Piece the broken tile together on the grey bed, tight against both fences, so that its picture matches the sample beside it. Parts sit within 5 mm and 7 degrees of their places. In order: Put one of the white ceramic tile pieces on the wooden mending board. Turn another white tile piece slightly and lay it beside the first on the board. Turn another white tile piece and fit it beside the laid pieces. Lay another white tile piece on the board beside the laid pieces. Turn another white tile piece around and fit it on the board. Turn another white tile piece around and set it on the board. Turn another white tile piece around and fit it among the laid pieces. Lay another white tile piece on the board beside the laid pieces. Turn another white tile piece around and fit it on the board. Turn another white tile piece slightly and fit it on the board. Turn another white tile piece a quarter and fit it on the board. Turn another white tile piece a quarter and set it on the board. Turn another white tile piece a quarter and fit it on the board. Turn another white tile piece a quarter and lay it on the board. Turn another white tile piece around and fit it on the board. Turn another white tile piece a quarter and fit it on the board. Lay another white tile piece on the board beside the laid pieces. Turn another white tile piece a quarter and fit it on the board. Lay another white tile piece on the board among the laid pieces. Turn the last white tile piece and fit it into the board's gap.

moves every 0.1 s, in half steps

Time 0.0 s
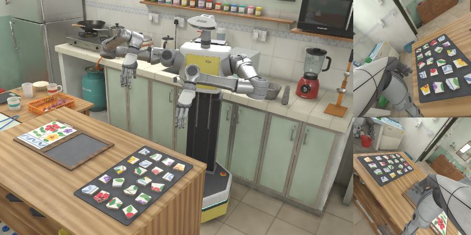C527 R444664687500600500471500404104t509490633i525612635m507613635r489613631e399645773 L514682606500600500529500596104t509510633i525388635m507387635r489387631e610649636

R503498503 L503498501
Ri499500500m500498500
Ri497500500m499479498r500489501
Ri494500500m498453484r499455493
Ri493500499m500441458r499437468
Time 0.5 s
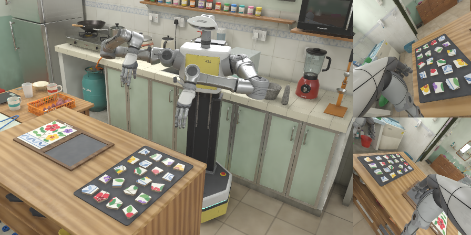C527 R444664687500600500471500404089t509490633i520612635m505577627r488583630e399645773 L514682606500600500529500596104t509510633i525388635m507387635r489387631e610649636

Rm501458454r500446443 L503498503
Rm502482466r501475449
Rr501494476
Rm500498493r501499493
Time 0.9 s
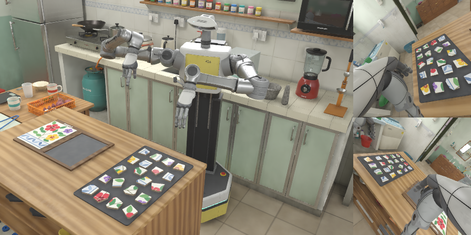C527 R444664687500600500471500404074t509490633i517612634m507547585r489543575e399645773 L514682606500600500529500596104t509510633i525388635m507387635r489387631e610649636

Rm500500495r501500497
hold
Rr500501498
hold
Rt500504501i499492502
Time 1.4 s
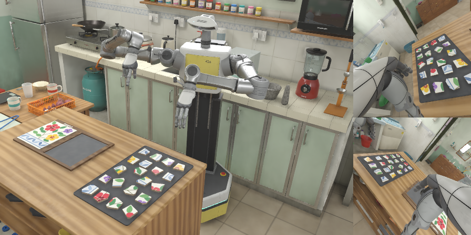C527 R444664687500600500471500404074t509490633i517612634m507547580r489544571e399645773 L514682606500600500529500596104t509510633i525388635m507387635r489387631e610649636

R503494501t501507501i499489502
R503492501t502510500i500487501
Rt502511500i500489500
Rt502510500i500490497
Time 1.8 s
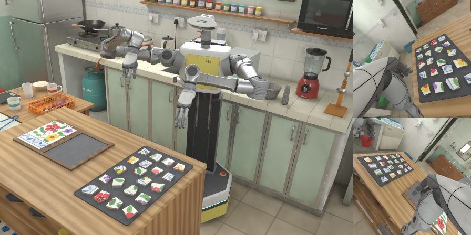C527 R444663687500600500471500404056t510501634i516598636m507547580r489544571e399645772 L514682606500600500529500596104t509510633i525388635m507387635r489387631e610649636

Rt502509497i500490493
Rt502510494i500495496
Rt501504497i500498496
Rt501503497i500501500
R503496503t500503501i500495499m500500499r500500499
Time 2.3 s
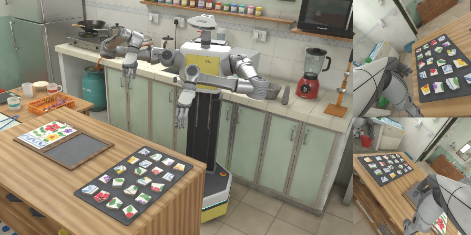C527 R444663687500600500471500404040t513512630i516588629m507547580r489544571e399645773 L514682606500600500529500596104t509510633i525388635m507387635r489387631e610649636

R504496505t500501498i500500499m500499500r500499500
Rt500503500i500497499r500500499
Rt500507499i501494499m500500498r500500498
Rt500499499i500501500m500501500r500500501
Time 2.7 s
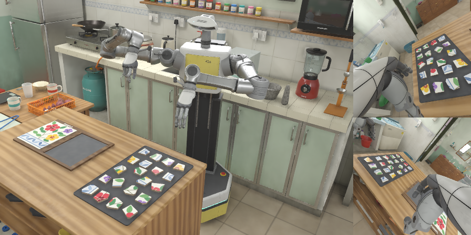C527 R445663688500600500471500404032t514517629i517583629m507547579r489544570e399644773 L514682606500600500529500596104t509510633i525388635m507387635r489387631e610649636

Rm500500501r500500501
R503494501 L503496501
R503486503e500492496 L503488501e497490499
R503476503i500501500e500480496 L503476501e497478499
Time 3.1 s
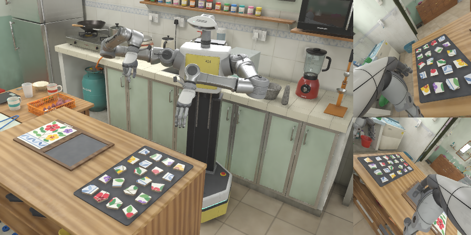C527 R445662688500600500471500404038t513513628i516587629m507547581r489543571e399644772 L514682606500600500529500596104t509510633i525388635m507387635r489387631e610648636

R503464503e498468496 L503462503e497468499
R503454503e500458496 L503454503e497458499
R503448503e499456494 L503448503e496454500
R503442501e500454491 L503442501e496452500
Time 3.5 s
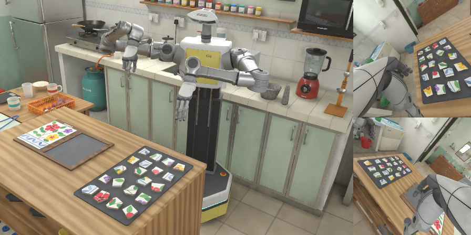C527 R445653688500600500471500404038t513513628i516588629m507547581r489543571e399635772 L514673606500600500529500596104t509510633i525388635m507387635r489387631e610640636

R503452501e499460494 L503452501e496460500
R503456501e499462494 L503456501e497460499
R503456501e498460496 L503456503e497458499
R503454503e499456498 L503454503e497456499
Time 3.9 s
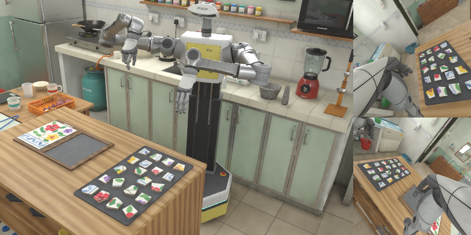C527 R445643687500600500471500404038t513513628i516588629m507547581r489543571e399626772 L514663606500600500529500596104t509510633i525388635m507387635r489387631e610630636

R503450503e499454498 L503452503e497454499
R503452503e500458496 L503452501e497456499
R503460503e500464496 L503460501e497462499
R503462503e500466496 L503462501e497466499
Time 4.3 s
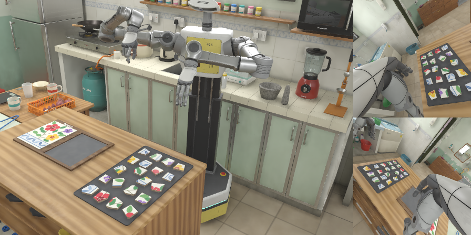C527 R445633688500600500471500404038t513513628i516588629m507547581r489543571e399617772 L514653606500600500529500596104t509510633i525388635m507387635r489387631e610621636

R503462501e498468496 L503462501e497466499
R503460501e498466496 L503460503e497462499
R503458503e498462496 L503458503e497462499
R503452503e500456496 L503452503e497456499
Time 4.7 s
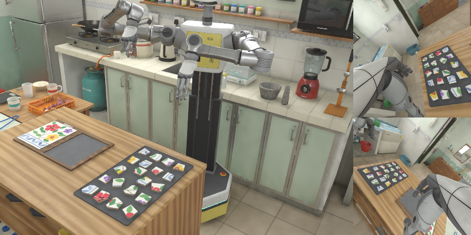C527 R445625688500600500471500404038t513513628i516588629m507547581r489543571e399608772 L514645606500600500529500596104t509510633i525388635m507387635r489387631e610613636

R503454503e500460496 L503454503e497458499
R503462503e498470496 L503462501e497464499
R503464501e498470496 L503464501e496468500
R503462501e498466496 L503464501e497466499
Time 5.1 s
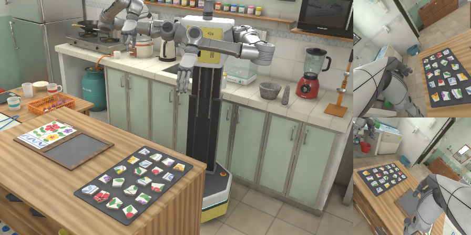C527 R445618688500600500471500404038t513513628i516588629m507547581r489543571e399600772 L514637606500600500529500596104t509510633i525388635m507387635r489387631e610605636

R502462504e499464498 L503464503e498464501
R503470503e499468498 L503470503e498468501
R503480503e499480498 L503478503e497480499
hold
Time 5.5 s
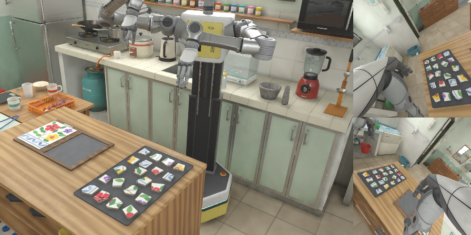C527 R445612688500600500471500404038t513513628i516588629m507547581r489543571e399593773 L514631606500600500529500596104t509510633i525388635m507387635r489387631e610598636

hold
hold
hold
hold
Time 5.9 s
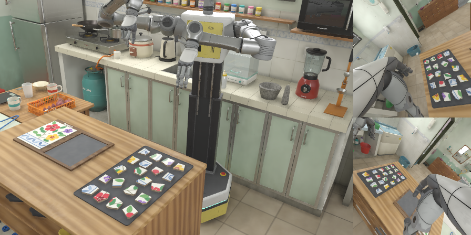C527 R445612687500600500471500404038t513513628i516588629m507547581r489543571e399593773 L514631606500600500529500596104t509510633i525388635m507387635r489387631e610598636

B501500501
B504499507
B511497518
B519494531
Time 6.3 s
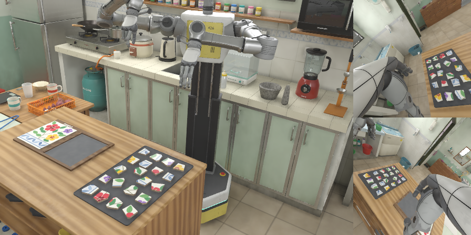C527 R446611682500600500474500403038t513513628i516588629m507547581r489543571e398593767 L518631603500600500526500597104t509510633i525388635m507387635r489387631e612598636

B526492543
B533491554
B539490563
B543489570
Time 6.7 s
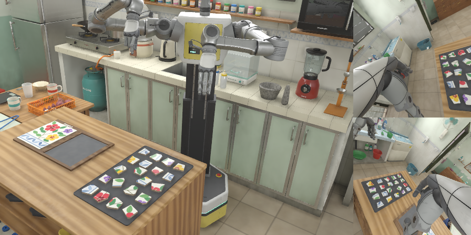C527 R454612651500600500490500400038t513513628i516588629m507547581r489543571e393594732 L538632585500600500510500600104t509510633i525388635m507387635r489387631e624598634

B546489576
B549488580
B550488581
B549488580
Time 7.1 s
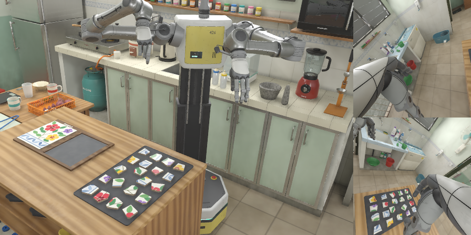C527 R474612613500600500513500401038t513513628i516588629m507547581r489543571e397593678 L571631567500600500487500599104t509510633i525388635m507387635r489387631e644598634

B547489576
B543489570
B539490564
B533491555
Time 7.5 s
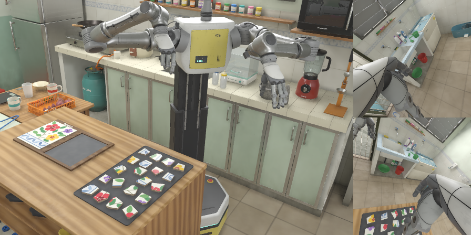C527 R499612584500600500532500405038t513513628i516588629m507547581r489543571e410593631 L603632558500600500468500595104t509510633i525388635m507387635r489387631e661598639

B527493544
B519495532
B512497520
hold
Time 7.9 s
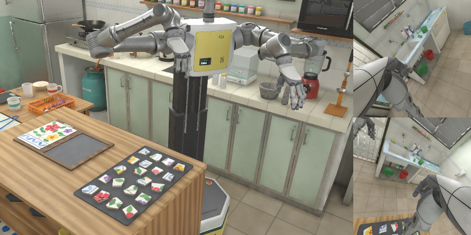C527 R511612573500600500540500408038t513513628i516588629m507547581r489543571e420593609 L617632556500600500460500592104t509510633i525388635m507387635r489387631e669598642

hold
hold
hold
hold
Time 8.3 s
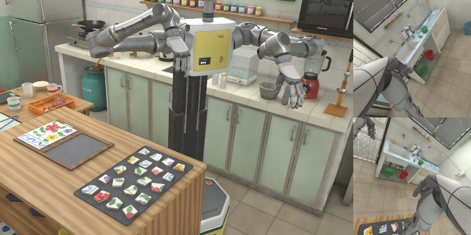C527 R510612574500600500540500408038t513513628i516588629m507547581r489543571e420593609 L616631557500600500460500592104t509510633i525388635m507387635r489387631e669598642

hold
hold
hold
hold
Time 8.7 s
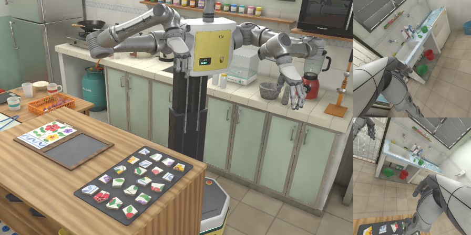C527 R511612573500600500540500408038t513513628i516588629m507547581r489543571e420593609 L616631556500600500460500592104t509510633i525388635m507387635r489387631e669598642

hold
R504500505
R512502502502498495500
R520504502504496489500e505508496
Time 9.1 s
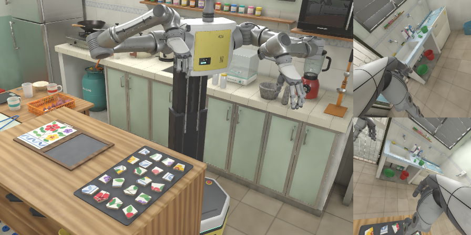C527 R512612574502600501541500409038t513513628i516588629m507547581r489543571e421594608 L616631556500600500460500592104t509510633i525388635m507387635r489387631e669598642

R528506505506494484500e500508500
R536506508507494482500e504512494
R545508509509494476500e503520492
R555508511512492468500e506524493
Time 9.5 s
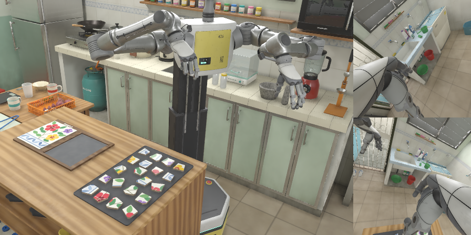C527 R519614574514599506544500410038t513513628i516588629m507547581r489543571e421596608 L616631556500600500460500592104t509510633i525388635m507387635r489387631e669598642

R561506510514492463500e503524497
R566500511517494460500e503530492
R568496510521496454500e504532494
R571490508523498448500e502532495
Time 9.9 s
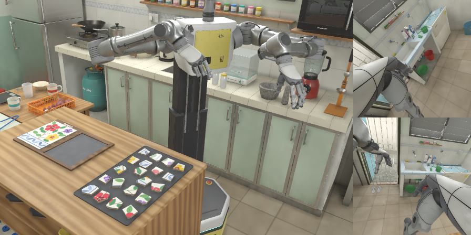C527 R535614576544587522548498413038t513513628i516588629m507547581r489543571e422600607 L616631556500600500460500592104t509510633i525388635m507387635r489387631e669598642

R570484505525500443500e505542496
R565474498530504439500e502542499
R558466488532510434500e503544501
R549466477534514433500e503550501
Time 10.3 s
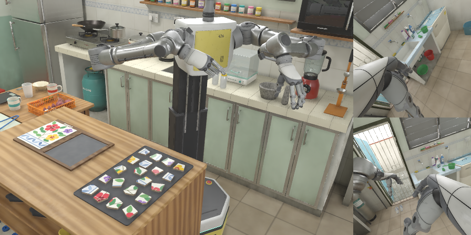C527 R548608576572561534545496411038t513513628i516588629m507547581r489543571e422607606 L616631556500600500460500592104t509510633i525388635m507387635r489387631e669598642

R536464462537520429500e503554503
R520462446541526428500e502552505
R502470429542532427500e504552505 L502500504
R481480412542538427500e505556507
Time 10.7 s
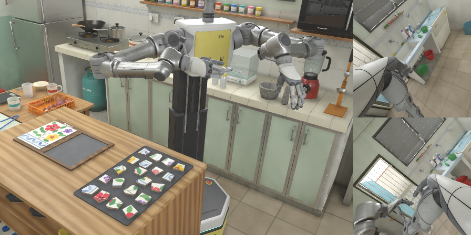C527 R553598562596502526526505404038t513513628i516588629m507547581r489543571e422617607 L616632556500600500460500592104t509510633i525388635m507387635r489387631e669598642

R460494399543544429500e508554508
R437516390542550431500e506554513
R415544384543558433500e506554513
R394568387542564436500e506554515
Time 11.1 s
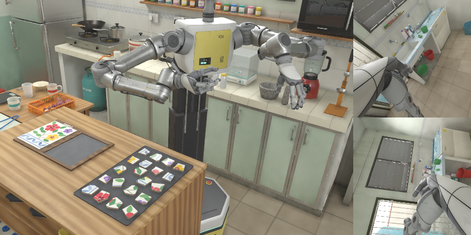C527 R539601537588455486499528404038t513513628i516588629m507547581r489543571e423627611 L616631556500600500460500592104t509510633i525388635m507387635r489387631e669598642

R368600387549570437500e509554516
R335634378566574426500e514562518
R327658368581568410500e523570512
R345658375584552398500e532566503
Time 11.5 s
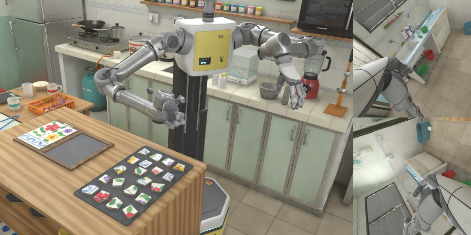C527 R504629508537441428489574434039t513513628i516588629m507547581r489543571e424639615 L616631557500600500460500592104t509510633i525388635m507387635r489387631e669598642

R373652394580540389500e536558497
R397648418574536385500e535550496
R413652442569538383500e534546494
R426652465565542384500e533540495
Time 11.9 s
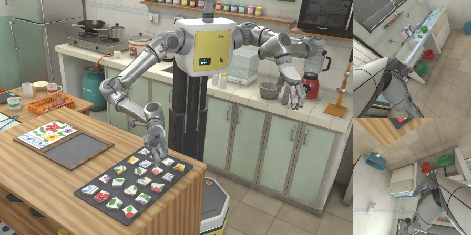C527 R480662490479480404547584472039t513513628i516588629m507547581r489543571e430650616 L616631556500600500460500592104t509510633i525388635m507387635r489387631e670598642

R433646481560546389500e531534495
R435636496555552395500e530528494
R435620506552558405500
R437602515551560417500
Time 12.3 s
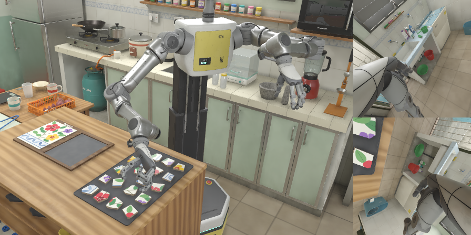C527 R467689489454534418583548473039t513513628i516588629m507547581r489543571e435657616 L616631556500600500460500592104t509510633i525388635m507387635r489387631e669598642

R442586523550560426500
R454574531548556431500
R469562535545552437500
R484550538541546443500
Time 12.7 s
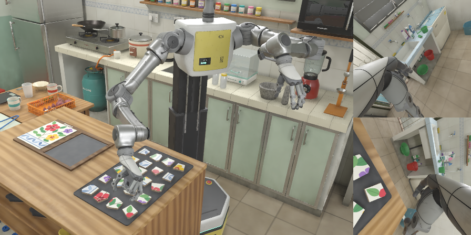C527 R457710497460583462583515446039t513513628i516588629m507547581r489543571e438658614 L616631556500600500460500592104t509510633i525388635m507387635r489387631e670598642

R496540537538540446500
R504530533534536453500
R508522529528530459500e510498487
R513514525524524465500
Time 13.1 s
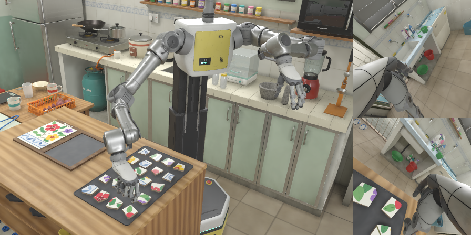C527 R458717505485598489570503429039t513513628i516588629m507547581r489543571e440659613 L616631556500600500460500592104t509510633i525388635m507387635r489387631e670598642

R511508521520518470500
R511504515514514477500
R507500512509510485500
R506498508506506493500
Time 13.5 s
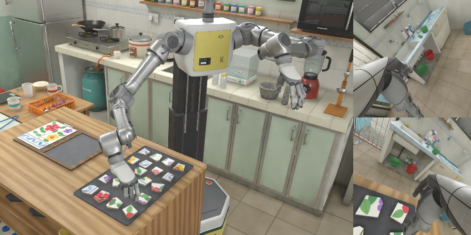C527 R461718507499600499564500423039t513513628i516588629m507547581r489543571e441659613 L616631556500600500460500592104t509510633i525388635m507387635r489387631e670598642

hold
hold
hold
R502502504
R502510504
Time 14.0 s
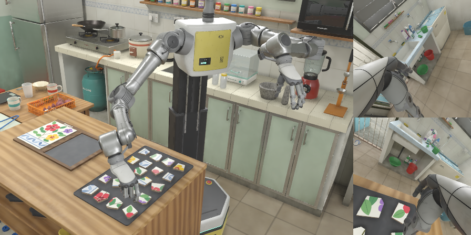C527 R461719508500600500563500423039t513513628i516588629m507547581r489543571e441659613 L616631556500600500460500592104t509510633i525388635m507387635r489387631e670598642

R503526503
R503538503
R504546505
R504544505
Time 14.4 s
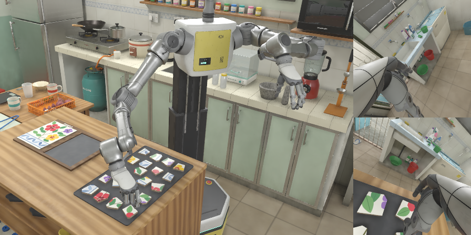C527 R462728508500600500563500423039t513513628i516588629m507547581r489543571e444661612 L616631556500600500460500592104t509510633i525388635m507387635r489387631e670598642

R504538505
R502530504
R502524504
R502522504
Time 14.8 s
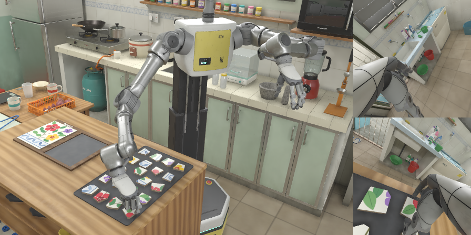C527 R462735508500600500563500423039t513513628i516588629m507547581r489543571e447663611 L616631556500600500460500592104t509510633i525388635m507387635r489387631e670598642

R500516504
R501508502
R501502502
hold
hold
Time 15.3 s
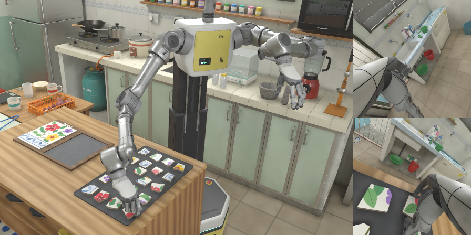C527 R462737508500600500563500423038t513513628i516588629m507547581r489543571e449664610 L616631556500600500460500592104t509510633i525388635m507387635r489387631e670598642

R502502504
R502504504
hold
Rt500501500
hold
Ri499501501
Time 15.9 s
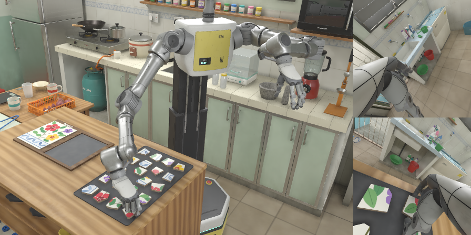C527 R462737508500600500563500423038t513513627i516588628m507547581r489543571e449664610 L616631557500600500460500592104t509510633i525388635m507387635r489387631e669598642

Rt501503498i500498498
Rt501506495i500495495
R500502504
Ri500495497
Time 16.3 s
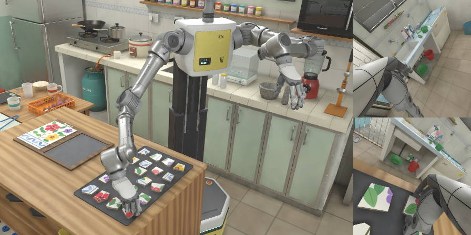C527 R462738508500600500563500423032t514518623i516584624m507547581r489543571e449664610 L616631556500600500460500592104t509510633i525388635m507387635r489387631e669598642

R502494504t500500502i500499500
Rt500503503i501495500m500500498r500500499
Rt500508502i501492499m500500496r500500497
Rt500510500i501490498
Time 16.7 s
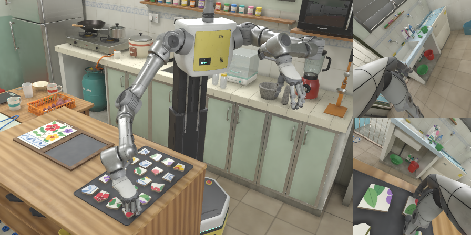C527 R462737508500600500563500423029t514518626i517581624m507547578r489543569e449664610 L616631557500600500460500592104t509510633i525388635m507387635r489387631e670598642

Rt500507499i501491497m500500496r500500497
Rt500505497i500495498m500500497r500500497
R502498504t500505497m500500497r500500497
R502494504t500505497m500501497r500501498
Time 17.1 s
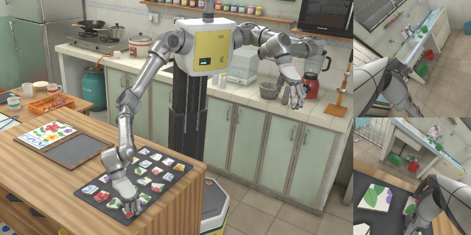C527 R462737508500600500563500423029t514519624i517580623m507547574r489544566e449664610 L616631556500600500460500592104t509510633i525388635m507387635r489387631e669598642

R500492504
R500488504
R500484504
R496470511t500506499i501494499r500501499
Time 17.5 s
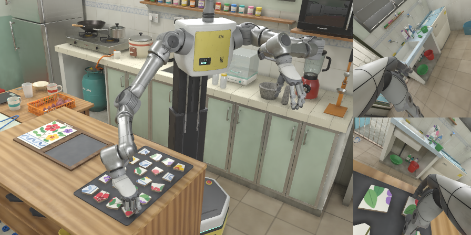C527 R462735508500600500563500423029t514519623i517580623m507548572r489544565e448664611 L616631556500600500460500592104t509510633i525388635m507387635r489387631e670598642

R489460524500498500500t500507499i501493499m500500499r500501498
R474460546t500508499i501492499
R465466565499496498500t500509498i501491498m500500498r500500498
R456476578t500510498i501490497m500500498r500501498
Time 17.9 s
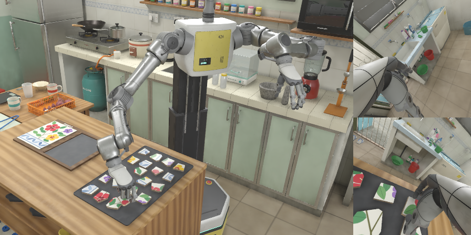C527 R456728518500600499565500424028t514519623i517580624m507548571r489545563e438663620 L616631556500600500460500592104t509510633i525388635m507387635r489387631e670598642

R452484584501496497500t500510498m500501497r500501498
R449492588502494499500t501510498i502489497r500501498
R450496590502494499500t501510498
R448498590502496499500t501510498
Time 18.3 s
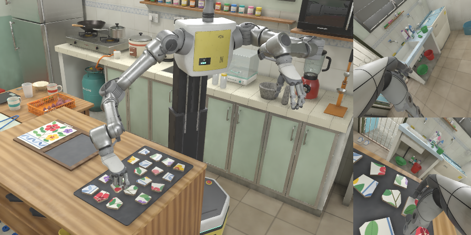C527 R446726535499600499567500426029t514519623i517579624m507549568r489547561e426662637 L616631556500600500460500592104t509510633i525388635m507387635r489387631e670598642

R447498593502496499500t500510498
R447498598502494499500t500510498
R445498598502494499500t501510498m500500499
R443498599502494499500t501510498
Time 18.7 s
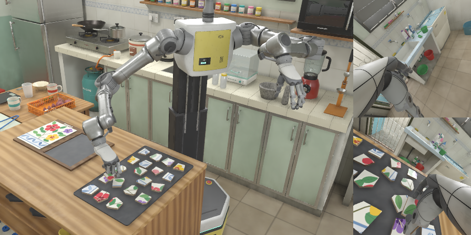C527 R434726555499600500570500429029t514519623i517579624m507549568r489547561e417658655 L616631556500600500460500592104t509510633i525388635m507387635r489387631e670598642

R441500600502494499500t501510498
R441500600t501510498
R442500602499496498500
R440498603499494498500
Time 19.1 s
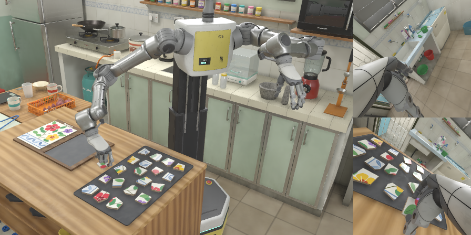C527 R422727575500600499572499431029t514519623i517579624m507549567r489547560e411653673 L616631556500600500460500592104t509510633i525388635m507387635r489387631e669598642

R440498603502494499500
R440498603502494499500
R441498604502494499500
R439500605502494499500
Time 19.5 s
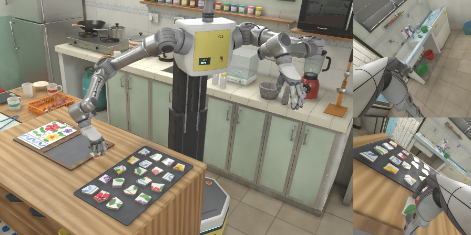C527 R410726597500600499575500434029t514519623i517579624m507549567r489547560e410647689 L616631556500600500460500592104t509510633i525388635m507387635r489387631e669598642

R439498605503494501500
R440498607500494500500
R440498607500494500500
R440500607
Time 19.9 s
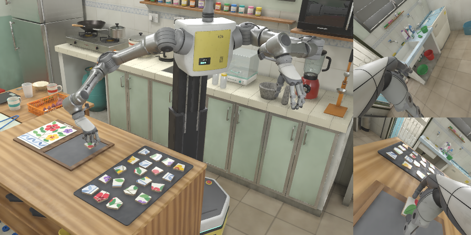C527 R397726618500600499578499437029t514519623i517579624m507549567r489547560e411643702 L616631556500600500460500592104t509510633i525388635m507387635r489387631e669598642

R439500605502496499500
R439500605502494499500
R438500603503494501500e503480527
R444502596503494501500e499482518
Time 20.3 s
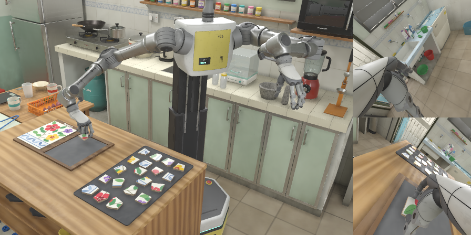C527 R384727640500600500580500440029t514519623i517579624m507549567r489547560e413640711 L616631556500600500460500592104t509510633i525388635m507387635r489387631e669598642

R452502584
R466504563500496500500
R478504540
R491502519
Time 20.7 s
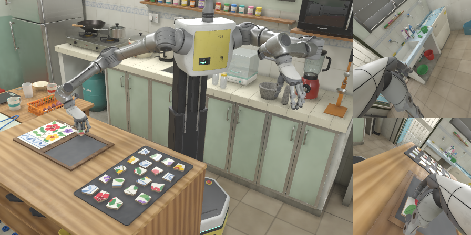C527 R378728651500600499582499442029t514519623i517579624m507549567r489547560e413639713 L616631556500600500460500592104t509510633i525388635m507387635r489387631e669599642

R499500507
R499498503503500501500
R501498502
hold
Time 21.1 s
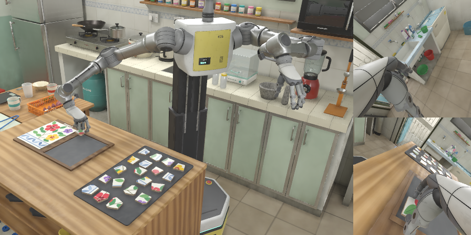C527 R377728651500600500582500442029t514519623i517579624m507549567r489547560e413638713 L616631556500600500460500592104t509510633i525388635m507387635r489387631e669599642

R502500504
R503508501501502497500
R504516498505502496500
R502520499507502495500
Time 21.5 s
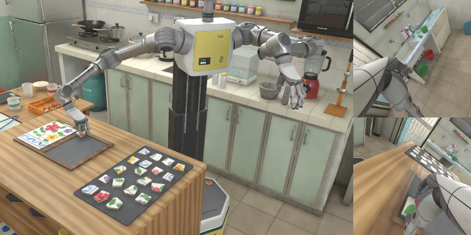C527 R378731651502600502581500441029t514519623i517579624m507549567r489547560e413640711 L616631556500600500460500592104t509510633i525388635m507387635r489387631e669599642

R500518500507502495500
R501514502507500495500
R501508502507500497500
R499502507505500498500
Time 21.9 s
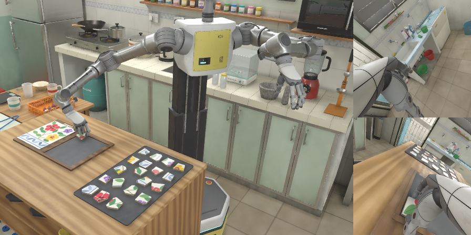C527 R378734651505600507581500441029t514519623i517579624m507549567r489547560e412642706 L616631556500600500460500592104t509510633i525388635m507387635r489387631e669598642

R500496511
R500496511
R500498509
R499498507
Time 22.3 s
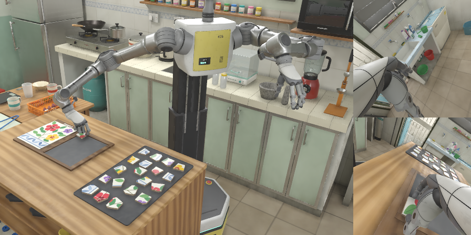C527 R378733653506600508581500441029t514519623i517579624m507549567r489547560e412642706 L616631556500600500460500592104t509510633i525388635m507387635r489387631e669599642

hold
hold
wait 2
Rt502508499i501492497
R502496504t500503500i500497499
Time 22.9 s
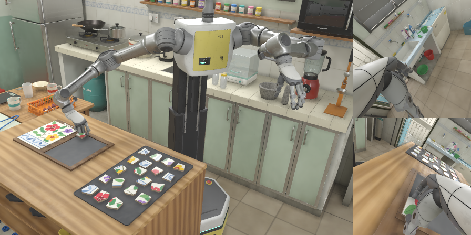C527 R377733653506600508581500441029t514519623i517579624m507549567r489547560e412641706 L616631556500600500460500592104t509510633i525388635m507387635r489387631e669599642

R502494504t500499500i500501500
R501494502t500499501
R501490502i500502500
R503484501t499498502i499504500m500499503r500499502
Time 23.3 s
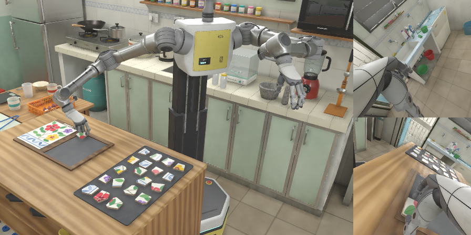C527 R377732653506600508581500441031t514518624i517581624m507549567r489546561e412641707 L616631556500600500460500592104t509510633i525388635m507387635r489387631e669599642

R510476493500496500500i499504501m500498507r500499505
R522474481498490501500t500499500m500498508r500497507
R540474463496480500500t500500499m500499508r500498507
R559478446494470501500m500500506r500499505e491490489
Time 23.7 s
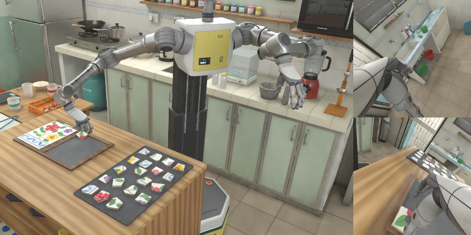C527 R383727647505600507586499449032t514517624i516584625m507546577r489544568e411638709 L616631557500600500460500592104t509510633i525388635m507387635r489387631e669599642

R576484430494464501500t500500499r500500504e489498474
R584490422494460501500e488504464
R587494419494458501500e489510455
R589496418492458501500m500500501e489514446
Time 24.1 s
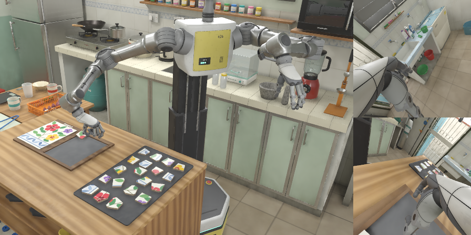C527 R400726630501600504597500477033t514517624i516584625m507547579r489544571e409638702 L616631556500600500460500592104t509510633i525388635m507387635r489387631e669599642

R587498420494458501500e491516439
R587498420494458501500e490518428
R587498419496458500500
R587496419497458499500
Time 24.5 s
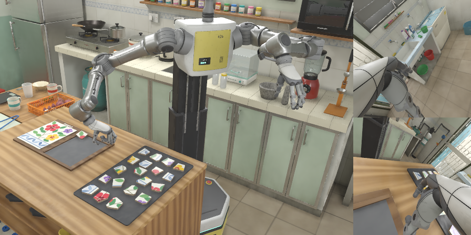C527 R418726612500600500600500507033t514517624i516584625m507547580r489544571e407642688 L616631556500600500460500592104t509510633i525388635m507387635r489387631e669598642

R586498417500458500500
R587498419500458500500
R587496419500458500500
R587496419499458498500
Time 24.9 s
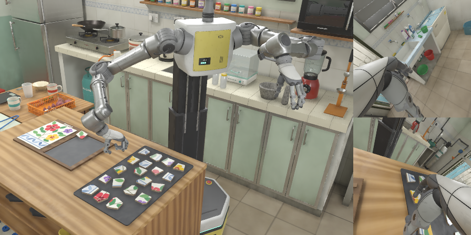C527 R436726595500600501593500537033t514517624i516584625m507547580r489544571e408647666 L616631556500600500460500592104t509510633i525388635m507387635r489387631e669598642

R585496419499460498500
R587496419497460499500
R587496419498458501500
R587496419500458500500
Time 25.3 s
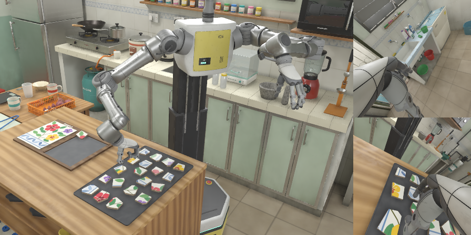C527 R454726577500600500577500563033t514517624i516584625m507547580r489544571e416652642 L616631556500600500460500592104t509510633i525388635m507387635r489387631e669598642

R587496419500458500500
R589498418498458501500
R589500418498458501500e587500379
R587502420500460500500e591484379
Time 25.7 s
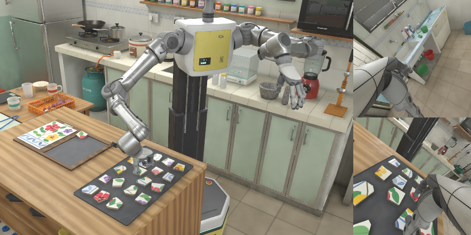C527 R472726559500600501555499584033t514517624i516584625m507547580r489544571e432655618 L616631556500600500460500592104t509510633i525388635m507387635r489387631e669598642

R576502425498462501500e593480392
R570506435497466499500e596492415
R550512454498476501500
R533514475498486501500
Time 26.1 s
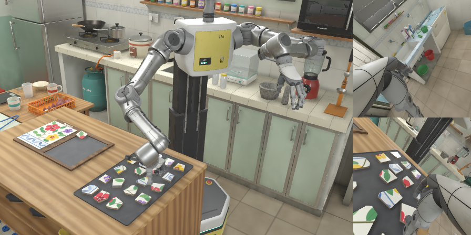C527 R484729547500600501536499593033t514517624i516584625m507547580r489544571e450653600 L616632556500600500460500592104t509510633i525388635m507387635r489387631e669598642

R514510492498492501500
hold
hold
hold
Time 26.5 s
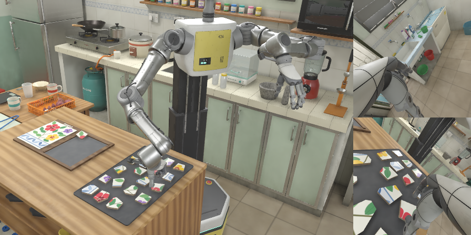C527 R485730546500600500533500594033t514517624i516584625m507547580r489544571e454653598 L616631556500600500460500592104t509510633i525388635m507387635r489387631e669598642

R492484512500506500500t500498502i500502502e483488501
R480472524500512500500e455474511
R458470544500520500500i500502502e427472532
R440474563500530500500
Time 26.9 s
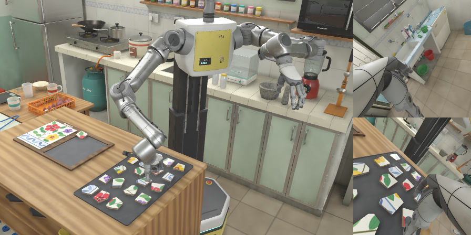C527 R479725551499600500543500590036t514515626i516587627m507547580r489544571e444649602 L616632556500600500460500592104t509510633i525388635m507387635r489387631e669598642

R423484579499538498500
R416492587499540498500
R412498589502542499500
R414498588502544499500e419472599
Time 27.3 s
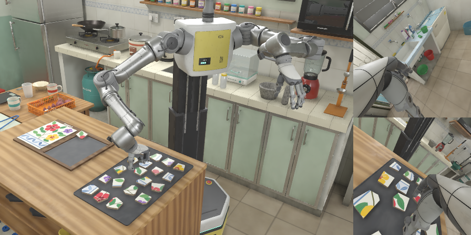C527 R462724568499600500567501574036t514515626i516587627m507547580r489544571e423643620 L616631557500600500460500592104t509510633i525388635m507387635r489387631e670598642

R414498588501544497500
R413498590499542498500
R413496590500542500500
R415498590502542499500
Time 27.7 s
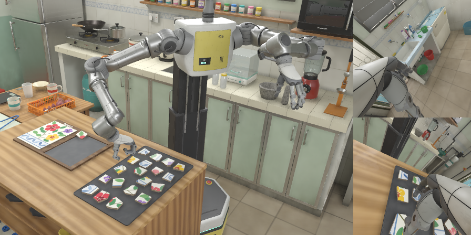C527 R444724586500600500586501550036t514515626i516587627m507547580r489544571e407634642 L616631556500600500460500592104t509510633i525388635m507387635r489387631e670598642

R416498587502542499500
R414498588500542500500
R414498588500542500500
R414498588500542500500
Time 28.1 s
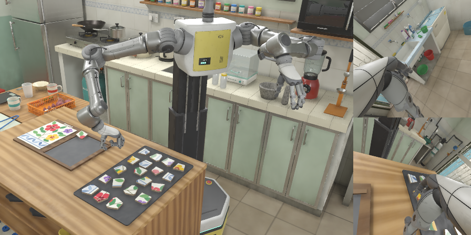C527 R428724602500600500597500525036t514515626i516587627m507547580r489544571e400624663 L616631556500600500460500592104t509510633i525388635m507387635r489387631e670598642

R416498587500542500500e489472590
R417500589500542500500e495476587
R416500587500542500500e501484587
R414500588500540500500e506490583
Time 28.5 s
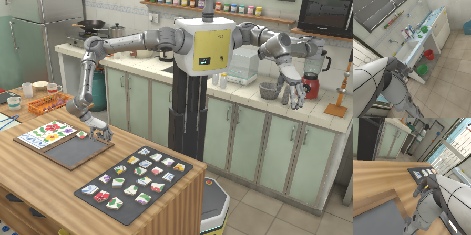C527 R411724620500600500600500495036t514515626i516587627m507547580r489544571e399618683 L616631556500600500460500592104t509510633i525388635m507387635r489387631e669598642

R414500588501540502500
R416500587501542502500
R416498587500542500500e514500566
R416496587500542500500
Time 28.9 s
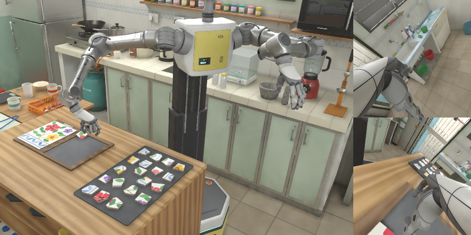C527 R390724640501600500592499462036t514515626i516587627m507547580r489544571e402617699 L616631556500600500460500592104t509510633i525388635m507387635r489387631e669599642

R423496579501538502500
R433496571501534502500e522524551
R451496552500524500500e525536543
R471498534500514500500e523534532
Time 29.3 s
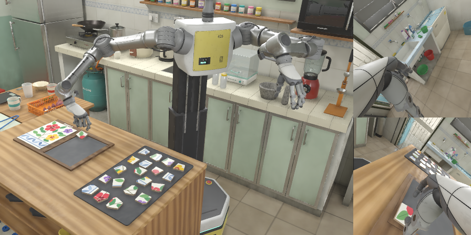C527 R378723652501600500583499444036t514515626i516587627m507547580r489544571e406621710 L616631556500600500460500592104t509510633i525388635m507387635r489387631e669598642

R489498516501506502500e511520515
Re501506502
R500498500
hold
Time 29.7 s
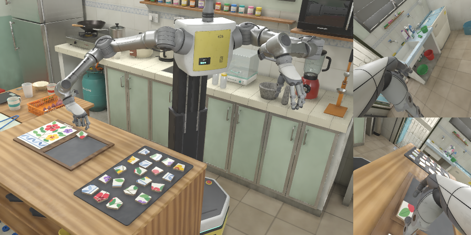C527 R377723653500600500581500441036t514515626i516587627m507547580r489544571e407624712 L616631556500600500460500592104t509510633i525388635m507387635r489387631e669599642

hold
Re513528510
Re526554519
Re532568519
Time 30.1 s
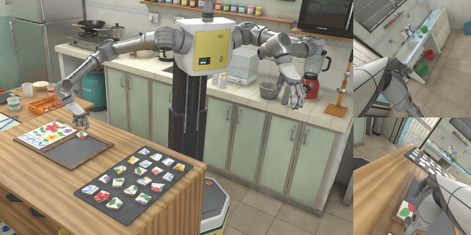C527 R377723654500600500581500442036t514515626i516587627m507547580r489544571e410629714 L616631556500600500460500592104t509510633i525388635m507387635r489387631e669598642

Re533570512
hold
hold
hold
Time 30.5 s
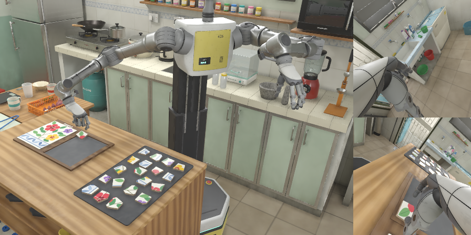C527 R377723654500600500581500441036t514515626i516587627m507547580r489544571e414638716 L616631556500600500460500592104t509510633i525388635m507387635r489387631e669598642

hold
hold
R504514498515502504500
R506532493527502506500
R504538494520500506500
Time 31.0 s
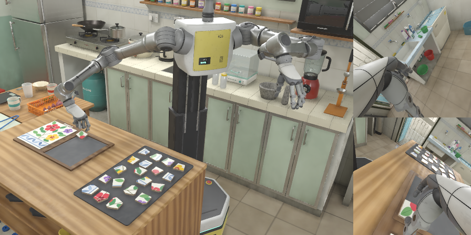C527 R377727653498600510581507441036t514515626i516587627m507547580r489544571e413638713 L616631557500600500460500592104t509510633i525388635m507387635r489387631e669598642

R501538502508500503500
R499530507
R501520506
hold
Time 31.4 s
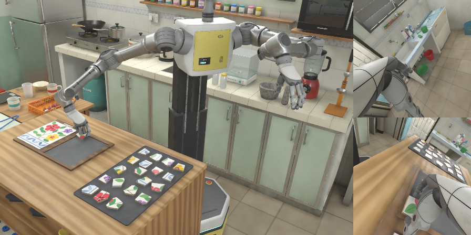C527 R377733653497599513580510441036t514515626i516587627m507547580r489544571e413641710 L616631556500600500460500592104t509510633i525388635m507387635r489387631e669598642

hold
hold
hold
hold
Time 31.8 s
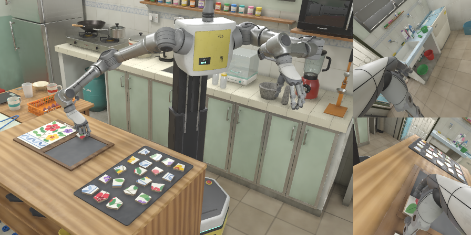C527 R377734654497599513580510441036t514515626i516587627m507547580r489544571e413641710 L616631556500600500460500592104t509510633i525388635m507387635r489387631e669598642

hold
Rt501504497i500496497
Rt501505496i500495496
Rt501504497i500495497
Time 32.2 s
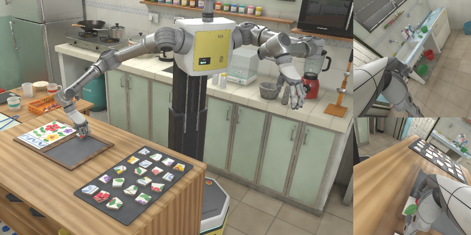C527 R377734654497599513580510441031t514519623i516583625m507547580r489544571e413641710 L616631556500600500460500592104t509510633i525388635m507387635r489387631e669598642

Ri500496499
Ri501496500
Rt500501500i501495500
Rt501503500i501495500
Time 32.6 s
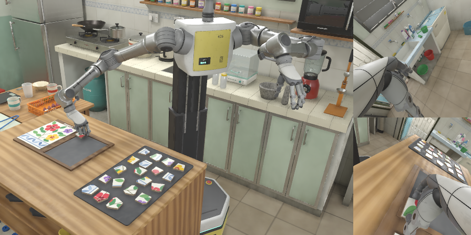C527 R377734654497599513580510441026t515520622i517578624m507547580r489544571e413641710 L616631556500600500460500592104t509510633i525388635m507387635r489387631e669598642

Ri500495500
Rt500503500i500495500
Rt501504500i501495500
Rt501504500i501495500
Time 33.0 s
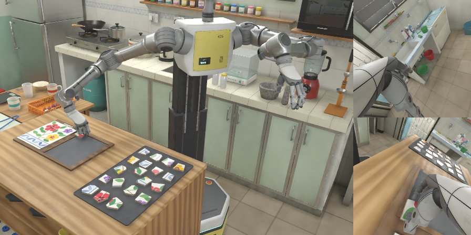C527 R377734654497599513580510441019t515524622i518572624m507547580r489544571e413641710 L616631556500600500460500592104t509510633i525388635m507387635r489387631e669598642

Rt501505500i501495500
Rt501505500i500495500
Rt501505500i500495500
Rt501504500i500495500
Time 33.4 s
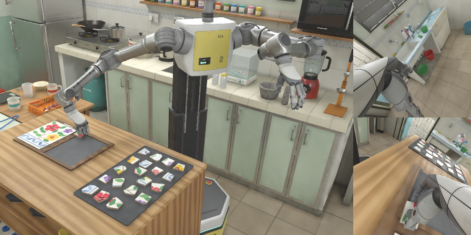C527 R377734654497599513580510441011t516530622i518567624m507547580r489544571e413641710 L616631556500600500460500592104t509510633i525388635m507387635r489387631e669598642

Rt501504500i501494500
Rt501504500i501494499
Rt501504500i501494499
Rt501504501i501495500
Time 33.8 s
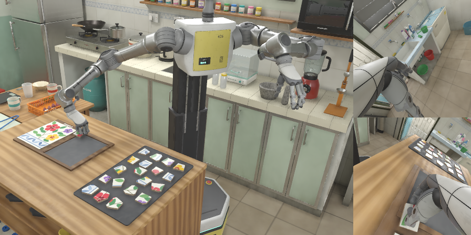C527 R377734654497599513580510441003t517535622i519561624m507547580r489544571e413641710 L616631556500600500460500592104t509510633i525388635m507387635r489387631e669598642

Rt501504500i500495500
Rt501505500i500496500
Rt501505500i499500500
Rt501505500i500502500
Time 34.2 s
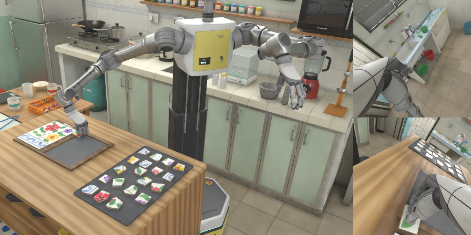C527 R377734654497599513580510441000t518541622i519557624m507547580r489544571e413641710 L616631556500600500460500592104t509510633i525388635m507387635r489387631e669598642

Rt501505500
Rt501505500
Rt500502499i500496498
Rt500504498i501492497m500500497r500500497
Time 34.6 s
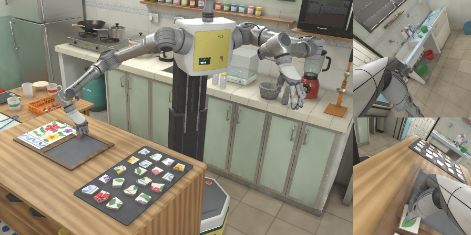C527 R377734654497599513580510441000t519544622i519558624m507547580r489544571e413641710 L616631556500600500460500592104t509510633i525388635m507387635r489387631e669598642

Rt501508496i502488494m500500496
Rt501508496i502490495r500500497
R501496502t500506498i501493497m500500497r500500497
R501492502t500501500i500499499m500500497r500500497
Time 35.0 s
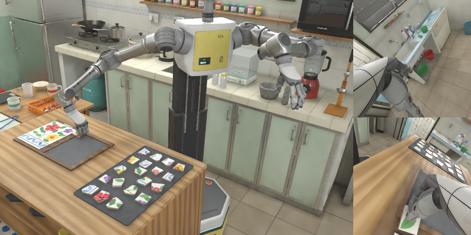C527 R377733653497599513580510441000t519544622i520555623m507547576r489544567e413641710 L616631556500600500460500592104t509510633i525388635m507387635r489387631e669598642

R502486504t500500499m500500497r500500497
R502482504t500500499m500500497r500501498
R500478504495500498500m500501498
R499478503490500498500m500501500
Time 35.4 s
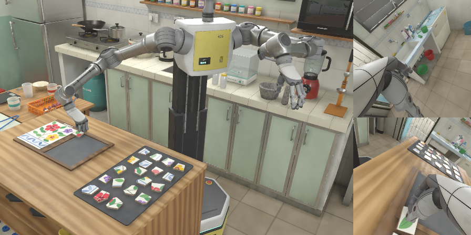C527 R377730654497599511580509441000t518543621i520556623m507547572r489545565e413639711 L616631556500600500460500592104t509510633i525388635m507387635r489387631e669598642

R502482504490500498500t500502500
R503488501490500498500m500500501r500500501
R502492499490500498500
R504496494490498498500
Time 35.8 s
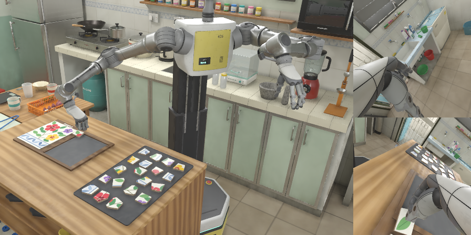C527 R377728653499600504581504441000t518543622i520556623m507548573r489545565e414639714 L616631556500600500460500592104t509510633i525388635m507387635r489387631e669598642

R505500491490498498500
R503500492492498497500
R503500497
hold
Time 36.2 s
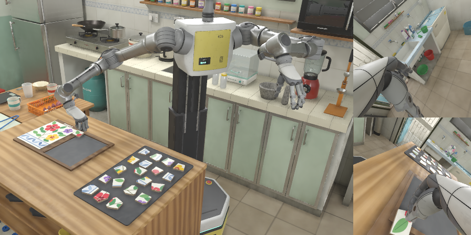C527 R378728651500600500581500442000t518543622i520556623m507548573r489545565e414641713 L616631556500600500460500592104t509510633i525388635m507387635r489387631e669598642

hold
hold
R502488504500492500500t500499500i501500500m500500501
R501480502500482500500t499491501i499510501m500500502r500499503
R503484501500468500500t497481501i497521501m500500502r500499505
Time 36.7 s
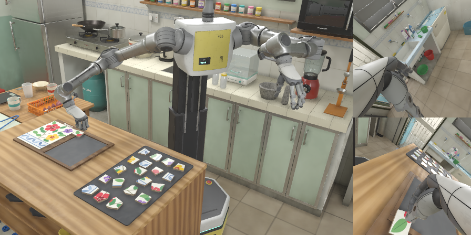C527 R378727651500600500584500445000t518542622i520557623m507547574r489545565e414640712 L616631556500600500460500592104t509510633i525388635m507387635r489387631e669598642

R504494500500454500500t497479500i497523500m500500502r500499505
R504498500500442500500m500500505
R504496498500436500500i499506499
R504498498500432500500t500498500
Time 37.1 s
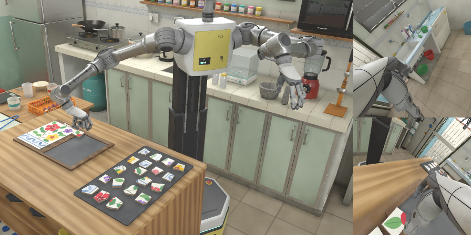C527 R378726650500600499599500483027t515521622i517581623m507547579r489543571e410639705 L616631556500600500460500592104t509510633i525388635m507387635r489387631e669598642

R504498500502432499500
R504498500502432499500
R505496498502432499500
R505496498500430500500
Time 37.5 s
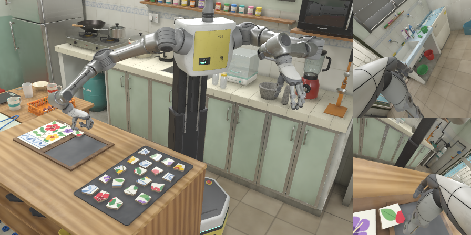C527 R379726650501600499597499525028t515521622i517581623m507547580r489543571e407637696 L616631556500600500460500592104t509510633i525388635m507387635r489387631e669598642

R506496499501432502500
R504496500501438502500
R504494500502446499500
R503494501500460500500
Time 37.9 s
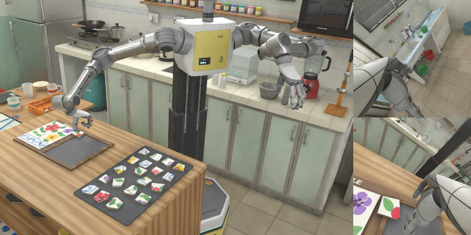C527 R380725649501600500572500570028t515521622i517581623m507547580r489543571e405634693 L616631556500600500460500592104t509510633i525388635m507387635r489387631e669598642

R503496501500476500500
R502498504500490500500
R501498502
hold
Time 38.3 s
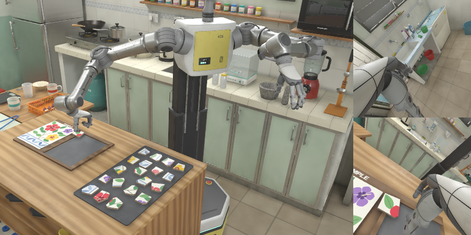C527 R380725649501600500563500577028t515521622i517581623m507547580r489543571e404633692 L616631556500600500460500592104t509510633i525388635m507387635r489387631e669598642

hold
B499499500
B492495500
B481487499
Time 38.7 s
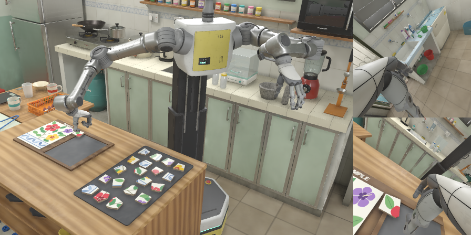C527 R380725649500600500564500577028t515521622i517581623m507547580r489543571e403633693 L616632556500600500460500592104t509510633i525388635m507387635r489387631e668598643

B472481499
B471480499
B480487499
hold
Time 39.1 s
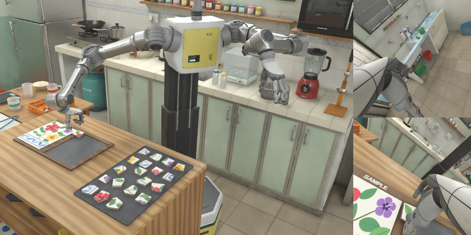C527 R367726658501600500564499577028t515521622i517581623m507547580r489543571e392633700 L601630565501600500460501592104t509510633i525388635m507387635r489387631e657598649

R516490493
hold
R507494497501498502500
hold
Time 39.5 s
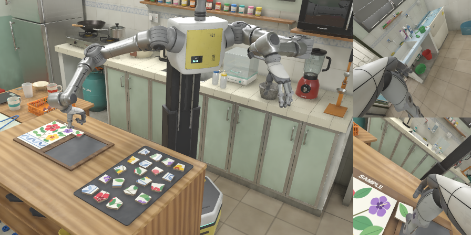C527 R370724656500600500563500578028t515521622i517581623m507547580r489543571e392633700 L606632563499600501460499592104t509510633i525388635m507387635r489387631e658599649

hold
R494504507
hold
hold
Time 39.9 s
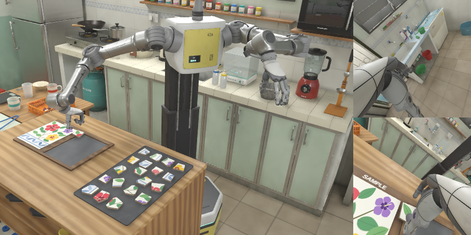C527 R367725658501600500563500577028t515521622i517581623m507547580r489543571e392633700 L603631564500600500460500592104t509510633i525388635m507387635r489387631e657598649

hold
L502498504
hold
hold
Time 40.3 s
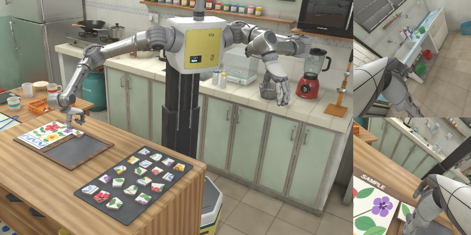C527 R368725657500600500563500577028t515521622i517581623m507547580r489543571e392633700 L604631564500600500460500592104t509510633i525388635m507387635r489387631e657598649

hold
hold
R500512500
R497528499
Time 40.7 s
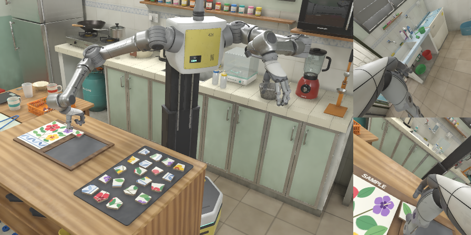C527 R368727657500600500563500577028t515521622i517581623m507547580r489543571e392634700 L604631564500600500460500592104t509510633i525388635m507387635r489387631e657598649

R496538500
R498536501
R501528502
R502518504
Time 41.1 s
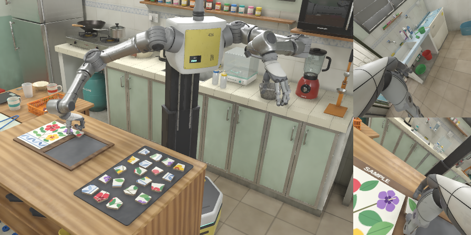C527 R367734657501600500563499577028t515521622i517581623m507547580r489543571e394639696 L603631564500600500460500592104t509510633i525388635m507387635r489387631e657598649

R502508504
hold
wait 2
Rt500502500i500499500
Rt501505500i501495500
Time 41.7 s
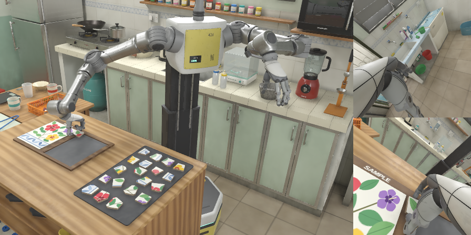C527 R367735657500600500563500577027t515521622i517581623m507547580r489543571e394640696 L604631564500600500460500592104t509510633i525388635m507387635r489387631e657598649

hold
Rt500501500i500500501
Rt500503499i500497499
Rt501507499i501493498m500500496r500500497
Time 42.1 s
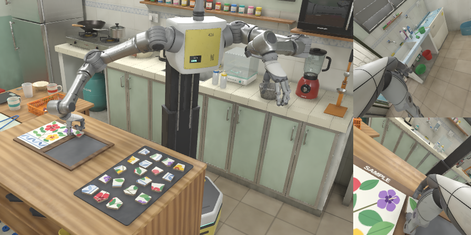C527 R367735657500600500563500577025t515522622i517579624m507547580r489543571e394640696 L604631564500600500460500592104t509510633i525388635m507387635r489387631e657598649

Rt500510498i501490497
R501498502t500507499i501493498r500500497
Rt500505499i500496499m500500497r500500497
R501496502t500505499m500500497r500500497
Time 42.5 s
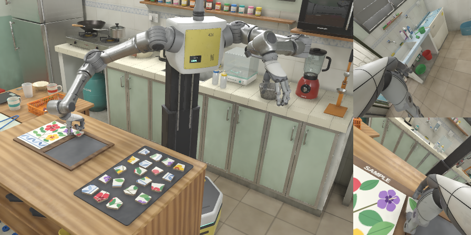C527 R367735657500600500563500577023t515524622i517577623m507548575r489543567e394640696 L604631564500600500460500592104t509510633i525388635m507387635r489387631e657598649

R501494502t500505499r500501498
R501490502t500505499
R501486502t500506499i501494499r500501499
R501480502
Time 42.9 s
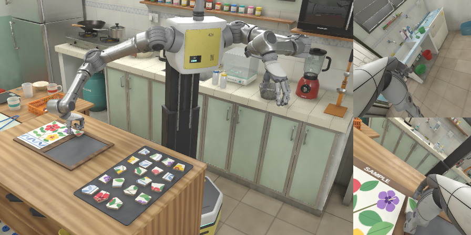C527 R367733657500600500563500577023t515524622i517578623m507548573r489544565e394639697 L604631564500600500460500592104t509510633i525388635m507387635r489387631e657598649

R503476503t500508499i501492498m500500498r500501498
R508476499500504500500t500509498i501491497m500500497r500501498
R513478494500506500500t500510498i501490497r500501498
R522482486500510500500t501511498i502489497m500501498r500501498
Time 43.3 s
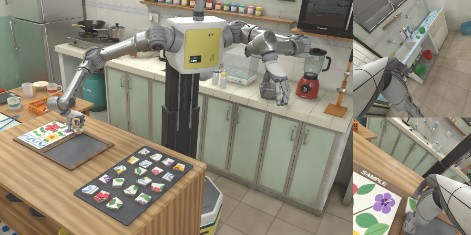C527 R368729656500600500565500576022t515524622i517577624m507548571r489545563e393636698 L604631564500600500460500592104t509510633i525388635m507387635r489387631e657598649

R531486482500514500500t501511498m500501498r500501498
R530496485500514500500t501511497
R519502489500510500500t500511497
R509502496t501511497i501489496m500500499r500500499
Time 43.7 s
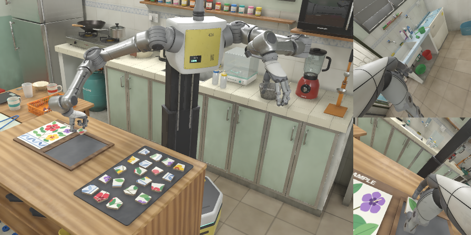C527 R374728652499600501571500570023t515525623i517578624m507549569r489547561e393637699 L604631564500600500460500592104t509510633i525388635m507387635r489387631e657598649

Rt500510497
Rt500510497
Rt501510497
R503500501t501511497
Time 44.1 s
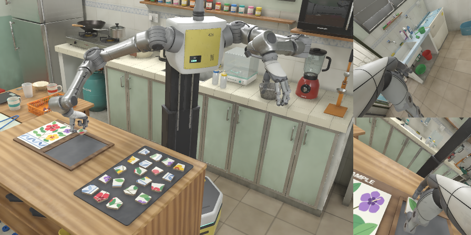C527 R374728652500600501572500570023t515524622i517577624m507549568r489546560e393637699 L604631564500600500460500592104t509510633i525388635m507387635r489387631e657598649

R501508497501498502500t501511497
R502516495502496504500t501511497
R501522497504498505500t501511497
R502522499504500505500t501511497
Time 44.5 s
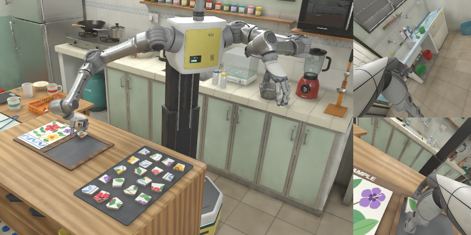C527 R374732651497600503571500571023t515524622i517577624m507549568r489546560e394639696 L604631564500600500460500592104t509510633i525388635m507387635r489387631e657598649

R503516501504500505500t501511497
R502508504504500505500t501511497
R500502509t501511497
R500498511501500502500t501511497
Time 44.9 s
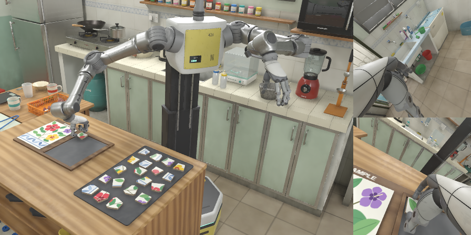C527 R374734652495600505571500571023t515524622i517577624m507549568r489546560e394641695 L604631564500600500460500592104t509510633i525388635m507387635r489387631e657598649

R500496511t501511498
R500496509t501511498
Rt501511497
Rt501511497
Rt501511497
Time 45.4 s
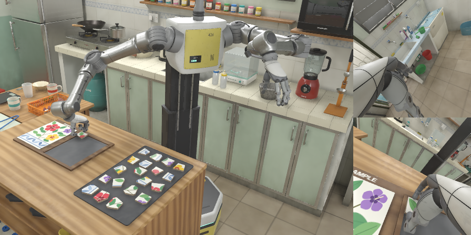C527 R374734653495600505571500571023t515524623i517577624m507549568r489546560e394640696 L604631564500600500460500592104t509510633i525388635m507387635r489387631e657598649

Rt501511497
Rt500508498i501492497
Rt500503499i500497499
Rt500499500i500501500
R502496504
R502494504t500498500i500502500
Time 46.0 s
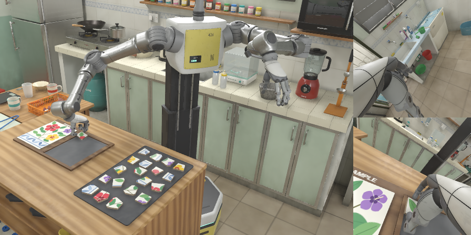C527 R374733653495600505571500571024t515524622i517578624m507549568r489546560e394640696 L604631564500600500460500592104t509510633i525388635m507387635r489387631e657598649

R501488502t500497500i500503500m500499504r500499503
R503482501t499494501i499506501m500499506r500499506
R510476493500498500500m500500506r500499507
R521474482m500500507r500499506
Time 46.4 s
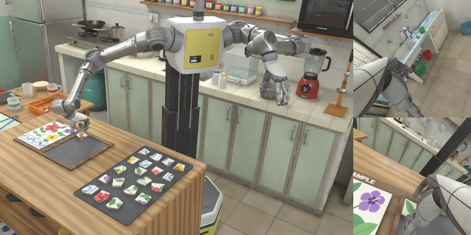C527 R375730652495600505570500571032t514518623i516584625m507548574r489545566e394638697 L604631564500600500460500592104t509510633i525388635m507387635r489387631e657598649

R542474462499496498500m500500506r500499505
R561480445497492497500r500498504
R578486429496490495500m500500502e493496455
R586490421496490495500e491494440
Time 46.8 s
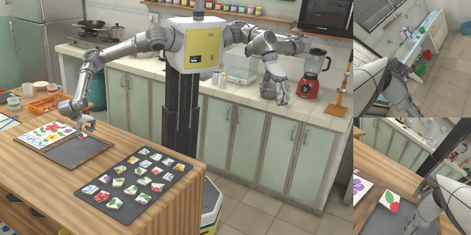C527 R388726639496600503566500575032t514518623i516584625m507547579r489543571e393637692 L604631564500600500460500592104t509510633i525388635m507387635r489387631e657598649

R589492418498490495500m500500501
R589496420498492495500
R589498418496492495500
R589498420496490495500
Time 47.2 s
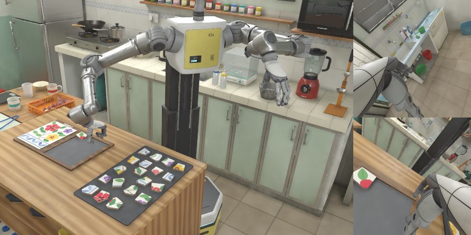C527 R407726621499600501561500579033t514518623i516584625m507547580r489543571e393641679 L604631564500600500460500592104t509510633i525388635m507387635r489387631e657598649

R589498420497490497500e512510412
R590498417497490499500e516510406
R589496418499490498500
R589496418499490498500
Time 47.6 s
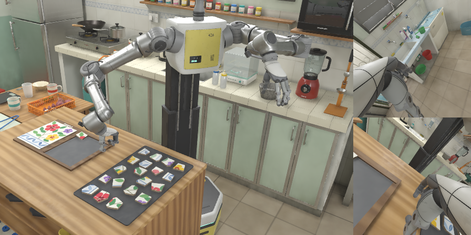C527 R425726603499600501555500584033t514518623i516584625m507547580r489543571e397645661 L604631564500600500460500592104t509510633i525388635m507387635r489387631e657598649

R589498418499490498500e540516402
R589498420497490499500e546514399
R589496418497490499500e555524406
R591498419499492498500e560518402
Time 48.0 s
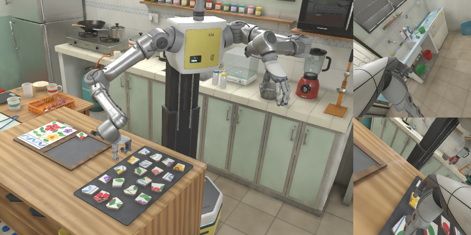C527 R444726586500600501548499588033t514518623i516584625m507547580r489543571e407650642 L604631564500600500460500592104t509510633i525388635m507387635r489387631e657598649

R590496417498492501500e566512401
R589496418498490501500e575514406
R591498419497490499500e581508406
R589496420497490499500e588504407
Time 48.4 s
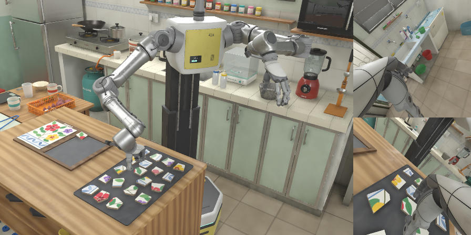C527 R462726568500600501542500591033t514518623i516584625m507547580r489543571e421652622 L604631564500600500460500592104t509510633i525388635m507387635r489387631e657598649

R589498418497490499500
R589502420498490501500
R584504426498490501500
R573506438498492501500
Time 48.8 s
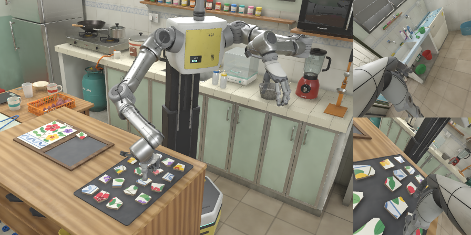C527 R479727551500600501536499593033t514518623i516584625m507547580r489543571e443653605 L604631564500600500460500592104t509510633i525388635m507387635r489387631e657598649

R553510455498494501500
R533514475
R514510492
hold
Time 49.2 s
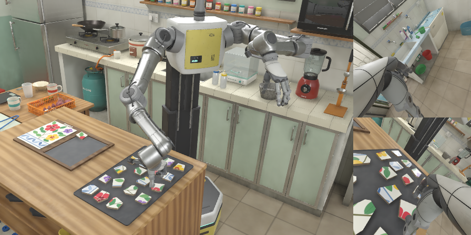C527 R485730545500600501534499594033t514518623i516584625m507547580r489543571e456652598 L604631564500600500460500592104t509510633i525388635m507387635r489387631e657598649

hold
hold
R492484512500504500500t500499501i500501501
R480474524500510500500
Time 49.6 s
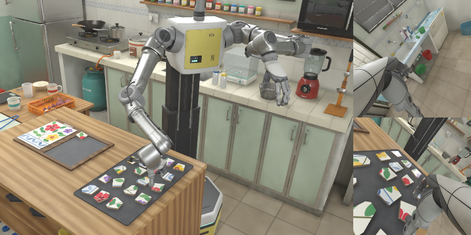C527 R484728546499600500536500593033t514517624i516585625m507547580r489543571e455653599 L604631564500600500460500592104t509510633i525388635m507387635r489387631e657598649

R457474543500520500500
R439482561499528498500
R424488577499536498500
R417494584500542500500
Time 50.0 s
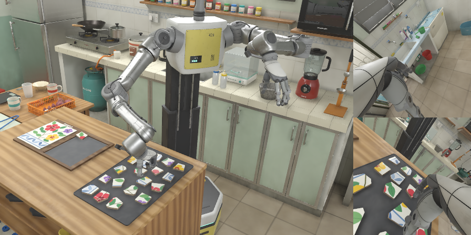C527 R474725557499600499551501586034t514517624i516585626m507547580r489543571e433653611 L604631564500600500460500592104t509510633i525388635m507387635r489387631e657598649

R414498588502544499500
R414498588501542497500e397478595
R414498588501542497500
R414498588502542499500
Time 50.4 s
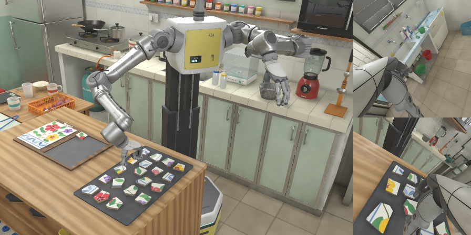C527 R454725576499600500577501563034t514517624i516585626m507547580r489543571e411649633 L604631564500600500460500592104t509510633i525388635m507387635r489387631e657598649

R412500589502544499500
R414500588501542497500
R414498588499542498500
R413498586500542500500
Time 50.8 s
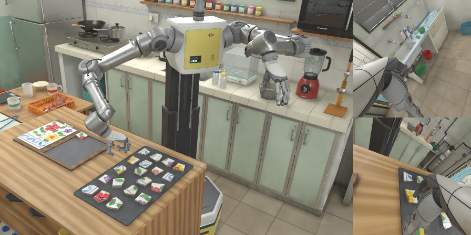C527 R436725594500600500593500537034t514517624i516585626m507547580r489543571e396640656 L604631564500600500460500592104t509510633i525388635m507387635r489387631e657598649

R415498585500542500500
R415498585500542500500
R416500587502542499500
R416500587502542499500
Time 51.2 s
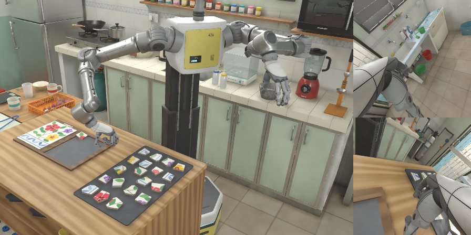C527 R418725612500600500600500507034t514517624i516585626m507547580r489543571e390632679 L604631564500600500460500592104t509510633i525388635m507387635r489387631e657598649

R416500587500542500500
R416500587501540502500e501474593
R416500587501540502500e506474589
R415498585500542500500
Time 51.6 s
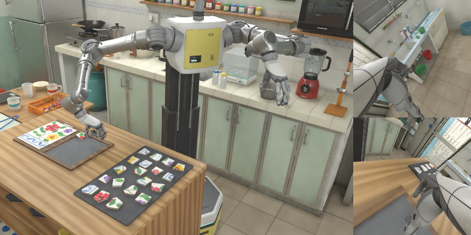C527 R400725629500600500597500477034t514517624i516585626m507547580r489543571e390627699 L604631564500600500460500592104t509510633i525388635m507387635r489387631e657598649

R415498585500542500500
R417498584501540502500
R423496579501538502500e522502567
R432496569501534502500e536528567
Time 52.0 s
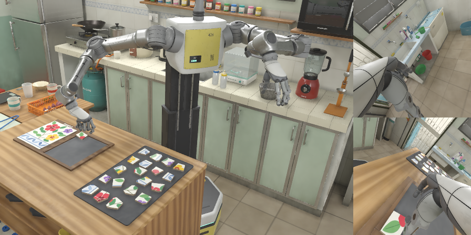C527 R383724646500600500587500450034t514517624i516585626m507547580r489543571e394625716 L604631564500600500460500592104t509510633i525388635m507387635r489387631e657598649

R453496551500524500500e535542550
R472498532500514500500e529538531
R487500515501506502500e515522513
R497500503501502502500
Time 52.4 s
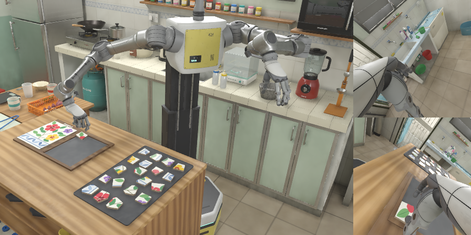C527 R377724652500600500581500442034t514517624i516585626m507547580r489543571e400632724 L604631564500600500460500592104t509510633i525388635m507387635r489387631e657598649

R501498502
hold
R502498504
hold
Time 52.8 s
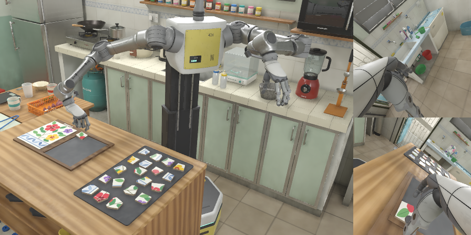C527 R377724652500600501581500442034t514517624i516585626m507547580r489543571e400632724 L604631564500600500460500592104t509510633i525388635m507387635r489387631e657598649

R503508501502500505500
R506524499506502515500e511520504
R506534499507502516500e517534504
R503538503504500509500
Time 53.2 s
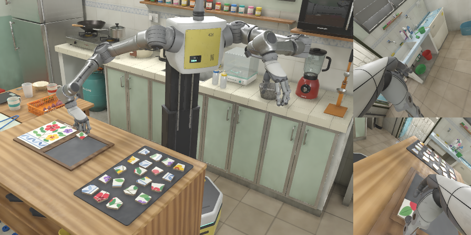C527 R378729651493600504581508441034t514517624i516585626m507547580r489543571e402636725 L604631564500600500460500592104t509510633i525388635m507387635r489387631e657598649

R500534504
R499526503
R499516503
hold
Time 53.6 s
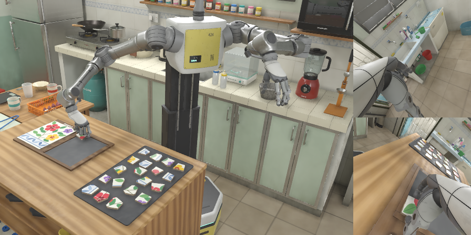C527 R377735651492600505581509442034t514517624i516585626m507547580r489543571e403640723 L604631564500600500460500592104t509510633i525388635m507387635r489387631e657598649

hold
hold
hold
Rt501503498i501496498
Rt501505498i501495498
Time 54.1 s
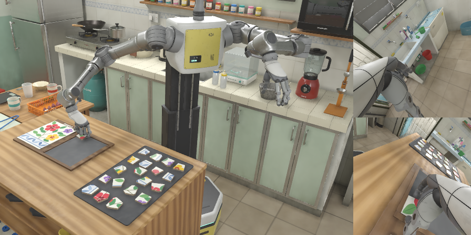C527 R377735652492600505581510442034t514517624i516585626m507547580r489543571e403640723 L604631564500600500460500592104t509510633i525388635m507387635r489387631e657598649

Ri501495498
Ri500500499
Ri499502500
Rt500501500
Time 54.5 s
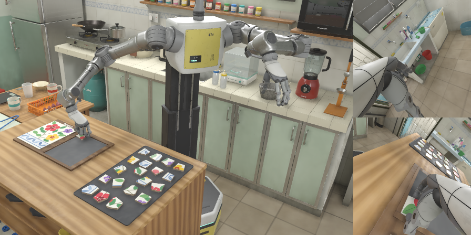C527 R377735651492600505581510442028t515521622i517582623m507547580r489543571e403640723 L604631564500600500460500592104t509510633i525388635m507387635r489387631e657598649

Rt501502500
hold
Rt501504500
Rt501504500
Rt501504500
Rt501504500
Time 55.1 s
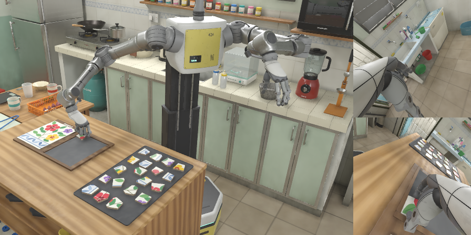C527 R377735652492600505581510442024t516526622i516583624m507547580r489543571e403640723 L604631564500600500460500592104t509510633i525388635m507387635r489387631e657598649

Rt501504500
Rt501504500
Rt501504500
Rt501504500
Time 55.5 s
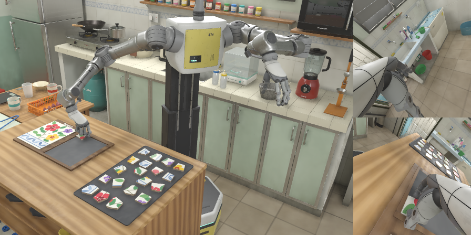C527 R377735652492600505581510442019t516530622i516583624m507547580r489543571e403640723 L604631564500600500460500592104t509510633i525388635m507387635r489387631e657598649

Rt501505500
Rt501505500
Rt501505500
Rt501504500
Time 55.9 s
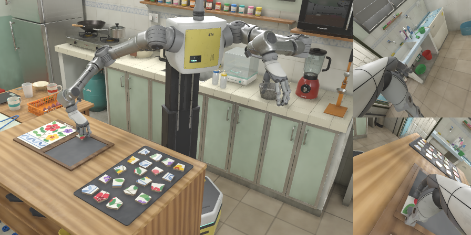C527 R377735652492600505581510442013t517537622i516583624m507547580r489543571e403640723 L604631564500600500460500592104t509510633i525388635m507387635r489387631e657598649

Rt501505500
Rt501505500
Rt501505500
Rt501505500
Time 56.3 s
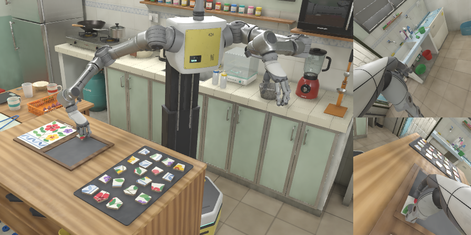C527 R377735652492600505581510442007t518543622i516583624m507547580r489543571e403640723 L604631564500600500460500592104t509510633i525388635m507387635r489387631e657598649

Rt500501499i500497499
Rt500504498i501493498m500500498r500501498
Rt500507497i501489498m500500496r500500497
Rt500506498i501492498r500500497
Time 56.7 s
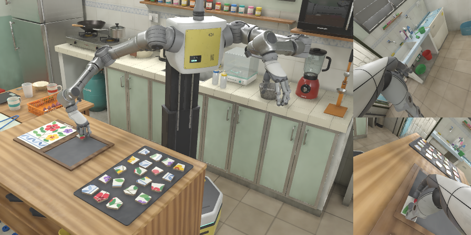C527 R377735651492600505581509442000t519547621i517580623m507548578r489544570e403640723 L604631564500600500460500592104t509510633i525388635m507387635r489387631e657598649

Rt500505498i501492498m500500497r500500497
Rt500504499i502491498m500500497r500500497
Rt500504499i502490498m500500497r500500497
Rt499503500i501490498m500500497r500501497
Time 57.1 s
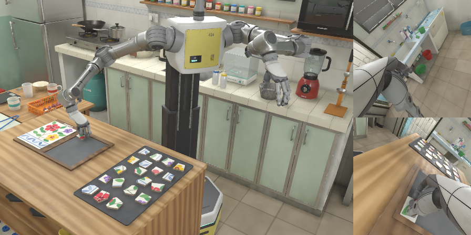C527 R378735651492600505581509442000t520553619i517578623m507548575r489543566e403640722 L604631564500600500460500592104t509510633i525388635m507387635r489387631e657598649

Rt500502500m500500497r500501497
Rt499502500m500500497r500501497
Rt499501499i501490497m500500497r500501497
Rt499501499m500500497
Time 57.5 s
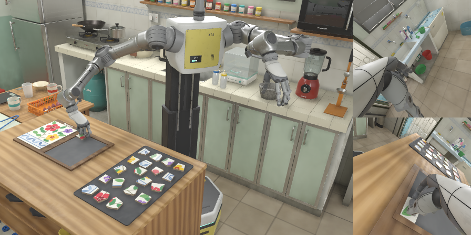C527 R378735651492600505581509442000t521555619i517577623m507548571r489545562e403640723 L604631564500600500460500592104t509510633i525388635m507387635r489387631e657598649

Rt499500499m500501497r500501498
Rt499500500r500502499
Rt499501500i501490497
Rt499501500r500501500
Rt499501500
Rt499501500
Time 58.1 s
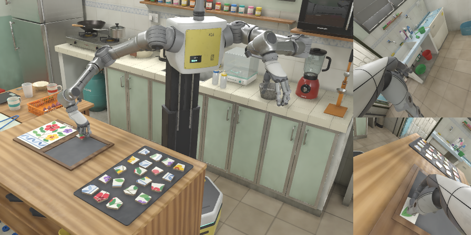C527 R378735651492600505581509442000t521556618i517576623m507549567r489547560e403640723 L604631564500600500460500592104t509510633i525388635m507387635r489387631e657598649

Rt499501500
Rt499501500
Rt499500500
Rt499501500i501490497
Rt499501500
Rt499501500
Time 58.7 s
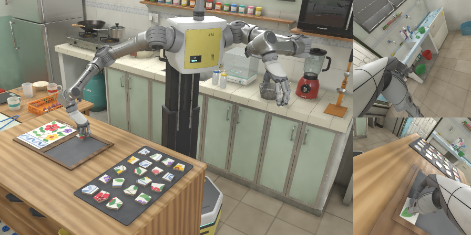C527 R378735651492600505581509442000t521557618i517575623m507549567r489547560e403640723 L604631564500600500460500592104t509510633i525388635m507387635r489387631e657598649

Rt499502500
Rt499502500i501491498
Rt499501500
R496498506t499501499i501491497
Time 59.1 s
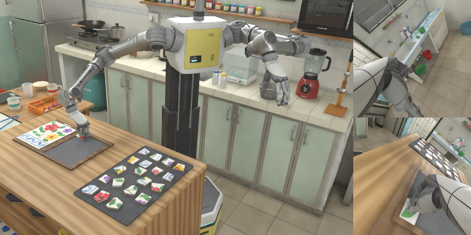C527 R378735651492600505581509442000t521559619i517574624m507549567r489547560e403640723 L604631564500600500460500592104t509510633i525388635m507387635r489387631e657598649

R496496506t499500500
R496494506t499500500
R496492506t499500500
R496488506498500496500t499500500
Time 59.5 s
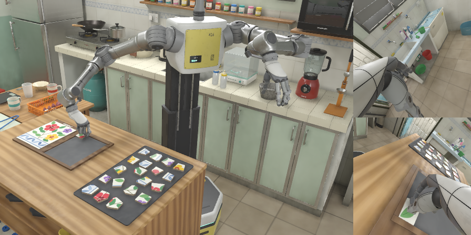C527 R378734651492600504581509442000t521559618i518573623m507549567r489547560e403640723 L604631564500600500460500592104t509510633i525388635m507387635r489387631e657598649

R494484507498500495500t499500500
R494480507496500495500t499501500i501491497
R496478506496500495500t499501499
R497482503498502495500t499501499
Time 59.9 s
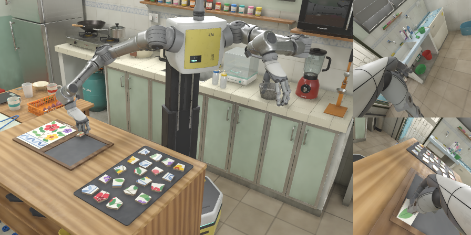C527 R378730651496600502581504442000t521558619i518570622m507549567r489547560e403639724 L604631564500600500460500592104t509510633i525388635m507387635r489387631e657598649

R497488499498500495500t499499501i501495499m500501499r500500499
R501490493498498495500t499495502i500500501
R505492491498498495500t499496502m500499502r500499502
R504496494t498493502m500498504r500498504
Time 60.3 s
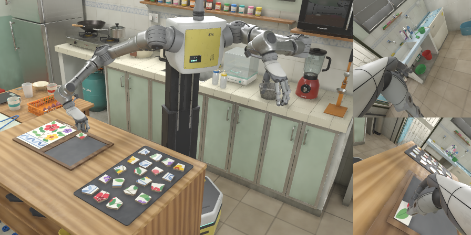C527 R378728650500600500582500442000t520554621i518570623m507549568r489546561e402639723 L603631564500600500460500592104t509510633i525388635m507387635r489387631e657598649

Rt498492502i500498500m500498513r500497512
Ri501496501
Ri500496500r500499507
R500492504500496500500t498488500i500497500
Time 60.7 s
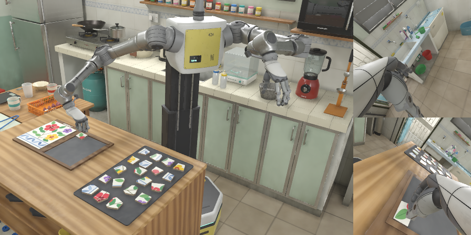C527 R378728650500600500582500443000t519546622i518566624m507547580r489544571e402639722 L604631564500600500460500592104t509510633i525388635m507387635r489387631e657598649

R500484504500488500500t498486500i500502500
R499482503500474500500t497485500i499506500
R499488503500456500500t498487500i499509500
R497496503500440500500t498488500i498510500
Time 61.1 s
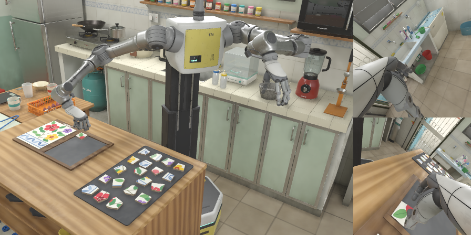C527 R377726650500600500593500463016t516529622i518573624m507547580r489544571e400637719 L604631564500600500460500592104t509510633i525388635m507387635r489387631e657598649

R496498506500430500500t498489500i499510500
R495498504500426500500t499493500
R496498506502424499500
R496498506502422499500e476484441
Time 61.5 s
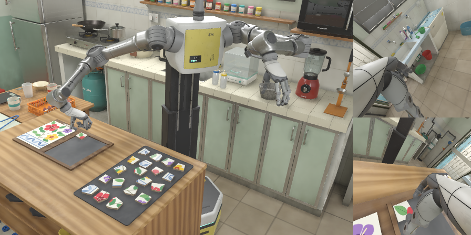C527 R376726651500600500599500516028t515520622i517581624m507547580r489544571e395636708 L604631564500600500460500592104t509510633i525388635m507387635r489387631e657598649

R496496506502422499500
R496496506501426502500
R496494506501432502500
R498494505503446501500
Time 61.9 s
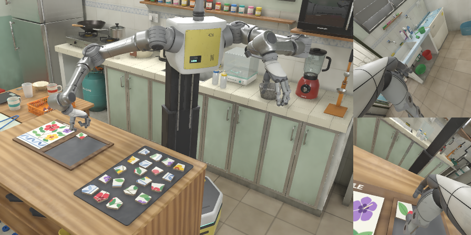C527 R375725652500600500579500562029t515520622i517582624m507547580r489544571e392632700 L604631564500600500460500592104t509510633i525388635m507387635r489387631e657598649

R499494503502464499500
R499496503500480500500
R500498504
hold
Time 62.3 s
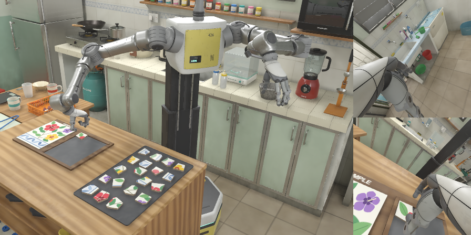C527 R375725652500600500570500571029t515520622i517582624m507547580r489544571e391631698 L604631564500600500460500592104t509510633i525388635m507387635r489387631e657598649

hold
hold
R510498493500498500500t499497501i499503501
R524500481
R544500461500496500500i500502501
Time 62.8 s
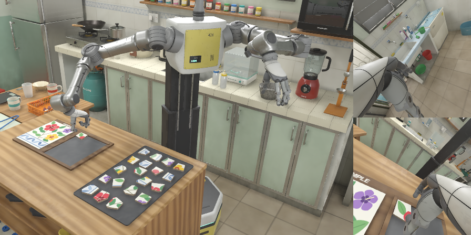C527 R377725650500600500569500572032t514518623i516584625m507547580r489544571e391631697 L604631564500600500460500592104t509510633i525388635m507387635r489387631e657598649

R561500445500494500500
R576500430500490500500
R584502422500490500500
R589502420500490500500
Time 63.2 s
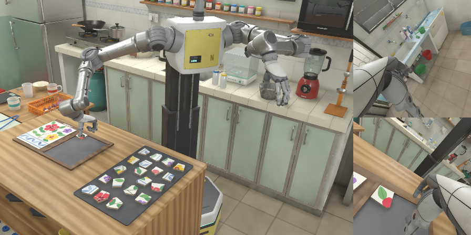C527 R392726636499600501565500576033t514517623i516584625m507547580r489544571e391635688 L604631564500600500460500592104t509510633i525388635m507387635r489387631e657598649

R589502420499490498500
R587500420499490498500
R587500419497492499500
R587502419497492499500
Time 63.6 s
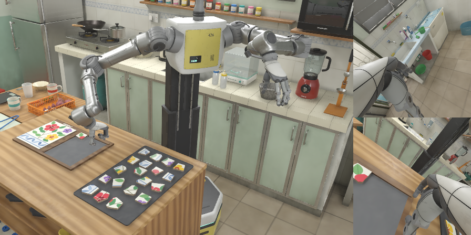C527 R410726618499600501559500580033t514517623i517584625m507547580r489544571e394642674 L604631564500600500460500592104t509510633i525388635m507387635r489387631e657598649

R589502420499490498500
R589500420500490500500e527516403
R589500418500490500500e533514401
R587500419499490498500
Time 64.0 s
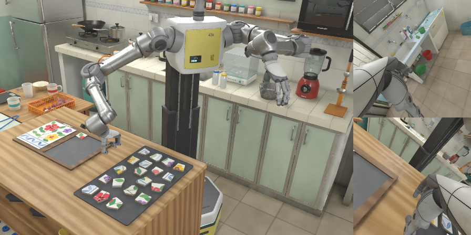C527 R428727600499600501553500584033t514517623i517584625m507547580r489544571e400647655 L604631564500600500460500592104t509510633i525388635m507387635r489387631e657598649

R589502420499490498500e550526409
R587500420497492499500e552514403
R587500420497492499500e561518406
R589500420497490499500e567512403
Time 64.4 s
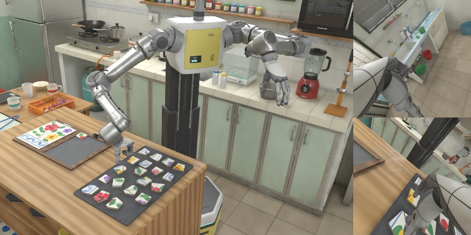C527 R444728585500600501548499587033t514517623i517584625m507547580r489544571e411652636 L604631564500600500460500592104t509510633i525388635m507387635r489387631e657598649

R589502420498490501500e576510404
R587500419498490501500e585514409
R589500420497490499500
R589500420497490499500e601502410
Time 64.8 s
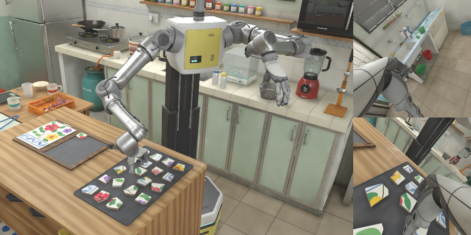C527 R465729565500600501541499591033t514517623i517584625m507547580r489544571e427654617 L604631564500600500460500592104t509510633i525388635m507387635r489387631e657598649

R588500422498490501500e608490412
R582498427498492501500e612490421
R572498436498492501500
R551498456
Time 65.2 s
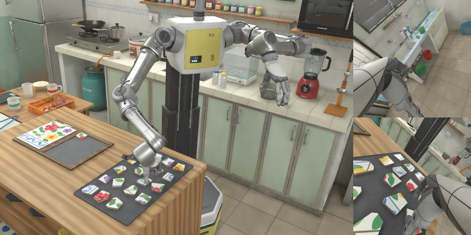C527 R481729549500600501535499594033t514517623i517584625m507547580r489544572e449652601 L604631564500600500460500592104t509510633i525388635m507387635r489387631e657598649

R533498475498496501500
R514498492
hold
hold
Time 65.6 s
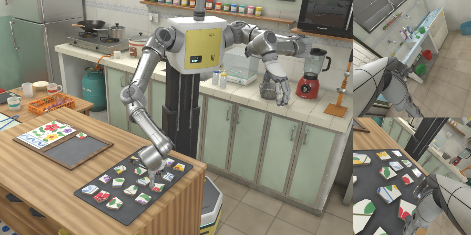C527 R486730545500600501533499594033t514517623i517584625m507547580r489544571e456652598 L604631564500600500460500592104t509510633i525388635m507387635r489387631e657598649

hold
R500510504
R502522504
R502528504
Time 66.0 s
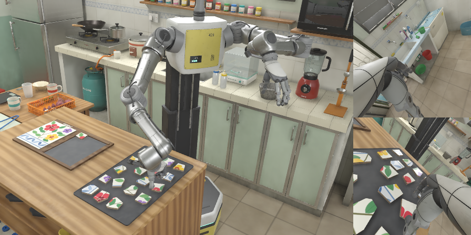C527 R485732545500600501533499594033t514517623i517584625m507547580r489544571e458652598 L604631564500600500460500592104t509510633i525388635m507387635r489387631e657598649

R502526504
R500520504
R500512504
hold
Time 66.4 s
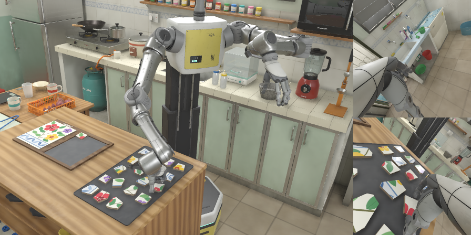C527 R485737545500600501533499594033t514517623i517584625m507547580r489544572e462654597 L604631564500600500460500592104t509510633i525388635m507387635r489387631e657598649

R502498504
hold
hold
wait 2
R501496506
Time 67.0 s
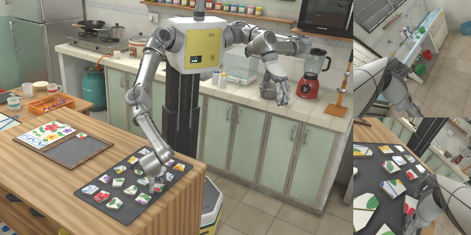C527 R485737545500600501533500594033t514517623i517584625m507547580r489544572e462654597 L604631564500600500460500592104t509510633i525388635m507387635r489387631e657598649

hold
hold
hold
R500496504t501504499i500496499
Rt501506499i500495499
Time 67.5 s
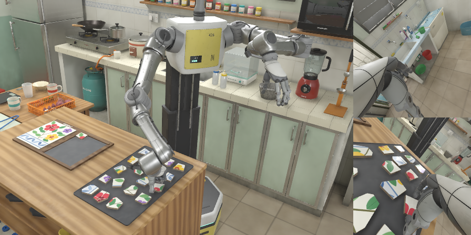C527 R485737545500600501533500594032t514518623i517583625m507547580r489544572e462654597 L604631564500600500460500592104t509510633i525388635m507387635r489387631e657598649

hold
Ri500497499
Rt500496501i501495500
Rt499498500i500498499
Rt500503500i501495499m500500499r500500498
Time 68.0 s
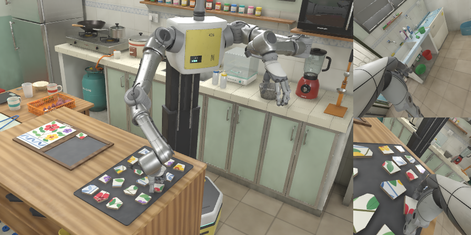C527 R485737545500600501533500594027t515520623i517577624m507547580r489544571e462654597 L604631564500600500460500592104t509510633i525388635m507387635r489387631e657598649

Ri500498499m500500497r500500497
Rt501505499i501495499m500500496r500500497
R502496505t500505499i501494499r500500497
R502494505t500505499m500500497r500501497
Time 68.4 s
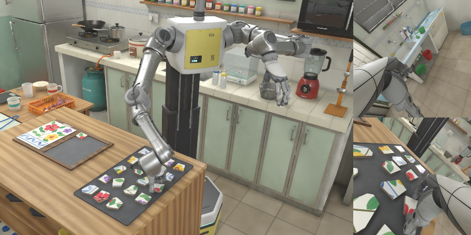C527 R485737545500600500533500594026t515521622i517577624m507547576r489544568e461654597 L604631564500600500460500592104t509510633i525388635m507387635r489387631e657598649

Rt500505499i501493498
R500490504t501507499i501492498m500500497r500501498
R500486504
R497476508t501509498i501491497m500500497r500501497
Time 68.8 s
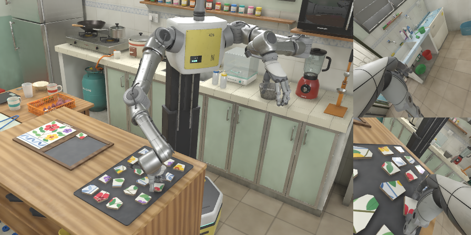C527 R485736545500600500533500594026t515521623i517576624m507547574r489545566e460653598 L604631564500600500460500592104t509510633i525388635m507387635r489387631e657598649

R491466515t501510498i501490497m500501497
R477460527500504500500t501511498r500501497
R461464541499506498500t501511497i502489496m500501498r500501498
R449472553499508498500t501511498m500500498r500501498
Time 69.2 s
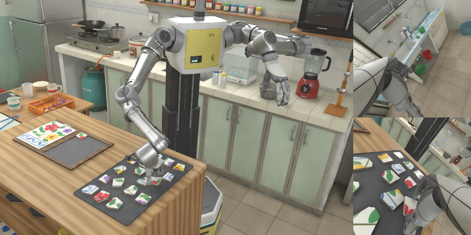C527 R481729550499600500535500594026t515521623i517576624m507548570r489546562e447653603 L604631564500600500460500592104t509510633i525388635m507387635r489387631e657598649

R439480561500508500500
R436488567502508499500
R433494571502508499500e420486552
R429498572502510499500
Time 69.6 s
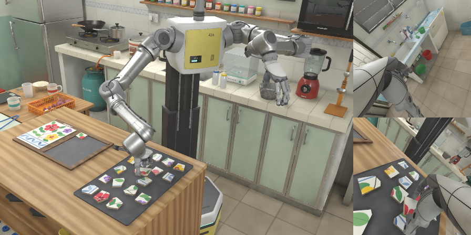C527 R469727561499600499540501592026t515521623i518576624m507548569r489547561e428651614 L604631564500600500460500592104t509510633i525388635m507387635r489387631e657598649

R427498573502510499500
R424498577502510499500
R423498579502510499500
R423498579502510499500
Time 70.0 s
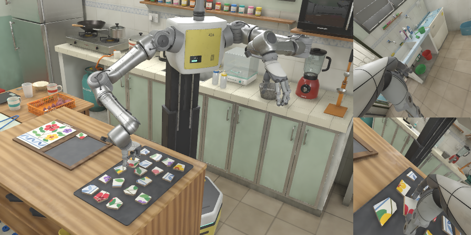C527 R452727578499600500547501588026t515520623i518576624m507548569r489547561e412646629 L604631564500600500460500592104t509510633i525388635m507387635r489387631e657598649

R422498577502510499500
R422496577500510500500
R421498580500510500500
R420498583502510499500
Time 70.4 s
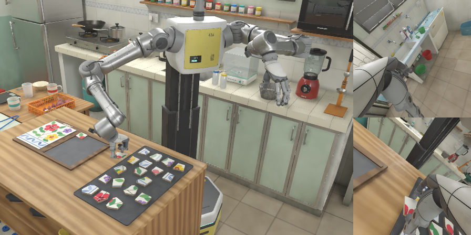C527 R436727594499600499553501585026t515520623i518576624m507548569r489547561e399637643 L604631564500600500460500592104t509510633i525388635m507387635r489387631e657598649

R420498583502510499500
R419498584500512500500
R415498585500512500500
R414496588500512500500
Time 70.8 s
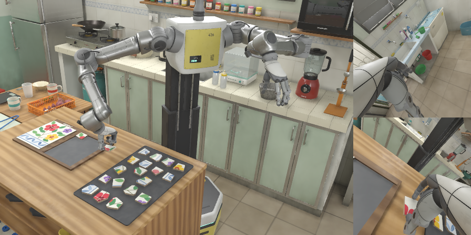C527 R421727609500600500559500580026t515520623i518576624m507548569r489547561e391626657 L604631564500600500460500592104t509510633i525388635m507387635r489387631e657598649

R415496590502510499500
R412498589503510501500
R412500589501512502500e486462552
R416500587501512502500e489468550
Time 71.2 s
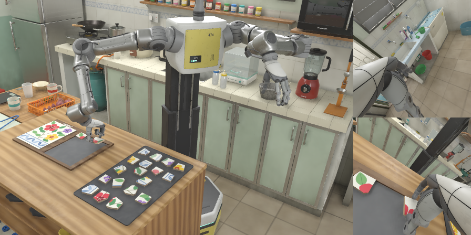C527 R400727629500600500567500575026t515520623i518576624m507548569r489547561e387616670 L604631564500600500460500592104t509510633i525388635m507387635r489387631e657598649

R423502579500510500500e493480544
R440504563500506500500
R459504542501504502500
R479502522
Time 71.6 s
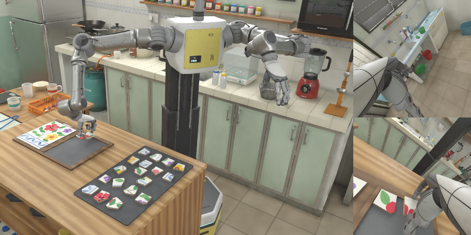C527 R387728642500600500571500571026t515520623i518576624m507548569r489547561e386613678 L604631564500600500460500592104t509510633i525388635m507387635r489387631e657598649

R493500509
R500498504
hold
hold
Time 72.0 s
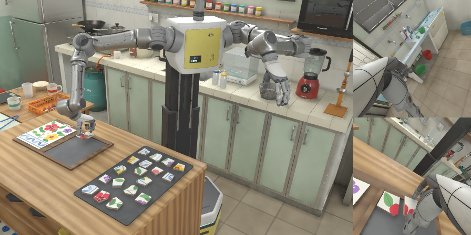C527 R386728643500600501571500571026t515520623i518576624m507548569r489547561e386613678 L604631564500600500460500592104t509510633i525388635m507387635r489387631e657598649

hold
hold
R503500501
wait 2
R501498502
hold
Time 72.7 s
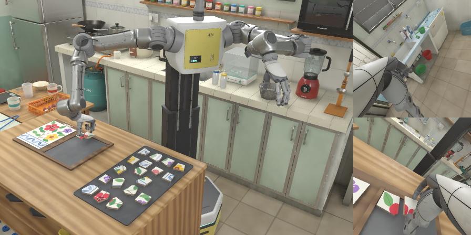C527 R386728643500600501571500571026t515520623i518576624m507548569r489547561e386614678 L604631564500600500460500592104t509510633i525388635m507387635r489387631e657598649

R499500503500502500500
R500508504500506500500
R502516504500510500500
R502520504
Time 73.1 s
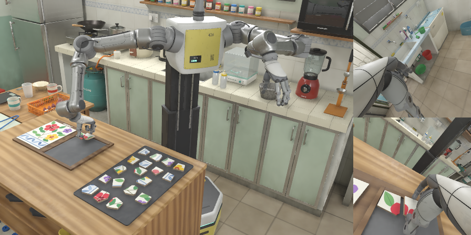C527 R386731643500600501574500567026t515520623i518576624m507548569r489547561e386616678 L604631564500600500460500592104t509510633i525388635m507387635r489387631e657598649

R501520502
R502514504498500501500
R500508504
R498502510
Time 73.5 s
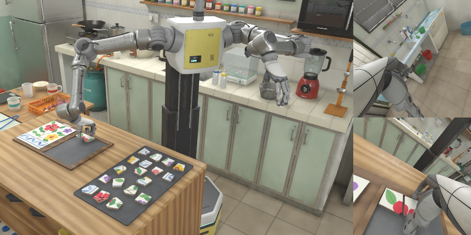C527 R386734643500600500574500567026t515520623i518576624m507548569r489547561e387619679 L604631564500600500460500592104t509510633i525388635m507387635r489387631e657598649

R497498512
R497496512
R498496510
R501498506
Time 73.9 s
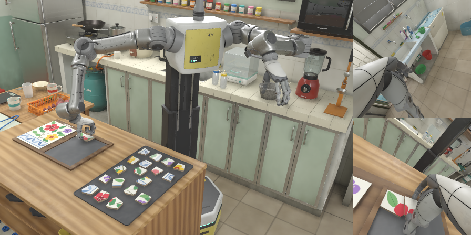C527 R385734645499600500574500567026t515520623i518576624m507548569r489547561e387619680 L604631564500600500460500592104t509510633i525388635m507387635r489387631e657598649

hold
hold
hold
R500496504t501506499i500494498
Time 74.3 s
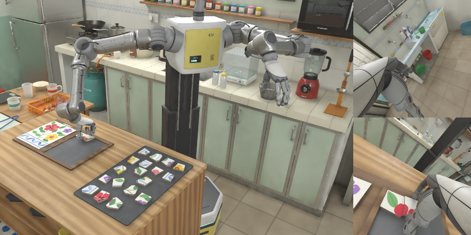C527 R385734645499600500574500567026t515521623i518576624m507548569r489547561e387619680 L604631564500600500460500592104t509510633i525388635m507387635r489387631e657598649

Rt500499500i500499500
R501494502i500501500
R501494502t500499500
R501490502t500498500i500503500m500500501r500499501
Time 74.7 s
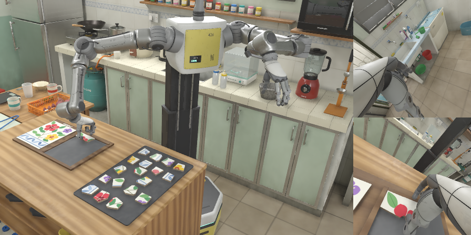C527 R385733645499600500574500567027t515520623i518577624m507548569r489547561e387618680 L604631564500600500460500592104t509510633i525388635m507387635r489387631e657598649

R503486501t500499500i499504500m500499506r500498505
R513478494500496500500t500500499m500498508r500497507
R526472484500488500500t500501500m500499508r500498507
R549472468500478500500t500501500m499500506r500499505e498478466
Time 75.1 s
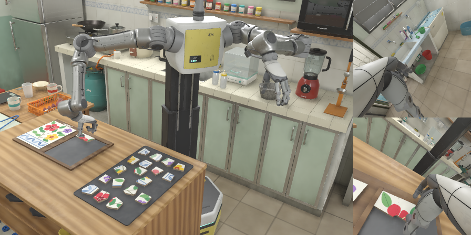C527 R387730644499600500572500570028t515519622i517581624m507546576r489544567e386615679 L604631564500600500460500592104t509510633i525388635m507387635r489387631e657598649

R572476451499468498500t500501500r500500503e502486449
R591482438499460498500r500500502
R600488430500454500500
R606494428500452500500r500500501
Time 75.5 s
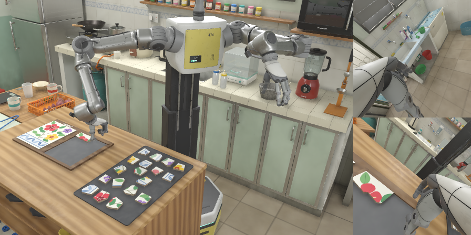C527 R405726631500600500550500587028t515520622i517581624m506547580r489543571e387614667 L604631564500600500460500592104t509510633i525388635m507387635r489387631e657598649

R604496428500452500500
R604496428500452500500
R604498428499454498500
R606498428499454498500
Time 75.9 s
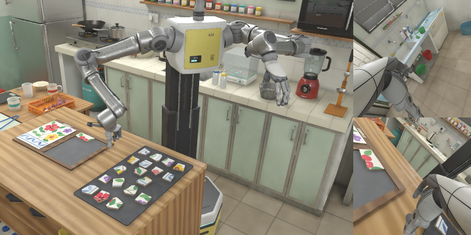C527 R429726614500600500513500599028t515520622i517581624m506547580r489543571e393626652 L604631564500600500460500592104t509510633i525388635m507387635r489387631e657598649

R606498428500452500500
R606498428500452500500
R606498428500454500500e571550402
R607498429500454500500e578526388
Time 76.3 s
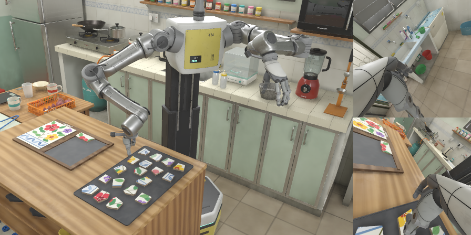C527 R451726598500600501479499598028t515520622i517581624m506547580r489543571e405640634 L604631564500600500460500592104t509510633i525388635m507387635r489387631e657598649

R606498428497452499500e583506385
R606500428497452499500e593494383
R604500428499454498500e601492391
R596502434500458500500e602496408
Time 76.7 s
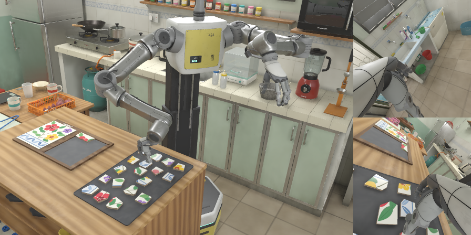C527 R472727582500600501447499585028t515520622i517581624m506547580r489543571e424640611 L604631564500600500460500592104t509510633i525388635m507387635r489387631e657598649

R583506444498462501500e594498426
R559512461497472499500e573496446
R538514477497482499500e550502469
R518508490
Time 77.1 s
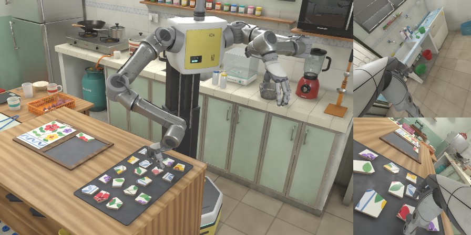C527 R483729574500600500433500574028t515520622i517581624m506547580r489543571e438639599 L604631564500600500460500592104t509510633i525388635m507387635r489387631e657598649

hold
hold
hold
R502510504500500500500
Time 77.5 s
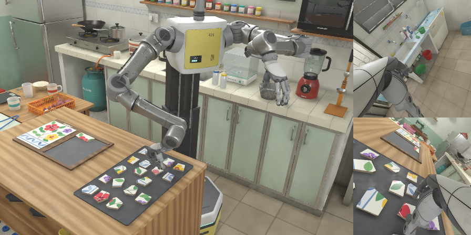C527 R483730574500600500433500574028t515520622i517581624m506547580r489543571e439640599 L604631564500600500460500592104t509510633i525388635m507387635r489387631e657598649

R502522505
R502528505
R502526504
R501520502
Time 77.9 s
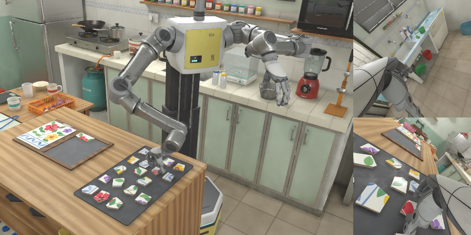C527 R484736574500600500433500574028t515520622i517581624m506547580r489543571e441643599 L604631564500600500460500592104t509510633i525388635m507387635r489387631e657598649

R501514502
hold
hold
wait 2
Rt500501500i500498500
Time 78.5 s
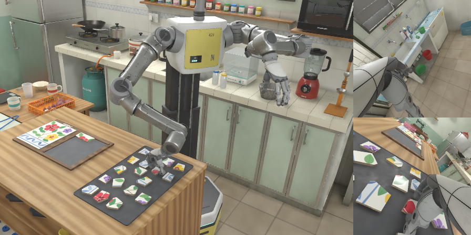C527 R484737574500600500433500574028t515520622i517581624m506547580r489543571e442644600 L604631564500600500460500592104t509510633i525388635m507387635r489387631e657598649

Rt501504500i501495500
Ri501495500
Rt501504500i501495500
Rt501504500i501495500
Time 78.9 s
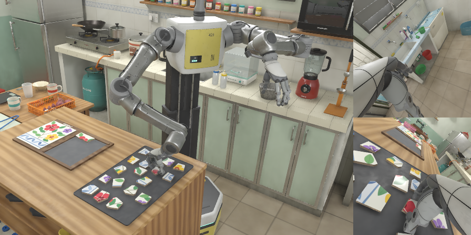C527 R484737574500600500433500574021t515524622i518575624m506547580r489543571e442644600 L604631564500600500460500592104t509510633i525388635m507387635r489387631e657598649

Rt500504500i500495500
Rt500501500i500499500
Rt500504499i500495498m500500499r500500499
Rt500508498i501492497m501500497r500500497
Rt501510497i502490496m501500496
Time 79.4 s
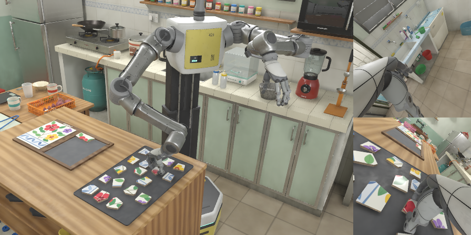C527 R484737574500600500433500574020t515524622i517574624m506547578r489544570e442644600 L604631564500600500460500592104t509510633i525388635m507387635r489387631e657598649

Rt501510497r500500497
Rt501511497i502489496m500500497r500500497
Rt501511498m500500497r500500497
R499496503t501511498m500500497r500500497
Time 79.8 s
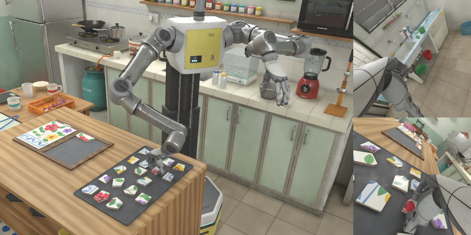C527 R484737574500600500433500574020t515524622i518574624m507547574r489544566e442644600 L604631564500600500460500592104t509510633i525388635m507387635r489387631e657598649

R499492503t501511498m500500497r500501497
R502488504
R502484504t501511497m500500497r500501497
R497474503500508500500
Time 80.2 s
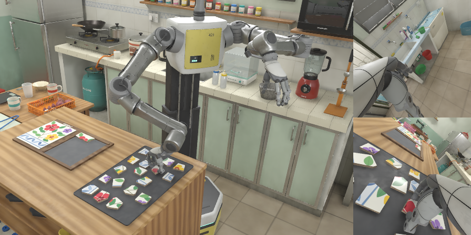C527 R484735575500600500433500574020t515525623i518574624m507547570r489545562e441643600 L604631564500600500460500592104t509510633i525388635m507387635r489387631e657598649

R489462505500518500500
R476462510500532500500t501511497m500501498r500501499
R465468515500546500500
R457478517500558500500
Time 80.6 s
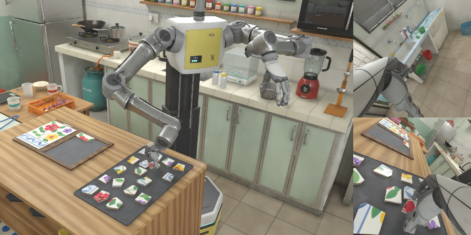C527 R478728576500600499455500589021t515525623i518574624m507548568r489546561e434638601 L604631564500600500460500592104t509510633i525388635m507387635r489387631e657598649

R453484518500564500500
R453490518502566499500
R453494518502566499500
R453498518500564500500
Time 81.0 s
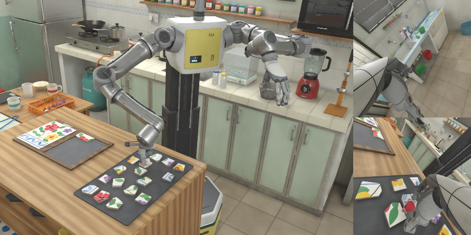C527 R469727579499600500500500600021t515525623i518574624m507548568r489546561e423634608 L604631564500600500460500592104t509510633i525388635m507387635r489387631e657598649

R455498517500562500500
R457498517500560500500
R457498517499560498500e459472531
R457498517499560498500
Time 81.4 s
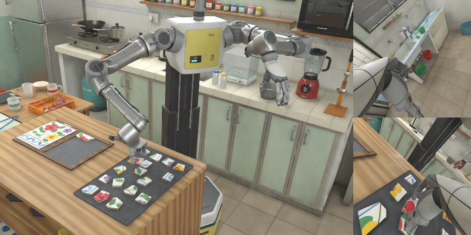C527 R461727582499600500537500593021t515525623i518574624m507548568r489546561e413628616 L604631564500600500460500592104t509510633i525388635m507387635r489387631e657598649

R457498517499560498500
R457498517500558500500
R457498517500558500500
R457498517499558498500
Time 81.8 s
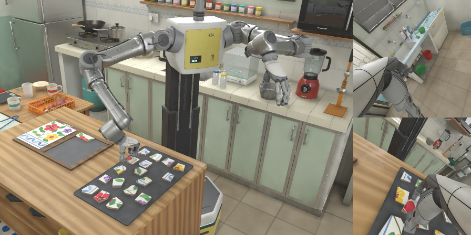C527 R450727585499600500576500565021t515525623i518574624m507548568r489546561e405621624 L604631564500600500460500592104t509510633i525388635m507387635r489387631e657598649

R458498518499558498500
R456498519499560498500
R455498517500562500500e478460529
R455498517498562501500
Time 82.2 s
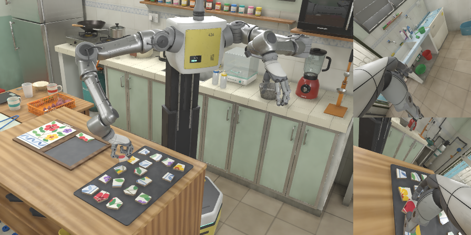C527 R441727588500600501596500527020t515525623i518574624m507548568r489546561e399613632 L604631564500600500460500592104t509510633i525388635m507387635r489387631e657598649

R455498517498564501500
R452500521499566498500
R450498520499566498500
R450498520498566501500
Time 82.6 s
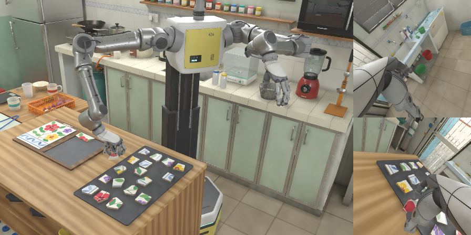C527 R431727591500600501598500480020t515525622i518574624m507548568r489546561e395605639 L604631564500600500460500592104t509510633i525388635m507387635r489387631e657598649

R452498519498568501500e479484546
R454498520498568501500e475494559
R453498523500566500500e479496557
R454498520498562501500e483496551
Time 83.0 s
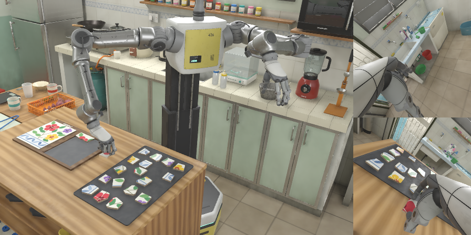C527 R421727595500600501577501437020t515525622i518574624m507548568r489546561e391601649 L604631564500600500460500592104t509510633i525388635m507387635r489387631e657598649

R455500517498560501500e488494542
R459498516498560501500
R459498516498560501500
R460498518498560501500e503482492
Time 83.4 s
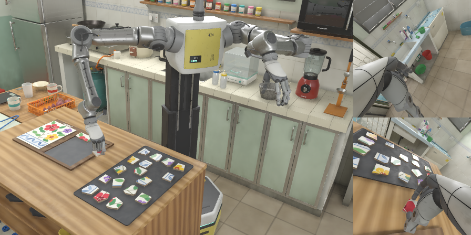C527 R412727598500600501543501410020t515525622i518574624m507548568r489546561e389598656 L604631564500600500460500592104t509510633i525388635m507387635r489387631e657598649

R458498518500560500500e510476472
R459496516498560501500e513476464
R458498518499560503500e510486474
R463498516499550503500e507490482
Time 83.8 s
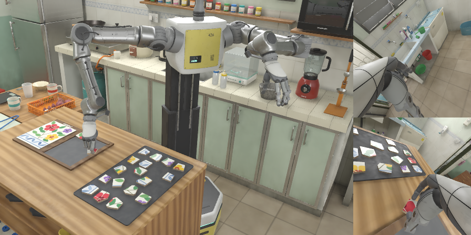C527 R403727601501600500501500400020t515525622i518574624m507548568r489546561e390594651 L604631564500600500460500592104t509510633i525388635m507387635r489387631e657598649

R471498515501540502500
R479498511500534500500e509496474
R479500511500532500500e517492458
R484498507500526500500e519496453
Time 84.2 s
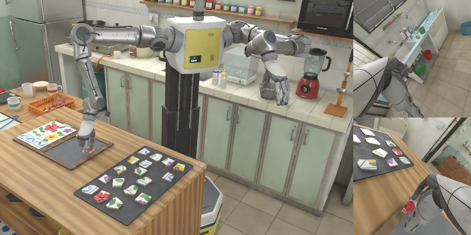C527 R398728603501600500477500403020t515525622i518574624m507548568r489546561e392593646 L604631564500600500460500592104t509510633i525388635m507387635r489387631e657598649

R485498506501522502500e518494457
R487496506501518502500e516496462
R489500509501516502500e515500465
R489500509501516502500e519502459
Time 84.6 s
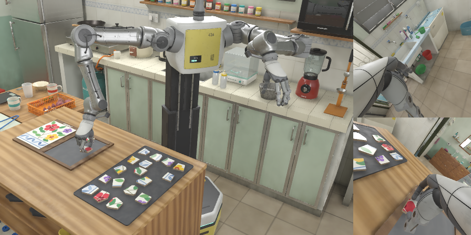C527 R396727603501600500464500407020t515525622i518574624m507548568r489546561e396591638 L604631564500600500460500592104t509510633i525388635m507387635r489387631e657598649

R489502509500516500500e522502455
R489502509500516500500e525504452
R489504509501518502500e529506446
R489500505501516502500e534504442
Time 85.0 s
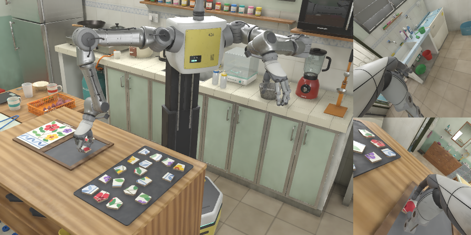C527 R394728604501600500454500411020t515525622i518574624m507548568r489546561e400592628 L604631564500600500460500592104t509510633i525388635m507387635r489387631e657598649

R490498502501510502500e525504458
R495496502e512502482
R499498507501500502500e504502494
Re500502500
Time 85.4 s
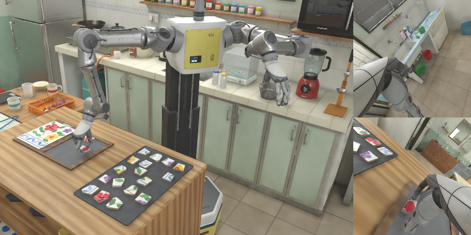C527 R392728605501600500451500413020t515525622i518574624m507548568r489546561e403592624 L604631564500600500460500592104t509510633i525388635m507387635r489387631e657598649

hold
hold
B500500497
R503498501 B500500486
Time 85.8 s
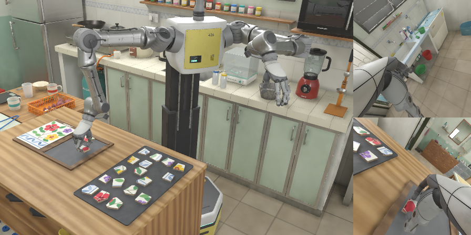C527 R392728605500600500450500413020t515525622i518574624m507548568r489546561e403592624 L603631563500600500461500592104t509510633i525388635m507387635r489387631e657598649

R501498502 B500500468
B500499452
B500499442
B500500441
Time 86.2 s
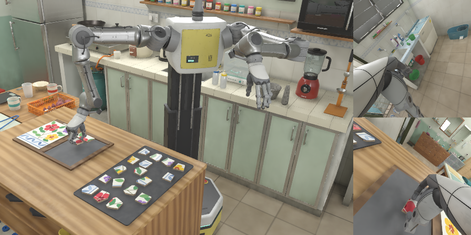C527 R377728626500600500439500421020t515525622i518574624m507548568r489546561e392592640 L580631554500600500474500597104t509510633i525388635m507387635r489387631e647598633

B501500448
B501500463
B500500483
hold
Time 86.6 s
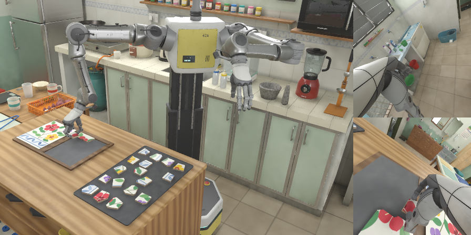C527 R370728639501600500432500427020t515525622i518574624m507548568r489546561e385592656 L566631551500600500482500598104t509510633i525388635m507387635r489387631e638598621

hold
hold
hold
L499498503
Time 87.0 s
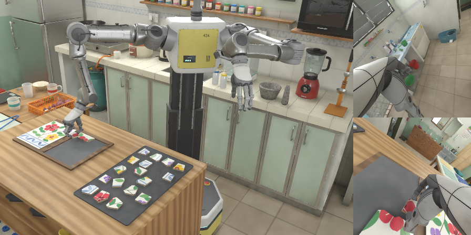C527 R370728639500600500432500427020t515525622i518574624m507548568r489546561e385592656 L566631551500600500483500598104t509510633i525388635m507387635r489387631e638598621

hold
hold
hold
hold
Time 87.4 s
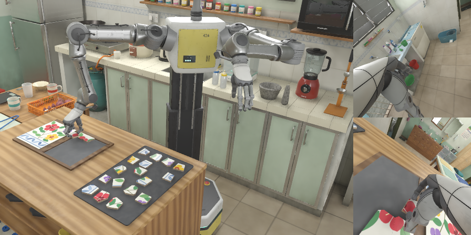C527 R370728639500600500432500427020t515525622i518574624m507548568r489546561e385592656 L566631551500600500482500598104t509510633i525388635m507387635r489387631e638598621

R505508502
R506518504
R506522504e502526488
R503522503e500526496
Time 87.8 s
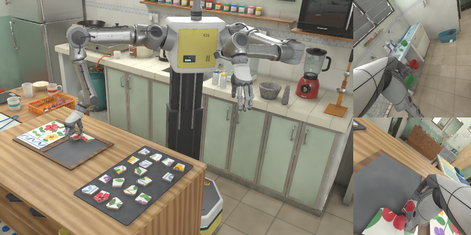C527 R371732639501600500432500427020t515525622i518574624m507548568r489546561e385595654 L566631550500600500482500598104t509510633i525388635m507387635r489387631e638598621

R502516505
R502510505t503511497i501490496m500501500r500501499
R501500506
R500498509
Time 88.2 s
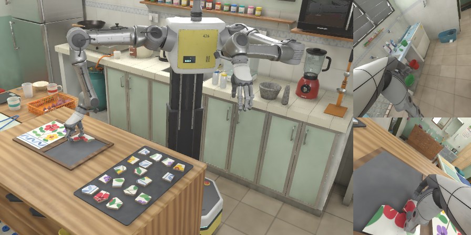C527 R370734640501600500432500427021t515525622i518574624m507549568r489547560e385598653 L566631551500600500482500598104t509510633i525388635m507387635r489387631e638599621

R500496511
R500496511
hold
hold
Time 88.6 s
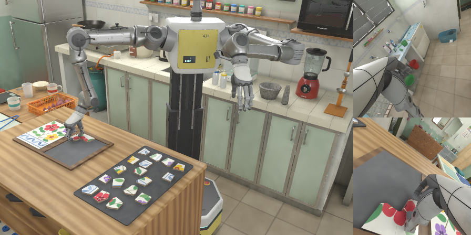C527 R370734641500600500432500426021t516525622i518574624m507549568r489547560e385598654 L566631550500600500482500598104t509510633i525388635m507387635r489387631e638599621

hold
Rt501505499i500494498
R502496504t500499500i500499500
R502494504i500501500
R502492504
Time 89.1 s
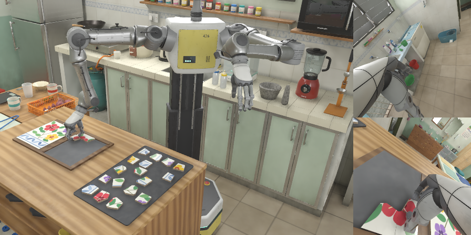C527 R370734641500600500432500427021t515525622i518575624m507549568r489547560e385598654 L566631551500600500482500598104t509510633i525388635m507387635r489387631e638599621

R501490502t500498500i500502500
R501486502t499496500i499505500m500499504r500498504
R501478502t499498500m500499506r500497507
R503468501i499503499m500500506r500498508
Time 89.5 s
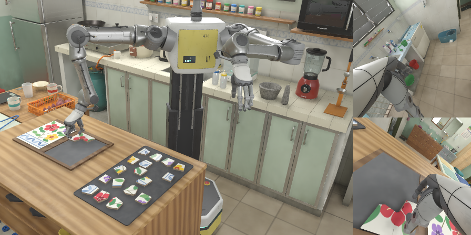C527 R370731641500600500432500427026t515522622i517579624m507548571r489545564e384595656 L566631551500600500482500598104t509510633i525388635m507387635r489387631e638599621

R503456501m500500507r500499506e498456516
R501444502m500500506r500500504e502448514
R499438503m500499505r500500503e505442515
R502446504r500500502e502450530
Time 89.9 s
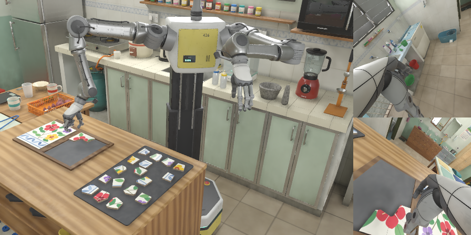C527 R370719641500600500432500427026t515522622i517580623m507547579r489544571e385584660 L566631551500600500482500598104t509510633i525388635m507387635r489387631e638598621

R502468504498500501500i500499500
hold
hold
hold
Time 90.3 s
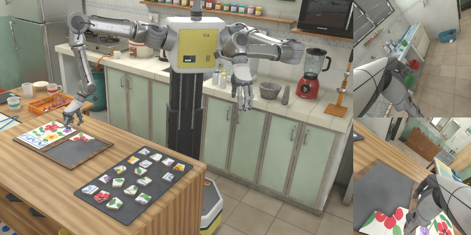C527 R370717641500600499432499427025t515522622i517579623m507547580r489544571e384581663 L566631551500600500482500598104t509510633i525388635m507387635r489387631e638598621

hold
hold
Re499502507 L504502505
R502498505499498498500 L502506505
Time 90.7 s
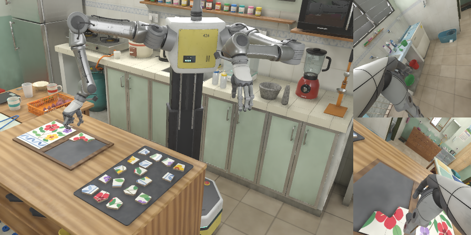C527 R370717642500600499432499426025t515522622i517579623m507547580r489544571e384581664 L566632551500600500482500598104t509510633i525388635m507387635r489387631e638599621

Re500504509 L502506504e495510498
hold
R500498500
hold
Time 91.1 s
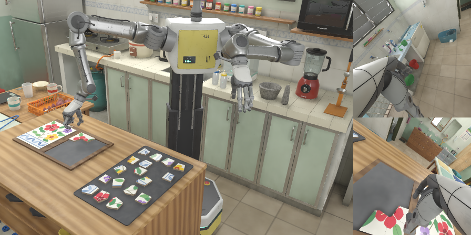C527 R370717642501600499433500426025t515522622i517579623m507547580r489544571e384581666 L566633551500600500482500598104t509510633i525388635m507387635r489387631e638600621

hold
hold
B499504500
B496516500
B493531499
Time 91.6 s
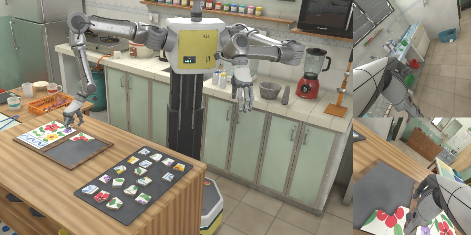C527 R371718642501600499433500426025t515522622i517579623m507547580r489544571e387581667 L567633551501600500482500598104t509510633i525388635m507387635r489387631e641600622

B490544499
B488549500
L512498508 B488547501
B491538500
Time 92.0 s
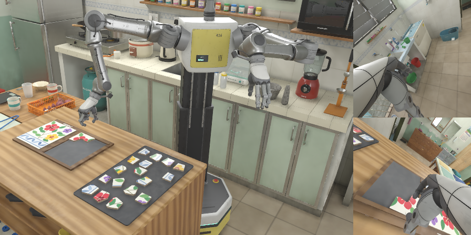C527 R391716651500600499433499426025t515522622i517579623m507547580r489544571e404580675 L588632560500600500482500598104t509510633i525388635m507387635r489387631e659600631

R490508498500500500500 B495523500
hold
R487510495
hold
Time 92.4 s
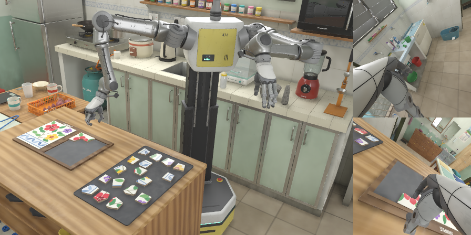C527 R395717652500600499433499426025t515522622i517579623m507547580r489544571e410581676 L591633561500600500483500598104t509510633i525388635m507387635r489387631e663600632

hold
hold
hold
hold
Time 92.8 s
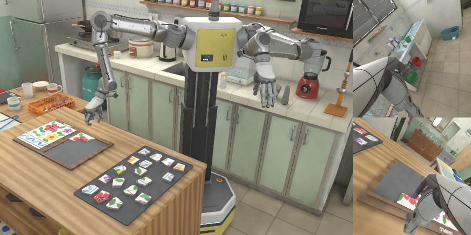C527 R396717653500600499433499426025t515522622i517579623m507547580r489544571e410581677 L592632562500600500482500598104t509510633i525388635m507387635r489387631e664600633

hold
hold
hold
R502494505
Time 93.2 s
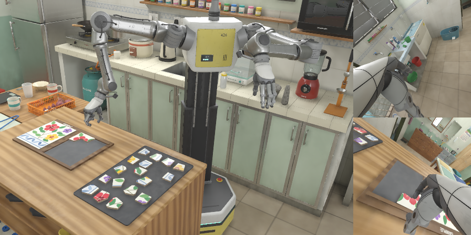C527 R395717652500600499433500426025t515522622i517579623m507547580r489544571e410581676 L591633561500600500483500598104t509510633i525388635m507387635r489387631e663600632

R504490505
hold
hold
R499500503
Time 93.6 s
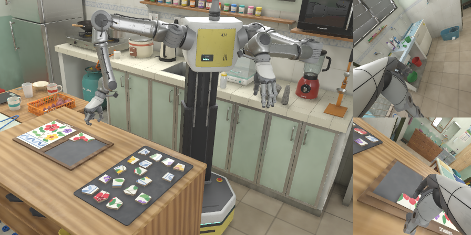C527 R396716653500600499433499426025t515522622i517579623m507547580r489544571e410580678 L592633562500600500482500598104t509510633i525388635m507387635r489387631e663600632

hold
hold
hold
hold
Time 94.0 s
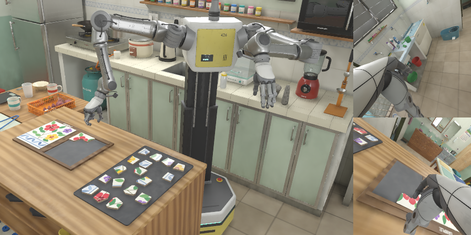C527 R395717653500600499433499426025t515522622i517579623m507547580r489544571e410580677 L591633561500600500483500598104t509510633i525388635m507387635r489387631e663600632

hold
R503496501
hold
R503498503
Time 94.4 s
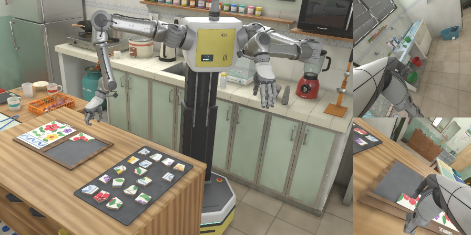C527 R395716653500600499433499426025t515522622i517579623m507547580r489544571e410580678 L591633562500600500482500598104t509510633i525388635m507387635r489387631e663600632

hold
hold
hold
R503498501500498500500
R506500493499496498500
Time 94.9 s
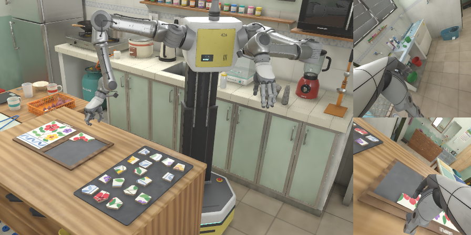C527 R396716653500600499433499426025t515522622i517579623m507547580r489544571e410580678 L591633562500600500482500598104t509510633i525388635m507387635r489387631e663600632

R517502479498492496500
R531504465498484495500
R546506450496478491500
R559508435497472488500e502512480
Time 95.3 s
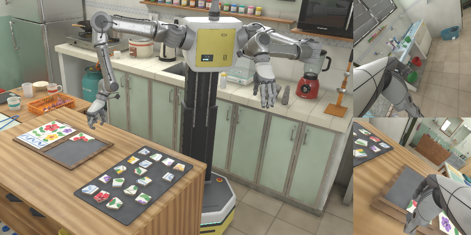C527 R403718644506600497443501418025t515522622i517579623m507547580r489544571e410581675 L591633562500600500482500598104t509510633i525388635m507387635r489387631e663600632

R572508425495466485500e503516477
R589510418495458483500e504520470
R606508412494452481500e506524465
R619506413494448481500e505528465
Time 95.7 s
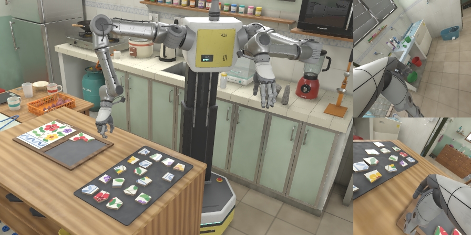C527 R422721626518598498471504404025t515522622i517579623m507547580r489544571e411585669 L591633562500600500482500598104t509510633i525388635m507387635r489387631e663600632

R634502413492444482500e506534465
R644500420491440480500e506540465
R653494425489438481500e507548466
R657486434488436483500e509550466
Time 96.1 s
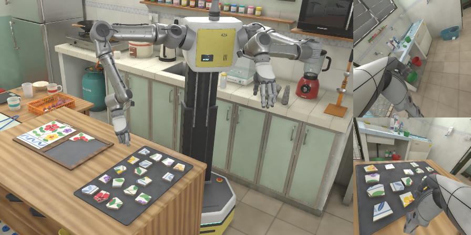C527 R453721609530595504514499401025t515522622i517579623m507547580r489544571e412592662 L591633561500600500482500598104t509510633i525388635m507387635r489387631e663600632

R656482443485434485500e509556470
R652474449483434486500e506562478
R645468457480438489500e506568484 Le496500495
R631462460478442494500e505568491
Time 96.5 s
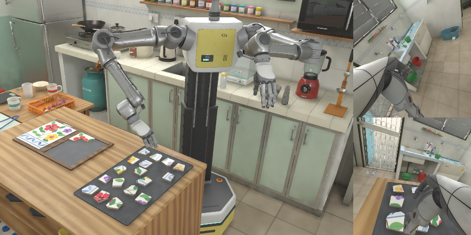C527 R479716599535593508552488416025t515522622i517579623m507547580r489544571e414603657 L592633561500600500482500598104t509510633i525388635m507387635r489387631e663600632

R616458460473446499500e507574495
R598454459470452500500e506580504
R578452459469460503500e505578511
R557454460470468506500e508584514
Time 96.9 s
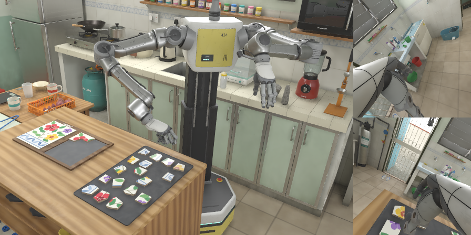C527 R500707589531595500580474446025t515522622i517579623m507547580r489544571e415617657 L592633562500600500483500598104t509510633i525388635m507387635r489387631e663600632

R533458461476480510500e509582520
R510464463485492511500e509582526
R489470465492506512500e514586531
R468478471499518513500e513586540
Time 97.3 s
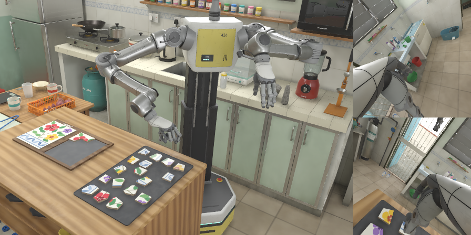C527 R501700581523597492584477451025t515522622i517579623m507547580r489544571e416633663 L591633562500600500482500598104t509510633i525388635m507387635r489387631e663600632

R446484476505530515500e516582546
R428488481506538515500e517578549
R414492487508544514500e518570551
R404496496508548514500e518562551
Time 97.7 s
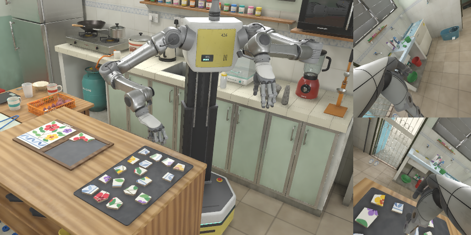C527 R484699577511599494569488429025t515522622i517579623m507547580r489544571e419649674 L591633562500600500483500598104t509510633i525388635m507387635r489387631e663600632

R400496502508548514500e517552549
R404498509509546511500e517544543
R411498515508542509500e514536537
R422498517506536508500e514530531
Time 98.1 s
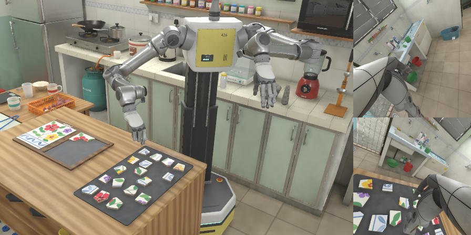C527 R465699579504600497546496411025t515522622i517579623m507547580r489544571e422658685 L591633562500600500483500598104t509510633i525388635m507387635r489387631e663600632

R437498516505530507500e510522524
R456498515504522505500e508514514
R475496509502514505500e506508504
R493496503e503504497
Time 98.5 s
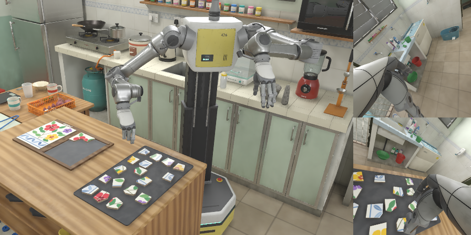C527 R454699582500600500530500405025t515522622i517579623m507547580r489544571e423661690 L591633562500600500482500598104t509510633i525388635m507387635r489387631e663600632

Re502502495
hold
hold
R511504506500496500500t500499500i500502500
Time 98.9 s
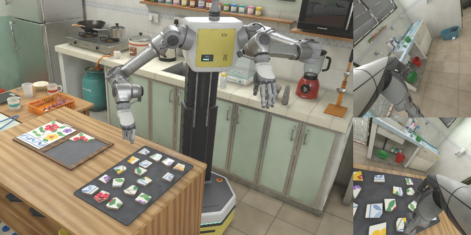C527 R454699582500600500530500405025t515522622i517579623m507547580r489544571e423661690 L591633562500600500482500598104t509510633i525388635m507387635r489387631e663600632

R524512509500492500500t499496501i499505501
R544524516500486500500t499494503i500506503
R562536521500480500500
R577548527500476500500
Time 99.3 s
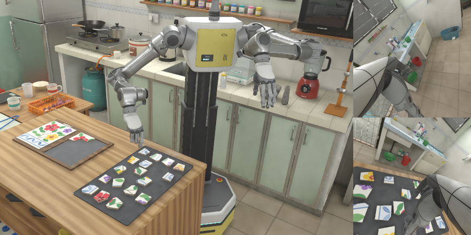C527 R464705585500600500541501409034t514517625i517585626m507547580r489544571e425663690 L591633562500600500482500598104t509510633i525388635m507387635r489387631e663600632

R585554530499472498500t500499500
R588554531499472498500
R587554530500472500500
R589554529500470500500
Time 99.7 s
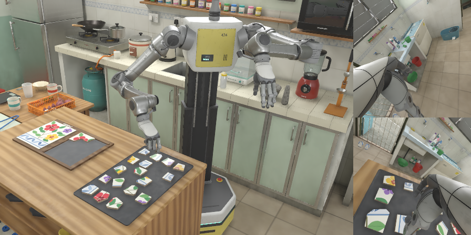C527 R482717590499600500558501419034t514516625i517585626m507547580r489544571e430669690 L591633562500600500482500598104t509510633i525388635m507387635r489387631e663600632

R589554529499472498500
R582550528499474498500e533532490
R570544526500476500500
R552530519500482500500
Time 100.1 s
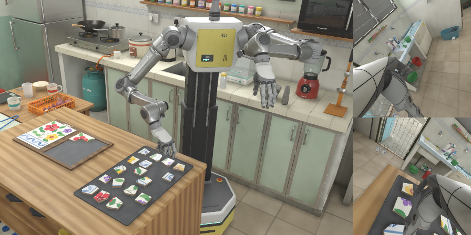C527 R496727595499600500571500430034t514516625i517585626m507547580r489544571e436675688 L591633562500600500482500598104t509510633i525388635m507387635r489387631e663600632

R532518512499490498500
R516508506
hold
R502498504500500500500
hold
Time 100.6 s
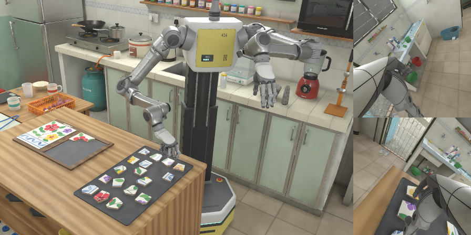C527 R500730596500600500574500433034t514516625i517585626m507547580r489544571e437676688 L591633562500600500482500598104t509510633i525388635m507387635r489387631e663600632

hold
hold
Re516512502
Re541534513
R503498501e561548519
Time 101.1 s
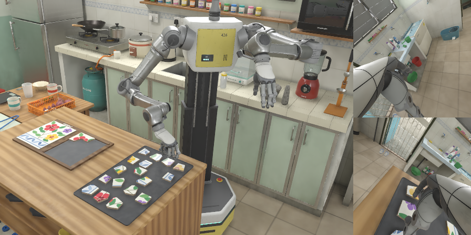C527 R500730596500600500574500433034t514516625i517585626m507547580r489544571e441679690 L591633562500600500482500598104t509510633i525388635m507387635r489387631e663600632

Re572552519
Re576550515
Re577546512
Re554528505
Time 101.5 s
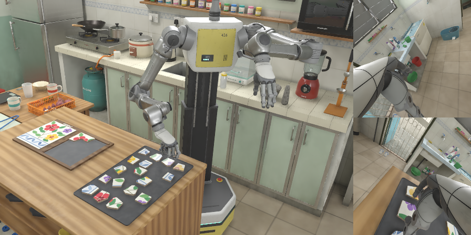C527 R500730596501600500574499433034t514516625i517585626m507547580r489544571e456689694 L592633562500600500482500598104t509510633i525388635m507387635r489387631e663600632

hold
hold
R499498503
hold
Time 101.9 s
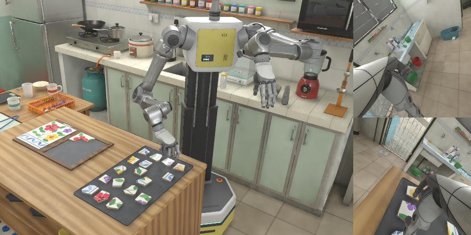C527 R500730596500600500574500433034t514516625i517585626m507547580r489544571e458691695 L591633562500600500482500598104t509510633i525388635m507387635r489387631e663600632

hold
R501508502
R499520503
R500528504
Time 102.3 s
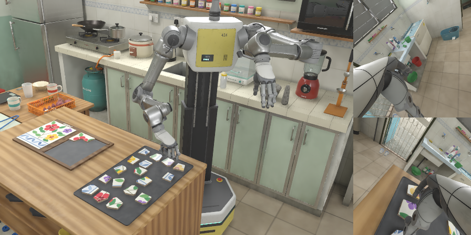C527 R500732596500600500574500433034t514516625i517585626m507547580r489544571e459691695 L592633562500600500482500598104t509510633i525388635m507387635r489387631e663600632

R502528504
R502522504
R503514501
R501506502
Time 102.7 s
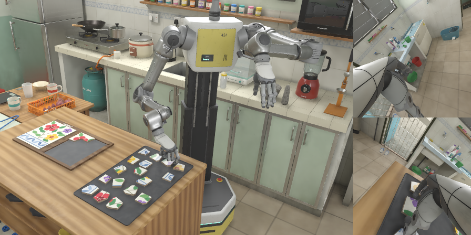C527 R500737596500600500574500433034t514516625i517585626m507547580r489544571e460691696 L591633562500600500482500598104t509510633i525388635m507387635r489387631e663600632

hold
R501498502
hold
Rt500502499i499499499
Rt501505497i500495497
hold
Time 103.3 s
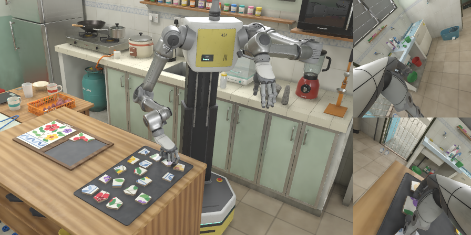C527 R500737596500600500574500433029t514519623i516582624m507547580r489544571e460691696 L592633562500600500482500598104t509510633i525388635m507387635r489387631e663600632

Ri501496499
Rt500501500i500496500
Ri500495500
Rt500502501i500499500
Rt500501500i501498499
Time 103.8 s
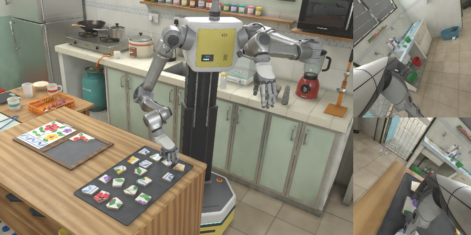C527 R500737596500600500574500433026t515521623i517578623m507547580r489544571e460691696 L592633562500600500482500598104t509510633i525388635m507387635r489387631e663600632

Rt500504500i501496499m500500498r500500498
Rt500503499m500500496r500500497
Rt500505499i500494499r500500497
R502496504t500506499i500493499m500500497r500500497
R502494504t501507498i501492498m500500497r500500497
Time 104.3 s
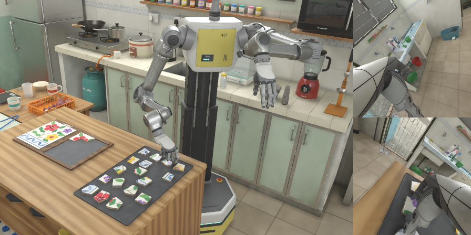C527 R500737596500600500574500433026t515520622i517578624m507547576r489544568e460691696 L592633562500600500482500598104t509510633i525388635m507387635r489387631e663600632

R501490502t500508498i501491497m500500497r500500497
R499486503t501510498i502490497m500500497r500500497
R490474507t501510498m500500497r500501497e494498496
R474464511t501511498i502489497m500500497r500501497e481492502
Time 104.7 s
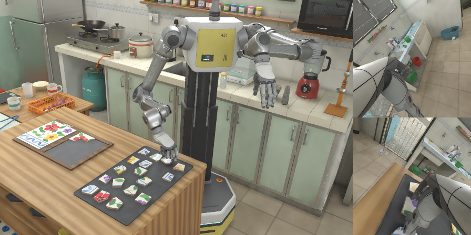C527 R499734597500600500574500433026t515520622i517578624m507547572r489544564e459691696 L591633562500600500483500598104t509510633i525388635m507387635r489387631e663600632

R448462521e463482514
R420468533500498500500t501511498m500501497r500501498e447472528
R398478542e437464541
R385484546e435456546
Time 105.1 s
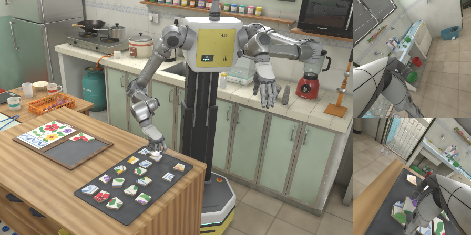C527 R481728604500600500575500434027t515520622i518578624m507548568r489546561e449686703 L591633562500600500483500598104t509510633i525388635m507387635r489387631e663600632

R381490548t501511498i501489496r500501499e438454547
R381494548e444454546
R381498548501498502500e450454541
R381498548e453452538
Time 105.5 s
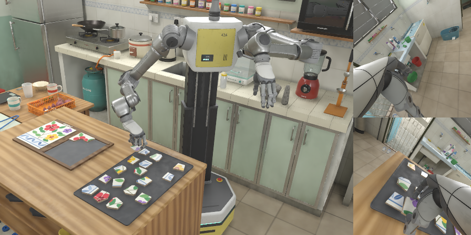C527 R459727612500600500575500434027t515520622i517578624m507548568r489546560e437676714 L591633562500600500483500598104t509510633i525388635m507387635r489387631e663600632

R381498548e458454534
R381498548e464458527
R381498548e468460521
R381498548500498500500e469462514
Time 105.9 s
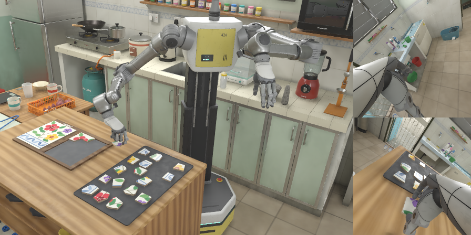C527 R431727623500600500576500435027t515520622i517578624m507548568r489546560e429667721 L591633562500600500483500598104t509510633i525388635m507387635r489387631e663600632

R381498548e472464506
R383498547e473468499
R393500545e477474493
R404502540
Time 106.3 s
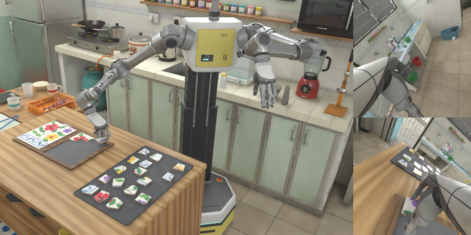C527 R407727632501600499576499435027t515520622i517578624m507548568r489546560e424660723 L591633562500600500482500598104t509510633i525388635m507387635r489387631e663600632

R430502530
R454504520503498501500
R480502509
R495500504501500502500
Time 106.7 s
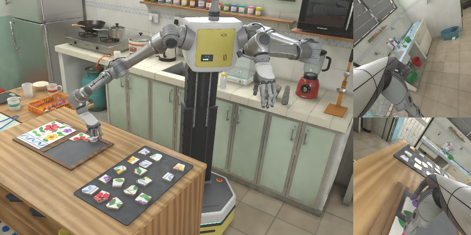C527 R399729635501600500577499436027t515520622i517578624m507548568r489546560e422658720 L591633562500600500482500598104t509510633i525388635m507387635r489387631e663600632

hold
hold
R501506502504500498500
R499516503505502496500
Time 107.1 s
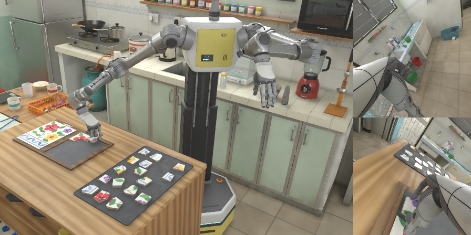C527 R398729636500600501576500435027t515520622i517578624m507548568r489546560e422658720 L592633562500600500482500598104t509510633i525388635m507387635r489387631e663600632

R499520503507502495500
R501518502507502495500
R503512501507500495500
R502508504507500495500
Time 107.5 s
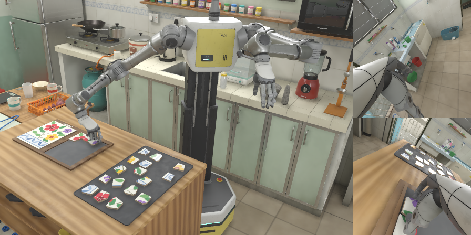C527 R398734636505600506576500435027t515520622i517578624m507548568r489546560e422659716 L591633562500600500483500598104t509510633i525388635m507387635r489387631e663600632

R501500506
R500496509
R501496513
R500498511
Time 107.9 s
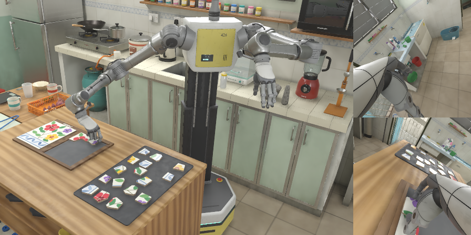C527 R398734637506600507576500435027t515520622i517578624m507548568r489546560e421659716 L591633562500600500482500598104t509510633i525388635m507387635r489387631e663600632

hold
hold
hold
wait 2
R502496504t501505499i501494498
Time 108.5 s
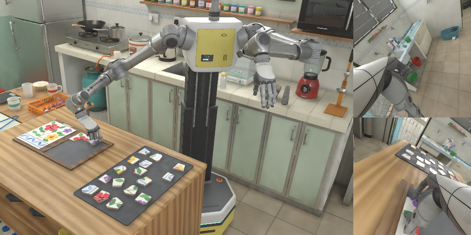C527 R398734637506600507576500435026t515521622i517578624m507548568r489546560e422659716 L591633562500600500482500598104t509510633i525388635m507387635r489387631e663600632

Rt500499500i500499500
R502494504i500501500
R502492504
R501488502t500498500i500502500
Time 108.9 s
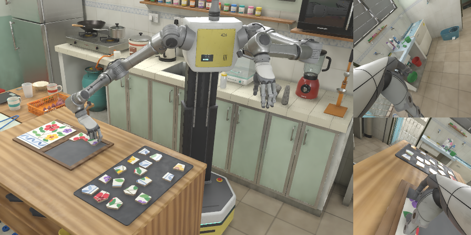C527 R398733638506600507576500435027t515520622i517579624m507548568r489546560e421658716 L591633562500600500483500598104t509510633i525388635m507387635r489387631e663600632

R503484501t499497501i499504500m500499505r500498504
R500478500500508500500t500498500m500498508r500499506
R500474500501518502500t500500499m500498508r500499506
R497474497500534504500t500501499i500501499m500500506r500499506
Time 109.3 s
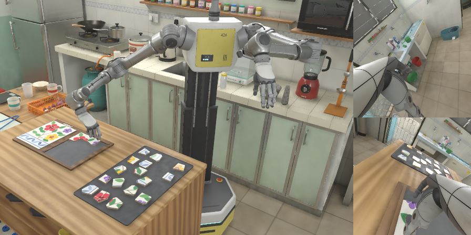C527 R398729637506600507570501428030t514519622i516582624m507546576r489545566e421657719 L591633561500600500483500598104t509510633i525388635m507387635r489387631e663600632

R496478495499548507500m499501504r500499505
R493484494497560508500r500499504
R492488492497568508500m500500502
R492492491496570506500m500500501
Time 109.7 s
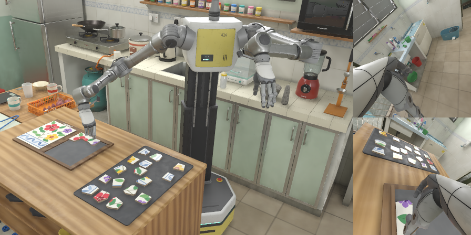C527 R396726636503600505538503408030t515519622i516583623m506547579r489544571e425659729 L592633562500600500482500598104t509510633i525388635m507387635r489387631e663600632

R492496491494572507500e549544533
R492500491495572509500e562560521
R492500491495572509500e570570505
R492498491496572506500e574576485
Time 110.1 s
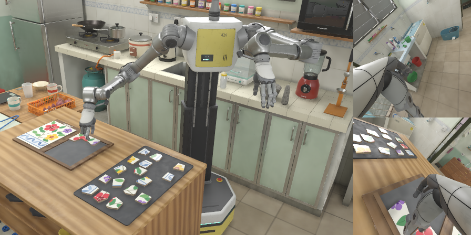C527 R393726633501600501481501402030t515519622i516583623m506547580r489544571e437670734 L591633562500600500482500598104t509510633i525388635m507387635r489387631e663600632

R491498489497572503500e577576466
R491500489499572503500e576574449
R493502488501570502500e572568436
R493504490502566504500
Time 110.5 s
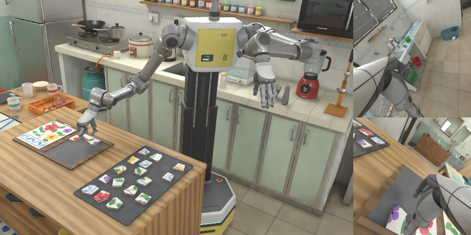C527 R391726630501600499436500423030t515519622i516583623m506547580r489544571e452684726 L591633562500600500482500598104t509510633i525388635m507387635r489387631e663600632

R494506492502558504500
R496506495501542502500
R498508496503526501500
R500504500503512501500
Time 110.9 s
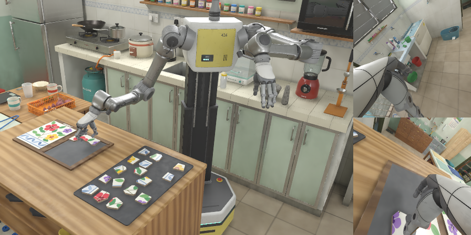C527 R390728629501600500418500443030t515519622i516583623m506547580r489544571e460691715 L591633562500600500482500598104t509510633i525388635m507387635r489387631e663600632

R503502501
hold
hold
hold
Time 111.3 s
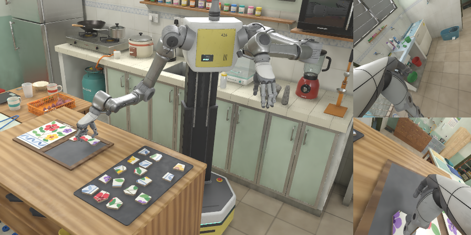C527 R390728629500600500418501443030t515519622i516583623m506547580r489544571e461691715 L591633562500600500482500598104t509510633i525388635m507387635r489387631e663600632

B506500506
B517500515
B530500525
B540501533
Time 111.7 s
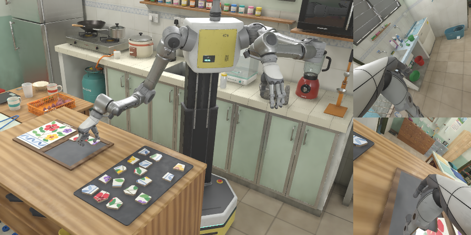C527 R396728613501600500421500439030t515519622i516583623m506547580r489544571e462691704 L601632557500600500477500597104t509510633i525388635m507387635r489387631e668600630

B547501539
B550501542
B549501542
B545501539
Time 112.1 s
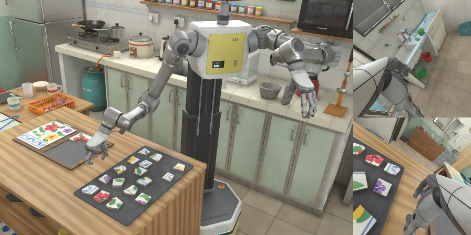C527 R414728578500600501428501431030t515519622i516583623m506547580r489544571e470691674 L623633542500600501467499595104t509510633i525388635m507387635r489387631e683600625

B539501533
B528500524
B516500514
hold
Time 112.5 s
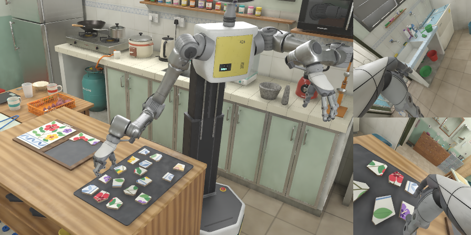C527 R428728556500600501433501426030t515519622i516583623m506547580r489544571e477691657 L640633536500600501460499592104t509510633i525388635m507387635r489387631e693600622

hold
hold
hold
hold
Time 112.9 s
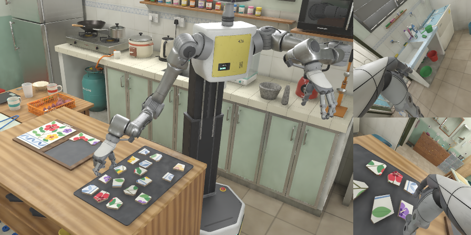C527 R427728557500600500433500426030t515519622i516583623m506547580r489544571e477691656 L639632538500600500460500592104t509510633i525388635m507387635r489387631e693600622

hold
hold
hold
hold
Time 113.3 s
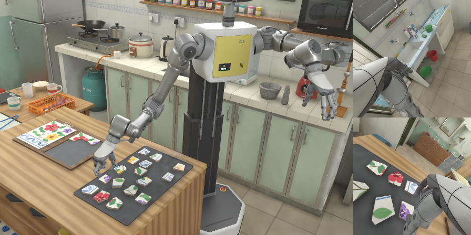C527 R428728556500600501433501426030t515519622i516583623m506547580r489544571e477691656 L639633537500600500460500592104t509510633i525388635m507387635r489387631e693600622

hold
hold
hold
hold
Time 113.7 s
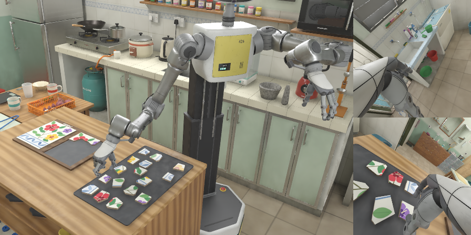C527 R428728556500600501433501426030t515519622i516583623m506547580r489544571e477691656 L639633537500600500460500592104t509510633i525388635m507387635r489387631e693600622

hold
R501512502
R501526502498502501500
R503534503
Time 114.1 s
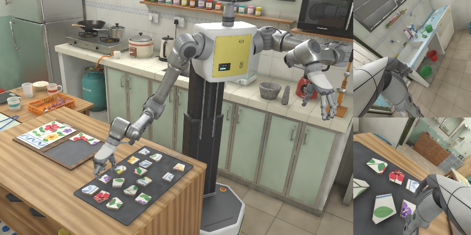C527 R428732556500600500432500426030t515519622i516583623m506547580r489544571e478692656 L639633537500600500460500592104t509510633i525388635m507387635r489387631e693600622

R503532503
R501526502
R499518503
hold
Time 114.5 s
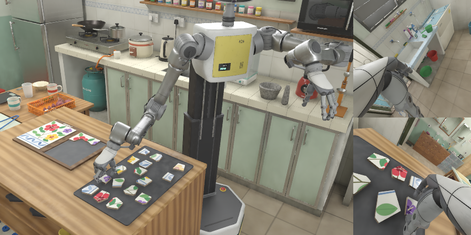C527 R428737556500600500432500426030t515519622i516583623m506547580r489544571e480692656 L639633537500600500460500592104t509510633i525388635m507387635r489387631e693600622

R502500504
R502498504
hold
Rt500501500i500498500
Rt501505500i501495500
hold
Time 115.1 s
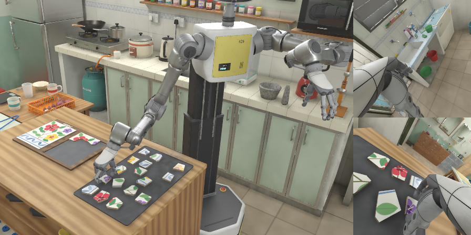C527 R428737556500600500432500426029t515519622i516582623m506547580r489544571e480693656 L639633537500600500460500592104t509510633i525388635m507387635r489387631e693600622

Ri501495500
Rt500503500i500496500
Rt500499500i499500500
Rt500503499i500497499m500500499r500500499
Rt500504499i501496499m500500497r500500497
Rt500505499i501495499m500500496
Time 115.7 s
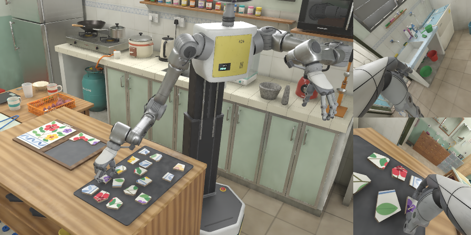C527 R428737556500600500432500426023t515523622i517577623m506547579r489544570e480693656 L639633537500600500460500592104t509510633i525388635m507387635r489387631e693600622

Rr500500497
Rt500506499i500494498m500500497r500500497
R501496502t501507499i501493498m500500497r500500497
R501492502t500508499i501492498m500500497r500500497
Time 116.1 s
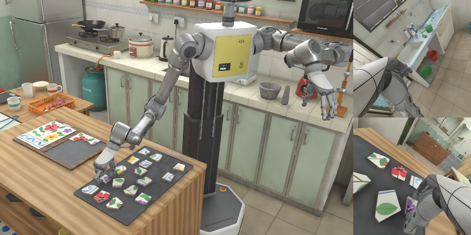C527 R428737556500600500432500426023t515523622i517577623m506547575r489544566e480693656 L639633537500600500460500592104t509510633i525388635m507387635r489387631e693600622

R501488502t500509499i501491498m500500497r500501497
R502484504500498500500t501510498i502490497m500500497r500501497
R500472509500492500500t501511498i502489497m500500497
R496462517500484500500t501511497m500500497r500501498
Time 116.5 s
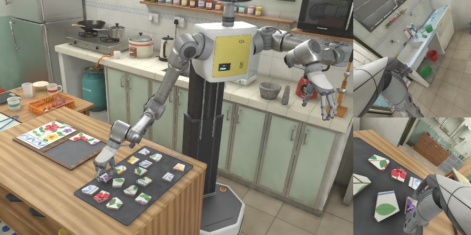C527 R428734557500600500434500425023t515524623i518577624m507547571r489545563e479692657 L639633537500600500460500592104t509510633i525388635m507387635r489387631e693600622

R491462530499468498500
R487468541499452498500t501511497m500501498r500501498
R485476550499442498500
R485482555499436498500
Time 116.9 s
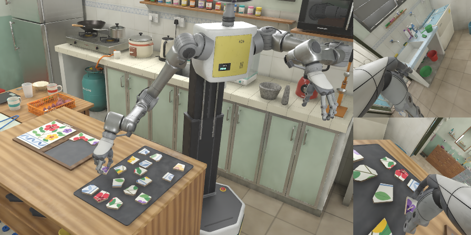C527 R425728564500600500459500409023t515524622i518577624m507548568r489546560e466683669 L639633537500600500460500592104t509510633i525388635m507387635r489387631e693600622

R485488555499436498500
R486494554499438498500
R487498549499442498500
R487496545499446498500
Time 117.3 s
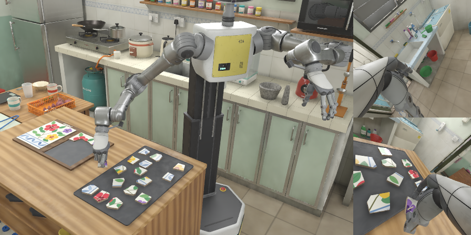C527 R423727574499600500503500400023t515524622i518577624m507548568r489546560e449666681 L639633537500600500460500592104t509510633i525388635m507387635r489387631e693600622

R488496542499450498500e448432510
R487496541499452498500e459446501
R487496541501454497500e469458494
R487496541501456497500
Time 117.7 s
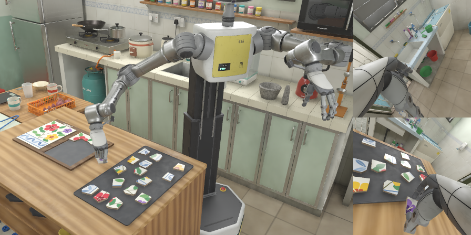C527 R420727582499600500537500407023t515524622i518577624m507548568r489546560e441654683 L639633537500600500460500592104t509510633i525388635m507387635r489387631e693600622

R489498540501454497500
R489496540499452498500 L502500504
R488496542499450498500
R486498543502448499500
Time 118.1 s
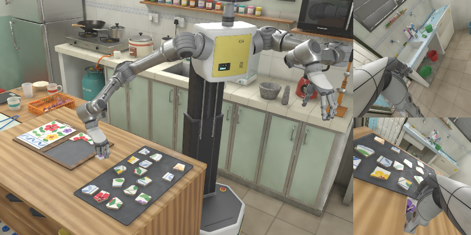C527 R418727589500600499562500421023t515524622i518577624m507548568r489546560e437649681 L639633537500600500460500592104t509510633i525388635m507387635r489387631e693600622

R486498548502444499500
R485496550502440499500
R484498553502436499500
R483498556502432499500
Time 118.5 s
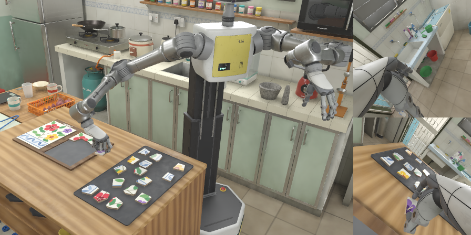C527 R415727600500600500591500458023t515524622i518577624m507548568r489546560e434646676 L639633537500600500460500592104t509510633i525388635m507387635r489387631e693600622

R483498560502430499500
R483496562502428499500
R481496563502426499500
R481498563502424499500
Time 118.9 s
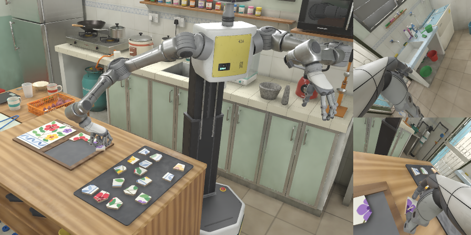C527 R411727612500600499600500508023t515524622i518577624m507548568r489546560e431642672 L639633537500600500460500592104t509510633i525388635m507387635r489387631e693600622

R481498563503424501500
R483500562503426501500
R484500557503432501500
R486502552503440501500
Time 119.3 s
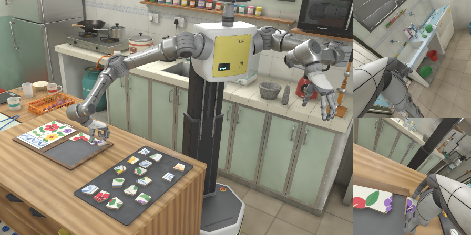C527 R408727624500600500583500556023t515524622i518577624m507548568r489546560e429637672 L639633537500600500460500592104t509510633i525388635m507387635r489387631e693600622

R489504540502454499500
R493504525500472500500
R498502512501488502500
R501500506501496502500
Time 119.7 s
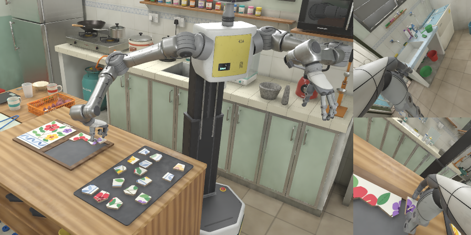C527 R406728630500600500567500574023t515524622i518577624m507548568r489546560e428635673 L639633537500600500460500592104t509510633i525388635m507387635r489387631e693600622

hold
R501498502
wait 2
R501498502
R500498500
hold
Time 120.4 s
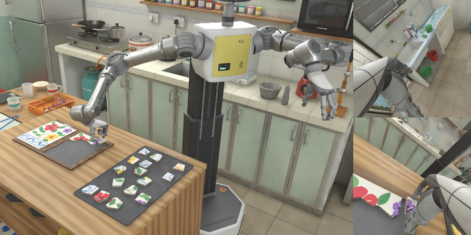C527 R406728630500600500567500574023t515524622i518577624m507548568r489546560e428635673 L639633537500600500460500592104t509510633i525388635m507387635r489387631e693600622

hold
hold
R499508503501500502500
R498518501503500503500
R500522500503500503500
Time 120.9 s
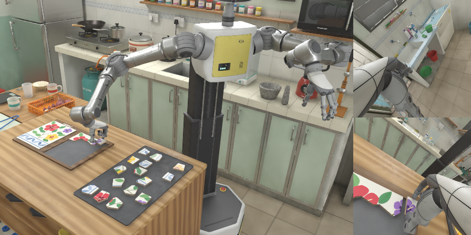C527 R406730630499600501567500574023t515524622i518577624m507548568r489546560e429637672 L639633537500600500460500592104t509510633i525388635m507387635r489387631e693600622

R500520500502500504500
R502514504502500504500
R502508505502500505500
R501502508
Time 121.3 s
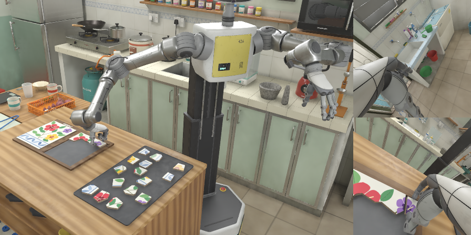C527 R405734630496600503567500574023t515524622i518577624m507548568r489546560e429639670 L639633537500600500460500592104t509510633i525388635m507387635r489387631e693600622

R500498511
R500496511t503511498r500501500
R500496509
Rt503511498
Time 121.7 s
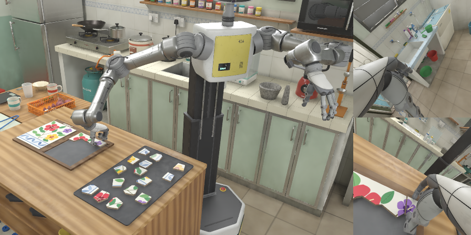C527 R405734631496600503567500574023t515524623i518577624m507548568r489547560e429638671 L639633537500600500460500592104t509510633i525388635m507387635r489387631e693600622

Rt503511497
Rt504511497i501489496
Rt504511497
Rt503508498i501492497
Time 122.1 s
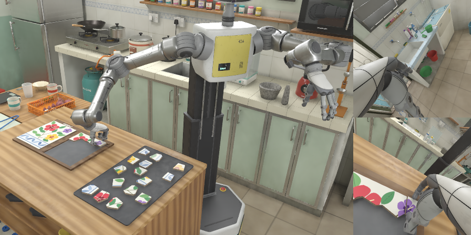C527 R405734631496600503567500574023t515524622i517577624m507548568r489547560e429638671 L639633537500600500460500592104t509510633i525388635m507387635r489387631e693600622

Rt501503499i501497499
R502496504t500499500i501500500
Ri500501500
R501494502t500498500
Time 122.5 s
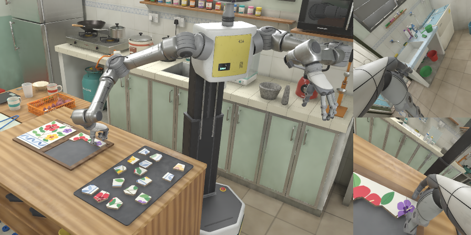C527 R405734631496600503567500574023t515523622i518577624m507548568r489547560e429638672 L639633537500600500460500592104t509510633i525388635m507387635r489387631e693600622

R501490502t499497500i499504500m500499503r500499503
R503484501t499496500i499505500m500500506r500499505
R510478493500498500500m500498508r500499506
R522472481m500499508r500499506
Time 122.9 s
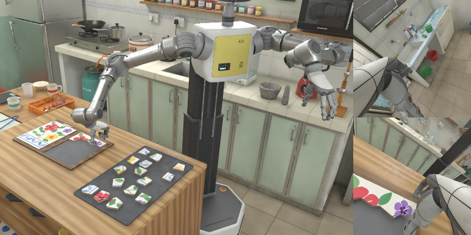C527 R406731630496600503567500574029t515520622i517582624m507547574r489546565e429636672 L639633537500600500460500592104t509510633i525388635m507387635r489387631e693600622

R542474462499498498500m500500506r500499505
R560478443498498496500r500498504
R577484427498498496500
R585490419498498496500m500500501r500499502
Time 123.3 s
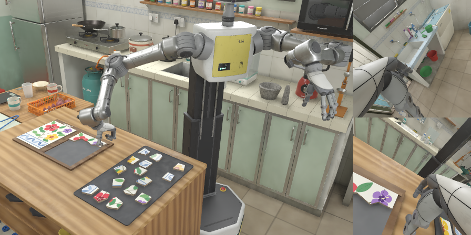C527 R417727619497600503566500575030t514519622i517583624m506547579r489544570e428637669 L639633537500600500460500592104t509510633i525388635m507387635r489387631e693600622

R588494416498496496500
R590496415496496495500e497508434
R590498417e496498425
R589498418497498497500
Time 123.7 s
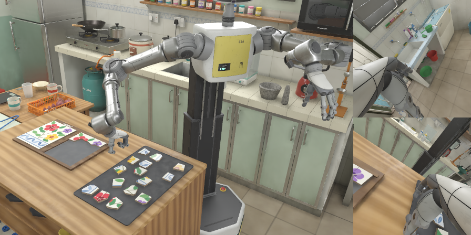C527 R438726599498600501564500577030t514519622i517583624m506547580r489543572e428639656 L639633537500600500460500592104t509510633i525388635m507387635r489387631e693600622

R589500418498496496500
R589502418498496496500
R582504423
R572508434497498499500
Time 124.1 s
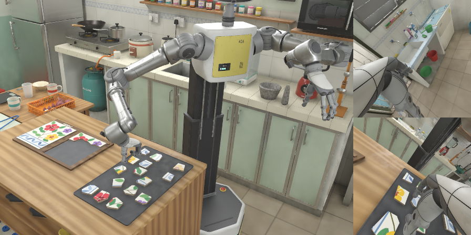C527 R455727582500600501562500579030t514519622i517583624m506547580r489543572e432646641 L639633537500600500460500592104t509510633i525388635m507387635r489387631e693600622

R552512453
R533514470
R517508488
hold
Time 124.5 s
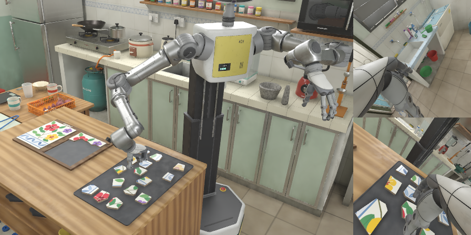C527 R461730576500600500561500579030t514519622i517583624m506547580r489543572e436651633 L639633537500600500460500592104t509510633i525388635m507387635r489387631e693600622

hold
R499498503500500500500
hold
R501498502
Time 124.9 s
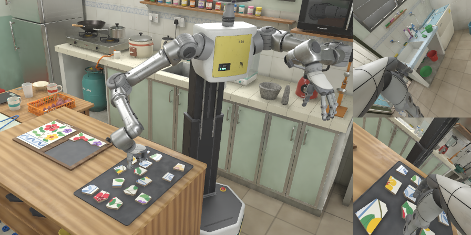C527 R461730576500600500561500579030t514519622i517583624m506547580r489543572e436651633 L639633537500600500460500592104t509510633i525388635m507387635r489387631e693600622

R502500504
R502508504
R501520502
R501526502
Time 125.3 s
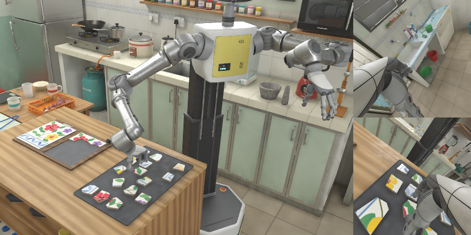C527 R461732576500600500561500579030t514519622i517583624m506547580r489543572e436652633 L639633537500600500460500592104t509510633i525388635m507387635r489387631e693600622

R501528502
R501522502
R501514502
hold
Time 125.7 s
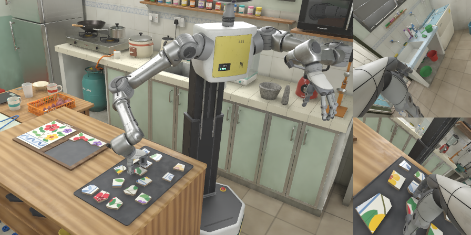C527 R461737575500600500561500579030t514519622i517582624m506547580r489543572e438654632 L639633537500600500460500592104t509510633i525388635m507387635r489387631e693600622

hold
Ri499500500
hold
Rt500501500i500499500
Rt501504500i501496500
hold
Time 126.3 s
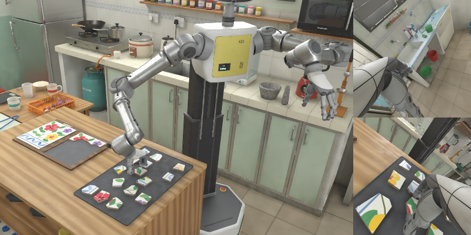C527 R461737576500600500561500579027t515521622i517580624m506547580r489543572e438654632 L639633537500600500460500592104t509510633i525388635m507387635r489387631e693600622

Ri500501500
Rt500498500i500499499
Rt500501500i501495499m500500499r500500499
Rt500503499i501493498m500500497r500500497
Rt500504499m500500496
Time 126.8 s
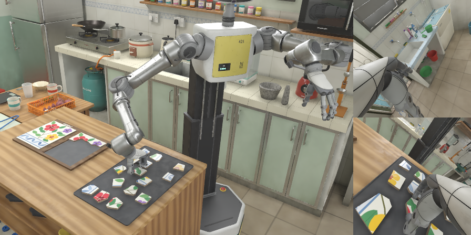C527 R461737576500600500561500579026t515521622i517578623m506547579r489543570e438654632 L639633537500600500460500592104t509510633i525388635m507387635r489387631e693600622

Rt500505499i500495499r500500497
R501496502t500505499m500500497r500500497
R501494502t500506499i500494499m500500497
R502490504t500507499i501493498m500500497r500501497
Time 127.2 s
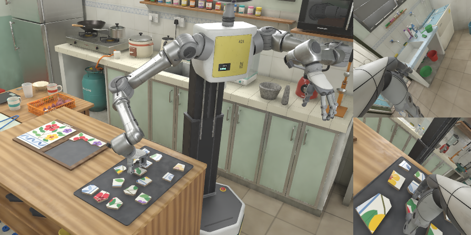C527 R461737575500600500561500579025t515521622i517578623m507547575r489543567e438654632 L639633537500600500460500592104t509510633i525388635m507387635r489387631e693600622

R500484504t500508499i501492498m500500497
R492472508500506500500t500509499i501491498m500500497r500501497
R481462512500516500500t501509498i502490497
R464462522500534500500t501510498i502489497m500501497r500501497
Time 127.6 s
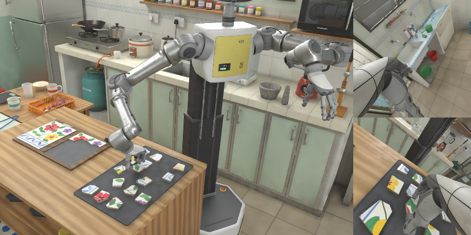C527 R459731577500600500567500574025t515521622i517578624m507547571r489545563e436651635 L639633537500600500460500592104t509510633i525388635m507387635r489387631e693600622

R449468533500550500500t501511498
R433478540500562500500t500511498r500501498
R425486544500568500500t500511498m500501499r500501499
R424492546500572500500t501511498
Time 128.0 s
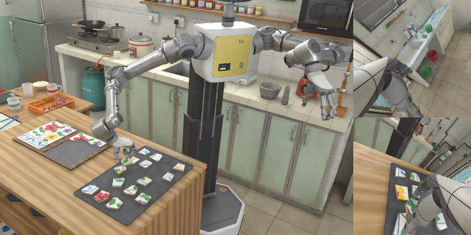C527 R446727584500600501590500543026t515521623i518578624m507548569r489546561e431646650 L639633537500600500460500592104t509510633i525388635m507387635r489387631e693600622

R424496546498574501500t501511497r500501499
R424498546498572501500t501511497m500500499
R424498546498572501500t501511497
R423498544500572500500t501510498
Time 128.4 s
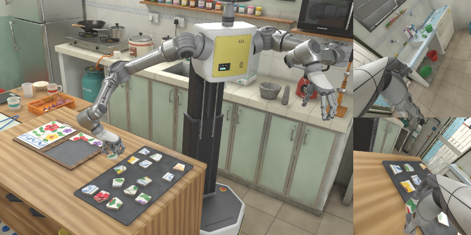C527 R430727593500600500600500491026t515522622i518578624m507549568r489547560e431645667 L639633537500600500460500592104t509510633i525388635m507387635r489387631e693600622

R422498545500572500500
R423498544498570501500
R424500546499572503500
R426500545499572503500
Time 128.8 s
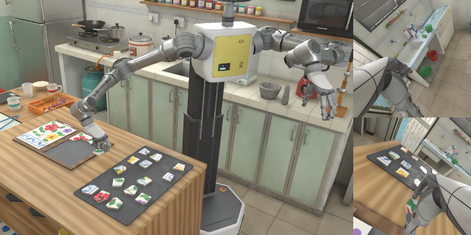C527 R414727602501600501582500443026t515522622i518578624m507549568r489547560e434645681 L639633537500600500460500592104t509510633i525388635m507387635r489387631e693600622

R426498545499572503500
R426498545499570503500
R424500546499572503500
R423500544499572503500
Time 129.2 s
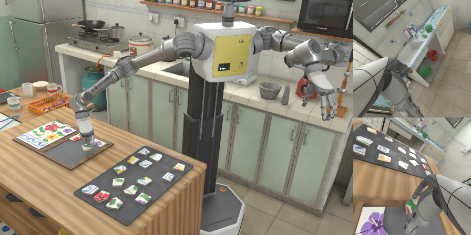C527 R396727612501600500536500407026t515522622i518578624m507549568r489547560e439645692 L639633537500600500460500592104t509510633i525388635m507387635r489387631e693600622

R425500544499572503500
R427500543499570503500
R427498543499570503500
R429500542501568502500e506492519
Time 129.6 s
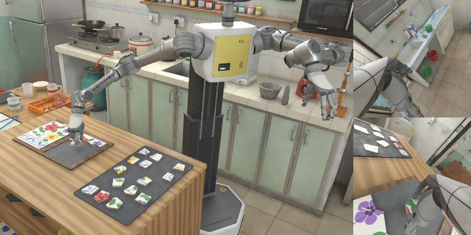C527 R380727621501600500486500401026t515522622i518578624m507549568r489547560e442645699 L639633537500600500460500592104t509510633i525388635m507387635r489387631e693600622

R434502540501564502500
R443502534499556503500
R451504528499548503500
R465506520500534504500
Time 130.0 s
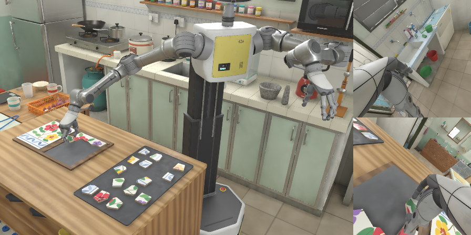C527 R369727627502600500452500412026t515522622i518578624m507549568r489547560e443645701 L639633537500600500460500592104t509510633i525388635m507387635r489387631e693600622

R481508512502520504500
R493506505501510502500
hold
hold
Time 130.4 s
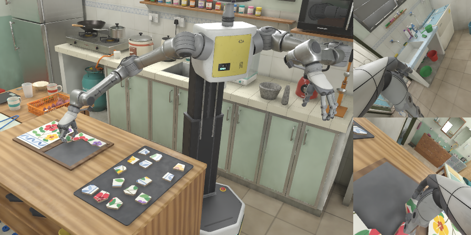C527 R366728629501600500444500417026t515522622i518578624m507549568r489547560e444647700 L639633537500600500460500592104t509510633i525388635m507387635r489387631e693600622

hold
R503508503501504502500
R504518505501506502500
R504522505500506500500
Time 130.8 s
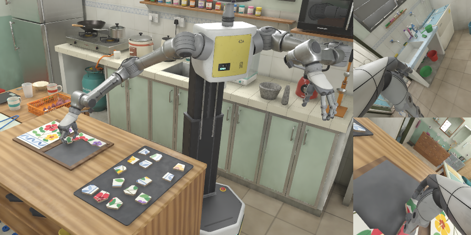C527 R366731629500600500441500419026t515522622i518578624m507549568r489547560e445649700 L639633537500600500460500592104t509510633i525388635m507387635r489387631e693600622

R502520504
R502516504
R500510504
R500502509
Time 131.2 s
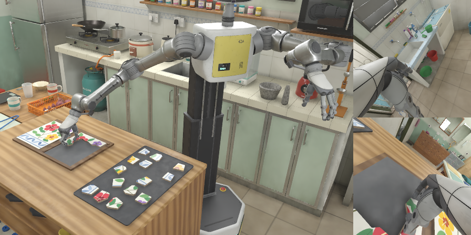C527 R366734630500600500441500419026t515522622i518578624m507549568r489547560e446651699 L639633537500600500460500592104t509510633i525388635m507387635r489387631e693600622

R500496509
R500496511
R500496509
hold
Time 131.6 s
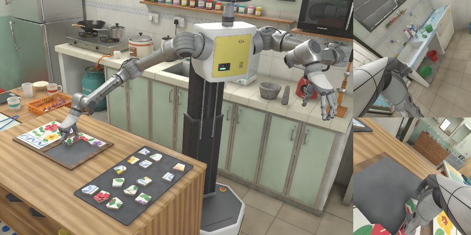C527 R366734631500600500441500419026t515522622i518578624m507549568r489547560e446650699 L639633537500600500460500592104t509510633i525388635m507387635r489387631e693600622

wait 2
Rt501505499i501494498
R502496504t500501500i500499500
Rt500499500i500501500
R502494504
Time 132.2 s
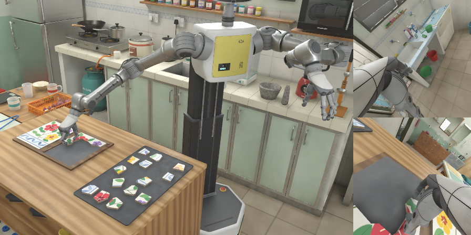C527 R366734631500600500441500419026t515522622i518578624m507549568r489547560e446650699 L639633537500600500460500592104t509510633i525388635m507387635r489387631e693600622

R501488502t500498500i500502500
R502480499t499496501i499505500m500499505r500498504
R507476491500494500500t499495503i499506502m500498508r500497507
R516474478500490500500t499497502m500498508r500498508
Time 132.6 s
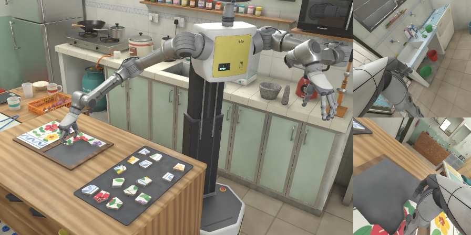C527 R366731630500600500442500419031t514518624i517583624m507547572r489545564e445648701 L639633537500600500460500592104t509510633i525388635m507387635r489387631e693600622

R533474451500480500500m500500506r500499506
R548478429500472500500m500500505r500499504
R561484410499464498500r500499503
R567490399499460498500r500500502
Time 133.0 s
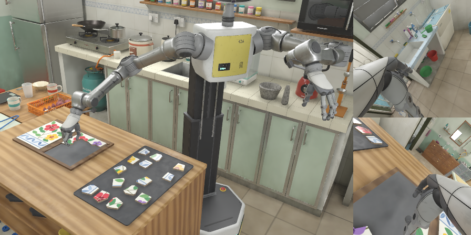C527 R375727616500600501458500409033t514517625i517585626m507547579r489543570e442646698 L639633537500600500460500592104t509510633i525388635m507387635r489387631e693600622

R567494394499460498500
R568496396499460498500
R570496395497458499500
R569496393497458499500
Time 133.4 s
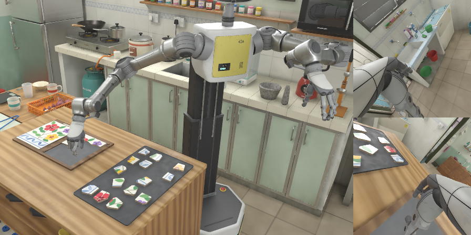C527 R389726594500600500486500401033t514517625i517585626m507547580r489544571e437646687 L639633537500600500460500592104t509510633i525388635m507387635r489387631e693600622

R570498395500458500500
R570498395500458500500
R568496396499460498500
R567496394499460498500
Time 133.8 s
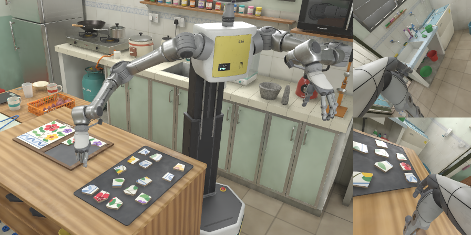C527 R403726571500600500516500401033t514517625i517585626m507547580r489544571e433648670 L639633537500600500460500592104t509510633i525388635m507387635r489387631e693600622

R568496396499458498500
R568496396500458500500
R570498395500460500500
R568500396500460500500
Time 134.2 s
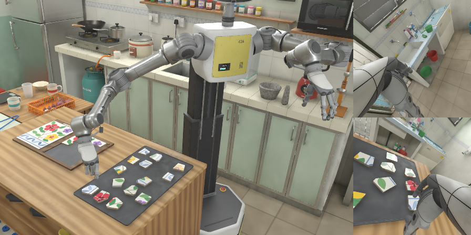C527 R416726552500600500542500409033t514517625i517585626m507547580r489544571e433650648 L639633537500600500460500592104t509510633i525388635m507387635r489387631e693600622

R563502405500462500500
R555504417500468500500
R542510440497478499500
R526510465497486499500
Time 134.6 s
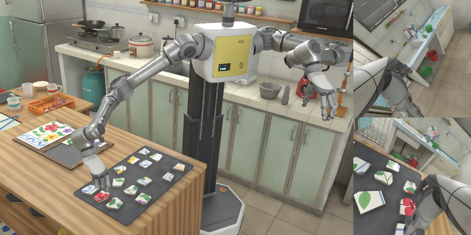C527 R428729531500600500564500423033t514517625i517585626m507547580r489544571e439653627 L639633537500600500460500592104t509510633i525388635m507387635r489387631e693600622

R512506488
R504500498500498500500
hold
hold
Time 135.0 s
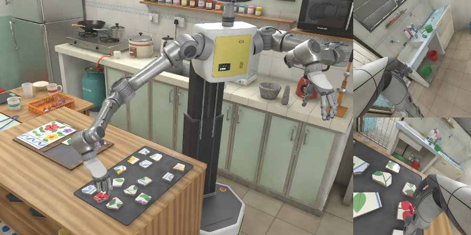C527 R430730529501600500567500425033t514517625i517585626m507547580r489544571e441654623 L639633537500600500460500592104t509510633i525388635m507387635r489387631e693600622

hold
Re515520495
Re530538494
Re539548490
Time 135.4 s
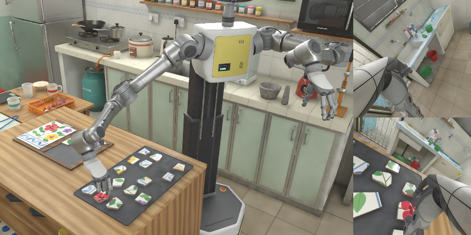C527 R430730529501600500567500425033t514517625i517585626m507547580r489544571e443658623 L639633537500600500460500592104t509510633i525388635m507387635r489387631e693600622

Re543544483
R502498504501500502500e535534485
R503498501e520516487
hold
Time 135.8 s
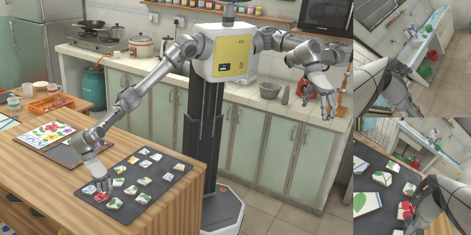C527 R430730529500600500567500425033t514517625i517585626m507547580r489544571e449665622 L639633537500600500460500592104t509510633i525388635m507387635r489387631e693600622

hold
R502498504
R502508504
R502518504
R501526502
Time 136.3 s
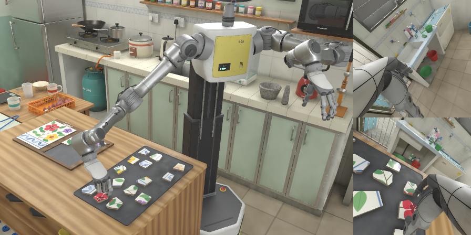C527 R430731529500600500567500425033t514517625i517585626m507547580r489544571e450665621 L639633537500600500460500592104t509510633i525388635m507387635r489387631e693600622

R501526502
R502520504498500501500
R502512504
hold
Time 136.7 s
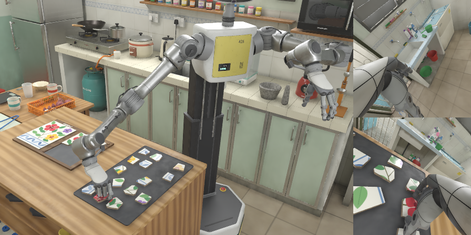C527 R430737529500600500567500425033t514517625i517585626m507547580r489544571e452666620 L639633537500600500460500592104t509510633i525388635m507387635r489387631e693600622

hold
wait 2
Rt501503498i500497498
Rt501504498i500495498
Rt501504498
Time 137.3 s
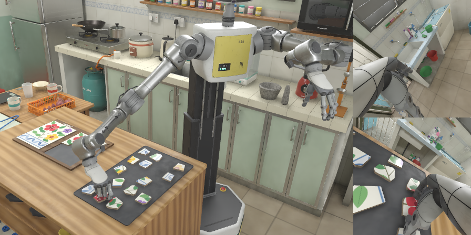C527 R430737529500600500567500425030t514519623i517583624m507547580r489544571e452666619 L639633537500600500460500592104t509510633i525388635m507387635r489387631e693600622

Rt500499501i500501500
Rt499502501i500497499m500500499r500500499
Rt499503501m500500497r500500497
Rt500504500i500495499
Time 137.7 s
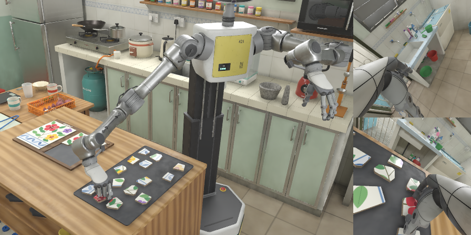C527 R430737529500600500567500425028t514520624i517581624m507547578r489544570e452666619 L639633537500600500460500592104t509510633i525388635m507387635r489387631e693600622

Rt500505498m500500497r500500497
Ri500496499m500500497r500500497
R502496504t500504498r500501497
R502492504t500505499i501495499m500501498
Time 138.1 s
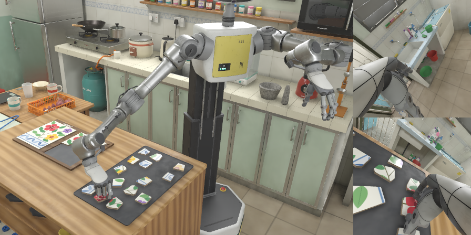C527 R430737529500600500567500425027t515521622i517580623m507547575r489544566e452666620 L639633537500600500460500592104t509510633i525388635m507387635r489387631e693600622

R501488502t500505499i501494499m500501498r500501498
R500478504500502500500t500507499i501492498m500501497r500501498
R498464510500506500500t500509498i501491497r500501498
R494460516500512500500t501510498i502490497m500500497r500501498
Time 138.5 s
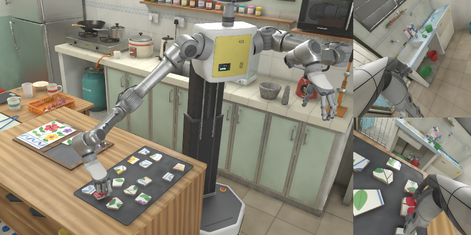C527 R429733529500600500565500424027t515521623i517579624m507548572r489545564e450666622 L639633537500600500460500592104t509510633i525388635m507387635r489387631e693600622

R491464524500518500500t501511498i502489497r500501498
R486474532500524500500t501511498m500500497r500501498
R483480536500530500500t501511498r500500498
R482488538500532500500
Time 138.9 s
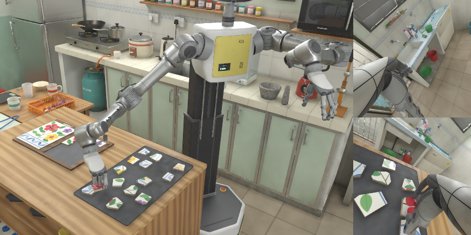C527 R426727536500600500549500413027t515521623i517579624m507548568r489546561e448667633 L639633537500600500460500592104t509510633i525388635m507387635r489387631e693600622

R482494538498532501500
R482498538498532501500
R482496538500532500500
R482498538500532500500
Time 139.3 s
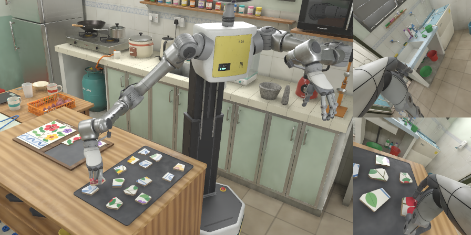C527 R422727543500600500528500404027t515521623i517579624m507548568r489546561e449671645 L639633537500600500460500592104t509510633i525388635m507387635r489387631e693600622

R482498538500532500500
R481498541500534500500
R479498542500534500500
R480498544498536501500
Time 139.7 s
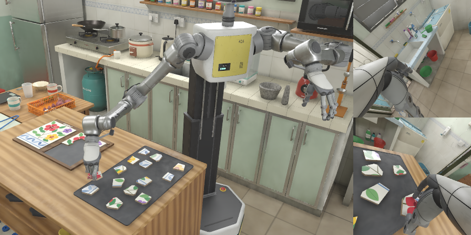C527 R418727550500600500506500400027t515521623i517579624m507548568r489546561e453675654 L639633537500600500460500592104t509510633i525388635m507387635r489387631e693600622

R480498544498536501500
R478498545501538502500
R478498545501538502500e537526519
R480498544501538502500e538528516
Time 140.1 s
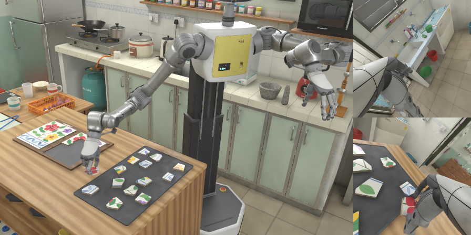C527 R413727560500600500476500403027t515521623i517579624m507548568r489546561e459680661 L639633537500600500460500592104t509510633i525388635m507387635r489387631e693600622

R480500544500538500500e537526514
R478498545500538500500e535524511
R479498546500538500500
R479498546503538501500
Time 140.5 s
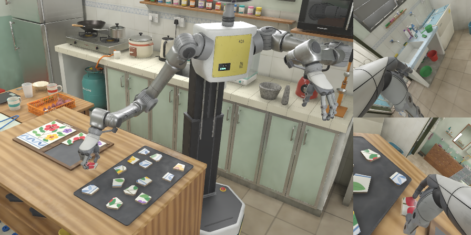C527 R408727569500600499450500413027t515521623i517579624m507548568r489546561e467685664 L639633537500600500460500592104t509510633i525388635m507387635r489387631e693600622

R478498545503538501500
R478498545501538502500
R478500545501538502500
R478498545501538502500
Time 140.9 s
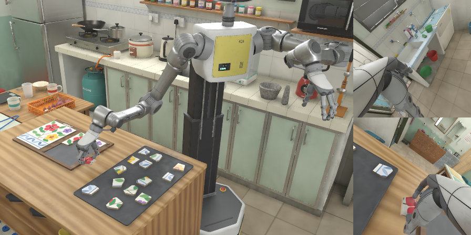C527 R404727577500600500431500428027t515521623i517579624m507548568r489546561e473689665 L639633537500600500460500592104t509510633i525388635m507387635r489387631e693600622

R478498545501538502500
R478498545500540500500
R478498545502538499500
R478500545502538499500
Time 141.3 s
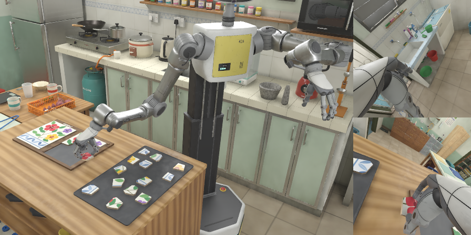C527 R398727588500600499412500453027t515521623i517579624m507548568r489546561e479691664 L639633537500600500460500592104t509510633i525388635m507387635r489387631e693600622

R478500545503538501500
R479498542501538502500
R480498544501538502500
R479498546503540501500
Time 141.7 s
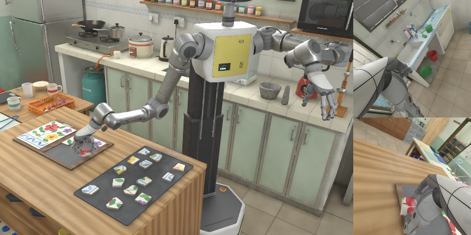C527 R394727595500600499403500475027t515521623i517579624m507548568r489546561e482693661 L639633537500600500460500592104t509510633i525388635m507387635r489387631e693600622

R478498545502540499500
R475498543502538499500
R477498543502538499500
R478498545503538501500
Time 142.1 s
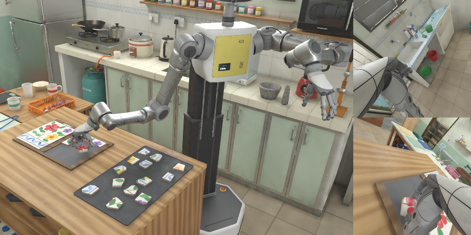C527 R389727605500600500400500504027t515521623i517579624m507548568r489546561e483694657 L639633537500600500460500592104t509510633i525388635m507387635r489387631e693600622

R478498545501538502500
R478498545500538500500
R478498545502540499500
R477498543503538501500
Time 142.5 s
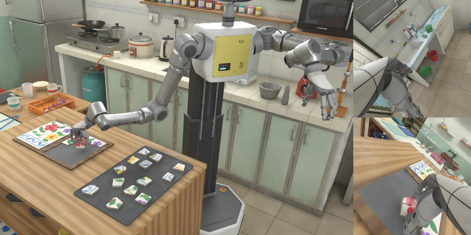C527 R384727615500600500406500535027t515521623i517579624m507548568r489546561e482693652 L639633537500600500460500592104t509510633i525388635m507387635r489387631e693600622

R477498543502538499500
R478498545500538500500
R476498545500540500500
R480500544502538499500
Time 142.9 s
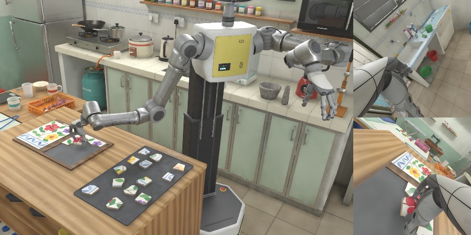C527 R379727624500600499419501559027t515521623i517579624m507548568r489546561e478692648 L639633537500600500460500592104t509510633i525388635m507387635r489387631e693600622

R481502537502534499500
R485504531503526501500i501488496m500501499r500501499
R488504523501518502500
R495502513500510500500
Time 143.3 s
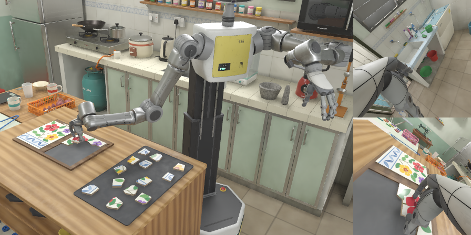C527 R376728629500600500430500572027t515521623i517579624m507549567r489547560e475690645 L639633537500600500460500592104t509510633i525388635m507387635r489387631e693600622

hold
R502498504
hold
hold
R503508501500494500500
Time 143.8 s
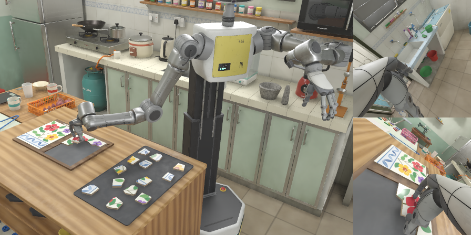C527 R376728629500600500431500572028t515521623i517579624m507549567r489547560e474690645 L639633537500600500460500592104t509510633i525388635m507387635r489387631e693600622

R505516502500490500500
R505522502500492500500
R503520503
R502516504
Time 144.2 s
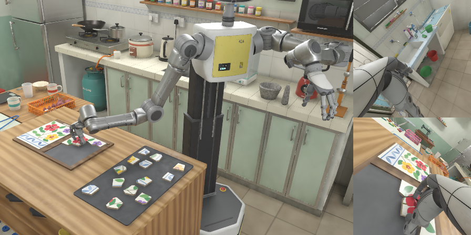C527 R377733630501600501428500569028t515521623i517579624m507549567r489547560e476690646 L639633537500600500460500592104t509510633i525388635m507387635r489387631e693600622

R498508505
R497502508
R496498511
R498496512
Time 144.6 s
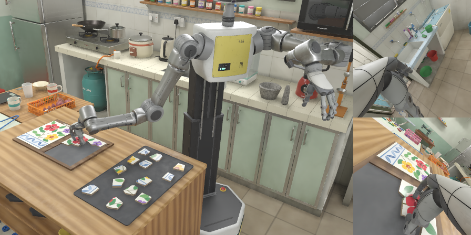C527 R376734631500600500428500569028t515521623i517579624m507549567r489547560e476690647 L639633537500600500460500592104t509510633i525388635m507387635r489387631e693600622

R498496512
R498496512
R497496512
hold
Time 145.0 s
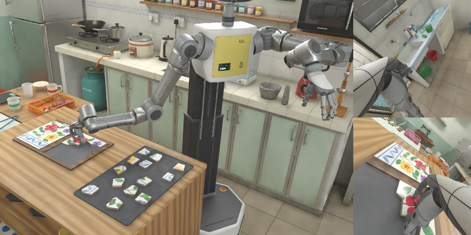C527 R375734633500600500428500569028t515521623i517579624m507549567r489547560e475690648 L639633537500600500460500592104t509510633i525388635m507387635r489387631e693600622

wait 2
Rt501505499i501494498
Rt500500499i500499500
R501496502t500499500i500501500
R501492502t500499500
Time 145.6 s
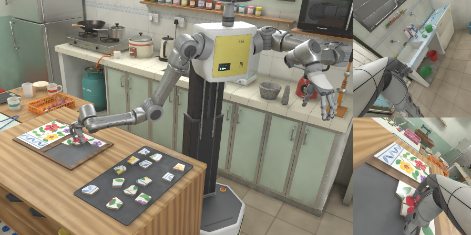C527 R375734633500600500428500569028t515520622i517579623m507549567r489547560e475690648 L639633537500600500460500592104t509510633i525388635m507387635r489387631e693600622

R501486502t500498500i500502500
R503480501500498500500t499496503i499505502m500499505r500498504
R507474495500492500500t499495504i500506504m500499506r500497507
R514474483500482500500i500505503m500500506r500497508e510506513
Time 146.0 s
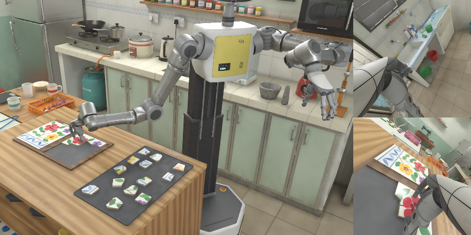C527 R375731632500600501427500568032t514517624i516583625m507548570r489546562e475690648 L639633537500600500460500592104t509510633i525388635m507387635r489387631e693600622

R528476459500464500500t500499501m500500507r500498507e522512521
R541482439500448500500m500500506e533514525
R550486424498436501500m500499505r500500503
R555490417497428499500
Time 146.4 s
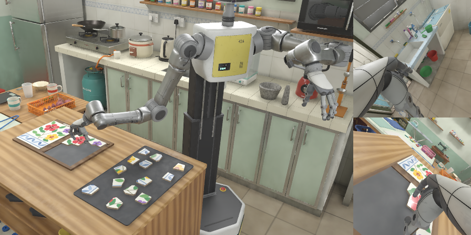C527 R381727622500600501411499545036t514516626i516586627m507548578r489543570e481693654 L639633537500600500460500592104t509510633i525388635m507387635r489387631e693600622

R558496413499424498500
R557498412499422498500m500500501
R557500410497422499500
R557498412497424497500
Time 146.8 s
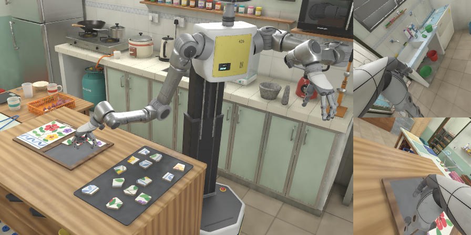C527 R394726601499600502401499485036t514515626i516586627m507547580r489543571e485694660 L639633537500600500460500592104t509510633i525388635m507387635r489387631e693600622

R557498412497424497500
R557498412497422499500
R557498412497422499500
R557498412497424497500
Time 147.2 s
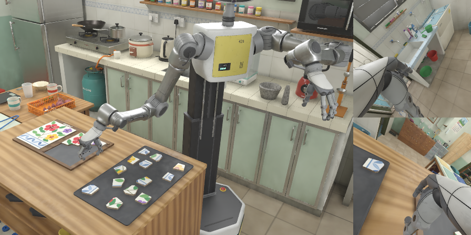C527 R406726583499600501423500436036t514515626i516586627m507547580r489543571e480692665 L639633537500600500460500592104t509510633i525388635m507387635r489387631e693600622

R557498412497424497500
R557498410497422497500
R556498412499424498500
R557496412499424498500
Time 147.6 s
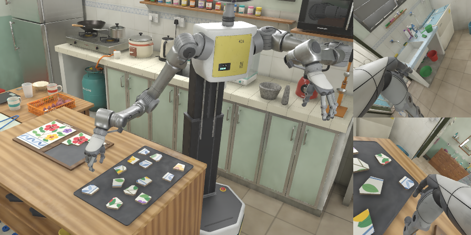C527 R416726566499600501462500408036t514515626i516586627m507547580r489543571e467685663 L639633537500600500460500592104t509510633i525388635m507387635r489387631e693600622

R557496412498424496500
R557496410498422496500
R555496411497422497500
R555496411497424497500
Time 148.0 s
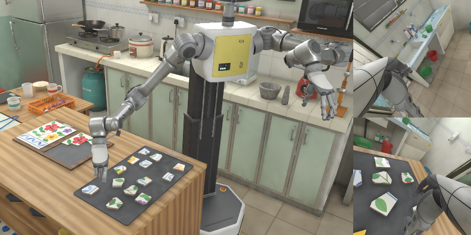C527 R429726545499600501522501403036t514515626i516586627m507547580r489543571e453675650 L639633537500600500460500592104t509510633i525388635m507387635r489387631e693600622

R557496410498424496500e476458375
R555498411499426498500
R552500419499430498500
R544502431499440498500
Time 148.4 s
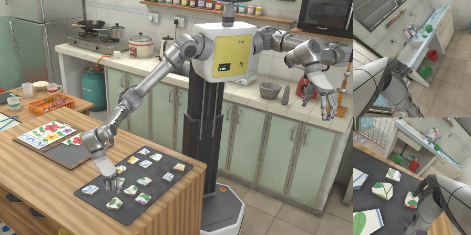C527 R441728526500600500569501427036t514515626i516586627m507547580r489543571e450667624 L639633537500600500460500592104t509510633i525388635m507387635r489387631e693600622

R532506449499456498500
R520508470500474500500
R510504489498488501500
R504500500498496501500
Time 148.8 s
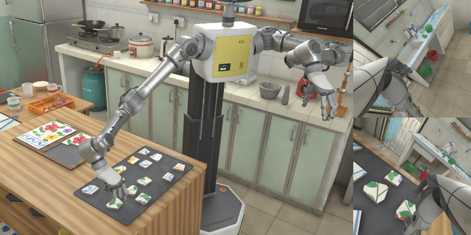C527 R445730518500600500583500445036t514515626i516586627m507547580r489543571e454662609 L639633537500600500460500592104t509510633i525388635m507387635r489387631e693600622

hold
hold
R501508502
R502520504
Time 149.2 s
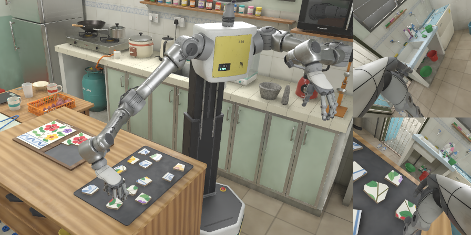C527 R445730518500600500584500445036t514515626i516586627m507547580r489543571e454662608 L639633537500600500460500592104t509510633i525388635m507387635r489387631e693600622

R502528504
R502528504
R502520504
R502512504
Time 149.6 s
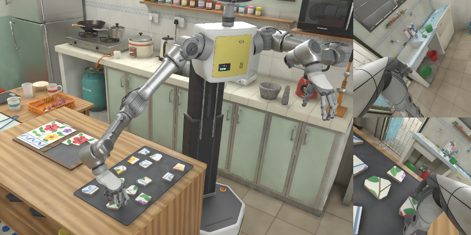C527 R445736518500600500583500445036t514515626i516586627m507547580r489543571e457663606 L639633537500600500460500592104t509510633i525388635m507387635r489387631e693600622

hold
hold
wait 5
Rt501503497i500496497
R502496504t501505496i500495496
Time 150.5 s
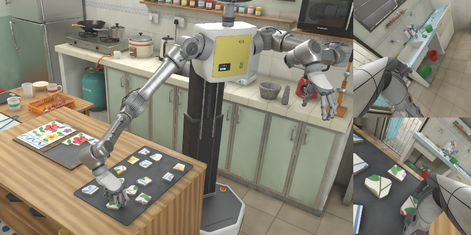C527 R445737518500600500583500445035t514516625i517585626m507547580r489543571e457663606 L639633537500600500460500592104t509510633i525388635m507387635r489387631e693600622

Ri500495497
Ri500496499
R502496504t499497503i500499500
Rt499501503i500496499m500500499r500500499
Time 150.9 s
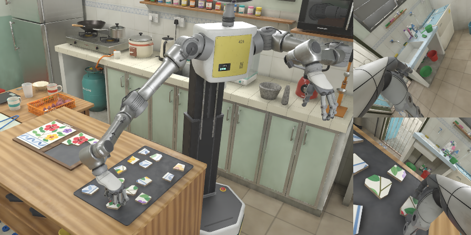C527 R445737518500600500583500445029t514519623i517581623m507547580r489543571e457663606 L639633537500600500460500592104t509510633i525388635m507387635r489387631e693600622

Rt500503502m500500497r500500497
Rt500505499i501495499
R502496504t500504499m500500497r500500497
R502494504t500504499i501495499m500500497r500501497
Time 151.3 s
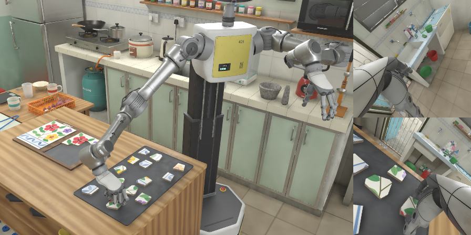C527 R445737518500600500583500445029t514519624i517580623m507547578r489543568e457663606 L639633537500600500460500592104t509510633i525388635m507387635r489387631e693600622

R502490504t500504499m500500497
R502488504t500504499i500495499
R498478510t500506499i500494499m500500498r500500499
R492464521t500506498i501493498m500500497r500501498
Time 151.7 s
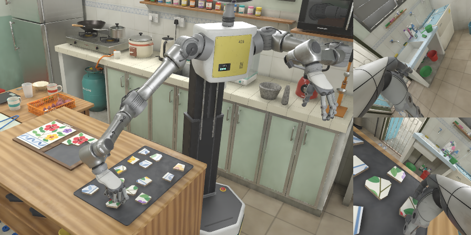C527 R445735519500600500583500445028t514519624i517579623m507547574r489544566e456663608 L639633537500600500460500592104t509510633i525388635m507387635r489387631e693600622

R480460544500502500500t500508498i501492498
R467464569t500509498i501491498m500501497r500501498
R456474594t500510498r500501498
R446480606t501511497i502490497m500501497r500501497
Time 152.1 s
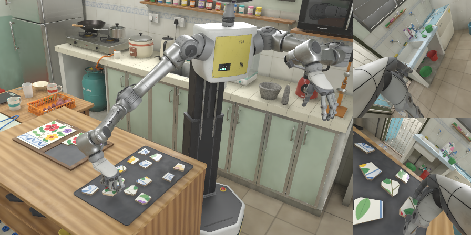C527 R438728531499600500583500444029t514519624i517579624m507548571r489546563e448663623 L639633537500600500460500592104t509510633i525388635m507387635r489387631e693600622

R441488615501502497500t501511497
R440494618t501511498i502489497
R440498618t500510498
R441498615t501510498m500500499
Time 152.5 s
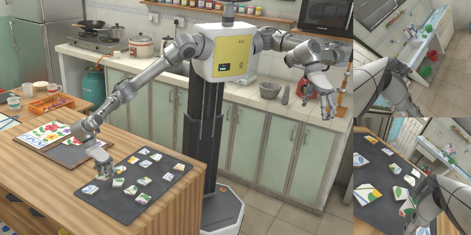C527 R426726555500600499582500443029t514519623i517579624m507549569r489546561e441662644 L639633537500600500460500592104t509510633i525388635m507387635r489387631e693600622

R442500617500502500500t501510498
R440500618t501510498r500500499
R439498616
R441498615502502499500
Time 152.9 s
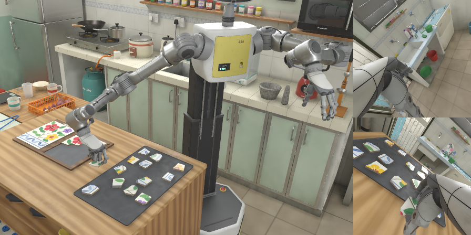C527 R415727576500600499582500442029t514519623i517579624m507549568r489546560e439659661 L639633537500600500460500592104t509510633i525388635m507387635r489387631e693600622

R441498615
R441498615
R441498615
R441498615500502500500
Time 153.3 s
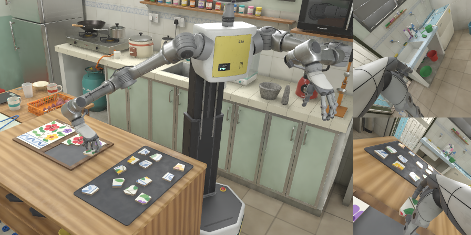C527 R401727602500600499581500442029t514519623i517579624m507549568r489546560e438654674 L639633537500600500460500592104t509510633i525388635m507387635r489387631e693600622

R444500612
R448502601
R459504581
R473504553
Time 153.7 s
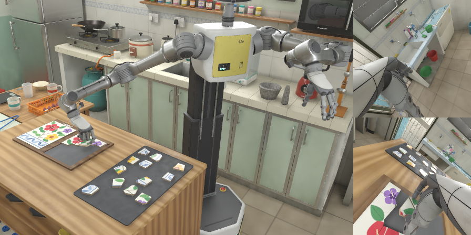C527 R391727623500600499581499441029t514519623i517579624m507549568r489546560e437651679 L639633537500600500460500592104t509510633i525388635m507387635r489387631e693600622

R487504530
hold
hold
hold
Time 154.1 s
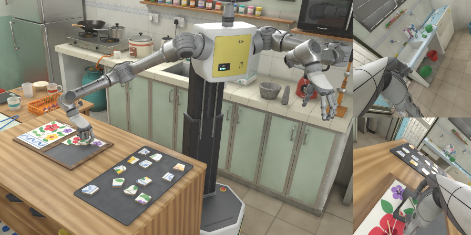C527 R389728626500600499581500441029t514519623i517579624m507549568r489546560e437650679 L639633537500600500460500592104t509510633i525388635m507387635r489387631e693600622

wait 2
R501498502
R501498502500502500500
R501498502
R501498502500500500500
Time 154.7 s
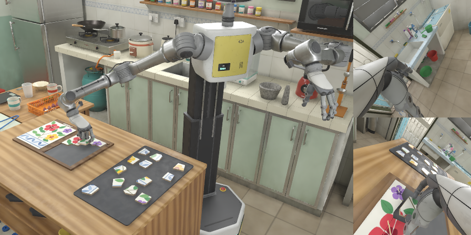C527 R389728626500600500580500440029t514519623i517579624m507549568r489546560e437650679 L639633537500600500460500592104t509510633i525388635m507387635r489387631e693600622

hold
R501500502
R501508502502500499500
R501516502504500498500
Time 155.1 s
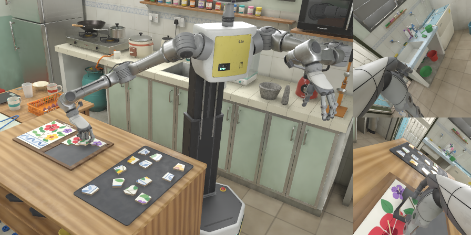C527 R389729626500600500581500441029t514519623i517579624m507549568r489546560e437650678 L639633537500600500460500592104t509510633i525388635m507387635r489387631e693600622

R501518502504500498500
R503518501503500497500
R502514504503500497500
R500508504504500498500
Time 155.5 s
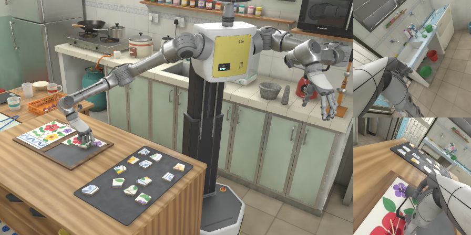C527 R389733626503600503580499441029t514519623i517579624m507549568r489546560e436652674 L639633537500600500460500592104t509510633i525388635m507387635r489387631e693600622

R500502509
R499498513
R499496513i501489495
R500496511
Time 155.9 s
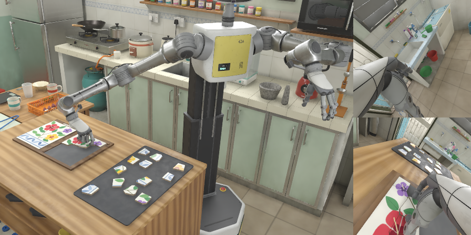C527 R388734628503600504580500441029t514519623i517579624m507549568r489546560e436651674 L639633537500600500460500592104t509510633i525388635m507387635r489387631e693600622

hold
hold
Rt501508499i501492498
R502496504t500503500i500497500
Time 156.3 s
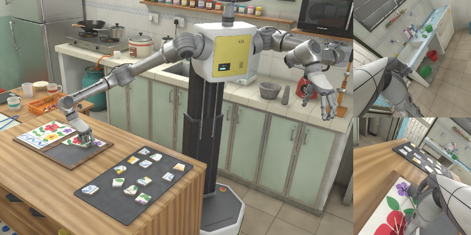C527 R388734628503600504581500441029t514519623i517579623m507549568r489546560e436651674 L639633537500600500460500592104t509510633i525388635m507387635r489387631e693600622

R502494504t500500501i500501500
R502490504t500499501
R502486504t500498501
R503482501t499496503i499505503m500499504r500499503
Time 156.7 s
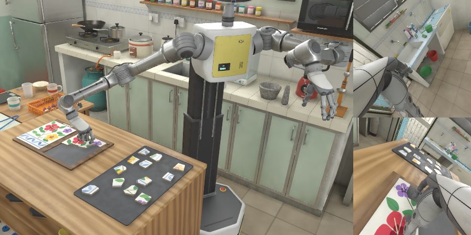C527 R388732629503600504580500441030t514518624i517580623m507549568r489546560e436651675 L639633537500600500460500592104t509510633i525388635m507387635r489387631e693600622

R509478492t499497502i499506504m500499506r500499506
R521476478m500500506r500499507
R540476456t500500499m500500507r500499506
R558480438498500501500m500500506r500499505
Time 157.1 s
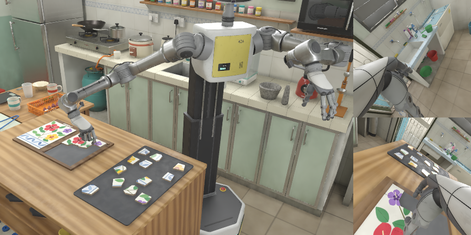C527 R394727622502600504580501441035t514515626i516586627m507548576r489545568e437651679 L639633537500600500460500592104t509510633i525388635m507387635r489387631e693600622

R573486422496500502500m500499505r500499504
R581490410
R584494407496500500500r500499501
R584496407494498501500m500500501
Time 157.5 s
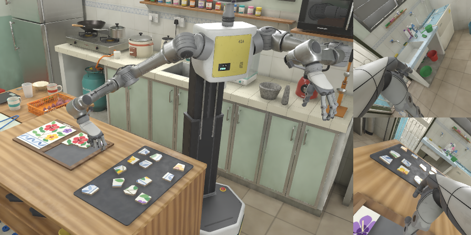C527 R410726603501600502581501441035t514515625i516586627m507547580r489544571e440655680 L639633537500600500460500592104t509510633i525388635m507387635r489387631e693600622

R584498407
R584498407496500502500
R584498407496500502500
R584498407
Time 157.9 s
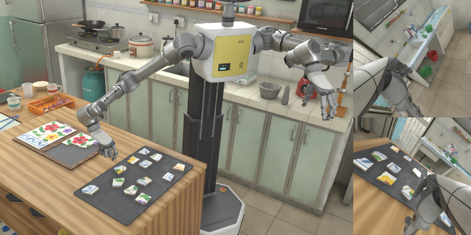C527 R427726583500600501581501441035t514515625i516586627m507547580r489543571e442661673 L639633537500600500460500592104t509510633i525388635m507387635r489387631e693600622

R584498407497498499500
R582498408
R584498407
R582498408
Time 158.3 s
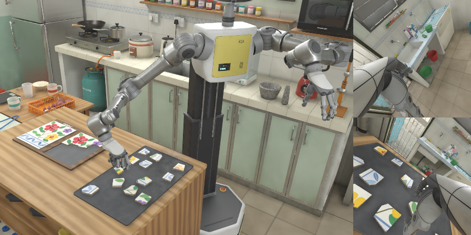C527 R442726565500600500581500442035t514515625i516586627m507547580r489543571e445666660 L639633537500600500460500592104t509510633i525388635m507387635r489387631e693600622

R582496408
R582496408
R584498407498498501500
R582500408
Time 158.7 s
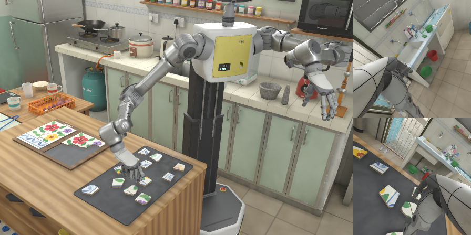C527 R461726542500600501582500443035t514515625i516586627m507547580r489543571e449671643 L639633537500600500460500592104t509510633i525388635m507387635r489387631e693600622

R576504414
R567508427e543518424
R549512448
R530512469
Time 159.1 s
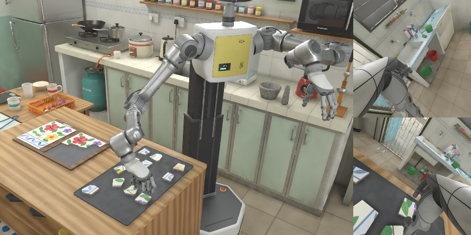C527 R473729528500600501582500443035t514515625i516586627m507547580r489543571e456674628 L639633537500600500460500592104t509510633i525388635m507387635r489387631e693600622

R515508489
hold
hold
hold
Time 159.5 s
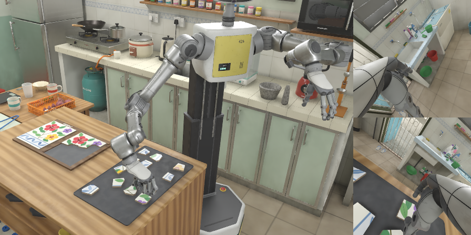C527 R474730527500600500582500443035t514515625i516586627m507547580r489543571e458674626 L639633537500600500460500592104t509510633i525388635m507387635r489387631e693600622

R501510502
R500522500
R501528502
R501526502
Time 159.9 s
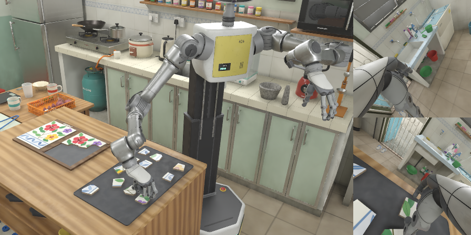C527 R474734527500600500582500443035t514515625i516586627m507547580r489543571e459675625 L639633537500600500460500592104t509510633i525388635m507387635r489387631e693600622

R501520502
R501512502
hold
hold
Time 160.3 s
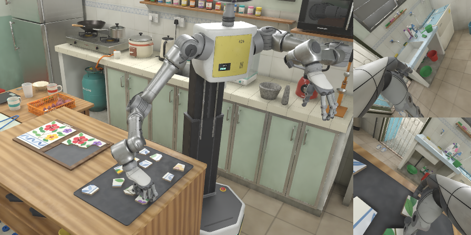C527 R474737527500600500582500443035t514515625i516586627m507547580r489543571e460676625 L639633537500600500460500592104t509510633i525388635m507387635r489387631e693600622

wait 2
Rt500502498i500499498
Rt501505497i500496497
Ri501495497
Ri501495498
hold
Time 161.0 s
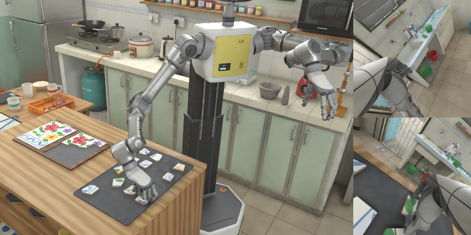C527 R474737527500600500582500443029t515519622i517581623m507547580r489543571e460676625 L639633537500600500460500592104t509510633i525388635m507387635r489387631e693600622

Rt500500501i500499499
Rt500503501i500497499m500500498r500501498
Rm500500496r500500497
Rt500505499i500496499r500500497
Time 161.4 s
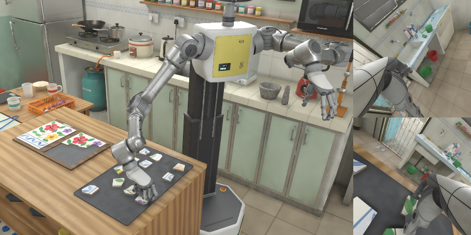C527 R474737527500600500582500443028t515520623i517580623m507547578r489544569e460676625 L639633537500600500460500592104t509510633i525388635m507387635r489387631e693600622

Rt500504499m500500497r500500497
Rt500504499m500500497
R502496504t500504499r500501498
R502494504t500504499
R501490502t500505499i501494499m500500499r500501499
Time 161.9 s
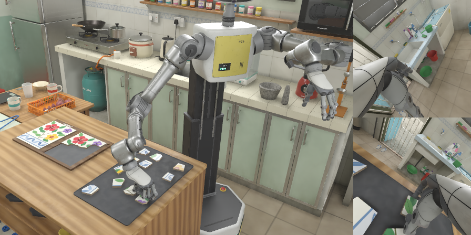C527 R474737527500600500582500443028t515520623i517580623m507547574r489544566e460676625 L639633537500600500460500592104t509510633i525388635m507387635r489387631e693600622

R499482503500498500500t500507498i501493499m500501498r500501498
R499470507500492500500
R497462512500486500500t501509498i501491498m500501497r500501498
R494462522499470498500
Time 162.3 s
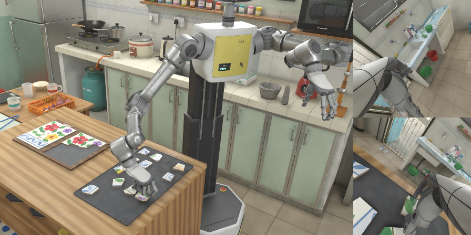C527 R474733527500600500584500446028t515520622i517580624m507548572r489545564e457674625 L639633537500600500460500592104t509510633i525388635m507387635r489387631e693600622

R489468531499456498500t501510498i502489497m500500497r500501498
R486476539500442500500
R484484544502434499500
R481490547502428499500t501510498i501489497m500500499r500500498
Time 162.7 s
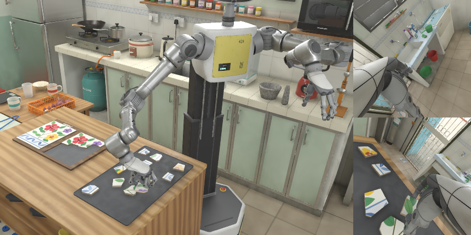C527 R471727535500600499599500483028t515520622i517580624m507548569r489546562e452667623 L639633537500600500460500592104t509510633i525388635m507387635r489387631e693600622

R482494549502428499500
R484496548502428499500
R484498548502426499500
R482496549503426501500e490470472
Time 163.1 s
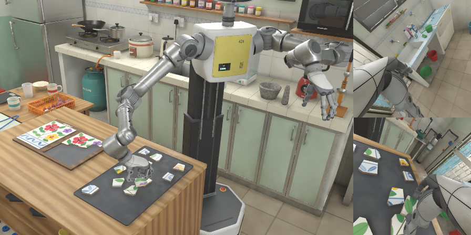C527 R468727544501600499594500534028t515520622i517580624m507548568r489546560e448661618 L639633537500600500460500592104t509510633i525388635m507387635r489387631e693600622

R482496549503426501500e482460473
R482496549503428501500e473444473
R482498549502428499500e471434473
R482498549502428499500e474434474
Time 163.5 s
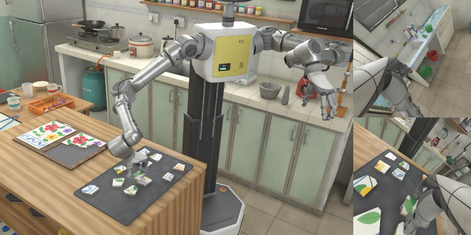C527 R464727554500600499564500576028t515520622i517580624m507548568r489546560e442650615 L639633537500600500460500592104t509510633i525388635m507387635r489387631e693600622

R483498551502426499500e479446481
R482496549503426501500e485462491
R482496549501428502500e485462496
R482496549500428500500e483456496
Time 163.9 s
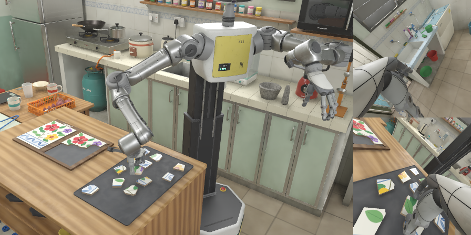C527 R460727564500600500517500599028t515520622i517580624m507548568r489546560e438640613 L639633537500600500460500592104t509510633i525388635m507387635r489387631e693600622

R483498551502428499500e483462501
R482498549502430499500
R484498548500430500500
R485500546500436500500
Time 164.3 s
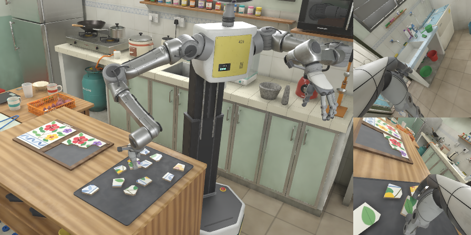C527 R457727573501600500466500594028t515520622i517580624m507548568r489546560e433632616 L639633537500600500460500592104t509510633i525388635m507387635r489387631e693600622

R489502540500444500500
R492502527501460502500
R495504519501476502500
R498502510500488500500
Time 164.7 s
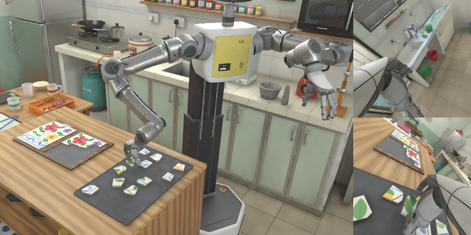C527 R455728579500600501439499579028t515520622i517580624m507548568r489546560e431629618 L639633537500600500460500592104t509510633i525388635m507387635r489387631e693600622

R500500504
hold
hold
B498499501
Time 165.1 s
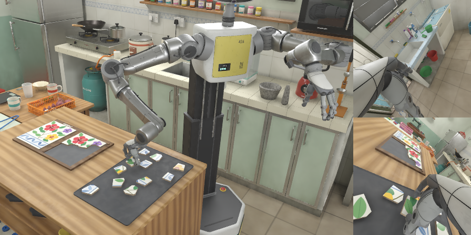C527 R455728580500600501437500578028t515520622i517580624m507548568r489546560e431628618 L639633537500600500460500592104t509510633i525388635m507387635r489387631e693600622

B492496503
B483492506
B474488509
B466484513
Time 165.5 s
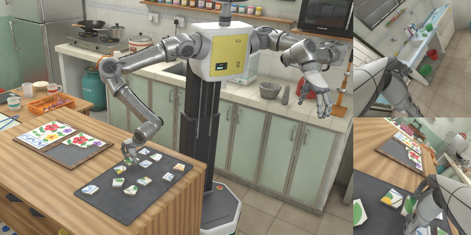C527 R452728582500600501436499577028t515520622i517580624m507548568r489546560e427628621 L637633542500600501459499591104t509510633i525388635m507387635r489387631e689600629

B458480516
B451477518
B446474520
B441472522
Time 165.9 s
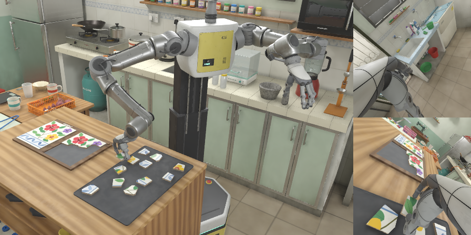C527 R439728592500600501432500573028t515520622i517580624m507548568r489546560e415628628 L626633563500600500454500589104t509510633i525388635m507387635r489387631e676600649

B438470523
B436469524
B435468524
B435469524
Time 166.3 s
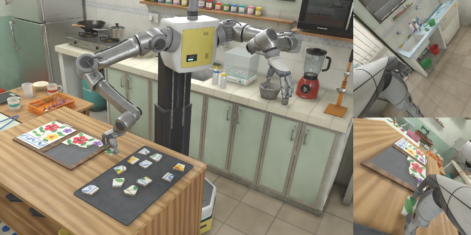C527 R423728603500600501427500568028t515520622i517580624m507548568r489546560e397628636 L612633587500600500448500585104t509510633i525388635m507387635r489387631e656600676

B437470523
B441471522
B446474520
B451477518
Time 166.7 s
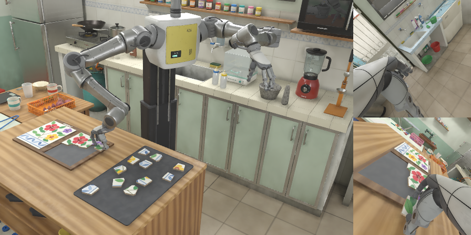C527 R409728611500600501423500564028t515520622i517580624m507548568r489546560e380629643 L598633607500600500443500582104t509510633i525388635m507387635r489387631e636600699

B457480515
B465483513
B474487510
B483492506
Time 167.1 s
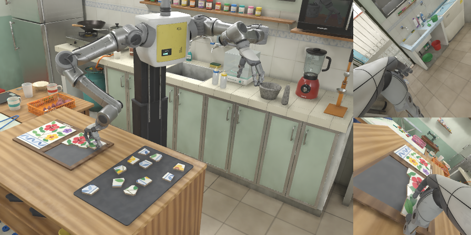C527 R400728616500600501421500561028t515520622i517580624m507548568r489546560e369629647 L589632618500600500440500580104t509510633i525388635m507387635r489387631e623600713

B492496503
hold
hold
hold
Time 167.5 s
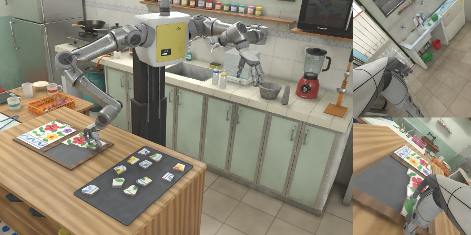C527 R400728615500600501420500561028t515520622i517580624m507548568r489546560e368629647 L590633619500600500439500580104t509510633i525388635m507387635r489387631e621600715

hold
hold
hold
hold
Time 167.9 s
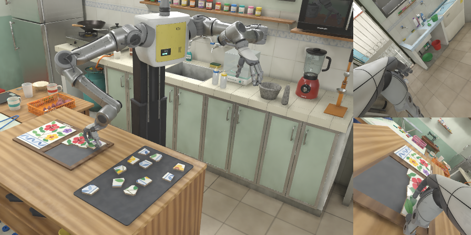C527 R399728616500600501420500561028t515520622i517580624m507548568r489546560e368628648 L589633619500600500439500580104t509510633i525388635m507387635r489387631e621600715

hold
hold
hold
hold
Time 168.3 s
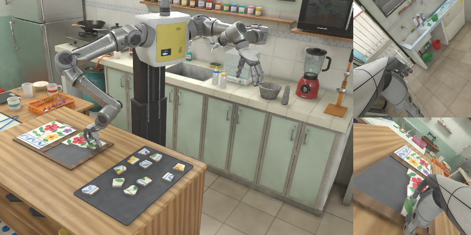C527 R400728616500600501421500561028t515520622i517580624m507548568r489546560e368628648 L589633619500600500439500580104t509510633i525388635m507387635r489387631e621600715

hold
hold
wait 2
R494508507498502501500
R488518512496504502500
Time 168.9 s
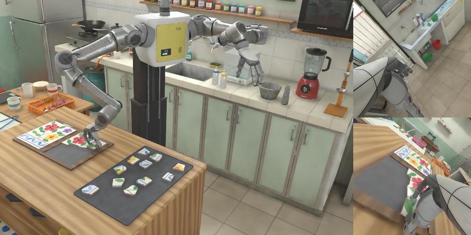C527 R399729616500600500421500561028t515520622i517580624m507548568r489546560e368629648 L589633619500600500439500580104t509510633i525388635m507387635r489387631e621600715

R490522511496504502500
R498520505496502502500
R502514504496500502500
R502508505497500503500
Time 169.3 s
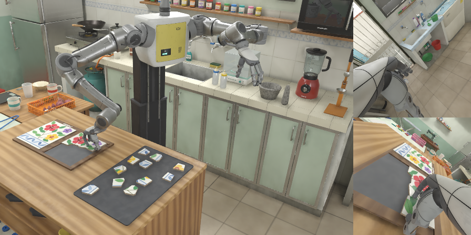C527 R398734617499600498422500562028t515520622i517580624m507548568r489546560e368632649 L589633619500600500439500580104t509510633i525388635m507387635r489387631e621600715

R501502508
R500498511498500501500
R498496512
R498496510
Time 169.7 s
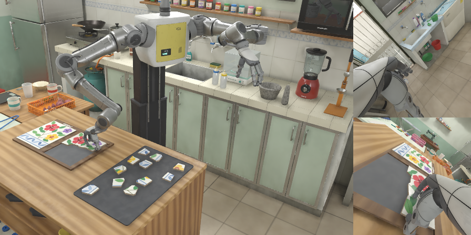C527 R398734618498600497422500562028t515520622i517580624m507548568r489546560e368632650 L589633619500600500439500580104t509510633i525388635m507387635r489387631e621600715

R501498506
hold
hold
hold
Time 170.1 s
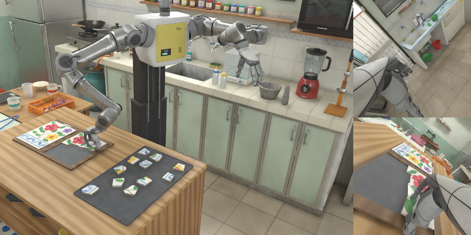C527 R398734619498600497422500562028t515520622i517580624m507548568r489546560e368632650 L589633619500600500439500580104t509510633i525388635m507387635r489387631e621600715

R499496503t501505499i500494498
R499494503t500501500i500499500
Rt500499500i500501500
R502494504t500499500
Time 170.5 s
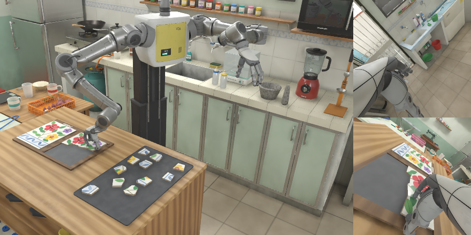C527 R398734619498600497422500562029t515520622i517581624m507548568r489546560e367632650 L589633619500600500439500580104t509510633i525388635m507387635r489387631e621600715

R502488504t500498501i500502500
R501482502500502500500i500503501m500499505r500498504
R505476496500508500500t500499500m500499508r500499506
R510474487500516500500i500501500m500498508r500499506
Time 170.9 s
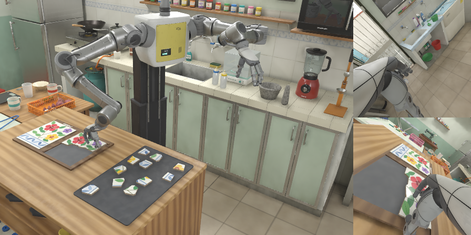C527 R399730618498600497424500565031t514518623i517583625m507547574r489545565e367630649 L589633619500600500439500580104t509510633i525388635m507387635r489387631e621600715

R521474473499534498500m500500506r500499506
R530478459501550497500m500500504r500499505
R537484449501562497500r500499504
R541490443501568497500
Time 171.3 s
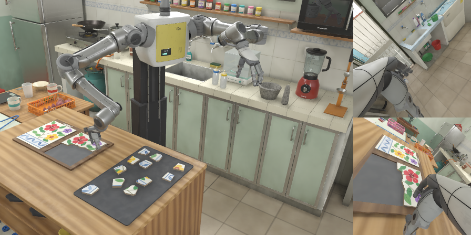C527 R405726609498600498453501588031t514518622i517583624m507547579r489544571e371632645 L589633619500600500439500580104t509510633i525388635m507387635r489387631e621600715

R541494443501570497500
R542496442501570497500
R542496442501572497500m500500501
R542498442501572497500
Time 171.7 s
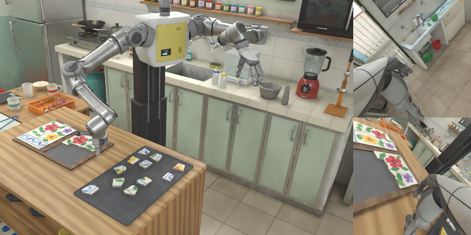C527 R413726597499600500497500600031t514518622i517583624m507547580r489544571e379639640 L589633619500600500439500580104t509510633i525388635m507387635r489387631e621600715

R542498440499570498500
R542498440497570499500
R542498442498570501500
R542498442498572501500
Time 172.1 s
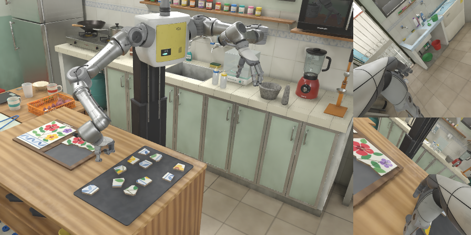C527 R423726583500600501552499585031t514518622i517583624m507547580r489544571e386645636 L589633619500600500439500580104t509510633i525388635m507387635r489387631e621600715

R542496442498572501500
R541496443496572500500
R540498441496572500500
R541498443496570500500
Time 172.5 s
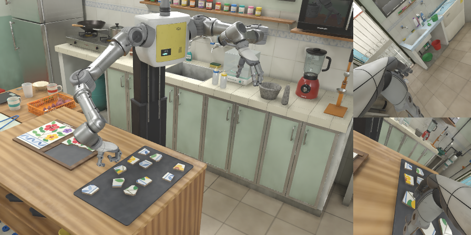C527 R430726572500600501585500553031t514518622i517583624m507547580r489544571e390648634 L589633619500600500439500580104t509510633i525388635m507387635r489387631e621600715

R542500442498570501500
R541502443496570502500
R540504446496566500500
R533506455496558500500
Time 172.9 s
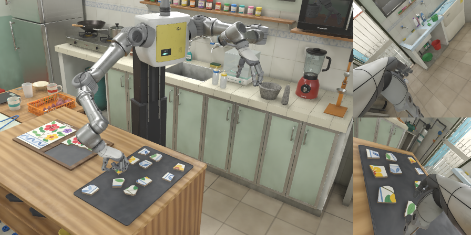C527 R440727558500600502600500501031t514518622i517583624m507547580r489544571e393651634 L589633619500600500439500580104t509510633i525388635m507387635r489387631e621600715

R523512468496542500500
R514514483496526502500
R506510493496512502500
hold
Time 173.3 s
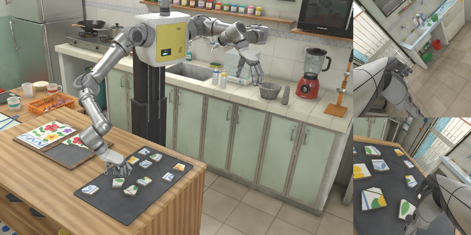C527 R442730554500600501599500484031t514518622i517583624m507547580r489544571e395654635 L589633619500600500439500580104t509510633i525388635m507387635r489387631e621600715

hold
hold
hold
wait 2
R500496504
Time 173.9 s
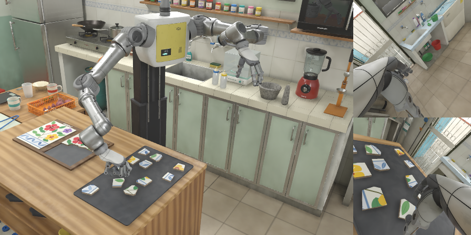C527 R442730554500600500599500484031t514518622i517583624m507547580r489544571e394654635 L589633619500600500439500580104t509510633i525388635m507387635r489387631e621600715

hold
hold
hold
R501508502
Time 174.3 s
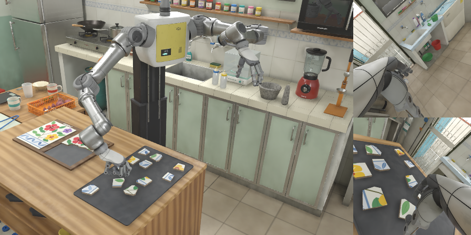C527 R442730554500600500599500484031t514518622i517583624m507547580r489544571e394654635 L589633619500600500439500580104t509510633i525388635m507387635r489387631e621600715

R503520503
R503528503
R502526504
R501520502
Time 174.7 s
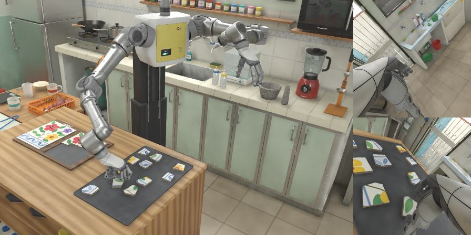C527 R442736554500600501599500484031t514518622i517583624m507547580r489544571e397656635 L589633619500600500439500580104t509510633i525388635m507387635r489387631e621600715

R502512504
R500504504
R500500504
hold
hold
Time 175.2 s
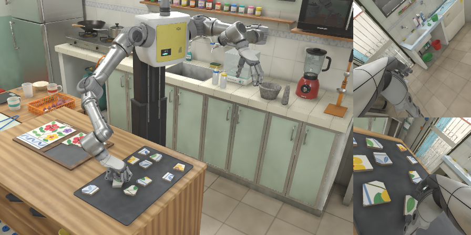C527 R442737554500600500599500484031t514518622i517583624m507547580r489544571e398657635 L589633619500600500439500580104t509510633i525388635m507387635r489387631e621600715

Rt500502500i500498500
Rt501505500i500495500
hold
Ri500496500
Rt500501500i501496499m500500499
Rt500503499i501495498m500500497r500500498
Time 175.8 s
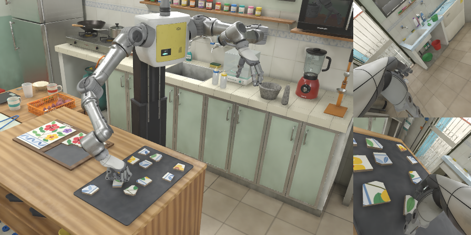C527 R442737554500600500599500484026t515521623i517579624m507547580r489544571e398657635 L589633619500600500439500580104t509510633i525388635m507387635r489387631e621600715

Rt500503499r500500497
Rt500505499i500495499m500500496r500500497
R499496503t500505499m500500497r500500497
Rt500506499i500495499m500500497r500501497
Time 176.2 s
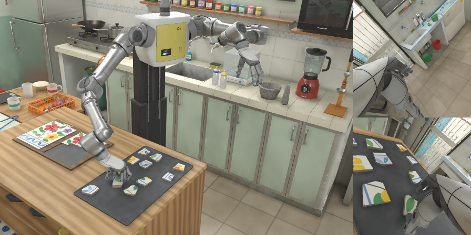C527 R442737554500600500599500484025t515522622i517578623m507547575r489544567e398657635 L589633619500600500439500580104t509510633i525388635m507387635r489387631e621600715

R499494503t500507499i501494499m500500497
R502490504t500507499i501493499r500501498
R500482504t500508499i501492498m500501497r500501497
R491470510500502500500t500509498i501490497
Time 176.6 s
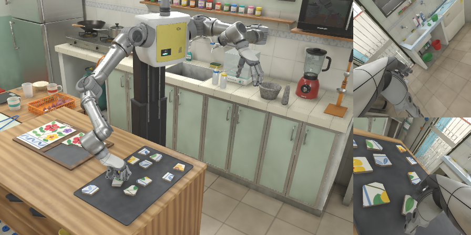C527 R442735554500600500599500484024t515522622i517577624m507547572r489545564e397656635 L589633619500600500439500580104t509510633i525388635m507387635r489387631e621600715

R480462520500506500500t501510498i502489497m500501497r500501497
R459462535500510500500t501511498m500501497
R441468550500512500500t501511498r500501498
R424476561499516498500t500511497e417470560
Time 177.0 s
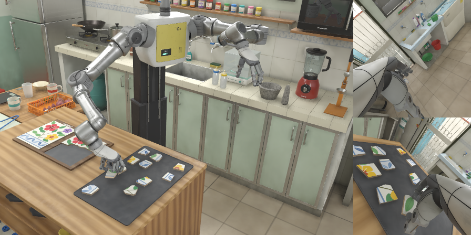C527 R433728561499600500597501477025t515523623i517577624m507549569r489546561e385652642 L589633619500600500440500580104t509510633i525388635m507387635r489387631e621600715

R417484569499520498500t500511497i501489496m500500499
R412492573500520500500t500511497
R410496574502520499500t500510498
R410498574502520499500t501510498
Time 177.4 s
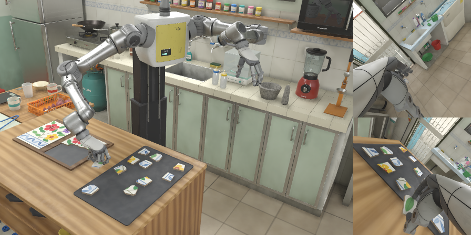C527 R414727576500600500593500463025t515522622i517577624m507548568r489547561e368645659 L589633619500600500439500580104t509510633i525388635m507387635r489387631e621600715

R408500575500520500500t501511497
R409500577500520500500t501511497
R407500578500522500500t501511497
R406498576502522499500t501511498
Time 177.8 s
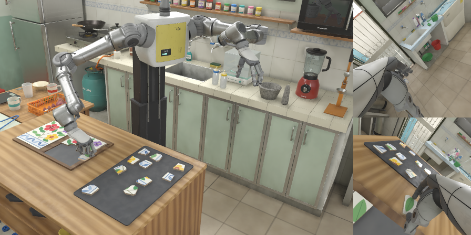C527 R395727591500600500586500449025t515522622i517577624m507548568r489547561e357639677 L589633619500600500439500580104t509510633i525388635m507387635r489387631e621600715

R408498575502520499500t501511498
R408500575500520500500t501511498e476476576
R408500575500520500500t501511497
R408500575501520502500t501511497
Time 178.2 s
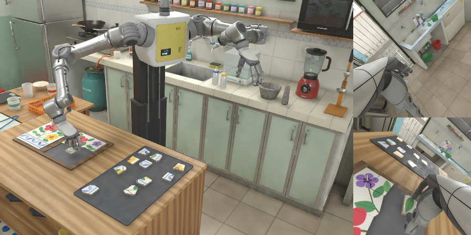C527 R376727607501600500578500437025t515522623i517577624m507548568r489547561e352634694 L589633619500600500439500580104t509510633i525388635m507387635r489387631e621600715

R410500574501522502500t501511497
R417502569500520500500t501511497
R426502561500516500500t501511497
R447504545500512500500t501511498e499496533
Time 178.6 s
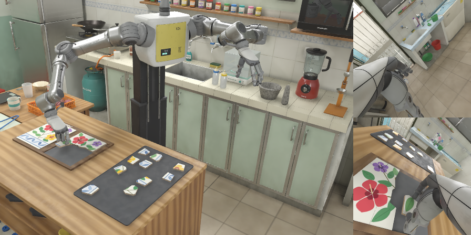C527 R361727619500600500570500428025t515522622i517577624m507548568r489547561e351633709 L589633619500600500439500580104t509510633i525388635m507387635r489387631e621600715

R468504527t501511498
R485504515501504502500t501511498
Rt501511497
Rt501511497
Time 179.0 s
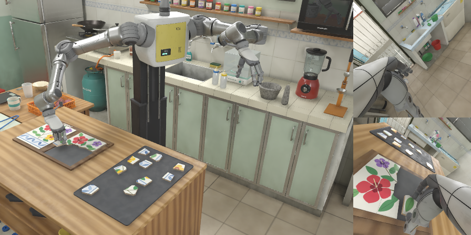C527 R357728622500600500567500426025t515522623i517577624m507548568r489547561e351632712 L589633619500600500439500580104t509510633i525388635m507387635r489387631e621600714

Rt501511497
R501498502500498500500t500511497
R499508503500492500500t500511498
R498516501500486500500t500511498
R499522503500488500500t500511498
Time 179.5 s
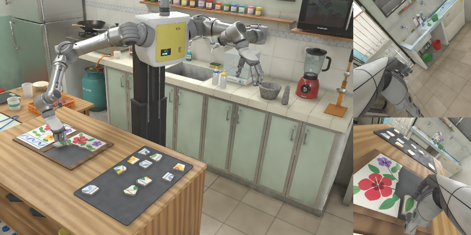C527 R357730622500600500570500428025t515522622i517577624m507548568r489547561e351634711 L589633619500600500439500580104t509510633i525388635m507387635r489387631e621600715

R499520503t500511497
R500514504t500511497
R498508505t500511497
R497502508t500511497
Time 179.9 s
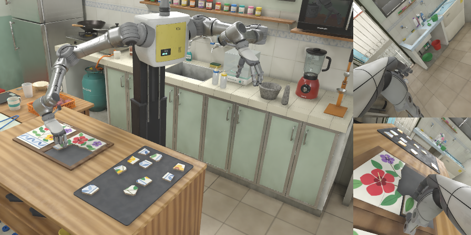C527 R356734622500600500572500431025t515522622i517577624m507548568r489547561e352637710 L589633619500600500439500580104t509510633i525388635m507387635r489387631e621600715

R498496510t500511497
R498494510t500511497
R500496509t500511498
R499498507t500510498
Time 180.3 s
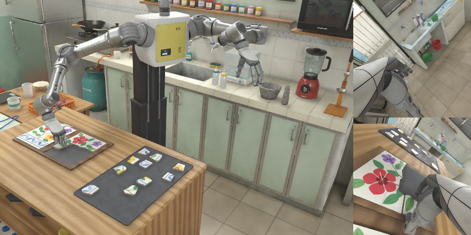C527 R356734623500600500572500431025t515523622i517577624m507548568r489547561e352637711 L589633619500600500439500580104t509510633i525388635m507387635r489387631e621600715

Rt500510498
R498498505t500510497
Rt500510497
Rt500508498i501491497
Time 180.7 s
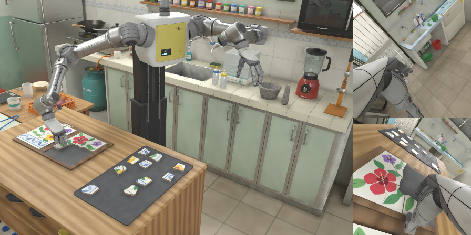C527 R356734624500600500573500431024t515523622i517578624m507548568r489547561e352637711 L589633619500600500439500580104t509510633i525388635m507387635r489387631e621600715

Rt500502500i500497499
R500496504t500499500i499500500
Ri500501500
R499494503t500498500i500501500
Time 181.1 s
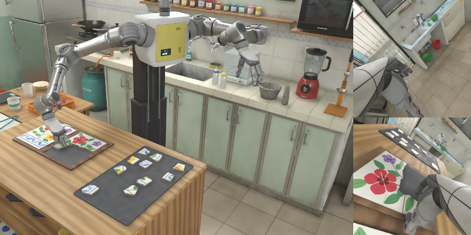C527 R356734624500600500572500431025t515522622i517579624m507548568r489547561e352637711 L589633619500600500440500580104t509510633i525388635m507387635r489387631e621600715

R499488503t500498500i500501500
R503480501t499496501i499504500m500499504r500498504
R511476495t499494503i500507503m500498508r500497507
R523472483m500498508r500497507
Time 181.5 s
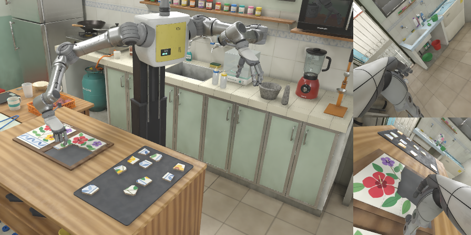C527 R357731623500600500572500431030t514519623i516583625m507547572r489544564e351635712 L589633619500600500440500580104t509510633i525388635m507387635r489387631e621600714

R546474465500502500500i500503502m500500507r500499506
R568480446500504500500m500501505r500500504e493482453
R588486431500504500500e495486434
R595488423499504498500e500494426
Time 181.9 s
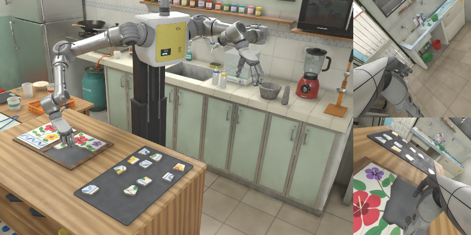C527 R372726611500600501571501429035t514516625i516586627m507547580r489543571e350631703 L589633619500600500439500580104t509510633i525388635m507387635r489387631e621600714

R599492422497504499500r500500501e508504422
R599496422498504501500e515518424
R601496421498506501500
R599496422
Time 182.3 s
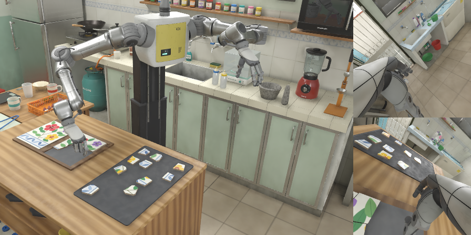C527 R390726596500600501568501427035t514516625i516586627m507547580r489543571e353634687 L589633619500600500439500580104t509510633i525388635m507387635r489387631e621600715

R599496422497504499500
R599498422497504499500
R601496421497506499500
R599496422498506501500
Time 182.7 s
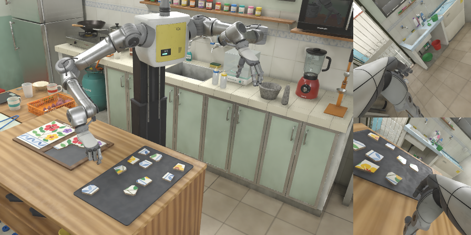C527 R413726576500600501566500425035t514516625i516586627m507547580r489543571e361645672 L589633619500600500439500580104t509510633i525388635m507387635r489387631e621600715

R599496422498504501500
R599498422498504501500
R599496422497504499500
R600496424497506499500
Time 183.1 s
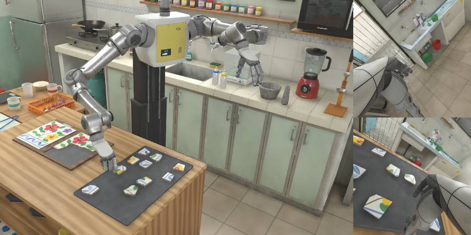C527 R433726559500600501563500423035t514516625i516586627m507547580r489543571e376655656 L589633619500600500439500580104t509510633i525388635m507387635r489387631e621600715

R598498425
R598502425498504501500
R591504430498504501500
R580508439498504501500
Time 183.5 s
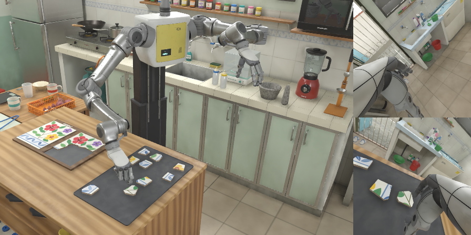C527 R451727545500600501561501421035t514516625i516586627m507547580r489543571e395662641 L589633619500600500439500580104t509510633i525388635m507387635r489387631e621600715

R558512457
R535514476498502501500
R514508492
R504502500
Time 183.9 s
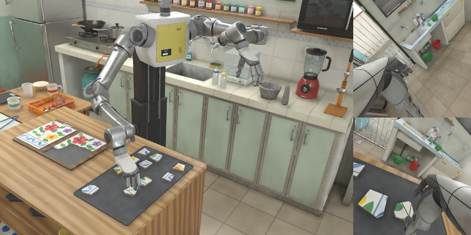C527 R460729538500600501560501420035t514516625i516586627m507547580r489543571e406664635 L589633619500600500439500580104t509510633i525388635m507387635r489387631e621600715

hold
hold
R502510504
R502522504
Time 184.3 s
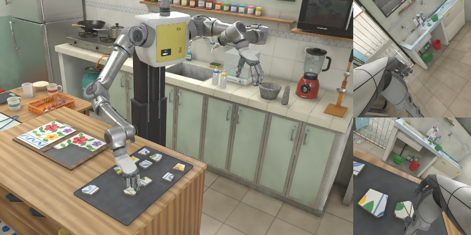C527 R460731538500600501560501420035t514516625i516586627m507547580r489543571e406664635 L589633619500600500439500580104t509510633i525388635m507387635r489387631e621600715

R502528504
R501526502
R499518503
R499512503
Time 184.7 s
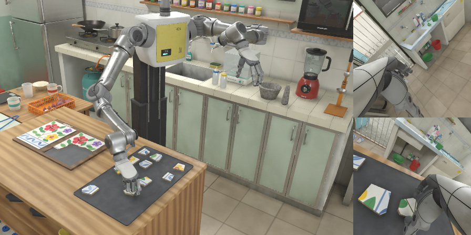C527 R460737537500600501560501420035t514516625i516586627m507547580r489543571e409666635 L589633619500600500439500580104t509510633i525388635m507387635r489387631e621600715

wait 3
Rt501503497i500497497
Rt501505497i500496497
Ri500496497
Rt499499502i501500500
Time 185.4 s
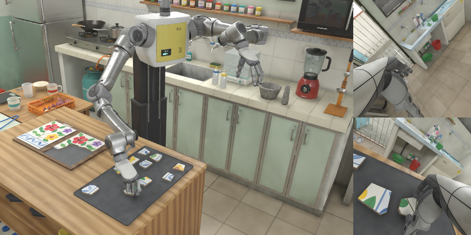C527 R460737537500600500560500420030t514519623i516582624m507547580r489543571e409666635 L589633619500600500439500580104t509510633i525388635m507387635r489387631e621600715

Rt500502502i501496500m500500499r500500499
Rt500503502m500500497r500500497
Rt500505500i500495499
Rt500504499m500500497r500500497
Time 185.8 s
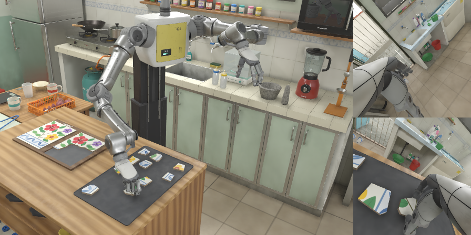C527 R460737537500600500560500420030t514519625i517581624m507547578r489543569e409666635 L589633619500600500439500580104t509510633i525388635m507387635r489387631e621600715

R500496504t500505498i500495498m500500497r500501497
Rt500505497m500500497
R502492504t500505498r500501498
R501488502t500504498
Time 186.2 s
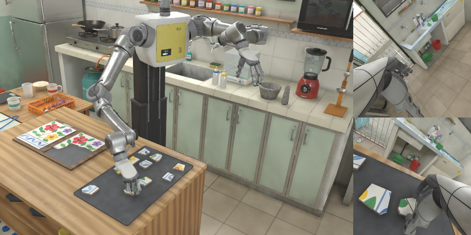C527 R460736538500600501560501420027t515521623i517580623m507547574r489545566e409666635 L589633619500600500439500580104t509510633i525388635m507387635r489387631e621600715

R496478506499498498500t500505499i501495499m500500499r500500499
R487464515500494500500t500505499i501494499m500500498r500500499
R472460530500488500500t500507499i501492498r500501498
R453464547500480500500t500508499i501491498m500500497r500501498
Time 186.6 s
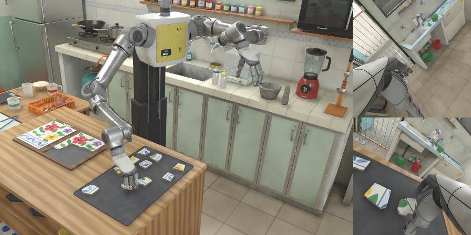C527 R456730541500600500565500424027t515520622i517580623m507547572r489545564e403663637 L589633619500600500440500580104t509510633i525388635m507387635r489387631e621600715

R437472560500472500500t500510498i501490497r500501498
R429478568502468499500t501511498i502489497m500501497r500501498
R425488572502466499500e427460534
R422494576502464499500
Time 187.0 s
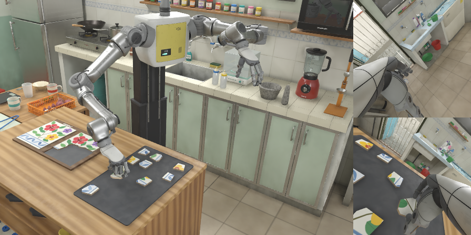C527 R441727555499600499580500440028t515520623i517580623m507548569r489546562e385655644 L589633619500600500440500580104t509510633i525388635m507387635r489387631e621600715

R420498576502464499500t501511498m500500499r500500498
R420498576502464499500
R419498579504462498500
R417498580504462498500
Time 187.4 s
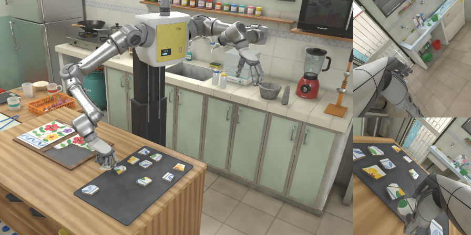C527 R427727568500600499592500460028t515520623i517580624m507548568r489546560e372647653 L589633619500600500439500580104t509510633i525388635m507387635r489387631e621600715

R413496581502460499500
R414498583502460499500
R414498583503460501500
R414498583503460501500
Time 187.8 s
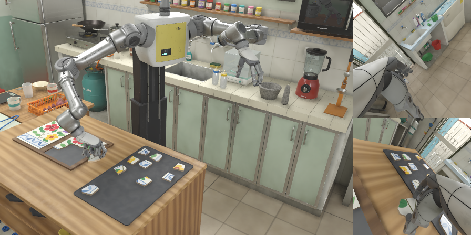C527 R409727585500600499599500487028t515520623i517580624m507548568r489546560e364642663 L589633619500600500439500580104t509510633i525388635m507387635r489387631e621600715

R411498582503460501500
R411498582503462501500
R413498581502462499500
R412500584504460498500
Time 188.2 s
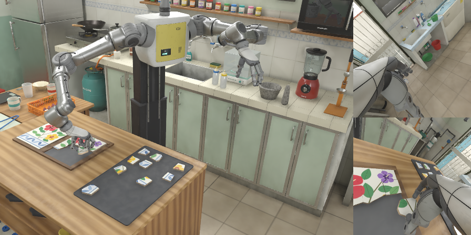C527 R389727603500600499598500518028t515520623i517580624m507548568r489546560e358637672 L589633619500600500439500580104t509510633i525388635m507387635r489387631e621600715

R415502581503462501500e484478522
R423504573503466501500e486478519
R440504559503472501500
R459504542503480501500
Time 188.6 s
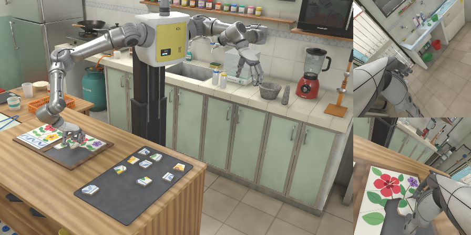C527 R376728616500600499593500538028t515520623i517580624m507548568r489546560e355633677 L589633619500600500439500580104t509510633i525388635m507387635r489387631e621600715

R477504523
R490502511501496502500
R498498505
hold
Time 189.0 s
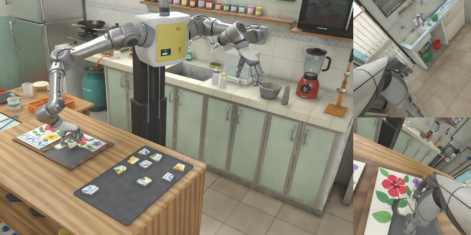C527 R373728618500600500591500542028t515520623i517580624m507548568r489546560e354633678 L589633619500600500439500580104t509510633i525388635m507387635r489387631e621600715

hold
R500506500502500499500
R499516498503498501500
R499522498
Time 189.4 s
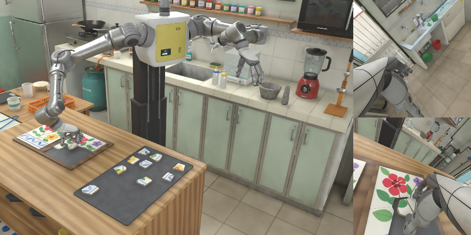C527 R373731618499600501590500543028t515520623i517580624m507548568r489546560e355635677 L589633619500600500439500580104t509510633i525388635m507387635r489387631e621600715

R500520500503500501500
R500514504503500501500
R501508506501500502500
R500502511502500504500
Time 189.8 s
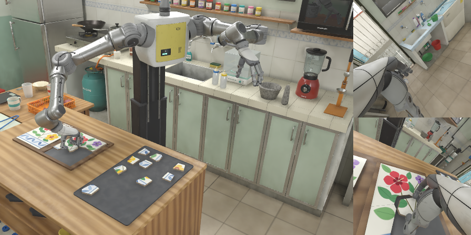C527 R373734618499600503590500543028t515520623i517580624m507548568r489546560e357637675 L589633619500600500439500580104t509510633i525388635m507387635r489387631e621600715

R499498513
R498496512
R498496512
R498498512
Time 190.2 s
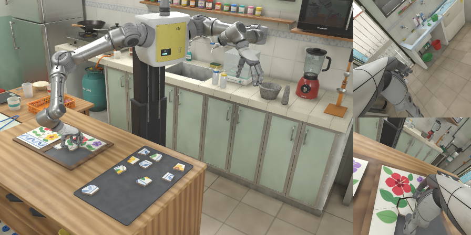C527 R372734620498600504590501543028t515521623i517580624m507548568r489546560e356637676 L589633619500600500439500580104t509510633i525388635m507387635r489387631e621600715

R498498512
R498498510
hold
hold
hold
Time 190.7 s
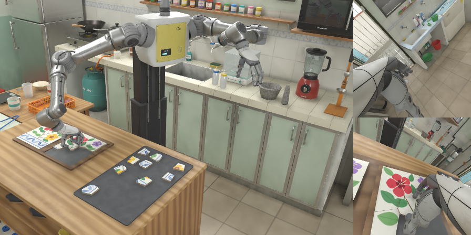C527 R372734621498600503590501543027t515521623i517580624m507548568r489546560e356636678 L589633619500600500439500580104t509510633i525388635m507387635r489387631e621600715

Rt501505499i500494498
R500496504t500499500i500499500
R500494504i500501500
R499492503
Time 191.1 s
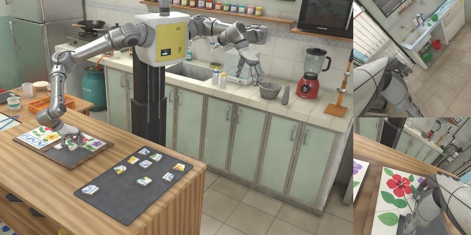C527 R372733621498600504590501543028t515521623i517580624m507548568r489546560e356636678 L589633619500600500440500580104t509510633i525388635m507387635r489387631e621600715

R499488503t500498500i500502500m500500501r500499501
R503484501t500498500i500503500m500499506r500498505
R515478500502502499500r500497507
R531472495500506500500m500500507r500498507
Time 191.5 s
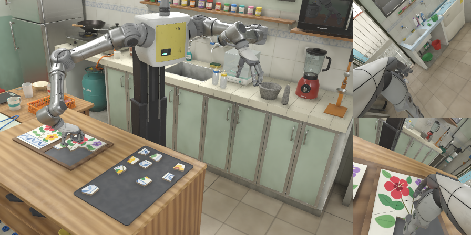C527 R373731621498600504590500543031t514519623i517583624m507547573r489544564e355634678 L589633619500600500440500580104t509510633i525388635m507387635r489387631e621600715

R558472488497512499500m500500506r500499506
R584478483497516499500m500500505r500500504e499492494
R606484478497520499500
R617488473497522499500m500500502
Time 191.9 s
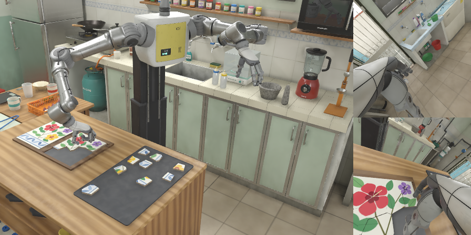C527 R392726616498600503595501531031t514519623i517583624m507547579r489543571e354632677 L589633619500600500439500580104t509510633i525388635m507387635r489387631e621600715

R623494472497524497500i499500500r500500501
R626496473495524498500
R626498473495524498500
R626496473496524495500
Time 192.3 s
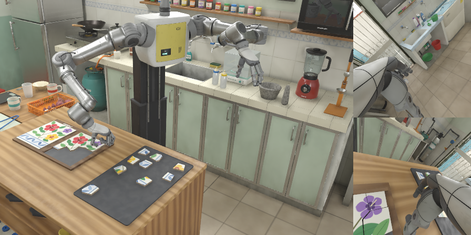C527 R418726610498600502599501514031t514519623i516584624m507547580r489543571e357637673 L589633619500600500439500580104t509510633i525388635m507387635r489387631e621600715

R623498472497524497500
R623498472497524499500
R625498472497524499500
R627496471497524497500
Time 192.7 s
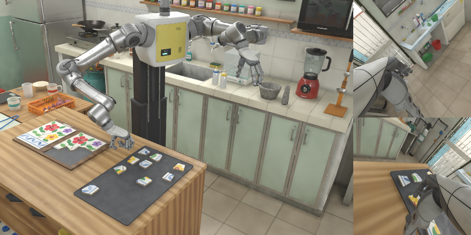C527 R440726604499600501600501499031t514519623i516584624m507547580r489543571e364645665 L589633619500600500439500580104t509510633i525388635m507387635r489387631e621600715

R625496472497522497500
R626498473497522499500
R628498473497524499500
R627498471497524499500
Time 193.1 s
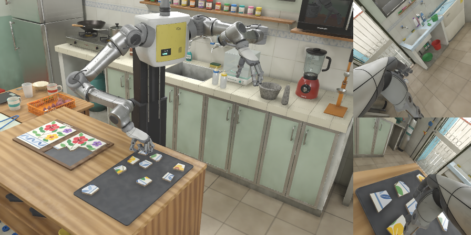C527 R469726597500600501598501481031t514519623i516584624m507547580r489543571e378659658 L589633619500600500439500580104t509510633i525388635m507387635r489387631e621600715

R625498472497524499500
R626498473497524499500
R626500473497524499500e617572477
R626502473497522499500e624564479
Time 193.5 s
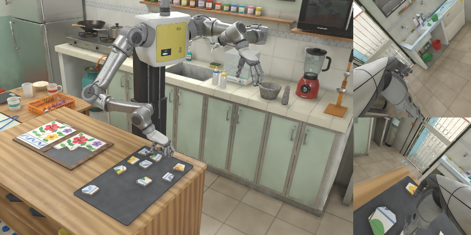C527 R494726591500600501594500465031t514519623i516584624m507547580r489543571e398674652 L589633619500600500439500580104t509510633i525388635m507387635r489387631e621600715

R616504476498522501500
R601508478498520501500
R574512485496514502500
R547514493496508500500
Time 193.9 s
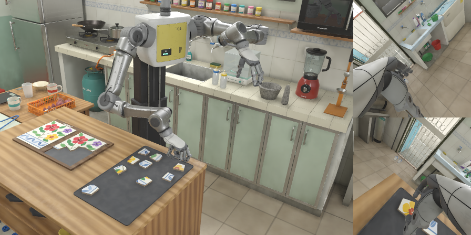C527 R513729586500600501589501454031t514519623i516584624m507547580r489543571e419681649 L590633619500600500439500580104t509510633i525388635m507387635r489387631e621600714

R522510499497504499500
hold
hold
hold
hold
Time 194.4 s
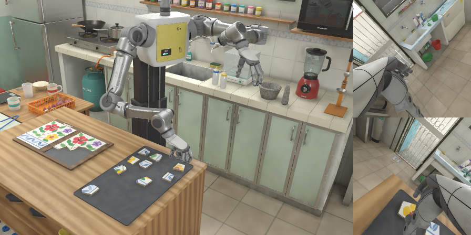C527 R514730586500600500588500453031t514519623i516584624m507547580r489543571e422683649 L589633619500600500439500580104t509510633i525388635m507387635r489387631e621600714

hold
hold
R500498500
hold
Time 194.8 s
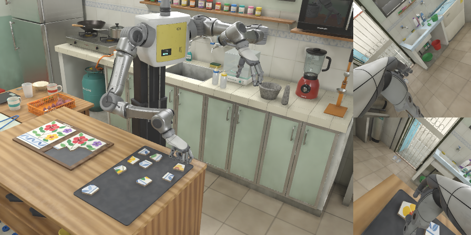C527 R515730585500600500588500453031t514519623i516584624m507547580r489543571e422683649 L589633619500600500439500580104t509510633i525388635m507387635r489387631e621600714

hold
hold
R501508502
R501520502500498500500
R502528504
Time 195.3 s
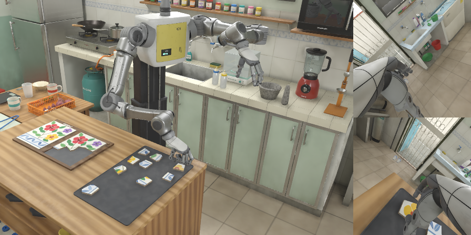C527 R515733585500600500589500454031t514519623i516584624m507547580r489543571e422683650 L589633619500600500439500580104t509510633i525388635m507387635r489387631e621600714

R499528503
R499522503
R500514504
hold
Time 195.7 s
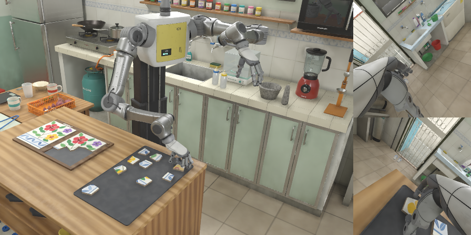C527 R515737585500600501589500454031t514519623i516584624m507547580r489543571e423684651 L589633619500600500439500580104t509510633i525388635m507387635r489387631e621600714

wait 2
R501498502
Rt500501500i500498500
Rt501504500i501495500
hold
Ri501496500
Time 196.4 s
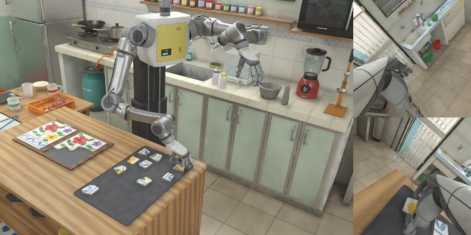C527 R515737585500600501589500454026t515521623i517580624m507547580r489543571e423684651 L589633619500600500439500580104t509510633i525388635m507387635r489387631e621600714

Ri500495500
Ri500495500
Rt499497500i500499499
Rt500502499i501497498m500500499r500500499
Rt500503499i501497498m500500497r500500497
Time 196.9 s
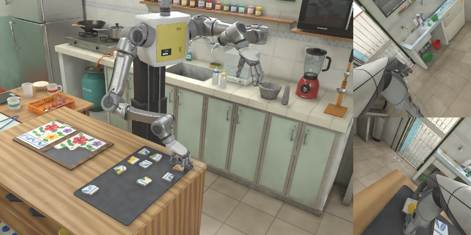C527 R515737585500600500589500454025t515520623i517576623m507547580r489543571e423684651 L589633619500600500439500580104t509510633i525388635m507387635r489387631e621600714

Rt501505499i501494499m500500496
R499496503t500504499r500500497
Rt500505499m500500497r500501497
R499494503t500506499i500493498m500500497
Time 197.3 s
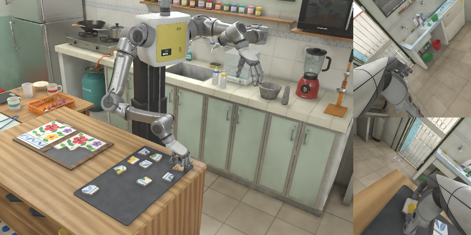C527 R515737585500600500589500454024t515521622i518575623m507547576r489543567e423684651 L589633619500600500439500580104t509510633i525388635m507387635r489387631e621600714

R501488502t501507499i501493498m500500497r500501497
R499484503t500508499i501492498m500500497r500501497
R493472503500498500500t500509498i501491497m500500497
R483464505500494500500t501510498i502490497m500500497r500501498
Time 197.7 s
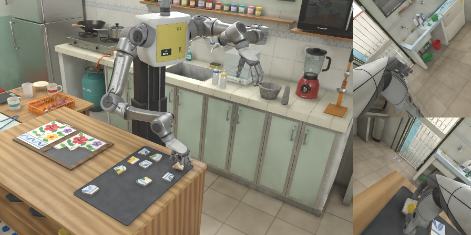C527 R514735586500600500589500454024t515521622i517575624m507547573r489545564e422683650 L589633619500600500439500580104t509510633i525388635m507387635r489387631e621600714

R467462510500488500500t501511498i502489497m500500497r500501498
R451468513500484500500
R438476514500482500500t501511498i501489496m500501498r500501498
R435484515500480500500
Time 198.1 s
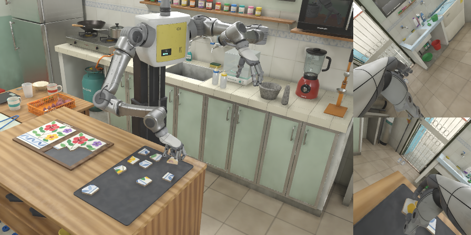C527 R507728587500600500592500462024t515521623i518575624m507547569r489546562e411678648 L589633619500600500439500580104t509510633i525388635m507387635r489387631e621600714

R433492516503478501500
R435496515503478501500
R435498515502478499500
R433498516500478500500e449466503
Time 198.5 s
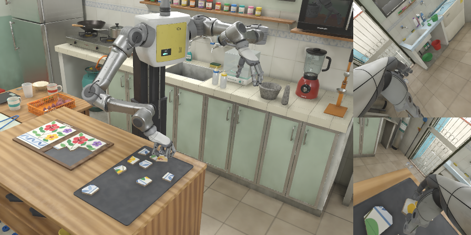C527 R493727590500600500597500476024t515521623i517574624m507548568r489547561e398670648 L589633619500600500439500580104t509510633i525388635m507387635r489387631e621600714

R433498516500478500500
R434498518503480501500
R433498516503480501500
R435498515500478500500
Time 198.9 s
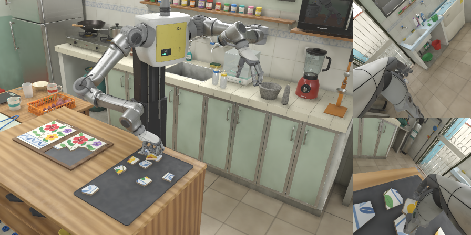C527 R479727593500600500600500491024t515521623i517574624m507548568r489547561e387662649 L589633619500600500439500580104t509510633i525388635m507387635r489387631e621600715

R437498515500478500500
R437498516502480499500
R437498515503480501500
R437498515501480502500
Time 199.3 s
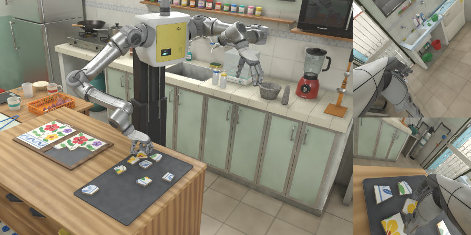C527 R466727596500600500600500506024t515521623i517574624m507548568r489547561e379654651 L589633619500600500439500580104t509510633i525388635m507387635r489387631e621600715

R437498515501480502500
R437498516500480500500
R436498517500480500500
R435498515502478499500
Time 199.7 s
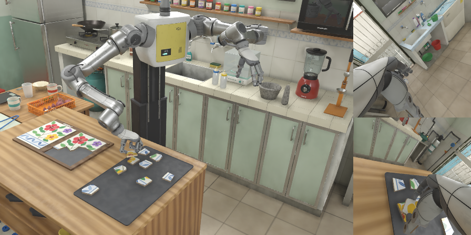C527 R451727599500600499597500523024t515521623i517574624m507548568r489547561e373648653 L589633619500600500439500580104t509510633i525388635m507387635r489387631e621600715

R433498516503478501500
R433498516501478502500
R431498517501478502500
R429498518501476502500
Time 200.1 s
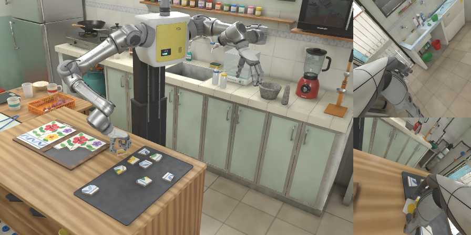C527 R437727602500600500592500538024t515521623i517574624m507548568r489547561e369643655 L589633619500600500439500580104t509510633i525388635m507387635r489387631e621600715

R427498519501476502500
R427496517501476502500
R423498518501476502500
R423498518500476500500
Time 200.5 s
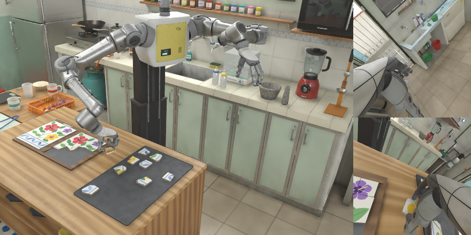C527 R422727605500600500584500554024t515521623i517574624m507548568r489547561e365638657 L589633619500600500439500580104t509510633i525388635m507387635r489387631e621600715

R421498519501474502500
R421498519501474502500t501511498m500500499
R421498519501474502500t501511498
R419498520501474502500t501511498
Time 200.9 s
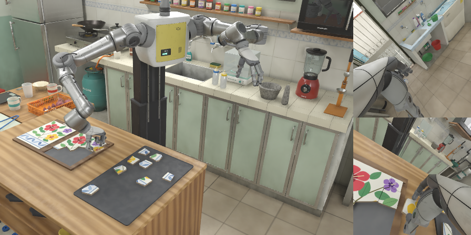C527 R405727609500600500573500568024t515521623i517574624m507548568r489547561e362634660 L589633619500600500439500580104t509510633i525388635m507387635r489387631e621600715

R421498519501474502500t501511498
R421500519501474502500t501511498
R425500518501476502500t501511498
R433502516501478502500t501511498
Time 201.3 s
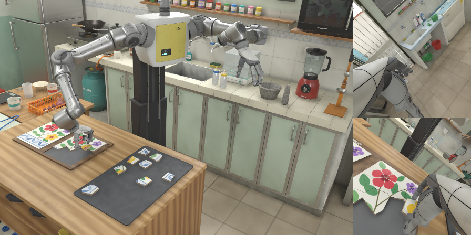C527 R388727612501600500559500580024t515521623i517574624m507548567r489547561e360631661 L589633619500600500439500580104t509510633i525388635m507387635r489387631e621600715

R454504514501484502500t501511498
R474504509501490502500t501511498
R487502506t501511498
Rt501511497
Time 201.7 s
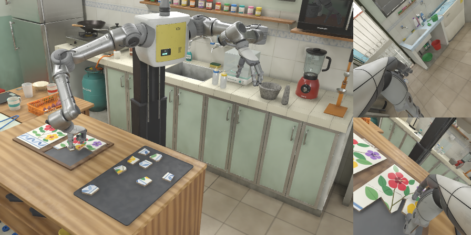C527 R382728614500600500553499585024t515521623i517574624m507548567r489547561e360631661 L589633619500600500439500580104t509510633i525388635m507387635r489387631e621600715

Rt501511497
R501496502t501511497
Rt501511498
Rt501511498
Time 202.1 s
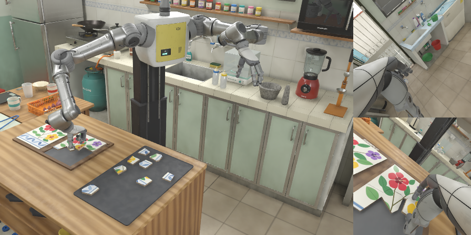C527 R381728614500600500553500585024t515521623i517574624m507548567r489547561e360630661 L589633619500600500439500580104t509510633i525388635m507387635r489387631e621600715

R501502502501500502500t501511498
R501512502502498505500t501511498
R501518502503498507500t501511498
R501520502504500509500t501511497
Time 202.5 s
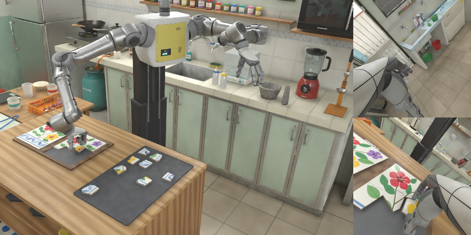C527 R381731614496600502552500585024t515521623i517574624m507548567r489547561e362633660 L589633619500600500439500580104t509510633i525388635m507387635r489387631e621600715

R502516504504500509500t501511497
R502512505503500507500t501511497
R501506508502500505500t501511498
R500498511502500504500t501511498i502489495
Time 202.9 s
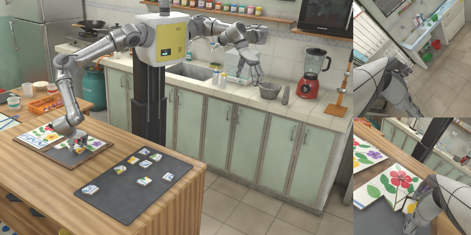C527 R381734614491599505552500585024t515521623i517574624m507548567r489547561e363635658 L589633619500600500439500580104t509510633i525388635m507387635r489387631e621600715

R499496513t501511498
R499496513t501511498
Rt501512497
Rt501512497
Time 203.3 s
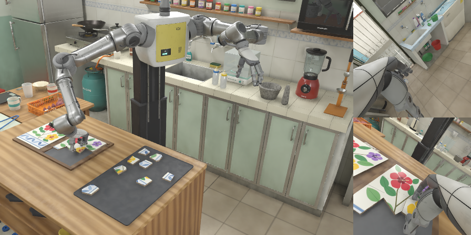C527 R381734616491599505552500585025t515521623i518574623m507548567r489547561e363634659 L589633619500600500439500580104t509510633i525388635m507387635r489387631e621600715

R499498503t501512497
Rt501512497
Rt501512497
Rt501512497
R500496504t501512497
Rt501511497
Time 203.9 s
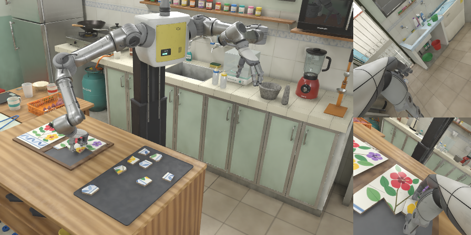C527 R381734616491599505552500585025t515521623i518574623m507548567r489547561e363634659 L589633619500600500439500580104t509510633i525388635m507387635r489387631e621600715

R500496504t501512497
R500498504t501512497
R500498504t501512498
hold
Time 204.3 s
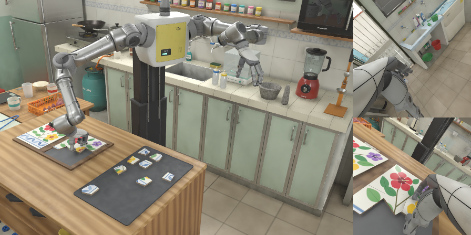C527 R381734616491599505552500585025t515521623i518574623m507548567r489547561e362634659 L589633619500600500439500580104t509510633i525388635m507387635r489387631e621600715

Rt501509498i501492497
Rt500503499i500497499
R499496503t500499500i500501500
R499494503
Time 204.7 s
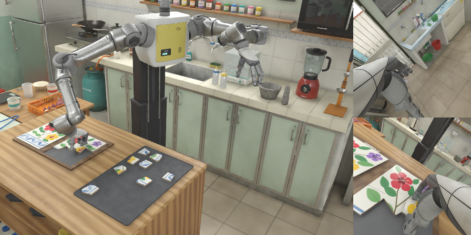C527 R381734617491599505552500585025t515521623i517574623m507548567r489547561e362634660 L589633619500600500439500580104t509510633i525388635m507387635r489387631e621600715

R501492502t500498500i500502500
R502488504t499497500i499506500m500499504r500499503
R503482503t499494503i499509502m500498507r500499506
R514476503t499494505i499510504m500498508r500499506
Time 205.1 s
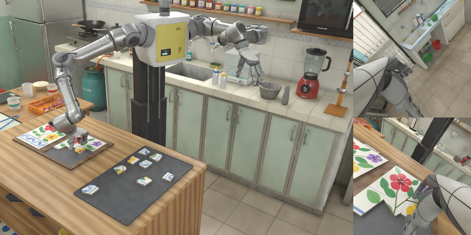C527 R381732617491599505552500585029t514518623i517578623m507548569r489546562e362633660 L589633619500600500439500580104t509510633i525388635m507387635r489387631e621600715

R529474501500502500500t499497503m500500507r500499506
R554476498499502498500m500501506r500498505
R581478495498504495500t500502499
R602484495495504493500e513510484
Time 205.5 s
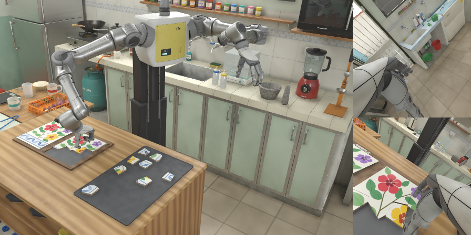C527 R392727615492600505553500585036t513515627i516586627m507547579r489544570e362631659 L589633619500600500439500580104t509510633i525388635m507387635r489387631e621600715

R611490495495504493500r500500501e517518479
R617494493497504493500
R617496493497504493500
R617496493496506491500
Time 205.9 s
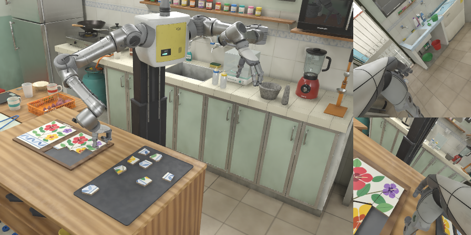C527 R415726613496600502556501583035t514516626i516586627m507547580r489544571e366636654 L589633619500600500439500580104t509510633i525388635m507387635r489387631e621600715

R618498495496506491500
R618498495
R619498492497504499500
R619498492499504498500
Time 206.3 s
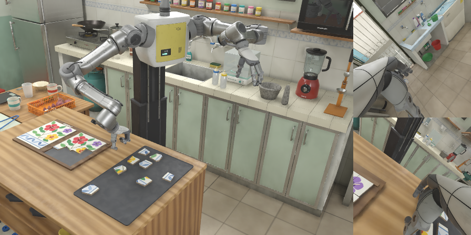C527 R440726611499600500558500581035t514516626i516586627m507547580r489544571e374645649 L589633619500600500439500580104t509510633i525388635m507387635r489387631e621600715

R619498492499506498500
R618500495
R615502493499504498500
R607504495499504498500
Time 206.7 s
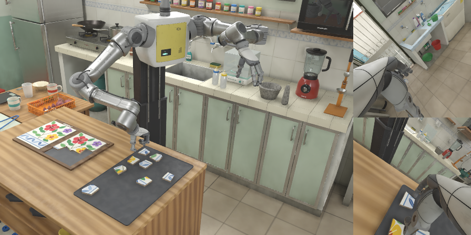C527 R464727609499600501561500579035t514516626i516586627m507547580r489544571e388655641 L589633619500600500439500580104t509510633i525388635m507387635r489387631e621600715

R594506496499504498500
R568510496
R543514499497502499500
R518510501
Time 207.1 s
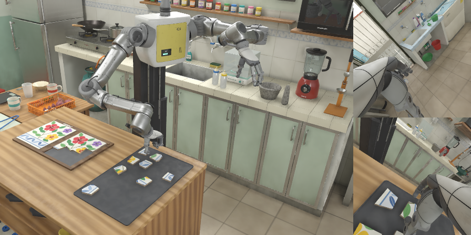C527 R480729607499600501562500578035t514516626i516586627m507547580r489544571e399661637 L589633619500600500439500580104t509510633i525388635m507387635r489387631e621600715

hold
R499496503
hold
hold
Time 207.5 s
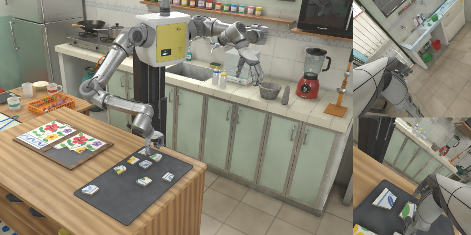C527 R480730608500600500563500578035t514516626i516586627m507547580r489544571e400662637 L589633619500600500439500580104t509510633i525388635m507387635r489387631e621600715

hold
R502510504
R504522505500498500500
R504528505
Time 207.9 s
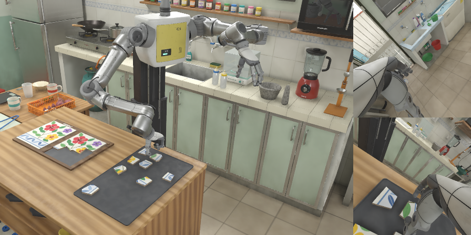C527 R481732608500600500562500578035t514516626i516586627m507547580r489544571e401663638 L589633619500600500439500580104t509510633i525388635m507387635r489387631e621600715

R502526505
R500522504
R499514503
hold
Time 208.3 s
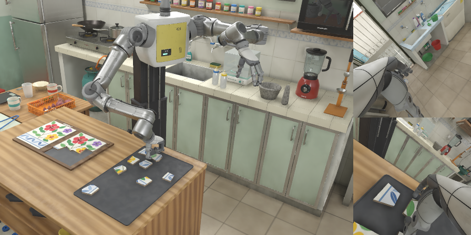C527 R481737608500600500562500579035t514516626i516586627m507547580r489544571e403665638 L589633619500600500439500580104t509510633i525388635m507387635r489387631e621600715

R501500502
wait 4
Rt501503497i500497497
Rt501504496i500495496
Ri500495497
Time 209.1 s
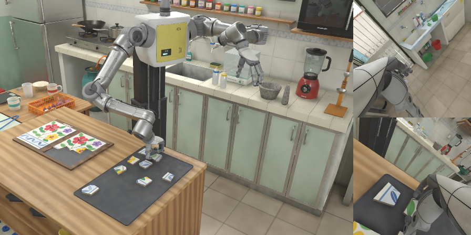C527 R481737608500600500562500579031t514518624i516583624m507547580r489544571e403665638 L589633619500600500439500580104t509510633i525388635m507387635r489387631e621600714

Ri500496499
Rt500501500i500495500
Rt500502500
Rt500499501i500499500
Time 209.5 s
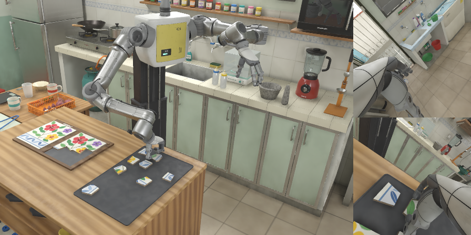C527 R481737608500600500562500579028t514519622i517579624m507547580r489544571e403665638 L589633619500600500439500580104t509510633i525388635m507387635r489387631e621600715

Rt500503500i500497499r500500499
Rt500505500i501496499m500500497r500500497
Rt501506499i501495499
Rm500500496r500500497
Rt500506499i500494499m500500497r500500497
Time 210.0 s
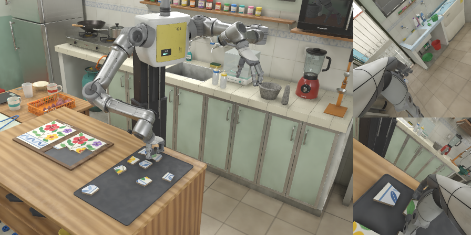C527 R481737608500600500562500579028t515519623i517579624m507547577r489544568e403665638 L589633619500600500439500580104t509510633i525388635m507387635r489387631e621600714

R500496504t501507498i501493498m500500497r500500497
R500494504t501508498i501492498m500500497r500500497
R501492502
R501488502t500510498i501490497m500500497r500501498
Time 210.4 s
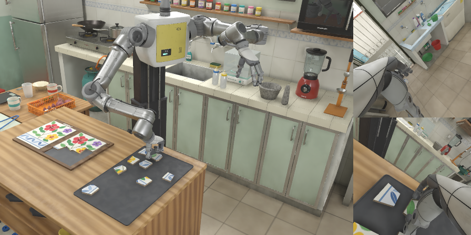C527 R481737608500600500562500579028t515519622i517579624m507547573r489544565e402665638 L589633619500600500439500580104t509510633i525388635m507387635r489387631e621600714

R495478502500502500500t501511498i502489497m500500497r500501498
R486466504500506500500
R469462505500514500500t501511498m500501497r500501498
R446466506500522500500
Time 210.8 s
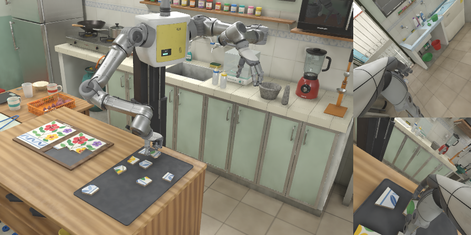C527 R478731608500600500566500575028t515520622i518579624m507548570r489545563e397662639 L589633619500600500439500580104t509510633i525388635m507387635r489387631e621600715

R426472506500530500500
R415480506500536500500t501511498r500501498
R409488507500538500500
R409496507500538500500
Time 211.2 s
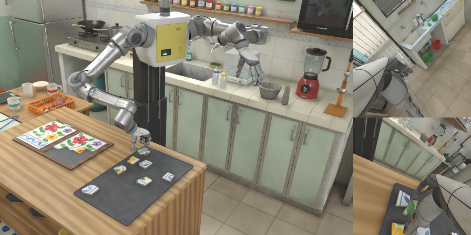C527 R461727609500600500582500557028t515520622i518579624m507548568r489546560e381655649 L589633619500600500440500580104t509510633i525388635m507387635r489387631e621600715

R409498507500538500500
R409498507500538500500
R409498507500538500500
R407500508500538500500
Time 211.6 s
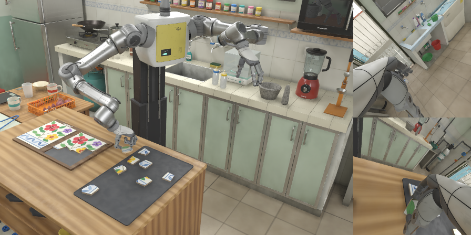C527 R442727610500600500595500533028t515520622i518579624m507548568r489546560e367647662 L589633619500600500439500580104t509510633i525388635m507387635r489387631e621600715

R409500507500538500500
R410498509500538500500
R410498509499538503500e469482564
R409498507499538503500
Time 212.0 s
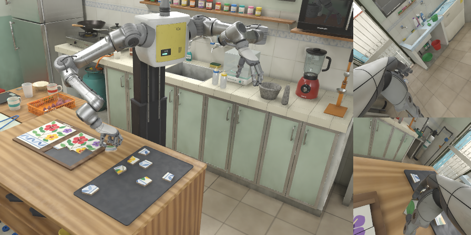C527 R423727611500600501600500505028t515520622i518579624m507548568r489546560e359642676 L589633619500600500440500580104t509510633i525388635m507387635r489387631e621600715

R409500507498538501500
R409500507500536500500
R409498507500536500500
R409498507499538503500
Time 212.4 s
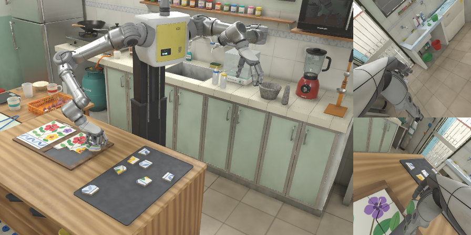C527 R404727612501600501598499479028t515520622i518579624m507548568r489546560e354639689 L589633619500600500439500580104t509510633i525388635m507387635r489387631e621600715

R409498507499538503500
R409498507500538500500
R409498507500538500500
R410500509499538503500
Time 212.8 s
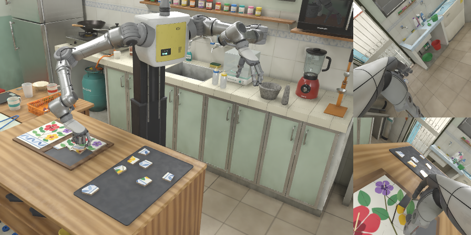C527 R385727613501600501588500452028t515520622i518579624m507548568r489546560e352637699 L589633619500600500439500580104t509510633i525388635m507387635r489387631e621600715

R414500507499536503500
R422502506498534501500
R437504506498526501500
R459506505501518502500
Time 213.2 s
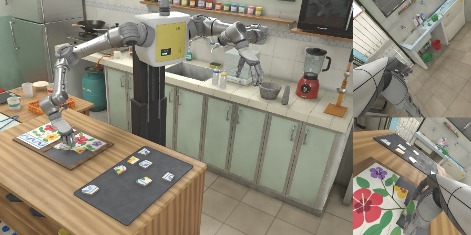C527 R368728614501600500574500433028t515520622i518579624m507548568r489546560e352637706 L589633619500600500439500580104t509510633i525388635m507387635r489387631e621600715

R477504503501510502500
R492500501
hold
hold
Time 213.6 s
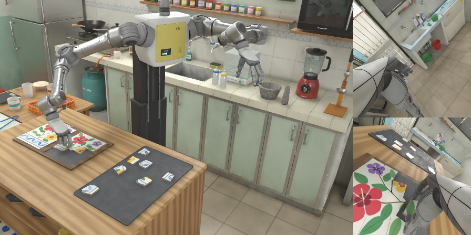C527 R365729614500600501571500430028t515520622i518579624m507548568r489546560e352637706 L589633619500600500439500580104t509510633i525388635m507387635r489387631e621600715

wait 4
R501496502
hold
R501498502
R501498502
R502502504t503511498i500489496
R501512506t503511498
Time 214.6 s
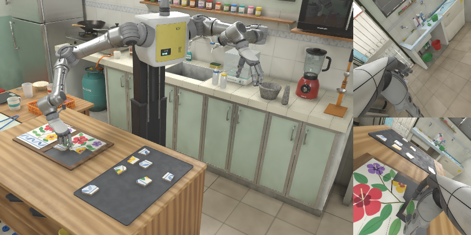C527 R365729614500600501571500430028t515520622i517579624m507548568r489546560e352637706 L589633619500600500439500580104t509510633i525388635m507387635r489387631e621600715

R501520506501500497500t504511498e505510491
R500520504503500497500t503511498
R500516504t503511498
R502512504501500497500t503511498
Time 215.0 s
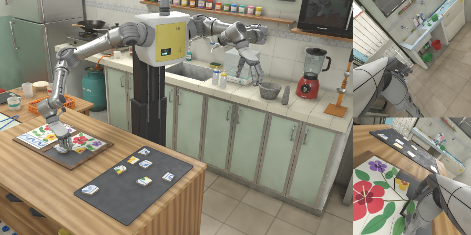C527 R366733614502600502571500430028t515520622i517579624m507548568r489546560e353640704 L589633619500600500439500580104t509510633i525388635m507387635r489387631e621600715

R501506506t503511498
R500498509t503511498
R500494511t503511498
R500496511t503511498
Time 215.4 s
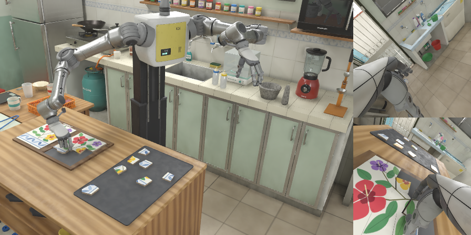C527 R366734615503600502571500430028t515520622i517579624m507548568r489546560e354640705 L589633619500600500439500580104t509510633i525388635m507387635r489387631e621600715

R501498508t503511498
R501498506t503511498
Rt503510498
Rt503510498
Rt503510498
Rt502505499i501494498
Rt500499500i500499500
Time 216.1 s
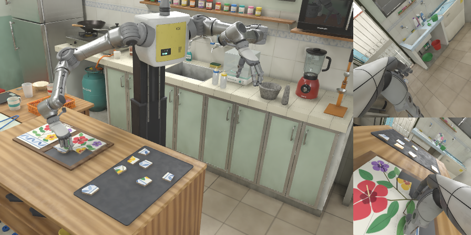C527 R366734616503600502571500430028t515520622i517579624m507548568r489546560e354640706 L589633619500600500439500580104t509510633i525388635m507387635r489387631e621600715

R499496503i500501500
R499494503
R499490503t500498501i500502500
R501486502i500503500m500499505r500498504
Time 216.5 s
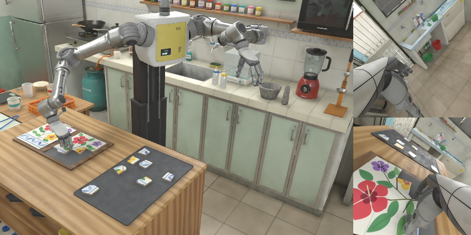C527 R365733616503600502571500430029t515519622i517580624m507548568r489546560e353640706 L589633619500600500439500580104t509510633i525388635m507387635r489387631e621600715

R508480499500502500500t500499500m500500506r500499506
R517474495m500500506r500499506
R537472486500502500500m500500506r500499506
R560476474500504500500m500499505r500499505
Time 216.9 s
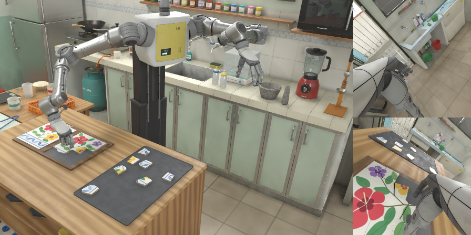C527 R369729614502600503570500429031t514518622i517583624m507548575r489545567e352637706 L589633619500600500439500580104t509510633i525388635m507387635r489387631e621600715

R582482464499504503500m500499505r500499504
R596486456499506503500
R604490454496506502500
R606494454496506502500r500500501
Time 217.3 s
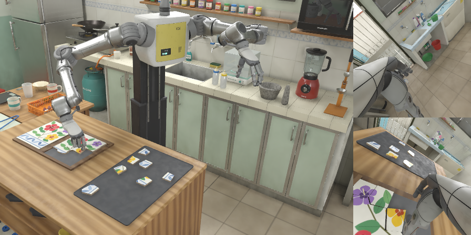C527 R388726605501600502568501426031t514518622i517583624m507547580r489544571e352637698 L589633619500600500439500580104t509510633i525388635m507387635r489387631e621600715

R606496454496506502500
R606496452496506502500
R604498453496506500500
R604498453497506499500
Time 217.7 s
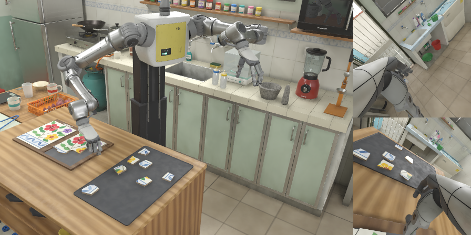C527 R407726596500600501565501424031t514518622i517583624m507547580r489544571e360650690 L589633619500600500439500580104t509510633i525388635m507387635r489387631e621600715

R604498453500506500500
R604500453500506500500e566576447
R599502457498506501500e570572450
R592506460497506499500
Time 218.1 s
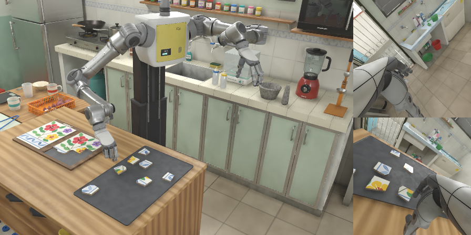C527 R431727584500600501561501421031t514518622i517583624m507547580r489544571e372665679 L589633619500600500439500580104t509510633i525388635m507387635r489387631e621600715

R573508468497504499500
R550514480
R525512491498502501500
hold
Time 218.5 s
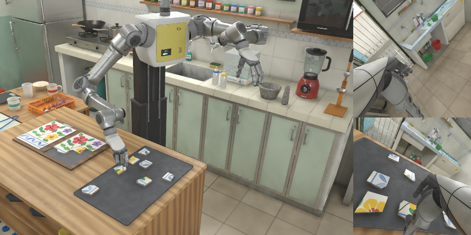C527 R442730578500600500559500419031t514518622i517583624m507547580r489544571e381672673 L589633619500600500439500580104t509510633i525388635m507387635r489387631e621600715

hold
hold
R501498502500500500500
R501504502
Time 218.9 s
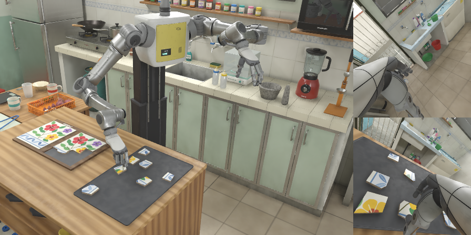C527 R442730578500600500559500419031t514518622i517583624m507547580r489544571e381672673 L589633619500600500439500580104t509510633i525388635m507387635r489387631e621600715

R500514500
R500524500
R501528502
R500524504
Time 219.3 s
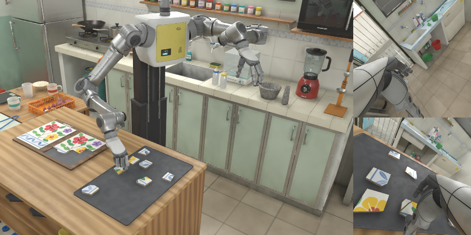C527 R442734578500600500559500419031t514518622i517583624m507547580r489544571e383674673 L589633619500600500439500580104t509510633i525388635m507387635r489387631e621600715

R500518504
R499510503
hold
hold
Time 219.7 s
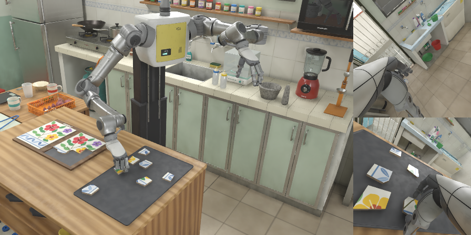C527 R442737578500600500559500419031t514518622i517583624m507547580r489544571e384675674 L589633619500600500439500580104t509510633i525388635m507387635r489387631e621600715

hold
Rt501503500i500497500
Rt501505500i500495500
hold
Ri501495500
Ri501494500
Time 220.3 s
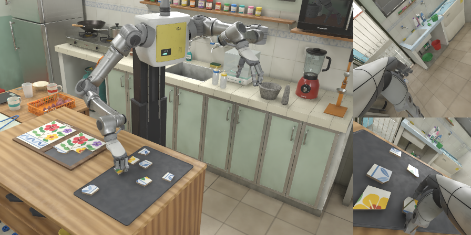C527 R442737578500600500559500419024t515522622i517578624m507547580r489544571e384675674 L589633619500600500439500580104t509510633i525388635m507387635r489387631e621600715

Rt499498500i500498499
Rt500502499i501496498m500500498r500500498
Rt500503499i500497498m500500497r500500497
Rt501506499i501495499m500500496r500500497
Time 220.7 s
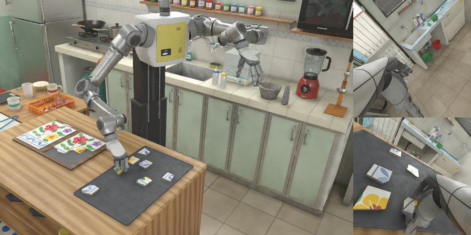C527 R442737578500600500559500419024t515521622i517576623m507547579r489544570e384675674 L589633619500600500439500580104t509510633i525388635m507387635r489387631e621600715

Rm500500497r500500497
R502496504t501507499i501494499m500500497r500500497
R502494504t501508499i501493499m500500497r500500497
R501492502i501492498m500500497r500500497
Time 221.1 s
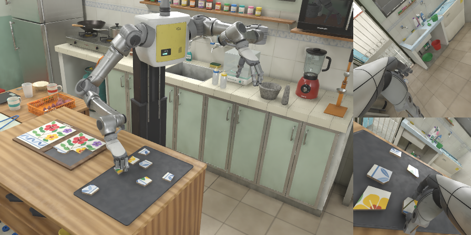C527 R442737578500600500559500419024t515522622i517576624m507547575r489544566e384675674 L589633619500600500439500580104t509510633i525388635m507387635r489387631e621600714

R499488503t501509498i501490497m500500497r500501497
R495478504500496500500t501510498i501489497m500500497
R488466507500490500500t501511497i501489496m500500497r500501498
R473460514500482500500
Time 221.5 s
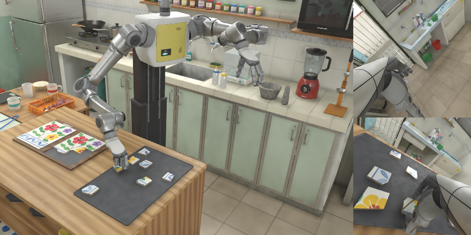C527 R441733579500600500561500421023t515522622i517576624m507547571r489545563e381672673 L589633619500600500439500580104t509510633i525388635m507387635r489387631e621600715

R456464519500470500500t501511498i502489496m500501498r500501498
R441472526500458500500
R434480529502454499500
R433486527502454499500m500501499r500501499e452408475
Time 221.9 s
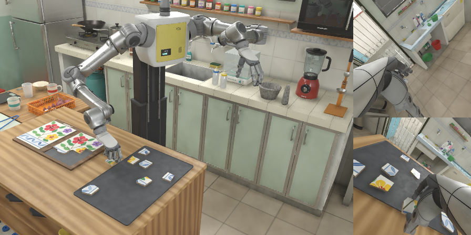C527 R430728583499600500580501440024t515522623i517576624m507548569r489546561e367654670 L589633619500600500440500580104t509510633i525388635m507387635r489387631e621600715

R437492525501456497500e469430479
R438496527502454499500e480450485
R436496528502454499500
R432496530502452499500
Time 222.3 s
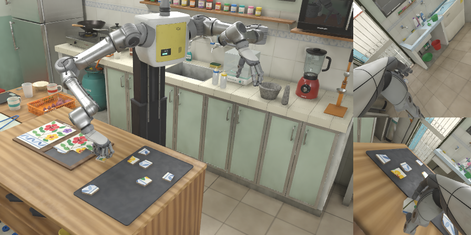C527 R417727588499600500595501468024t515522623i517576624m507549568r489546560e362642668 L589633619500600500439500580104t509510633i525388635m507387635r489387631e621600715

R428496529502448499500
R420496533502442499500
R413496536502438499500
R408498538502434499500
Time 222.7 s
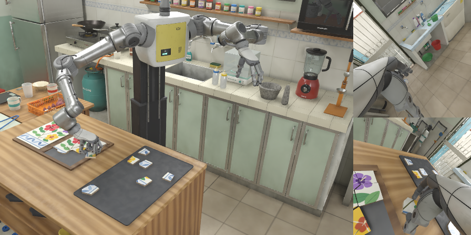C527 R401727595500600499600500508024t515522623i517576624m507549568r489546560e361640667 L589633619500600500439500580104t509510633i525388635m507387635r489387631e621600715

R402498541503430501500
R402500541503430501500
R408500540503434501500
R427502534503446501500
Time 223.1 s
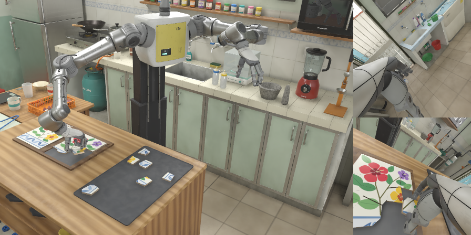C527 R381727602501600499585499553024t515522623i517576624m507549568r489546560e362638663 L589633619500600500439500580104t509510633i525388635m507387635r489387631e621600715

R449504524502462504500
R471504515502478504500
hold
R497498503
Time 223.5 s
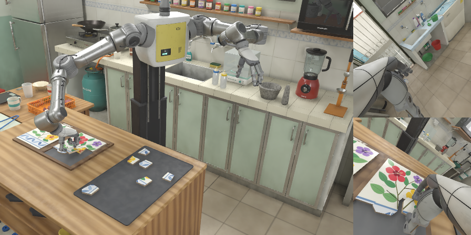C527 R374728605500600500573500568024t515522623i517576624m507549568r489546560e363638661 L589633619500600500439500580104t509510633i525388635m507387635r489387631e621600715

hold
hold
R503506501501500502500
R502516499504500505500
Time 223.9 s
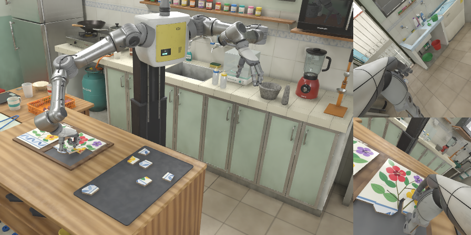C527 R374729605499600501573500568024t515522623i517576624m507549568r489546560e363638661 L589633619500600500439500580104t509510633i525388635m507387635r489387631e621600715

R503520501505500507500
R503518501505500507500
R502514504504500505500
R500508504504500505500
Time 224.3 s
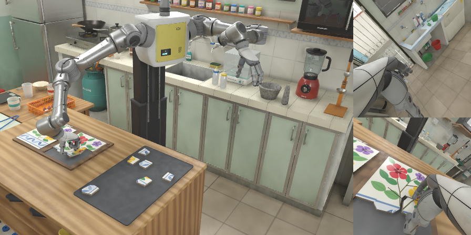C527 R374733605496600505573500568024t515522623i517576624m507549568r489546560e366642658 L589633619500600500439500580104t509510633i525388635m507387635r489387631e621600715

R500502511
R501498513
R500496515
hold
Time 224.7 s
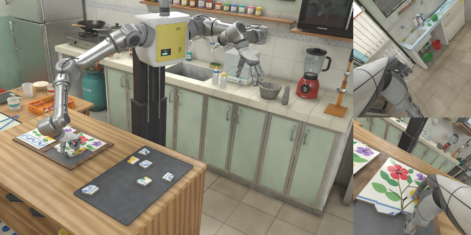C527 R374734607494600506573500568024t515522623i517576624m507549568r489546560e366641659 L589633619500600500439500580104t509510633i525388635m507387635r489387631e621600715

R501496508
hold
hold
R499498503
hold
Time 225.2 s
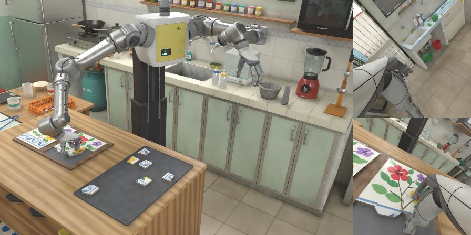C527 R374734607494600506573500568024t515522623i517576624m507549568r489546560e365641659 L589633619500600500439500580104t509510633i525388635m507387635r489387631e621600715

Rt502508498i501492497
Rt501503499i500497499
R502496504t500499500i500501500
R502494504
R501492502t500498500i500501500
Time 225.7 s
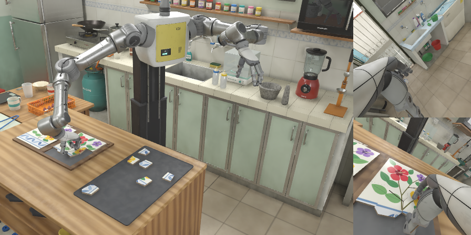C527 R374734607494600506573500568025t515522623i517576624m507549568r489546560e365641660 L589633619500600500439500580104t509510633i525388635m507387635r489387631e621600715

R499488503t499497500i499505500m500499503r500499503
R502482504t499494503i499508501m500499506r500498506e497486493
R512476502t498493505i499510504m500500506r500497507
R528472499t499496503m500500507r500498507
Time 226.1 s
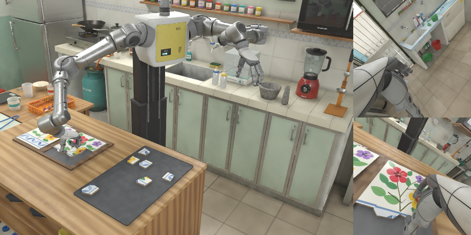C527 R375731607494600506573501568034t514516625i516584626m507548573r489544566e364638660 L589633619500600500439500580104t509510633i525388635m507387635r489387631e621600715

R554474494499500498500i500503502m500499506r500499505
R576478489498498496500m500499505
R597484486496496495500
R608490483496496495500r500500501
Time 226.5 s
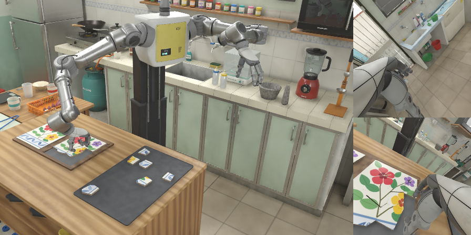C527 R390727605495600504572500569036t514515626i516587628m507547580r489543571e364637658 L589633619500600500439500580104t509510633i525388635m507387635r489387631e621600715

R613494484496498495500
R613496484495498493500
R614496485495498493500
R611496484496496495500
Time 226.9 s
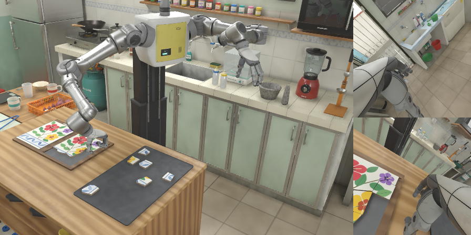C527 R413726600498600501571500570036t513515626i516587628m507547580r489543571e370643654 L589633619500600500439500580104t509510633i525388635m507387635r489387631e621600715

R613498484
R613498484499498498500
R613498484499498498500
R613496484499496498500
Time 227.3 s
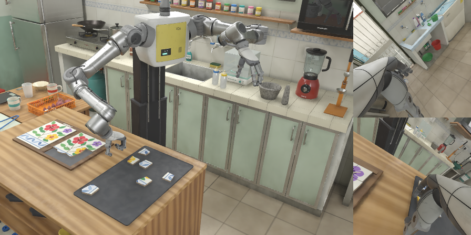C527 R437726596499600501569500572036t513515626i516587628m507547580r489543571e380650646 L589633619500600500439500580104t509510633i525388635m507387635r489387631e621600715

R613500484499496498500
R611502484
R603504486497498499500
R590506487
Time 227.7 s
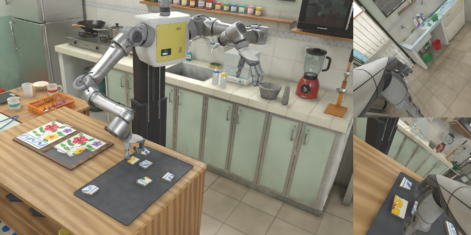C527 R459727592499600501568500574036t513515626i516587628m507547580r489543571e394657638 L589633619500600500439500580104t509510633i525388635m507387635r489387631e621600715

R566510491499498498500
R540514496
R518508501
R503502503498500501500
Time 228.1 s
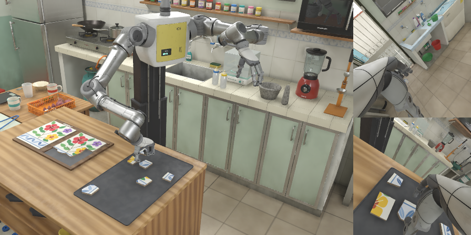C527 R469730590500600501567499574036t513515626i516587628m507547580r489543571e402660635 L589633619500600500439500580104t509510633i525388635m507387635r489387631e621600715

hold
hold
R500508504
R500520504500498500500
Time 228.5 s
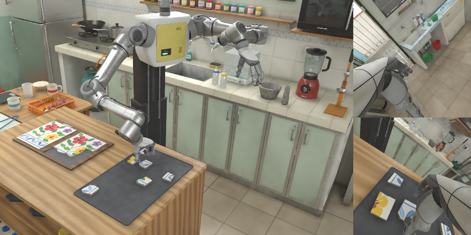C527 R469730590500600500567500574036t513515626i516587628m507547580r489543571e402661635 L589633619500600500439500580104t509510633i525388635m507387635r489387631e621600715

R500528504
R499526503
R499520503
R499512503
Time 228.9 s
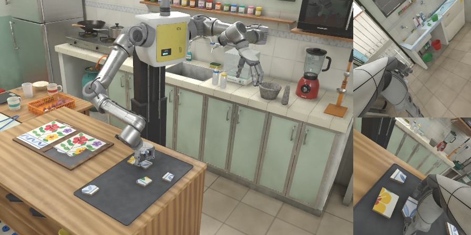C527 R469736590500600501566500575036t513515626i516587628m507547580r489543571e404663635 L589633619500600500439500580104t509510633i525388635m507387635r489387631e621600715

R500506504
hold
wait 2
R501498502t501503497i500497497
Rt501504496i500495496
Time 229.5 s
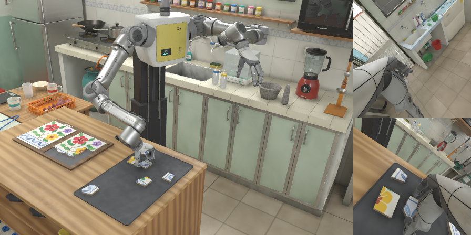C527 R469737591500600500566500575036t513515626i516587628m507547580r489543571e405663636 L589633619500600500439500580104t509510633i525388635m507387635r489387631e621600715

hold
Rt501502498i500500499
Rt499500503i500498500
Rt500503503i501495500m500500498r500500498
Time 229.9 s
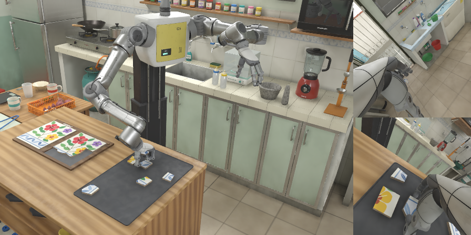C527 R469737590500600500566500575031t514518622i516583624m507547580r489543571e405663636 L589633619500600500439500580104t509510633i525388635m507387635r489387631e621600715

Rt500503503m500500497r500500497
Rt500504500i501495499m500500496r500500497
R499498503t500505497i500495498m500500497r500500497
R499496503t500505497m500500497
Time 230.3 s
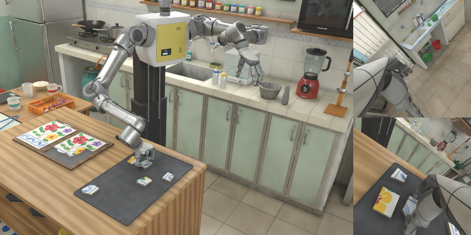C527 R469737591499600500566500575029t514519625i517581624m507547576r489543568e405663636 L589633619500600500439500580104t509510633i525388635m507387635r489387631e621600715

R499492503r500501498
R502488504t500505499i501495499r500501498
R497478503499504498500t500506499i501494499m500500499
R487466506499510498500t500507498i501493498m500500498r500501498
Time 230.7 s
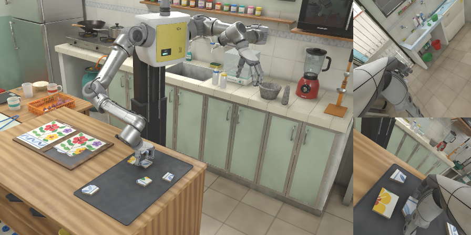C527 R469735591500600500567500574029t514519623i517580624m507547574r489544565e403662636 L589633619500600500439500580104t509510633i525388635m507387635r489387631e621600715

R470460506500520500500t501508498i501492498m500500497r500501498
R451466508500534500500t501509498i501491498r500501498
R437474510500546500500t501510498m500501497r500501498
R429482511500554500500t501511498i501490497r500501498
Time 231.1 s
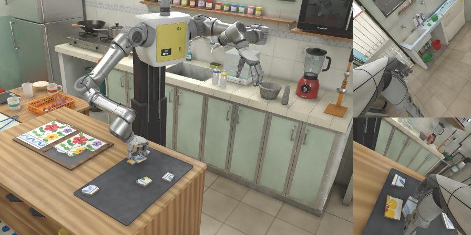C527 R460728592500600500582500557029t514519623i517580624m507548571r489546563e391659642 L589633619500600500440500580104t509510633i525388635m507387635r489387631e621600715

R425488513500556500500
R422494512500556500500
R424498511500556500500t501511498m500500498r500500498
R424498511500556500500
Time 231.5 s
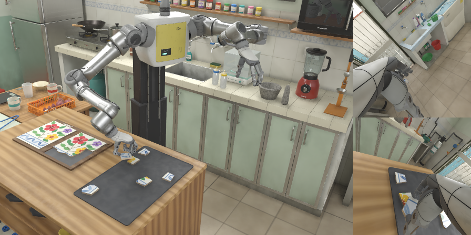C527 R444727594500600501598500520029t514519623i517580624m507548569r489546561e375655657 L589633619500600500439500580104t509510633i525388635m507387635r489387631e621600715

R423498514498558501500
R421498513498558501500
R421500513497558499500
R419500514498560501500
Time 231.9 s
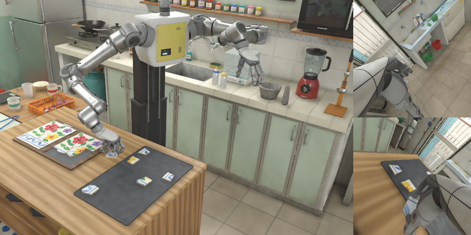C527 R428727596500600501598500478029t514519623i517580624m507548567r489546560e365653674 L589633619500600500439500580104t509510633i525388635m507387635r489387631e621600715

R416498513498562501500
R414498513500564500500
R412500514500566500500
R408500514499568503500
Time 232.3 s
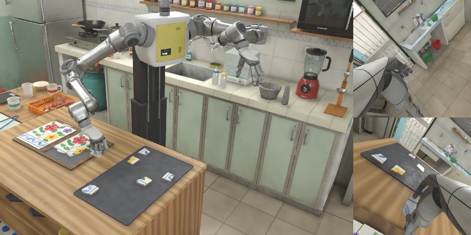C527 R409727598501600501578500437029t514519623i517580624m507548567r489546560e361653692 L589633619500600500439500580104t509510633i525388635m507387635r489387631e621600715

R405500513499570503500
R404500516498572501500
R402500516499574503500
R402500516499574503500e555566561
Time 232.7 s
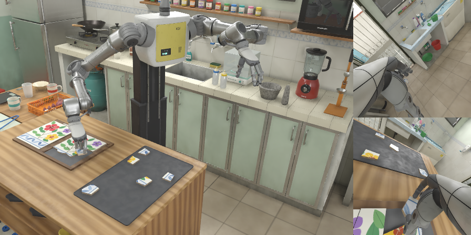C527 R389726601501600501536500407029t514519623i517580624m507548567r489546560e365661709 L589633619500600500439500580104t509510633i525388635m507387635r489387631e621600715

R403500514499574503500
R403502514499574503500
R403502514502574504500
R403504514502574504500
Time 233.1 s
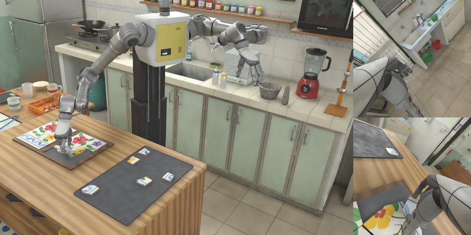C527 R368727603501600500484500401029t515520623i517580624m507548567r489546560e377673716 L589633619500600500439500580104t509510633i525388635m507387635r489387631e621600714

R409502511501570502500
R418504512501564502500
R435506511502552504500
R458508508502536504500
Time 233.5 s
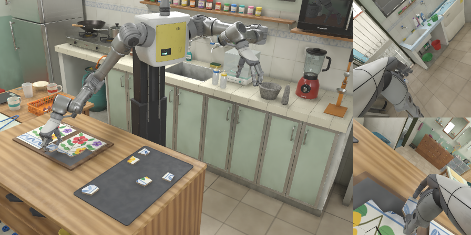C527 R350727605502600500442501418029t515520623i517580624m507548567r489546560e385680712 L589633619500600500439500580104t509510633i525388635m507387635r489387631e621600714

R478506505502520504500
hold
R501500502
hold
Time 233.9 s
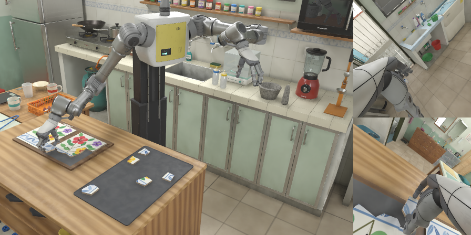C527 R347728606500600500435500424029t515520623i517580624m507548567r489546560e387682711 L589633619500600500439500580104t509510633i525388635m507387635r489387631e621600714

hold
hold
R503508503497498497500
R507516506496496495500
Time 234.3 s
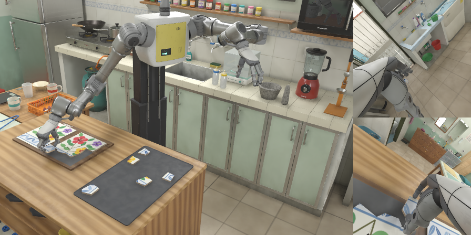C527 R348730606501600499436500423028t515520623i517580624m507548567r489546560e387682711 L589633619500600500439500580104t509510633i525388635m507387635r489387631e621600714

R505520507495496493500
R500518504493498494500t500509498i501491498
R498514505492500492500t499495501i499507503m500499509r500498508
R500510509494500492500i499508503
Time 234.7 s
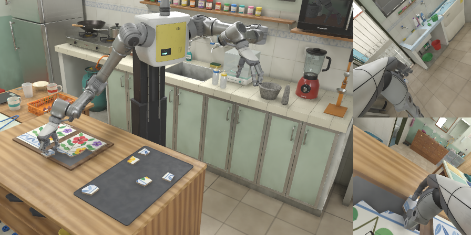C527 R348733606506600495437500422017t516528622i518574623m507547572r489545564e388683712 L589633619500600500439500580104t509510633i525388635m507387635r489387631e621600714

hold
R501498506497500499500m500500506r500499505
Rr500499504
R501498502
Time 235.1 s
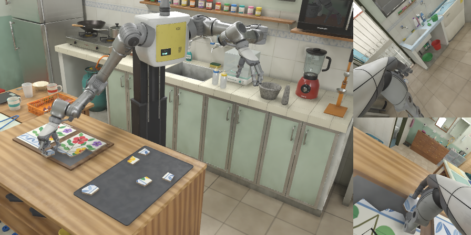C527 R348734607508600494437500422023t515523622i517578624m507547580r489543571e389683714 L589633619500600500439500580104t509510633i525388635m507387635r489387631e621600714

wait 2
Rt499497500i499503500
R500496504t499496500i499504500
R500494504
R501492502
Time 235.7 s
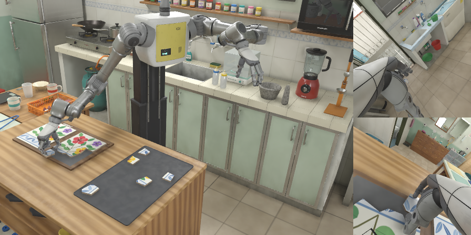C527 R348734607508600494437500422028t515520622i516581624m507547580r489543571e388682714 L589633619500600500439500580104t509510633i525388635m507387635r489387631e621600714

R501490502
R503486503
R513478505500496500500
R530472504501488502500
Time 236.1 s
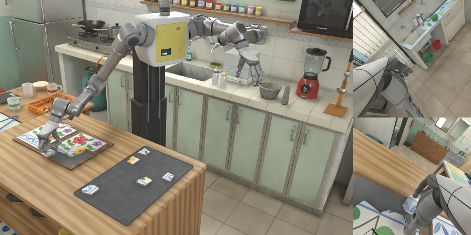C527 R349731607508600494438500422029t515520622i516582624m507547580r489543571e388682715 L589633619500600500439500580104t509510633i525388635m507387635r489387631e621600714

R560472507500478504500
R588478512500468504500
R610484513502462505500
R624488514502456505500
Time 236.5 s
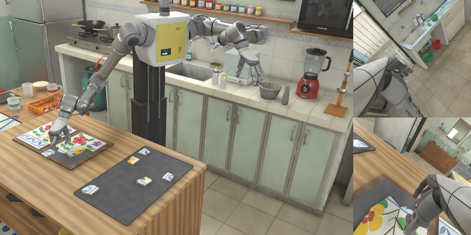C527 R363727608505600495452498412029t515520622i516582624m507547580r489543571e388681720 L589633619500600500439500580104t509510633i525388635m507387635r489387631e621600714

R628494514502454505500
R628496514502454504500
R626498515503454503500
R629500516505452502500
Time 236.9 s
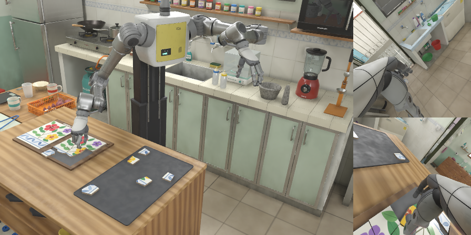C527 R392726611500600498486498401029t515519622i516582624m507547580r489543571e389681724 L589633619500600500439500580104t509510633i525388635m507387635r489387631e621600714

R629500516503452501500
R628498514502454499500
R628498514501454497500
R628498514501454497500
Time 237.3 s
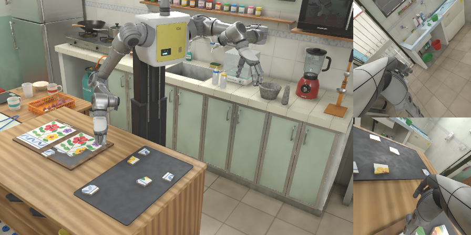C527 R418726613499600500519500402029t515519622i516582624m507547580r489543571e388681722 L589633619500600500439500580104t509510633i525388635m507387635r489387631e621600714

R626498515499454498500
R628500514501452497500
R629500516501452497500
R626502515501454497500
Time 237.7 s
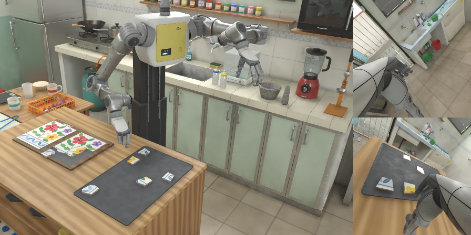C527 R445726616499600500550500413029t515519622i516582624m507547580r489543571e388683713 L589633619500600500439500580104t509510633i525388635m507387635r489387631e621600714

R617506514501458497500
R603510512499462498500
R574514509499472498500
R546514506501482497500
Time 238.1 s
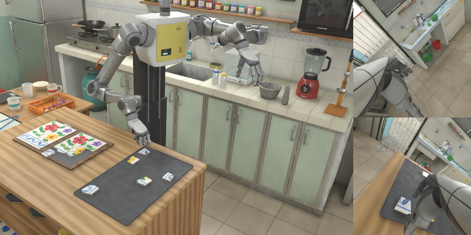C527 R466728618499600500570500429029t515519622i516582624m507547580r489543571e392685702 L589633619500600500439500580104t509510633i525388635m507387635r489387631e621600714

R521508504
hold
hold
R501498502
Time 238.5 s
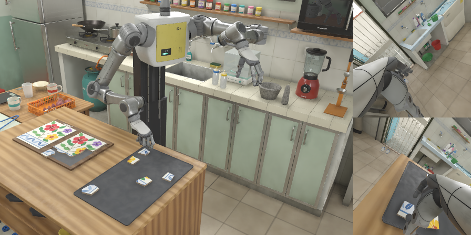C527 R468730618501600500573500432029t515519622i516582624m507547580r489543571e392686700 L589633619500600500439500580104t509510633i525388635m507387635r489387631e621600714

R499496503t500498501i500502501
R489486500498504501500t499497503i500504503
R471476499498510501500
R444480496500520500500t499498502
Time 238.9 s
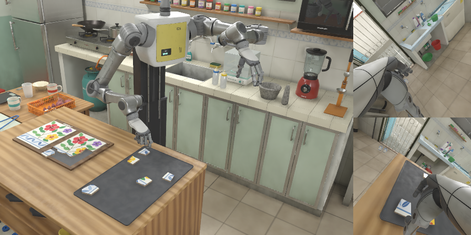C527 R465727617500600500570499428034t514517625i516586627m507547580r489543571e391685701 L589633619500600500439500580104t509510633i525388635m507387635r489387631e621600714

R419488494500530500500
R400494491500538500500t500499500
R391498491500540500500
R384500489501542502500e500494550
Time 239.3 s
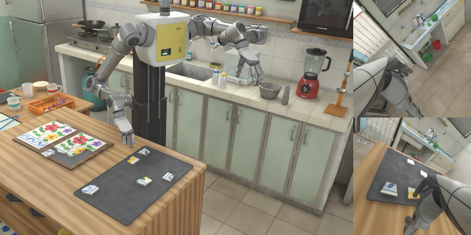C527 R443726615501600500548500412035t514516625i516586627m507547580r489543571e387682711 L589633619500600500439500580104t509510633i525388635m507387635r489387631e621600714

R383500488499544503500e505498546
R384498489499544503500e506498539
R384498489499544503500
R384498489499544503500
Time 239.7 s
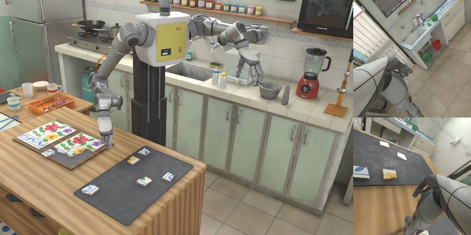C527 R419726612501600500519500402035t514516625i516586627m507547580r489543571e388681720 L589633619500600500439500580104t509510633i525388635m507387635r489387631e621600714

R383500488499544503500
R381498488499544503500
R383498488499544503500
R384498489499544503500
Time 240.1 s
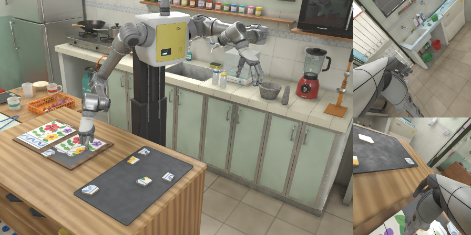C527 R395726610501600500487500401035t514516625i516586627m507547580r489543571e389681723 L589633619500600500439500580104t509510633i525388635m507387635r489387631e621600714

R384500489501544502500
R384500489501544502500
R383498488499544503500
R383496488499544503500
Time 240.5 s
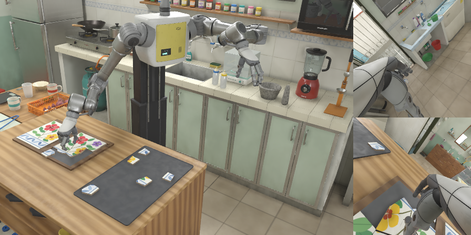C527 R370726607501600500457500410035t514516625i516586627m507547580r489543571e389682719 L589633619500600500439500580104t509510633i525388635m507387635r489387631e621600714

R386494489499542503500
R395494489499540503500
R408494490499536503500
R434496494501526502500
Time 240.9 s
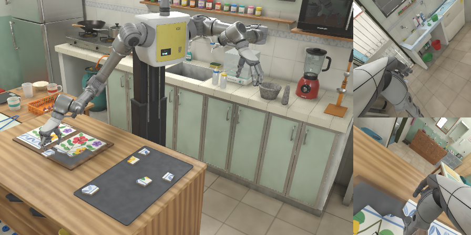C527 R350725605501600500435500424035t514516625i516586627m507547580r489543571e388682711 L589633619500600500439500580104t509510633i525388635m507387635r489387631e621600714

R459496496501516502500
R482496499
R495498502499502503500
hold
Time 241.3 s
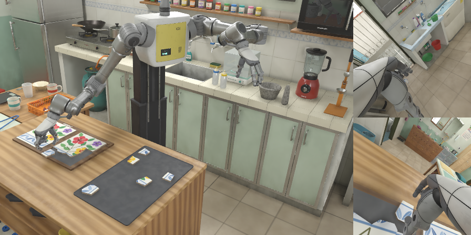C527 R346725604501600500431500427035t514516625i516586627m507547580r489543571e387682708 L589633619500600500439500580104t509510633i525388635m507387635r489387631e621600715

R501498502
R501500502
R499514503
R500528504500502500500
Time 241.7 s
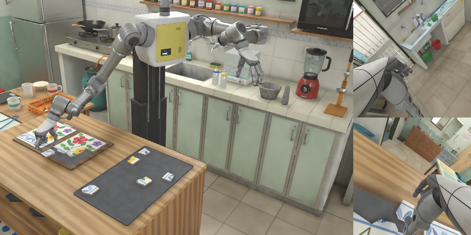C527 R346727604500600500431500427035t514516625i516586627m507547580r489543571e388683708 L589633619500600500439500580104t509510633i525388635m507387635r489387631e621600714

R500536504
R502536504
R501528502
R501518502
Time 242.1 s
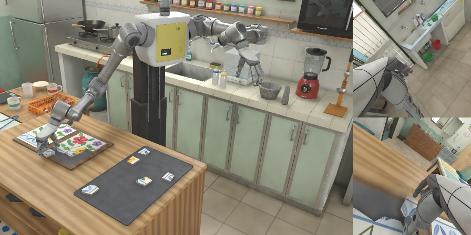C527 R346734604500600500431500428035t514516625i516586627m507547580r489543571e390684707 L589633619500600500439500580104t509510633i525388635m507387635r489387631e621600714

hold
R502502504
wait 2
Rt501502498i500498498
Rt501505497i500495497
Ri500495497
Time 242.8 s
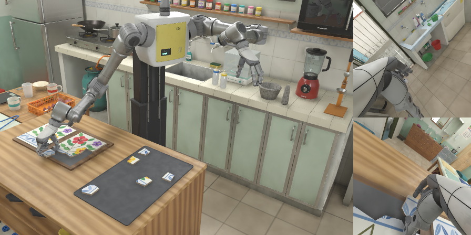C527 R346735605500600500431500428031t514518623i516583625m507547580r489543571e391685707 L589633619500600500439500580104t509510633i525388635m507387635r489387631e621600714

Rt500500501i499500500
Rt499502502i500497500m500500499r500500499
Rt500503502i501496500m500500497r500500497
R499498503t500504500i501495499m500500496
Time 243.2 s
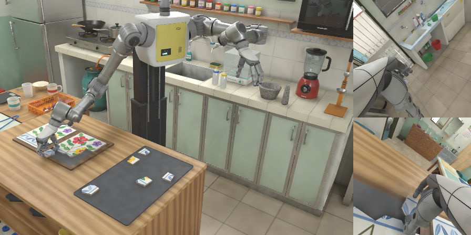C527 R346735605500600500431500428030t514518625i516582624m507547578r489543570e391685707 L589633619500600500439500580104t509510633i525388635m507387635r489387631e621600714

Rt500504499r500500497
Rt500504499m500500497r500501497
R501498502t500506497i500496498
R501494502t500505497m500500498
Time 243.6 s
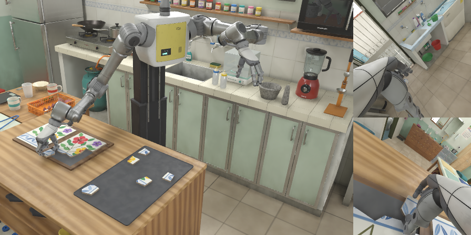C527 R346735605500600500431500428029t514519624i517581624m507547575r489544566e391685707 L589633619500600500439500580104t509510633i525388635m507387635r489387631e621600714

R501490502t500505498i500495499
R499484503t500505499i501494499m500500499r500501499
R500480504t500506499i501493499m500500498r500501498
R500476504t500507498i501492498m500501498
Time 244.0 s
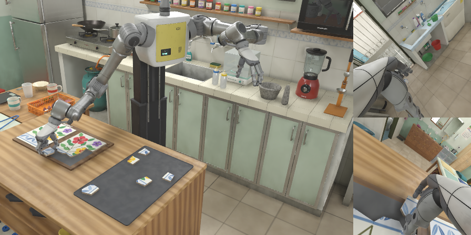C527 R346733605500600500431500428029t515519623i517581624m507547573r489545565e390684708 L589633619500600500439500580104t509510633i525388635m507387635r489387631e621600714

R502476505500496500500t500509498i501492498m500501497r500500498
R505480507500492500500t500510498i501491497r500501498
R506486508500492500500t500510498i501490497m500500497r500501498
R506488508500492500500t500511498r500501498
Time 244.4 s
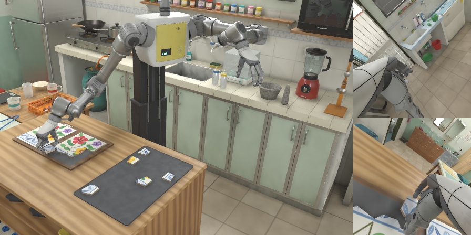C527 R347729606500600500434500425029t515519622i516581624m507548570r489546562e388683710 L589633619500600500439500580104t509510633i525388635m507387635r489387631e621600714

Rt500511498r500501498
R502496504t500511498m500501499
Rt500511498i502489497m500501499
Rt500511498
Rt500511498
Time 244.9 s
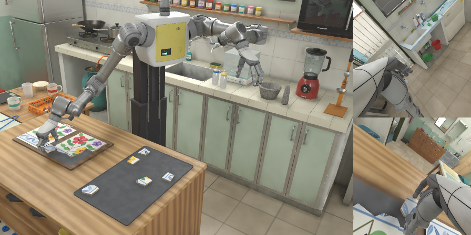C527 R347729606500600500435500424030t515519622i517581624m507549568r489547561e388682710 L589633619500600500439500580104t509510633i525388635m507387635r489387631e621600714

R502506505497500497500t500511498
R503514507495500493500t500511498
R503520507492500492500t500511498
R501518506492500492500t500511498
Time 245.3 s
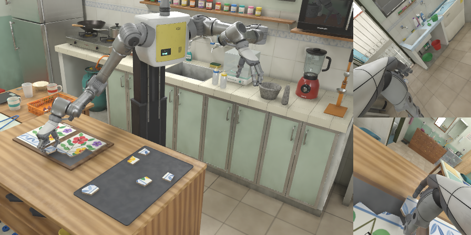C527 R348731606503600497435500424030t515520622i517581624m507549568r489547561e389683712 L589633619500600500439500580104t509510633i525388635m507387635r489387631e621600714

R501514506492500492500t500511498
R499508507492500492500t500511498
R500502511492500492500t500511498
R501498513495500493500t500511498
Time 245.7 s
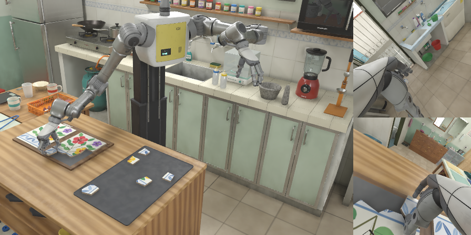C527 R348734607509599492436500424030t515520622i517581624m507549568r489547561e390683714 L589633619500600500439500580104t509510633i525388635m507387635r489387631e621600714

R502496514496500495500t500511498
R501496513t500511498
R501498513t500510498
R502498510t500510498
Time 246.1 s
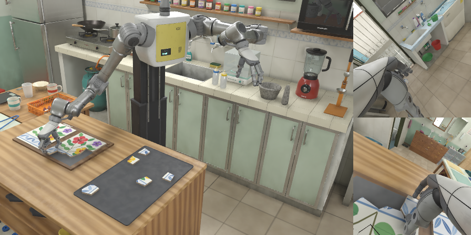C527 R348734609511599490436500424029t515520623i517581624m507549568r489547561e390683717 L589633619500600500439500580104t509510633i525388635m507387635r489387631e621600714

R501498508t500510498
Rt500510498
Rt500510498
Rt500510498
Rt500508499i501492498
Rt500503499i500497499
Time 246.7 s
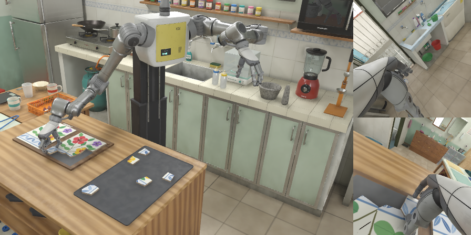C527 R348734610511599490435500424029t515520623i517581624m507549568r489547561e390683717 L589633619500600500439500580104t509510633i525388635m507387635r489387631e621600714

R501496502t500499500i500501500
R501494502t500499501
R501492502t500498502i500501500
R500488504i500503501m500499503r500499503
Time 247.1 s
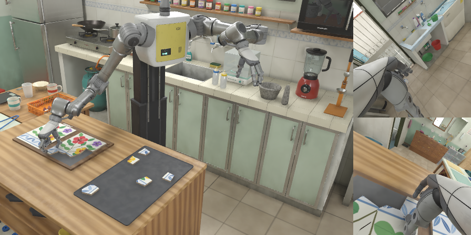C527 R348733610511599490436500424031t514519623i517582624m507549568r489547561e390683717 L589633619500600500439500580104t509510633i525388635m507387635r489387631e621600714

R502484504m500499506r500499505
R512478503500496500500i499502501m500500506r500499506
R530474504501488502500t500500499m500500507r500499506
R561474506501478506500m500499506r500498505
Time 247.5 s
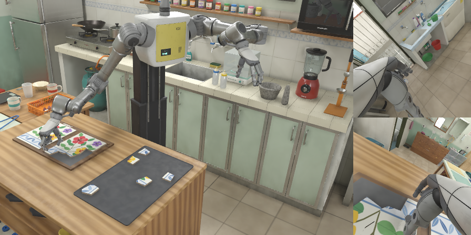C527 R351729610511599491438499421033t514518624i516584625m507548575r489545567e389682719 L589633619500600500439500580104t509510633i525388635m507387635r489387631e621600714

R589478509501468508500m500499505r500498504e498492529
R611484510503460507500
R622490510504456509500
R628496509504454509500
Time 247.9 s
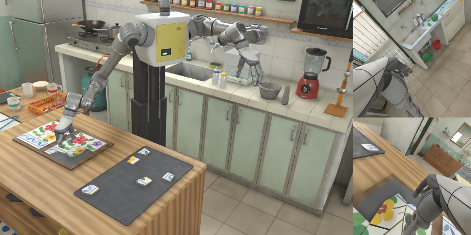C527 R369726611506600494457497410032t514518623i516584625m507547580r489543571e390681725 L589633619500600500439500580104t509510633i525388635m507387635r489387631e621600714

R628498509505454507500
R628498509505452507500
R628498509504452505500
R629500511503452503500
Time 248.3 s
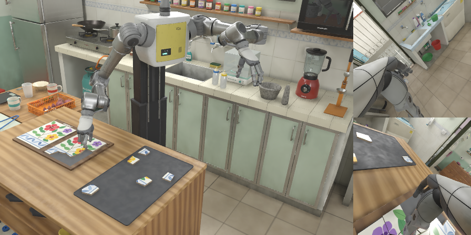C527 R399726613500600499494499400032t514518623i516584625m507547580r489543571e390681726 L589633619500600500439500580104t509510633i525388635m507387635r489387631e621600714

R627500512502454499500
R629498511501452497500
R629498511501452497500
R629498511501452497500
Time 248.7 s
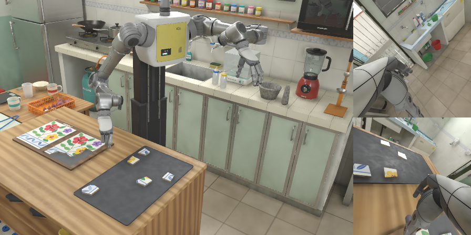C527 R422726615499600499523500403032t514518623i516584625m507547580r489543571e389681721 L589633619500600500439500580104t509510633i525388635m507387635r489387631e621600714

R629500511501454497500
R628500509501454497500
R627502510501454497500
R618506510501456497500
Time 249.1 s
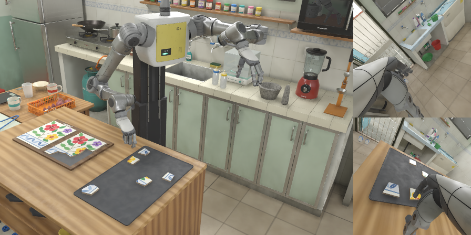C527 R452726616499600500556500417032t514518623i516584625m507547580r489543571e390684710 L589633619500600500439500580104t509510633i525388635m507387635r489387631e621600714

R602510510499462498500
R573514507499472498500
R546514506501482497500
R523508503
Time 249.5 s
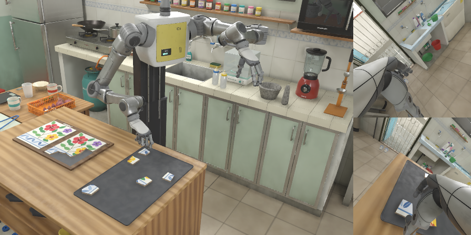C527 R468729617500600500572500431032t514518623i516584625m507547580r489543571e392686701 L589633619500600500439500580104t509510633i525388635m507387635r489387631e621600714

R508502503500496500500
hold
hold
R499510503
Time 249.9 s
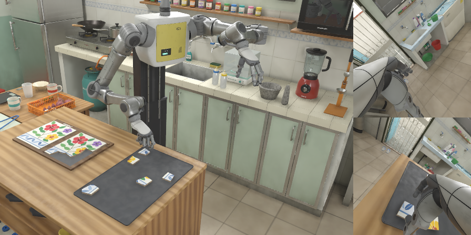C527 R469730618500600500574500432032t514518623i516584625m507547580r489543571e393686700 L589633619500600500439500580104t509510633i525388635m507387635r489387631e621600714

R499522503
R499528503
R501528502
R501522502
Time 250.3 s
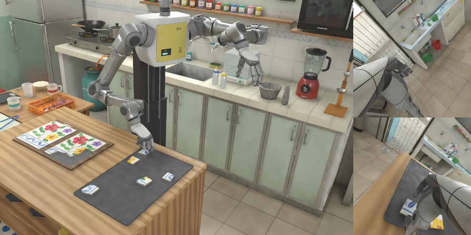C527 R469735618500600500573500432032t514518623i516584625m507547580r489543571e394687701 L589633619500600500439500580104t509510633i525388635m507387635r489387631e621600714

R499514503
R499506503
hold
hold
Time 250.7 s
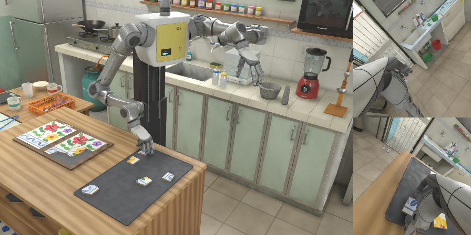C527 R469737617500600500573500432032t514518623i516584625m507547580r489543571e394687701 L589633619500600500439500580104t509510633i525388635m507387635r489387631e621600714

hold
Rt501503499i501496498
Rt501504499i501495499
Ri501495499
Rt500503500i500496500
Ri500495500
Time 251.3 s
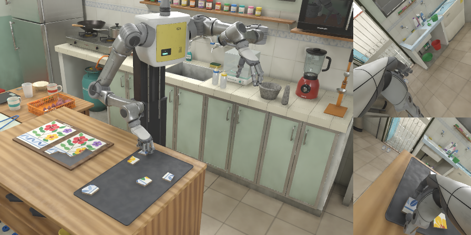C527 R469737617500600500573500432026t515521622i517579624m507547580r489543571e394687701 L589633619500600500439500580104t509510633i525388635m507387635r489387631e621600714

Ri500495500
Ri500498500
Rt500501499i501496499
Rt500504499i501494498m500500498r500500498
Rt500504499m500500497r500500497
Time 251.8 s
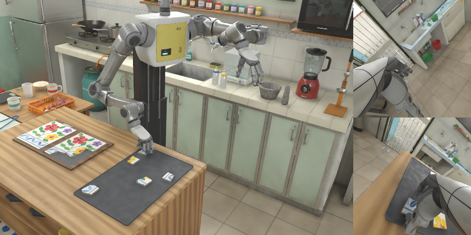C527 R469737617500600500573500432023t515522622i517575624m507547579r489543571e394687701 L589633619500600500439500580104t509510633i525388635m507387635r489387631e621600714

Rt500505499i500494499m500500496r500500497
Rt500505499m500500497r500500497
R502496504i501495499m500500497r500501498
Ri501494498r500501498
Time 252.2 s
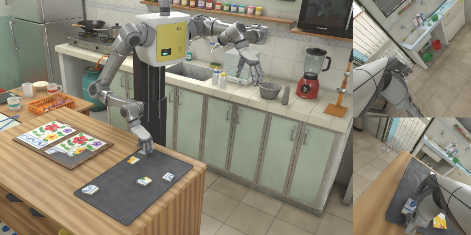C527 R469737618500600500573500432023t515522622i517574624m507547575r489544567e394687701 L589633619500600500439500580104t509510633i525388635m507387635r489387631e621600714

R499492503t500507499m500500498r500501498
R499488503t501508499i501492498m500500498r500501498
R496478502500498500500
R492466501500494500500t501510498i501491497m500501497r500501498
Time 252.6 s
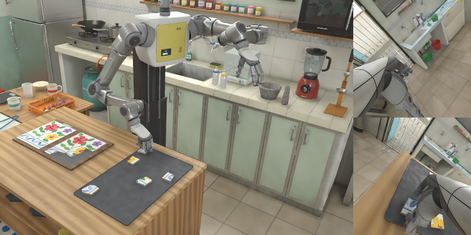C527 R468734618500600500574500433023t515522622i517574624m507547572r489545564e393686701 L589633619500600500439500580104t509510633i525388635m507387635r489387631e621600714

R480462498500490500500t501511498i502489496r500501497e470480480
R463466496499486498500
R452474495500482500500t501512498m500500498r500501498
R446480495500478500500
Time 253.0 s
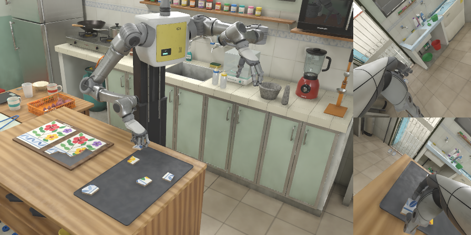C527 R460728616500600499581500442023t515522623i518574624m507548570r489546561e384680697 L589633619500600500439500580104t509510633i525388635m507387635r489387631e621600714

R443488494502476499500
R441494495502476499500
R443496494500476500500
R445498494500478500500
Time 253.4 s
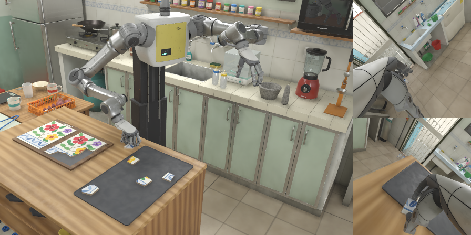C527 R448727615500600500590500457023t515523623i518574624m507548569r489547561e370666691 L589633619500600500439500580104t509510633i525388635m507387635r489387631e621600714

R447498495500478500500
R450498496502480499500
R450496496502480499500e471446473
R450498496500480500500e475450474
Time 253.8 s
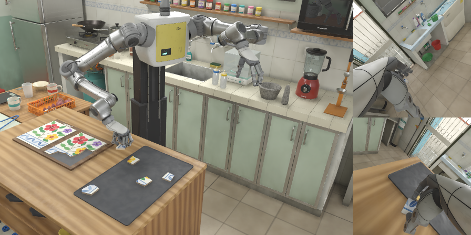C527 R439727614500600500595500469023t515523623i518574624m507548569r489547561e362653685 L589633619500600500439500580104t509510633i525388635m507387635r489387631e621600715

R450498496500480500500e480452474
R450498496500480500500
R452496495500480500500
R453498497500480500500
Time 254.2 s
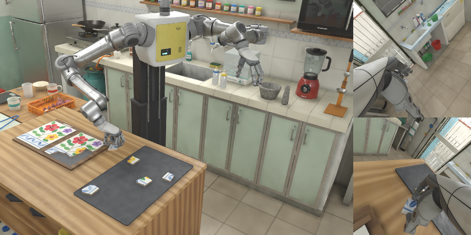C527 R428727612501600499599499485023t515523623i518574624m507548569r489547561e358644681 L589633619500600500439500580104t509510633i525388635m507387635r489387631e621600715

R451498497501480502500
R448498496501478502500
R447496495502478499500
R445496494502478499500
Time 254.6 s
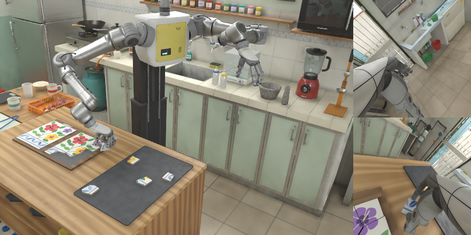C527 R417727611501600500600499500023t515523623i518574624m507548569r489547561e357639679 L589633619500600500439500580104t509510633i525388635m507387635r489387631e621600715

R443496494500476500500
R440498493501474502500
R438498492501474502500
R434498494501472502500
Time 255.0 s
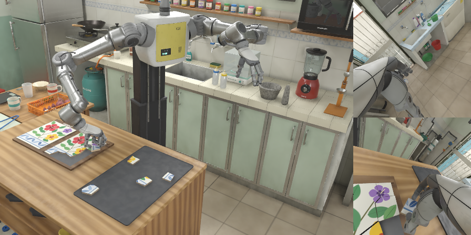C527 R404727609501600500598499519023t515523623i518574624m507548569r489547561e357638676 L589633619500600500439500580104t509510633i525388635m507387635r489387631e621600715

R432498495501472502500
R429498492501472502500
R429498492501470502500
R427498493501470502500
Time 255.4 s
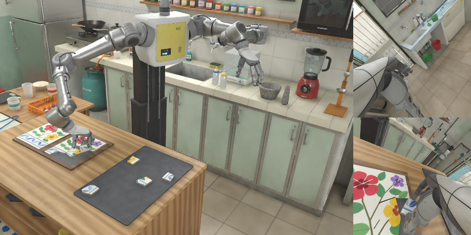C527 R389727607501600500592499539023t515523623i518574624m507548569r489547561e358637671 L589633619500600500439500580104t509510633i525388635m507387635r489387631e621600715

R427498493501470502500
R427498493501470502500
R430498494501470502500
R432498495502472504500
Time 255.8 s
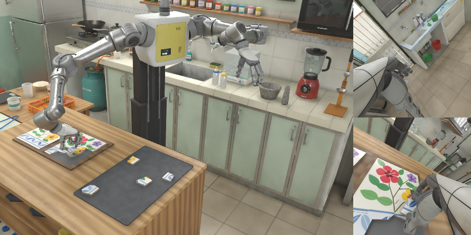C527 R376727605502600500583499556023t515523623i518574624m507548569r489547561e361637665 L589633619500600500439500580104t509510633i525388635m507387635r489387631e621600715

R431498493502472504500
R434498494500472504500
R439500494499474503500
R444502496499476503500
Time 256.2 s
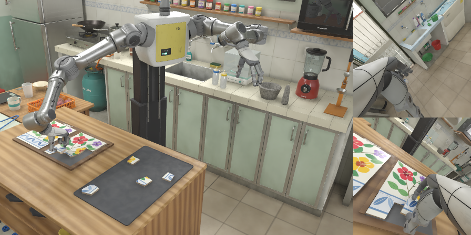C527 R361727603502600500569499572023t515523623i518574624m507548569r489547561e365638657 L589633619500600500439500580104t509510633i525388635m507387635r489387631e621600715

R455504498502482504500
R471504499502488504500t503511497m500501499r500500499
R486504502
R495502502499496503500t503511497
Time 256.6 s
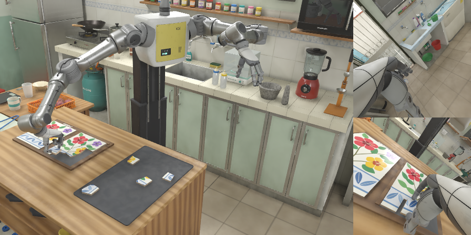C527 R355728603501600501564499577023t515523623i518574624m507549568r489547560e369640652 L589633619500600500439500580104t509510633i525388635m507387635r489387631e621600715

Rt503511497
Rt503511498
Rt504511498
R501502502502500504500t504511498
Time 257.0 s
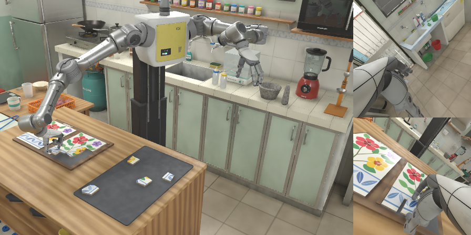C527 R355729603501600500563499578023t515523623i518574624m507549568r489547560e369640652 L589633619500600500439500580104t509510633i525388635m507387635r489387631e621600715

R503510501502500505500t504511497
R504518500505502507500t504511497
R503520501505502507500t504511497
R503516501505500507500t504511498
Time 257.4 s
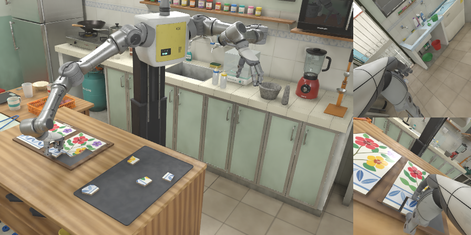C527 R355732602497600503564499577023t515523623i518574624m507549568r489547560e373643649 L589633619500600500439500580104t509510633i525388635m507387635r489387631e621600715

R502510504505498507500t504511498
R501504506503500507500t504511498
R498498510t504511498
R497494512501500502500t504511497
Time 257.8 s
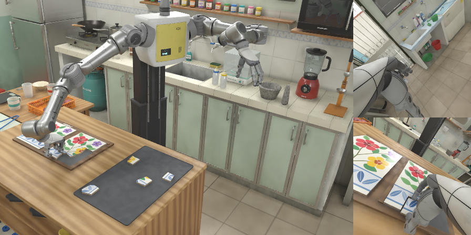C527 R355734603493600506564500577023t515523623i518574624m507549568r489547560e374644648 L589633619500600500439500580104t509510633i525388635m507387635r489387631e621600715

R498494512t504511497i501489496
Rt504511497
R501498506t504511498
Rt504511498
Rt504511498
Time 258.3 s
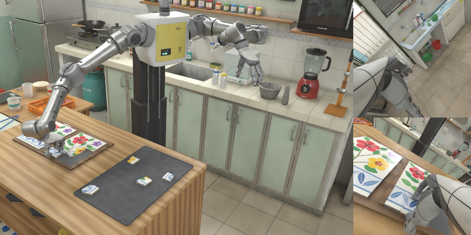C527 R355734604493600507563500577023t515522623i517574624m507549568r489547560e374644649 L589633619500600500439500580104t509510633i525388635m507387635r489387631e621600715

Rt504511498
Rt504511497
Rt504512497
Rt504512497
R502496504t504511498
Rt504511498
Rt505511498
Rt505511497
Rt503509498i501491497
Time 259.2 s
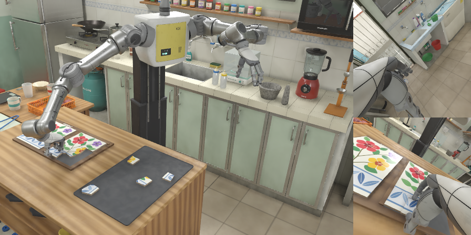C527 R355734604493600506563500577023t515522623i517574624m507549568r489547560e373644649 L589633619500600500439500580104t509510633i525388635m507387635r489387631e621600715

Rt501503499i500497499
R502494504t500499500i500501500
hold
R500492504t500498500i500502500
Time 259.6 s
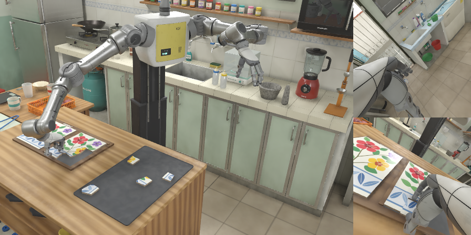C527 R355734604493600506563500577024t515522623i517575624m507549568r489547560e373644650 L589633619500600500439500580104t509510633i525388635m507387635r489387631e621600715

R500488504t500497500i500504500m500499503r500499503
R503482503t499495502i499508499m500499506r500498506
R515476504t499493504i499510502m500500506r500497507
R528472503t499496502m500500507r500498507
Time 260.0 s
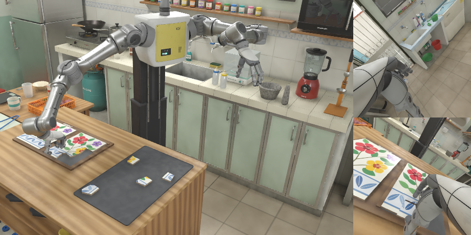C527 R357730604492599506563500577035t514516625i516584625m507548574r489544567e371642651 L589633619500600500439500580104t509510633i525388635m507387635r489387631e621600715

R553474501497502497500t500498501i500503502m500499506r500499505e478478514
R580478498496502495500
R600484500497502493500m500499503r500500502
R610488498497502493500
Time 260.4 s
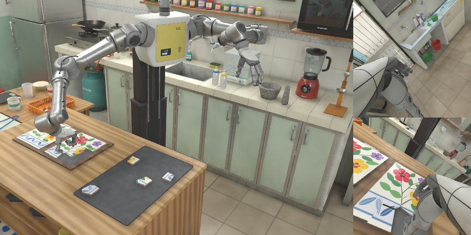C527 R371727603494600504564500577035t514515626i516586626m507547579r489543571e366638656 L589633619500600500439500580104t509510633i525388635m507387635r489387631e621600715

R617494497495504493500
R618496496495504493500
R617498497495504493500
R618498496497502493500
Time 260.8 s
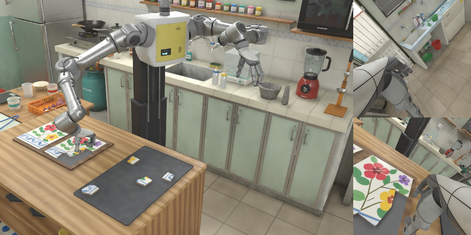C527 R395726602497600501566501576035t514515626i516586626m507547580r489543571e367640657 L589633619500600500439500580104t509510633i525388635m507387635r489387631e621600715

R618498496498502495500
R618498495498504496500
R618498495
R618498495
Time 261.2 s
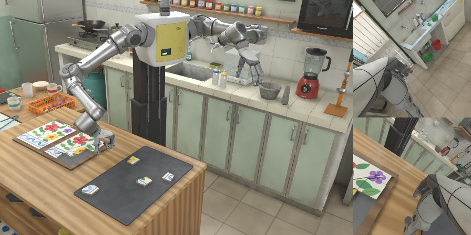C527 R419726600499600501567500574035t514515626i516586626m507547580r489543571e372646653 L589633619500600500439500580104t509510633i525388635m507387635r489387631e621600715

R618500496499502498500
R614502496499504498500
R606506497
R595508498
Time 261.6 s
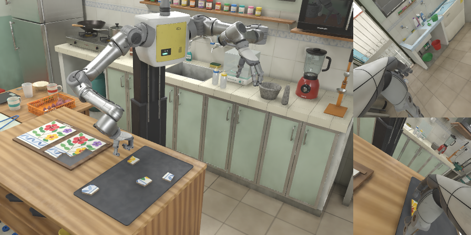C527 R445727598499600501568500573035t514515626i516586626m507547580r489543571e382654647 L589633619500600500439500580104t509510633i525388635m507387635r489387631e621600715

R567510499499502498500
R541512499
R519508503
hold
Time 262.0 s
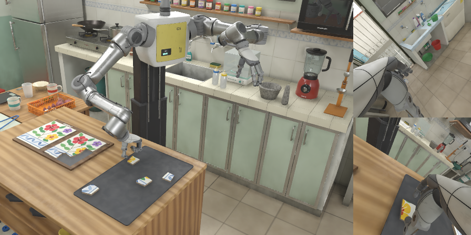C527 R453730598500600501569499573035t514515626i516586626m507547580r489543571e388658644 L589633619500600500439500580104t509510633i525388635m507387635r489387631e621600715

hold
hold
R501498502
hold
hold
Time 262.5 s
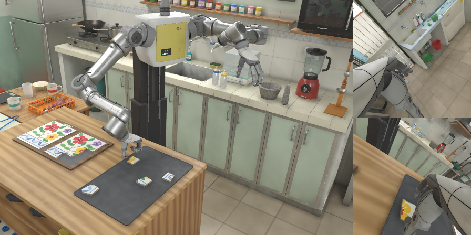C527 R453730598500600501569499573035t514515626i516586626m507547580r489543571e388658644 L589633619500600500439500580104t509510633i525388635m507387635r489387631e621600715

R500498500
hold
R499498503
hold
hold
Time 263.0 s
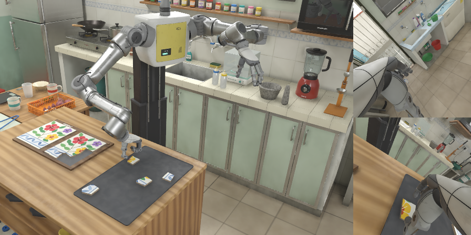C527 R453730598500600501569499573035t514515626i516586626m507547580r489543571e388658644 L589633619500600500439500580104t509510633i525388635m507387635r489387631e621600715

R502510504
R502522504
R501528502
R501526502
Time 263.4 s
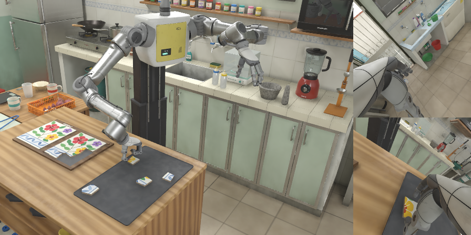C527 R453734598500600501569499573035t514515626i516586626m507547580r489543571e390660645 L589633619500600500439500580104t509510633i525388635m507387635r489387631e621600715

R500520504
R500514504
hold
hold
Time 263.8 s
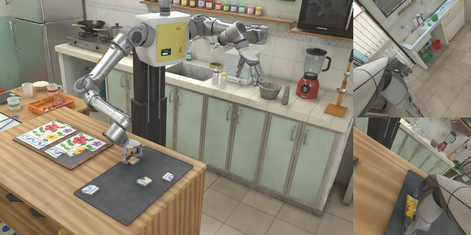C527 R453737598500600501569499573035t514515625i516586626m507547580r489543571e391662645 L589633619500600500439500580104t509510633i525388635m507387635r489387631e621600715

Rt500501500
hold
Rt501502498i500498498
Rt501505497i500495497
Rt501504497i500495498
Ri500495499
Rt499499502i500499500
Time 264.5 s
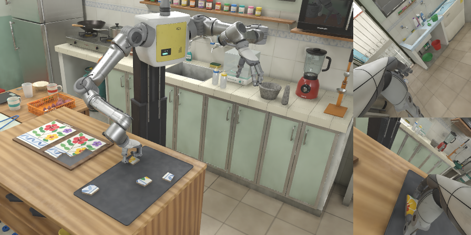C527 R453737598500600501569499573029t514519622i516581624m507547580r489543571e391662645 L589633619500600500439500580104t509510633i525388635m507387635r489387631e621600715

Rt500503502i501496499m500500498r500500498
Rt500503502m500500497r500500497
Rt501506498i501495498m500500496r500500497
Rt500505498i500496499m500500497r500500497
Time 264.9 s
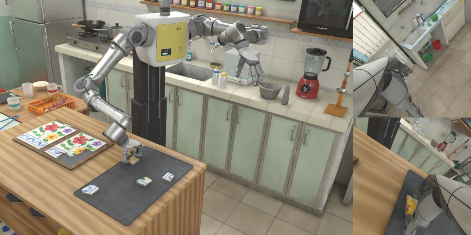C527 R453737598500600501569500573028t515520624i517580623m507547577r489543568e391661645 L589633619500600500439500580104t509510633i525388635m507387635r489387631e621600715

R501498502t500505498m500500497
R501494502t500504499r500501498
R501490502t500504499i501495499
R497484503
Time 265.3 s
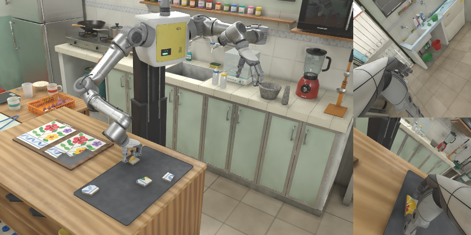C527 R453736598500600501569500573027t515520623i517580623m507547574r489544566e391661645 L589633619500600500439500580104t509510633i525388635m507387635r489387631e621600715

R487472506t500506499i501494499m500501498r500501498
R473462508t500507498i500493498
R447462512500498500500t501507498i501492498m500500497r500501497
R422470517t500509498i501490498m500500497
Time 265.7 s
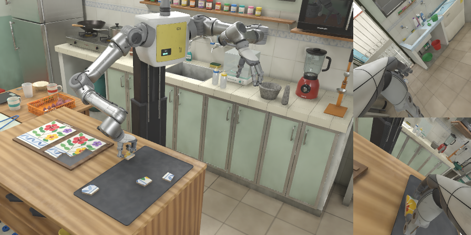C527 R447730599500600500568500573028t515520622i517580623m507548572r489545564e385657646 L589633619500600500439500580104t509510633i525388635m507387635r489387631e621600715

R400478520t501510498r500501498
R389484520t501511498i502489497m500501498r500501498
R382490521500498500500
R385496522
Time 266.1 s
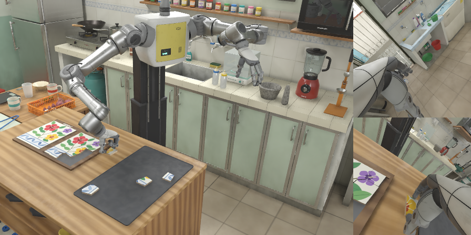C527 R422727603501600500568500574028t515520622i517580624m507548569r489547561e373648654 L589633619500600500440500580104t509510633i525388635m507387635r489387631e621600715

R388498523t501511498m500500498r500500499
R387500521
R395500520501498502500
R407502517
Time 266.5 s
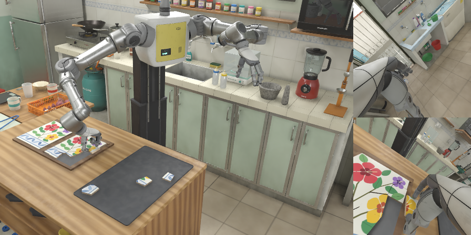C527 R399727607501600500567500574028t515520622i517580624m507548567r489547560e365642661 L589633619500600500439500580104t509510633i525388635m507387635r489387631e621600715

R434504514
R458504509
R481502506
hold
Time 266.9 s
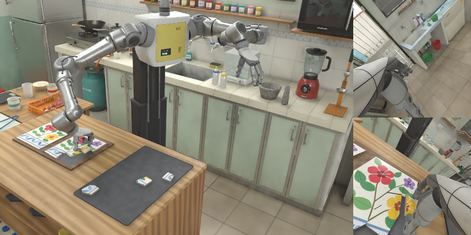C527 R391729608500600500567500574028t515520622i517580624m507548567r489547560e363640663 L589633619500600500439500580104t509510633i525388635m507387635r489387631e621600715

hold
hold
R500506500501498502500
R499516498503498503500
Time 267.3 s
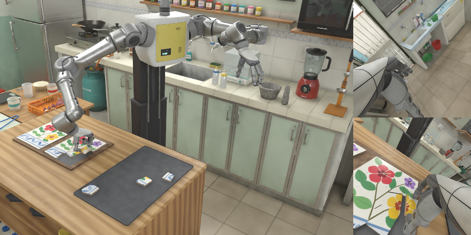C527 R391730608499600501566500575028t515520622i517580624m507548567r489547560e364640662 L589633619500600500439500580104t509510633i525388635m507387635r489387631e621600715

R500520500504500505500
R501520502505500507500
R500514504503500507500
R502508505502500505500
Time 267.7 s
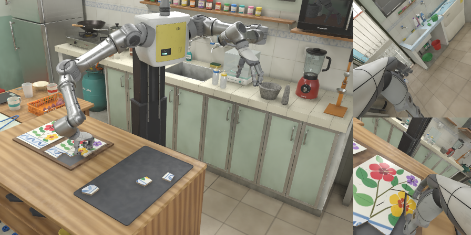C527 R391734608495600504566500575028t515520622i517580624m507548567r489547560e367644660 L589633619500600500439500580104t509510633i525388635m507387635r489387631e621600715

R500500509
R499498513e498494496
R497496514
R498496512
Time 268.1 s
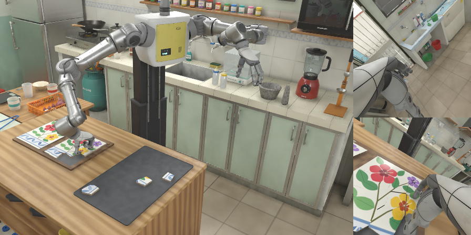C527 R390734610494600505566500575028t515520622i517580624m507548567r489547560e366642660 L589633619500600500439500580104t509510633i525388635m507387635r489387631e621600715

R501496506
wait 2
Rt501505499i500494498
Rt500501500i500499500
R500494504t500499500i500501500
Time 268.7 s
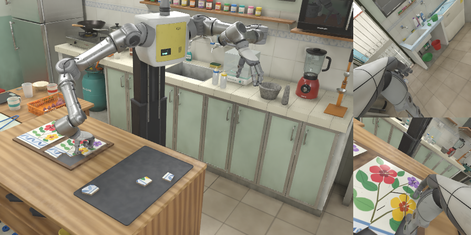C527 R391734610495600505566500575028t515520622i517580624m507548567r489547560e366642660 L589633619500600500439500580104t509510633i525388635m507387635r489387631e621600715

R500490504t500499500
R501484502t500498500i500502500
R503480501t499496503i499505502m500499505r500498504
R505476491500508500500t499497502i499506503m500499506r500497507
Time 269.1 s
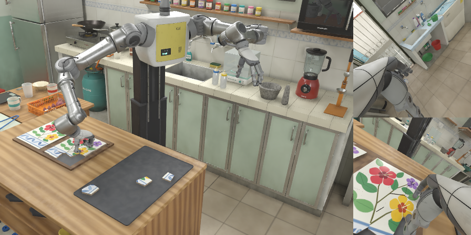C527 R391732610495600505566500575031t514518623i517582624m507548568r489546561e365641661 L589633619500600500439500580104t509510633i525388635m507387635r489387631e621600715

R509474476500518500500t499497502m500501508r500497507
R517476449497534499500t500499501m500500507r500499506
R527482427496548500500m500500506r500500504
R534486407493562499500
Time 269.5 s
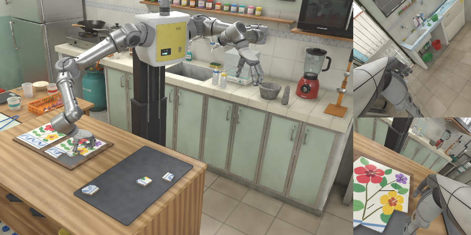C527 R394727600496600505581501558035t514516625i516586627m507547578r489543570e367641658 L589633619500600500439500580104t509510633i525388635m507387635r489387631e621600715

R538490396493570499500m500500502r500500502
R539494394493572499500
R538496392493572499500
R539496394492572497500
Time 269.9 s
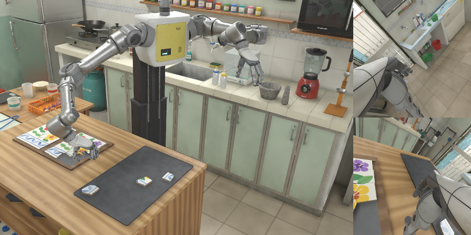C527 R402726577498600503599501511035t514516626i516586627m507547580r489543571e374646651 L589633619500600500439500580104t509510633i525388635m507387635r489387631e621600715

R539496394492574497500e533520470
R541500393493574499500e536516467
R539502394496572502500
R537504399496566502500
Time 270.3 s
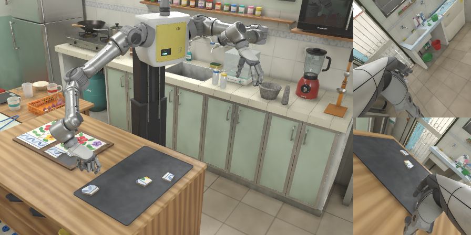C527 R409727557501600502594500466035t514516626i516586627m507547580r489543571e381649644 L589633619500600500439500580104t509510633i525388635m507387635r489387631e621600715

R533506411496558502500
R526512439495544502500
R514514463495528502500
R507508486
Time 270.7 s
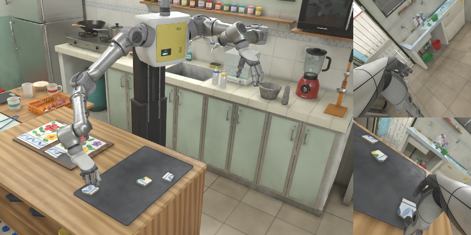C527 R415729540500600501574500433035t514516626i516586627m507547580r489543571e389652638 L589633619500600500439500580104t509510633i525388635m507387635r489387631e621600715

hold
R500498504498500501500
hold
hold
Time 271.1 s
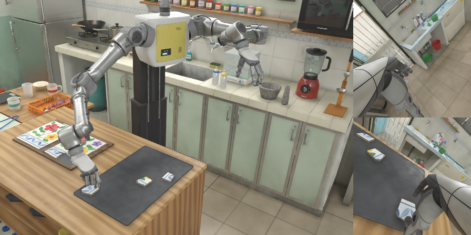C527 R415730539500600500573500432035t514516626i516586627m507547580r489543571e390653638 L589633619500600500439500580104t509510633i525388635m507387635r489387631e621600715

hold
hold
hold
R500496504
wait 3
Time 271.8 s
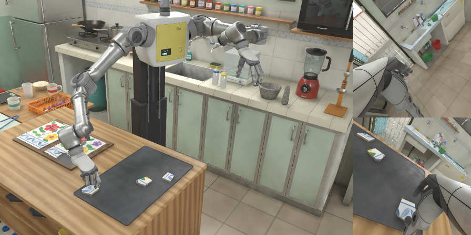C527 R415730539500600500573500432035t514516626i516586627m507547580r489543571e390653638 L589633619500600500439500580104t509510633i525388635m507387635r489387631e621600715

R502508504
R502520504
R502526504
R502526504
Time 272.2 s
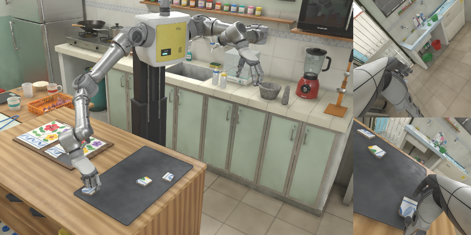C527 R415734539500600500573500432035t514516626i516586627m507547580r489543571e392655637 L589633619500600500439500580104t509510633i525388635m507387635r489387631e621600715

R502520504
R500512504
R500504504
hold
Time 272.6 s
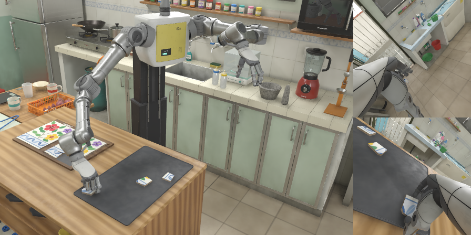C527 R415737539500600500573500432035t514516626i516586627m507547580r489543571e395656637 L589633619500600500439500580104t509510633i525388635m507387635r489387631e621600715

hold
Rt501503497i500496497
Rt501504497i500495497
Rt501504497i500495497
Rt500501500i500501500
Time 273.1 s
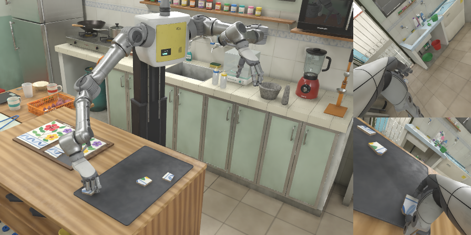C527 R415738539500600500573500432031t514518623i516583624m507547580r489543571e395656637 L589633619500600500439500580104t509510633i525388635m507387635r489387631e621600715

Rt499501503i500497500r500500499
Rt500503503i501496500m500500497r500500497
Rt500504501i501495499
Rt500504499m500500496r500500497
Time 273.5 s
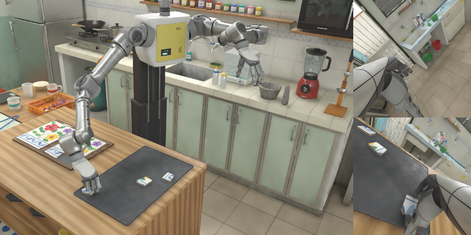C527 R415737539500600500573500432030t514519625i517581624m507548578r489543569e395656637 L589633619500600500439500580104t509510633i525388635m507387635r489387631e621600715

R502496504t500504498i500495498m500500497r500501497
R502494504t500505497m500500497
R500492504t500505498r500501498
R500488504t500504498
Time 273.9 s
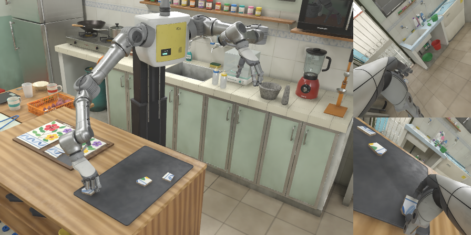C527 R415737539500600500573500432028t515520623i517580623m507548574r489544566e394656637 L589633619500600500439500580104t509510633i525388635m507387635r489387631e621600715

R498476505500502500500t500505498i501495499
R495464509500506500500
R489460516500510500500t500507498i501493498m500500498r500501498
R484464522500516500500t501508498i501491498m500500497
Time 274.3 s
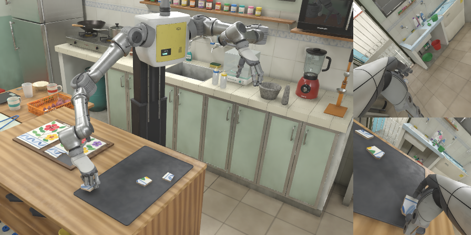C527 R414731541500600500570500429028t515520622i517580623m507548573r489545565e388654640 L589633619500600500439500580104t509510633i525388635m507387635r489387631e621600715

R477470527498522501500t501509499i501490498m500500497r500501497
R475480533499526498500t500510498m500501497
R472488536499528498500t501511498i502489497r500501498
R470494537500530500500
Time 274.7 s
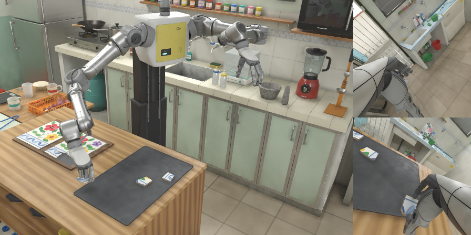C527 R409727546500600500557500418028t515520622i517580624m507548570r489546562e378652650 L589633619500600500439500580104t509510633i525388635m507387635r489387631e621600715

R471496539500530500500
R472498541500532500500t501511498i501489497m500500499r500500499
R469498540500532500500
R469500540500532500500
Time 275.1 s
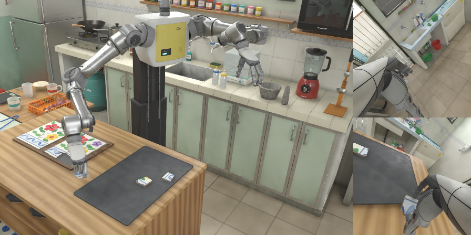C527 R403727553500600500539500408028t515520622i517580624m507549569r489547561e373655661 L589633619500600500439500580104t509510633i525388635m507387635r489387631e621600715

R469498540498530501500
R467498540498532501500
R466498541500532500500
R466500543500534500500
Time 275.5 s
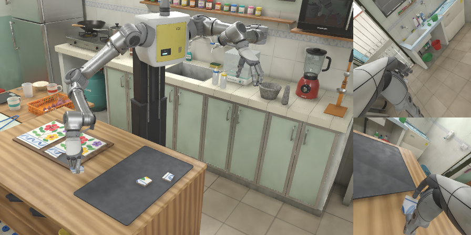C527 R395727562501600500514500401028t515520622i517580624m507549568r489546561e371660672 L589633619500600500439500580104t509510633i525388635m507387635r489387631e621600715

R465500544501536502500
R462498547501540502500
R457498551501544502500
R455500557500546500500
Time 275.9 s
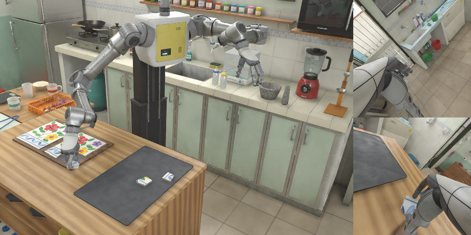C527 R387727571500600500486500401028t515520622i517580624m507549568r489546561e373667683 L589633619500600500439500580104t509510633i525388635m507387635r489387631e621600715

R451500563500550500500
R446500567501554502500
R443502569501558502500e526532545
R444504568501558502500
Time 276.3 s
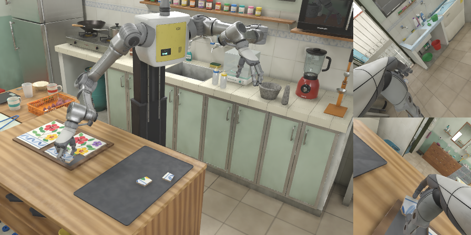C527 R377727582501600499454500411028t515520622i517580624m507549568r489546561e378674695 L589633619500600500439500580104t509510633i525388635m507387635r489387631e621600715

R453504558501548502500
R469506540503532501500
R484506522503518501500
R493504509
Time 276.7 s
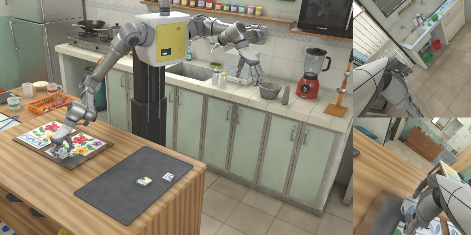C527 R369728593500600499429500429028t515520622i517580624m507549568r489546561e382678701 L589633619500600500439500580104t509510633i525388635m507387635r489387631e621600714

R500500504
hold
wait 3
R501498502
hold
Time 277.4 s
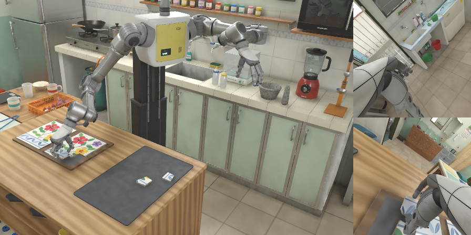C527 R368729593500600500429500430028t515520622i517580624m507549568r489546561e382679700 L589633619500600500439500580104t509510633i525388635m507387635r489387631e621600715

R501498502
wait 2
R502506504497502499500
R502516505497502497500
R502520505497500497500
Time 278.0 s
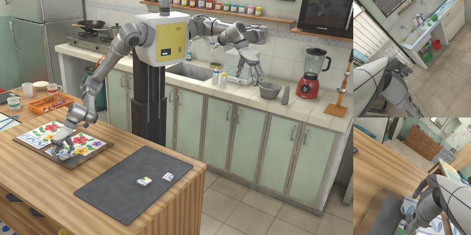C527 R369731593501600499428500430028t515520622i517580624m507549568r489546561e383679701 L589633619500600500439500580104t509510633i525388635m507387635r489387631e621600715

R502518504497500497500
R500514504497500497500
R501510506497500497500
R498502512
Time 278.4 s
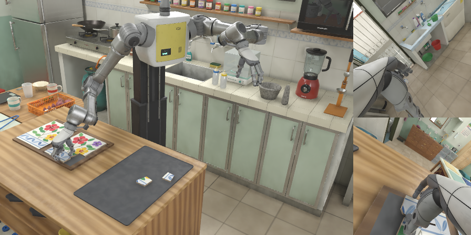C527 R369734594503600497428500430028t515520622i517580624m507549568r489546561e385680702 L589633619500600500439500580104t509510633i525388635m507387635r489387631e621600715

R499496513
R498494512
R498496510
R499498507
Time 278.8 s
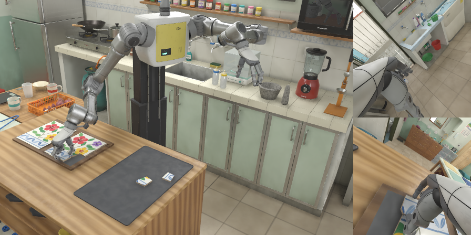C527 R369734595503600497428500430028t515520622i517580624m507549568r489546561e385680704 L589633619500600500439500580104t509510633i525388635m507387635r489387631e621600715

hold
hold
hold
Rt501505499i500494498
R502496504t500499500i500499500
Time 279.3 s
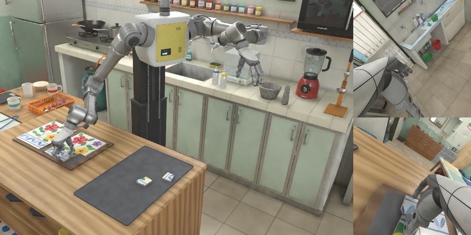C527 R369734595503600497428500430028t515520622i517580624m507549568r489546561e385680705 L589633619500600500439500580104t509510633i525388635m507387635r489387631e621600714

R502494504i500501500
R499490503t500499500
R499484503t500498501i500502500m500500501r500500501
R503478501t499495504i500506503m500499505r500498505
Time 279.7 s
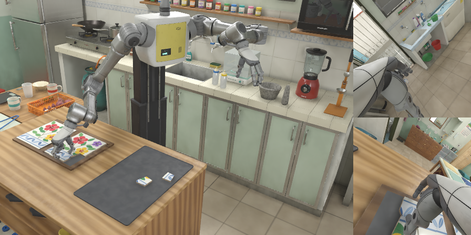C527 R369732596503600497428500430031t514519623i517582624m507548569r489546561e384680705 L589633619500600500439500580104t509510633i525388635m507387635r489387631e621600714

R512476497t499495504i500506504m500500506r500499506
R527474492t499498502m500500506r500499506e498500486
R553476481t500499501m500500506r500499505e510508472
R578480473501498502500m500499505r500498504e525516458
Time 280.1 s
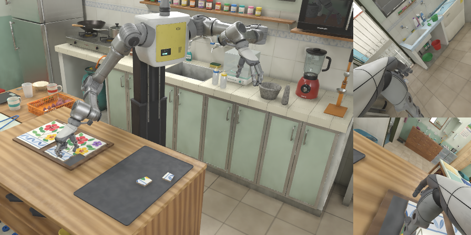C527 R376727593503600496428500430037t513515626i517587628m507548577r489544569e384680702 L589633619500600500439500580104t509510633i525388635m507387635r489387631e621600714

R598488464503498503500m500499504r500499503e540524446
R609490459e548528435
R611494458503498501500e554528433
R611496458503498501500e558524433
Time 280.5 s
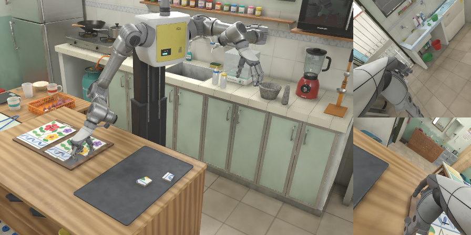C527 R398726584501600498429500429037t513514627i517587628m507547580r489544571e394686691 L589633619500600500439500580104t509510633i525388635m507387635r489387631e621600714

R611498458503498503500e564520431
R612496458e567518429
R613498459e569516433
R611498460500498500500
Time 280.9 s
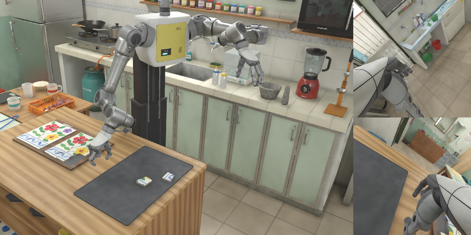C527 R422726574500600500430500429037t513514627i517587628m507547580r489544571e407690677 L589633619500600500439500580104t509510633i525388635m507387635r489387631e621600714

R611498458
R611496458500498500500
R611496460
R611496460500498500500e578492440
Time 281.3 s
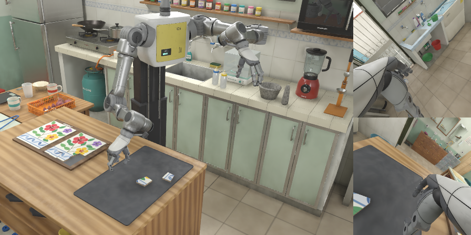C527 R445726565500600500431500428037t513514627i517587628m507547580r489544571e423691665 L589633619500600500439500580104t509510633i525388635m507387635r489387631e621600714

R611500460e578488440
R609502459e580484443
R602504464499498498500
R589506468
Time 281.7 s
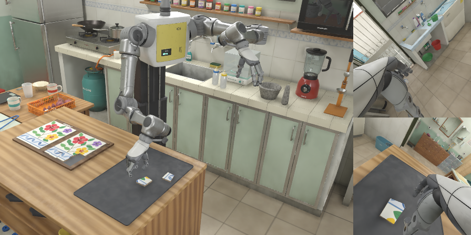C527 R464727557500600501431500427037t513514627i517587628m507547580r489544571e439688653 L589633619500600500439500580104t509510633i525388635m507387635r489387631e621600714

R563510479497498499500
R540512487
R518508496
hold
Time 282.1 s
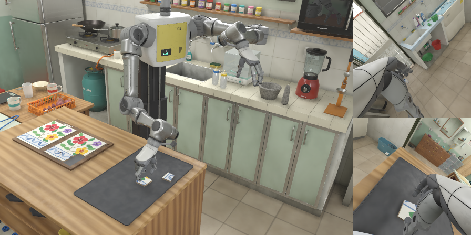C527 R474730553500600500432500427037t513514627i517587628m507547580r489544571e447686649 L589633619500600500439500580104t509510633i525388635m507387635r489387631e621600714

hold
hold
hold
hold
R497510503
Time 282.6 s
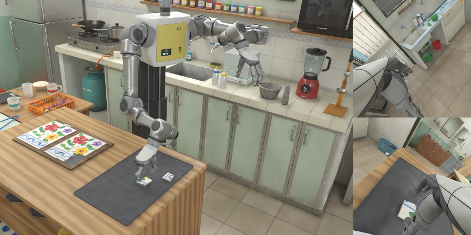C527 R474730553500600500432500427037t513514627i517587628m507547580r489544571e447686650 L589633619500600500439500580104t509510633i525388635m507387635r489387631e621600715

R496520506500502500500
R498528505
R499526503
R499520503
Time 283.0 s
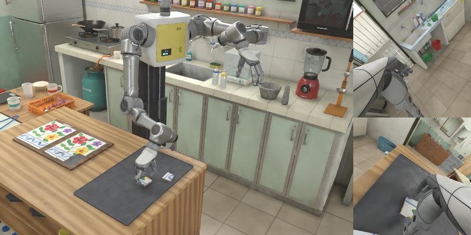C527 R474735554500600500431500428037t513514627i517587628m507547580r489544571e447687650 L589633619500600500439500580104t509510633i525388635m507387635r489387631e621600714

R499512503
R499504503
hold
Ri499500500
hold
Rt500502498i499498498
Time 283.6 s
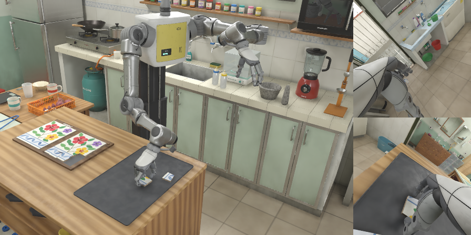C527 R473737554500600500431500427037t513514627i516587628m507547580r489544571e447687651 L589633619500600500439500580104t509510633i525388635m507387635r489387631e621600714

Rt501505496i500495496
hold
Rt501503497i501496497
Rt499497503i500500499
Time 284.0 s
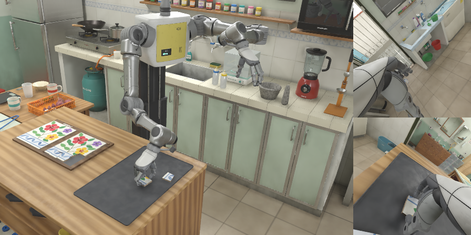C527 R473737554500600500431500427030t514519622i516582624m507547580r489544571e447687651 L589633619500600500439500580104t509510633i525388635m507387635r489387631e621600714

Rt499500503i500497500
Rt500503502i501495499m500500497r500500498
Rt501506499i501494499r500500497
Rt501506498m500500496r500500497
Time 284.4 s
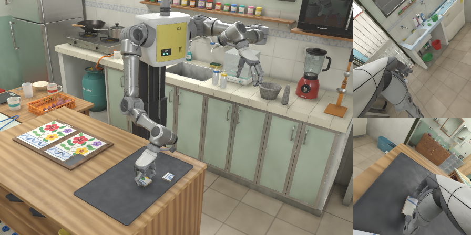C527 R473737554500600500431500427030t514518625i517580623m507547577r489544569e447687651 L589633619500600500439500580104t509510633i525388635m507387635r489387631e621600714

R501496502t500506498m500500497r500500497
R501494502t500505498m500500497
R501488502t500504499r500501498
R498484505t500504499i501495499
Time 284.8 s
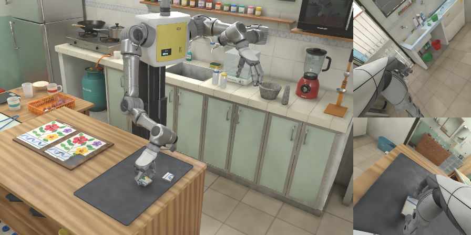C527 R474736554500600500431500427028t514519624i517580623m507547574r489544566e447687651 L589633619500600500439500580104t509510633i525388635m507387635r489387631e621600714

R487472510
R472464516t500506498i501493498m500500499r500500498
R446462526500498500500t500507498m500501498r500501498
R420468537500496500500t500508498i500492498m500501497r500501498e432512530
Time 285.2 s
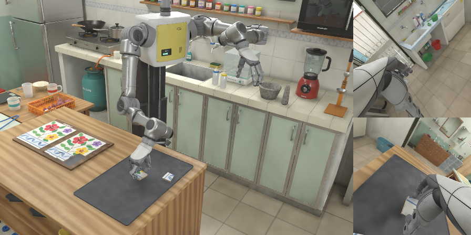C527 R468730556500600499432500427029t514519623i517580623m507547573r489545564e442688654 L589633619500600500440500580104t509510633i525388635m507387635r489387631e621600714

R399478548500496500500t501509498i501491497r500501498e414514544
R386484554500496500500t500510498i501490497m500500497r500501498e409512553
R383492557503496501500t501510498i502489497r500501498e410508559
R382496556503496501500e411502561
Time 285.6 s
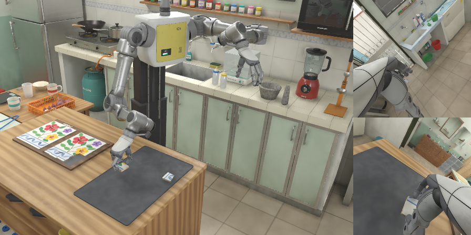C527 R442727568500600500434500425029t514519623i517580623m507548569r489547562e423691665 L589633619500600500439500580104t509510633i525388635m507387635r489387631e621600715

R384498555500496500500t501510498m500501499r500500498e414496564
R384498555500496500500t500510498m500501499e416490567
R385498557500494500500e418486568
R384498555e420480567
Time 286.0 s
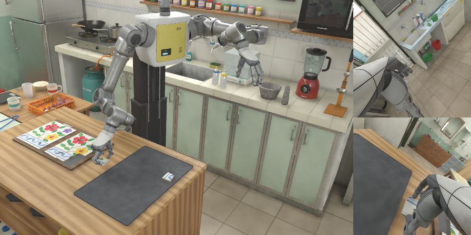C527 R421727578500600500437500423030t514519623i517579623m507549568r489546560e404689680 L589633619500600500440500580104t509510633i525388635m507387635r489387631e621600715

R384498555501496502500
R386498554501496502500
R394500553500496500500
R407502547500496500500
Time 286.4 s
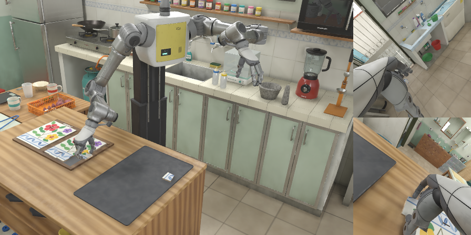C527 R395728590500600500439500420030t514519623i517579623m507549568r489546560e390684695 L589633619500600500439500580104t509510633i525388635m507387635r489387631e621600714

R432502534
R459502520
R482502510
hold
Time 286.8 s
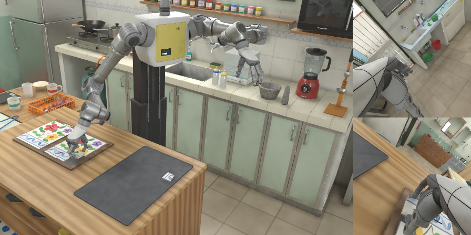C527 R387728594500600500440500420030t514519623i517579623m507549568r489546560e385681702 L589633619500600500439500580104t509510633i525388635m507387635r489387631e621600714

hold
hold
R499506507497500497500e497498503
R499516507496500495500
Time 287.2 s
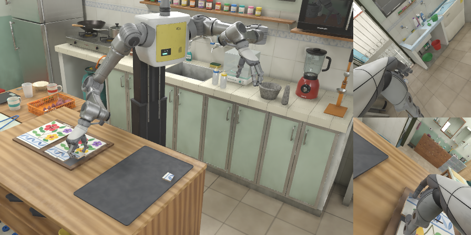C527 R387730594501600499440500420030t514519623i517579623m507549568r489546560e385681702 L589633619500600500440500580104t509510633i525388635m507387635r489387631e621600714

R499520507495498493500
R500518504495500493500
R498514505495500493500
R496508506495500493500
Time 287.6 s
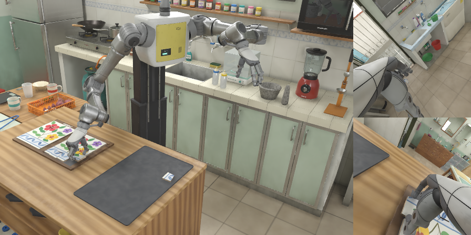C527 R387734594506600496440500420030t514519623i517579623m507549568r489546560e386681705 L589633619500600500439500580104t509510633i525388635m507387635r489387631e621600714

R493502509495500493500
R494498511493500494500
R497496512496500495500
R497496512
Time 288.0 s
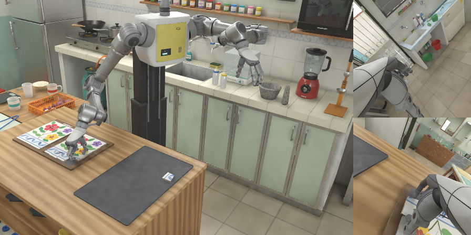C527 R386734596510599493440500420030t514519623i517579623m507549568r489546560e385681708 L589633619500600500439500580104t509510633i525388635m507387635r489387631e621600714

R496496511
R496498511
hold
hold
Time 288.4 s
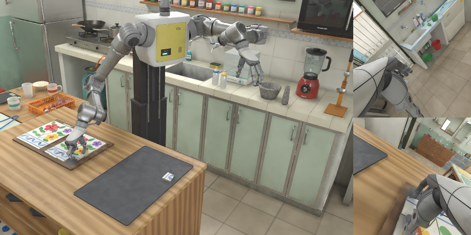C527 R386734597510599493440500420030t514519623i517579623m507549568r489546560e385681710 L589633619500600500439500580104t509510633i525388635m507387635r489387631e621600714

R500496504t501510499i501489496
hold
hold
hold
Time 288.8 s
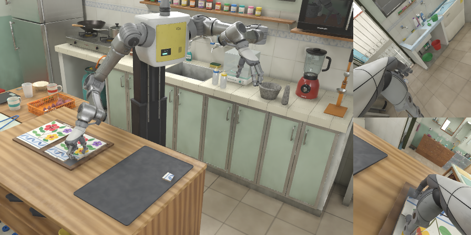C527 R386734597510599493440500420030t514519624i517579623m507549568r489546560e385680710 L589633619500600500439500580104t509510633i525388635m507387635r489387631e621600714

Rt501508499i501492498
R501496502t500503499i500497499
R501494502t500499500i500501500
R501492502t500499501
R499488503t500498502i500502500
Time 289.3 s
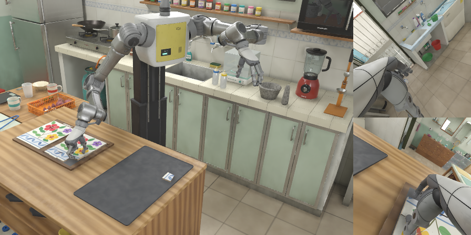C527 R386733597510599493440500420030t514518624i517580623m507549568r489546560e385680710 L589633619500600500439500580104t509510633i525388635m507387635r489387631e621600714

R502484504i500504502m500499503r500499503
R513478499498494501500t500499500m500499506r500497506
R530474494498488501500t500501498m500500506r500498508
R560474487500476504500i499501500m500500507r500498507
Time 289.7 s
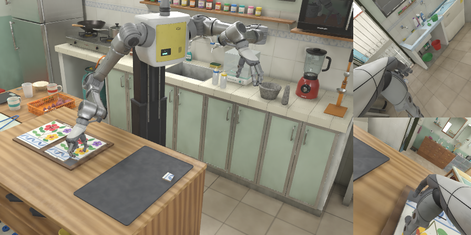C527 R388729597509599493444499417033t514517625i517583625m507548573r489544566e384679710 L589633619500600500439500580104t509510633i525388635m507387635r489387631e621600714

R585478480501466506500m500499506r500500505
R606484473501458508500r500500503e491494449
R617488469503454507500m500499503
R622494469503450507500
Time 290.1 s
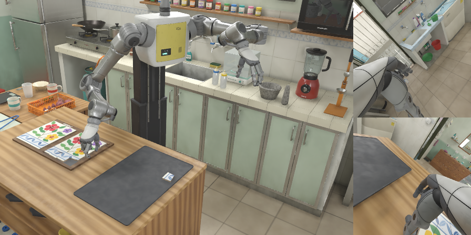C527 R409726591505600496469498405032t514518623i516584625m507547579r489544571e382679701 L589633619500600500439500580104t509510633i525388635m507387635r489387631e621600714

R623496468503450507500
R624496470502450505500
R624496470504450505500
R624498470503450501500
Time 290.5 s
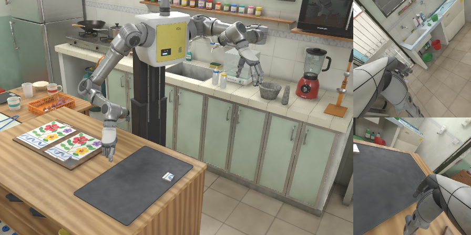C527 R431726585500600499500499400032t514518623i516584625m507547580r489544571e385678685 L589633619500600500439500580104t509510633i525388635m507387635r489387631e621600714

R623498468502450499500
R622498469499450498500e528486409
R622496469499450498500
R622496469501450497500
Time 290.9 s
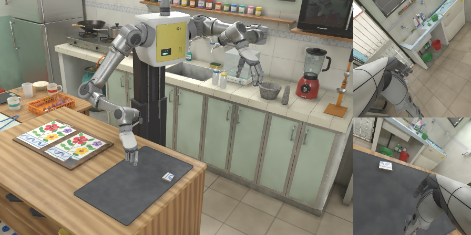C527 R460726577499600500539500408032t514518623i516584625m507547580r489544571e390676666 L589633619500600500439500580104t509510633i525388635m507387635r489387631e621600714

R622496469501450497500
R624498470501450497500
R622500469498452496500
R612502471498454496500
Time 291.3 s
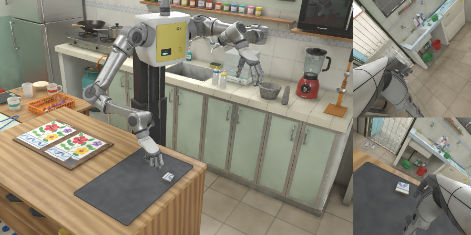C527 R485727570499600500569501427032t514518623i516584625m507547580r489544571e402672647 L589633619500600500439500580104t509510633i525388635m507387635r489387631e621600715

R598504475499460498500
R572508484501472497500
R544512492501482497500
R521508498
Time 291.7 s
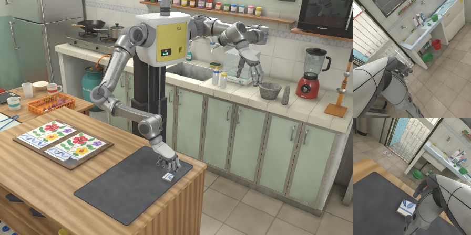C527 R500729566499600501583501444032t514518623i516584625m507547580r489544571e413669637 L589633619500600500439500580104t509510633i525388635m507387635r489387631e621600714

hold
R502498504499500498500
hold
R501500502
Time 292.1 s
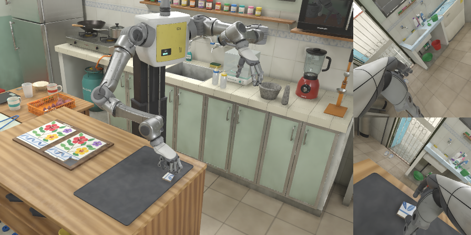C527 R501730565500600500584500445032t514518623i516584625m507547580r489544571e414669636 L589633619500600500439500580104t509510633i525388635m507387635r489387631e621600715

R501510502
R499520503500498500500
R499526503
R498526501
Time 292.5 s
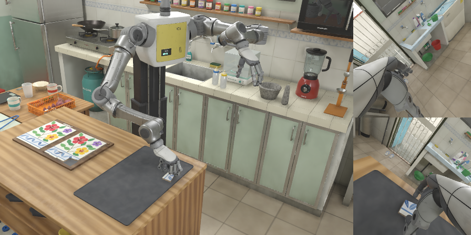C527 R501734565500600500584500446032t514518623i516584625m507547580r489544571e415670637 L589633619500600500439500580104t509510633i525388635m507387635r489387631e621600715

R501520502
R501512502
R502504504
hold
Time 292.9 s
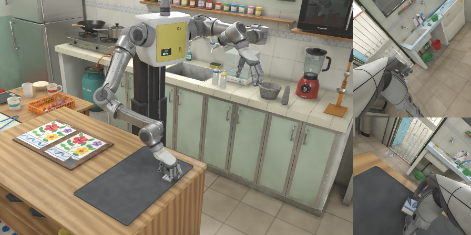C527 R501737565500600500584500446032t514518623i516584625m507547580r489544571e416671637 L589633619500600500439500580104t509510633i525388635m507387635r489387631e621600715

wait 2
Rt501503499i501497499
Rt501505499i501495499
hold
Ri500496500
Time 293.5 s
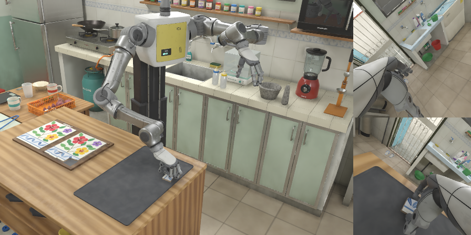C527 R501737565500600500584500446026t515522622i517580624m507547580r489544571e416671637 L589633619500600500439500580104t509510633i525388635m507387635r489387631e621600715

Ri500495500
Ri500495500
Rt500501500i501495500
Rt501504500i500499500
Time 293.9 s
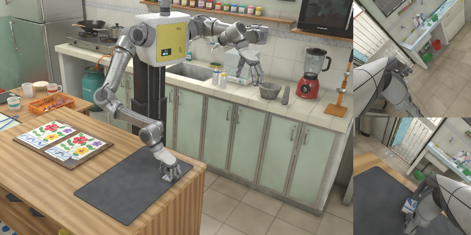C527 R501737565500600500584500446022t515523622i517575624m507547580r489544571e416671637 L589633619500600500439500580104t509510633i525388635m507387635r489387631e621600715

Rt500503499i500497498m500500499
Rt500505499i500495498m500500497r500500498
Rt500504499i501495498r500500497
Rt500505499i501494499m500500497r500500497
R499496503t500506499m500500497r500500497
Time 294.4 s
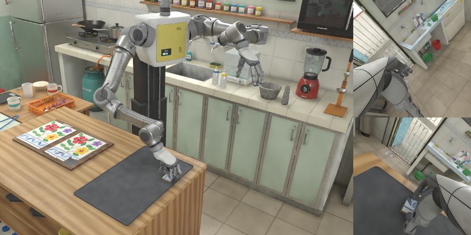C527 R501737565500600500584500446021t515523622i517574623m507547577r489544568e416671637 L589633619500600500439500580104t509510633i525388635m507387635r489387631e621600715

Rt500507499i501493498m500500497r500500497
R499492503t500508499i501492498m500500497r500500497
R501488502t500509498i501491497m500500497r500501497
R495478504498498501500t501510498i502490497m500500497
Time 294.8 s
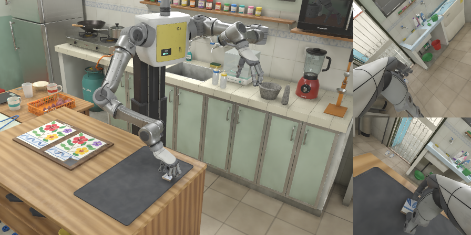C527 R501736565500600500584500446021t515523622i517574624m507547573r489544564e416671637 L589633619500600500439500580104t509510633i525388635m507387635r489387631e621600715

R484464507498494501500t501511497i502489496m500500497r500501498
R461460510500486500500t501511497m500500497r500501498
R436464513502478499500
R416472517502472499500t501511498m500501498r500501498
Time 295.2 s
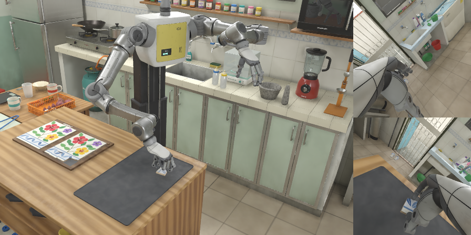C527 R494730567500600500589500454021t515524622i518574624m507547570r489545562e406665636 L589633619500600500439500580104t509510633i525388635m507387635r489387631e621600715

R406480519502468499500
R404488520502466499500
R405492517502466499500t501511497m500501499r499501499
R410494518502468499500
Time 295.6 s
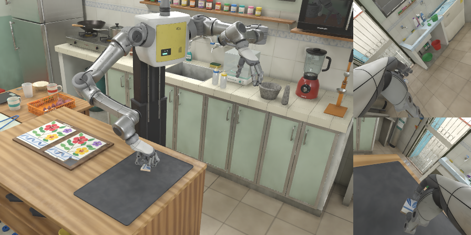C527 R474727570500600499597499476021t515524623i518574624m507548569r489546561e392652636 L589633619500600500439500580104t509510633i525388635m507387635r489387631e621600715

R410496518501468502500
R408498518501468502500
R405498517502468499500
R402498521502466499500
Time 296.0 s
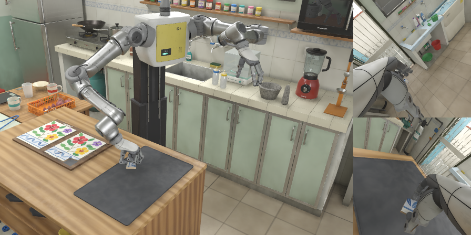C527 R456727573500600499600500498022t515524622i518574624m507549568r488547560e383644638 L589633619500600500439500580104t509510633i525388635m507387635r489387631e621600715

R398498521503464501500
R393498520503462501500
R390498522503462501500
R384498524503460501500
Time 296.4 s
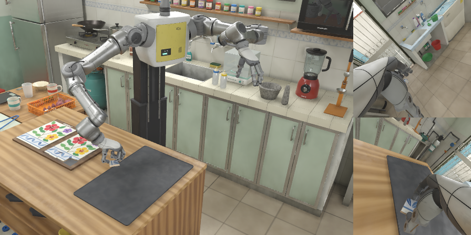C527 R434727577501600499597500524022t515524622i518574624m507549568r488547560e378640641 L589633619500600500439500580104t509510633i525388635m507387635r489387631e621600715

R380496524503458501500
R378498525501458502500
R377498523501458502500
R378498525503458501500
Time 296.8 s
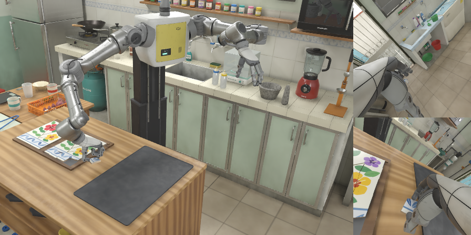C527 R409727582501600499586500552022t515524622i518574624m507549568r488547560e376638642 L589633619500600500439500580104t509510633i525388635m507387635r489387631e621600715

R378498525503456501500
R384500524501458502500
R394502522501462502500
R415502520502470504500
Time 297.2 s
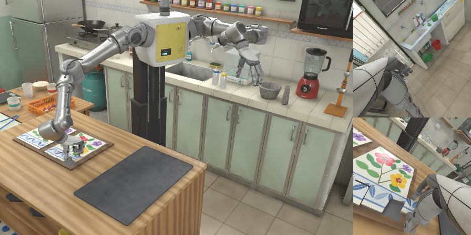C527 R383728586502600500565499576022t515524622i518574624m507549568r488547560e377637641 L589633619500600500439500580104t509510633i525388635m507387635r489387631e621600715

R443504514502480504500
R469502509501490502500
R487500506
R497498503499498503500
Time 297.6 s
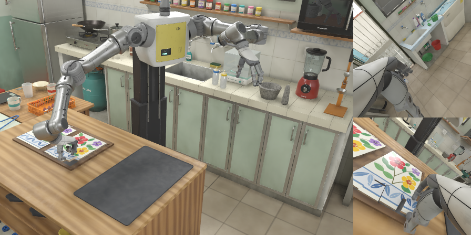C527 R377728587501600500560499580022t515524622i518574624m507549568r488547560e378638640 L589633619500600500439500580104t509510633i525388635m507387635r489387631e621600715

R500498504
hold
hold
hold
R501506502502500504500
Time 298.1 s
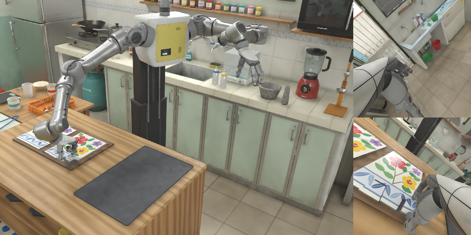C527 R377729587500600500559500580022t515524622i518574624m507549568r488547560e378638640 L589633619500600500439500580104t509510633i525388635m507387635r489387631e621600715

R502516499505498507500
R503520501507498510500
R503518501507500510500
R503514503507500510500
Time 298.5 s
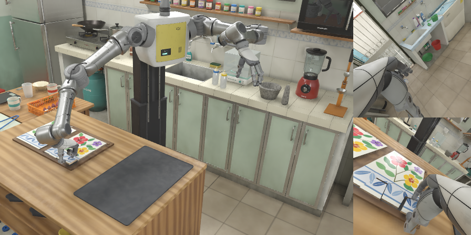C527 R377733587494600505559500581022t515524622i518574624m507549568r488547560e384642636 L589633619500600500439500580104t509510633i525388635m507387635r489387631e621600715

R502506505506500508500
R500500509
R498496512502500504500
R497496512
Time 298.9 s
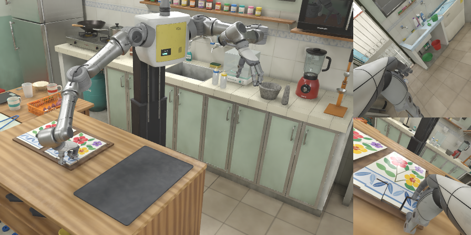C527 R377734588491599508559499581022t515524622i518574624m507549568r488547560e386643635 L589633619500600500439500580104t509510633i525388635m507387635r489387631e621600715

R498496512
hold
hold
hold
hold
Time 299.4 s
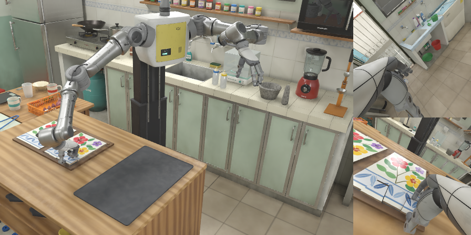C527 R376734589490599508559500581022t515524622i518574624m507549568r488547560e385643636 L589633619500600500439500580104t509510633i525388635m507387635r489387631e621600715

hold
R501496506
hold
hold
hold
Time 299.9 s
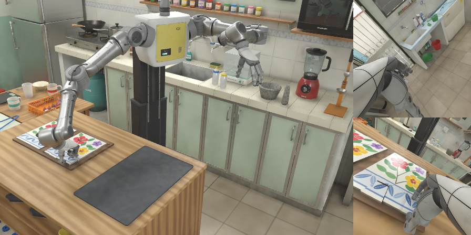C527 R376734589490599508559500581022t515524622i518574624m507549568r488547560e384643636 L589633619500600500439500580104t509510633i525388635m507387635r489387631e621600715

Rt501506499i500495499
R502494504t500499500i500499500
Ri500501500
R500492504
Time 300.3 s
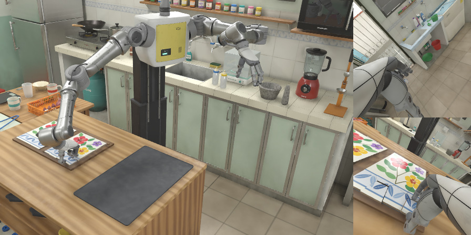C527 R376734589490599508559500581022t515523622i518574624m507549568r488547560e384643636 L589633619500600500439500580104t509510633i525388635m507387635r489387631e621600715

R500488504t500498500i500502500m500500501r500500501
R502482504t499495500i499507500m500499506r500498505
R510476502t499493503i499509501m500498508r500499505
R520468500499500498500t498491506i499511504m500498508r501499506
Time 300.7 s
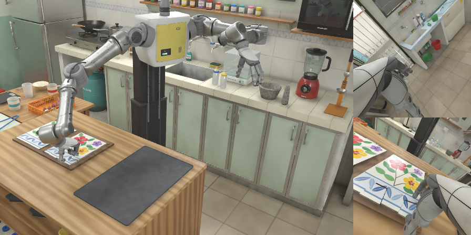C527 R377730589490599508559500581031t514517624i517582625m507547575r488545565e382641637 L589633619500600500439500580104t509510633i525388635m507387635r489387631e621600715

R536458497498500495500t497489510i499511508m500500506r501499506e483470501
R550450495495500493500t497489509i499511510
R565438494495500493500t498492505i500506506m500501503r500498504
R570428491495500493500t499497501i500504503r500499502
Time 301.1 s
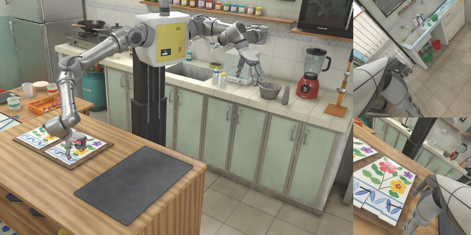C527 R387721587493600505559500581049t511506634i516594635m507547579r489544570e376633639 L589633619500600500439500580104t509510633i525388635m507387635r489387631e621600715

R568428490496500491500
R560436493496500491500t500501500
R546452495496502491500
R528470499496502491500
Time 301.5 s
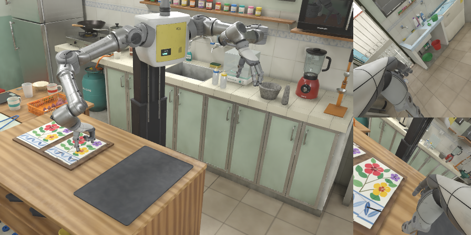C527 R399709585497600501559500581050t511506634i516596635m507547580r489543571e373625640 L589633619500600500439500580104t509510633i525388635m507387635r489387631e621600715

R512486502
hold
hold
R501496502
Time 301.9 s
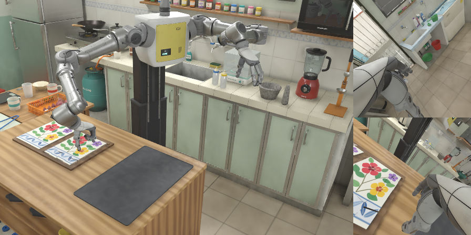C527 R401707585500600501559499581050t511506634i516596635m507547580r489543571e373624640 L589633619500600500440500580104t509510633i525388635m507387635r489387631e621600715

hold
hold
hold
R500498504
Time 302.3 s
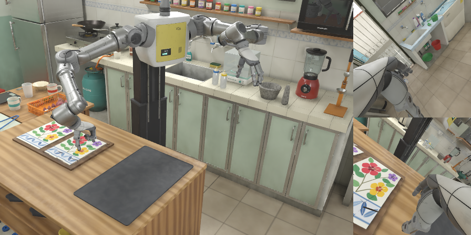C527 R401707584500600501559499581050t511506634i516596635m507547580r489543571e373624640 L589633619500600500439500580104t509510633i525388635m507387635r489387631e621600715

hold
hold
hold
hold
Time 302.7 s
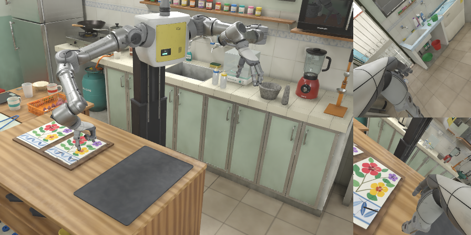C527 R401707584500600501559499581050t511506634i516596635m507547580r489543571e373624640 L589633619500600500439500580104t509510633i525388635m507387635r489387631e621600715

done
